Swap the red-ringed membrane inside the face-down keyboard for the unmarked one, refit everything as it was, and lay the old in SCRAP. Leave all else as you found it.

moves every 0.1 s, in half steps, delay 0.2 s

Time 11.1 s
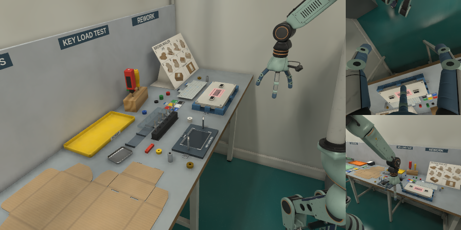C530 R612616504501600500402501480142t500418647i571541647m429541647e661496463

hold
R500494500
R500480503e500480500
R500462503e497460500
R499450504e499448499
R499452504500500500500e499450499
R500456503e497452500
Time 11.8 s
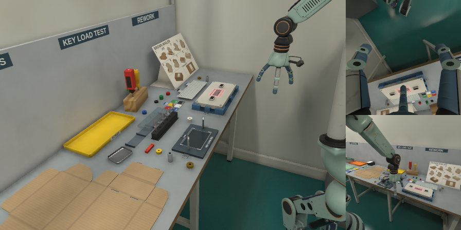C530 R612608505501600500402501481142t500418647i571541647m429541647e661489462

R500462500e493454501
R500470497e489454505
R500486494e484464510
R501500496
hold
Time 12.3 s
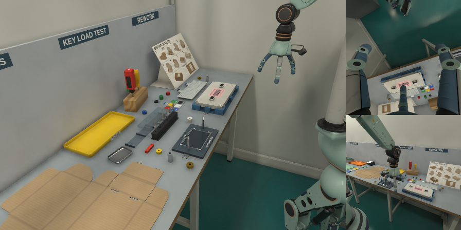C530 R611599505500600501402501480142t500418647i571541647m429541647e659477463

hold
R500494497500500500500
hold
B502501502
B506502509
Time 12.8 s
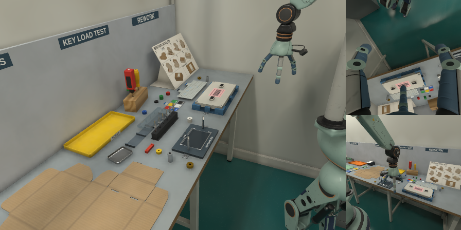C530 R612599504501600500402501480142t500418647i571541647m429541647e659477463

B513505519
B520508529
B526511539
B532513548
B536515555
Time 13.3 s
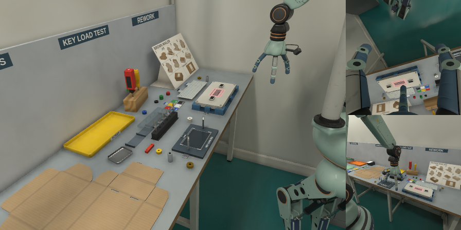C530 R604599505501600500404501474142t500418647i571541647m429541647e655477467

B541518563
B544520568
B548522573
B550523576
B551524579
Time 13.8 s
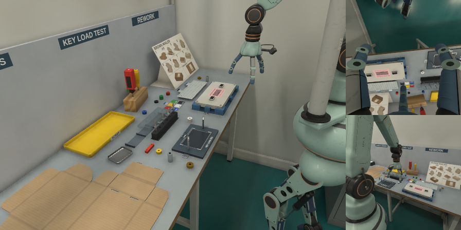C530 R577599506501600500412501452142t500418647i571541647m429541647e637477480

B551523579
B551523579
B550523577
B548522573
B545520569
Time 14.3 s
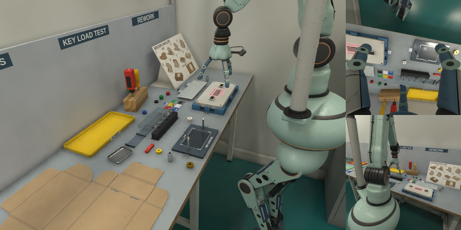C530 R541599497501600500432501426142t500418647i571541647m429541647e603477492

B541518563
B537517558
R501500499 B532514549
B526511539
B520508531
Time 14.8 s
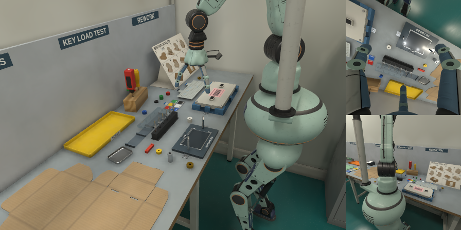C530 R519599485501600501450501413142t500418647i571541647m429541647e583477493

B514505522
B508503512
hold
hold
hold
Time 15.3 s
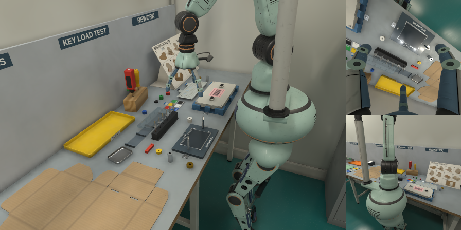C530 R511599478501600501458501409142t500418647i571541647m429541647e572477492

hold
hold
hold
R500500500
hold
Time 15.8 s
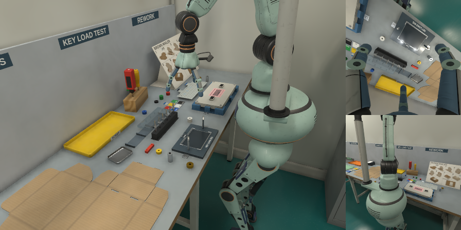C530 R511599478501600501458501409142t500418647i571541647m429541647e572477492

hold
R483498517500494500500t500512500i490494500m510494500
R464496535500486500500
R447496552500480500500t500510499i491495499m509495499
R434494567500474500500t500507499i491495499m509495499
R421494579500470500500t500506500i490495500m510495500
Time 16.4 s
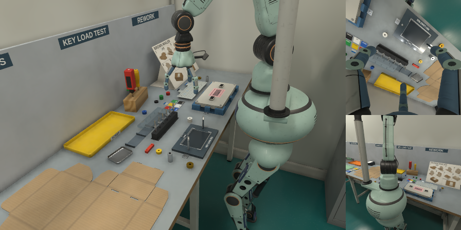C530 R504598485501600500466500406124t500430647i561535647m439535647e568478493

R412494588501466501500t500506500i490494500m510494500
R408492592501464501500t500506500i489494500m511494500
R407492591501464501500t500507500i491494500m509494500
R405492592501464501500t500508500i496497500m504497500
R405492595501464501500t500508500i497498500m503498500
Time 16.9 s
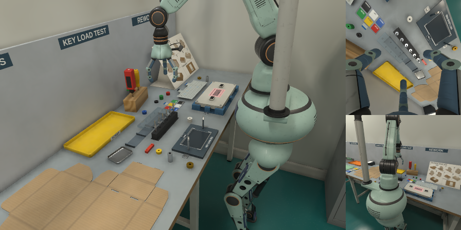C530 R480596508501600500497500400095t500440646i546526647m454526647e551485500

R408492592503464503500t500508500
R405492592503464503500t500505500i487493498m513493498
R408492589500464503500t500501500i499500500m501500500
R411494586500466503500t500508499i492495499m508495499
R424494574501472501500t500501500i505503501m495503501
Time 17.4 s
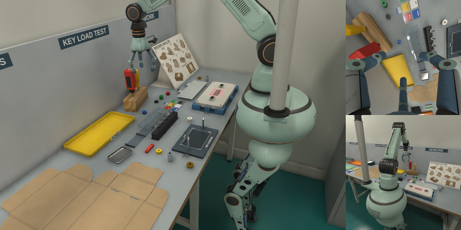C530 R455594534501600499531499405075t500450647i537521646m463522646e532501512

R437496561501476501500
R453496546501482501500
R464498532501486501500t500499500
R480498517
R494500506
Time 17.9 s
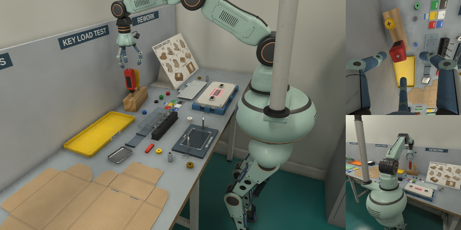C530 R439592549501600500551499414081t500451646i542524647m458524647e519521520

hold
hold
R500520503t500506500i495497500m505497500
R498544507t500503500i496498500m504498500
R500564508500500503500t500515498i481489496m519489496
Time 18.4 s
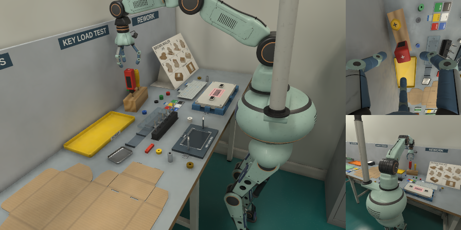C530 R438593550500600500551500414081t500451646i542524647m458524647e519522520

R500574506t500505500i496497500m504497500
R500580503t500504500i497498500m503498500
R499582501t500507499i491495498m509495498
R497572500t500519495i477487491m523487491
R500560500t500500501i502502501m498502501
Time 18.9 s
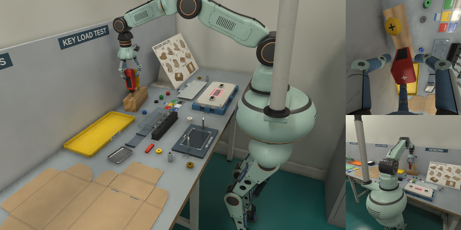C530 R438614551499600500551500414056t500463646i530517646m470517646e516528522

R501548499t500494502i508505503m491505503
R500552500t500493502i510505503m489506503
R496520501t500497501i505503501m495503501
Ri501500500m499500500
Rt500501500
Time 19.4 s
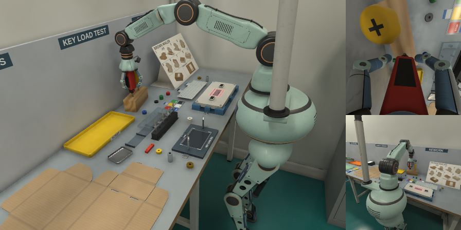C530 R437625551499600500551500414060t500462647i533519647m467519647e515533523

hold
hold
Rm501500500
hold
hold
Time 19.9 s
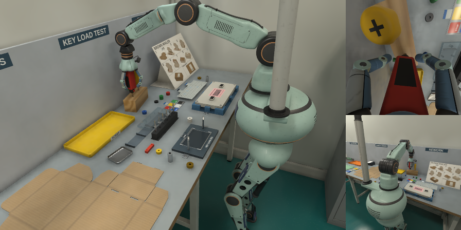C530 R438625551499600500551501414060t500462647i533519647m467519647e515533523

hold
hold
hold
hold
Rt500502500i499499500m501499500
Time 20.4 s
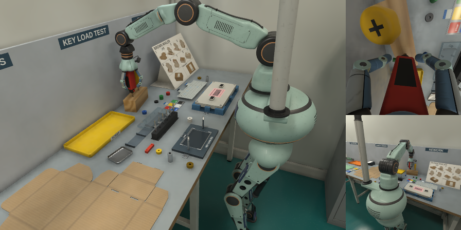C530 R438625551499600500551501414060t500462647i533519647m467519647e515533523

Rt500506500i496498500m504497500
Ri495498500
Rt500506500i495498500m504498500
Rt500506500i500500499m504498500
Rt500506500i501500500m504498500
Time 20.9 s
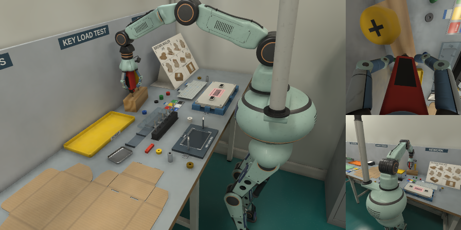C530 R438625551499600500551501414051t500468647i531518647m471516647e515533523

Rt500506500m504498500
Rt500501500m504498500
Rt500502499i498499500m501499500
Rt500516493i480489493m518490492
Rt500529485i466480482m532481480
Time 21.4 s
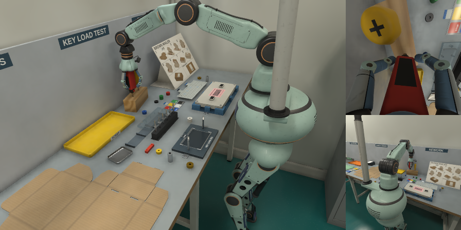C530 R438625551499600500551501414046t500473647i532518647m475515647e515533523

Rt500535479i458476472m540477470
hold
hold
R501502499t500533481
R501504499
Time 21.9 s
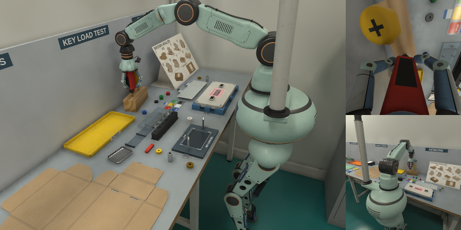C530 R438625551499600500551501414041t500476646i529517646m477513646e515533523

hold
hold
R500506500
hold
hold
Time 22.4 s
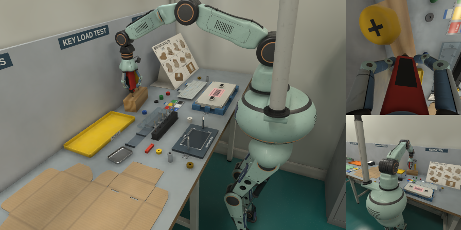C530 R438625551499600500551501414041t500476646i529517646m477513646e515533523

hold
hold
R501476499
R501444499
R501410499
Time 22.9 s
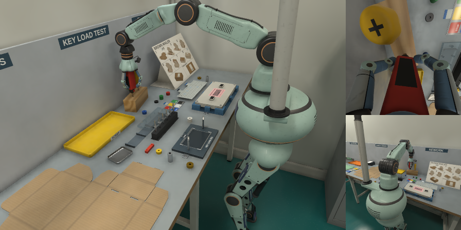C530 R438624551499600500551501414041t500475646i529517646m477512646e515532523

R508396500
R545420509500504497500
R587452518500508497500i460476473m539480471
R613480521499510499500
R623492523500512500500
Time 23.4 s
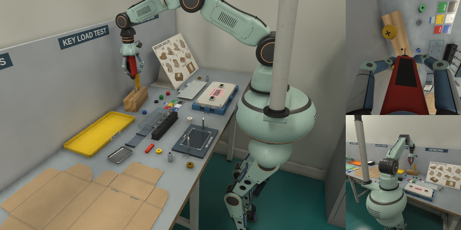C530 R447604553500600500548501413041t500476646i529517646m477513646e524515522

R623498523501512499500
R623500523500512497500
R621500522499512499500
R624500524500512497500
R624498524500512497500
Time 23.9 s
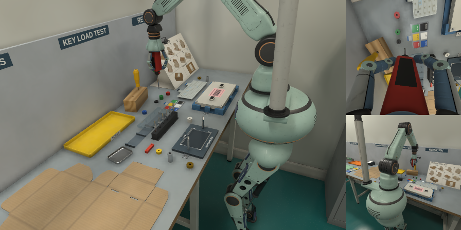C530 R481604559499600500538500408041t500476646i529517646m477513646e545495522

R623500523500512497500
R613500521500512497500
R600500520500510497500
R580498517500508497500
R556498512
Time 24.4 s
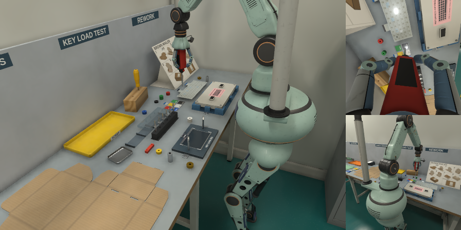C530 R510604565500600500529500404041t500476646i529517646m477513646e559486522

R530498505500502497500
hold
R500500500
hold
hold
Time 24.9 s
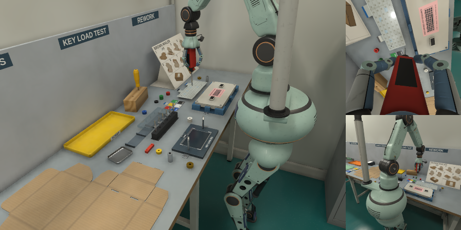C530 R520604567501600500526500403041t500476646i529517646m477513646e565483521

hold
B498502500
B494508500
Ri460475472m539480470 B488516500
B483523500
B479528500
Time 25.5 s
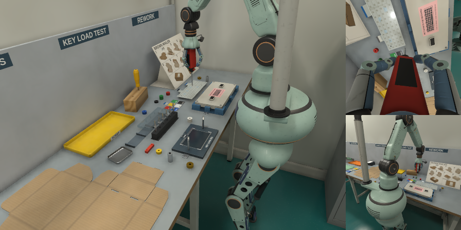C530 R521604566501600500526499403041t500476646i529517646m477513646e565484519

B478530500
B479529500
B481525500
B486518500
B492510500
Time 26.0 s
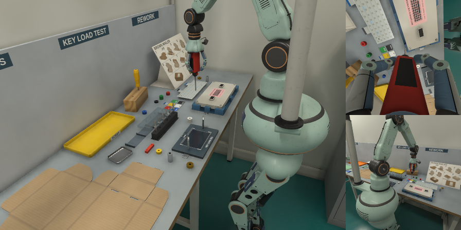C530 R524604547501600500526500403041t500476646i530516646m477513646e569484501

hold
hold
hold
hold
hold
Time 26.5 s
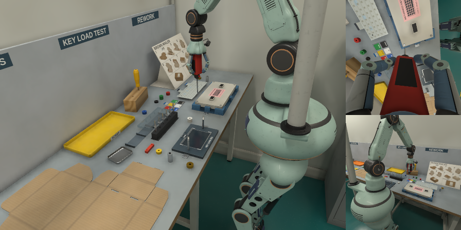C530 R526604541501600500526500403041t500476646i530516646m477513646e570483495

hold
hold
R500500500
R500518500
R499540501
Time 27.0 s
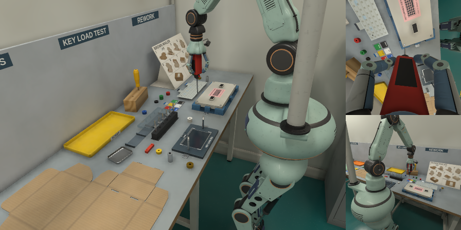C530 R526604541501600500526500403041t500476646i530516646m477513646e570484495

R499544501
R500536500
R500530500
R500530500
R500522500
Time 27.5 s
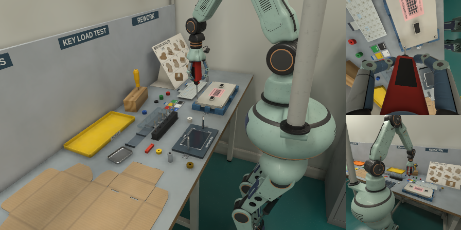C530 R525614541502600500526499403041t500476646i530516646m477513646e566487499

R501520499i459477473m538478471
R501518499
R501514499
R500512500
hold
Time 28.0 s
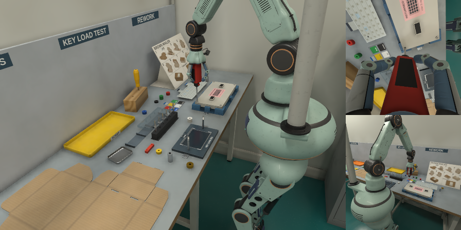C530 R525616541501600500526500403040t500476646i529517646m477512646e564488501

hold
hold
hold
hold
R501512499
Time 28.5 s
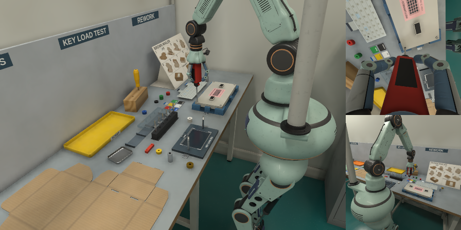C530 R525616541501600500526500403040t500476646i529517646m477512646e564488500

hold
hold
hold
hold
hold
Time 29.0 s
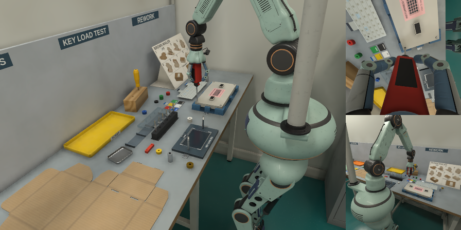C530 R525615541501600500526500403040t500476646i529517646m477512646e565488500

hold
hold
R499512499
hold
hold
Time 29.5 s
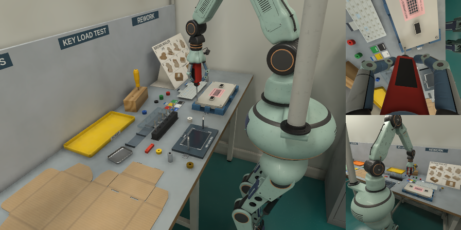C530 R525615541501600500526500403040t500476646i529517646m477512646e565488500

R501514499
hold
hold
hold
hold
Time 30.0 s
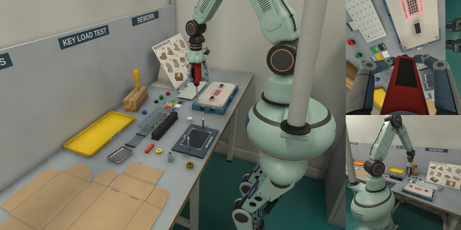C530 R525615541501600500526500403040t500476646i529517646m477512646e565488500

hold
hold
R501500499
R501486501
R504464507499502501500
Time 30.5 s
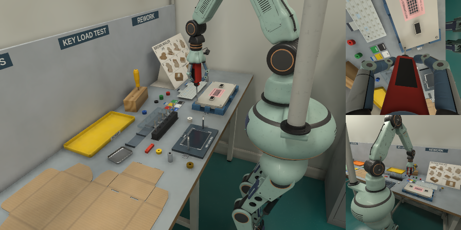C530 R525615541502600500526500403041t500476646i529517646m477512646e565488500

R511450520500504500500
R527466554500512500500
R545490587500520500500
R554500607500522500500
R558502614500524500500
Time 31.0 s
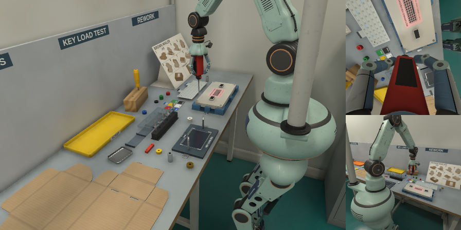C530 R530608549501600500519500402041t500476646i529517646m477512646e569486500

R559502613501524501500
R559502613501524501500
R558502614501524499500
R556504613501524499500
R554504604501524501500
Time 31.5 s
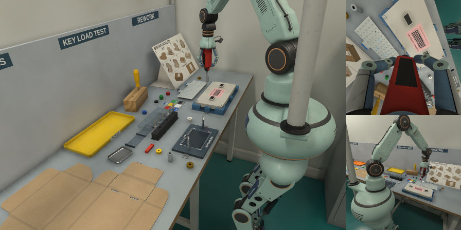C530 R547608583500600499494499400041t500476646i529517646m477512646e574495520

R548502593501520501500
R537500573501516499500
R526500550501512499500
R515500527
hold
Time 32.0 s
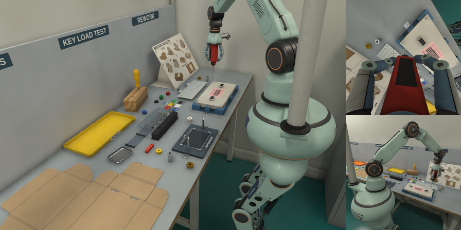C530 R558609606500600499477499403040t500476646i529517646m477512646e578505533

R500498500
hold
R499500499
R503510497
R504522496
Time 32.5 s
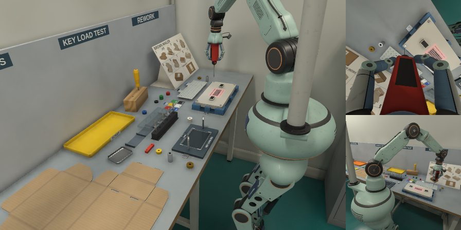C530 R558610607500600499477499403040t500476646i529517646m477512646e578506534

R503528497
R500528500
R500522500
R500516500
R501518499
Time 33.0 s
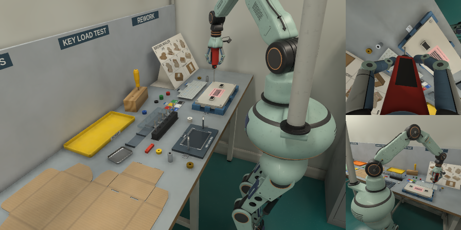C530 R559616607500600499477499403040t500476646i529517646m477512646e578508535

hold
R500516500
hold
hold
hold
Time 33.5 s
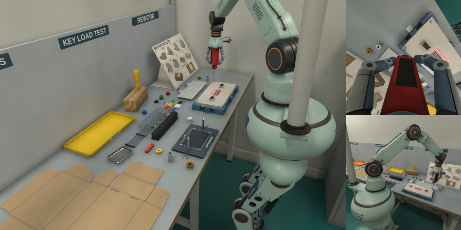C530 R559616607500600499477499403040t500476646i529517646m477512646e578508536

hold
R499516499
hold
R500516500
hold
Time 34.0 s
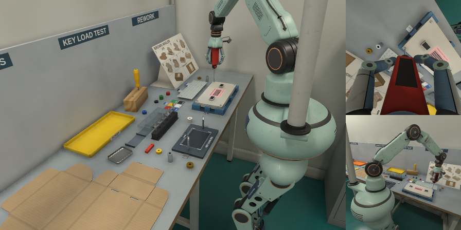C530 R559615607500600500477500403040t500476646i529517646m477512646e578508536

hold
hold
hold
R501516499
hold
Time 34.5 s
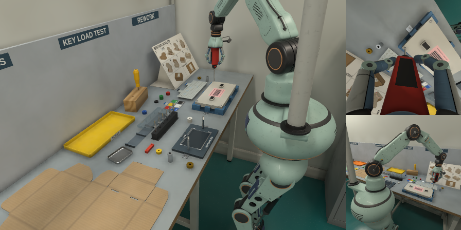C530 R559615607500600499477500403040t500476646i529517646m477512646e578508536

hold
hold
hold
hold
hold
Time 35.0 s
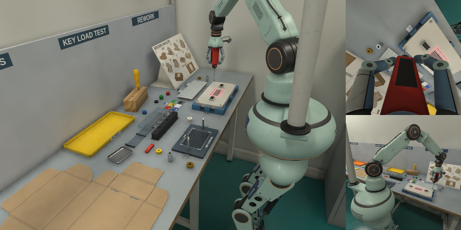C530 R559615607500600500477500403040t500476646i529517646m476512646e578508535

R499516499
hold
hold
hold
hold
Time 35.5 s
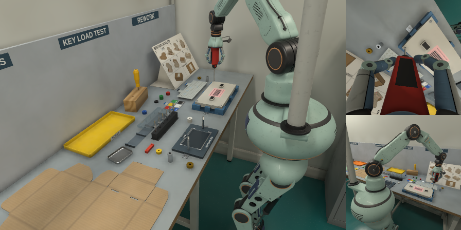C530 R559615606500600500477500403040t500476646i529517646m477512646e578508535

R500504500
R501488499
R509468494500502500500
R524452488501506501500
R558468471500512500500
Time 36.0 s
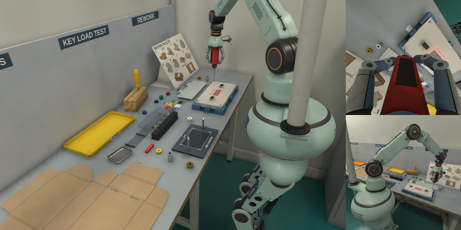C530 R559613606500600499477499403040t500476646i529517646m476512646e578507535

R588492459500518500500
R600502453500520500500
R595502455500518500500
R577502462499516499500
R553502474499510499500
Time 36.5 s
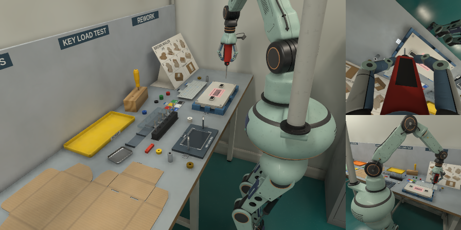C530 R581609596499600500462500408040t500476646i529517646m476512646e589495526

R528502486499506499500
hold
R500498500
hold
R500500500
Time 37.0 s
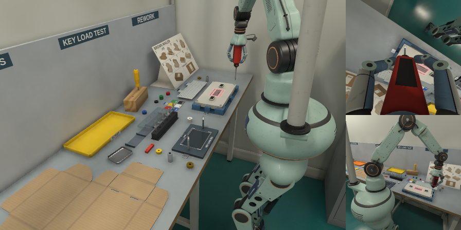C530 R589609592500600500457499410040t500476646i529517646m476512646e592493524

R499512499
R497522497
R497528497
R499528499
R500522500
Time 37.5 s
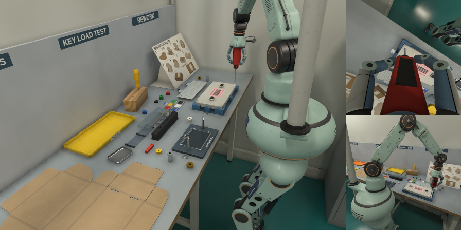C530 R588614592500600500457499410040t500476646i529517646m476512646e591495526

R500516500
R500516500
hold
R500514500
hold
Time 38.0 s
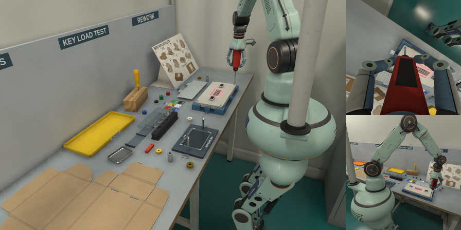C530 R588616592500600500457500410040t500476646i529517646m477512646e591496527

hold
hold
hold
hold
R501514499
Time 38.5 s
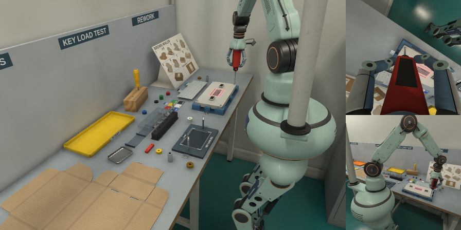C530 R588615592500600500457500410040t500476646i529517646m476512646e591496527

hold
hold
R499514499
hold
hold
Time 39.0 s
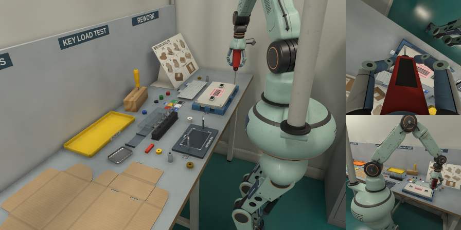C530 R588615592500600500457500410040t500476646i529517646m476512646e591496527

hold
hold
hold
R500516500
R500514500
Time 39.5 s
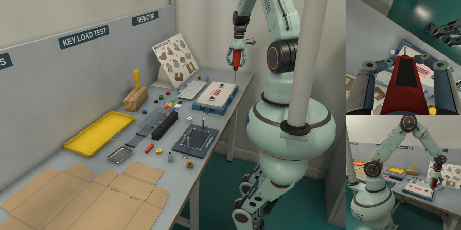C530 R588615592500600500457500410040t500476646i529517646m476512646e591496527

hold
hold
hold
R500502500
R499488499
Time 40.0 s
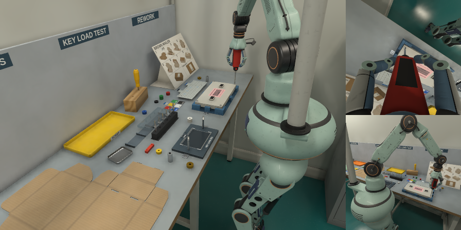C530 R588615592500600500457500410040t500476646i529517646m477512646e591496527

R496466490500498500500
R489450477500494500500
R473466446501486501500
R456488414500480500500
R446500396500476500500
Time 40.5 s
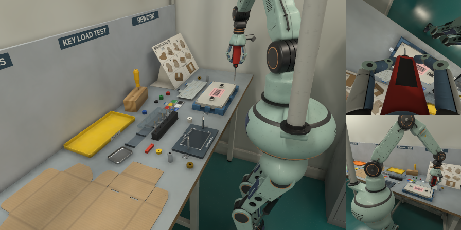C530 R585608586500600500462500408040t500476646i529517646m476512646e590490519

R444500390500472500500
R442500386500472500500
R442502386500472500500
R442502389499472501500
R442502389497474500500
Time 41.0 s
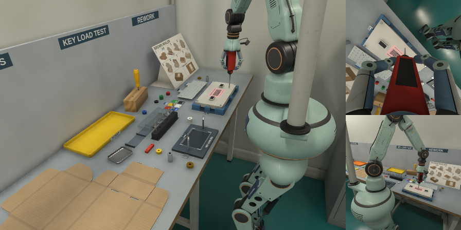C530 R572609559500600501483501401040t500476646i529517646m476512646e586482504

R446500396497476500500
R453500409499478501500
R464500429499482501500
R474500447499488501500
R485500473499494501500
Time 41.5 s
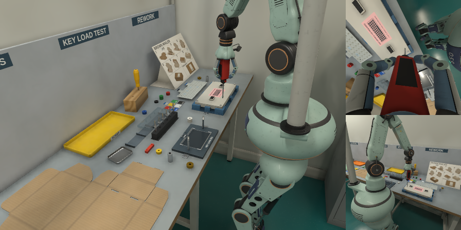C530 R557609530500600501508501400040t500476646i529517646m476512646e585477486

hold
R499498501
hold
hold
hold
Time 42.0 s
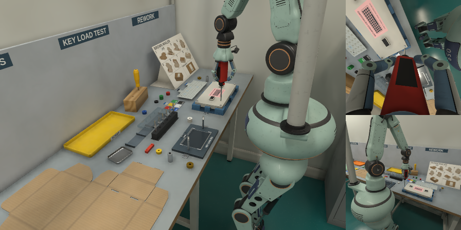C530 R555610526500600501510501401040t500476646i529517646m476512646e585477484

R500506500
R503518500
R503526500
R501528501
R500524500
R500518500
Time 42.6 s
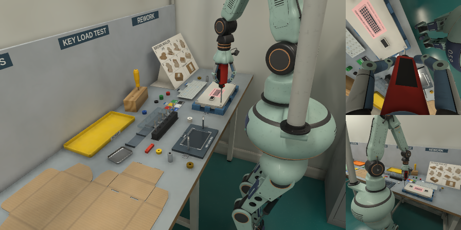C530 R555614526500600500510500401040t500476646i529517646m476512646e581478489

R501516499
R501514499
R501512499
R501510499
hold
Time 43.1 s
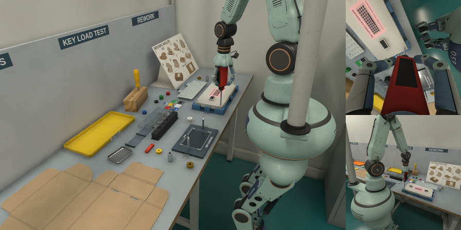C530 R555616526500600501510501401040t500476646i529517646m476512646e581479490

hold
hold
hold
hold
hold
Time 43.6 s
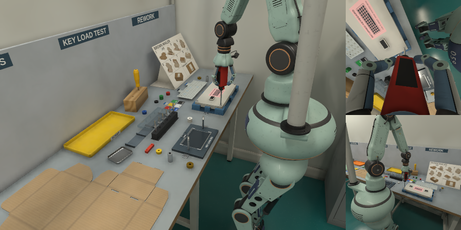C530 R555616526499600501510501401040t500476646i529517646m476512646e581479489

hold
R500512500
hold
hold
R501512499
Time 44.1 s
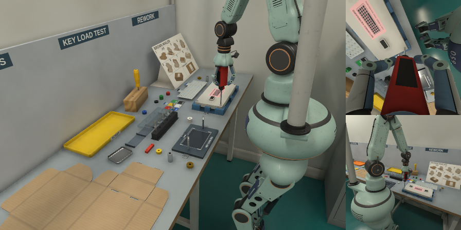C530 R555615527499600501510501401040t500476646i529517646m476512646e581478489

hold
hold
R500512500
hold
R500512497
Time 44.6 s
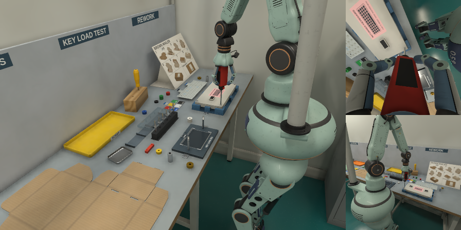C530 R555615526499600501510501401040t500476646i529517646m476512646e581478489

R500512497
hold
hold
R500512500
hold
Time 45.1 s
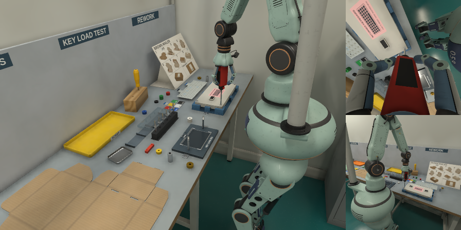C530 R555615526500600501510501401040t500476646i529517646m476512646e581478489

hold
hold
hold
hold
hold
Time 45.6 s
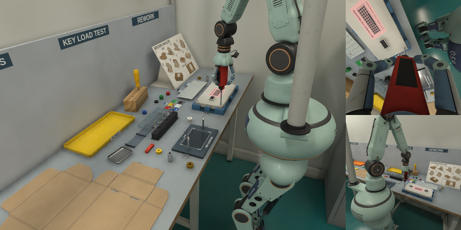C530 R555615527500600501510501401040t500476646i529517646m476512646e581478489

hold
hold
R501498499
R501482499
R500462500
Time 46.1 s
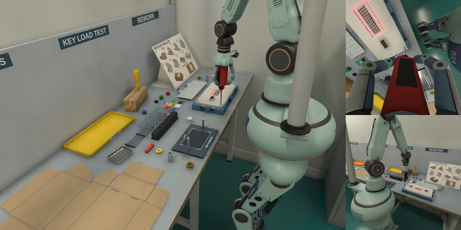C530 R555615527500600501510501401040t500476646i529517646m476512646e581478489

R500450500
R499466499
hold
R500498500
hold
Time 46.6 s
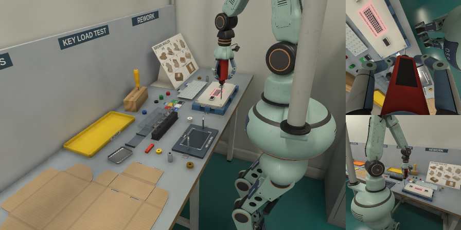C530 R555607526500600501510501401040t500476646i529517646m476512646e586476482

hold
B504495500
B510488500
B516480500
B520474499
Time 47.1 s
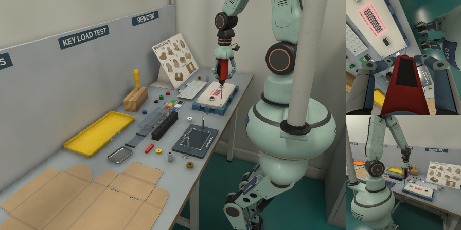C530 R555607527500600501510501401040t500476646i529517646m476512646e586476485

B522470499
B522470500
B521473500
B517479500
B511486500
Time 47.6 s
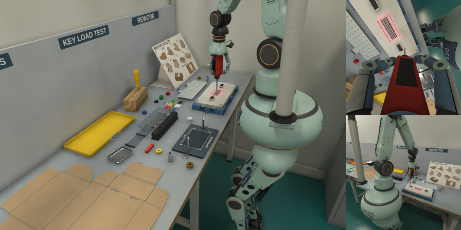C530 R551607546500600500510500401040t500476646i529517646m476512646e582476504

hold
hold
hold
hold
hold
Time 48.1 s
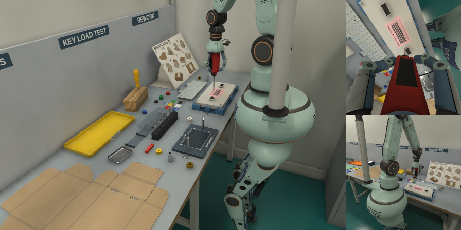C530 R550607553500600500510500401040t500476646i529517646m476512646e581476509

hold
hold
hold
R469496500500496500500
R435494499500492500500
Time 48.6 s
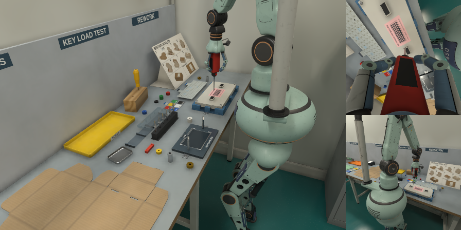C530 R550607552500600501510501401040t500476646i529517646m476512646e581476508

R404494499500490500500
R384492498500488500500
R374492497499486501500
R369492497499486501500
R364490498499484501500
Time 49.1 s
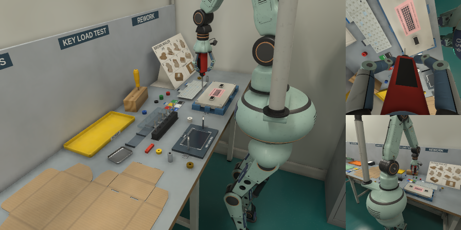C530 R531606552501600501518501402040t500476646i529517646m476512646e572478512

R364490498500484503500
R363490499500484503500
R366492499499484501500
R364492498499486501500
R364492498500486503500
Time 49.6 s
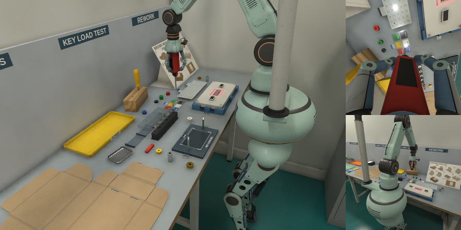C530 R494604552501600501532500405040t500476646i529517646m476512646e553488517

R364490498500484503500
R367490498500484503500
R378492498500486503500
R397494500500488503500
R419494500500490503500
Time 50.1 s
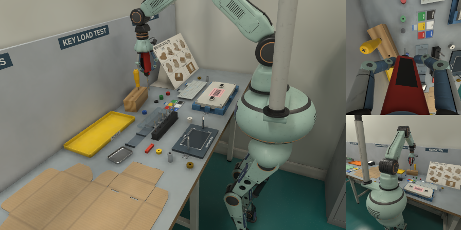C530 R454601551501600500546500411040t500476646i529517646m476512646e527510520

R445496501500494503500
R470496501
hold
hold
hold
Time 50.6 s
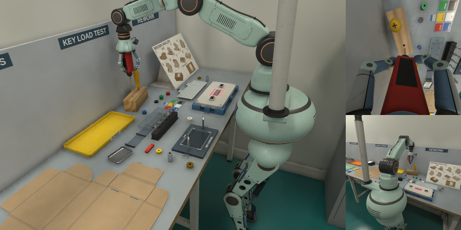C530 R437601551500600500551500414040t500476646i529517646m476512646e518523521

R501508501
R501518504
R501522504
R501522501
R501524499
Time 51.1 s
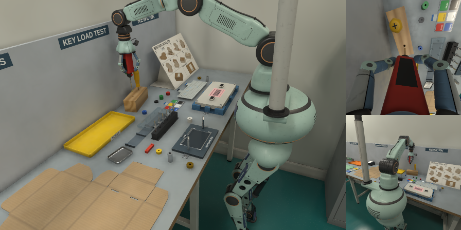C530 R438603551499600500551500414040t500476646i529517646m476512646e518524522

R500524500
R500522500
R500520500
R500510500
hold
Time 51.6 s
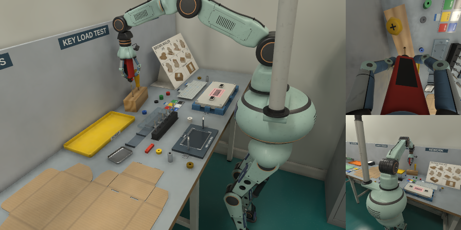C530 R438610551499600500551500414040t500476646i529517646m476512646e517526522

R501498499
hold
R500500500
R501514501
R501530501
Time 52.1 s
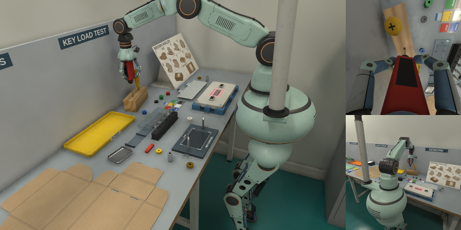C530 R438611551499600500551501414040t500476646i529517646m476512646e517526522

R500540500501500501500
R500540500
R500536500
R500528500
R500518500
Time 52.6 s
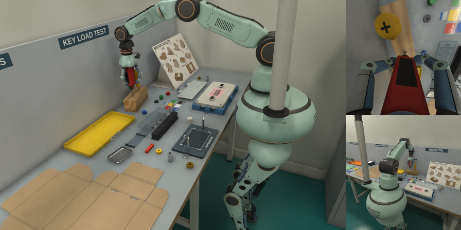C530 R438621551499600501551501414040t500476646i529517646m476512646e516529522

R500510500
hold
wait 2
R500500500t500518492i477486490m522488489
Rt500499500i499500500m501500500
R500498500t500498500i502501500m498501500
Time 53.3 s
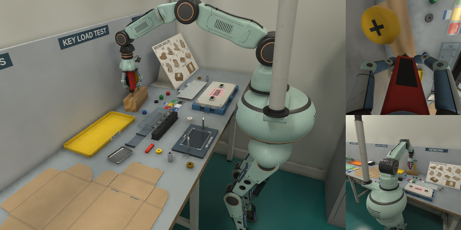C530 R438625551499600501551501414041t500476646i529517646m476512646e515531523

Rt500496500i503502500m497502500
Rt500488500i508504500m491505500
Rt500485500i510505500m490507500
Rt500490500i506503500
Ri499499500m497503500
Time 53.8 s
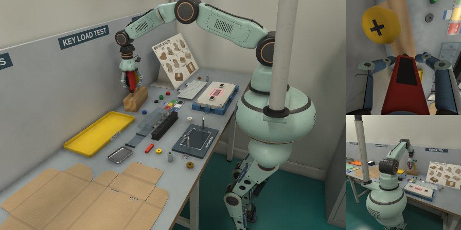C530 R438625551499600501551501414052t500469646i533520647m472515646e515531523

hold
hold
hold
hold
R500482500
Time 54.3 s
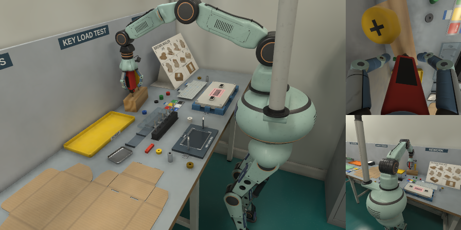C530 R438625551499600501551501414066t500459646i536521647m465520647e515531523

R500460500
R500440500
R500430500
R500420500
R501416499
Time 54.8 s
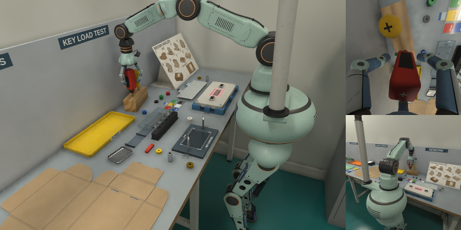C530 R438615551498600501551502414066t500459646i536521647m465520647e516528522

R513418493
R527428488
R540452481
R543476478
R528492486
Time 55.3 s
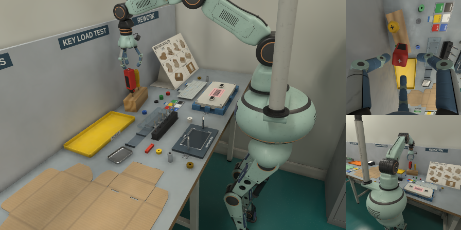C530 R442594550498600501551502414066t500459646i536521647m465520647e522517520

hold
hold
hold
Rt500499500m500501500
Rt500494502i505503501m495503502
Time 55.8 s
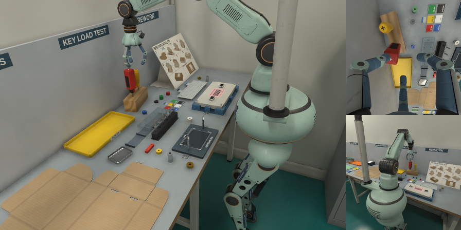C530 R447592547499600501551501414066t500459646i536521647m465520647e527509518

Rt500482504i516509503m483510503
Rt500470502i528516501m472516501
Rt500466498i529517498m471517498
Rt500478497m480512497
Rt500488497
Ri504502499m496502499
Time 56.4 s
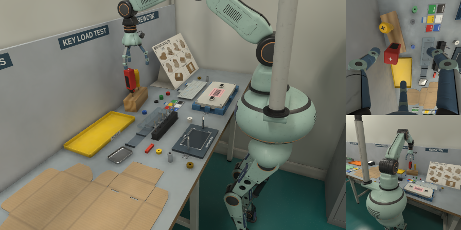C530 R447592547499600501551501414125t500429649i561535649m439535649e527509518

hold
hold
R520504503500516500500t500506500i495497500m505497500
R542510509499532499500t500513500i489494500m511494500
R565512515497548500500t500512500i490494500
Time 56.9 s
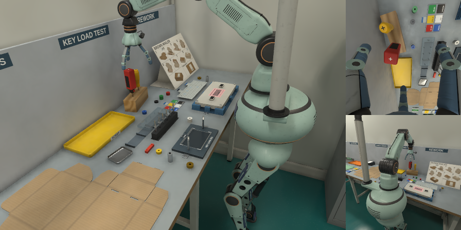C530 R447593547499600501550501413142t500418646i571541647m429541647e528508518

R582518518497560500500t500510500i491495500m509495500
R594520520499570499500t500506500i491494500m509495500
R599522521499574499500t500505500i490494500m509494500
R603522523499578499500t500505500i491494500m509495500
R603522523500578497500t500506500i490495500m509495500
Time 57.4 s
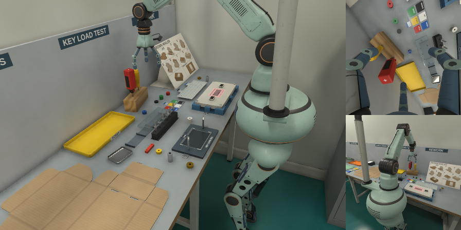C530 R468597552499600500498500400113t500434647i555532647m445532647e541496519

R603522523500578497500t500507500i490495500m509495500
R604524524499580499500t500508500i490495500m510494500
R601522524499578499500t500509500i490494496m510494497
R603522523499578499500t500509500i490494492m510494493
R603522523499578499500t500508500i490494488m510494489
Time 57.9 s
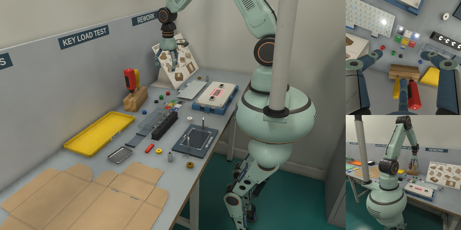C530 R497604558499600500430499428085t500445647i541524647m458524647e555487520

R604524524500578497500t500511495i496498494m504498494
R603524523500576497500t500512491i497498494m504498494
R603524523499578499500t500512489i499499497m502499496
R596520521499572499500t500505494
R583518520500564497500t500502497
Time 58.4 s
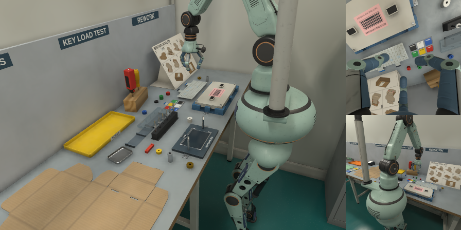C530 R525610564499600500400499495055t500462640i529517635m470517636e566483522

R568516515500552497500t500501498
R549512511500538497500t500502501i496497498m505497498
R528506506501522499500t500499501i500500501m500499500
Rt500501499i499500500m501500500
Ri502501501m498501501
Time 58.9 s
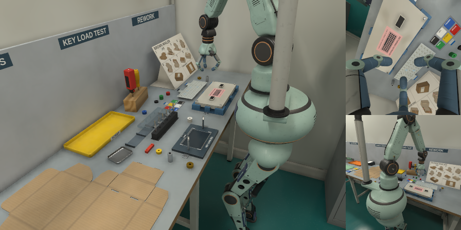C530 R543614568500600499409500542050t500466635i528516633m472516633e571482524

Rt500501498
R500500500
B496505500
B490512500
B484520500
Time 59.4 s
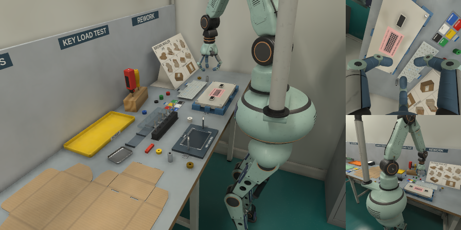C530 R544614569500600500411500545049t500467634i528516634m472516634e571482524

B480526500
B478529500
B478529500
B480526500
B485519500
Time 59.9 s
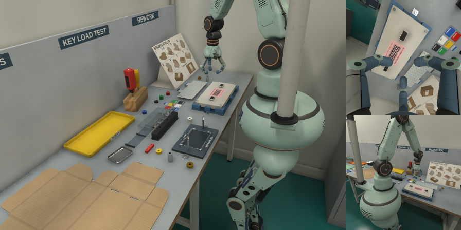C530 R548614553500600500410500545050t500467634i529516634m472516634e575482506

B491511500
hold
hold
hold
hold
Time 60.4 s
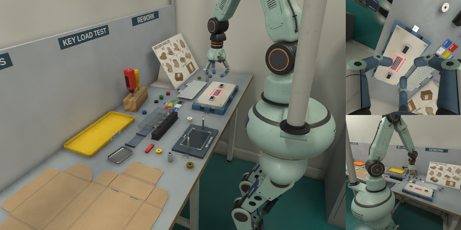C530 R550614543500600500410500545050t500467634i529516634m472516634e577482499

hold
hold
hold
hold
R503508497e500508500
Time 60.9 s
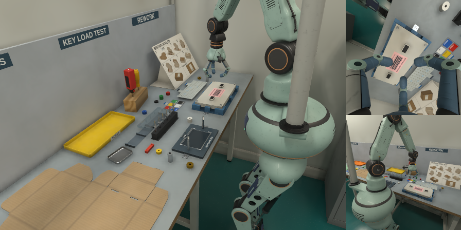C530 R550614544500600500410500545050t500467634i529516634m472516634e577482500

R506524497499500499500e499524499
R507540496e499542496
R506550497e499552493
R500548500e499554493
R494542503e502550490
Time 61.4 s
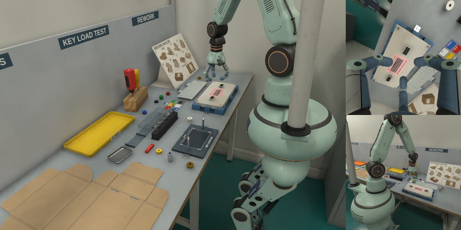C530 R551622543501600499410502544050t500467634i529516634m472516634e576490500

R493538504e503546489
R496538501e503546492
R497536500501500501500e503544492
R497536500e503542494
R497534503e503540494
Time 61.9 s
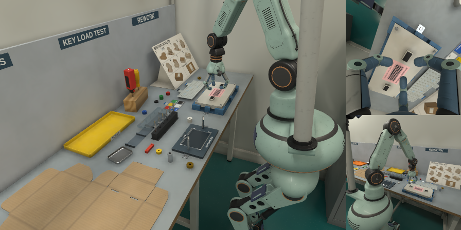C530 R551633544501600500411501545050t500467634i529516634m472516634e577504498

R497524503e506534492
R499508501e506516492
hold
hold
hold
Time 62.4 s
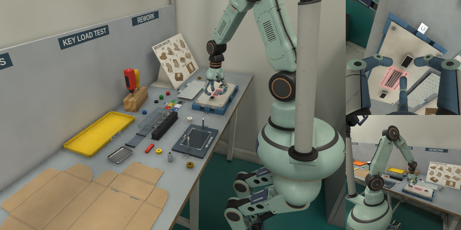C530 R550639544500600500410500545050t500467634i529516634m472516634e578510496

hold
R497524497500498500500
R496544496
R496546499499498501500
R499536501
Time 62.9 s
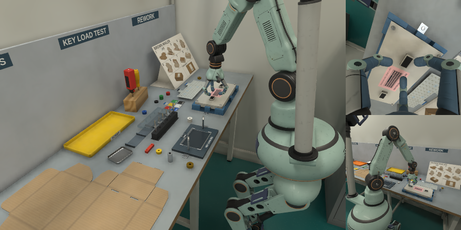C530 R550641544500600500410500544050t500467634i529516634m472516634e576511497

R500522500500500500500
hold
hold
Rt500505500i495498500m501500500
Rt500505499i495498499
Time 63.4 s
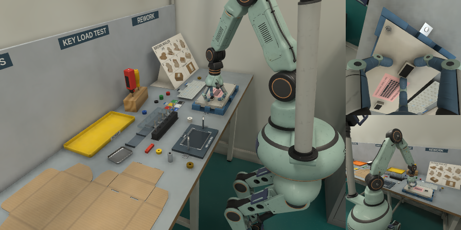C530 R549648544500600500410500543050t500467633i528516633m471516633e573514502

hold
Ri499500500
R501504499t500507500
hold
Rt500505500
Rt500502500
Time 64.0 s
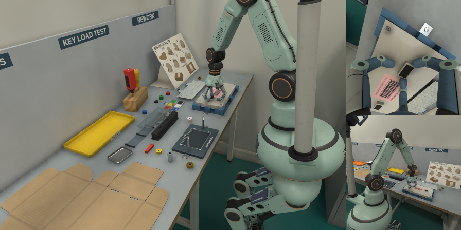C530 R549649544500600500410500543043t500474632i525515633m471516633e573514502

Rt500501500
Rt500501500
Rt500501500
Rt500501500
Rt500501500
Rt500498499i497498499m504498499
Rt500502497i491495496m509495496
Rt500506495i486492492m514492493
Rt500507496i486492492m515492493
hold
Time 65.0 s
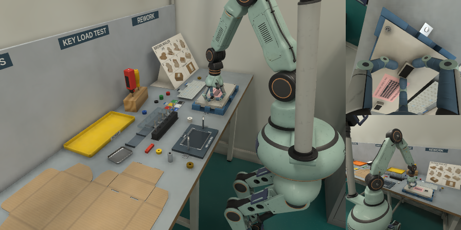C530 R549649544500600500410500543038t500479631i525514632m472515632e573514502

Rt500501500
Ri486495493
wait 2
R501500499
R497500500
R497496500503500497500m514495494
R499492499506500497500m514496494
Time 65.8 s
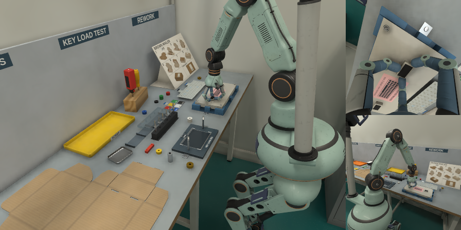C530 R549649544500600500410500543032t500485628i525511632m473512631e573515502

R499486499504500499500
R500482500t500502499
R501480501
R501478501501500499500i486497494
R500484500
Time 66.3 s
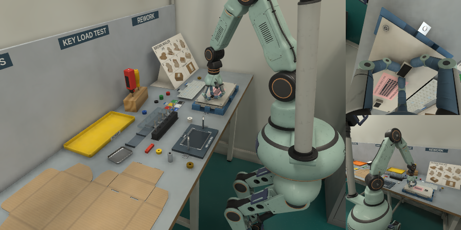C530 R548646544501600502410500543032t500484629i525510631m473511632e574513500

hold
hold
Rm515497493
R500496500
R499480499
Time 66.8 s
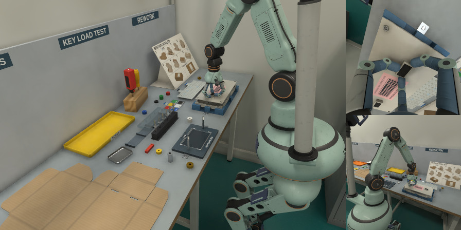C530 R548643544502600503410501543032t500485629i525510632m473511632e575512498

R497460494
R489444477501496501500
R478440454500490500500
R464456426501480499500
R453480406501472499500
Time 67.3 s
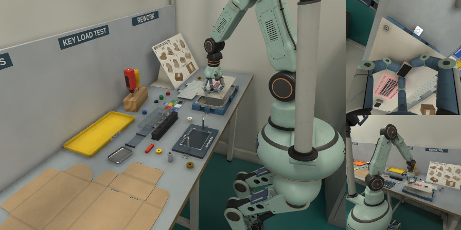C530 R546632539501600503408500540032t500485629i525510632m473511632e580507489

R446492393500468500500
R446498390497470500500
R448500392497470500500
R446502390500470500500
R445500392500470500500t500502498
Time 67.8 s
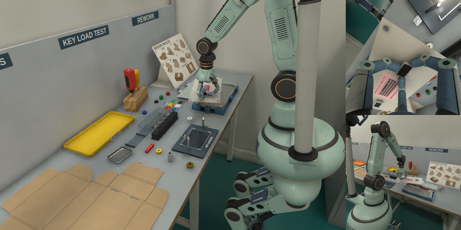C530 R534630514501600503401501517032t500485629i525510632m473511632e583504480

R446500390499470501500
R446502390499470501500
R448502392497470500500t500502499
R448500392497470500500
R445500389500470500500
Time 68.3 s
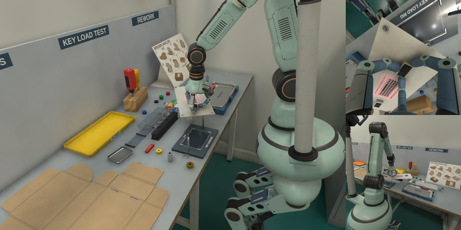C530 R520630485501600504401501488032t500485628i525510632m473511632e580505475

R445502389500470500500m515497492
R446502390499470501500i486498494
R448502392499470501500
R446502390500470500500
R445502392500470500500
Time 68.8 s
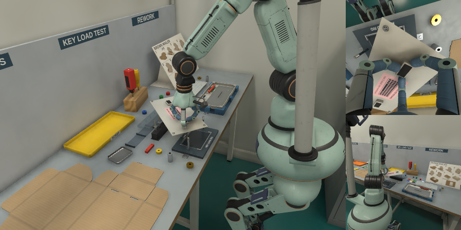C530 R504630452500600505409501459032t500485628i525510632m473511632e567509467

R445502392499470501500
R446500390499470501500
R449500393500470500500
R449502393500470500500
R448502392500470500500
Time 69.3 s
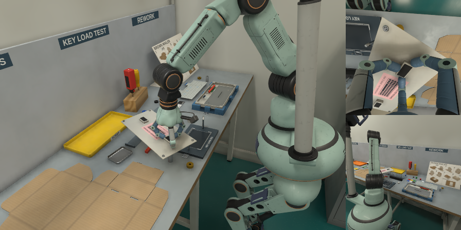C530 R491630426499600505422502437032t500485628i525510632m473511632e556516456

R446502393499472501500
R446506393499470501500i486498495
R451520397501466501500
R455540405501466501500
R462566423499476501500i486498494
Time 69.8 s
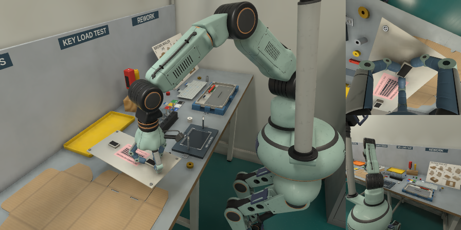C530 R476631396499600505444503417032t500485628i525510632m473511632e544531439

R471586442499488501500
R482588467
R492580486
R496560499
R499540501
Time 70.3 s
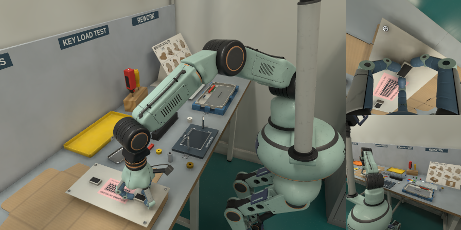C530 R469652380499600505457504410032t500485628i525510632m473512632e534555424

R500520500
R500506500500500503500
Ri486498495
hold
Rt500501499i490498496m511497494
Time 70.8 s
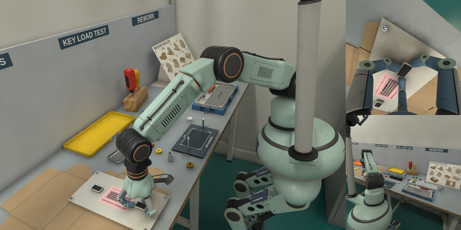C530 R468657379497600504457502410032t500485628i525510632m473512632e533557423

R500504503t500501500i496499499m504499498
R501502504t500499500i501500500m499501500
Rt500497500i503502500m497502501
R501502504t500494501i505503502m496502504
R501500504t500487506i509507509m492507511
R500496503t500485508i510509511m491508512
R501484501t500488506i509510510m490510511
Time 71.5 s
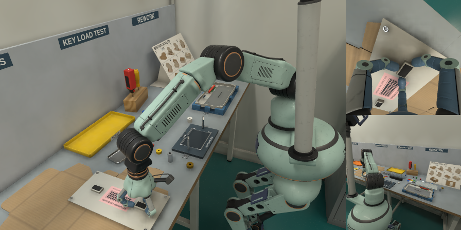C530 R468657380497600504457502410041t500478630i528513633m471514635e533556424

R503472503t500493503i508509506m490510507
R507448518500508497500i505506503
R516426537499516499500i496498496m504498496
R529418561499520499500t500499500i494495494m508494491
R538420583499524499500t500499500
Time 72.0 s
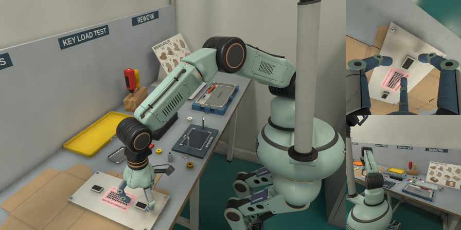C530 R470647383498600504453502412067t500466637i537523643m461524646e535551426

R545444601499526499500t500499501i498498497
R551470615500528497500t500499500m501499498
R555486622499528496500
R558496625499528496500
R558500625500528497500
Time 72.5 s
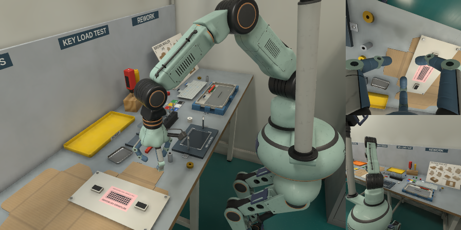C530 R481633409499600502434501425056t500464637i531518637m469518637e545528443

R556500624500526497500
R555500622500526497500
R555500625500526497500
R556500627500526497500
R558500625500526497500
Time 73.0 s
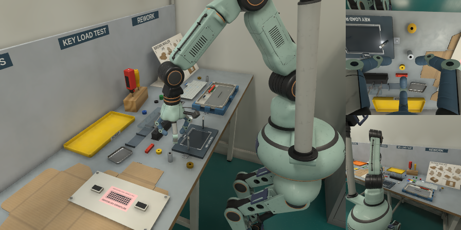C530 R497632443501600500417501445055t500464637i531518637m469518637e558515461

R555500622503526497500
R555500625503526497500
R556500624501526496500
R556500624501526496500
R555500625501526496500
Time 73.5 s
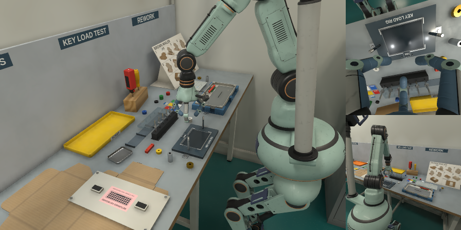C530 R513632477503600499406502467055t500464637i531518637m469518637e570508473

R555500625503526497500
R555500625503526497500
R556500627501524496500
R555502625501524496500
R556502630503526497500
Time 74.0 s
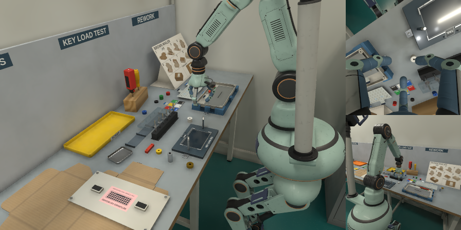C530 R530632514505600497400505493055t500464637i531518637m469518637e577507483

R558500628503526497500
R556500624501526496500
R556500627501526496500
R555502628503526494500
R555502625503524494500
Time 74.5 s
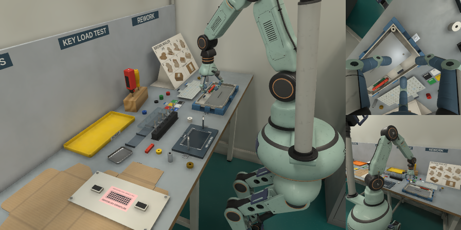C530 R544632544506600496401507516055t500464637i531518637m469518637e576510493

R553504621503524497500
R545518604503522497500
R534532581503520497500
R522538554503516497500
R512536533503510497500
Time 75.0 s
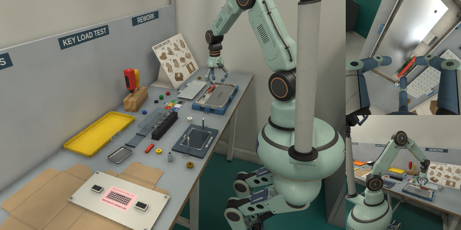C530 R558636576508600495408509539055t500464637i531518637m469518637e576520515

R505522514
R501508504
hold
R500500500500500500500
hold
Rt500494504i505503504m495503504
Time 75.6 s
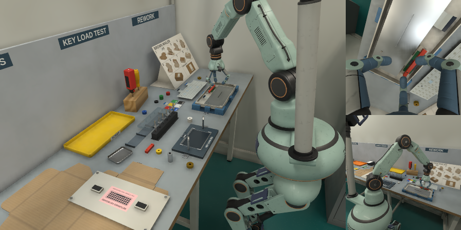C530 R560641580509599496410510543055t500464637i531518637m469518637e575524519

Rt500479510i518510510m482510510
Rt500468511i531518511m469518511
Rt500465506i530517506m470517506
Ri523513500m477513500
Rt500486498m488507498
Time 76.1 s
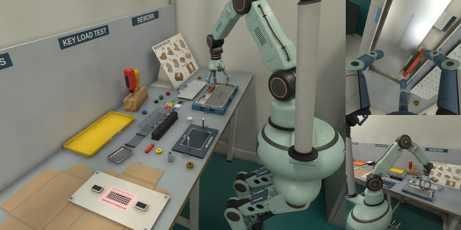C530 R560641581509599496410510543121t500432649i560534648m441534648e575524519

hold
Rt500496499
Rt500499500
R500502500t500506500i496498500m504497500
R501506499499500499500t500506500
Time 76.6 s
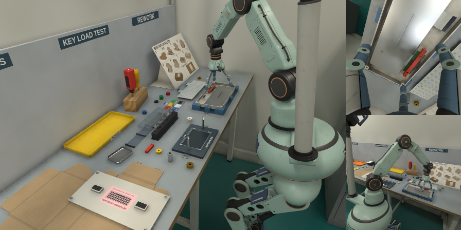C530 R560641581509599496410510543142t500417647i571541647m429541647e575524519

R500512497t500505500i496498500m504498500
R500516497499500499500t500503500i497498500m504498500
R501520499t500503500i496498500m504498500
R500520500i497498500m504498500
R500518500t500503500i497498500m504498500
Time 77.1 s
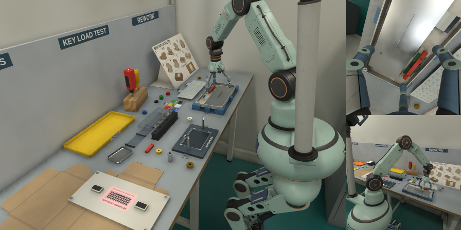C530 R560643580510599495411511543134t500425647i565538647m436537647e575525520

R500512500t500503500i497498500m504498500
R500508500t500503500i497498500
R500506500t500503500i497498500m499501500
R500504500t500503500i497498500m499501500
R500504500t500503500i497498500
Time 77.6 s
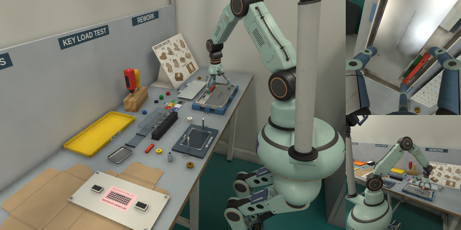C530 R560647580510599495411511543123t500430647i559534647m439535647e574527522

Rt500503500i497498500
R500502500t500503500i497498500
R500502500i501501500
R500504500t500498500i499500500m501500500
R500504500t500507501i487493501m514492502
R500504500t500522500i469483498m532482500
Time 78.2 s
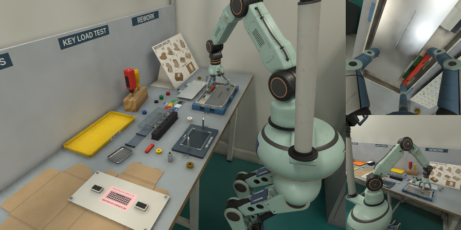C530 R560648580510599495411511543119t500435647i557533647m438535647e574527523

Rt500536496i453473490m549472493
Rt500532494i450473487m552472490
Rt500518496
Rt500505500
Rt500498502m551480490
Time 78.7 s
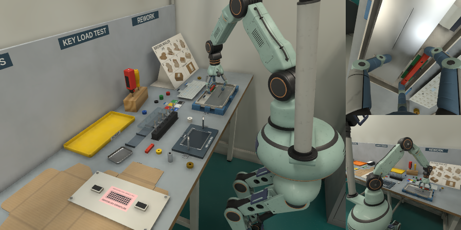C530 R559649581510599495410511543086t500471643i555523647m442526647e573528523

Rt500498501i452485488
Rt500499500
R504502496500502500500t500501499
R500504500501502504500t500501500
R497504500504500510500
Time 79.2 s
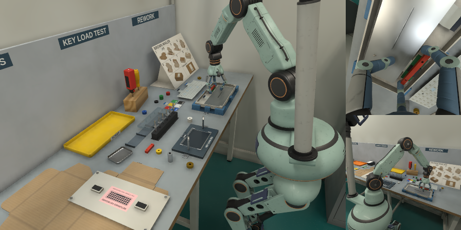C530 R559649581509599496410510543082t500471644i554517647m443523647e574528523

R496504501505500514500
R496504501507502513500
R497504503507502513500i452491488
R496504504505500514500
R497504503507500516500
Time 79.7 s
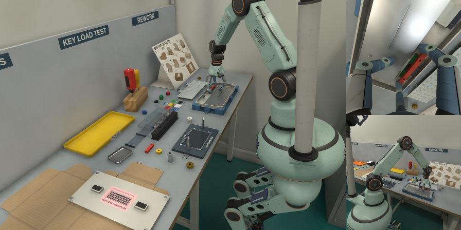C530 R558649581500600500410500544079t500471644i553511646m443518647e575526522

R496504499508500514500t500515494i450488475m562480473
R496504499508500514500t500521489i450489475
R497504497505500511500t500517491m561482474
Rt500506497
R500500494t500498502m560486476
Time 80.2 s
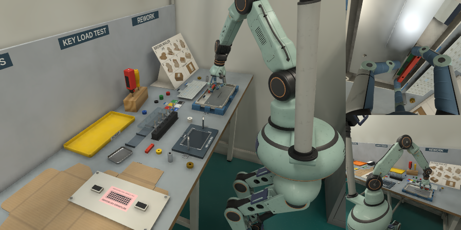C530 R557649583487599505411486543055t500490635i542501645m446511646e578524521

Rt500497503
hold
Rt500501500
Rt500501499
R499492496499500496500t500496502i454497482m555489482
R497474497495500489500t500490505i461501489m548493488
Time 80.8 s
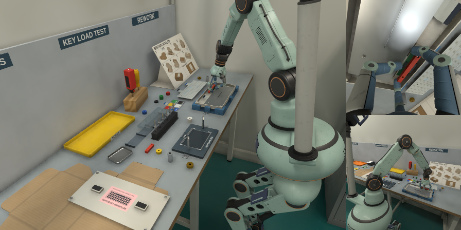C530 R557649583486599505411485543056t500490637i542501645m446511646e578524521

R496460499489500477500t500486506i468505493m540497493
R496454501485498467500t500487505i472506495m536499495
R507464518485498467500t500490503i493507500m529501496
R532482561493500482500t500505500i497500502m510499499
R554496590t500497503i507505506m495504505
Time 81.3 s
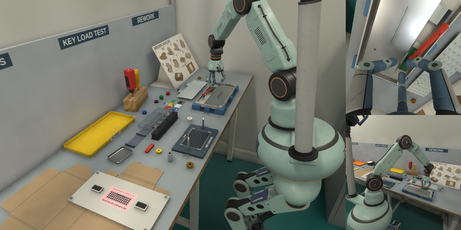C530 R557640584507600496410508543028t500473644i515508640m480510641e575526521

R565500601t500499503i504503505m496503505
R566500606t500499503i503502504m498501504
R565502607t500503501i499499502
R562510601503500500500t500505500i497498500m504498500
R558526591t500506500i496497500m505497500
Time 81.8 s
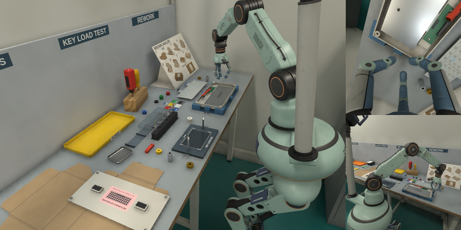C530 R574639611509599494411511543033t500474647i519511647m478512647e582540538

R541544568t500505500i495497500m505497500
R523560541t500505500m504498500
R510560519t500505500i495497500m505497500
R501544504t500505500i495497500m505497500
R500528500t500505500i495497500m505497500
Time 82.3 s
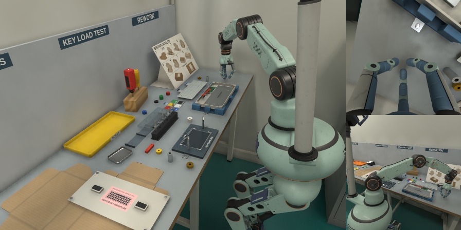C530 R584652627509599494411511544018t500482647i513507647m484509647e588559550

Rt500505500i495497500m505497500
Rt500505500i495497500m505497500
Rt500505500i495497500m505497500
Rt500505500m505497500
Rt500501501i500500501m502499501
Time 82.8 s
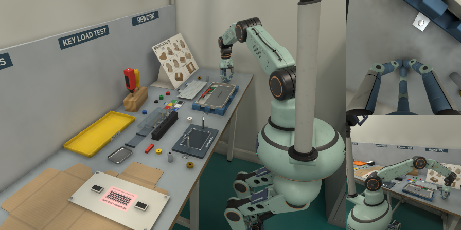C530 R584655627509599495411511544003t500489647i507504647m491505647e587560551

R500502500t500485505i515509505m486508505
Rt500458506i536521506m467520506
Rt500440501i551530503m450530503
Rt500452497i549529499m451529499
Rt500470494i537522496
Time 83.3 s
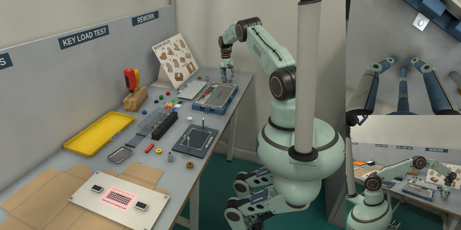C530 R584654628509599496411510544040t500463654i520511652m479512652e587560551

Rt500484495i526516494m476514493
Rt500492497i525515491m486508495
Rt500496498i516510493m489506495
Rt500497499i511506494m493504496
Rt500500499i498499500m498501498
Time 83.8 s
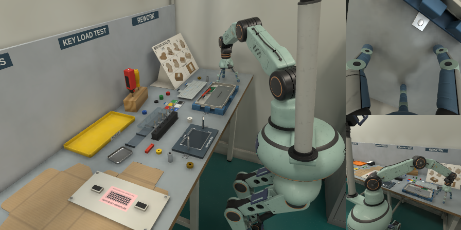C530 R583655627509600495411510544142t500420647i571541647m431540648e588560551

R499488499t500515500i485491502m511494500
R497472500t500513500m513493501
R493460496501492501500t500510500i487492501m512493501
R487454487501482501500t500505499i489494500m511494500
R475450471500472503500i489494500m511494500
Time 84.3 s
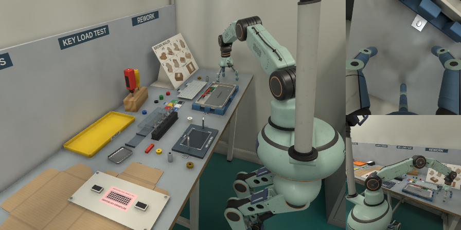C530 R583650627509600496410510542123t500432647i561535646m440535646e587557549

R464456460499464504500t500504500i489494500m511494500
R453468446499456504500t500505500i489493500m511494500
R444484437499454504500t500507500i489493500m511494500
R439494431499454504500t500509500i489494499m511494499
R437500430499454504500t500509500i489494494m510494494
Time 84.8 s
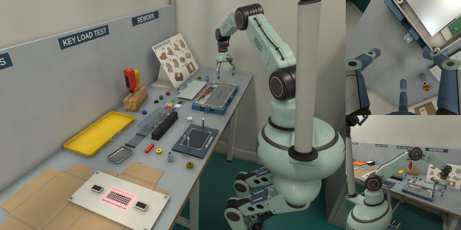C530 R574641617507600498401507512096t500438647i546526646m454527646e584544541

R440500430499456504500t500509500i490494490m510494490
R442500431500456506500t500509500i489494488m511493488
R446500438500460506500t500511496i490494492m510494492
R451500447500464503500t500512492i496498496m503498496
R458504454500470503500t500512489i497498498m502499498
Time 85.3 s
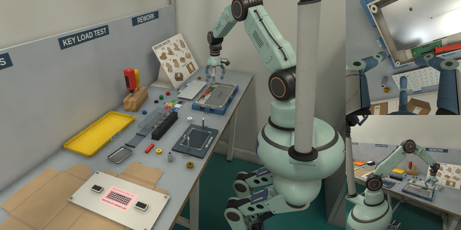C530 R556640596502600500406502466056t500455646i527516634m473516634e576530527

R467506460500474503500t500513490i498499499m502499499
R476510473499480501500t500510497i494497497m506496497
R482516481500484500500t500495504i499500500m501499500
R492514491500490500500t500496502
R499506496t500500496
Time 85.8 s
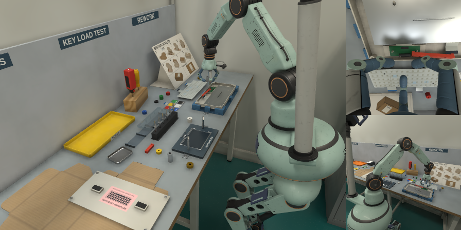C530 R547643587501600501416501445038t500470636i522513631m478513631e572528522

Rt500505495i501500501
Rt500505496
Rt500501499i499499500m501500500
R500512503t500502500i501500500m500500501
R504528504499502501500i501500500
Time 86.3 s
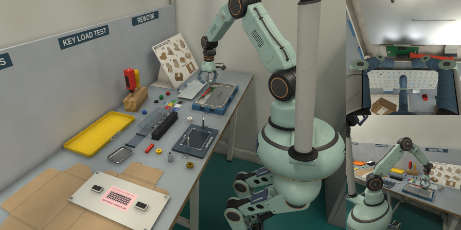C530 R547644586501600501417501444040t500471632i524514633m476514632e572528522

R504534504
R501530501497502500500
R500520500
R500512500500500500500i501502502m500500499
hold
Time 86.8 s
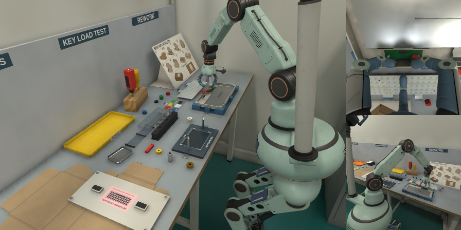C530 R548650587501600499417500445037t500472633i522512630m476514633e571532525

Ri504503505
hold
Rt500502500m501500500
Rt500505499i499499503m504498500
Rt500505500
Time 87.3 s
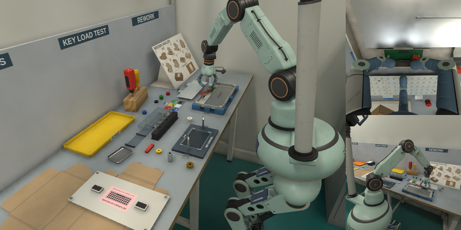C530 R548650587501600499417500445037t500473633i521513630m476514632e571532526

Rt500504500i499499502m504497500
Rt500500499i500500501m502499499
Rt500502498i498498500m504498498
Ri497498500
hold
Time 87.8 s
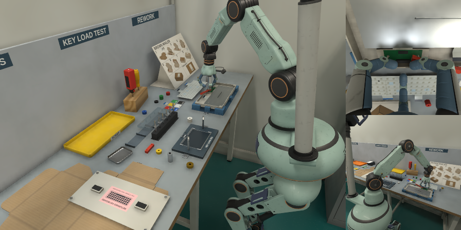C530 R548650587501600498417500445029t500478632i519512630m481511632e571532526

Rt500502500m502499499
Ri497498500
Rm501499500
Rt500501500m501499500
Rt500498502i500500503m497501503
Rm497502502
Rt500498501i500500504
Ri500500504
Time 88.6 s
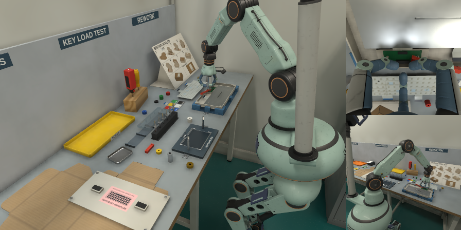C530 R548650586500600498417499445023t500481631i518511630m484509631e571532526

hold
Ri501500504
Ri501500504
R500504500
R500496500500500500500i502500504
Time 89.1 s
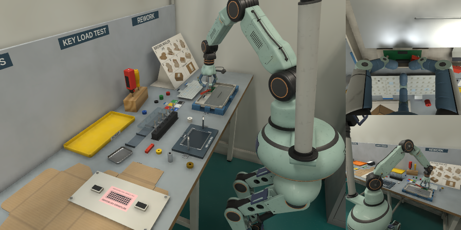C530 R548650586501600498417500445026t500479632i518511631m482511632e571532525

R500490500i502501504
R500486500
R500474497i500500499
R499462493i499500497
R495466472
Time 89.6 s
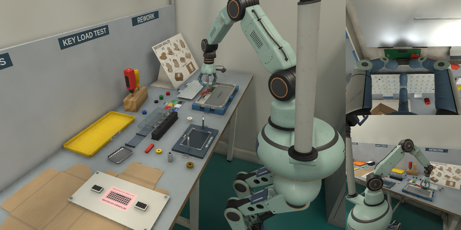C530 R548647586501600498417499445028t500479632i520511636m481511632e572530524

R485478442
R479490415i500500499
R475498394
R471502384
R469502376
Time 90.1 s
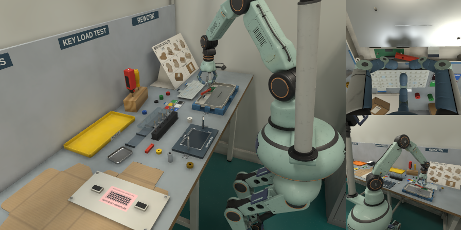C530 R544641572501600499417500445027t500479632i518511633m481511632e572520511

R471502378
R471502378499498501500
R471502378
R471504375
R472512382
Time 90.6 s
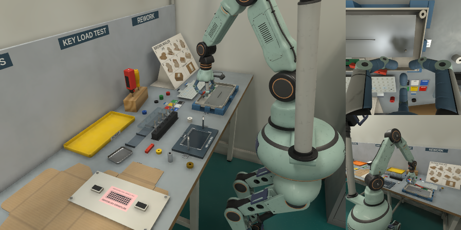C530 R536641538500600500417500444027t500479632i518511632m481511632e572512494

R473526395
R480544425
R488560456
R496558482
R499544496
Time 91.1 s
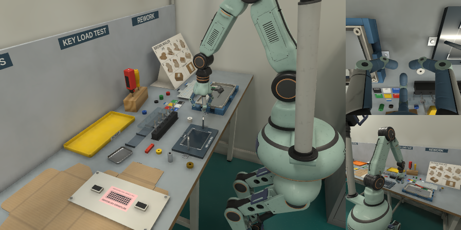C530 R530649512500600499417500444027t500479632i518511632m481511632e566513489

R500526500
hold
hold
Rt500499500i501501500m499500500
Rt500494500i506503500m495503500
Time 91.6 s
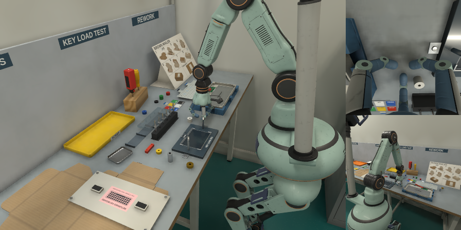C530 R530657510500600499417499444027t500479632i518511632m481511632e562516491

hold
Ri504502500
hold
hold
hold
hold
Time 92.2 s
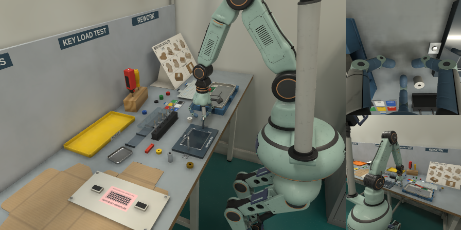C530 R530657510500600499417499444039t500473632i524514633m477514632e562516491

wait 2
R500498500
R500486500
R500470500
R507454513500510500500
R519444531500526500500
R536454560500542500500
R551476587501552499500
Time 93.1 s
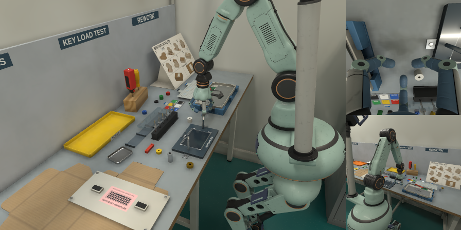C530 R532647513500600499412499452039t500473632i524514633m477514632e569511488

R559490604501558499500
R563496611501560499500
R568498613501560499500
R565498610501558499500
R558498597501552499500
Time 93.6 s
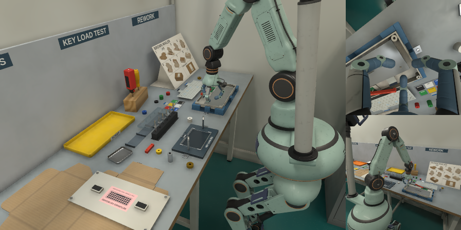C530 R546644538499600499400499498039t500473632i524514633m477514632e575511495

R550500586501544499500
R540500567501534499500
R529500547501526499500
R517500529503516500500
hold
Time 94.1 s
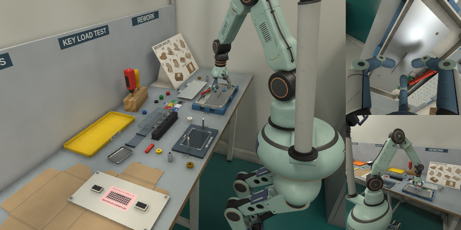C530 R559643561499600499408500539039t500473632i524514633m477514632e578515507

hold
R500500500
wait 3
R499500501
hold
R500500500
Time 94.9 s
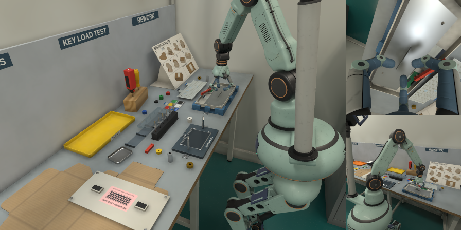C530 R561643563499600500410499543039t500473632i524514633m477514632e578516509

hold
R500504500t500506500i496498500m504497500
R501522499499500499500
R500538497497500497500i496498500m504497500
R499540499t500503500i496497500m504498500
R500532500t500502500i496497500m504498500
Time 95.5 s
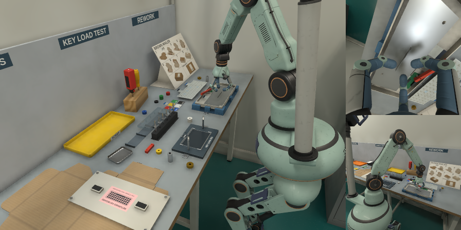C530 R561645563500600500410500543032t500477632i521512633m479512632e578517510

R503518500t500503500i496497500m504498500
Rt500503500i496498500m504498500
R500500500t500504500i495498500m504498500
Rt500504500i495498500m504498500
Rt500504500i496497500m504497500
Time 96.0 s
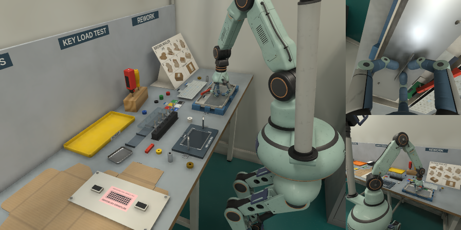C530 R561652563501600499410501543020t500482633i515509633m485509633e576520514

Rt500504500i496497500m504497500
Rt500504500i496497500m504497500
Rt500504500i495497500m505498500
Rt500505500i495497500m505497500
Rt500505500i495497500m500500499
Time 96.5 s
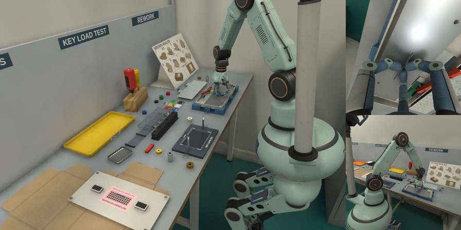C530 R561652563501600499410501543006t500488633i509505633m491505633e576520514

Rt500502498i496497497m504497497
Rt500507493i490493490m510494490
R500500500t500511490i485490484m516490486
R501492499t500512490i484490484m516490485
R501484499t500512491
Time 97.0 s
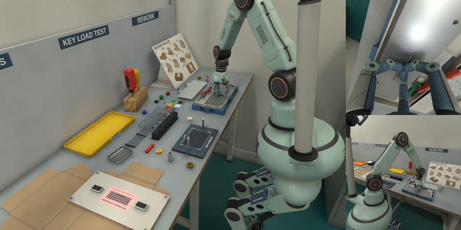C530 R561652563501600499410501543001t500491632i506504633m493504632e576520514

R501482499m516490486
R501478501
R504466507
R512458519
R529470544
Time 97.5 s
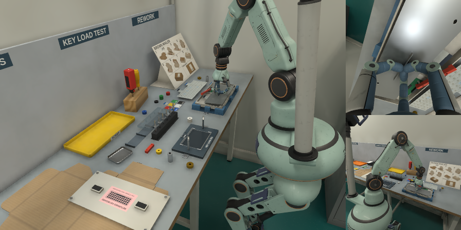C530 R561647563501600499410501543000t500491632i505504632m494504632e578517511

R547488571
R562500593
R569504603
R572504609
R573504610
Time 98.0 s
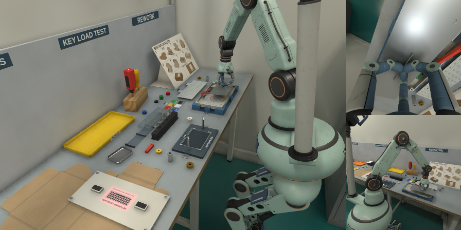C530 R573643581500600499410501543000t500491632i505504632m494504632e583522521

R573504610
R573504607503500500500
R573502607
R572504609
R568516601
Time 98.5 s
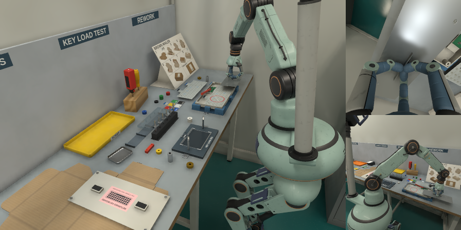C530 R590644608500600499410501543000t500491632i505504632m494504632e591534536

R557530587
R539548560
R518560530
R505552511
R500536503
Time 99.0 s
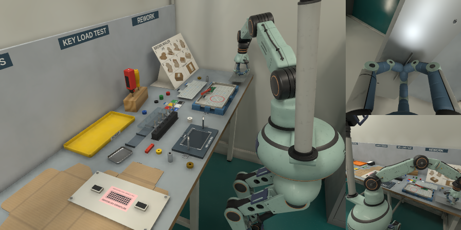C530 R607650632500600499410501544000t500491632i505504632m494504632e602557552

R499518499
hold
hold
hold
hold
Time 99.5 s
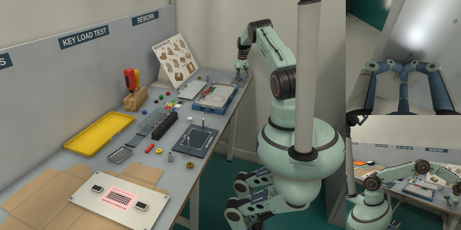C530 R608659634500600500410500544000t500491632i505504632m494504632e602563554

Ri485490486
R500500500t500506496i492495494m508495494
Rt500499500i500500501m501500500
Rt500497500i502501500m498501500
Rt500496500i504502500m496502500
Rt500488501i511506499m490506500
Rt500483501i515508499m485508500
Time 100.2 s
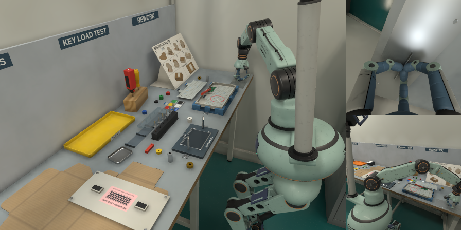C530 R608659634500600500410500544003t500488632i507505633m493505632e602563554

Rt500488501i513507500
Rt500495499m491504500
Rt500499500
Rt500500499
Ri501500500
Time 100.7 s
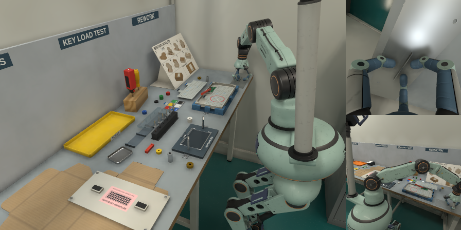C530 R608659634500600500410500544035t500473633i522513632m478513632e602563554

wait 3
R500498500
hold
R500486500
R500470500
R493454490
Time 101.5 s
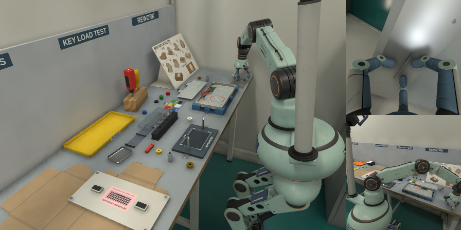C530 R608658634500600500410500544038t500473632i523513633m476513632e602563554

R479440476
R458446451499500499500
R440464427499500496500
R426480410
R419490403497500497500
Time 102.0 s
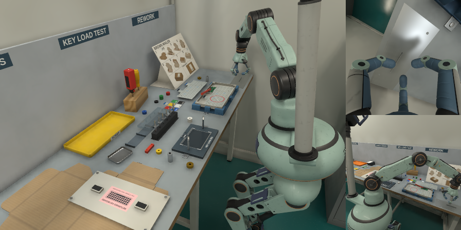C530 R602646626501600500410501544038t500473632i523513633m476513632e599550548

R421496401
R419496400497500497500
R417494400497500497500
R418496401496500499500
R419496400496500499500
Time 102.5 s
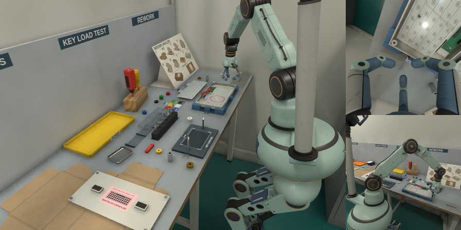C530 R580643599504600499410504544038t500473632i523513633m476513632e586531532

R421496401497500497500
R418496401497500497500
R422496406
R432498416496500499500
R440498427
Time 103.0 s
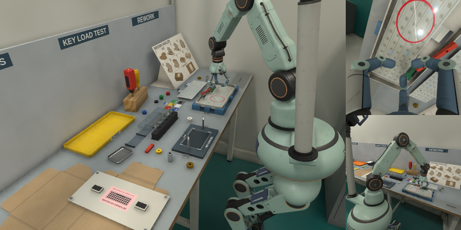C530 R556642569507600498410507543038t500473632i523513633m476513632e575519512

R451498444
R465498458
R479498476
R492500491
R499500499
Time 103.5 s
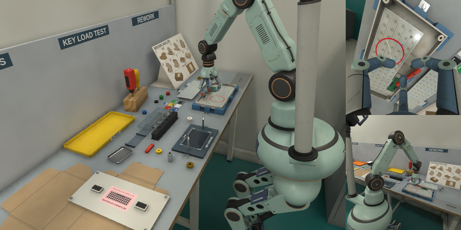C530 R545642555508600497410508543038t500473632i523513633m476513632e571517506

hold
hold
R500510500499500499500
R501526501
R501536501499500499500
R503538500
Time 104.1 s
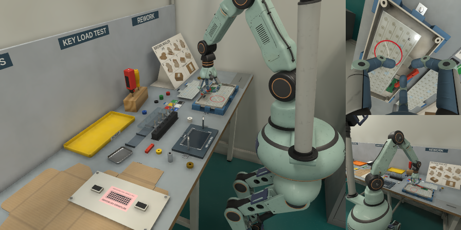C530 R545643554508600496410509543038t500473632i523513633m476513632e570518507

R501536499
R501528499
R500516500
hold
hold
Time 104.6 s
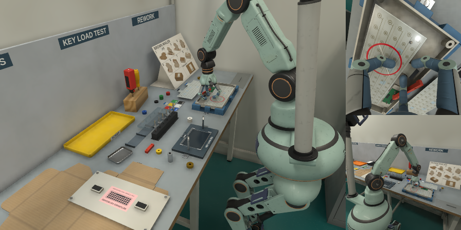C530 R545652554509600495410510543038t500473632i523513633m476513632e567522510

hold
hold
Rt500505500i496498500m504498500
hold
Ri496498500m504498500
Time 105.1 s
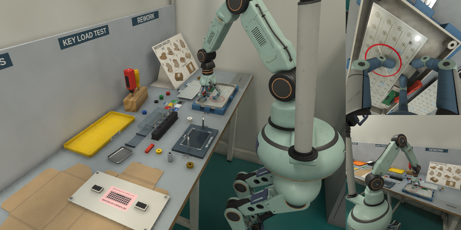C530 R545652554509600495410510543038t500473632i523513633m476513632e567522511

Rt500499500i498499499m502500499
Rt500502499i496497498m504498498
Rt500503498i495497497m505497497
hold
Rt500502499i495497497m505497498
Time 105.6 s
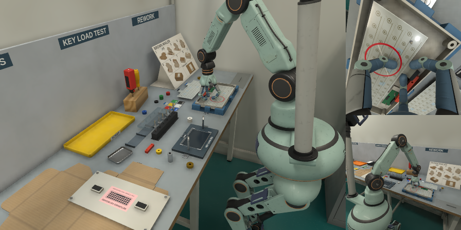C530 R545652554509600495410510543028t500478632i519511632m481511632e567522511

hold
Rt500501500
Ri494497497
Rt500498502i500500501m501500501
hold
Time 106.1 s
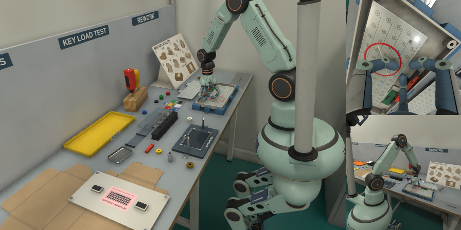C530 R545652554509600496410510543026t500481630i519510632m481510632e567522511

hold
Rt500499501i499500500m501500500
Rt500494500i505503500m495503500
Rt500494500m494504500
Ri506504500m494504500
Ri502501500m497501500
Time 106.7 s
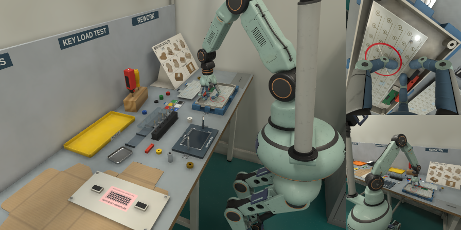C530 R545652554509600495410510543032t500476632i521512633m480512633e567522511

Rm500499500
Ri499499500m501499500
hold
hold
hold
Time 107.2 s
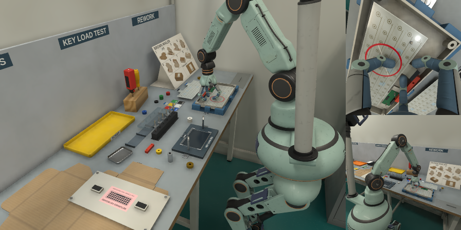C530 R545652554509600495410510543039t500473632i524514633m476514633e567522511

R500498500
R500490500
R500476500
R500464500
R500456500
R500460500
R500480500
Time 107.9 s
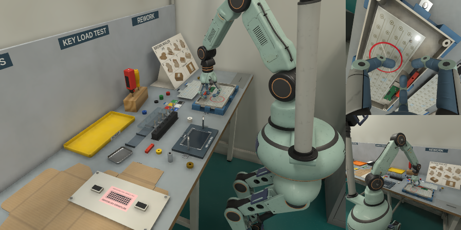C530 R545648554509600496410510543038t500473632i523514633m476514633e569520508

hold
hold
hold
R496498510503540500500t500495500i504502500m496502500
R490498518507580499500t500492507i515508514m486508514
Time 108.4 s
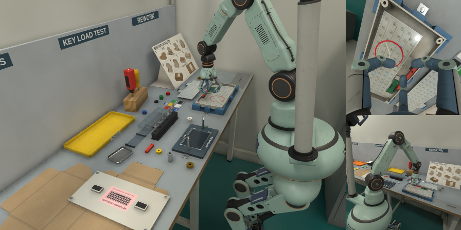C530 R545642554509600495410510543038t500473632i523514633m476514633e571518506

R488498522507594499500t500478514i520512513m480512513
R488496520507592499500t500470512i529517510m471517510
R488496520507594499500t500465507i528516503m472516503
R490496521507594499500
R488496522506596500500t500486499
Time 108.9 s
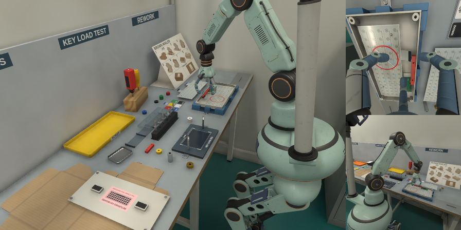C530 R542642559507600496463506593096t500446646i549528647m451528647e570519508

R487496521506594500500
R488496520506592500500
R490496521506592500500
R490496521506594500500
R490496521504596501500
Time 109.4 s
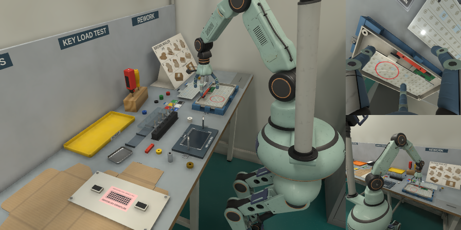C530 R539641565504600497549500587131t500426646i564537647m436537647e569521511

R490498518503594500500
R490498518503592500500
R490498515503592500500
R491498514503594503500
R493500515503586503500
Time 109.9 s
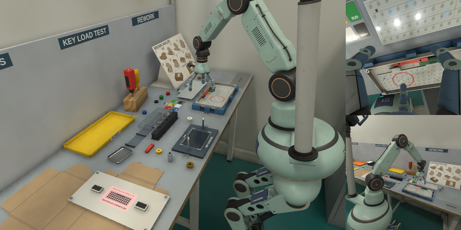C530 R536640570502600498597498525131t500426646i564537647m436537647e568523513

R491502517501574501500
R493502510500544500500
R497502503
hold
hold
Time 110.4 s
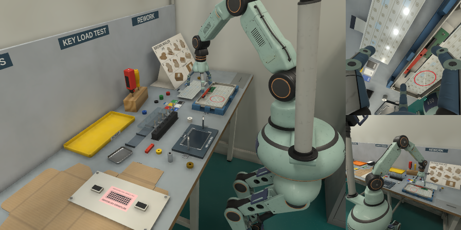C530 R534640574500600499590499456131t500426646i564537647m436537647e568524515

R501510501
R503520503503500500500
R503524503
R500522500
R499516499
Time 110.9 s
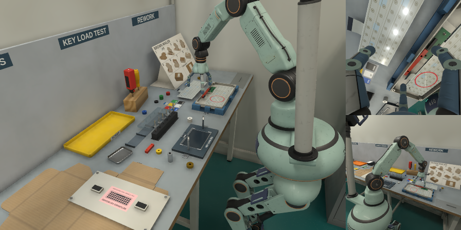C530 R534643574500600500590500456131t500426646i564537647m436537647e567526516

R499512499
R497506497
R497502494
R496500493
R497500491
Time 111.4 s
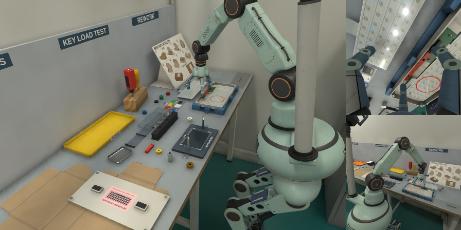C530 R534646574500600500590500456131t500426646i564537647m436537647e566527516

R497502491
R496502493
R494506491503498500500
R496508490504498499500
R497508491504500499500
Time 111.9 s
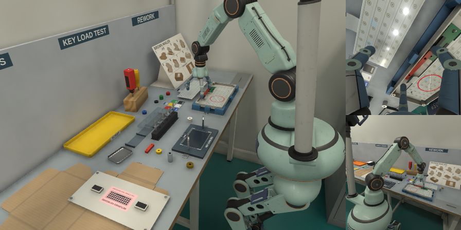C530 R533647572500600501590500456132t500426646i564537647m436537647e566526515

R499508496503500497500
R500508497501500499500i496499501
R500508497
Ri495499501
R501506499499502501500i494499502
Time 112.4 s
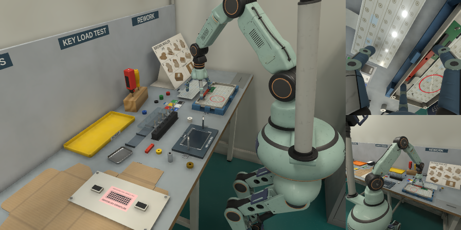C530 R532648570502600504590500457134t500426646i567538646m436537647e565526514

Ri493499502
Ri492499502
R500504500i491499502
R500498503
R501494504497500503500i491498502
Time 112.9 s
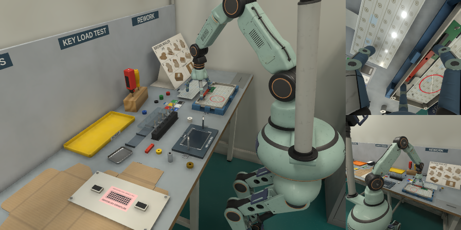C530 R533648570503600505590499457134t500426646i567538646m436537647e564526514

R500494503
R497498497i501499500
R497502494i505500500
R499502496i505501499
R500502497
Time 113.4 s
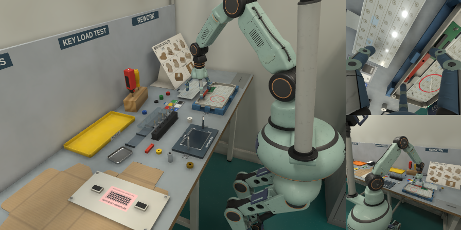C530 R532647570502600504590500457129t500426646i560536647m436537647e565526514

R500504500
R500506500
hold
R500502500501500499500
hold
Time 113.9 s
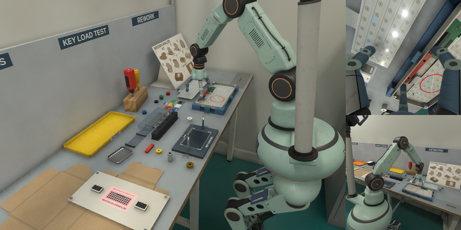C530 R532648570502600504590500457131t500426646i564537647m436537647e565526514

hold
R501502501
R503504503
hold
hold
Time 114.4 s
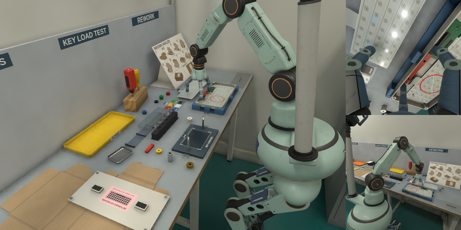C530 R532649570503600505590500457131t500426646i564537646m436537647e564526514

Ri501500500
hold
Rt500506500i496497500m504498500
hold
Ri496498500m504498500
Rt500502500i496498500m504498500
hold
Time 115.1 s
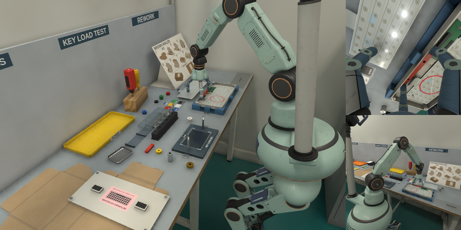C530 R533649570503600505590500457123t500431646i560535647m440535647e564526514

Rt500502500i497498500m499500500
Rt500499501i497498501m502499501
Rt500503501i492495501m507496501
Rt500506501i489493502m512493501
Rm511494501
hold
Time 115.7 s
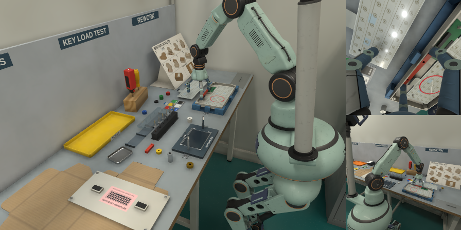C530 R533649570503600504590500457118t500434647i558534646m441533647e564526514

hold
hold
hold
R499498501
R499494501
R500490500
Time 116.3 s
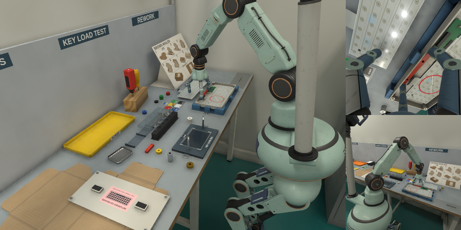C530 R533649570503600504590500456113t500439648i558532647m442532647e564526514

R500486500
R500482500
R500480500
R500482500
R500484500
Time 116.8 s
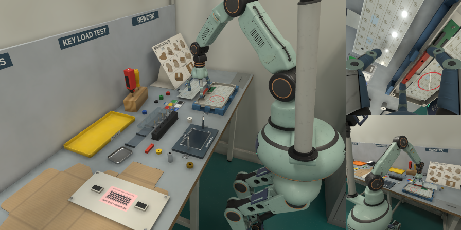C530 R533645570502600505590500457112t500439648i558530647m442531647e566524513

R501490499
hold
R500500500
hold
hold
R510488516
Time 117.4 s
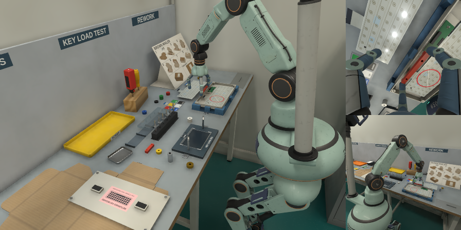C530 R533643570502600505590500457112t500439648i558530647m442530647e566523512

R522478537
R536484560499500501500
R547494580
R559500598499500501500
R565500607499500504500
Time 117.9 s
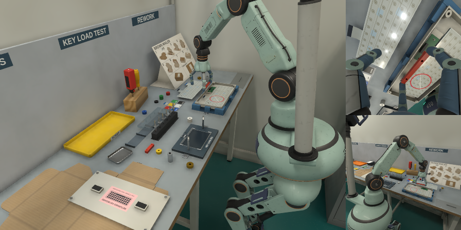C530 R540639582502600504590500457112t500439648i558530647m442530647e570526517

R569500614
R568500613500500503500
R569502614
R568504613500502503500
R564516606500502503500
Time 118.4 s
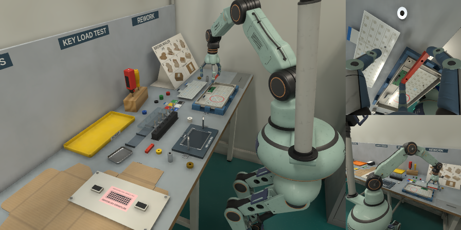C530 R556639610499600502590501456112t500439648i558530647m442530647e576536532

R555532594500500503500
R536550563
R521562533
R505554511
R500540503
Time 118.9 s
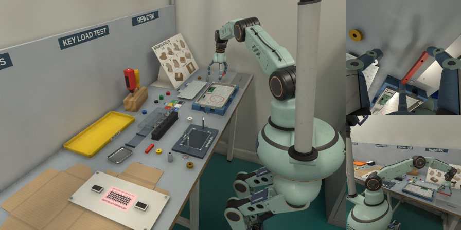C530 R571650633497600500590503456112t500439648i558530647m442530647e586562551

R499520501
hold
hold
hold
hold
R499500499
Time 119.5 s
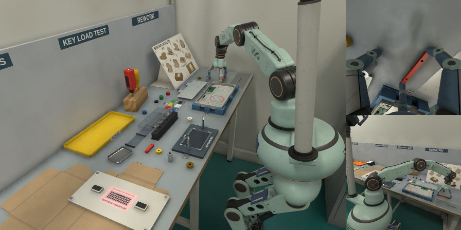C530 R571655634497600501590503456112t500439648i558529647m442530647e585565552

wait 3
Rt500499500i491499501m509498501
Rt500494500i498503501m502502501
Rt500488499i505507500m496506500
Rt500488499i507507499m494507500
Ri507506499m493506499
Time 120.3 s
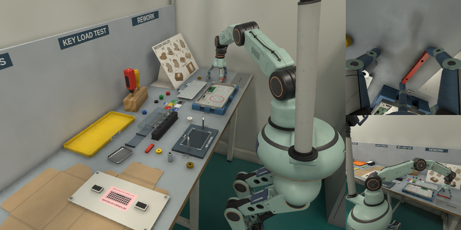C530 R571655634497600501590503456119t500433648i559533648m441533647e585565552

Ri504503499m496503499
Ri501501500m499501500
hold
hold
R499500499
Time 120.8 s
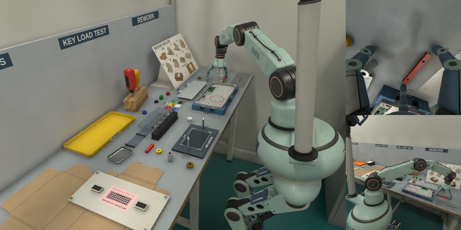C530 R571655634497600501590503456134t500425647i565538647m435538647e585565552

hold
hold
R500498500
hold
R500492500
R501484501
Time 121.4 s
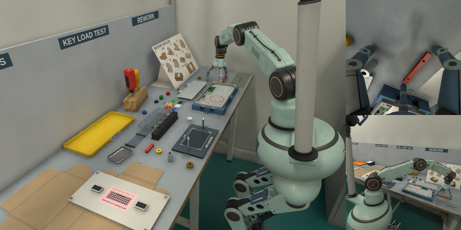C530 R570655634497600501590503456134t500425647i565538647m435538647e585564552

R501478501
R500476500
R500482500
R500492500
hold
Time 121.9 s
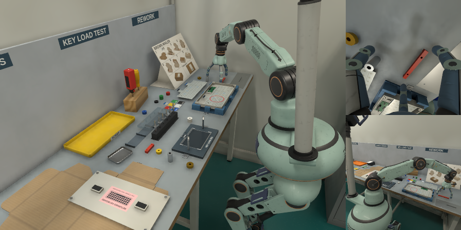C530 R570650634497600501590503456134t500425647i565538647m435538647e586562551

hold
R496486490500464500500t500507500i495497500m504497500
R492472483501428499500t500513500i490494500m510494500
R488468479504416499500i490494500
R488474476503416497500t500507500i491494500m509495500
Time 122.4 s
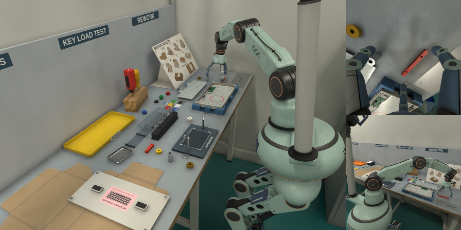C530 R570646632497600501598503481122t500432647i560535647m440535647e585559550

R488476476501414499500t500504500i490494500m509494500
R488480473501414499500t500504500i490494500m510494500
R485484470501414499500t500505500i490495500m510494500
R483488469501416499500t500507500i490494500m510495500
R483494469501416499500t500508500i490494496m510494497
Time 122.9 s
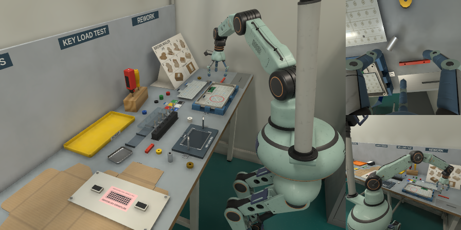C530 R567641625498600501586501552096t500441647i547527647m453527647e583550545

R484496466501416499500t500508500i490494492m510494493
R482498464501414499500t500508500i489494487m510494489
R481500463501414499500t500511495i490494490m510494489
R481500463501414499500t500512492i492496494m509495493
R481498463501414499500t500512489i497498498m503498496
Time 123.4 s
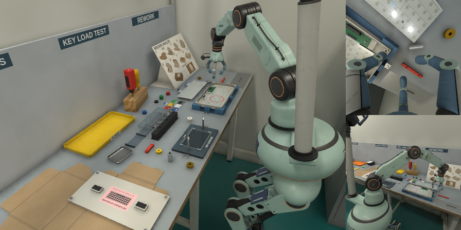C530 R562640616498600501522500598062t500453647i530517637m469518638e580542539

R482500464501414499500t500513490i498499499m502499498
R482500464501416499500t500509496i496498498m505498498
R482500464500416497500t500507501i487492493m514492493
R482498464500416497500t500495503i499500500m501500500
R481500463500414500500t500498498i503502502
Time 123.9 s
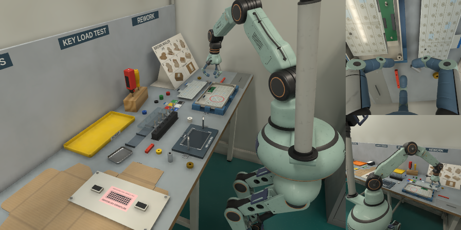C530 R556640605499600501438499578034t500472635i521512631m479512631e577535532

R481500463500416500500t500499496
R481500463500416500500t500503497
R481500463501414499500
R482500464501414499500
R482502464499416499500
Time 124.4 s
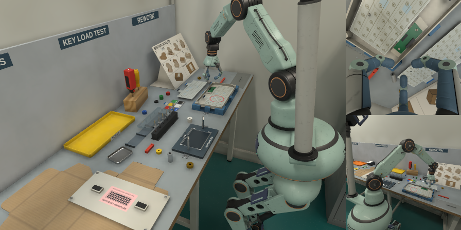C530 R551640595499600501400499508039t500472633i523514633m477514632e575530525

R483508469499418499500
R488514476500426500500
R493512487500454500500
R499506496500484500500
hold
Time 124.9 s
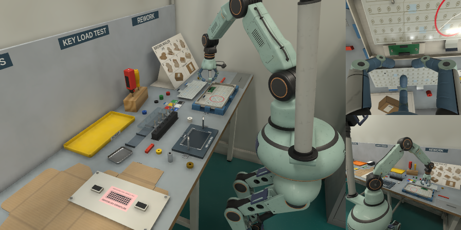C530 R548642587500600500417500444039t500472633i523514633m477514632e573528522

hold
R501520499
R503540497500502497500
R503542497
R500534497
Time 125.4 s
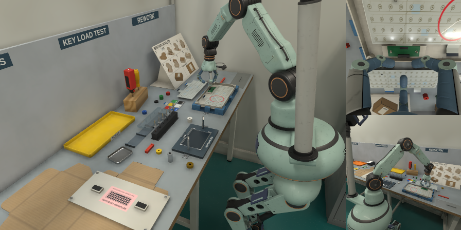C530 R548645587500600500417500444039t500472633i523514633m477514632e572528523

R499520499
hold
R500500500
hold
Rt500506500i495497500m504497501
hold
Rm504497500
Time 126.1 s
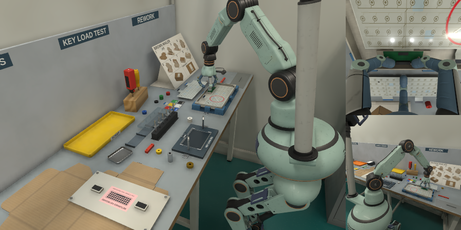C530 R548651587501600500417501444039t500472633i523514633m477514632e571532525

Rt500501499i498498498m501499499
Rt500502497i495496496m503498497
Ri496496496
Rt500505498i495495497m503498498
hold
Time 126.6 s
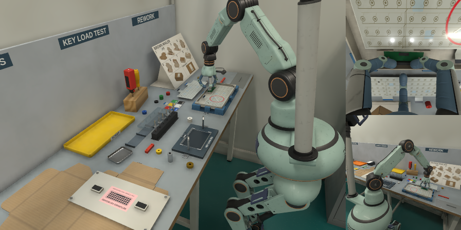C530 R548651587501600500417501444031t500475633i520513633m481511632e571532525

hold
hold
R500494500
R500488500
R500486500
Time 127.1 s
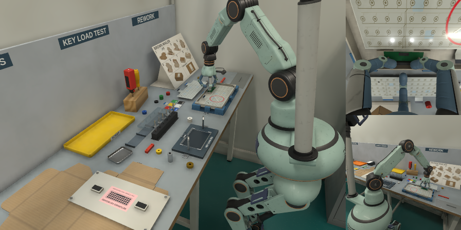C530 R548651587501600500417501444029t500476633i520514633m484509630e571532525

R500482500
R499472496
R496462487i497493497
R491470459
R484482429
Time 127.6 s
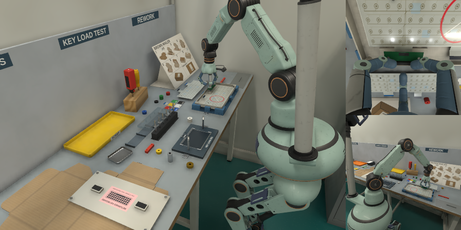C530 R548646586501600500417501444029t500476633i520514633m484509630e572529523

R476492403
R472498388
R471500378
R469500376499500501500
R469500376
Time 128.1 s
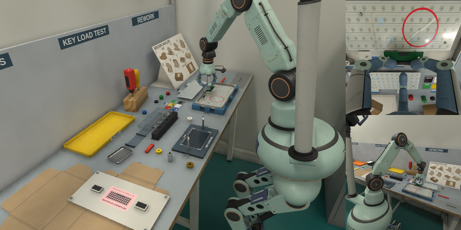C530 R542641562501600500417501444029t500476633i520513633m484509630e571517506

R471500378
R469502374
R469504376
R472520388
R476538406
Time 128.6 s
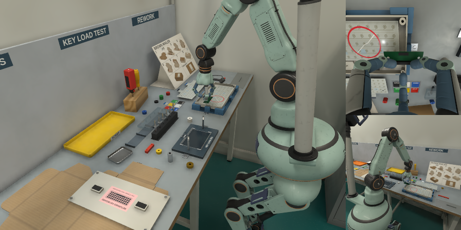C530 R535642532500600501417501444029t500476633i520513633m484509630e572511492

R484554440
R492564469499500501500
R497554489
R500538497
R500518500
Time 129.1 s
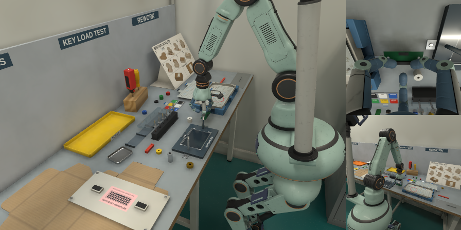C530 R530654510500600501417501444029t500476633i520513633m484509630e563515490

R500506500
hold
hold
Rt500502498i498497499
Rt500501500i499500500
Rt500498500i502501500m498501500
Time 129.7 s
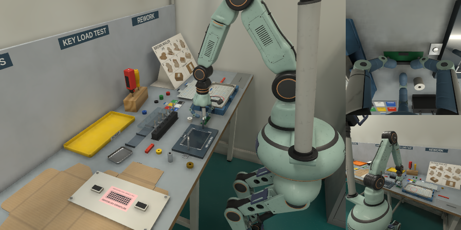C530 R530658510500600500417500444029t500476633i520513633m484509630e561517491

Rt500495500i504502500m496502500
Rm495503501
Rt500498500i502500500m495503502
hold
Rm497502502
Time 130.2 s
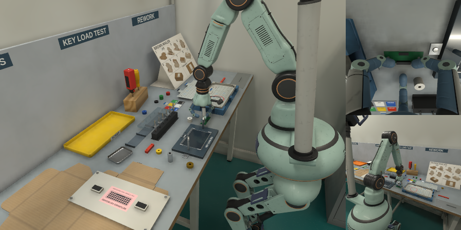C530 R530658510500600500417500444037t500471633i524515633m480511630e561517491

Rt500501499
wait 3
R500498500
R500496500
R500488500
R501472501
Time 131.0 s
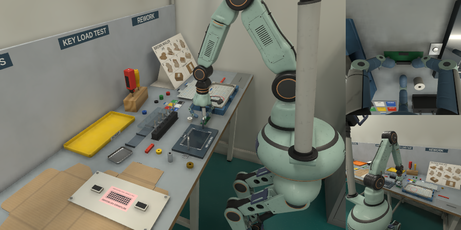C530 R530658510500600500417500444039t500472632i524514633m476513633e561516491

R505454511499510499500
R511442531499530499500
R520448561499550496500
R531464592499568493500
R537480612499574493500
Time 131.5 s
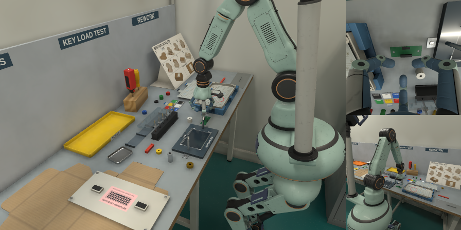C530 R532647515501600500410500457039t500472632i524514633m476513633e570511489

R541488619499574493500
R538492608500566492500
R533492594502558493500
R526494575503546494500
R519496557503534494500
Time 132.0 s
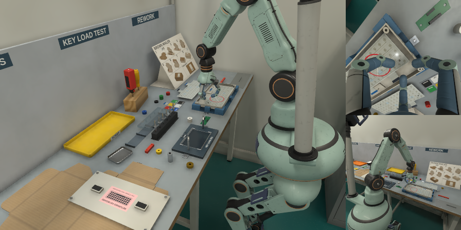C530 R541642541506600496402506517039t500472632i524514633m476513633e571514499

R512498536501522496500
hold
hold
hold
hold
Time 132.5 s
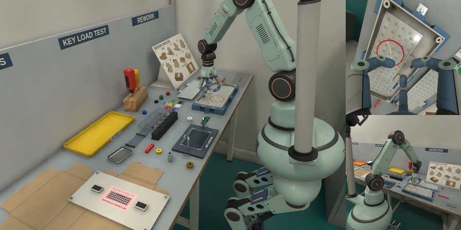C530 R545641555508600495410509544039t500472632i524514633m476513633e571517505

R497516500
R497532500
R497542500
R497542500
R500534500
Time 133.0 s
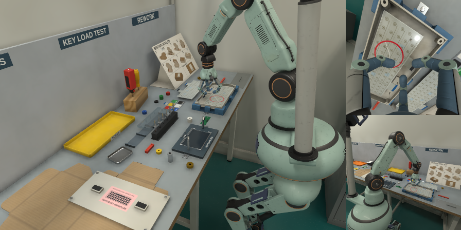C530 R545644554508600495410509543039t500472632i524514633m476513633e570518507

R500524500
R500512500
R500504500
hold
hold
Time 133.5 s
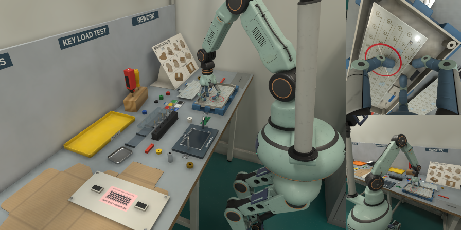C530 R545652554508600495410509543039t500472632i524514633m476513633e567522511

Rt500505500i495497500m504498500
hold
Rt500505500m504498500
Rt500499500i499499499m501499499
Rt500500499i496498497m504498498
Rt500501498i496497497m504498497
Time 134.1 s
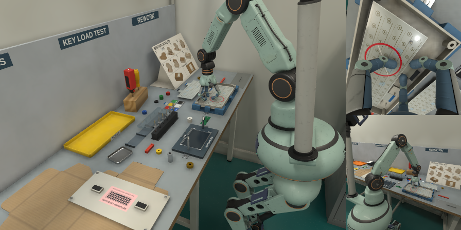C530 R545652554508600496410509543030t500477632i520512633m480512633e567522511

Rt500503499i495497498m505497498
Rt500503499i495497498m505497498
hold
Rt500502499i494497497m506497497
Rt500502500
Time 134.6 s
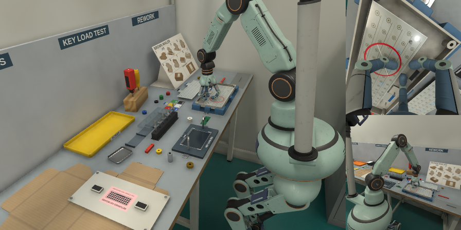C530 R544652555508600496410509543026t500480631i519510632m481510632e567522511

Rt500499502i500501500m501501500
Ri500501501m501501501
hold
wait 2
R500494500
R500484500
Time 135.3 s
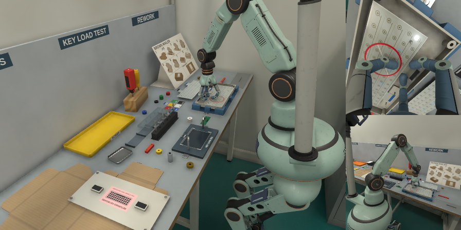C530 R545652555508600496410509543027t500479632i519511633m481511633e567522511

R501468501m501500500
R503452506
R505436511
R508418520i499500499m501500499
R514404528
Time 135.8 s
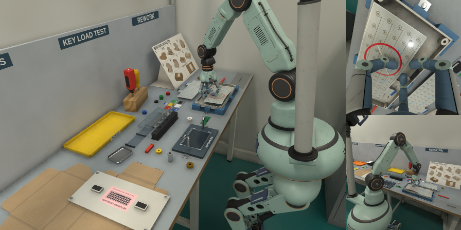C530 R545646555508600496410509543027t500479632i519511633m481511633e570519508

R514398531
R501404510500490500500i499499499
R480422480499478501500
R461458451499466504500m502499499
R449486436500454506500
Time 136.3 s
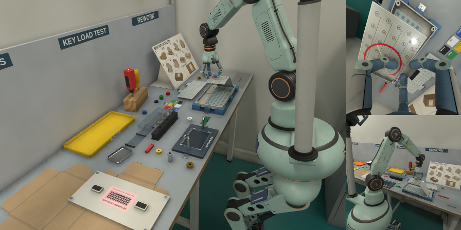C530 R547620561508600496409509540027t500479632i519511633m481511633e578511499

R444500428500448506500i499500500
R443502427500446506500
R442500426498446507500
R443500427498448507500
R444500428500448506500i498500500
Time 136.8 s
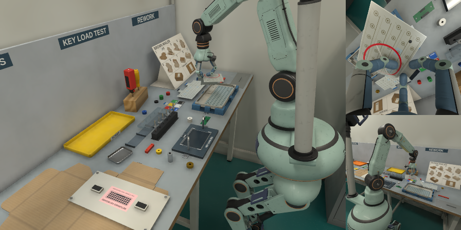C530 R534615544505600499400505499027t500479632i519510633m481511633e579507488

R444502428501448504500
R444500428501448504500
R443500430501448507500i498500499
R442500434501448507500
R439502437503448506500m502500499
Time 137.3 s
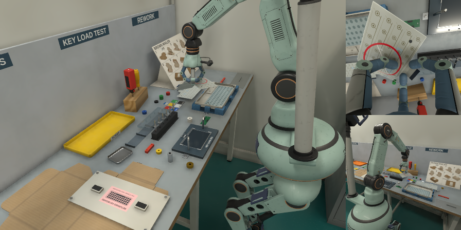C530 R517615522500600501416500446027t500479632i519511633m481511633e578506482

R434502444504448504500
R431502447504448504500
R429504452504448504500
R427504456504448504500m502500498
R426504461506448503500i498500498
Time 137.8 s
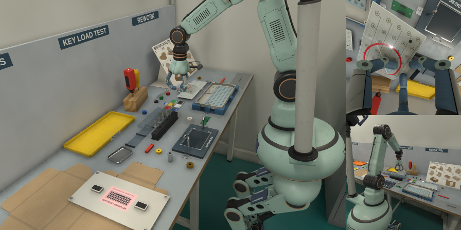C530 R501615507495600503448500415027t500479632i519511633m481511633e573508480

R421506465506448503500
R418506471507448504500
R417506475507448504500i497500499
R414506478507448504500m502499499
R413508482508448503500
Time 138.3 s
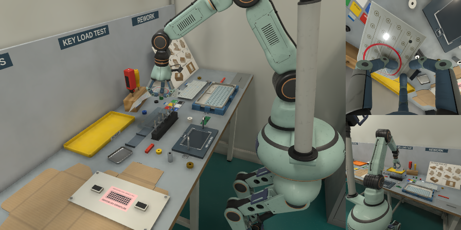C530 R477617496491599505500506400027t500479632i519511632m481511632e557516479

R414508483508448503500
R411508483508448503500
R411506483508448503500m503500500
R411508483511448503500
R413508485511450503500i498500500
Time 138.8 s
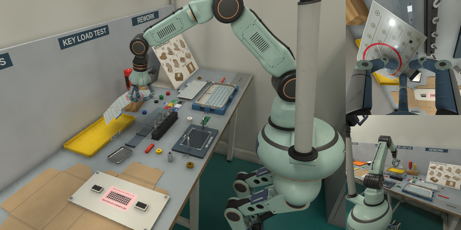C530 R453619491487599507549513414027t500479632i519511632m481511632e540530477

R413508482511450503500
R415510485511450503500
R421518488511452503500
R448552495507470502500i497500499
R473588507504488501500
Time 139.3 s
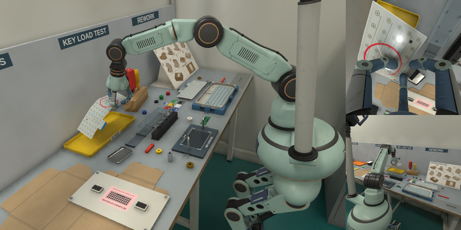C530 R431621487483598509581520444027t500479632i519511633m481511633e527547475

R493604527
R504604541m503499498
R504592538
R500582525i497499499
R497562511
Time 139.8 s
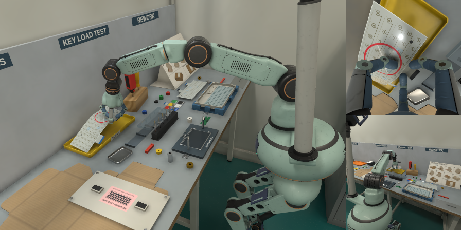C530 R424643491481598510588522457027t500479632i519511633m481511633e520563476

R497542506
R499522504
Ri497499498
hold
hold
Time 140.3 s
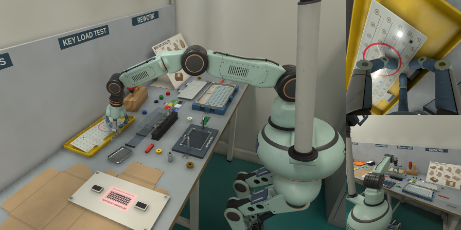C530 R423658495481598510588522457026t500479632i518510632m481510633e518572478

hold
R500500500m504501499
hold
Ri498500500
hold
Rt500491500i506505500m496506499
Ri508506499m494507499
Ri509506499m493507499
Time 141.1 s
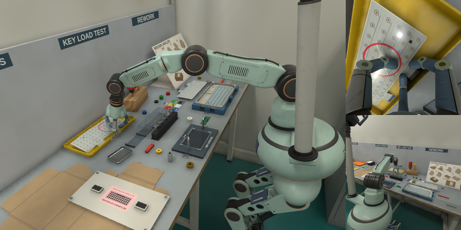C530 R423658495481598510587522457026t500479632i518510632m481510633e518571478

Ri507504500m493505500
Ri505503501
Rm496501501
hold
R499500501i502500502
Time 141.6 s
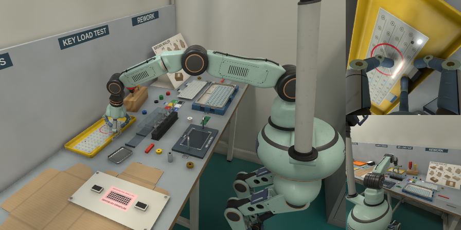C530 R423658495481598510587522457046t500470632i527517631m474517631e518571478

R499492501i501500502m499499501
R500478500i500499502m500499501
R501458501499504501500i498498501m502498501
R507438507497510500500i497498499
R517424520493524498500i498499499
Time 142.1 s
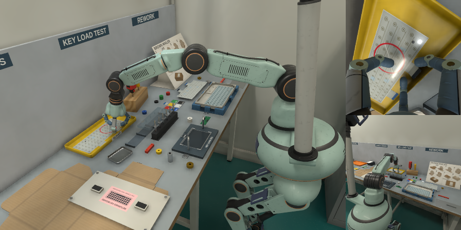C530 R423653495480598510587522456047t500470632i528516633m472516633e519568478

R532418539489548500500m501499500
R549422556486568500500
R561446569483576500500
R567472577483578497500
R575490586483578497500
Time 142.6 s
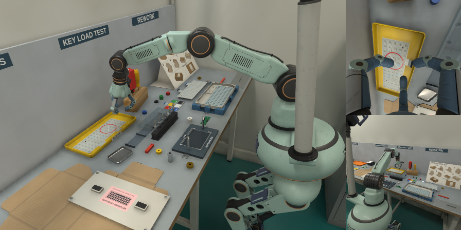C530 R432634505484598509561517423045t500470632i526515633m474515633e524555482

R582498593486578497500
R585500596487580496500
R583500595489580494500
R585502596490580496500
R585500596490580496500
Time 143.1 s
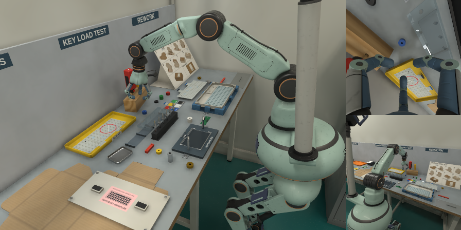C530 R454632529491599504491504400045t500470632i526515633m474515633e535543494

R585500596492580494500
R585500596493580493500
R583502595493580493500
R585502596494582491500
R585502596497580491500
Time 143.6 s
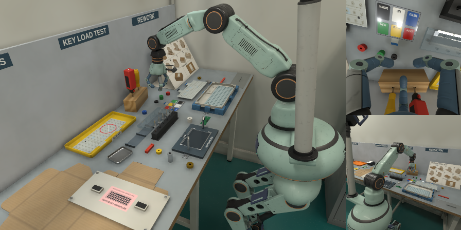C530 R477632555497600501425498434045t500470632i526515633m474515633e544539506

R581504592497578491500
R577516587497578491500
R568532576500576492500
R553544557502566490500
R538550542502554493500
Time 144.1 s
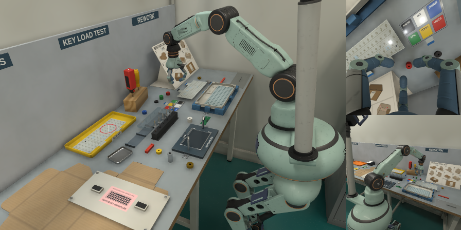C530 R500635580504600497400504505045t500470632i526515633m474515633e551543520

R525544529501540496500
R514532517501524496500
R507516507501512499500
hold
hold
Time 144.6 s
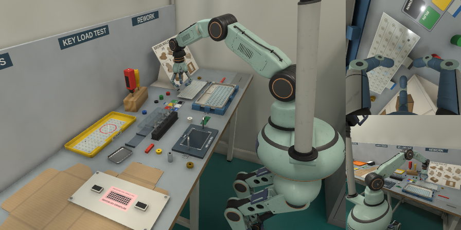C530 R508646589508600496410509544045t500470632i526515633m474515633e552552528

hold
R499514501499498499500
R501530501
R503538503
R504538501
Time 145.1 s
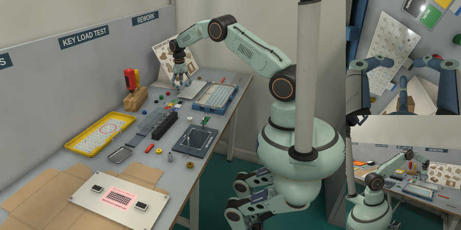C530 R508649589508600495410509543045t500470632i526515633m474515633e552553529

R501532501
R500524500
R499512499
hold
hold
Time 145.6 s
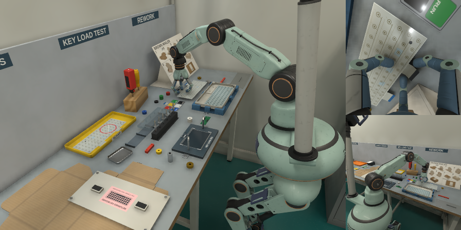C530 R508656590508600495410509543045t500470632i526515633m474515633e551557530

hold
Rt500503500i496497500m505497500
Rt500509500
Rt500506500i496497500
Rt500504500i496498500m504497500
Rt500498500i499500500m501500500
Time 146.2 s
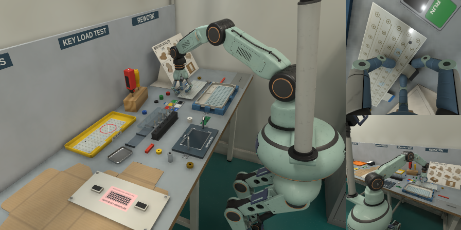C530 R508656590508600495410509543034t500477632i523513633m478513633e551557530

Rt500500499i497499498m504498498
Rt500502500i497499500m502499500
Rt500501500i498499499m503498499
Rt500503499i495497498m505497498
Rt500503498i494497497m506497496
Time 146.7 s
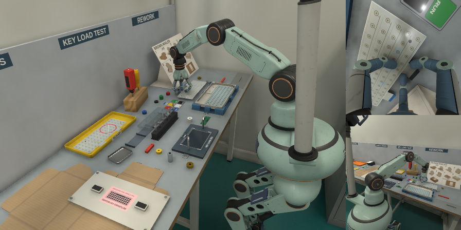C530 R508656590508600495410509543029t500478632i520511632m481511633e551557530

Rm506497497
Ri494498498
Rt500499502i499501501m500502501
Ri499502501m499503501
Rm499504501
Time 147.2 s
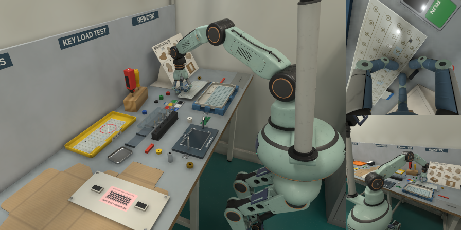C530 R508656590508600495410509543025t500480630i519509632m482508632e551557530

Rt500499501
hold
hold
R501482501
R501458504
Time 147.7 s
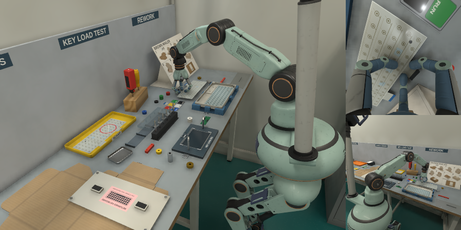C530 R508656590508600495410509543028t500479633i518512633m481512633e551557530

R504436510i500499500m501500500
R508418517
R514400528m501499500
R522390531
R540400501m501499499
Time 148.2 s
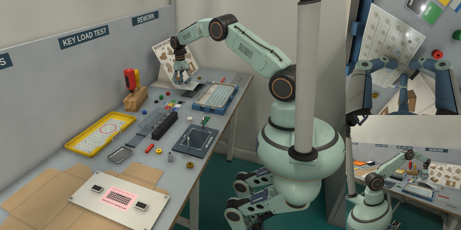C530 R510640592508600496410509543028t500478633i519511633m481512633e553552529

R559426457m501499499
R579452426
R589474411
R592484408
R590486412500500497500m501499499
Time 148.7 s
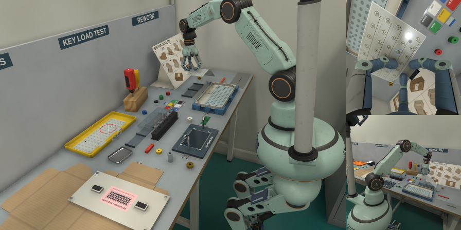C530 R525620584508600496410509543027t500478633i519511633m481511633e563532520

R579492423
R565500434i499500499
R542516460
R520530480
R506524494
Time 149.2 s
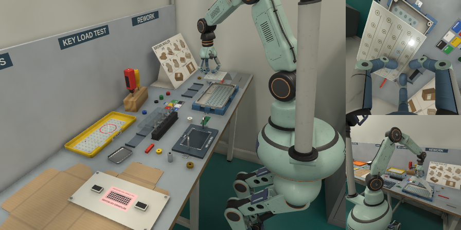C530 R547619563508600497410509543027t500478633i519511633m481510633e578512500

hold
hold
hold
R500500500i498500500
hold
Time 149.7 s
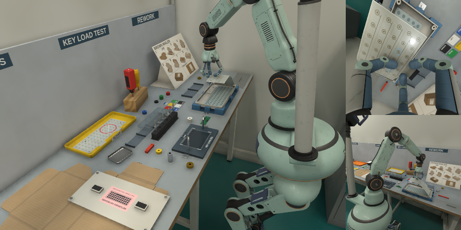C530 R548622562509600496410509543027t500478633i519511632m481510633e577512501

R500506500
R500520497501500504500
R499536493501500507500m502500500
R495548486501500504500
R490556479
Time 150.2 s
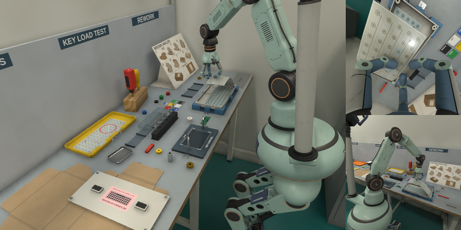C530 R548625561507600496410507543027t500478633i519511633m481510633e577512501

R489560477m502500499
R490560479
R492560483
R495556489i498500499
R496546493
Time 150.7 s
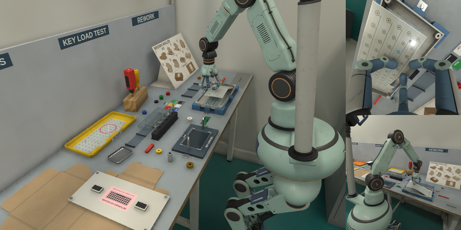C530 R545642556506600497410506543027t500478633i519511633m481511633e572517506

R497532494
R500516497
Ri498500498m502500498
hold
Rm503500498
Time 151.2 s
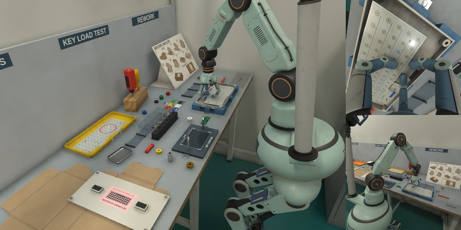C530 R545650555505600497410506543027t500478633i519511633m481511633e569520509

hold
R500502500
R500506500501502501500i498500499
R499510501
R499512501
R500510500
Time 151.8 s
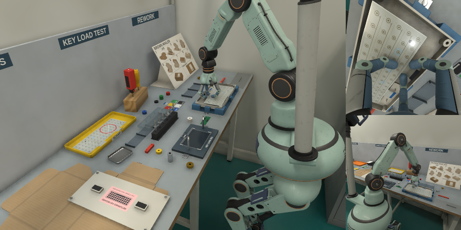C530 R545650555505600497410505544028t500478633i519511632m481511632e569521509

R500506500m503499499
hold
hold
Rt500496500i501502500m499501500
Rt500493500i503503500m497502500
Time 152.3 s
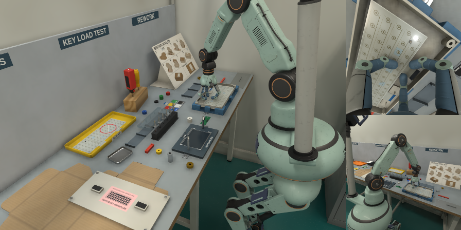C530 R544652555505600497410505544028t500478633i519511632m481511632e568521510

Rt500495500i504503500m496503500
Ri504502500m496503500
Rm497501500
Ri501500500
hold
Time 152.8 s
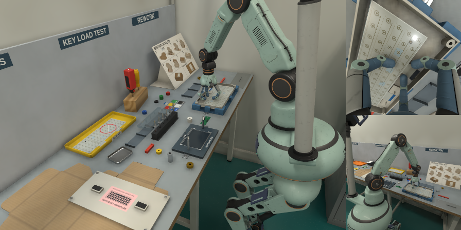C530 R544652555505600497410505544038t500473633i523514632m478514632e568521510

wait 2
R500498500
R500496500
R500480500
R500464500
R500454497
R499452499
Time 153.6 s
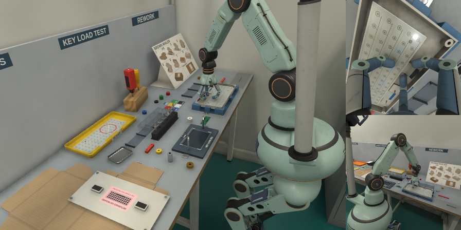C530 R544650555505600497410505544039t500473633i523514632m476514632e569520509

R500466500
hold
hold
hold
R515500519t500504500i497498500m503498500
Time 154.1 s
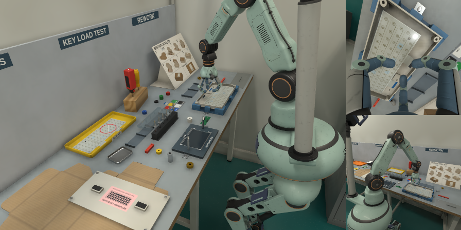C530 R544641555505600497410505544039t500473633i523514632m476514632e572516504

R532502539t500506500i496497500m504498500
R549506559m504498500
R560506573501500501500t500501499i498499499m502499499
R571506587t500506496i490494494m510494494
R578508597503500500500t500501499i496498498m504498498
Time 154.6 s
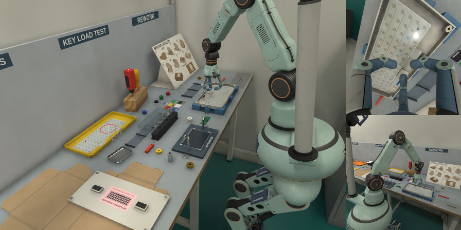C530 R550641562505600497410505544030t500478633i520512632m480512632e574518509

R582508602503500500500t500506497i490494495m510494495
R583508603t500500501i500500502m500500502
R583508603503500500500t500498503i505503504m496502504
R583508603504500501500t500496503
R583508603
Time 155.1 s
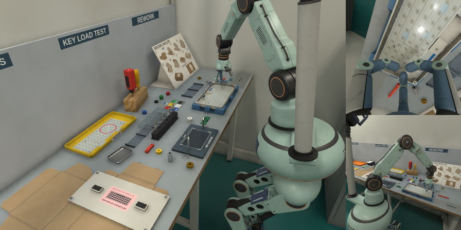C530 R574643591503600498410504544015t500482630i512507629m488507629e583528528

R581508600501500501500
R579508599m499501500
R578508594504500501500
R568508582
R554510567
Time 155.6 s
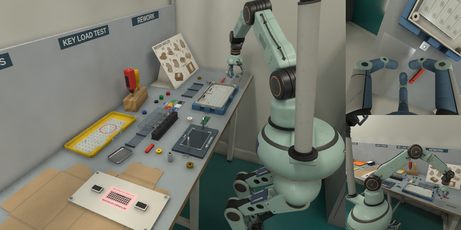C530 R594645617501600498410502544026t500479633i518511633m483510633e593541542

R539518549
R524524530
R511516514
hold
hold
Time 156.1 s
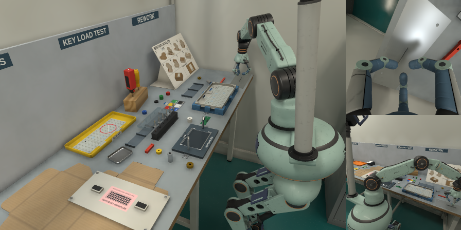C530 R607649633501600500410501544026t500479633i518511633m482511633e602557552

hold
R501520499500498503500t500506500i496497500m504497500
R503540497
R501542499i495497500m504497500
R500534500t500504500i495498500m505497500
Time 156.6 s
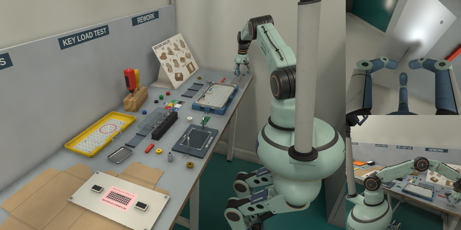C530 R608652634500600500410500543025t500480633i518510633m483510633e602559553

R500518500t500504500i495498500m505498500
Rt500504500i495497500m505498500
Rt500504500i495497500m505497500
R500500500t500505500i495497500m505497500
Rt500505500i495497500m505497500
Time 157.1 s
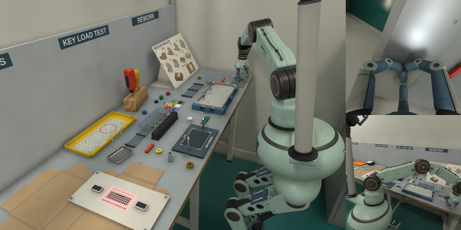C530 R608659633500600500410500543007t500488633i510506633m490506633e603562554

Rt500502498i497498497m503498497
Rt500506494i491494491m509494491
Rt500511490i485491485m515491485
Rt500513490i484490484m516490484
Ri483490485m517490485
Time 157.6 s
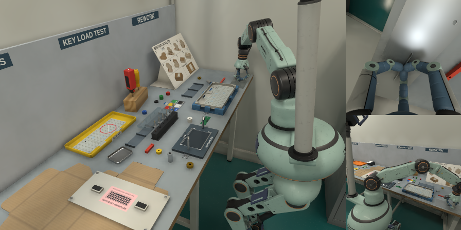C530 R608659633500600500410500543001t500491632i507504633m493504633e603562554

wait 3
Ri485490485
R500498500
hold
hold
R500482500
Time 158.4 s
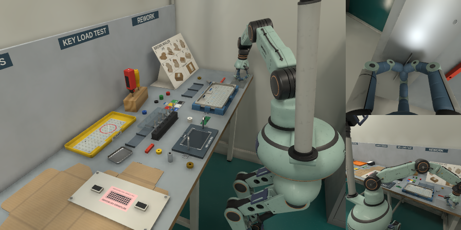C530 R608659633500600500410500543000t500491632i505504632m495504632e603562554

R497462497
R490442487
R479432470
R458444440
R439466411
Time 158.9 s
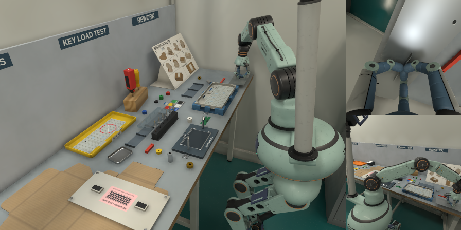C530 R607652632500600500410500543000t500491632i505504632m495504632e602557552

R429480399
R425486391
R424490387
R424492387
R424492387
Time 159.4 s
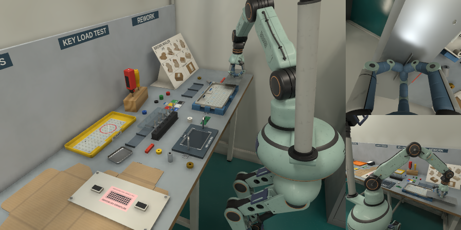C530 R591643609500600501410499543000t500491632i505504632m495504632e592533536

R424492390497500500500
R427492396
R429494399
R440504413
R454514433
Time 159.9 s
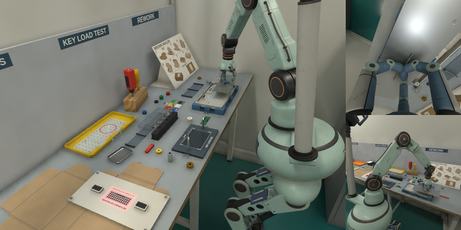C530 R569641575500600501410500543000t500491632i505504632m495504632e581517512

R474526464
R490532490
R499522499
hold
R500500500
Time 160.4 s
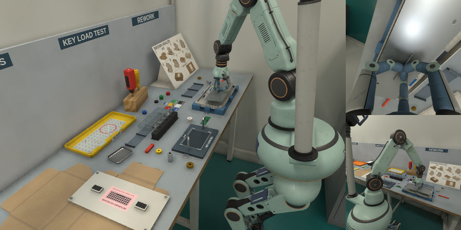C530 R561647563500600500410500543000t500491632i505504632m495504632e577517511

hold
hold
R500498500
R499500499501502501500
R499506499506502506500
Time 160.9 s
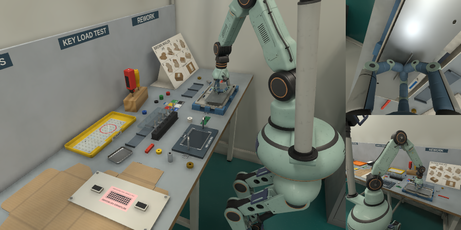C530 R561647563500600500410500543000t500491632i505504632m495504632e577517511

R499512499506502509500
R500512500
R500514500
R500514500
R501510499
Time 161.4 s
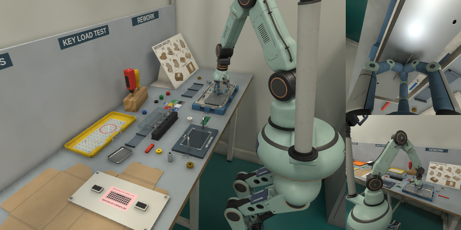C530 R560650563496600503410495544000t500491632i505504632m495504632e577518512

hold
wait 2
R500500500t500507495i492495493m509494493
Rt500501500i499500500m501500500
Rt500498500i502501500m498501500
Rt500496500i503502500m496502500
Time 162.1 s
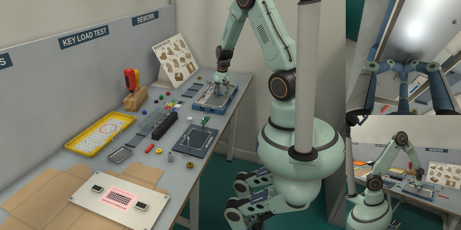C530 R560652563496600502410495544000t500491632i505504632m495504632e577519513

Rt500489499i509505499m491505499
Rt500488500i510505500m490505500
Rt500493500
Rm495502500
Ri502501500
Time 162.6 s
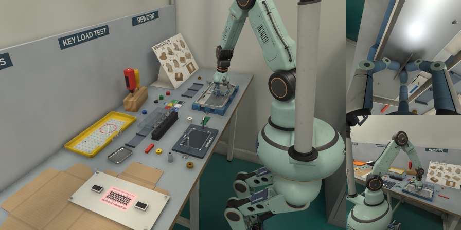C530 R560652563496600502410495544018t500481632i513509632m487509632e577519513

hold
Ri501500500
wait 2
R500498500
R500490500
R500478500
R500470500
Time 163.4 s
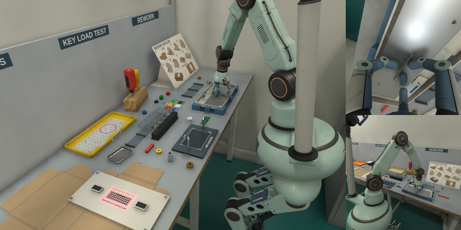C530 R560652563496600502410495544026t500479632i518510632m482511632e577519513

R500468500
R500476500
R500488500
hold
hold
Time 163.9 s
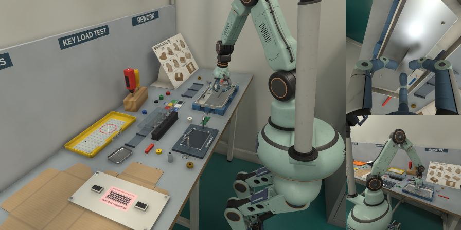C530 R560644563496600503410495544026t500479632i518510632m482511632e579515508

hold
hold
R490500481501490499500t500494500i506503500m494503500
R478500463501480499500
R467500446501470499500
R459502432500462497500
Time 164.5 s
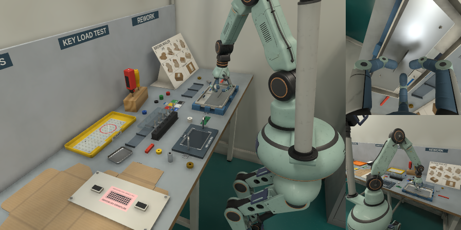C530 R559644560496600503408495539032t500476632i520512632m479512632e579515507

R452502419500456497500
R445500406500450497500
R442500400499446496500
R441500399497446497500
R443500404499448499500
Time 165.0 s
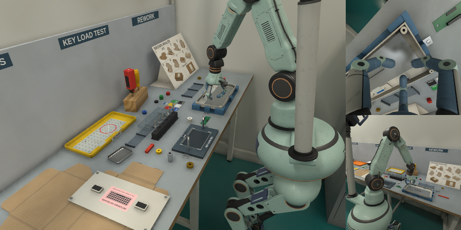C530 R545644536498600502400499494039t500473632i524513632m476514632e575511494

R446502410499450499500
R454508422496456499500
R464516437496464499500
R475524457499472499500
R485526476500480500500
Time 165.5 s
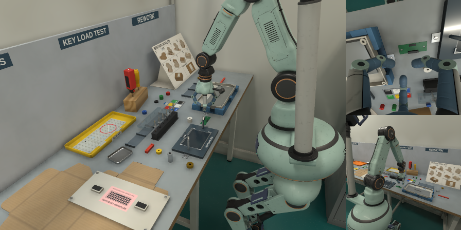C530 R532646513500600501412500452039t500473632i524513632m476514632e570510487

R493516490499488501500
hold
R500500500
hold
R500504500
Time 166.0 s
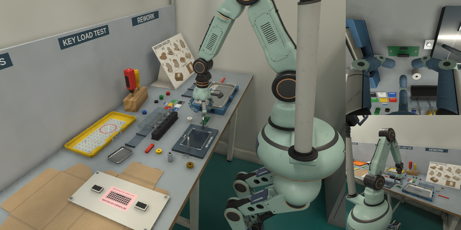C530 R530650510500600500417500444039t500473632i524513632m476514632e567512488

R500520500499502499500
R500536500
R500538500499502499500
R500532500
R500518500
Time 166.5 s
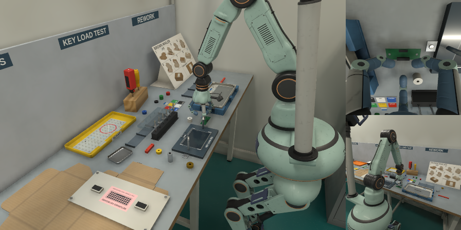C530 R530655510501600500417500444039t500473632i524513632m476514632e564514489

hold
hold
Rt500506500i496498500m504498500
hold
Ri496498500m504498500
Rt500500499i498498499m501500500
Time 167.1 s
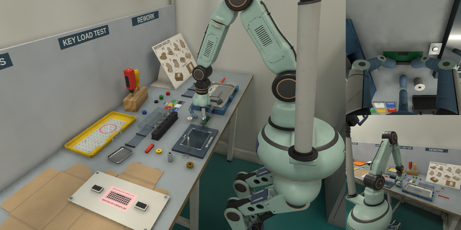C530 R530658510501600499417500445035t500475632i522513632m478513632e560517491

Rt500501498i496496497m502499498
Rt500502498m502498498
Rt500504498i495496497m503498498
hold
Ri496495498
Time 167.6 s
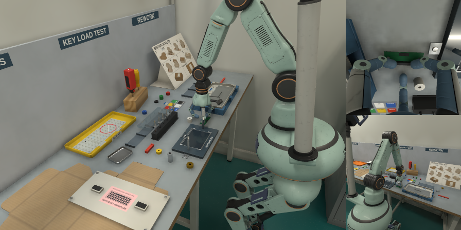C530 R530658510501600499417500445031t500476632i521513632m482510631e560517491

hold
hold
R500484500
R500466503
R504450513
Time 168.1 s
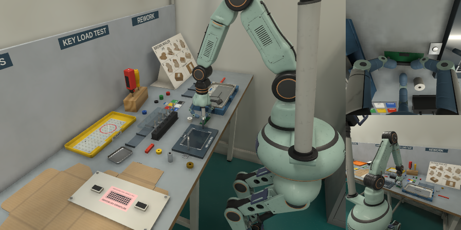C530 R530658510501600499417500445030t500476632i520514633m483510630e560517491

R507440530i497494497
R513450562
R521468594
R527482616
R529490625
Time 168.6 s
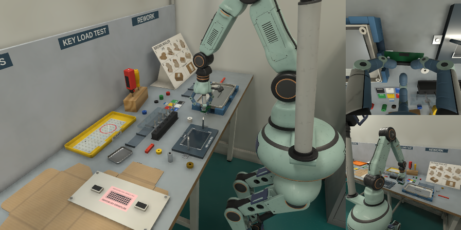C530 R532645520501600499417500445030t500476633i520514633m483510630e570511489

R529494625
R531496624
R531496626
R528496623503498500500
R528494621i498493497
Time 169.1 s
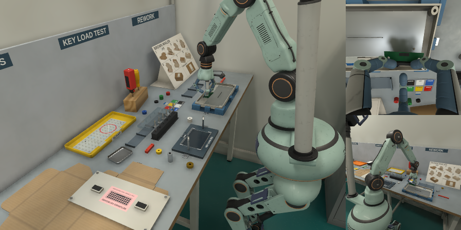C530 R540642553501600498417500445030t500476633i520513633m483510630e571516502

R527496611
R521508591
R516520568
R509530538
R503532514
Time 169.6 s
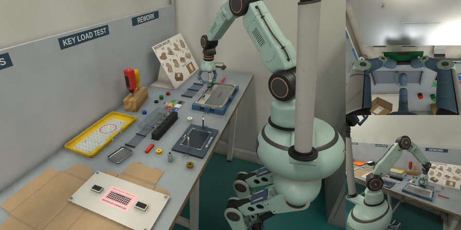C530 R546642583501600499417500444030t500476633i522512633m483510630e572525519

R499520501
R499508499
hold
hold
R503502503500504503500
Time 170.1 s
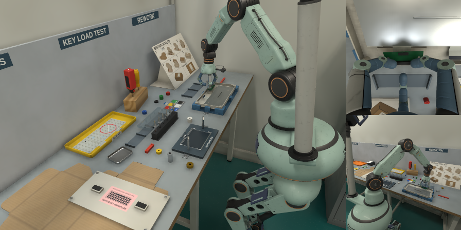C530 R547648586501600499417500444030t500476633i522512633m483510630e571530524

R507504507501506504500
R506508506
R503512503500502500500i495495497
R499512501
R499510501
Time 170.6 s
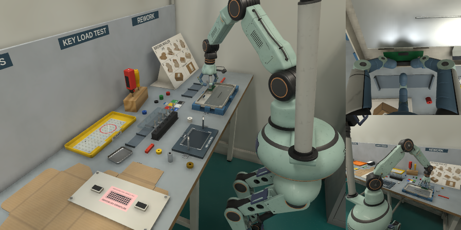C530 R548649587499600500415499447030t500476633i522512633m483510630e572530525

R500508500
hold
hold
hold
hold
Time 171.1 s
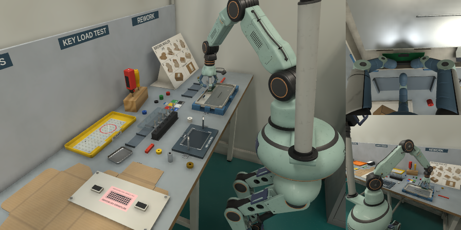C530 R548651587499600500415499447030t500476632i522513633m483510630e571532526

hold
R500502500
hold
hold
hold
Rt500502499i498497498
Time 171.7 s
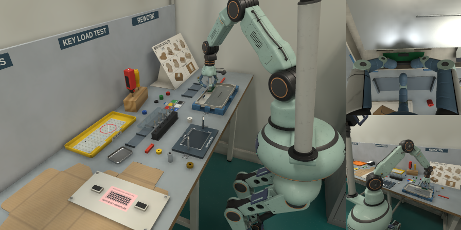C530 R548651587499600500415499447030t500476632i522513633m483510630e571532526

Rt500501500i499500500
Rt500498500i502501500m498501500
Rt500496500i503502500m497502500
hold
Ri501500500
hold
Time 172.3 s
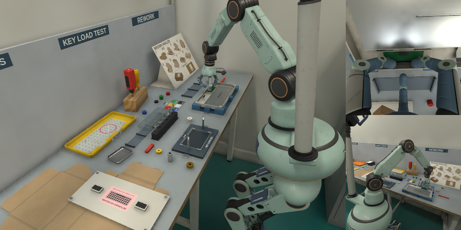C530 R548651587499600500415499447035t500474632i524514633m481511630e571532526

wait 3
Rt500498501
R500498500
R500490500
R500480500
R500470500t500501500m498501501
R500466500m497502502
R500474500m497502502
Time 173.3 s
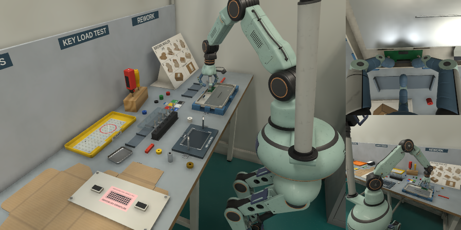C530 R548649587499600500415499447038t500471633i524514633m480512630e572531525

hold
hold
R500500500
hold
R507492507500506500500t500494503i510506508m489506509
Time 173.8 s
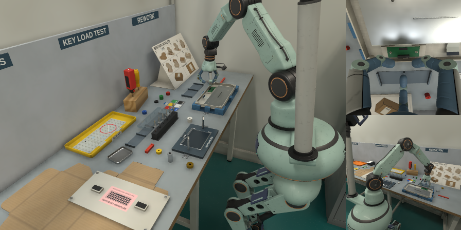C530 R548644587499600500415499447039t500472633i524514633m477513632e573528523

R518478519500518500500t500486511i518511513m480511514
R535476536499532499500t500472513i525515511m474515511
R553486557499542496500t500464510i529517506m470517506
R570496575499550496500t500471504
R581500586499556496500t500484500
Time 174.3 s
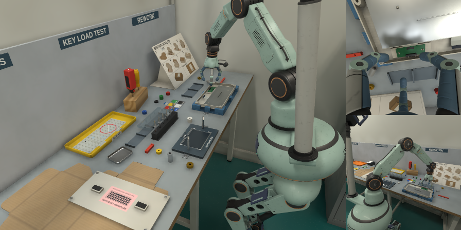C530 R554640593500600499407500463086t500451645i545526646m455526646e575528524

R588502590499560496500t500494499
R585502590500560494500
R578508583502556493500
R565520567503548494500
R547528549503540497500
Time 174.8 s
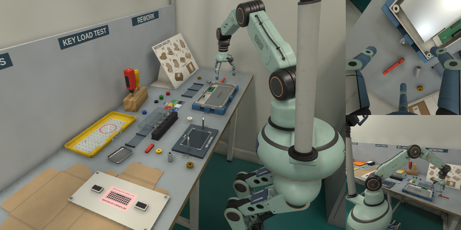C530 R578640619504600497402505521127t500428647i562536647m438536647e586543542

R528532532503530497500
R514526517501518499500
R506512506
hold
hold
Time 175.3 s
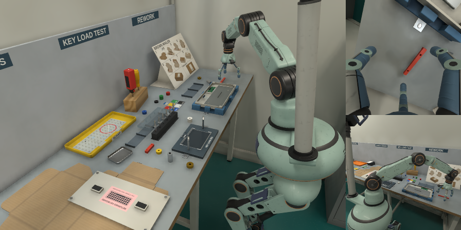C530 R585647627505600497411506544127t500428647i562536647m438536647e589553548

hold
R497520497500500497500
R496538496500500494500
R496542496
R500532497
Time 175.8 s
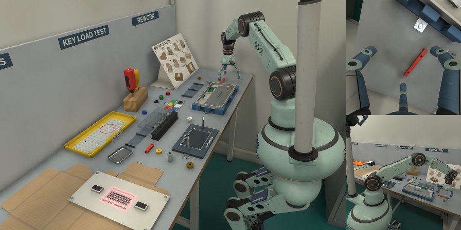C530 R585649626507600497411507544127t500428647i562536647m438536647e589553548

R501516499
R500506500
hold
hold
Rt500506500i496498500m504498500
hold
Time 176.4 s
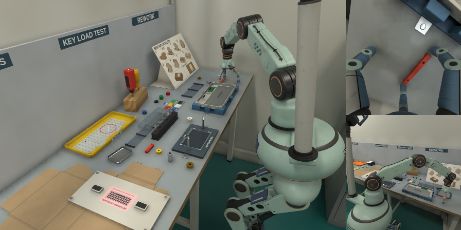C530 R585655626507600497411508544127t500428647i562535647m438536647e588556549

Ri495497500m504498500
Rt500502500m503498500
Rt500497500i497499501m501500500
Rt500501501i493496502m506497501
Rt500505501i488494502m510495501
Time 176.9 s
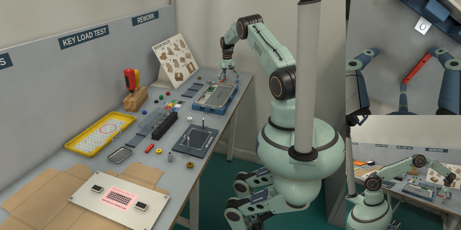C530 R585655626507600497411508544119t500433647i560534646m442533647e588556549

hold
Rt500506500i487493501m511495501
Rt500503500
Ri488495501
Rt500495499i498502500m501504500
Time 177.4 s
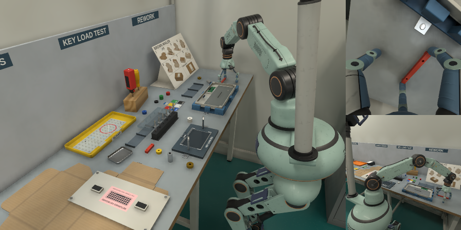C530 R585655626507600497411508544111t500440648i558531646m443529647e588556549

hold
Ri497503500m501505499
Rm503503500
Ri496502501
Ri496502501m504500500
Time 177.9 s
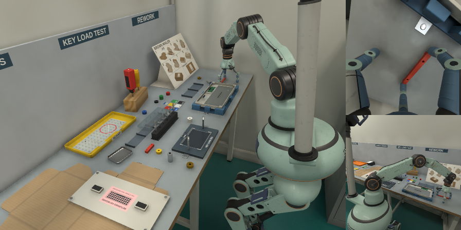C530 R585655626507600497411508544118t500435647i559533646m441534646e588556549

R500494500i495501501
R500480500m504498501
R497460497i494500501
R492442486i494499501m505498501
R481436466m506498501
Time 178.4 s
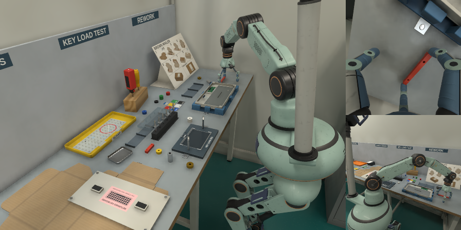C530 R585652626508600497411508544118t500435647i558535646m441535646e588555549

R464446434i494498501m506497501
R448466409m507497501
R439482392i494497501
R437490386497498500500
R438494390i493497501m508498501
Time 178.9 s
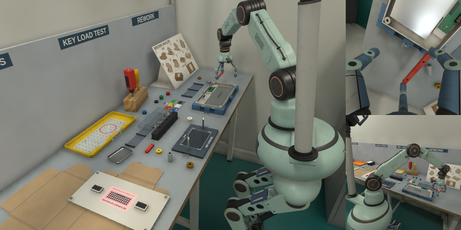C530 R574639606508600498411508544117t500435647i558534647m442533646e582534533

R445500400497500500500
R455510419m508498501
R467522443
R485532473i492498501m508498501
R496530493m509498501
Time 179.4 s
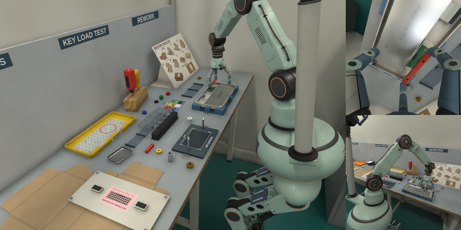C530 R561641582508600497410508543116t500435647i558533647m442533646e576524519

R500516500i491498501
hold
Rm509499501
Ri490498500
R499502501
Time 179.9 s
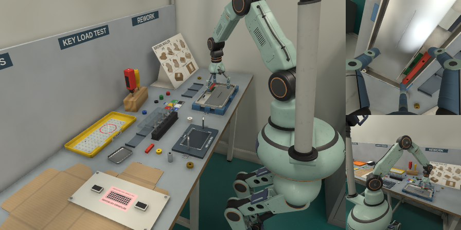C530 R560645581508600497410509543116t500435647i558533647m442532646e575525521

R497508500i490498500m510499501
R496512501500500503500
R499516501i489498501
R500514500
Rm511499501
Ri489499502
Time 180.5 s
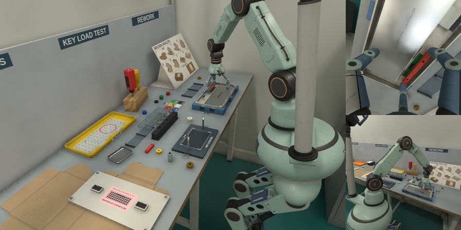C530 R560647581507600497410508543116t500435647i558532646m442533646e575526522

hold
Ri488499502
Rm512498501
Rt500490500i497504503m502504502
Rt500489500i499505503m500505503
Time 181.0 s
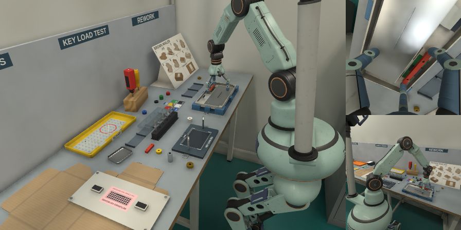C530 R560648581507600497410507543116t500435647i558533647m442533646e575527522

Ri500505502m499505502
Ri501504501m498504501
Ri503502500m498502500
Ri504501499m496500499
Ri505499498m495499498
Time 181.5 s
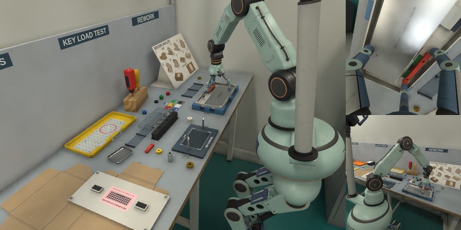C530 R560648581507600497410507543131t500424647i560539649m439539649e575527522

hold
Ri503499498
R500498500
R500492500
R500482500
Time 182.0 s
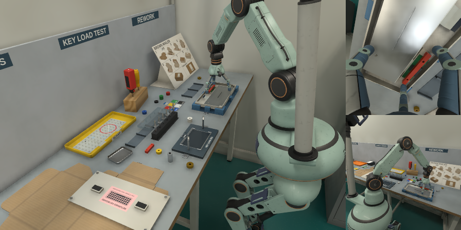C530 R560648581507600497410507543136t500424647i565538647m435538647e575527522

R500480500
R500488500
hold
hold
Rt500504500i497498500m503498500
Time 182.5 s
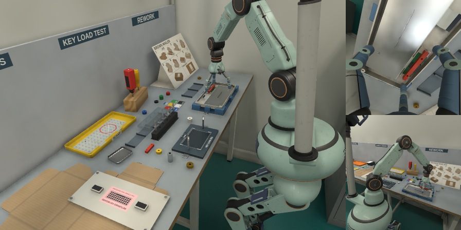C530 R560644581507600497410507543136t500424647i566538646m434538647e575525521

R497500500t500513500i489494500m510494500
R494500500i489494500m510494500
R494500500t500509500i490494500m509494500
Rt500504500i496497500m509494500
Rt500504500i495497500m504498500
Rt500505500i495497500m504498500
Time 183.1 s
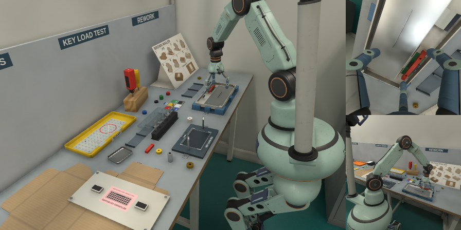C530 R559644581507600497410507543109t500437647i554531646m446531647e575525521

Rt500498500m504498500
Rt500510500i482489499m519489498
Rt500503500i499500500m501499500
R500504500
R500508500
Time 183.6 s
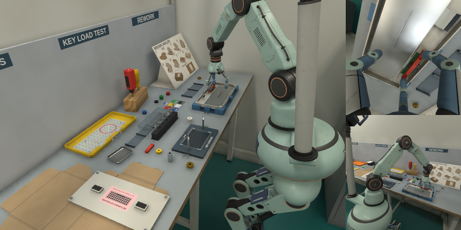C530 R559644581507600497410507543085t500444647i542524646m459524646e575525521

R500508500i504502500
R501510499
R501516499m497502500
R501516499i503501500
Rm496503500
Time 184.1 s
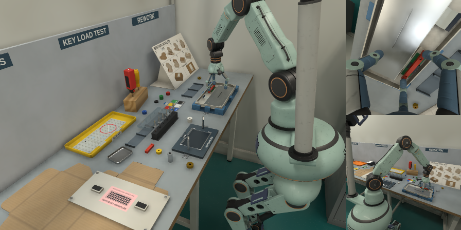C530 R559645581506600497410507543094t500443647i547527646m454527646e575526521

Ri503502501
Rm495503501
Ri504502501
R500498500
R500480500499498499500m494504501
R500464500i501501500m498502500
R501458499i499499500m501499500
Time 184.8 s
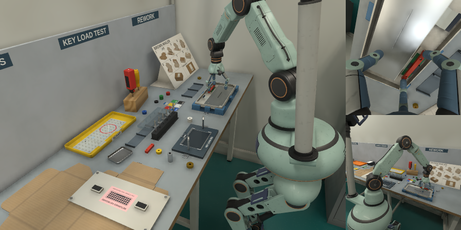C530 R559645581506600497410506543099t500443647i550529647m450529647e575525520

R500472500i498499500m503498500
hold
R500498500
hold
hold
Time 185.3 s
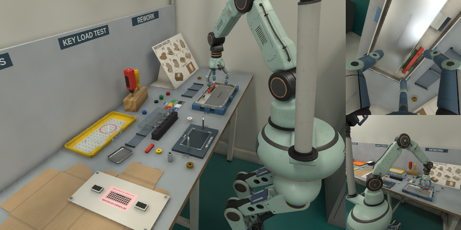C530 R559638581506600497410506543097t500444647i549528647m451529647e576522518

hold
Rm499500500
Rt500494501i505503501m495503501
Rt500485501i513507501m487507501
Rt500479500i519511500m482511500
Rt500480499i517510499m483510499
Rt500489498
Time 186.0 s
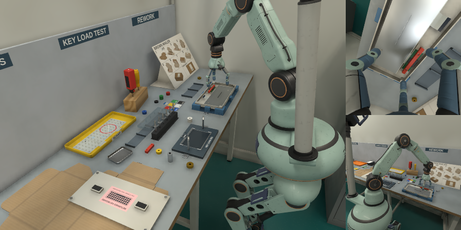C530 R559638581506600497410507543117t500433648i557533648m443533648e576522518

Rt500496499m496502499
hold
hold
R501494516507488502500t500510501i492495500m508495500
R502490531516472502500t500513500i489494500m510494500
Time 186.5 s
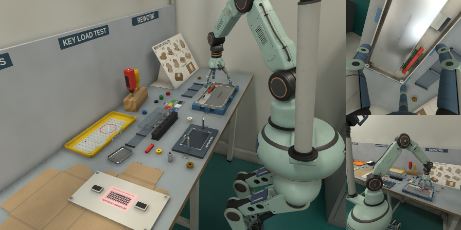C530 R559638581506600497410507543142t500418646i571541647m429541647e576522518

R505488540521462499500m509495499
R506488541523458498500t500507499i492495499m508495499
R506484547524450496500t500505500i491495500m509495500
R505482548527446493500t500505500i491495500m510494500
R504484550528444489500t500506500i490494500m510494500
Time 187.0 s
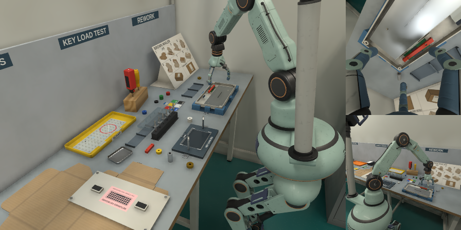C530 R560635592504598517400503508115t500433647i556532647m444532647e578520516

R504484550528440486500t500507500i490495500m510494500
R502486548529438483500t500508500i490494500m510494500
R501490547529438481500t500508500i490494500m510494500
R501496544529436478500t500508500i490494500m510494500
R499502540526438475500t500508500i490494500m511494500
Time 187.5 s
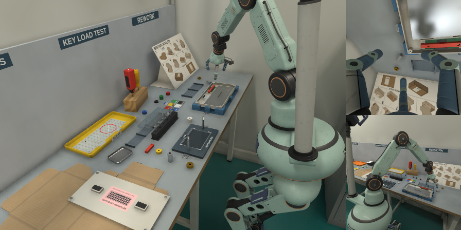C530 R560630606499590543413520455085t500444647i542524647m459523647e579519515

R497508534524438473500t500508500i489494500m511494500
R495516530524438471500t500511500i489494500m511494500
R497522525524440471500t500512500i490494500m505497500
R497526520523444472500t500512500i495497500m505497500
R497530514520446472500t500512500i497498500
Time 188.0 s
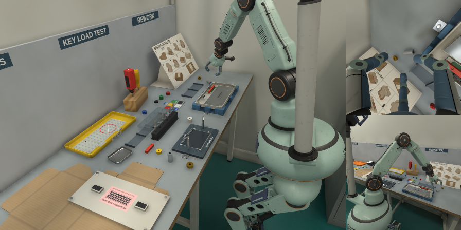C530 R559633615491581558455549425055t500457647i528516647m473516647e579521518

R496532510519452473500t500503499i495497498m505497498
R494532506519456476500t500513496i481489492m519489492
R494532503517458478500t500504499i495497498m504498498
R494526500513464482500t500514496i487493494m513493494
R496524499510472485500t500499502i510506504m491506504
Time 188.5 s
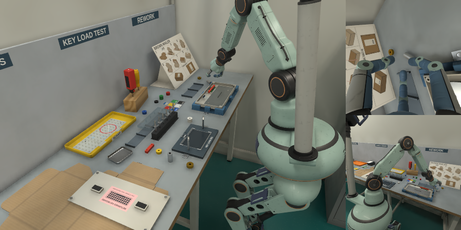C530 R557641618479572566510568428021t500475645i513507643m486508643e579527525

R496512499507484490500m491505504
R499504499
hold
hold
R501500501496512513500
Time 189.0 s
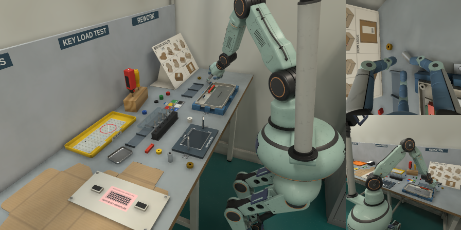C530 R556645618475571566525571434035t500474646i522513646m478513646e579529527

R501500501491522523500
R500500500491526525500
R499502501491528525500
R499502501490526524500
R500500500490526524500
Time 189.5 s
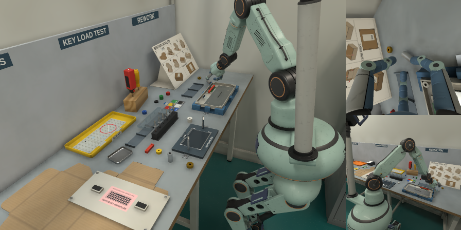C530 R556645618475571566503569428036t500474647i522513647m477513646e579529527

R501500501491526525500
R500500500491526525500
R499500501491526525500
R499500501491528525500
R501502501491528525500
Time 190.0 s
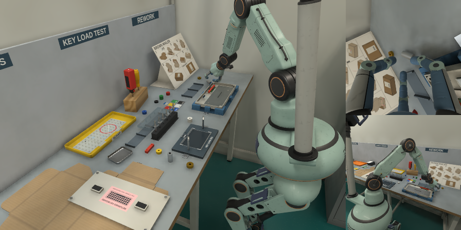C530 R556645618475571566466557426036t500474647i523513647m477513646e579530528

R500502500490526524500
R500502500490526524500
R497504500491526525500i501505501
R499504499491526525500i502507501
R499506499491526525500i503508501
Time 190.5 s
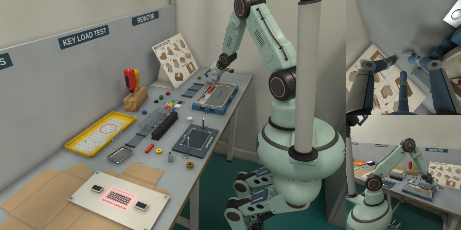C530 R556645619475571566436539434034t500474647i521507646m477513646e579530528

R497508497491528525500i505510502
R497510497491528525500i506511502
R496510499491528525500i508513503
R496510499491530528500i510515503
R494512497493528527500i511517504
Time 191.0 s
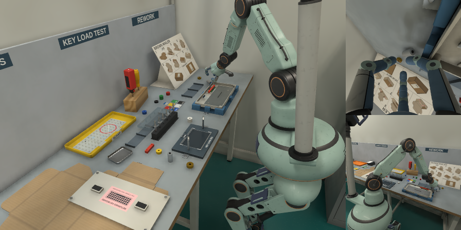C530 R557644619475571566417519448031t500474647i518504644m477513646e579530528

R494512497493528527500i513518504
R499508499493528527500i512511503
R503504500491528525500i508507501
R501500501493526524500i502503500
R499500501491526525500i496492499
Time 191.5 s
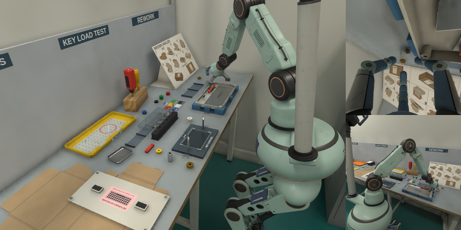C530 R556646619475571566404493471043t500474647i528523648m477513646e579530528

R500502500491526525500i494489499
R501502501491526525500
R501500501490526524500i496495499
R499500501490528524500
R499500501491526525500
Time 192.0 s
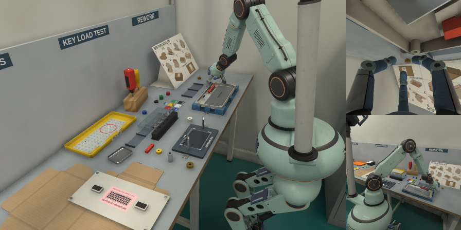C530 R556646619475571566405468498038t500474647i525515647m477513646e579531529

R500502500491526525500
R501502501491526525500
R500502500491526525500
R500500500490526524500
R500500500490526524500
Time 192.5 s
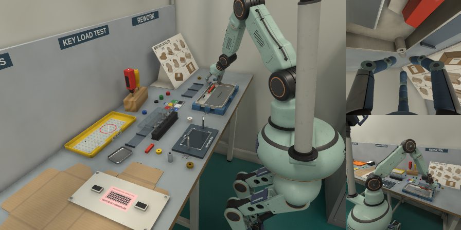C530 R556646620475571566420446527037t500474647i523513647m477513646e579531529

R499500501491526525500
R500502503491526525500
R501502501491526525500
R500500500491526525500
R500500500491528525500
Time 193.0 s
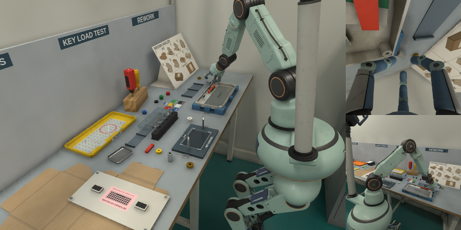C530 R556647620475571566444434550037t500474647i523513647m477513646e579531529

R497504497490528524500
R492506494490528524500
R490508493491530525500t500496501
R492510491491534528500t500493501
R493514493492534530500t500492501
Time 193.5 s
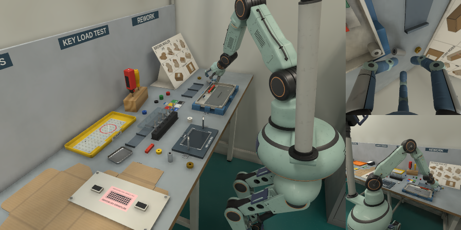C530 R557645621474572565473430566033t500479646i523513647m477513646e579531529

R496514499494530528500t500490501
R494514500494530528500t500488502
R494514500495530527500t500487503
R494516500494528525500t500486504
R496516501494528525500t500485504
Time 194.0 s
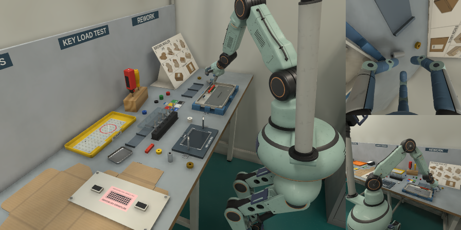C530 R557645620475572565509435575033t500479644i523513647m477513646e579531529

R499514501494528525500
R500510500494528525500
R500506500494526525500
R501502501494526525500t500499500
R501500501493526524500t500506499
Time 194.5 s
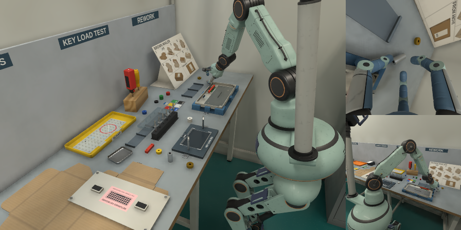C530 R556647620475572565541446574043t500465648i523513647m477513646e578532530

R501500501493526524500t500508498
R499500501491526525500t500507499
R500500500491526525500t500504499
R500500500491526525500
R500500500491526525500
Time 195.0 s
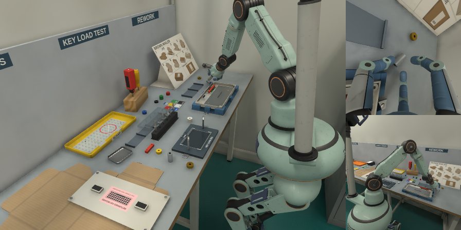C530 R556648621475571566571467562038t500472647i523513647m477513646e578532530

R500502503491526525500
R500502503490526524500
R500500500490526524500
R500500500491526525500
R500502500491526525500
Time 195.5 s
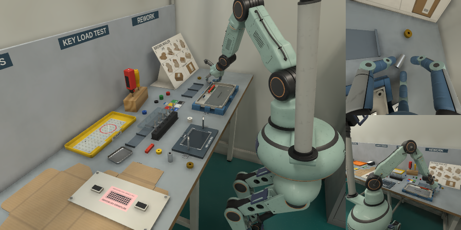C530 R556648621475571566588489545037t500473646i523513647m477513646e578532530

R500502500491526525500
R500502500490526524500
R500502500490528524500
R499504499491528525500
R497506497491528525500m495497500
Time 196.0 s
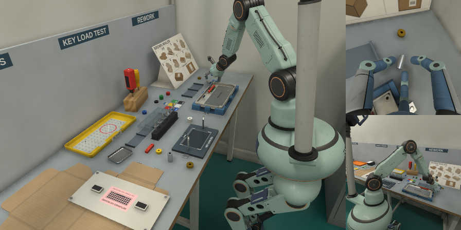C530 R556648621475571566597517519036t500473646i523513647m482517646e579532530

R496508499491528525500m492497501
R494510497493528527500m489496502
R494510497493530527500m485496503
R493512496493530527500m481495503
R489512494494530528500m478494504
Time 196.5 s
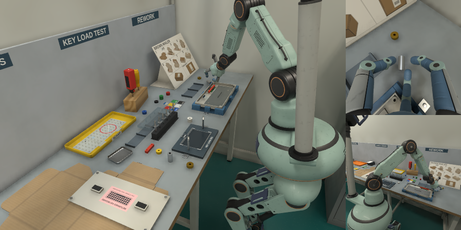C530 R557647622475572565592538493034t500473646i523513647m491519644e579532530

R487512493492532530500m475493504
R485512490494534528500m471493504
R482512487494532525500m469493503
R480514483495526521500m467494502
R480518486498518513500m467498501
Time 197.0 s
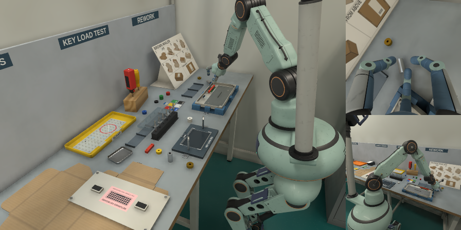C530 R558647623475571565574558466031t500473646i523513647m487511645e580532531

Rm470504501
Rm484507500
Rm493508501
R503502497m500508501
R500490500m504508502
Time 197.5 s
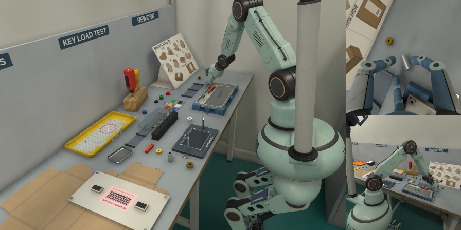C530 R555648622476571566568561459049t500473646i523513647m456503645e578533531

R499476504503500497500m508508502
R497464508504492490500m511505501
R497458508506478480500m515502500
R501462507509460463500m513501499
R501472504515446449500m509500499
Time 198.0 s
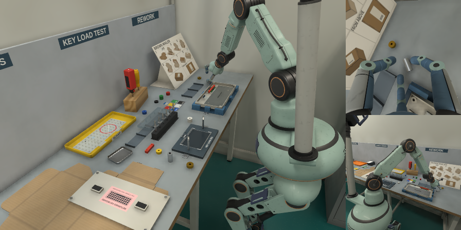C530 R555642623477571566572558463044t500473646i523513647m465513648e578531528

R500486500519438439500m505500499
R500498500522434434500
R501512496522432431500
R504524493521434432500
R506528492519440439500
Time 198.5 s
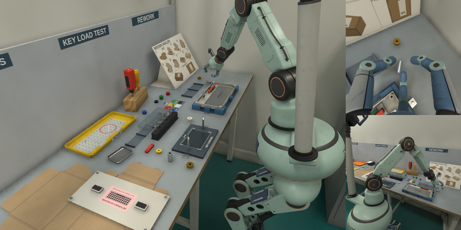C530 R555638623479572566598513518038t500473646i523513647m477513646e579527526

R506528492515452452500
R503522492510470468500
R503516494506484483500
hold
R501504499
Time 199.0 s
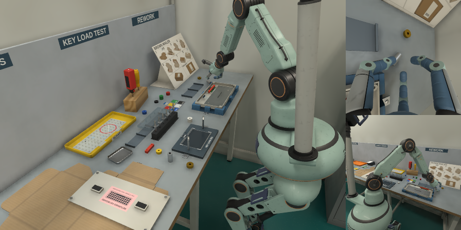C530 R557645621481571567576467556038t500473646i523513647m477513646e577530528

hold
hold
R496508504500496497500
R491516508499492496500
R491524508
R493524507
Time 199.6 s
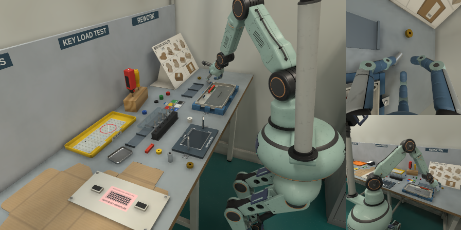C530 R556646621481572567574466558038t500473646i523513647m477513646e577532529

R494522506
R496520504
R499518501
R500514500
hold
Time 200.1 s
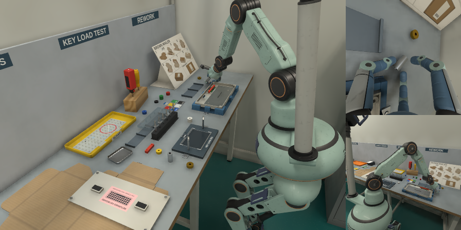C530 R555653623480572566573466559038t500473646i523513647m477513646e576537533

hold
hold
Rt500510500i491495500m509495500
Rt500502500i496498499m504498499
Rt500506498i491495497m508495497
Rt500507497i490494495m510494495
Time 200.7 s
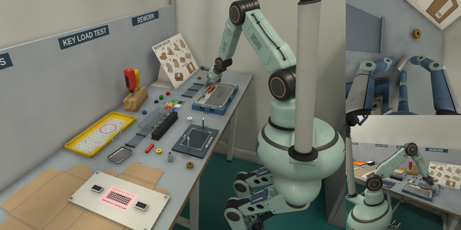C530 R555654623480572566573466559034t500476646i522512647m478513647e575537533

Rt500503501i498499501m502499501
Rt500497501i504502502m496502502
Rt500500499i502501501m499498500
Rt500506498i493496497m508495497
Rt500508498i491495496m510494496
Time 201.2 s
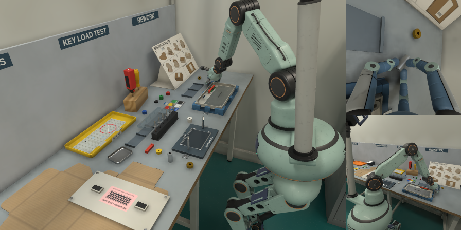C530 R555654623480572566573466559022t500480646i515509646m483510646e575537533

hold
Rt500506498m505494497
Rm505493497
Rt500506497i498499500
Rm505492497
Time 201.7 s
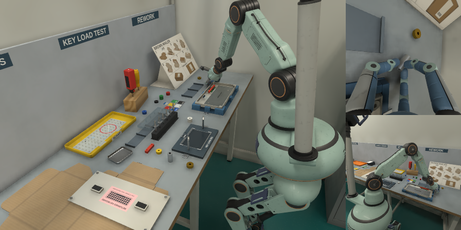C530 R555654623480572566573466559013t500482646i508505643m487510645e575537533

R500496500
R500488500t500505498i501500500m504492497
R500482500t500504499i502500501m502494498
R500474500
R500468497t500505498m503494498
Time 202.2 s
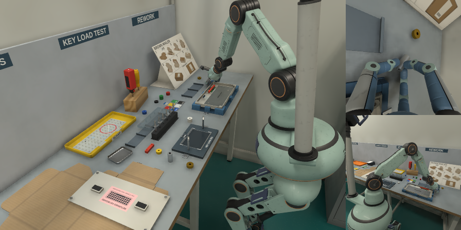C530 R555653623480572566573466559012t500482646i507505643m487509646e576536532

R500466494i500500499
R502468493i499500499m504494497
R503474494
Rm505493497
hold
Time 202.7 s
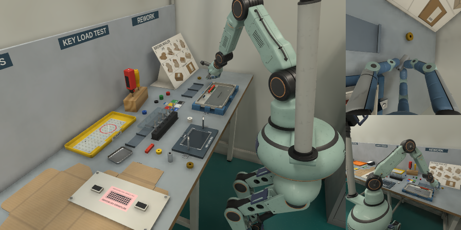C530 R555644622480572566573466559014t500482646i508505643m485509646e577530527

Rt500506498
Ri499499500
R499498501504488490500t500506497m505493496
R499498504507464473500
R500498506512446461500m506492496
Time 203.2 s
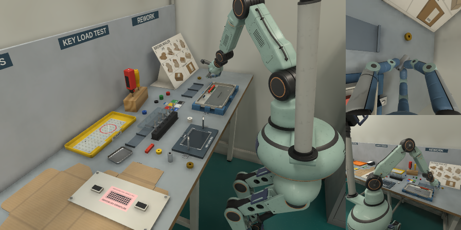C530 R555643622480572566572465560013t500482646i508504643m485509646e577530527

R500494506515438455500t500506497i499499499
R498492507518434449500
R500490508519430448500
R500490508522426445500
R500490508522424445500
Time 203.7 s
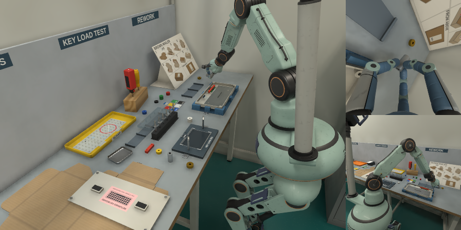C530 R555641623474573564512437577012t500482646i507503642m486509646e580530528

R497492508525420442500
R498494510528420445500
R498498510528420445500
R500500508531418445500
R500504508530420448500
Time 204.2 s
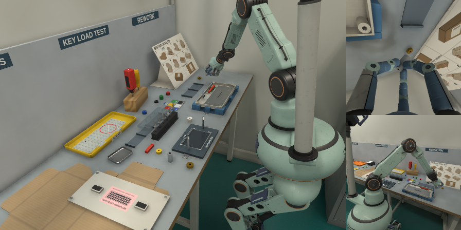C530 R554639626467574559430439537012t500482646i507503642m486509646e582530530

R500508508532420450500
R497512508532422452500
R498518510533422454500
R500520508533426457500
R500520508533430459500
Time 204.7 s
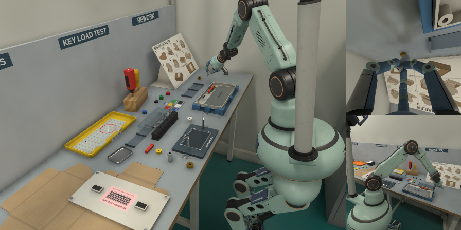C530 R553641628460575553411482457012t500482646i507503642m486509646e584534534

R498520507532436464500
R498522507529440466500
R500518506523454475500
R500508503511480489500
R500500500503496497500
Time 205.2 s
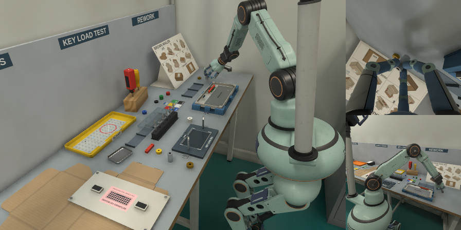C530 R553647630455575548451524416012t500482646i507503642m486509646e585539538

hold
hold
R500502500
R500506500
R500510500
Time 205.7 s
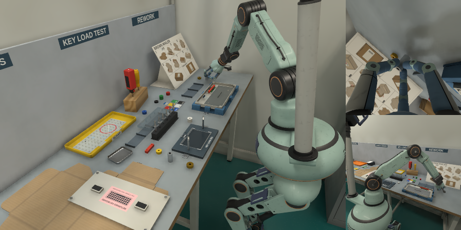C530 R553648630454575547460530414012t500482646i506503642m486509646e585540539

R500510500
R500510500
R500508500
R500506500
R500506500
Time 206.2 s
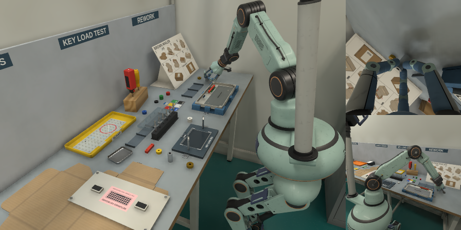C530 R553650630454575547459530414012t500482646i506503642m486509646e585541540

R500506500
hold
R500502500
R500504500
R500500500
hold
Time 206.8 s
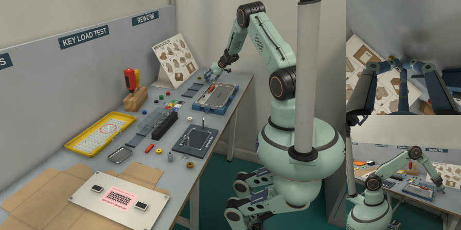C530 R553651630454575547460530414012t500482645i506503642m486509646e585542540

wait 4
Rm505493497
Rt500503499m502496499
Rt500499500m499500500
R500500500t500497500i502501500m498501500
Rt500495500i504503501m496502500
Rt500492500i512507502m493504500
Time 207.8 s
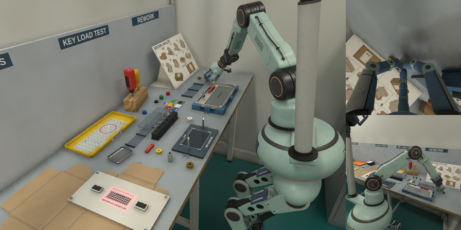C530 R553651630454575547459530414014t500481646i506503642m484509646e585542540

Ri513508503
Ri511507503
Rt500499501i507504503
hold
Ri502501501
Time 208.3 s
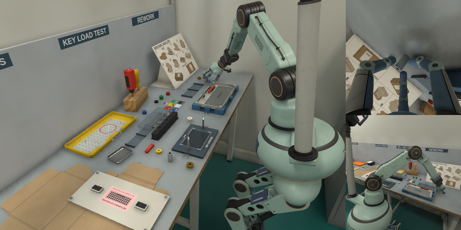C530 R553651630454575547459530414035t500473646i520512645m477513646e585542540

hold
Ri501501500
R501498499
R503496497
R506488494
R510480490
R517464483
R522446476
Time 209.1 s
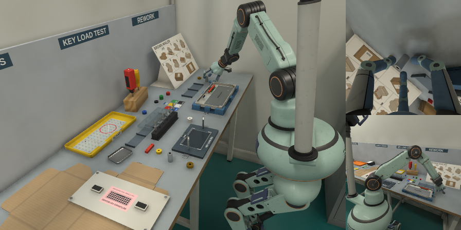C530 R554650629454575547459530414038t500473647i523514647m477513646e586539539

R523436475
R520438478
R514456486
R506484494499498499500
hold
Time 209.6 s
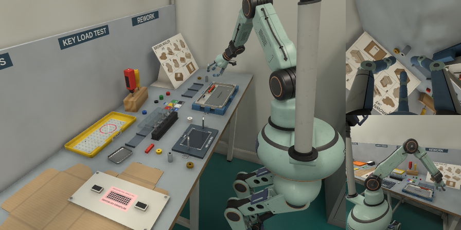C530 R560635623454575548459530414038t500473647i523514647m477513646e589528530

hold
hold
Rt500496502i504502502m496502502
Rt500480505i517510505m483510505
Rt500465504i534519504m466520504
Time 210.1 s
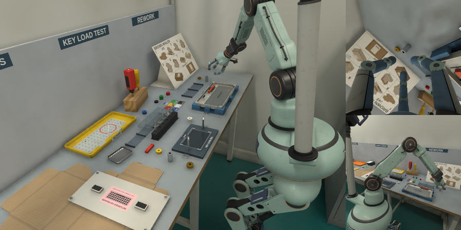C530 R560634623455576547460530413038t500473647i523514647m477513646e589528530

Rt500454498i541523498m459523498
Ri532518495m468518495
Rt500479495
hold
Rt500496499
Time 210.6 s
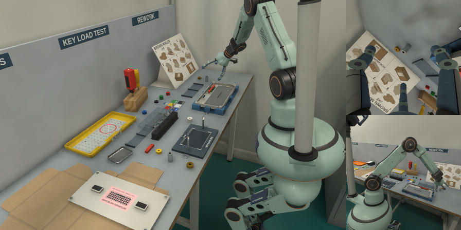C530 R560634623455576547460530413142t500421648i569539648m432539647e589528530

hold
R499498499t500503500i498499500m502499500
R477484494501502501500t500513500i490494500m510494500
R449464485504502501500m510494500
R432456479507504502500t500510499i491495499m509495499
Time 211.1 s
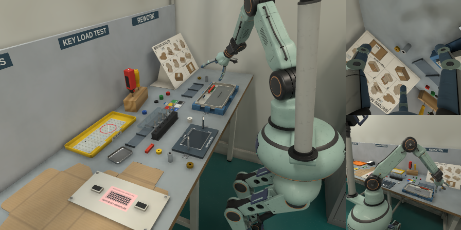C530 R559634623455576547460530413142t500420647i569540647m431540647e589528530

R430458479506506503500t500507499i491495499m509495499
R427460479504508504500t500506500i491495500m510494500
R427462479506510506500t500505500i490494500m511494500
R427464473506514506500t500506500i489494500m511494500
R430466471503516506500t500507500i490494500m511494500
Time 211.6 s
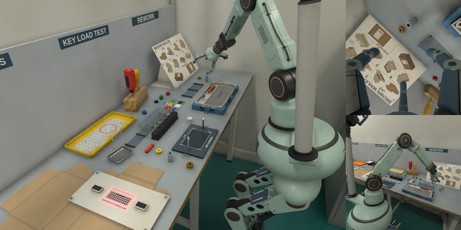C530 R539621617456571555453533418106t500436646i552530647m449529646e581521518

R431468466500518506500t500508500i490494500m511494498
R435472462498520507500t500509500i490494495m511494494
R436474454496522507500t500509500i489494492m510494490
R439478448494524506500t500509500i489494488m505497494
R443486441491526506500t500512495i496498494m504498494
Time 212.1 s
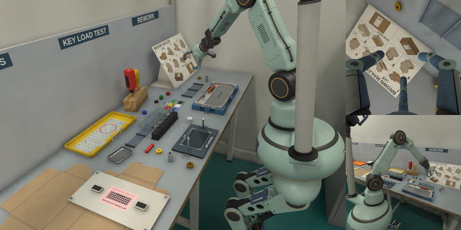C530 R522613609461569562439531427075t500447646i537521644m465520643e576517509

R447492434489526505500t500512492i497499495m503498496
R450498423484526504500t500511490
R452504413480526503500t500505494
R453510403477524500500t500503496
R456514395476522498500t500502498i499499500
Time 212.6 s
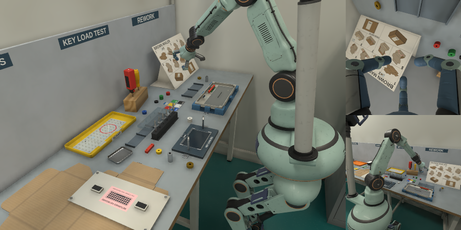C530 R508610590474574563421521443052t500465637i529517634m471516634e571514499

R456518383473522498500t500502502i495496498m505497498
R458520374472520497500t500499501i501500500m500500499
R458522368470516492500t500500499i501501500m499501500
R457522358469514491500t500500497
R458520354469510491500t500501498
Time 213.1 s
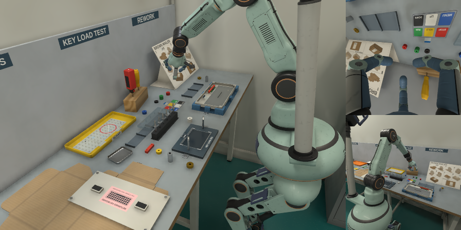C530 R497615558488587548410511457048t500466636i527515633m473515633e566513490

R458518348469506488500
R458516351472500488500
R456514351476494490500
R448512361480488494500
R438512368487480498500
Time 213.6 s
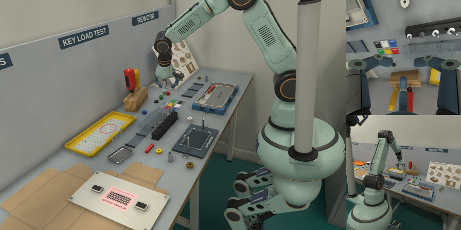C530 R485620513500597523409510459049t500467634i528517634m472517634e558516481

R437512372490476501500
R440514369490476501500
R448516366493478501500
R454518366493478501500
R461520365493478501500
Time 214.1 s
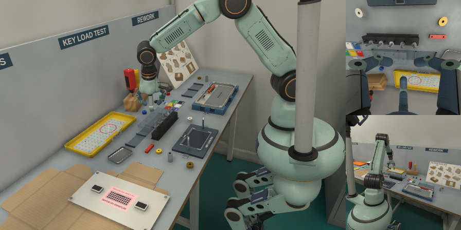C530 R469624475499599514419507441049t500467634i528517634m472517634e547522470

R468524364493478501500
R477524364492478500500
R484526363492478500500
R491528367494480500500
R498530366494482500500
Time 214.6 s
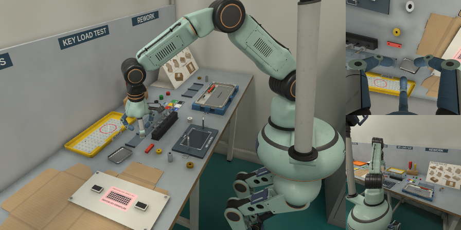C530 R462629441497600508432504427049t500467634i528517634m472517634e540529458

R503532369493482498500
R509532374493482498500
R514534380496482499500
R520534386496484499500
R523540389494484497500
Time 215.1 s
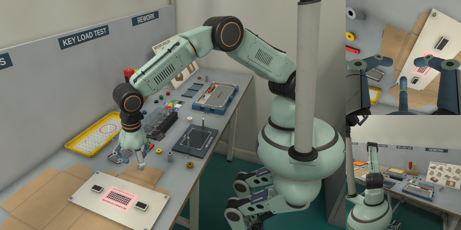C530 R463638405498600503446501416049t500467634i528517634m472517634e535540441

R524544399496486499500
R518534432499490499500
R507514473
R500500497497500500500
R500498503
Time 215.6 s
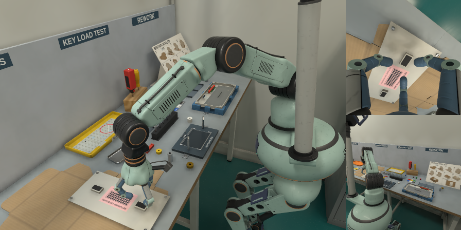C530 R469647380500600501456501410050t500467634i528517634m472517634e534552426

hold
hold
R499510501500498500500
R501524501
R501536501501498499500
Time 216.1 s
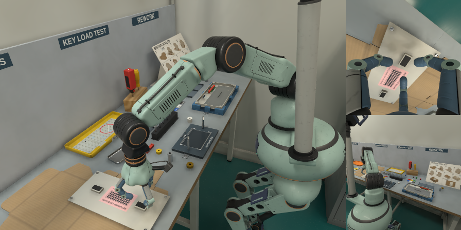C530 R469647380500600500456500410050t500467634i528517634m472517634e534551426

R500538500501498499500
R500534500
R500524500
R500516500
hold
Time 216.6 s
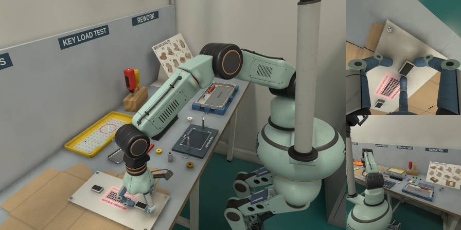C530 R469656381501600501458501409050t500467634i528517634m472517634e532556425

hold
Rt500505499i496497499m504497499
R501506499500498500500
Rm500500499
R501504499t500501500i499500500m499501500
Rt500507500
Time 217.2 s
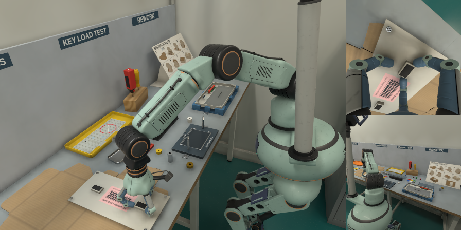C530 R469657381500600500458501409044t500471633i526515633m473515633e532556425

Rt500506500i501500500
hold
Rt500502500
R501502499
hold
Rt500501500
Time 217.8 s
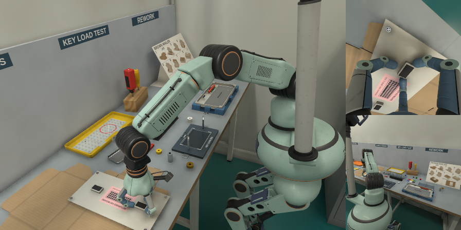C530 R469657380500600500458501409040t500479632i526515632m472515632e532557425

R500502497
Rt500501500
Rt500498500i498500500m503500500
Rt500501498i492496497m508497497
R500502497t500505496i487493494m513494494
Rt500507495i487493493m514493493
Rt500505497
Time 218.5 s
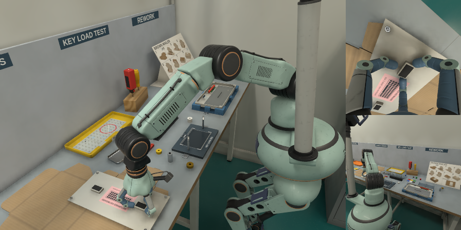C530 R469657380500600500458501409037t500479631i525513632m473514632e532557425

R499500499t500502499m514496494
Rt500498501i491499496m510499496
Rm510499497
Rt500499501
Rm509499497
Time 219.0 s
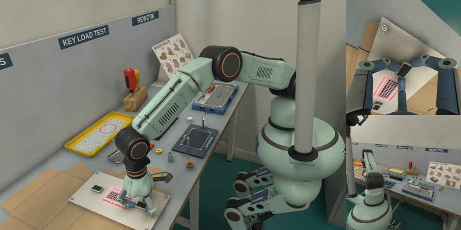C530 R469658380500600501458501409033t500483629i525510631m473511631e532557424

Rt500498501i494501498m506501498
R499500499500502500500
hold
Rt500501500i492500497m508499497
Rt500502499i491498496m510498496
Rt500503498i489498495m511497495
Rt500503498i488497494m513497494
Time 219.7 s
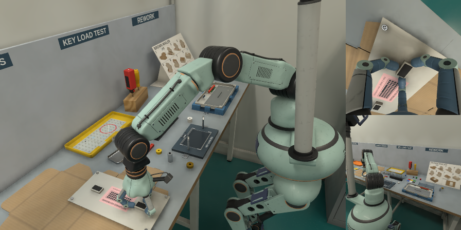C530 R468657379500600501458501409034t500482630i525511632m473512631e532558424

Rt500503499i486496494m514496494
Rt500501500i489498495m512497495
Rt500499501i490499496m510499496
R501500501
hold
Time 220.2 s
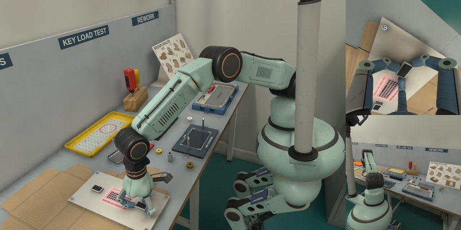C530 R468657379500600501458501409033t500484629i525510632m473511631e532558424

hold
Rt500497501i494501498m506501498
hold
hold
Rt500501500i493500497m508499497
Rt500502499i491499496m509498496
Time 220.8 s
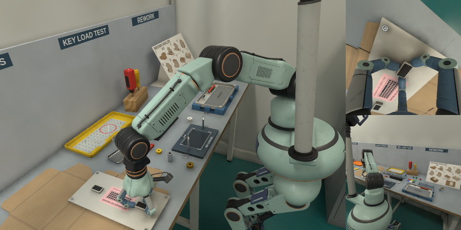C530 R469657380500600501458501409035t500481630i525511632m473512631e532557424

Rt500503499i490498496m510497496
Rt500503499i488497495m512497495
Rt500503498i487496493m514496494
Rt500502499i487497494m513496494
Rt500499500i490499496m510499496
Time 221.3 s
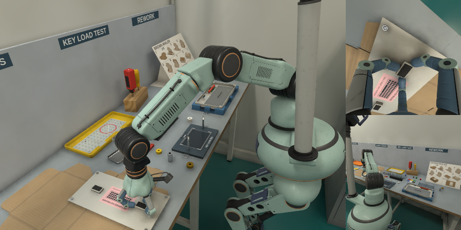C530 R468658380500600501458501409033t500484629i525510631m473511631e532557424

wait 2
R500496500501500504500
R500492500503500506500t500497501i494501498m506501498
R501486499501500504500
R500482500t500498501i493501498m507500497
R501478501t500501500i492499497m509498496
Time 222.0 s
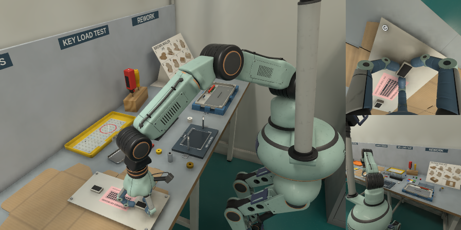C530 R468656380498600501458500409035t500481629i525511631m473512632e533556424

R501482501t500503499i490498496m510497495
R500492500t500504499i489497495m512496495
Rt500503498i488496494m513496494
R500500500t500503498i487496493m514496493
Rt500501499i488498494m513497494
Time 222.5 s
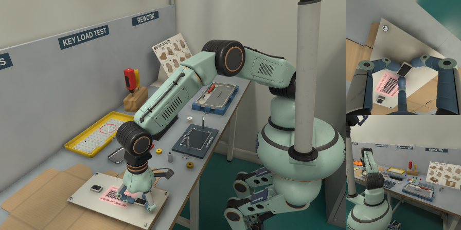C530 R469653380497600501458500409033t500484629i525510631m473511632e534553425

R500498500t500499501i491499496m510499496
R500496500
hold
R500496500t500498501i493501498m508500497
Rt500497501m507500497
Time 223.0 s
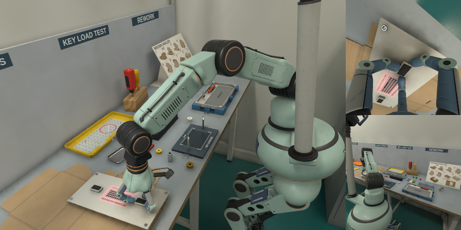C530 R469652380497600501458500409033t500483629i525510631m473511632e534553425

Rt500499500i492500497m508499496
Rt500502499i490498495m511498495
Rt500503498i489498494m512497494
R500500500t500503498i487497493m513496493
Rt500503499m514496493
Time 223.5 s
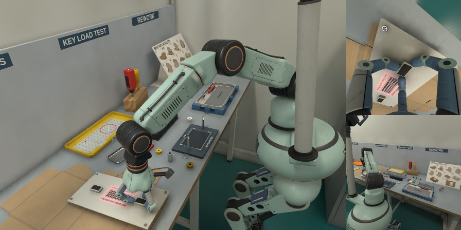C530 R469652380497600501458500409033t500483629i525510631m473512632e534553425

Rt500501500i487498494
Rt500499501i491500496m510499496
hold
hold
Rt500497501i494501498m507500497
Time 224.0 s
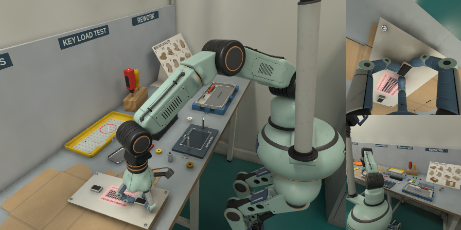C530 R469652380497600501458500409033t500483629i525510631m473511632e534553425

hold
Rt500499500i492500497m508499496
Rt500501500i490499497m510498496
Rt500503499i489498495m511497495
Ri488497494m512497494
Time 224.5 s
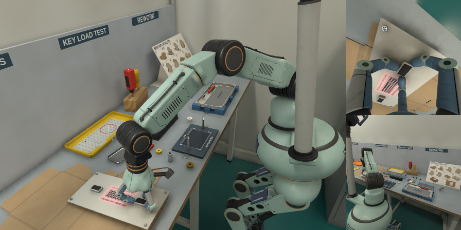C530 R469652380497600501458500409035t500481630i525510631m473512632e534553425

Rt500503498i487497493m514496493
hold
Rt500499500i489499495m511498495
R500502500t500498501i491500497m510499496
R500508500
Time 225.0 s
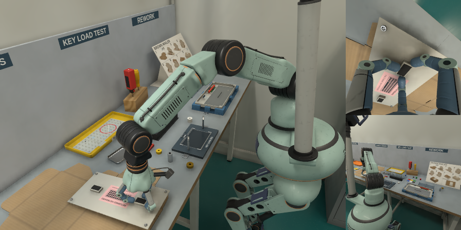C530 R469652380497600501458500409032t500484628i525510631m473511632e534553425

R500512500t500500501i490499496m511498495
R500512500t500502500i488498495m512497495
R500508500t500503498i486497493m514496493
hold
Rt500499500i489499495m510498496
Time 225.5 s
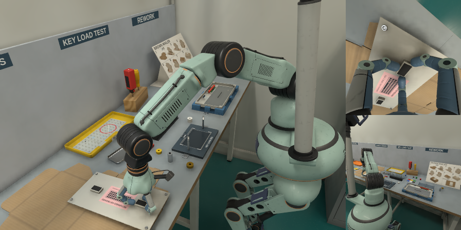C530 R469655379497600502458500409032t500484629i526510632m474511631e533554424

R500500500i490500496m509499497
R500504500
R500508500t500498501i491500496m508500497
R500508500t500499500i490499495m509499496
R500506500t500501500i489498495m510498496
Rt500503499i487498494m512497495
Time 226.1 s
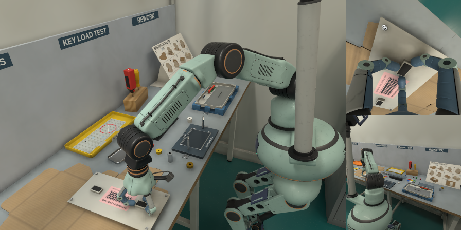C530 R469656379497600502458500409034t500482629i526510632m474511631e533555424

Rt500503499i486497493m513496494
Rt500502499
Rt500499501i490500496m509499497
R500502500
hold
R500502500t500498501i492501497m507500498
Rt500499500i490500496m508499497
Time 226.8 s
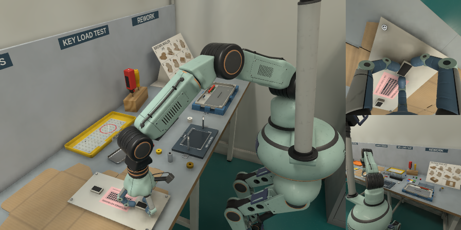C530 R469657379497600502458500409033t500483629i526510632m474511631e533555424

Rt500501499i489499494m510498496
Rt500502498i487498493m511497495
Rt500503498i486497492m513496494
hold
Rt500501500i487498494m512497495
Rt500499501i490500496m509499497
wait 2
Rt500499501i491498496m508499497
R501500501t500495502i495500498m505500499
Rt500488503i500503500m500503501
Rt500486504i503505502m497505503
Rt500489503i503506502m497505503
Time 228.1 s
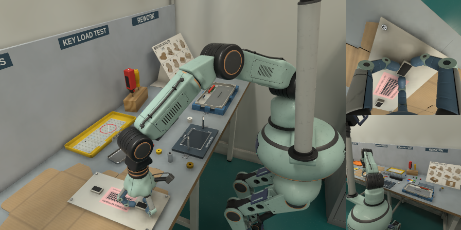C530 R469657380497600501458500409035t500480631i526510632m474511631e533555424

Ri502506501m497505502
Rt500498500m499502500
hold
R500500503
R500498503m500499500
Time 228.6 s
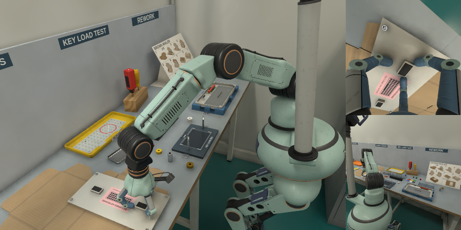C530 R469657380497600501458500409051t500467634i529517634m471517634e533555424

R500496500
R500492500i500499500
R500490500
hold
hold
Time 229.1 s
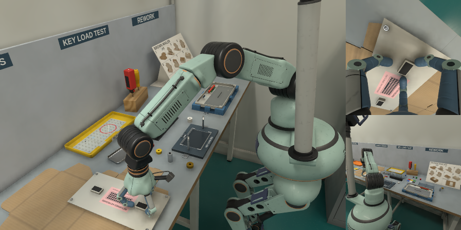C530 R469655380497600501458500409051t500467634i529517634m471516634e533554425

hold
R501506501499498496500
R503510503497496494500
R501510501
R501508499499498499500
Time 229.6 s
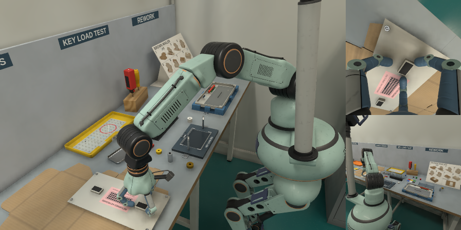C530 R469656380499600500459500409051t500467634i529517634m471516634e533555425

R501506499
hold
Rm501500500
hold
Rt500500501
hold
Rt500504499i495497499m505498499
R500506500t500504499
R500508497m500500499
Ri499500500m499501500
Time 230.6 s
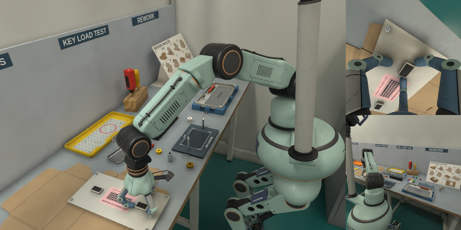C530 R469657380500600500460500408049t500468633i528516633m472516633e532556425

Rt500501500
Rt500503500
Rt500505500
hold
Rt500503500
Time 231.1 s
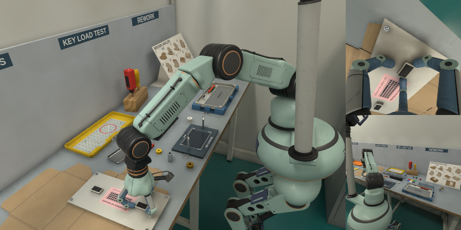C530 R469657380500600500460500409043t500473632i526515632m472515632e532556425

Rt500502500
hold
R499504499t500497500i499500500m501500500
Rt500501499i494497498m507497498
Rt500505496i488493494m512494494
R501504499t500509495i485492492m515492492
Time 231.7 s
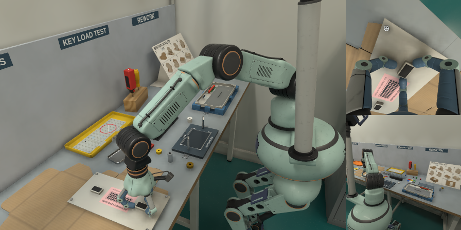C530 R469657380500600500460500409041t500476632i526514632m472515632e532556425

hold
Rt500503499
R500502500
hold
R500502500503500500500
R500498500503500503500
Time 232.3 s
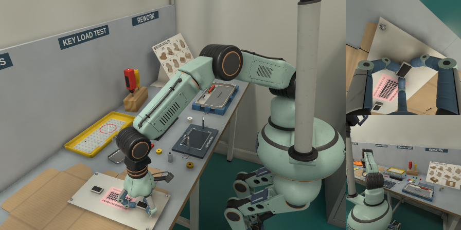C530 R469658380500600500460500408033t500483628i525510631m473511631e532556425

R501494499503500506500
R500488500
R500482500m515497493
R500478500501500501500
R500478500
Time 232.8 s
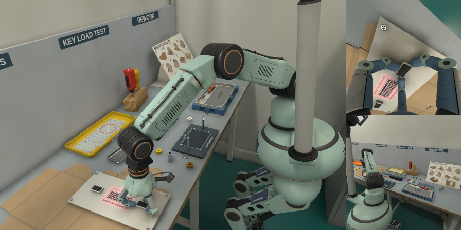C530 R469656380498600501460500408033t500483629i525510631m473510632e533555425

R500484500
hold
hold
hold
R500480500
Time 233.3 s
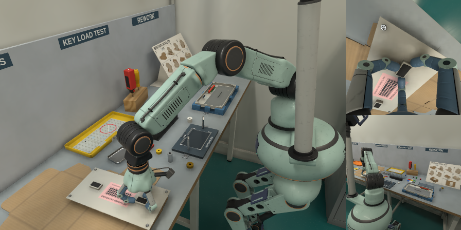C530 R469652379497600502460501408033t500483629i525510631m473511632e534553425

R501456501m516497492
R506434509
R511422520501502501500
R519416543500508503500
R530424568500518500500
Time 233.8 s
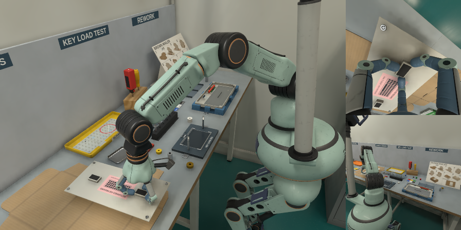C530 R470642381497600502460500409033t500483629i525510631m473511632e536548426

R540446590500526500500
R545470601500530500500
R549486605501530499500
R548496607501528499500
R548500607500528500500i485497493
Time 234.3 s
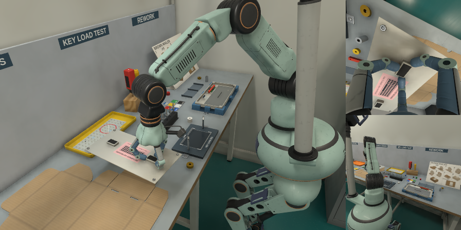C530 R480627403497600502442499419033t500483629i525510631m473511632e546527441

R548500607500528500500
R548498607501528499500
R548498607501528499500
R549500608501528499500i485498494
R549500608501528499500
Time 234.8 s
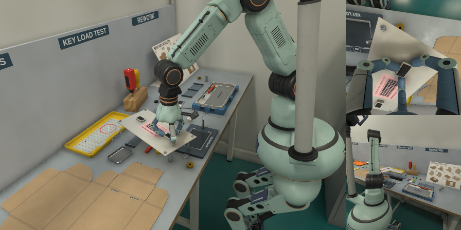C530 R494627435497600501421499439033t500483629i525509631m473511632e560513460

R548498607503528500500
R548498607503528500500
R548500607503528500500
R548500607501528499500
R548498607501528499500
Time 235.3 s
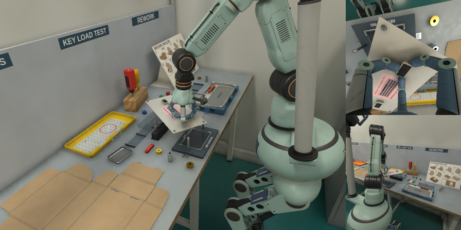C530 R507627462498600502408499460033t500483629i525510631m473511632e571508469

R547498605503528500500
R548500610503528500500
R548500610503528500500
R548500610503528500500
R546500608503528500500
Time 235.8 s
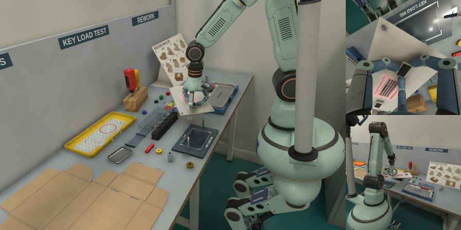C530 R520627491498600502401499486033t500483629i525510631m473511632e581504475

R548498610503528500500
R548498610501526499500
R548502610503528497500
R546508608504528499500
R545524604503528500500
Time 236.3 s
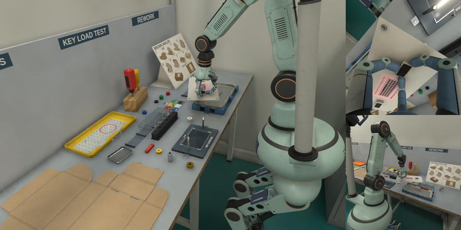C530 R533627520499600501401498513033t500483629i525510631m473511632e583504480

R544540600503530500500
R534554581504528499500
R525558560503522497500
R515550538501516499500
R511540526503512500500
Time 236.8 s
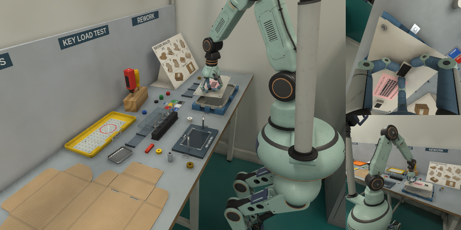C530 R545637545499600502408499538033t500483629i525510631m473511632e578509493

R504522513503506500500
R501506504
hold
hold
R500504489503500497500m516497491
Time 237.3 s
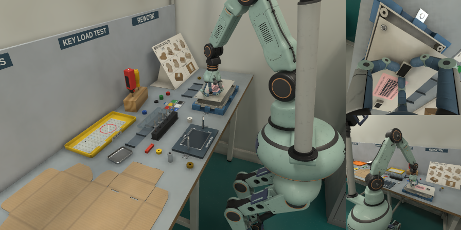C530 R547644550500600503411498545033t500483629i525510631m473511632e574514501

R502508479504502499500
R505508476504502499500
R505506479504500499500
R502504487
R500502494501500499500
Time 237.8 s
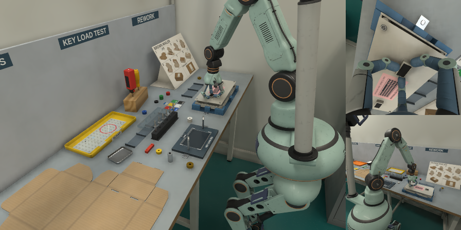C530 R547646546501600505411498546033t500483629i525510631m473511632e574513500

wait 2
Ri485498494
R501500501
R501504501
R500506500
R500506500
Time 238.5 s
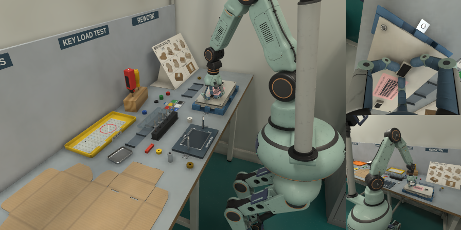C530 R548647545501600506411498546033t500483628i525510632m473511632e573513499

R500506500
R500506500500500500500
R500504500499500501500
R501502501497500500500m517497491
R501502501497500500500i484499494
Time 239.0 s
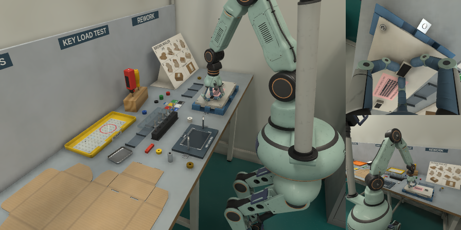C530 R548648545501600506411498546033t500483629i525510632m473511632e572514500

R500502500499500501500
R500502500499500501500
hold
hold
R501502499t500501500i488499496m512496494
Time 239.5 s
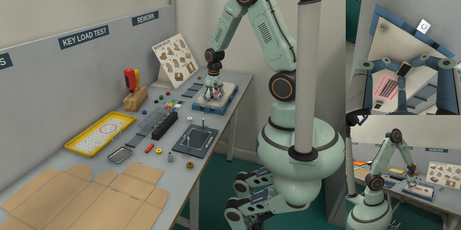C530 R548649545500600503411498546033t500483628i525510632m473511631e573514501

Ri496500499m505499498
R503502500t500499500i501500500m499500500
R504500499t500496500i503502500m497502501
Rt500494501i505502502m495502504
R501498499t500487506i508507508m492507510
R500490500499500501500t500488506i508508509m494507509
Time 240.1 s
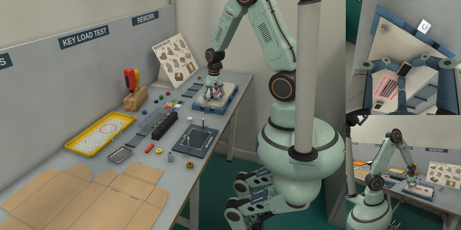C530 R548649544500600503411499546037t500481629i527511632m471512632e573514501

R499486501t500490504i507509508m493508508
R496484501499500499500t500495502i505507505m494508506
R496482501i501504502
R497488500i496498496m503499497
R499496501t500499501i495496495m506496494
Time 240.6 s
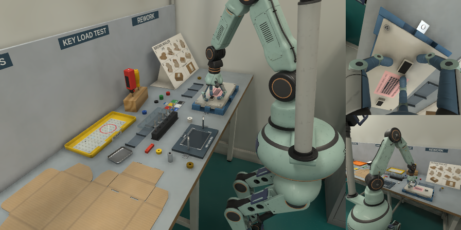C530 R548645544500600502411499546062t500467635i536521642m464521643e575512499

Rt500498501m505496494
hold
hold
hold
hold
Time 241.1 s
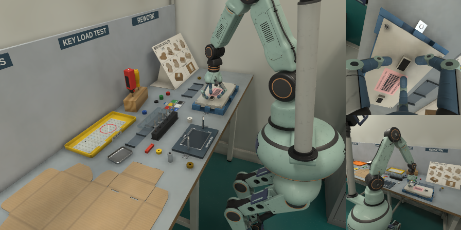C530 R548644545500600502411499546055t500465637i531518637m469518637e575512498

hold
hold
hold
hold
hold
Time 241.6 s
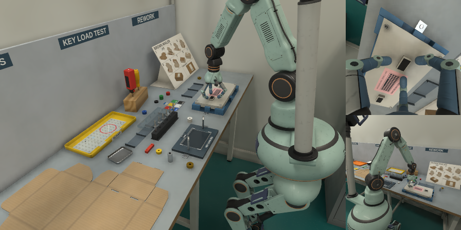C530 R548644545500600502411499546055t500464637i531518637m469518637e575512498

hold
hold
hold
hold
hold
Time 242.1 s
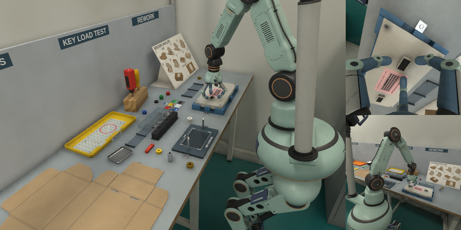C530 R548644545500600502411499546055t500464637i531518637m469518637e575512498

hold
hold
hold
hold
hold
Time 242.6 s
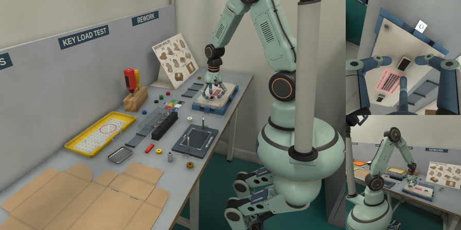C530 R548644545500600502411499546055t500464637i531518637m469518637e575512498

hold
hold
hold
hold
R504480504t500511496i490494495m510494495
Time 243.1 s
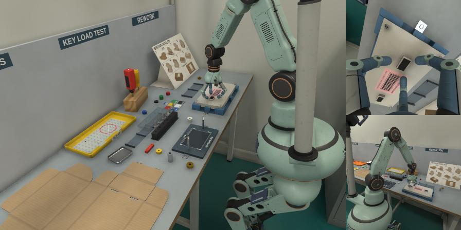C530 R548644545500600502411499546055t500464637i531518637m469518637e575512498

R513464513
R531472532i491495497m509495497
R550488554t500504499i494497499m506497499
R564498574i495497500m504497500
R572504583499498499500t500500501
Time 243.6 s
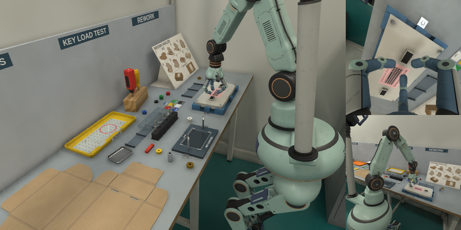C530 R551639548500600502411499545035t500475633i522513633m478513633e578510497

R578506589t500502498i492495496m508495496
R579506590500498500500t500504500i499500500m501500500
R575504586500498500500t500505498i495497497m505498497
R572504580t500502501i503502502m497502502
R563504570
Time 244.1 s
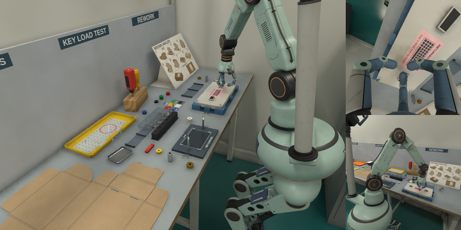C530 R572639573499600501410499544021t500479632i515509632m485509631e584516513

R551504559t500500501
R538502542499500499500i502501500
R526502530
R512502516
R504500504
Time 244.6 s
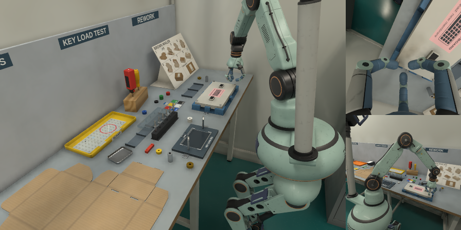C530 R587640589500600499410500544024t500480633i517510633m483510633e589522524

hold
hold
R500510497
R502518493501498499500
R503520492
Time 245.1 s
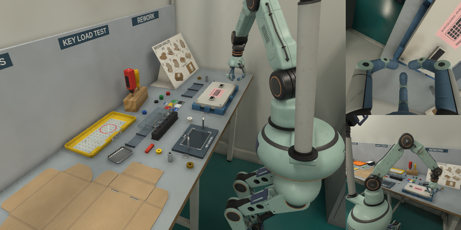C530 R588640590500600500410500544024t500480633i517510632m483510633e589522524

R503518492
R501510496
R500504497
hold
hold
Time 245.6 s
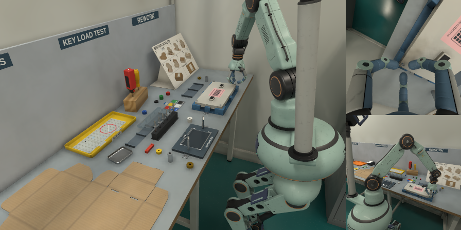C530 R588645589500600500410500543024t500480633i517510632m483510633e589523525

R500504500501502501500
R500508500
R500510500
R500510500
R500508500
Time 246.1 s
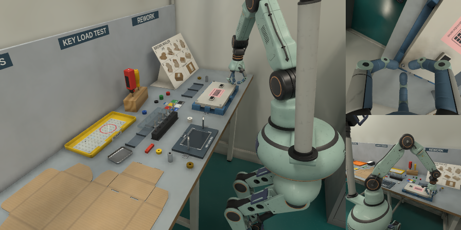C530 R588646588500600501410499544024t500480633i517510632m483510633e589524525

R500506500
hold
hold
hold
Rt500506500i496498501m505497500
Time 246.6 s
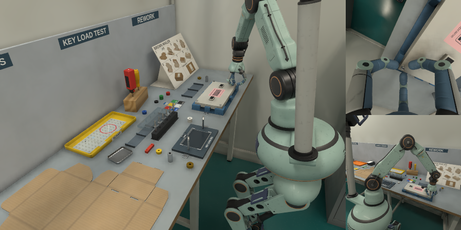C530 R588647588500600501410499544024t500480633i517510632m483510633e589524526

R500500500497500500500
Ri496497500
Rt500504500i495497500m505497500
Rt500504500i495497500m505497500
Rt500504500i495497500m505497500
Rt500505499i495497499m501500499
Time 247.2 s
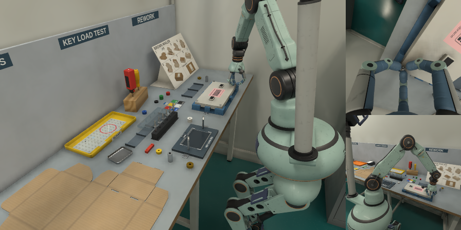C530 R588647588500600499410500544011t500487633i512507633m489507633e589525526

Rt500500499i495497499m500500499
Rt500500499i499499499m502499498
Rt500502498i497498497m505497497
Rt500503499
hold
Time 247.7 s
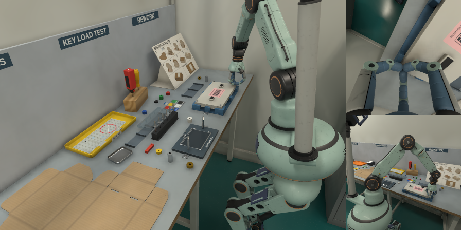C530 R588647588500600500410500544004t500490632i507504632m490506633e589525526

Rm505497497
Rt500503498
Ri498499499
hold
R500500500501498499500
R500498500
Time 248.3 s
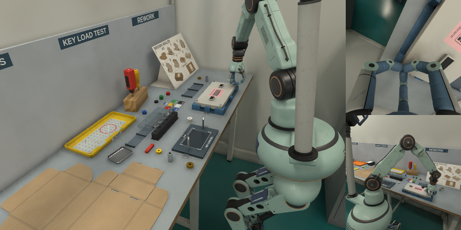C530 R588647588500600500410500544004t500490632i507503632m490506633e589525526

R500494500
R500492500
R497492500
R497494503
R496494504
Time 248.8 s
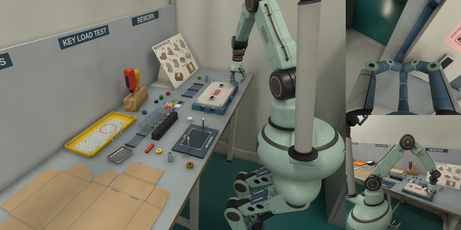C530 R588646588500600500410500543003t500490633i507504632m491506633e589524525

R494494506
hold
hold
Rt500506496m502499499
hold
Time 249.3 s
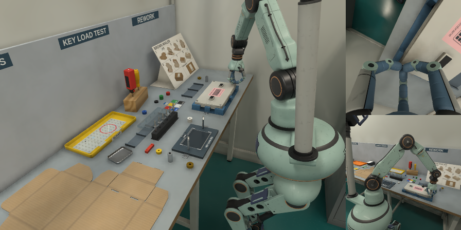C530 R588645589500600500410500543003t500488634i507503632m492504632e589524525

hold
R499500501
R500502500501500501500
R500504500
R500504500
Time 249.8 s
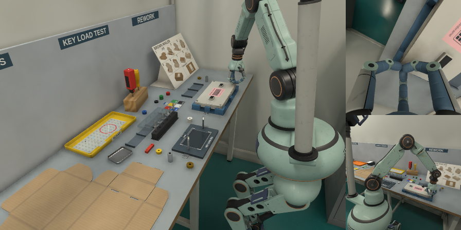C530 R588645589500600500410500543002t500488634i506503631m492504632e589524525

R500504500
hold
R500502500
R500504500
hold
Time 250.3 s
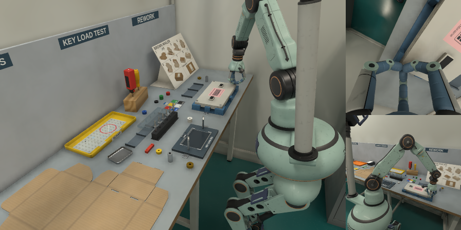C530 R588646589500600501410499543002t500489633i506503631m492505632e589524525

hold
Rm503498498
hold
hold
hold
R499502499499502499500
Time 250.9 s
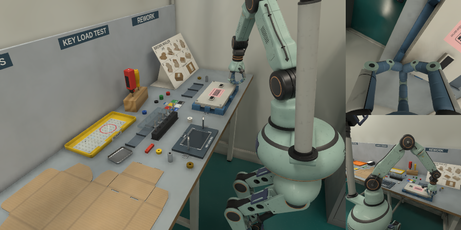C530 R588646589500600501410499543002t500490633i506503631m492504632e589524526

hold
R499502496
hold
hold
R497502494
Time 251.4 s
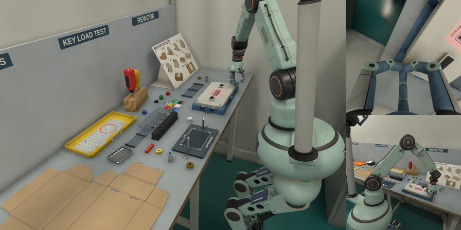C530 R588647589500600500410500544002t500490633i505503631m491504633e589524526

hold
hold
hold
R500502497499500501500t500502499m503499499
R500502500499498501500t500500501m501500500
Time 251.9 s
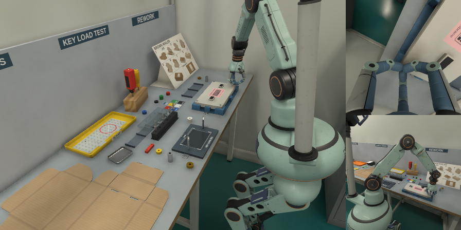C530 R588647588500600500410500544002t500490633i505503631m490505633e589524526

Rt500498500i502501500m498501500
Rt500495500i504502500m496502500
Rt500490499i511506501m491506500
Ri511506502m493505500
Rm496503500
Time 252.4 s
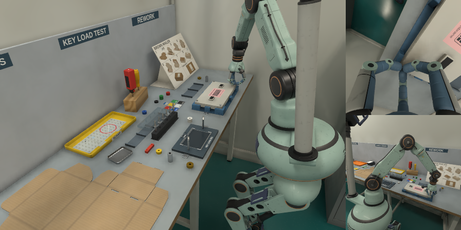C530 R588647588500600500410500543012t500485633i509505631m486507633e589524526

hold
R500498500
R500496500
hold
hold
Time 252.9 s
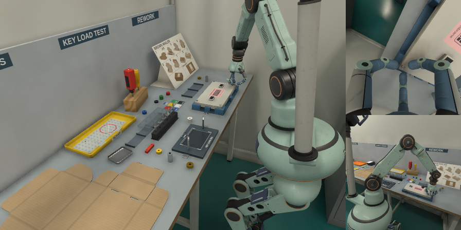C530 R588647588500600500410500543025t500479632i517510633m482510633e589524526

hold
hold
hold
hold
hold
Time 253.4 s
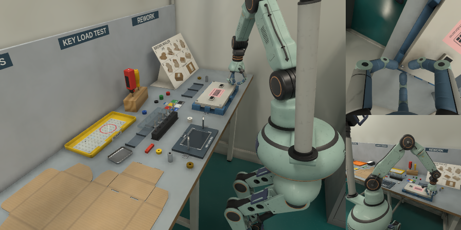C530 R588646588500600500410500543025t500479632i517510633m482510633e589524526

hold
hold
hold
hold
hold
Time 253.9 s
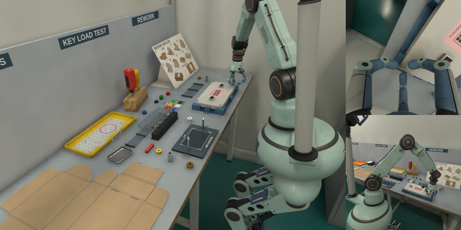C530 R588646588500600500410500543025t500479632i517510633m482510633e589524526

hold
hold
R501502501
R503506503499502499500
R503508503
R501506501500500500500
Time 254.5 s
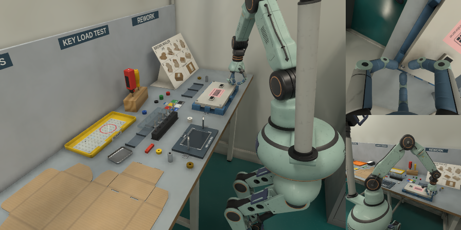C530 R588647589500600500410500543025t500479632i517510633m482510633e589524526

R500504500
R501504499
R500504500
hold
hold
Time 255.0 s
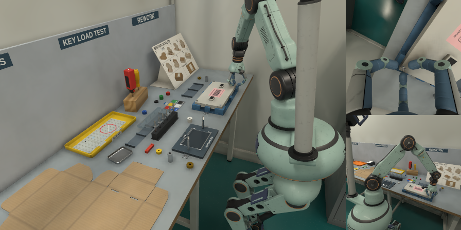C530 R589648589500600499410500544025t500479632i517510633m482510633e589525527

hold
Rt500506500i496498500m505498500
R500500500501500501500
Rt500505500i496498500m505498500
Rt500504500i495498500m505497500
Rt500504500i496498500m505497500
Rt500504500i496497500m505497500
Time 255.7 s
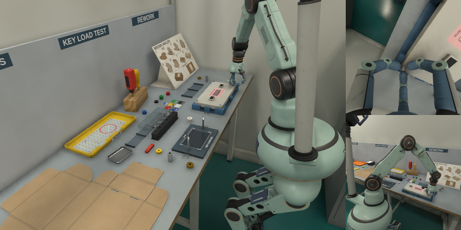C530 R589648589500600500410500544014t500485632i514508633m487508633e589525527

Rt500504500i496497500m505497499
Rt500499500i498499500m501499499
Rt500504497i494496495m507496495
Rt500509493i487493489m513492489
Rt500514490i484491485m517490484
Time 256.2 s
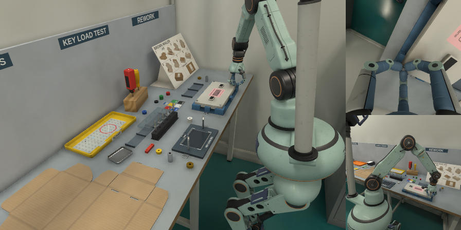C530 R589648589500600500410500544006t500488633i510506634m491505633e589525527

Ri486491487m516491485
Ri488491490m514491488
Rt500509494i491491492m511491491
R499502499500496500500t500507496i494493495m507493494
R500500500500484500500t500504498i498494498m504495497
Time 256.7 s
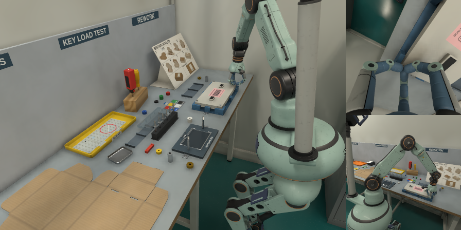C530 R589648589500600500410500544002t500490631i506506631m495505631e589525527

R500500500499470499500t500502499i501496500m501497499
R500500500500464497500
R499502499500462500500
R499502499500462500500m502498497
R499502501500464500500m503498497
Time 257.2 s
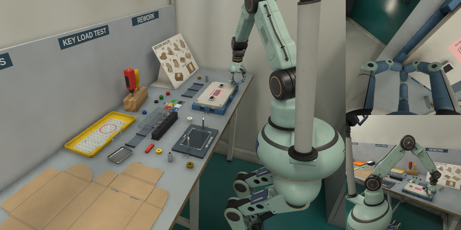C530 R589648589500600500402500519003t500488632i507506632m493504632e589525527

R499502501500464500500i499496498
R497504500500462500500
R497504500500462500500i496499497
R499504501500466500500
R499506501500480500500
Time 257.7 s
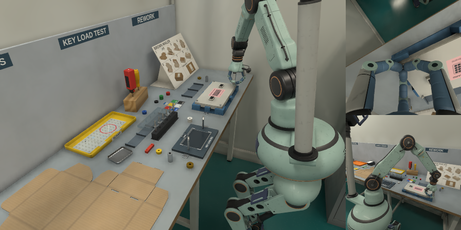C530 R588647589500600500401500487004t500489631i510504632m493504631e589525527

hold
Ri496498498
hold
Ri497499499m503499499
R500504500t500501500i499500500m501500500
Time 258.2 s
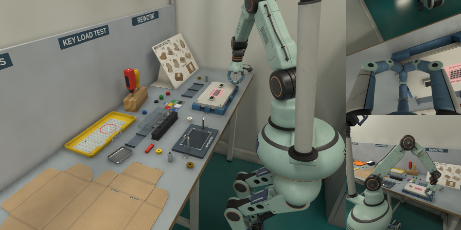C530 R588647589500600500403500475004t500489631i509505632m493504631e589525527

R501502499501502501500t500499500i501501500m499501500
Rt500496500i503502500m497502500
R500504500500502500500
R500502500500516500500t500498500m496502500
R500500500500530500500t500499501i502501501m497502501
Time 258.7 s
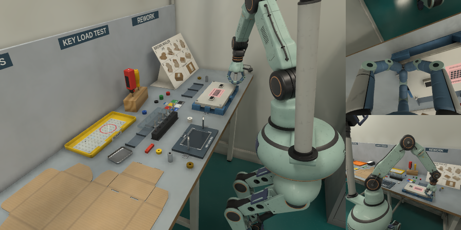C530 R588648589500600500403500476009t500486631i511506632m491505631e589525527

R501500501500536500500m497502501
R500502500500536500500i501501501
R500502500500536500500
R500502500499536501500
R500502500499536501500
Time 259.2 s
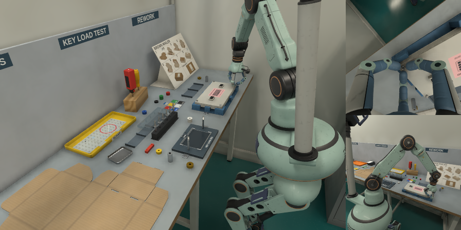C530 R588648589500600500400500508014t500485632i513507633m487507632e589525527

R500502500500536500500
R500500500500536500500
R500500500500534500500
R500502500500522500500
R500502500
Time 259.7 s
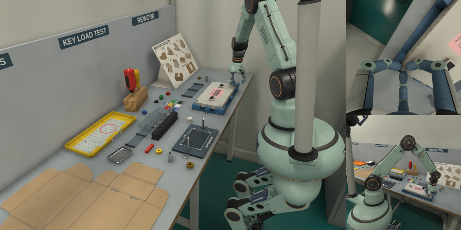C530 R588648589500600500409500541014t500485632i513507633m487508632e589525527

hold
hold
hold
hold
hold
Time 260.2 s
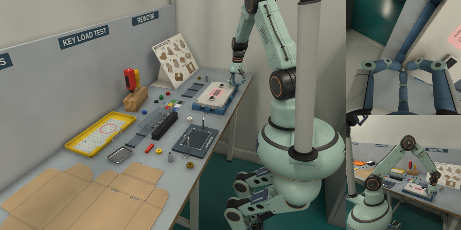C530 R588649589500600500410500544014t500485632i513507633m487508632e589525527

hold
hold
hold
hold
hold
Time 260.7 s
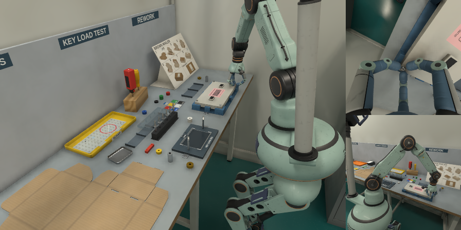C530 R588649589500600500410500544014t500485632i513507633m487508632e589525527

R499500501
R497500503
hold
R497500500
R497500500
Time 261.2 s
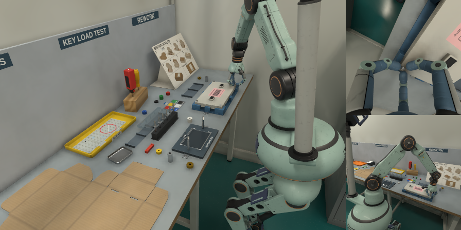C530 R588648589500600500410500544014t500485632i513507633m487508632e589525527

hold
R497500503
hold
hold
hold
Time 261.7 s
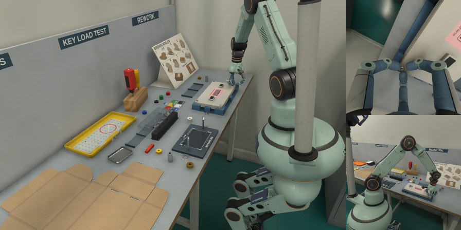C530 R587648590500600500410500544015t500484633i513507633m487508632e588526527

hold
hold
hold
hold
R497500500
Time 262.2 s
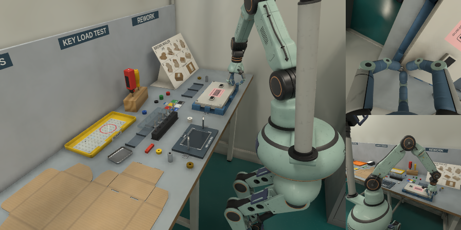C530 R587648590500600500410500544015t500484633i513507633m487508632e588526527

hold
hold
hold
hold
R501502501500508500500
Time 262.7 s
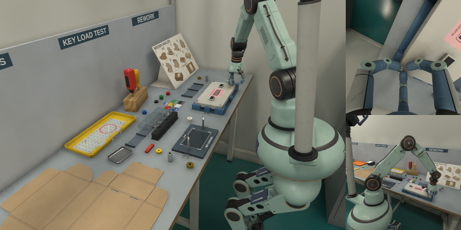C530 R587648590500600500410500544015t500484633i513507633m487508632e588526527

R504502501500524500500
R504500501500534500500
R501500501500536500500
R501500501500536500500
R501500501500538500500
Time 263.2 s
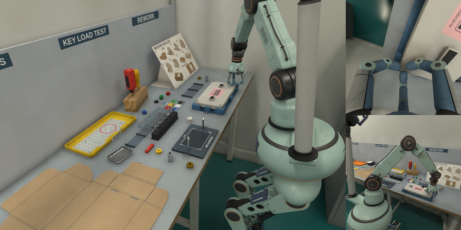C530 R588649590500600500422500562014t500485632i513507632m487508632e588526527

R500500503500538500500
R499500501500536500500
R499500501500530500500
R500500503500520500500
R500500503500510500500
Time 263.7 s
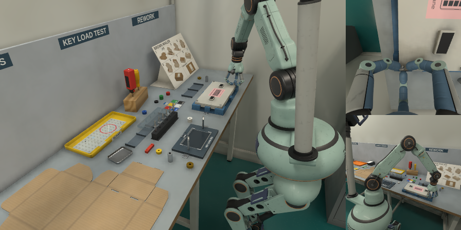C530 R588649590500600500445500583014t500485632i513507633m487508632e588526528

R500500503500504500500
hold
R497500503
hold
Rt500501500
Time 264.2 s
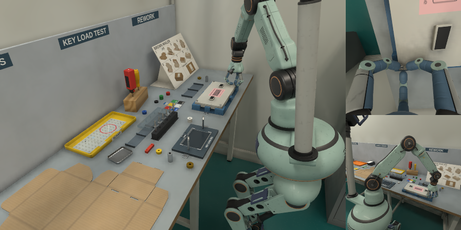C530 R588648591500600500451500587015t500484633i513507633m487508632e588526528

hold
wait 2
Rt500502499
hold
hold
Rt500503499
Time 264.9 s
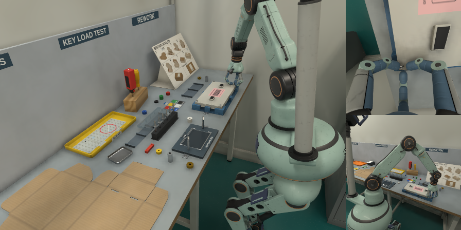C530 R588648591500600500451500587015t500483633i513507633m487508632e588526528

hold
hold
hold
hold
hold
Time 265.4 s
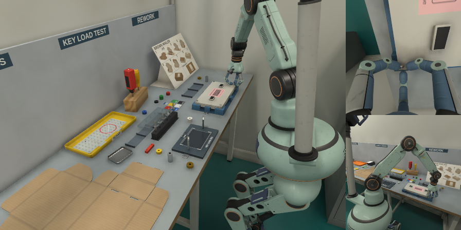C530 R588648591500600500451500587015t500484633i513507633m487508632e588526528

Rt500503498
R500502503
hold
R499500504
hold
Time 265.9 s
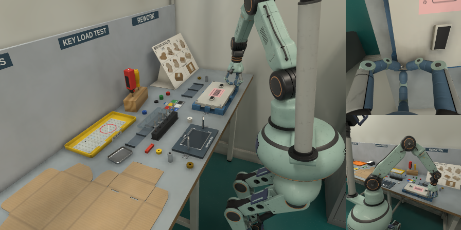C530 R588649591500600500451500587015t500485633i513507633m487508632e588526528

hold
R496500504
hold
R497500506
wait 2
Rt500504498
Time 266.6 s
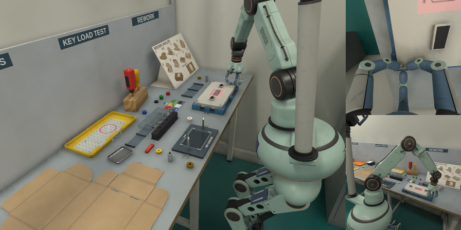C530 R588649591500600500451500587015t500483633i513507633m487508632e588526528

hold
Rt500505498
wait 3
Rt500505498
Rt500506498
hold
Rt500504498i499500500m501499501
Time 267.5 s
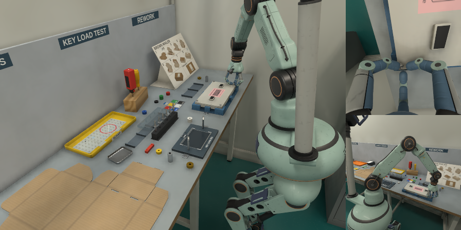C530 R588648591500600500451500587015t500484633i513507633m487508632e588526528

Rt500503498i497499499m502499499
R496502504t500505497i494497497m505497497
R496502504t500507495i492495494m507496494
R494502506t500507496i494496496m506497496
Rt500502500i504502503m497502503
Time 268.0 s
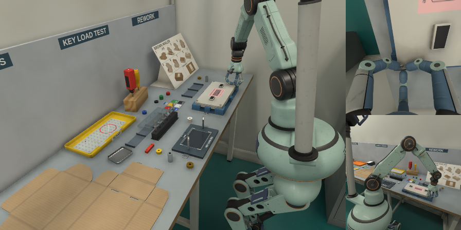C530 R588649591500600500451500587010t500484633i509506631m490506631e588527528

Rt500503500i506503504
R494500506i505503503
R494502506
hold
hold
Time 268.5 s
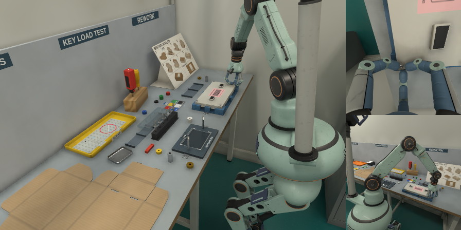C530 R587648592500600500451500587012t500485633i511506632m489506632e588527528

R500500500499502501500
R500500500t500499500
R500500500500500500500
hold
hold
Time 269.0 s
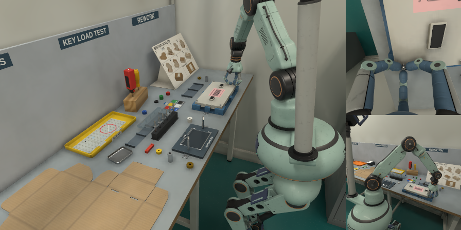C530 R587649592500600500452500587011t500487632i512507632m488507632e588527529

hold
R501500499501500499500
R501498499504500496500
R503498500510500493500
R503498500513500490500
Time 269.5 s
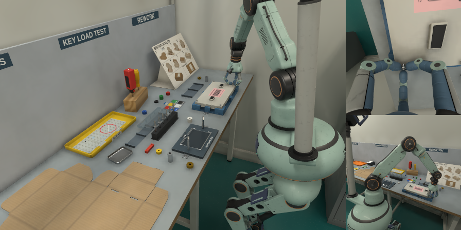C530 R587649592501600501451500587012t500486632i512507632m488507632e588526528

R503498500514500489500
R503498500519500488500
R504498499521500485500
R504498499521500485500
R504498499520500486500
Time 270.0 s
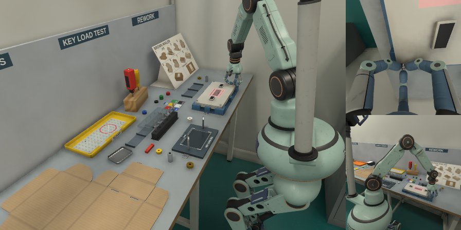C530 R588648592509599513451493587012t500486632i512507632m488507632e586524524

R504500499516500488500
R501500499513500490500
R500500500510500493500
R500500500
hold
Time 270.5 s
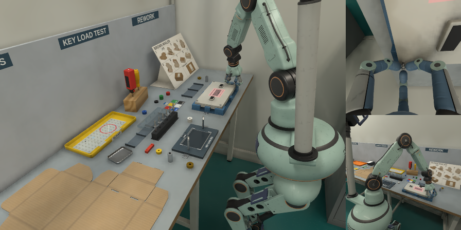C530 R589648593521593530449484585012t500486632i512507632m488507632e582522520

hold
hold
Rt500498500i502501500m498501500
hold
Ri503501501
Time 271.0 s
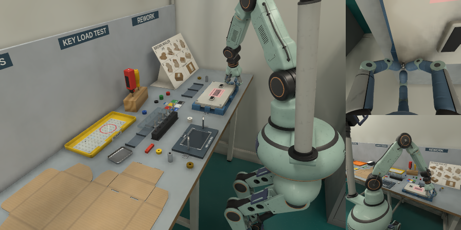C530 R589648593522592532449483584012t500485632i512507632m488507632e582522520

hold
hold
Ri502501501
hold
Ri502501501
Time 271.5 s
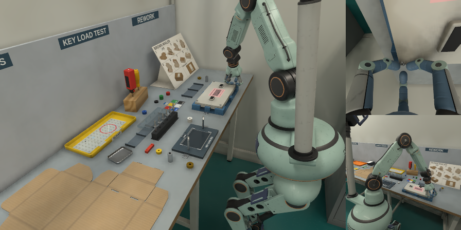C530 R589648593522592532449483584016t500484632i513508632m486508632e582522520

hold
R500500500t500496500i506503501m496502500
R500498500i507503501
R500494500
R500490500i504502501
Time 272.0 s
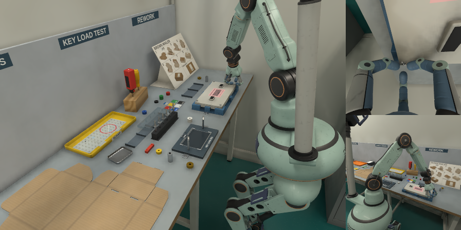C530 R589647593522592532449483584020t500482632i516509632m485509632e582521520

R500488500500498500500i500501500
R500490500493490501500i498499499
R501490499487480504500
R500492500484474504500i498499500
R499492499483474505500
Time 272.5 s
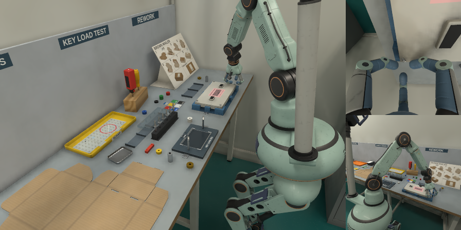C530 R589645592518594529443487581025t500480632i519511632m483510633e584520518

R497494497483474505500
R499494499483472505500
R500496497483472505500
R497496497484474507500
R499496496483474505500
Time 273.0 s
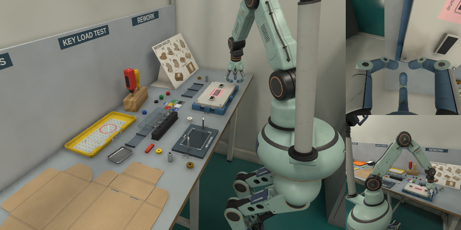C530 R589643591509598518426495567025t500480632i518510633m483510633e586520519

R499496496483472505500
R497496497483474505500
R497496497484476504500
R499498499491484503500
hold
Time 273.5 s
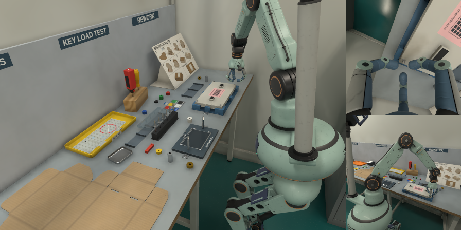C530 R588642590501600502411500546025t500480632i518510633m483510633e589522523

hold
R500502497500474500500t500499500i501500500m499501500
R500504497499448499500
R499504499499440499500
R499504499500438500500
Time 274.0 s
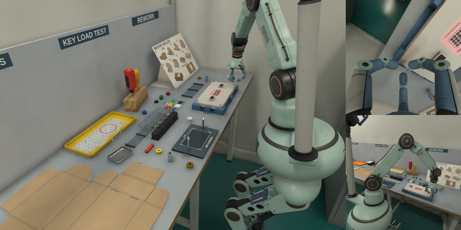C530 R588642589500600500403500526026t500479632i518510633m482510633e589523524

R500504497500438500500
R500504497500438500500
R500504497500438500500
R499504499500444500500
R500502500500464500500
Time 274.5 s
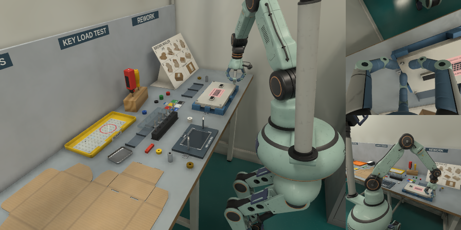C530 R588643589500600500406500467026t500479632i519510633m482511633e589523524

hold
R500500500500498500500
hold
R500502500
R503512500
R503522500
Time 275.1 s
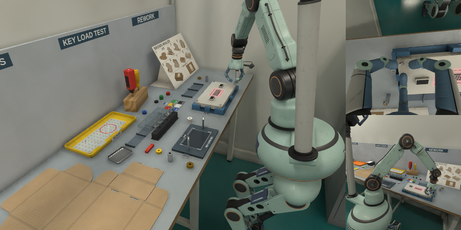C530 R587644589500600500412500452026t500479632i519510633m482511633e589523524

R501522501
R500516500
R500508500
R500504500
hold
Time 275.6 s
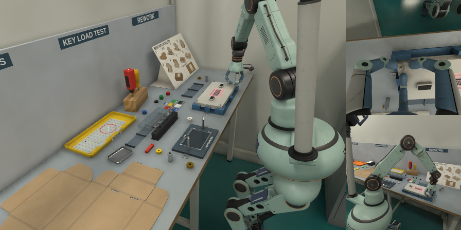C530 R588648589500600500412500452026t500479632i519510633m482511633e588525527

hold
R500500500501500501500t500505500i495498500m504497500
hold
Ri495498500m504497500
Rt500504501i495497500m505498500
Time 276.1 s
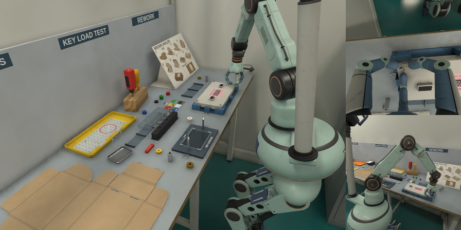C530 R588648589500600500412500452020t500483632i516509633m484509633e589525527

Ri495497500m505498500
Rt500504500i495497500m505498500
Rt500505500i495497500m505497500
Rt500505500i495497500m504497500
Rt500505500i495497500m502498500
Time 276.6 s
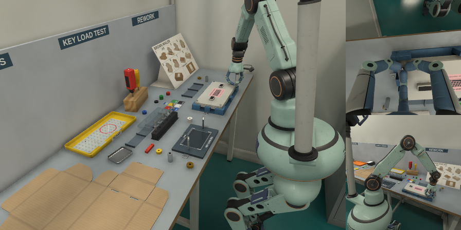C530 R588648589500600500412500452008t500487633i509506633m490506633e589525527

Rt500501498i498498497m503498497
Rt500503497i496497495m506497495
Rt500502497
R500500500i496498496m505497496
Rm504497497
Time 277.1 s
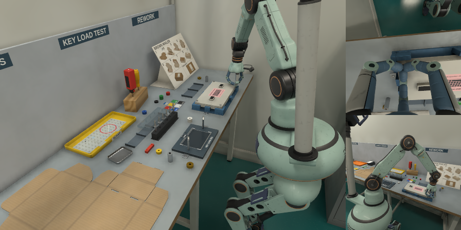C530 R588648589500600500412500452002t500490632i507504632m492505633e589525527

hold
R501494499501504499500
R500490497500510497500
R499492496499520499500
R499498496500526500500
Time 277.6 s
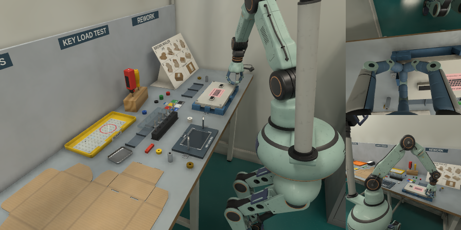C530 R588648589500600501411501454002t500490632i507504632m492505632e589525526

R500500497500518500500i496499498
hold
R500500500500502500500
hold
hold
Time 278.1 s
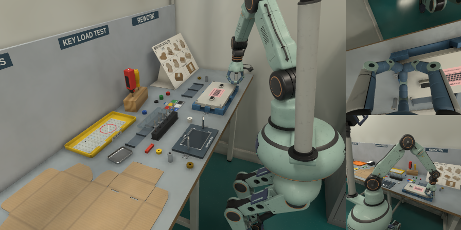C530 R588647588501600500406501467002t500490632i507504632m492505632e588524525

R501500501500500503500
R503502503
R501504501
R500506500
R500506500
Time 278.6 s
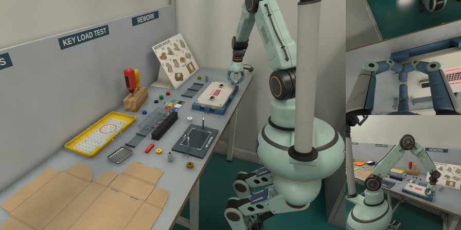C530 R588647588499600500406500467002t500490632i507504632m492505632e589524526

R500504500
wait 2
Rt500502499i497499498
Rt500501500i499500500m501499499
Rt500499500i501501500m499501500
Rt500497500i503502500m497502500
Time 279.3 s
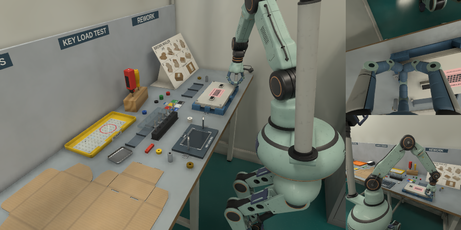C530 R588648588500600500406500467002t500490632i507504632m492505632e589525526

Rt500494500i504503500m496502500
R500500500499500499500t500490500i510505500m491505500
R500498500t500493500i508504500m493504500
R500496500500502500500
R500494500500514500500
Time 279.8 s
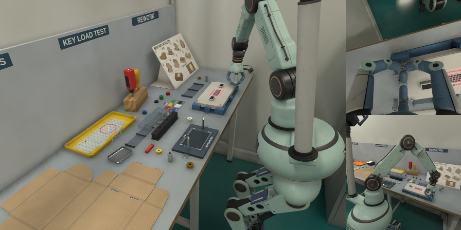C530 R588648588500600500406500467014t500484632i511507633m487508633e589525526

R501492501500528500500
R500490503500534500500
R500490503500534500500
R500490503500534500500
R500490503500534500500
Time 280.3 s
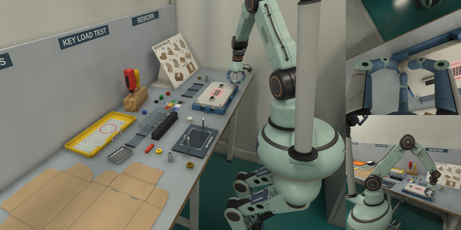C530 R588646589500600500401500487024t500480632i517510633m482510633e589524525

R500490503500534500500
R500490503500534500500
R500492503500534500500
R500492503500534500500
R500490503500534500500
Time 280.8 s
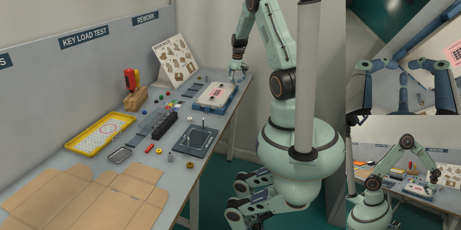C530 R588643589500600500402500520024t500480632i517510633m482511633e589523524

R500490503500530500500
R501494501499518501500
hold
hold
hold
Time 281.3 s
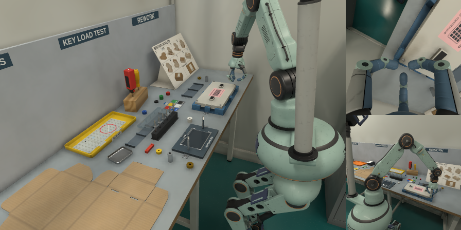C530 R588641590500600500410500543024t500480632i517510633m482511633e589523524

R499508499501486499500
R499516496501474499500
R500520494500470500500
R500520497501474501500
R500524500501484501500
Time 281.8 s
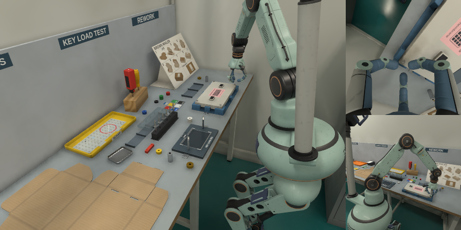C530 R588643589500600500406500534024t500480632i517510633m482511633e589523524

R499524499500494500500
R500516500
hold
hold
Rm500499500
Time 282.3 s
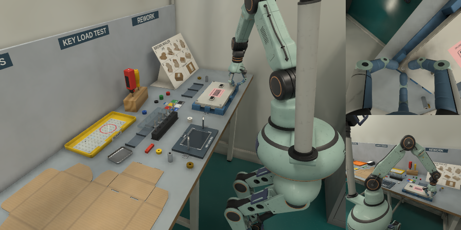C530 R588649589500600500402500522024t500480632i517510632m482511633e589525527

Rt500505500i496498500m504497500
hold
Ri496498500m504498500
Rt500504500i496498500m504498500
Ri496498500m504498500
Rt500504500i496498500m504498500
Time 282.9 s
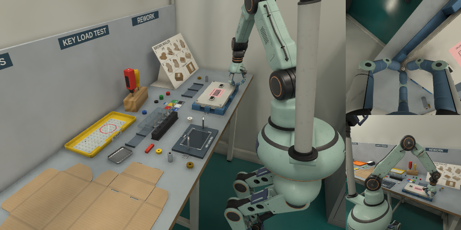C530 R588649589500600500402500522016t500484632i514508632m486508633e589525527

Rt500504500i496497500m504497500
Rt500504500i496497500m504497500
Rt500499500i499500499m501499499
R499500499t500501498i497499497m504498497
Rt500502498i497498497m504498496
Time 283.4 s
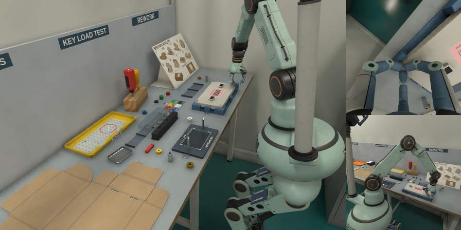C530 R588648589500600500402500522006t500489633i509505633m490505634e589525527

R500500500m504498497
hold
Rm502498499
Rt500502499
hold
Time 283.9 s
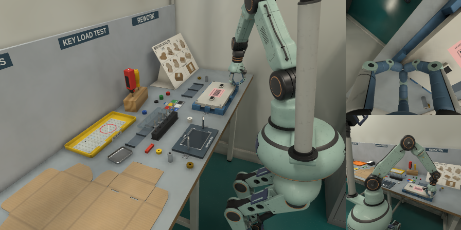C530 R588648589500600500402500522004t500489632i508505631m492505631e589525527

R500502500499500499500
R501500501
hold
R500500503
hold
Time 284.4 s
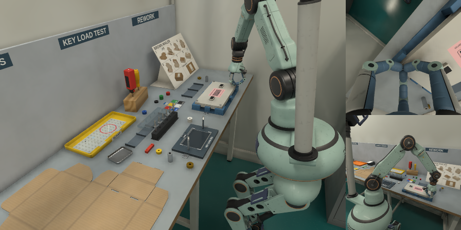C530 R588648589501600500402501522004t500489632i508504631m492505631e589525527

R499498504
hold
hold
R500502503
R499502504
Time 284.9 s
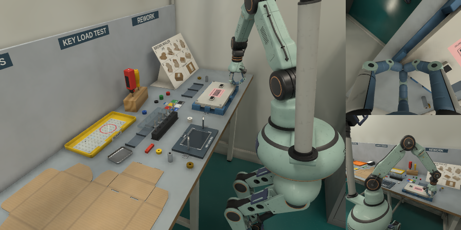C530 R588648590500600500402501522004t500489632i508504631m492504632e589525527

hold
hold
R499502501t500503498i499499500m501499499
hold
R500500500
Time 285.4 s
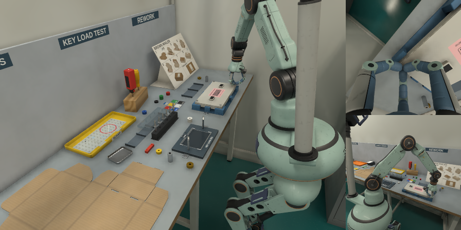C530 R588648590500600500402500522004t500489632i508504631m492504632e588526527

hold
R500502497
hold
hold
R500502500
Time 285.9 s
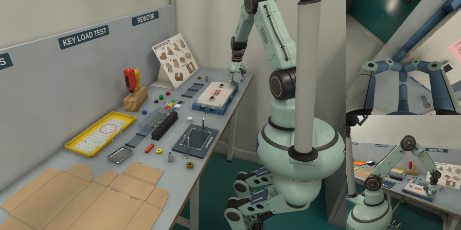C530 R588648590500600500402500522004t500489632i508504632m491504632e588525527

hold
hold
hold
Rt500501499i500499500m501500500
R500500500t500499500i501501500m499501500
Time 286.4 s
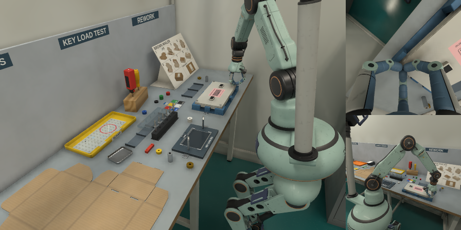C530 R588648590500600500402500522004t500489632i508504632m491504632e589525527

Rt500496500i503502500m497502500
R500498500t500494500i505503500m495503500
R500496500t500493500i508505500m492505500
R500488500m494504501
R500480500i504503501
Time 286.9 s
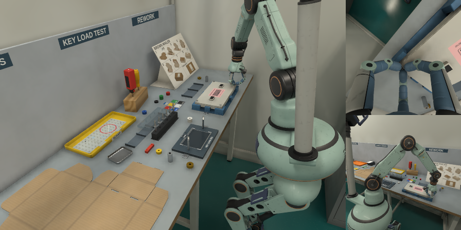C530 R588648590500600500402500522010t500485632i511506632m489506632e589525527

R500474500i502501501
R499474501t500499501
R499484501
hold
hold
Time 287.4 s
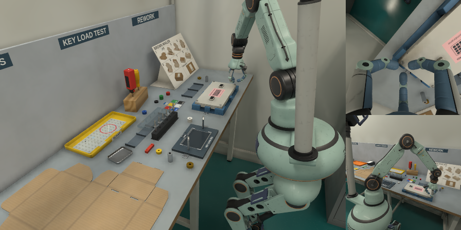C530 R588642590500600500402500522023t500481632i517510632m483509633e589523524

R501502499499482501500
R501506499501466501500
R501508501501458501500
R500508500500458500500
R500506500500458500500
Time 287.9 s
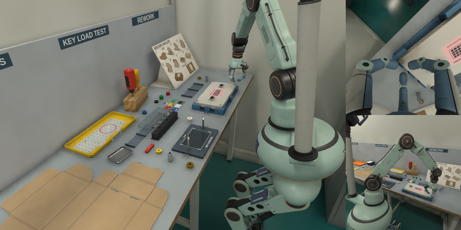C530 R588642590500600500400500510023t500480633i517510633m483510633e589523524

R501506499500458500500
R501508499500458500500
R501506499500462500500
R500504500500476500500
hold
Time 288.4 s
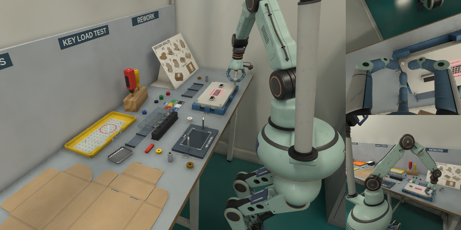C530 R588645590499600500406499466023t500480633i517510633m483510633e589524526

hold
hold
R500514500503500500500
R501526499
R501520499501500499500
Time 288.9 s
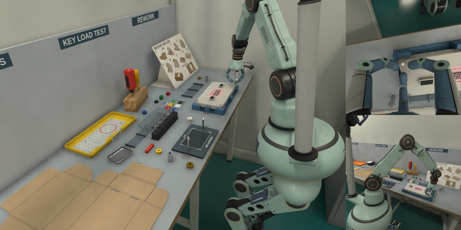C530 R588645590499600499409499459023t500480633i517510633m483510633e589524526

hold
R500500500
hold
Rt500506499i496498500m504498500
Rt500506500
R500500500497500500500t500505500i496498500m504498500
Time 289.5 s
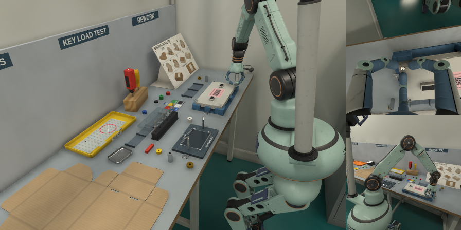C530 R588649590500600501409500459023t500480633i517510633m483510633e589525527

Rt500504500i496498500m504497500
Rt500504500i496498500m504497500
Rt500504500i496497500m504497500
Rt500505500i496497500m505498500
Rt500500499i499500499m501500499
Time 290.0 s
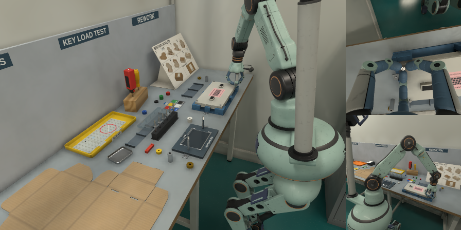C530 R588649590500600500409500459008t500489633i511506633m489506633e589526527

Rt500501498i497498497m504498497
Rt500501498i496498497
Rt500502499
hold
hold
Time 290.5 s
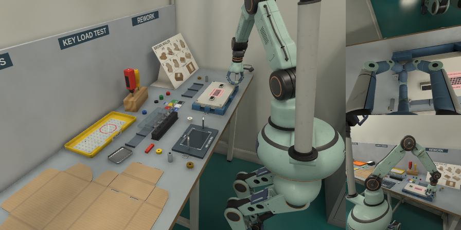C530 R588648589500600500409500459004t500491632i510505632m491505632e589526527

R500498503
hold
hold
R499498501i497499498m502500499
hold
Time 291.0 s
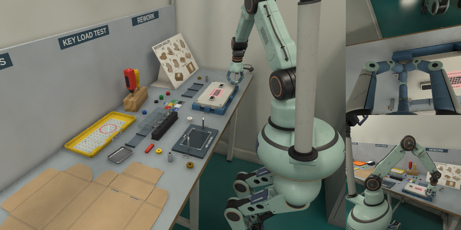C530 R588648590500600500409500459003t500491632i510505633m492504632e589526527

R499500501
R499500501
R497498503
Rm501500500
R497500503i496498497
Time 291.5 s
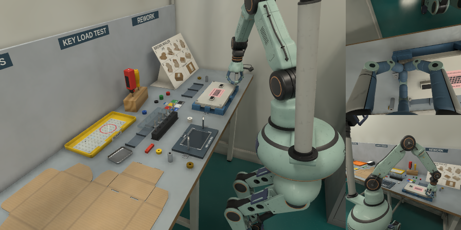C530 R588648590500600500409500459004t500491632i510505633m492505632e589526527

Rm501499499
R499502501i495498497m502499499
R499502501i495497497
hold
R499502501
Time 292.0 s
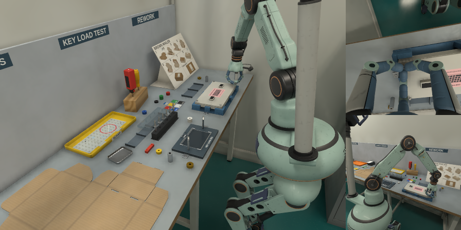C530 R588647590500600500409500459004t500491632i510506632m492505632e588526527

hold
hold
R501502501
hold
R503502503
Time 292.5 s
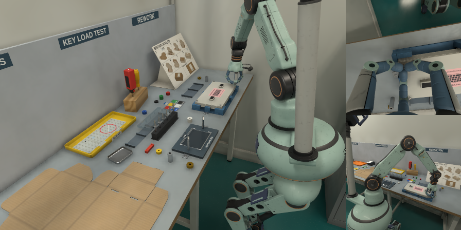C530 R587647590500600500409500459004t500490632i510506632m492505632e588526527

hold
R503502503i496498498m502498498
Rt500502499m502498498
R501500504
hold
hold
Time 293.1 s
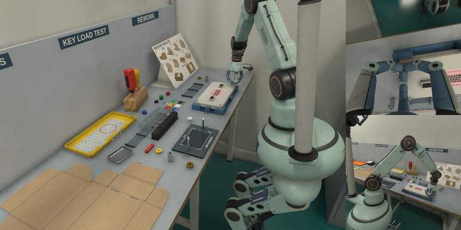C530 R588647591500600500409500459003t500491632i510506633m493505632e589526527

R503502503i496497497
Ri497498498m502499499
R501502501503500500500t500501500i499499500m501500500
Rt500499500i501500500m499500500
R501502499t500496500i503501500m497501500
Rt500494500i505502500m495503500
R501500499t500490500i508504500m491505500
R500496497i505503500
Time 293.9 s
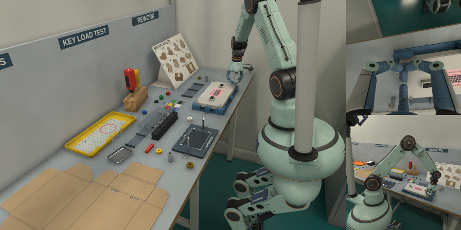C530 R588648591500600501409500459005t500490632i511507633m492505632e589525527

R499488499t500495501m495503501
R500482500
R500476500
R500476500
R500484500
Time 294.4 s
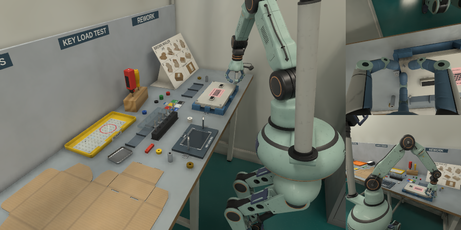C530 R588645590500600501409500459024t500480633i517510633m483510633e589524525

hold
hold
hold
R500496500
R499484501e500486500
R499468501e500468503
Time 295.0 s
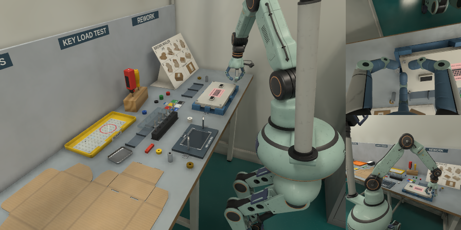C530 R588642590500600501409500459024t500480633i517510633m483510633e589523524

R496456501e501454501
R496448501e501450499
R499448501e501450499
R500456500e503452503
R499458501e503452506
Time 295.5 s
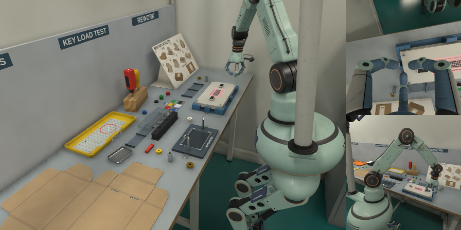C530 R587630591500600501409500459024t500480633i517510633m483510633e589511524

R499462501e503454509
R500460500e504452507
R501464499e506454509
R504476499e505458514
R506492497e505474514
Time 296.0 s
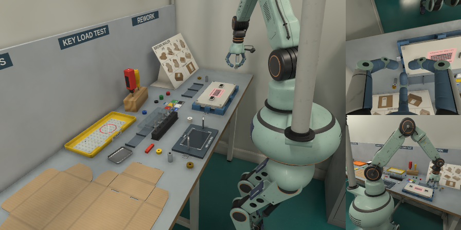C530 R587619591500600501409500459024t500480633i517510633m483510633e590498525

R504502499
hold
hold
hold
R475494491500508500500t500497500i503501500m497501500
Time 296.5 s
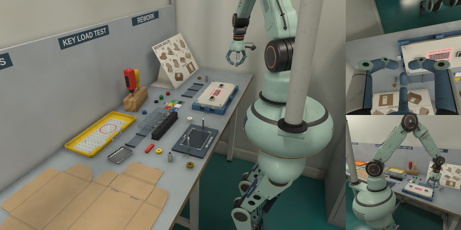C530 R588617590500600501409500459024t500480633i517510633m483510633e591495527

R452492482500518500500t500487501i513507503m487507503
R435486471500528500500t500483509i522513514m477513514
R421484462499534501500t500476513i521512513m479512513
R405482453499542501500i514508509m485508509
R395480452499546501500
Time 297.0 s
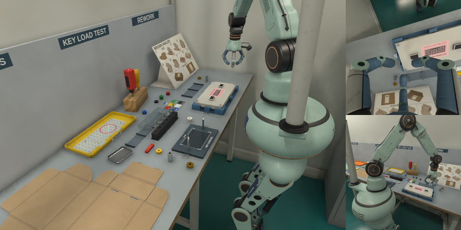C530 R578615585500600501403501475057t500466639i533519642m467519642e585492522

R389480449499548501500
R386478446499552501500
R386478446499552501500t500499500
R386478446500550503500
R388480447500550503500
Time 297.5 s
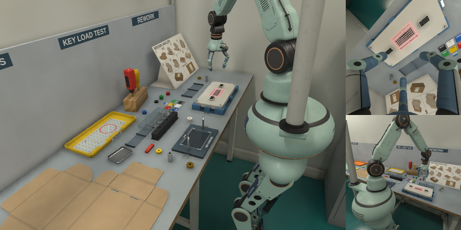C530 R551610573501600501401501515081t500452646i542524647m458524647e576489514

R388480447499550501500
R385480447497550503500
R388480447497550503500
R386480446499550501500
R386480446499550501500
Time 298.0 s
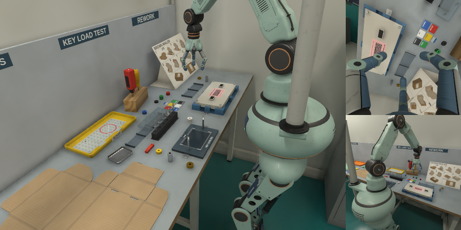C530 R521605558501600501419500559081t500451647i542524647m458524647e565489506

R388478447500550503500
R386480446499552501500
R388480447499550501500
R388480447499550501500
R388480447500550503500
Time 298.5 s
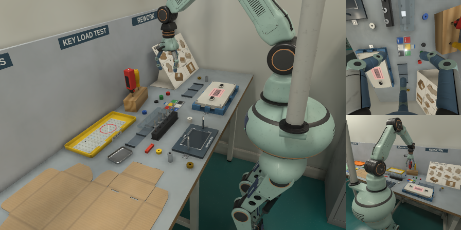C530 R490599543501600500455500590081t500451647i542524647m457524647e552494500

R392482449500548503500
R405482453499544501500
R416484459499538501500
R433488468499530501500
R449492477499524501500
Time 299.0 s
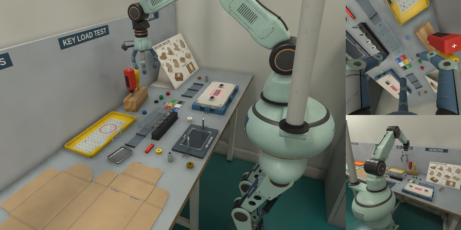C530 R460594529501600500500500600081t500451647i542524647m457524647e536506496

R473496487
R493498496501504501500
hold
hold
hold
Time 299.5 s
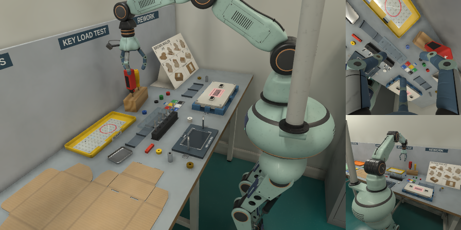C530 R449592523501600500518500598081t500451647i542524647m457524647e529514494

hold
R499500501
hold
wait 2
B502498500
B507492500
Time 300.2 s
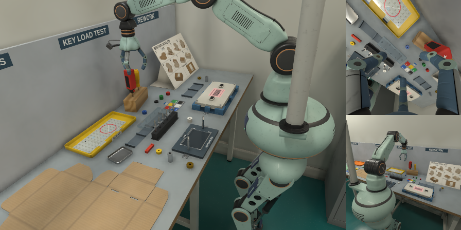C530 R449592523500600500518500598081t500451647i542524647m457524647e529514494

B513484500
B518477500
B523472500
R500500503 B524470500
B522472501
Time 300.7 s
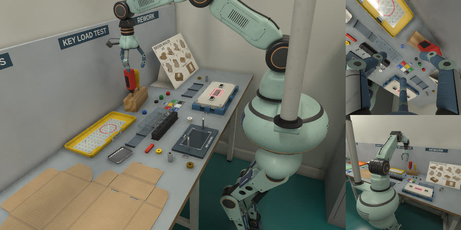C530 R446592535500600500518500598081t500451647i542524647m457524647e526514506

B518478501
B513485500
B506493500
hold
hold
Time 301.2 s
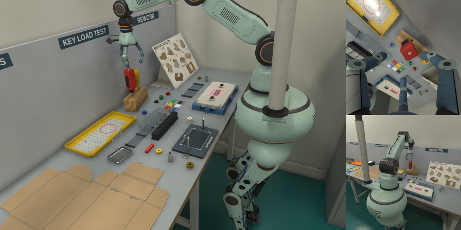C530 R442592549500600500517500598081t500451647i542524647m457524647e523514519

hold
hold
hold
hold
hold
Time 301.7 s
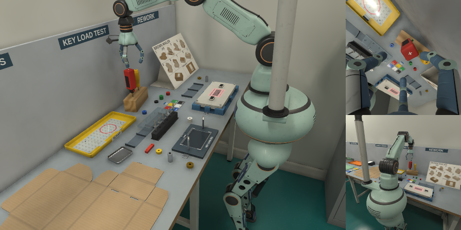C530 R443592548500600500517500598081t500451647i542524647m457524647e523514519

Rt500499500i501501500m499501500
Rt500492502i507504501m494504501
Rt500484503i517510502m484510502
Rt500474501i524514500m476514500
Rt500477498i522513498m478513498
Rt500484497
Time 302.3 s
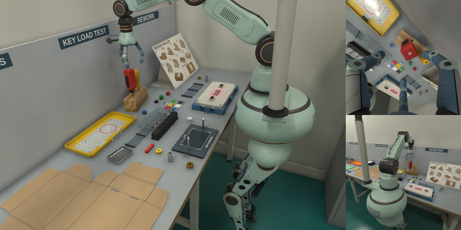C530 R442592548500600500517500598107t500439649i553531649m447531649e523514519

Rt500491498
hold
Rt500499500
R497504503t500511500i492495500m508495500
R491516506t500513500i490494500m510494500
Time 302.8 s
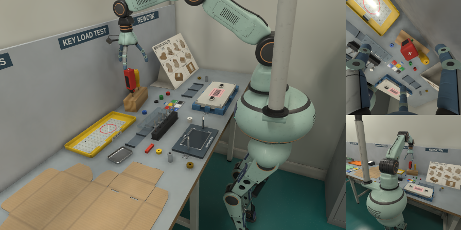C530 R443592548500600500517500598142t500417647i571541647m429541647e523514519

R486528508499500499500t500511500i490494500m510494500
R480538511t500508499i491495499m509495499
R480548511497500500500t500506500i491494500m509495500
R487556507497500500500t500505500i490494500m510495500
R493560504t500506500i490494500m510494500
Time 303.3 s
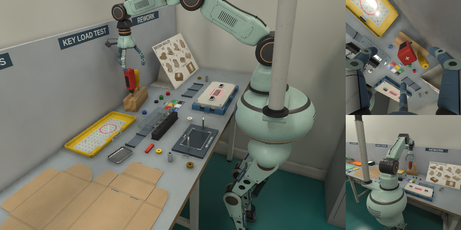C530 R439598550501600499517500598116t500433647i557533647m443533647e518522521

R499562501t500507500i490494500m510494500
R500560500t500508500i490494500m510494500
R501558499t500508500i490494500m510494500
R501552499t500508500i490494500m510494500
R501542499t500509500i496498500m504497500
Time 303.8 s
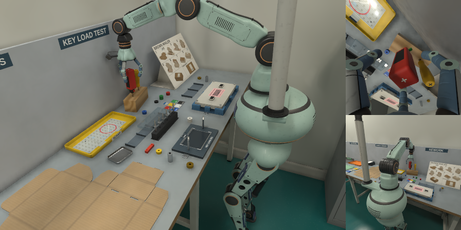C530 R438613550501600498517502598090t500442647i544525647m456525647e516528523

R500534500t500508500i495498500m505497500
R500526500t500511500i497498500
R500516500t500502499i495497499m505498499
Rt500513497i482489494m518490494
Rt500503500i498499500m502499500
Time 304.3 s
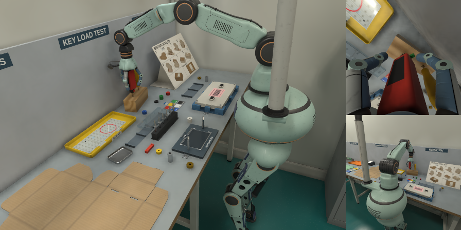C530 R438625550501600498517502598064t500457647i534519647m466519647e514532523

R500502500t500512498i488493496m513492496
Rt500499501i508505502m496502501
Rt500503501i502502502m498501501
R499502499t500502502i503502502
Ri501501501
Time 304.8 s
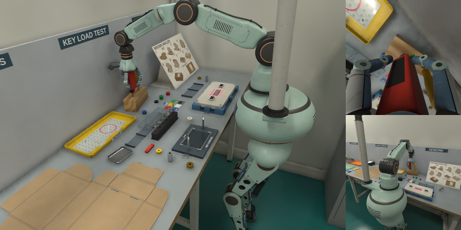C530 R438625550501600499517501598051t500465646i527515645m470517646e514532523

Rt500505500
Rt500506500
Rt500506500
Rt500504498i495497498m505497498
Rt500517492i478487490m523487491
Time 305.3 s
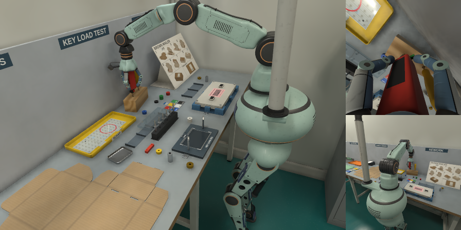C530 R438625550501600498517501598050t500470647i529517647m469518647e514532523

Rt500529484i464479478m536479479
Rt500533481i464479475m540476473
hold
R500502500
Rm538475474
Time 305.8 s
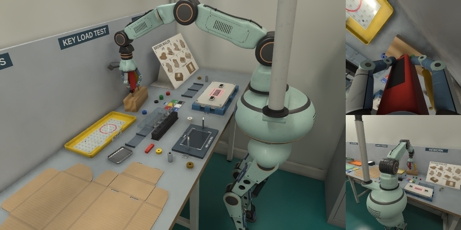C530 R438625550501600498517502598041t500474646i523513645m473517646e514532523

R500504500
hold
hold
hold
Rm537474474
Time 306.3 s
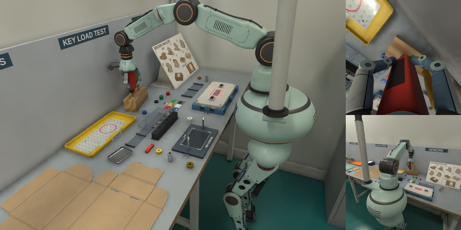C530 R438625550501600498517501598040t500474646i523513644m473517646e514533523

hold
hold
hold
hold
hold
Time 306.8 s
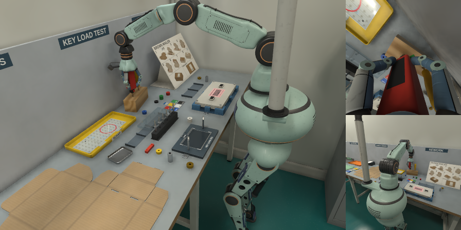C530 R438625550501600498517501598040t500474646i523513644m473517646e514533523

Rt500532482m537473474
hold
hold
hold
hold
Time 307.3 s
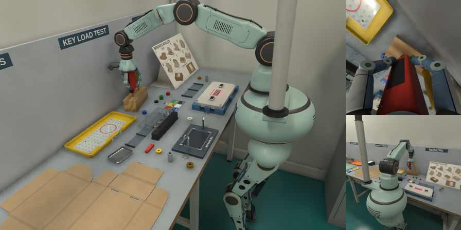C530 R438625550501600498517501598040t500474646i523513644m473517646e514533523

Rm536472473
hold
hold
hold
hold
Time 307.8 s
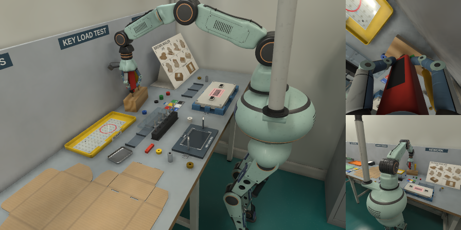C530 R438625550501600499517501598040t500474646i522513644m472516646e514533523

R500474500
R501440501
R503402503
R513392504
R555422514501498499500
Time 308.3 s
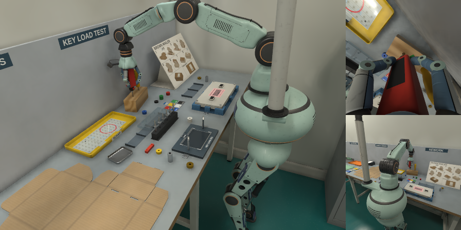C530 R438617550501600498517501598040t500473646i522513644m472516646e516527522

R601464524
R625492529500498500500i467480477m536471473
R630500530500496500500
R631502532
R627502530500496497500
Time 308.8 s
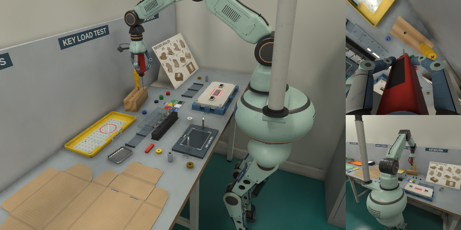C530 R456604555500600499516501599040t500473646i522513644m472516646e529508523

R630502530
R628502529501498499500
R631502529501496499500
R630502530
R627502530499498499500
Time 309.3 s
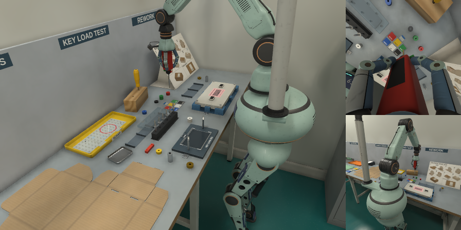C530 R496605564500600499512501599040t500473646i522513645m472516646e553489523

R627502530500496497500
R631504532501496499500
R630504530501496499500
R628502532i468481477m536471472
R630502533500498497500
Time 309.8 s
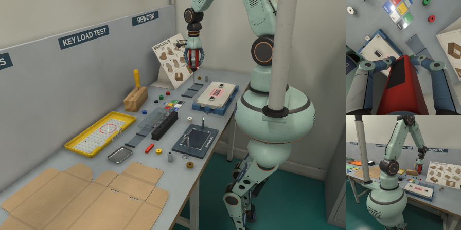C530 R531606572500600499509501600040t500473646i522513645m472516646e570482523

R628502532500496497500
R628502532
R632504533501498499500
R631504532503496497500
R621502530i469481478
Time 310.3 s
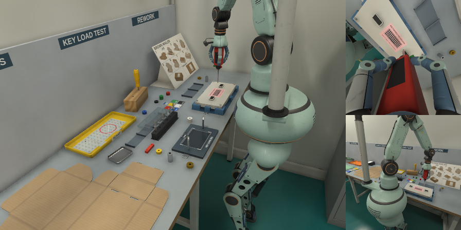C530 R567608580500600499506501600040t500473646i522513645m472516646e582480525

R611502529500498497500
R590502524500498497500
R566500519
R535500510
R511498506
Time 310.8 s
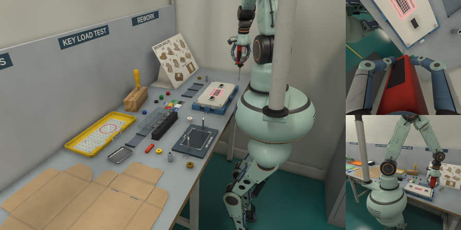C530 R594609586500600500504500600040t500473646i522513645m472516646e590481529

hold
R499498501
hold
B496505500
B489513500
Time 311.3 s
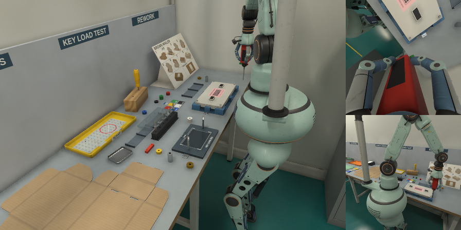C530 R599609588501600500504500600040t500473646i522513645m472516646e591481531

Ri470480479m536470472 B482521500
B477526500
B475528501
Rt499532483i470481479 B475528501
B479524500
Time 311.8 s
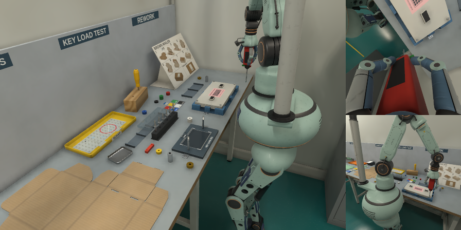C530 R601609578501600500504500600040t500473646i522512645m472515646e594481521

B485517500
B493509500
hold
hold
hold
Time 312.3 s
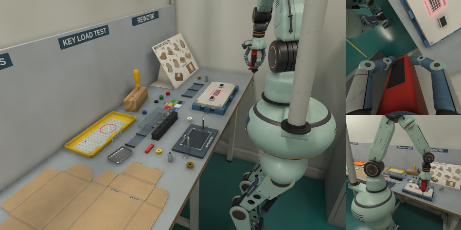C530 R606608563501600500503500600040t500473646i522512645m472515646e598481506

hold
hold
hold
Rt499533482i471481479m536470471
hold
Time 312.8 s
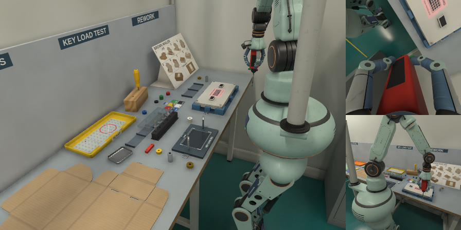C530 R605609564501600500503500600040t500473646i522512645m472515646e598481506

hold
R500520500t499532483i471481480
R499544499
R499564499
R501580499
R501596496501500501500
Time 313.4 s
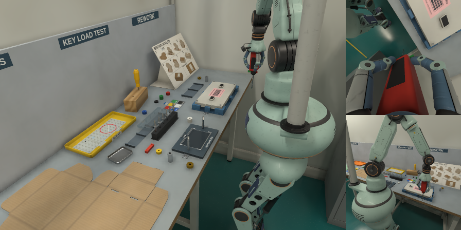C530 R605615563501600500503500600041t500473646i522512645m472515646e598485513

R500608497
R501608499
R497598500
R486578505
R474552511t499533482i472481480
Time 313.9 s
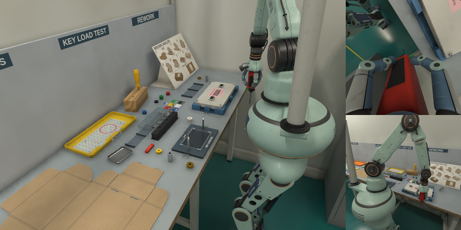C530 R605640563500600500503500600041t500473646i522512645m472515646e599497532

R472524514
R473506512t499532483
R484498507
hold
hold
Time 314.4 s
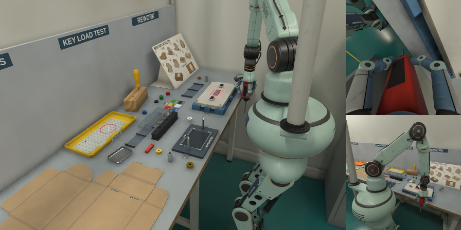C530 R599653566500600500503500600041t500473646i522512645m472515646e595508541

hold
Rt499532483i473481481
R504496499
R521486490
R536470482
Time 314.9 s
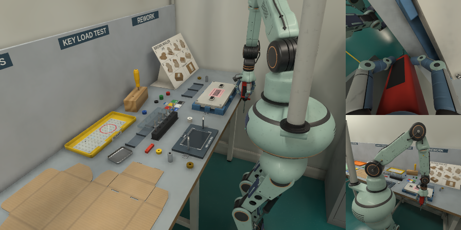C530 R599653566500600500503500600041t500473646i522512645m472515646e595508541

R528434486
R511400495
R501380499500496500500
R499372501499490499500
R497370506497486500500
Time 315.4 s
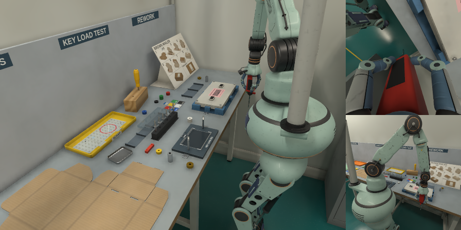C530 R604636563500600501503499600041t500473646i522512645m472515646e598492526

R491378514499484501500t499532483m536469470
R471410548500482500500
R449446583499480499500t499531484i474481482
R439470595499482499500
R445482587500484500500t499532483
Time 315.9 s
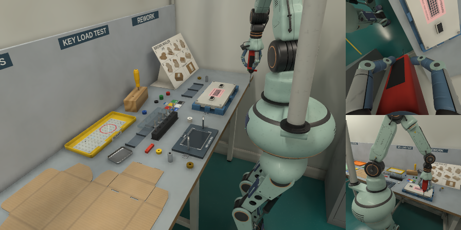C530 R600607570500600500488500599041t500473646i522512645m472515646e596484511

R457486567501488501500
R470490549501492501500
R484494527
R496496510
hold
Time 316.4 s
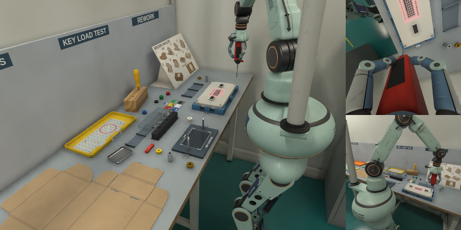C530 R588603589500600499477501597041t500473646i522512645m472515646e592489520

hold
hold
hold
R499510499
R497530497
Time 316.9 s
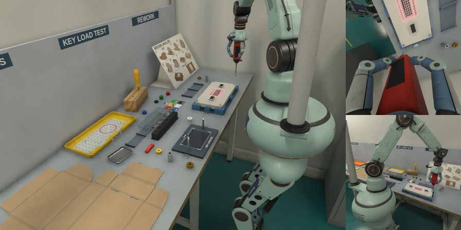C530 R588603590500600500477500597041t500473646i522512645m472515646e592489520

R497540497
R497536500
R499532499t499532483i475481482
R500530500
R500526500
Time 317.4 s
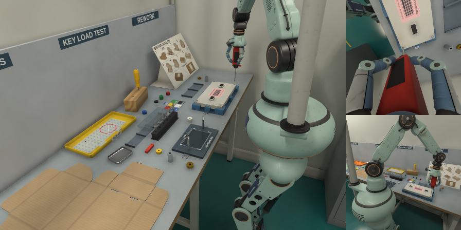C530 R587612590500600500477500597041t500473646i522512645m472515646e591492524

R500520500
R501518499t499532484i475482483m536469470
R500514500t500533481i465482475m540479474
hold
R500512500
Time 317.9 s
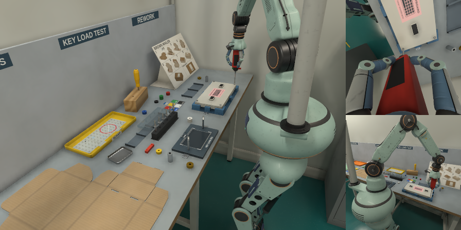C530 R587615589500600500477500597040t500472646i522512644m472515645e591494526

hold
hold
R499514501
R499514501501502501500
R501512501
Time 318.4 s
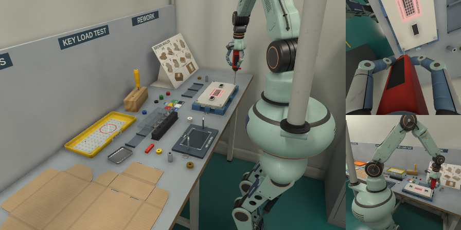C530 R587615589500600499477501597040t500473645i522512644m473516645e591494526

hold
R499512501
hold
R499512501
hold
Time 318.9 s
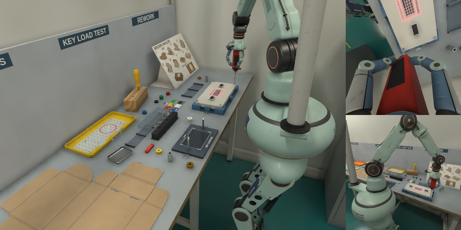C530 R587615589500600499478500598040t500473645i522512644m473516645e591494527

hold
hold
hold
hold
R500508500
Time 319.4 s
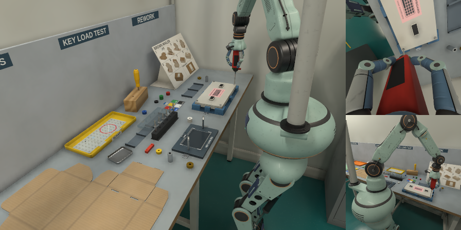C530 R587616589500600499478501598040t500473645i522512644m473516645e591494527

R500506500500502500500
hold
R499508501
hold
hold
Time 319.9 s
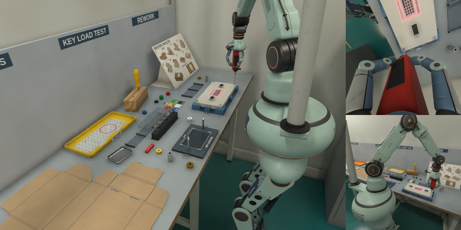C530 R587616589500600499479501598040t500473645i522512644m473516645e591494527

R500506500501502501500
hold
R500498500500500500500t500530484i461489475m533469474
Ri459494475m528463475
Rm527462474
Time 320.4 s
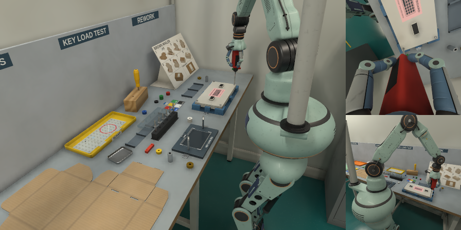C530 R587616590501600499477501597039t500476644i526504644m481525645e591494527

Ri458495474m527461473
hold
Ri457497475m527460473
R500496500500502500500t501529484i457498475m527459472
R500494500500500500500
R499492499501496501500t501529484i457499474m526458472
R499490499501490501500t501529484i457500475m525457472
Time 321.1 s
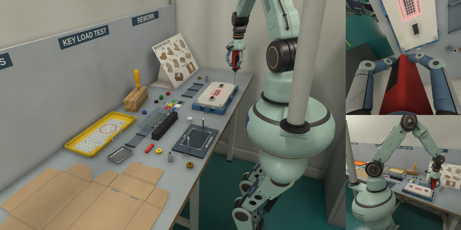C530 R587616590501600499475501597039t500475644i525505644m479524645e591494527

R497490497500480500500
R497494494500472500500t501530484i457500475m527457471
R499496493500468500500
R499496493500466500500
R500496494500466497500t501528484i462495475m533461471
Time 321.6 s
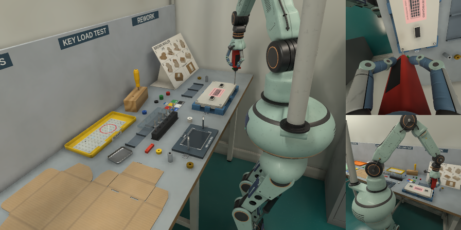C530 R587615589501600500458500591038t500475644i521510644m473520646e591493526

R503496497500466497500
R506496497501464499500t501528484i467491476m538466471
R507496499501466499500i471489478m542470471
R506496500500478497500i475487481m544474472
Ri478485482m546477472
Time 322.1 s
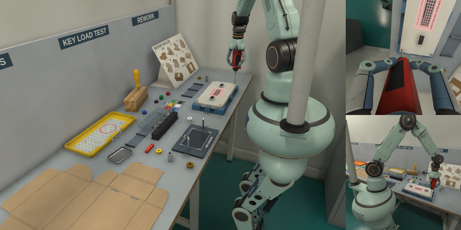C530 R586615588500600500429500571039t500476644i511517643m463511646e591493525

Ri481485484m548479472
R499498499501500499500i481484484m549480472
hold
Ri481483483m549481471
R500494500i481482483m549482471
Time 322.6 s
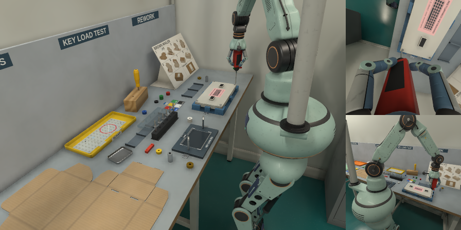C530 R587615588501600500423501563039t500476644i509517642m461509646e591493525

R500488500
R493472504500504500500t499528484i481481483m550482471
R481458510500510500500
R450466526500530500500t499528485i481480483m551482469
R419484543500552500500t498528484i480479482m552481467
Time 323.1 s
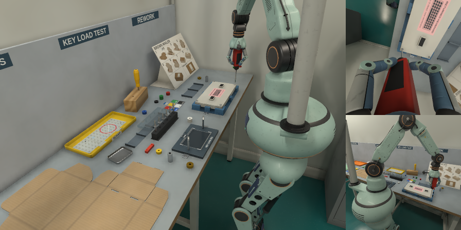C530 R586612588501600500423500564039t500476644i510516643m463511646e591492523

R404496551499558501500t498528484i480479482
R407498551500556503500t498528484m551480466
R423498541501550501500t498528484i478480482
R443498527501538501500t498529484i478480482
R466498516501522501500t498529484
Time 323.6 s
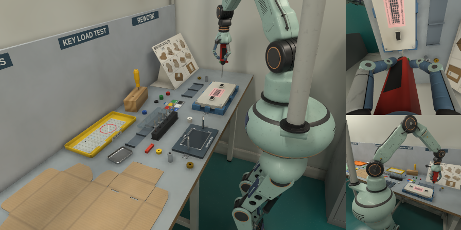C530 R564607600501600500461501592038t500476645i515513643m468516646e580499530

Rt498529484m548478465
Rt498529484i476482483m547477465
Rt498529484i476483483
Rt498529484m544474466
Rt498530484m543474466
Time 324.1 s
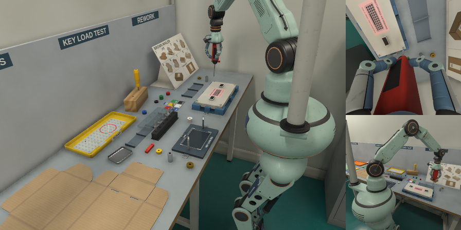C530 R558607603501600500475500597037t500475645i518511643m473519646e578501531

R501494501t498530484i475485484
R501484501t498530483m542473466
R503478503t498530483
R503478503t498530483i475486484m542472465
R503482503t498530483
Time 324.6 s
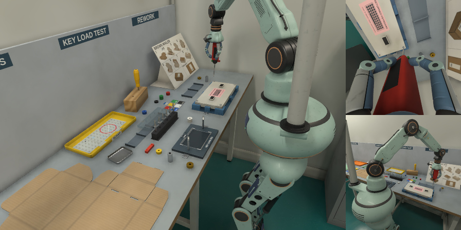C530 R558606603501600500474500597037t500475645i519510643m475519646e579501531

Rt498530483i475486485
Rt498530483i475487485m541471465
Rt498531483
Rt498531483
R500506500t498531483m540471467
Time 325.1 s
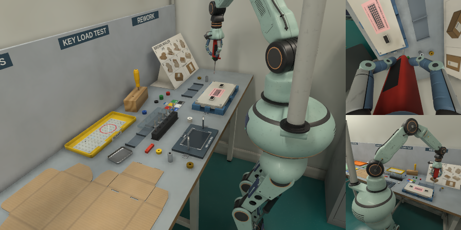C530 R559603604501600500474500597037t500475645i519510643m474519646e579500530

R503524500t498531483i476488486
R506538500t498531482
R503538500t498531482
R501532499t498531482m540471467
R500530500t498531483
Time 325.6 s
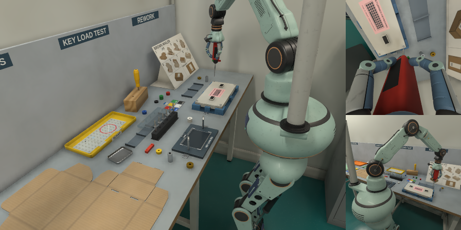C530 R559609604501600500474500597037t500475645i519510643m474519646e579502533

R500526500t498531482i477488487
R500520500t498531482i477489487m539470467
R500516500t498531482
R500516500t498531482m538470468
Ri470483477m538475473
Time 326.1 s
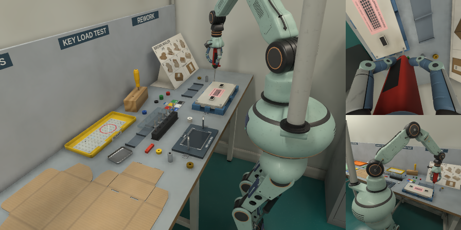C530 R559615604500600500474500597037t500475645i519510643m474519646e578504534

R500516500500502500500
hold
R500514500
hold
R501514501
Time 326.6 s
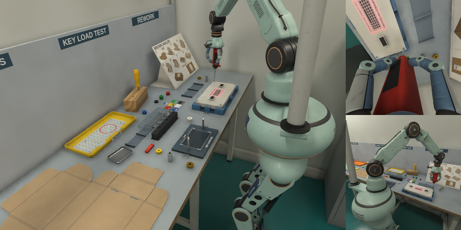C530 R559615604500600501475499597036t500475645i518510643m474519646e578504534

hold
hold
R500514500
R500514500500502500500
hold
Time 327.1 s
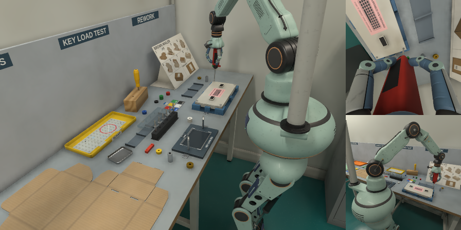C530 R559615604500600501475499597036t500475645i518510643m474519646e578504534

hold
hold
hold
hold
R501508501
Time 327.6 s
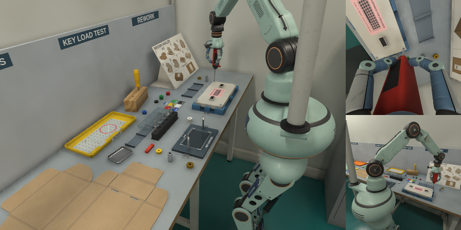C530 R559615604500600501476499597036t500475645i518510643m474519646e578504534

hold
hold
R500508500
R500508500499502499500
hold
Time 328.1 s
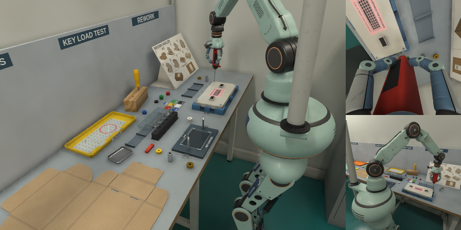C530 R559616604500600501476499597036t500475645i518510643m474519646e578505535

hold
R500508500500500500500
hold
hold
hold
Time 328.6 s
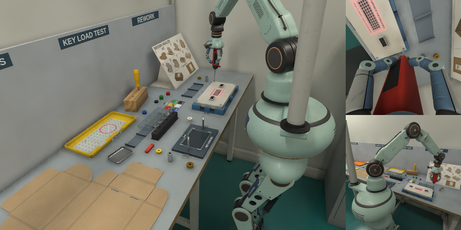C530 R559616604500600500477500597036t500475645i518510643m474519646e578505535

hold
R501508501499504501500i467487478m534472475
R499498501500500500500i464492477m528467476
R499498501i462495477m523464477
Ri461495477m523463477
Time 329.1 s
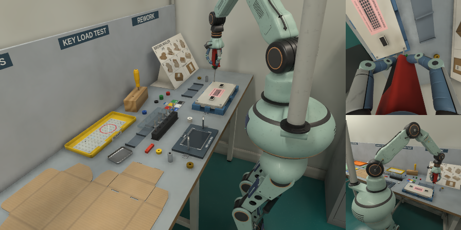C530 R559616604501600501475500597037t500475645i524502642m484525644e578505535

Ri461496477m523462477
hold
Rt501531482i460497477m522460476
R500496500500502500500
R500494500500498500500t501531482i460498476m522458475
R497492500500492500500
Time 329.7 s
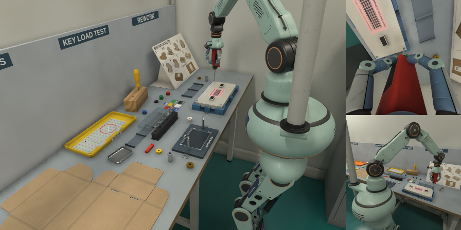C530 R559616604501600500473500596037t500475645i523503643m482524645e578505534

R497490500500486500500t501531482i460499476m522457474
R496492496501476501500
R494494494500470500500
R496494493501468499500t501531482i462497476m526458472
R499496493501466499500
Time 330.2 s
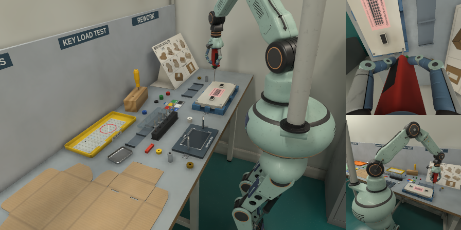C530 R558615603500600501456499590036t500475645i519507643m476521646e578504534

R500496494499464499500t501531482i466494477m532462472
R501496496499470499500t501531482i469493479m535465472
R503496497500484500500t501531482i473491480m538468472
Rt501531482i475490481m540471472
Rt501531483i476489482m542473473
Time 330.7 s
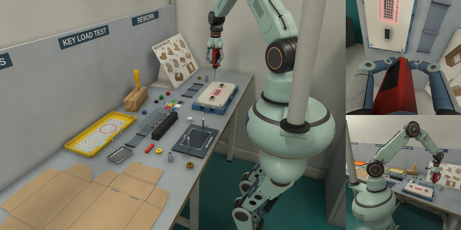C530 R558615602500600501430499571036t500475645i510512642m465513646e578503533

hold
R500496500499500499500
R499496499500492500500i477488482m542474473
R499494499500484500500
R499494496500474500500i477486482m543475473
R499498496501466499500i478486482m544476473
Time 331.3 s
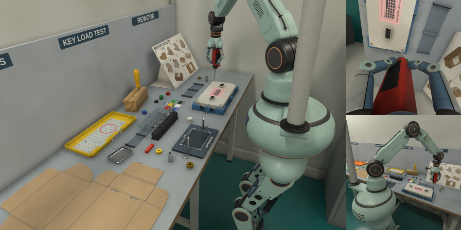C530 R558615602500600501428499569036t500475645i511512642m466513646e578503533

R499498496501462499500
R499498496500466500500i478485482m545476471
R500498497500482500500
hold
Ri477485481m545476470
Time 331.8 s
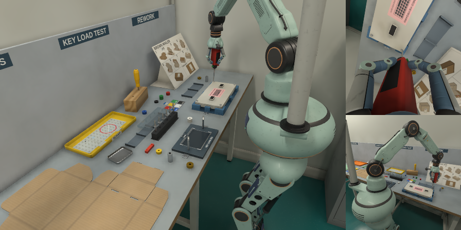C530 R557614601500600501410499544036t500475645i512511642m467515646e578502532

hold
hold
Ri477484481m545476471
R500498497
hold
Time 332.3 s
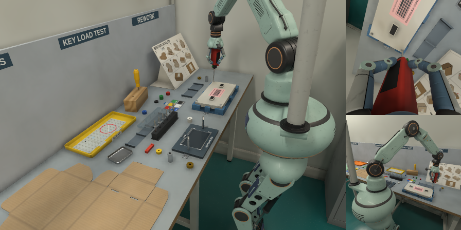C530 R558614601500600501410499543036t500475645i513511642m468516646e577502532

hold
R500494500t499530483i476484481m544476471
R500486500
R497470491500502500500
R490458479500508500500
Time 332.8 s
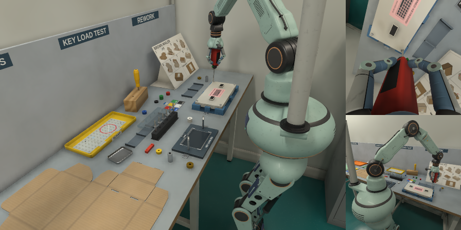C530 R558614601500600501410499543035t500475645i514510642m470517646e578502531

R475468449500520500500t499530483i476483481m544477471
R460486419499532501500
R452496402497538500500t499530483
R448498395497542500500t499530483
R448500392499542501500t499530483i476484481
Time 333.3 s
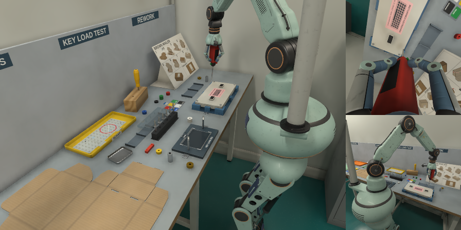C530 R553608590500600501417499556035t500475645i515510643m471518646e577495523

R446498390499542501500t499530483
R446498390497544500500t499530483
R448498395497542500500t499530483m543476470
R453498403497538500500t499530483
R457498413497534500500t499530483i476484481
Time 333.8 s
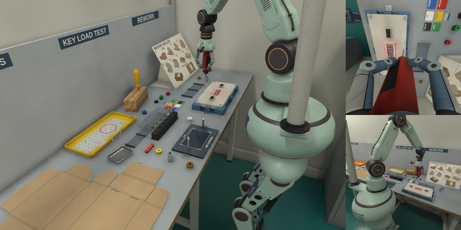C530 R537608558500600501449500586035t500475645i515509643m472519646e572485504

R468498433499526501500t499530483
R477498453499520501500t499530483
R486498474t499530483m541474470
Rt499530483i475485482
Rt499530483
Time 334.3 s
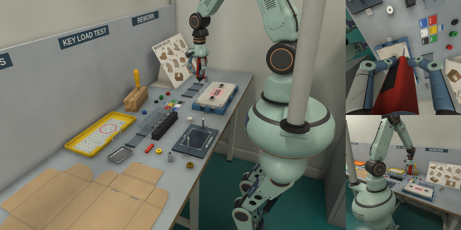C530 R528608539500600500473500596035t500475645i517508642m474520646e571483496

Rt499530483
R500500500t499530483
R500510503t499530483i475486482
R500522506t499530482m541473469
R500530506t499530482
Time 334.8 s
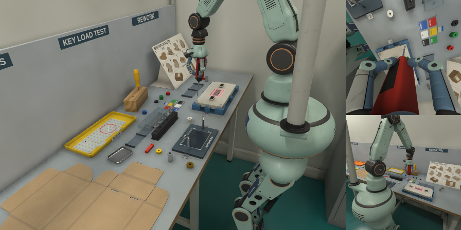C530 R528608539500600500473500596035t500475645i517508642m474520646e571483496

R500530503t499530482
R501522499t499530483
R500514500500502500500t499530483i475486483
R500512500t499530483
R500514500t499530483m541472469
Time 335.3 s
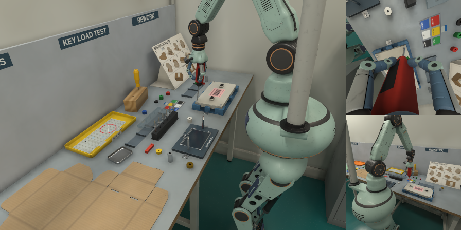C530 R528615539500600500473500596035t500475645i517508642m474520646e567486500

Rt499530483i475487483
R500512500i472485479m538474473
hold
hold
hold
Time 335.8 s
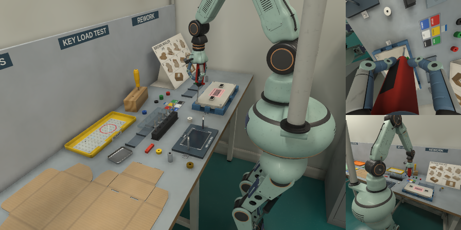C530 R528615539500600500474500596035t500475645i517508642m474520646e567486500

hold
R500512500
R500512500500502500500
hold
hold
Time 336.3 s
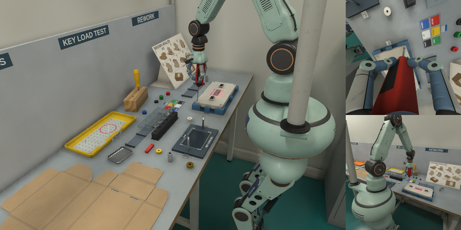C530 R528615539500600500474500596035t500475645i516508642m474520646e567486500

R500512500
hold
hold
hold
R500510500
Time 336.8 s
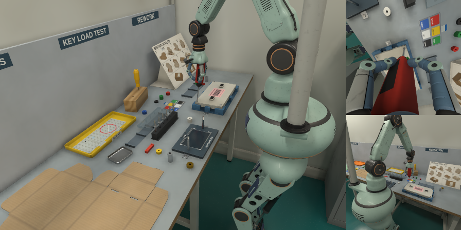C530 R528616539499600500474500597035t500475645i516508642m474520646e567486500

R500508500
hold
R500506500
hold
hold
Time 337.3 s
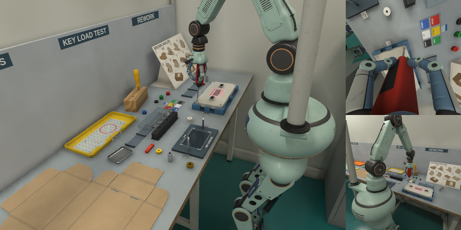C530 R528616539499600500474500597035t500475645i516508642m474520646e567486500

R500508500500502497500
hold
hold
R500506503499502501500i470488479m535471474
R499498501500500500500t500531482m532470475
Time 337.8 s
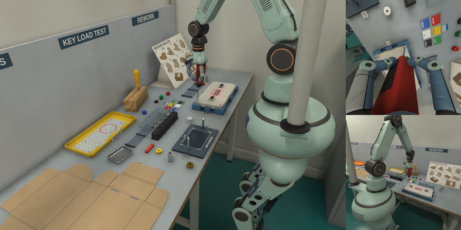C530 R528616539501600500474500597035t500475645i519506642m477522645e566487500

Ri468491479
R499500501
Ri467491479m531469475
hold
hold
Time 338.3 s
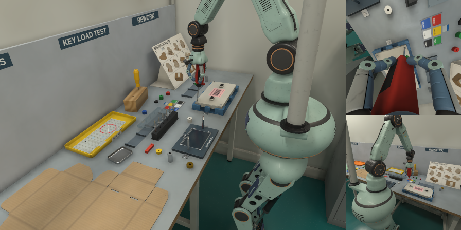C530 R528616539502600500473500596035t500474645i519505642m478522645e566487500

R500496500500502500500i467492479m530468475
R500494500500500500500
R499492501500494500500
R497490500500488500500m530467475
R494492500500478500500
R494494500501468501500
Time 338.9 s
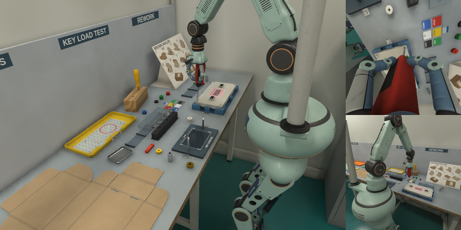C530 R527615539502600500468501595035t500474645i519506642m477521646e566486500

R494496497501464501500
R496498496500462500500m535470474
R497500497501462499500
R499498499501464499500
R500498497500478500500
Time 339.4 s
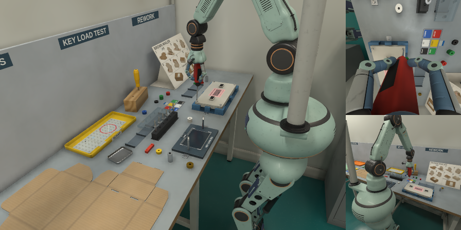C530 R526615539501600501440500580035t500474645i516508642m473518646e566486500

R501498499500492500500
hold
hold
R500494500
R501486499
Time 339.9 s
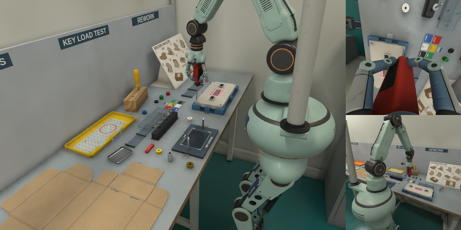C530 R526615539501600501430500571035t500474645i516508642m473518646e566486499

R511468495500504500500i471488480m536471473
R527456488500512500500
R561468471500528500500
R593488458499542501500
R603496453499546501500
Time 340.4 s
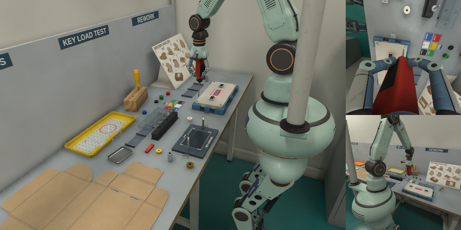C530 R530608537501600501435500576035t500474645i516508642m473518646e571483495

R600496456497546500500
R580498464499536499500
R556500474499526499500
R528498486499514499500
hold
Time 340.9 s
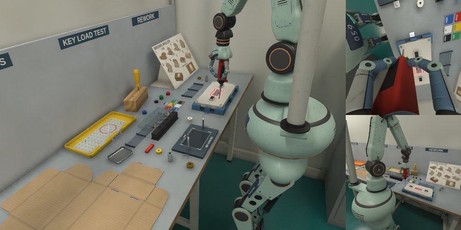C530 R556607525499600500470500595035t500474645i516508642m473518646e587476483

Ri472488480m537472474
hold
R500502500
R494512500
R489522497
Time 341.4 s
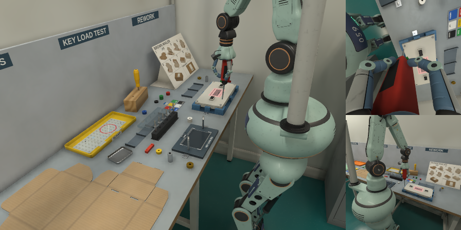C530 R557608524500600500472500596035t500474645i516508642m473519646e588476483

R490526498
R497526500
R501522501
R503516500
R501512499
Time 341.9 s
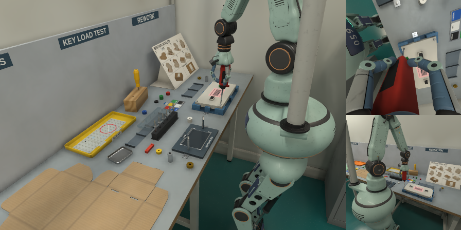C530 R556614524500600499472501596035t500474645i516508642m473519646e583477488

R501514499
R500512500
R500510500499502499500i472485479m538475473
hold
hold
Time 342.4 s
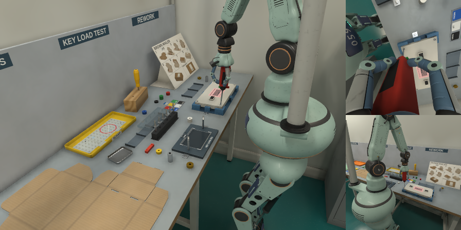C530 R556615524500600500472500596035t500474645i516508642m474519646e582478489

hold
hold
R500512500i472486479m537473474
hold
R500510500500502500500
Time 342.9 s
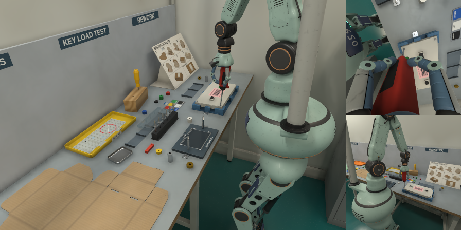C530 R556615524500600500473500596035t500474645i517507642m474519646e582478489

hold
hold
hold
hold
R500508500
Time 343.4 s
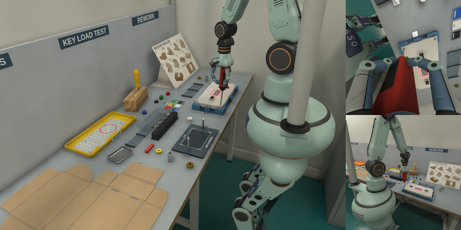C530 R556615524500600500473500596035t500474645i517507642m474519646e582478489

R500506500
hold
hold
hold
hold
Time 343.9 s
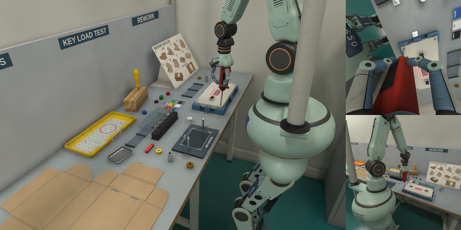C530 R556615524500600500473500596035t500474645i517507642m474519646e582478489

hold
R500506500500502500500
hold
hold
hold
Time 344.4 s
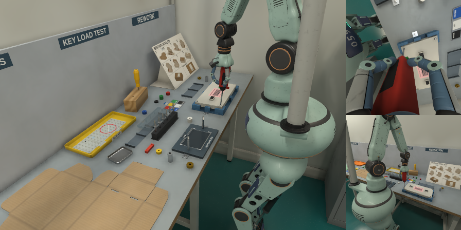C530 R556616524500600500474500597035t500474645i517507642m474519646e582478489

R500506500
hold
hold
R500506500499502501500
hold
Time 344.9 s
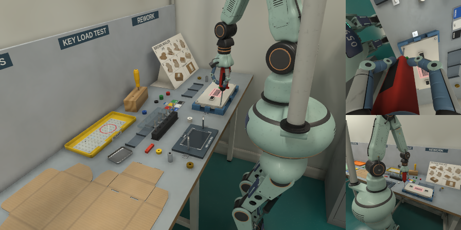C530 R556616524501600500474500596035t500474645i517507642m475520646e582478490

hold
hold
hold
R499498501500500500500i470489479m534471474
R499498501i468490478m531469475
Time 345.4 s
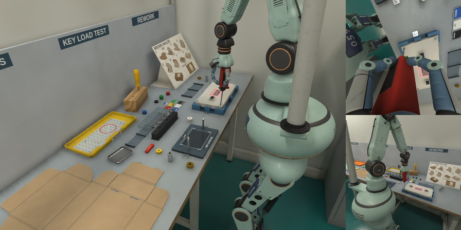C530 R556616524501600501473500596035t500474645i518505642m477521645e581478490

hold
hold
Ri467491478m530468475
hold
R500496500500502500500
R500494500500500500500
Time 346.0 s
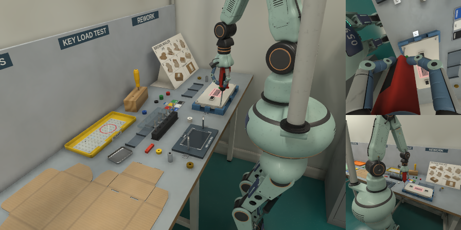C530 R556616524502600501472500596035t500474645i519505642m478522645e581478489

R497492500501494501500i466492478m529467475
R497490500501490501500
R496492499500480500500
R494494497500470500500
R494496497500464500500
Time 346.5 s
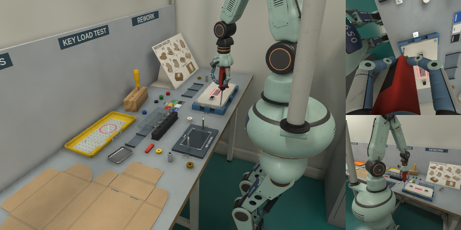C530 R555615524501600501462500593035t500474645i518507642m476520646e582478489

R496498496500462500500i470489478m535470473
R499500496501464499500
R501498496501464499500
R503498497500474500500
R501498499
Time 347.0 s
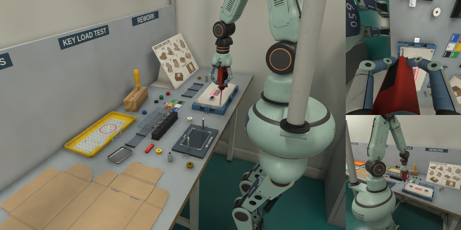C530 R554615523501600502433500574035t500474645i516508642m473518646e582478488

R500498500500498500500
hold
Ri471488479m536471473
R500496500
R500490500
R500474500
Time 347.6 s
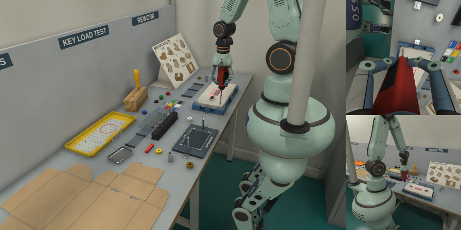C530 R554615523501600501429500571035t500474645i516508642m473518646e582478488

R501458499m537472473
R501464499
R500484500
hold
Ri472487479
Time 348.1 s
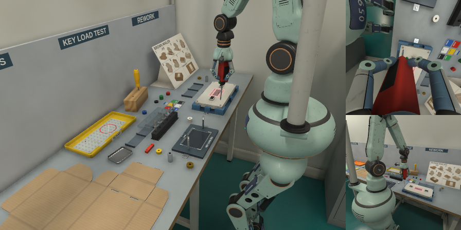C530 R555608523501600502429499571035t500474645i516508642m473519646e587476482

hold
R501498499 B503497500
B508490500
B515482500
B522475500
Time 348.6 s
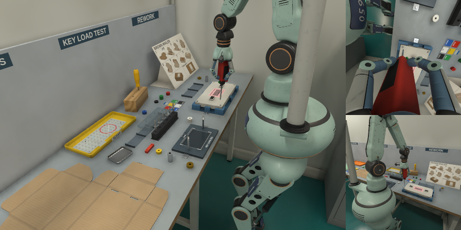C530 R554607524501600502429499571035t500474645i516508642m474519646e587476483

B526471500
B526471500
Ri472487479m537473474 B523474500
B518479500
B511486500
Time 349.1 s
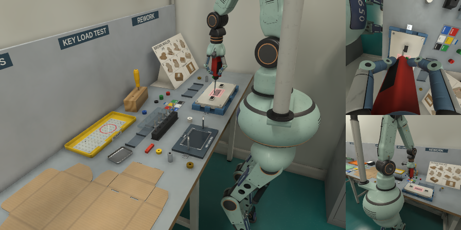C530 R548608544501600501429500571035t500474645i516508642m474519646e581476503

hold
hold
hold
hold
hold
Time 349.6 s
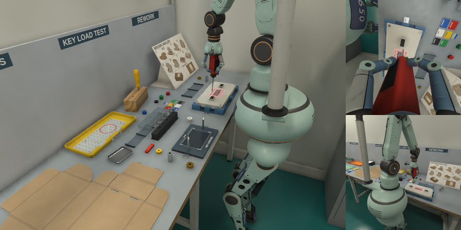C530 R548608548501600501429500571035t500474645i516508642m474519646e580476508

hold
hold
R496498499
R470496501500508500500
R439494501500516500500
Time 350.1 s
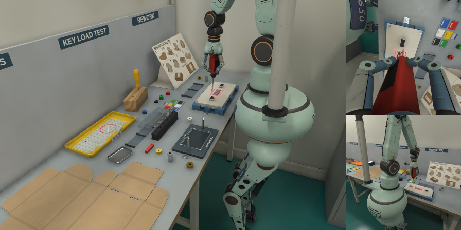C530 R547608548501600502429500571035t500474645i516508642m474519646e580476508

R409492501499522499500
R388492503497528500500
R374492502497532500500
R368492502497532500500
R367492501499532501500
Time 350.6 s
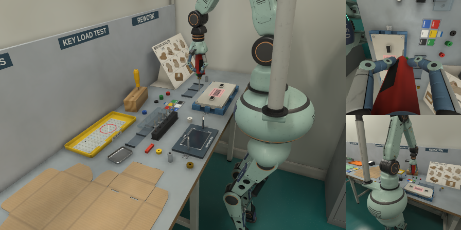C530 R522606549503600500447501585035t500474645i516508642m474519646e567480513

R366490502499534501500
R366490502497534500500i472486479m537473474
R366492502497534500500
R367492504500534500500
R364490504500534500500
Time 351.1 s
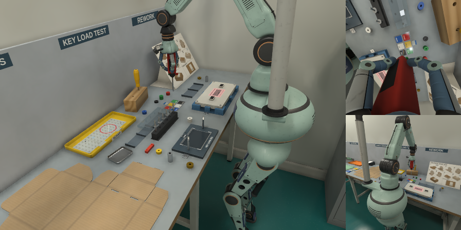C530 R486604549504600498476503597035t500474645i517507642m474519646e546491519

R366490502500534500500
R373492504499532499500
R384492504497528500500
R397492503499526501500
R422494503501520501500
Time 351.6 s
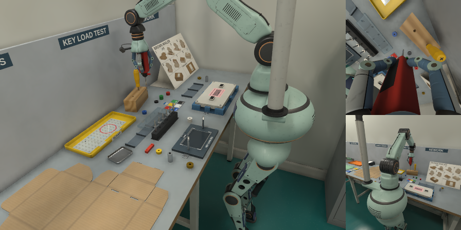C530 R453602550506600496504504600035t500474645i517507642m474519646e528508521

R446496502501514501500
R472496500
hold
hold
R501498501
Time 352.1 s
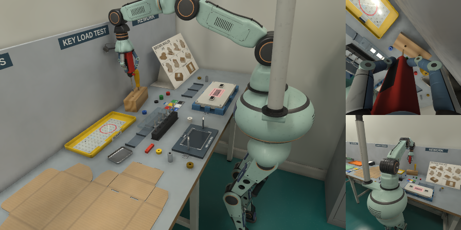C530 R437601550505600496518503598035t500474645i517507642m474519646e515528523

R500500503
R497508506
R496516507501500501500
R497522506m537474474
R500524503
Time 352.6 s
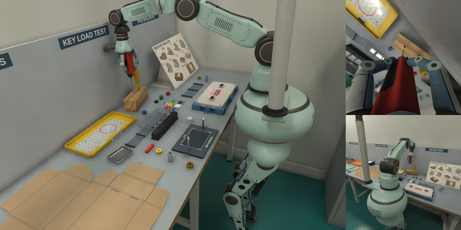C530 R437603551503600496518503598035t500474645i517507642m474519646e515528523

R499526501
R500524500
R500524500500502497500
R500522500
hold
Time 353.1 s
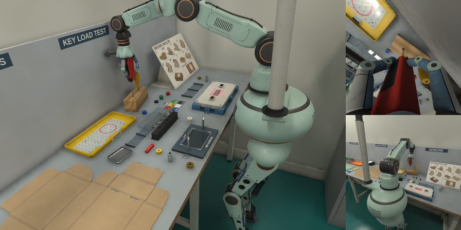C530 R437609551502600497517503598035t500474645i517507642m474519646e515529524

R500504500
hold
hold
R500516500
R499534499499500496500
R501552499
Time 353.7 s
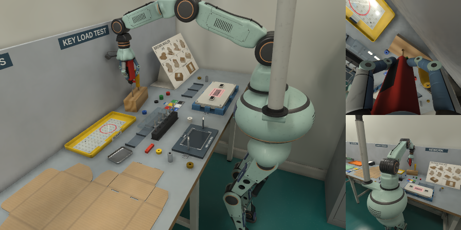C530 R437612551502600497518503598035t500474645i516507642m474519645e514530524

R500568500499502496500
R500580500
R496530501
R497518500
R499512501
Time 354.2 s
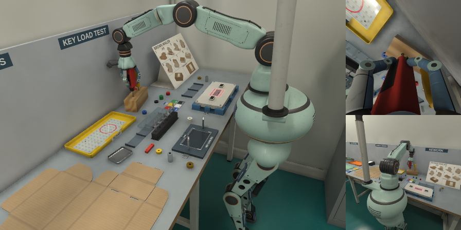C530 R437624551503600497518503598035t500475645i517507642m475520645e512535524

hold
hold
hold
R500498500500500500500
hold
hold
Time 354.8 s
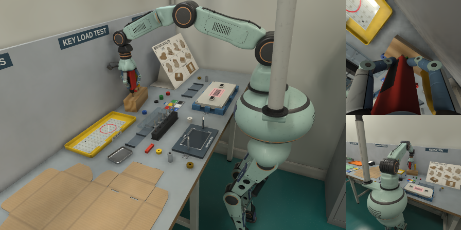C530 R437625551502600497518503598035t500474645i517507642m475520645e513535525

hold
R500500500t500520491i482491489m524483488
Rt500503499i496498499m505497499
Rt500498500i501501500m499501500
Rt500497500i503502500m497501500
Rt500492500i510506501m493503500
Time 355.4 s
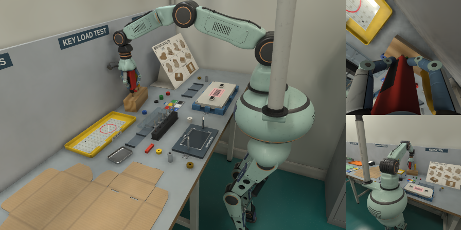C530 R437625551502600497518503598037t500473646i518508643m474521646e512535525

R500502500t500487500i516511502m488503500
Rt500489501i514510503m488502501
Rm493500500
Rm498499500
Ri501502501
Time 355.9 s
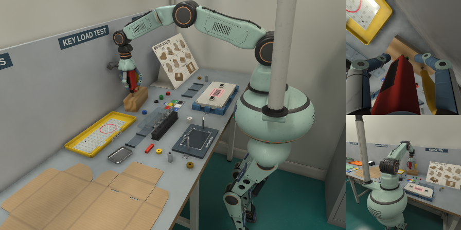C530 R437625551502600497518503598068t500459646i534519646m461524646e512535525

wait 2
R499478499500502497500
R499452499499502496500
R497422500m502498500
R496404501m504498500
R497394500499502499500
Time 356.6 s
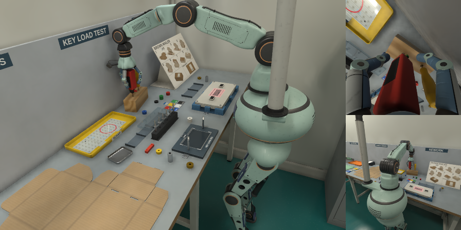C530 R437621551504600497518503598069t500459647i535521647m461523646e513534524

R504396499
R536418482
R570450466
R586464456
R584476457
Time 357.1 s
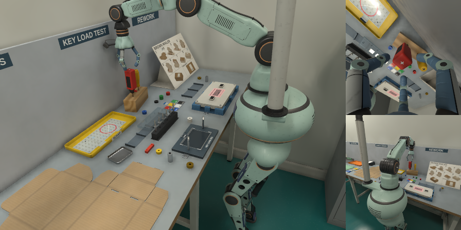C530 R442594548503600497518503598066t500459647i535521647m464521646e522514520

R570484466
R553488474
R528494486
hold
hold
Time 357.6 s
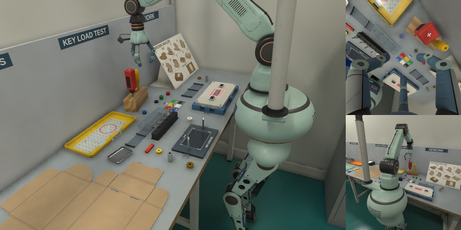C530 R460589539503600497518503598066t500459647i535521647m464521646e536498515

hold
hold
hold
hold
hold
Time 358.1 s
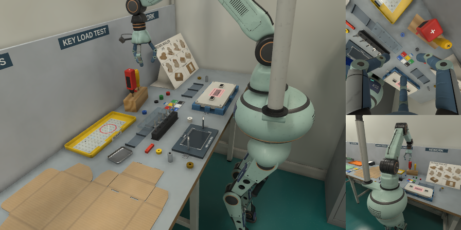C530 R461589539504600496518503598066t500459647i535521647m464521646e536498515

hold
hold
hold
hold
hold
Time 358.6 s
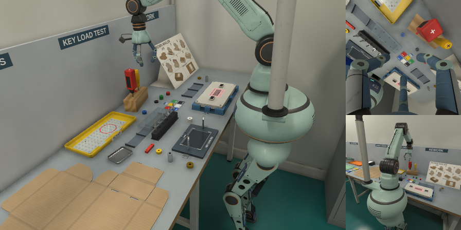C530 R461589539504600496518503598066t500459647i535521647m464521646e536498515

done
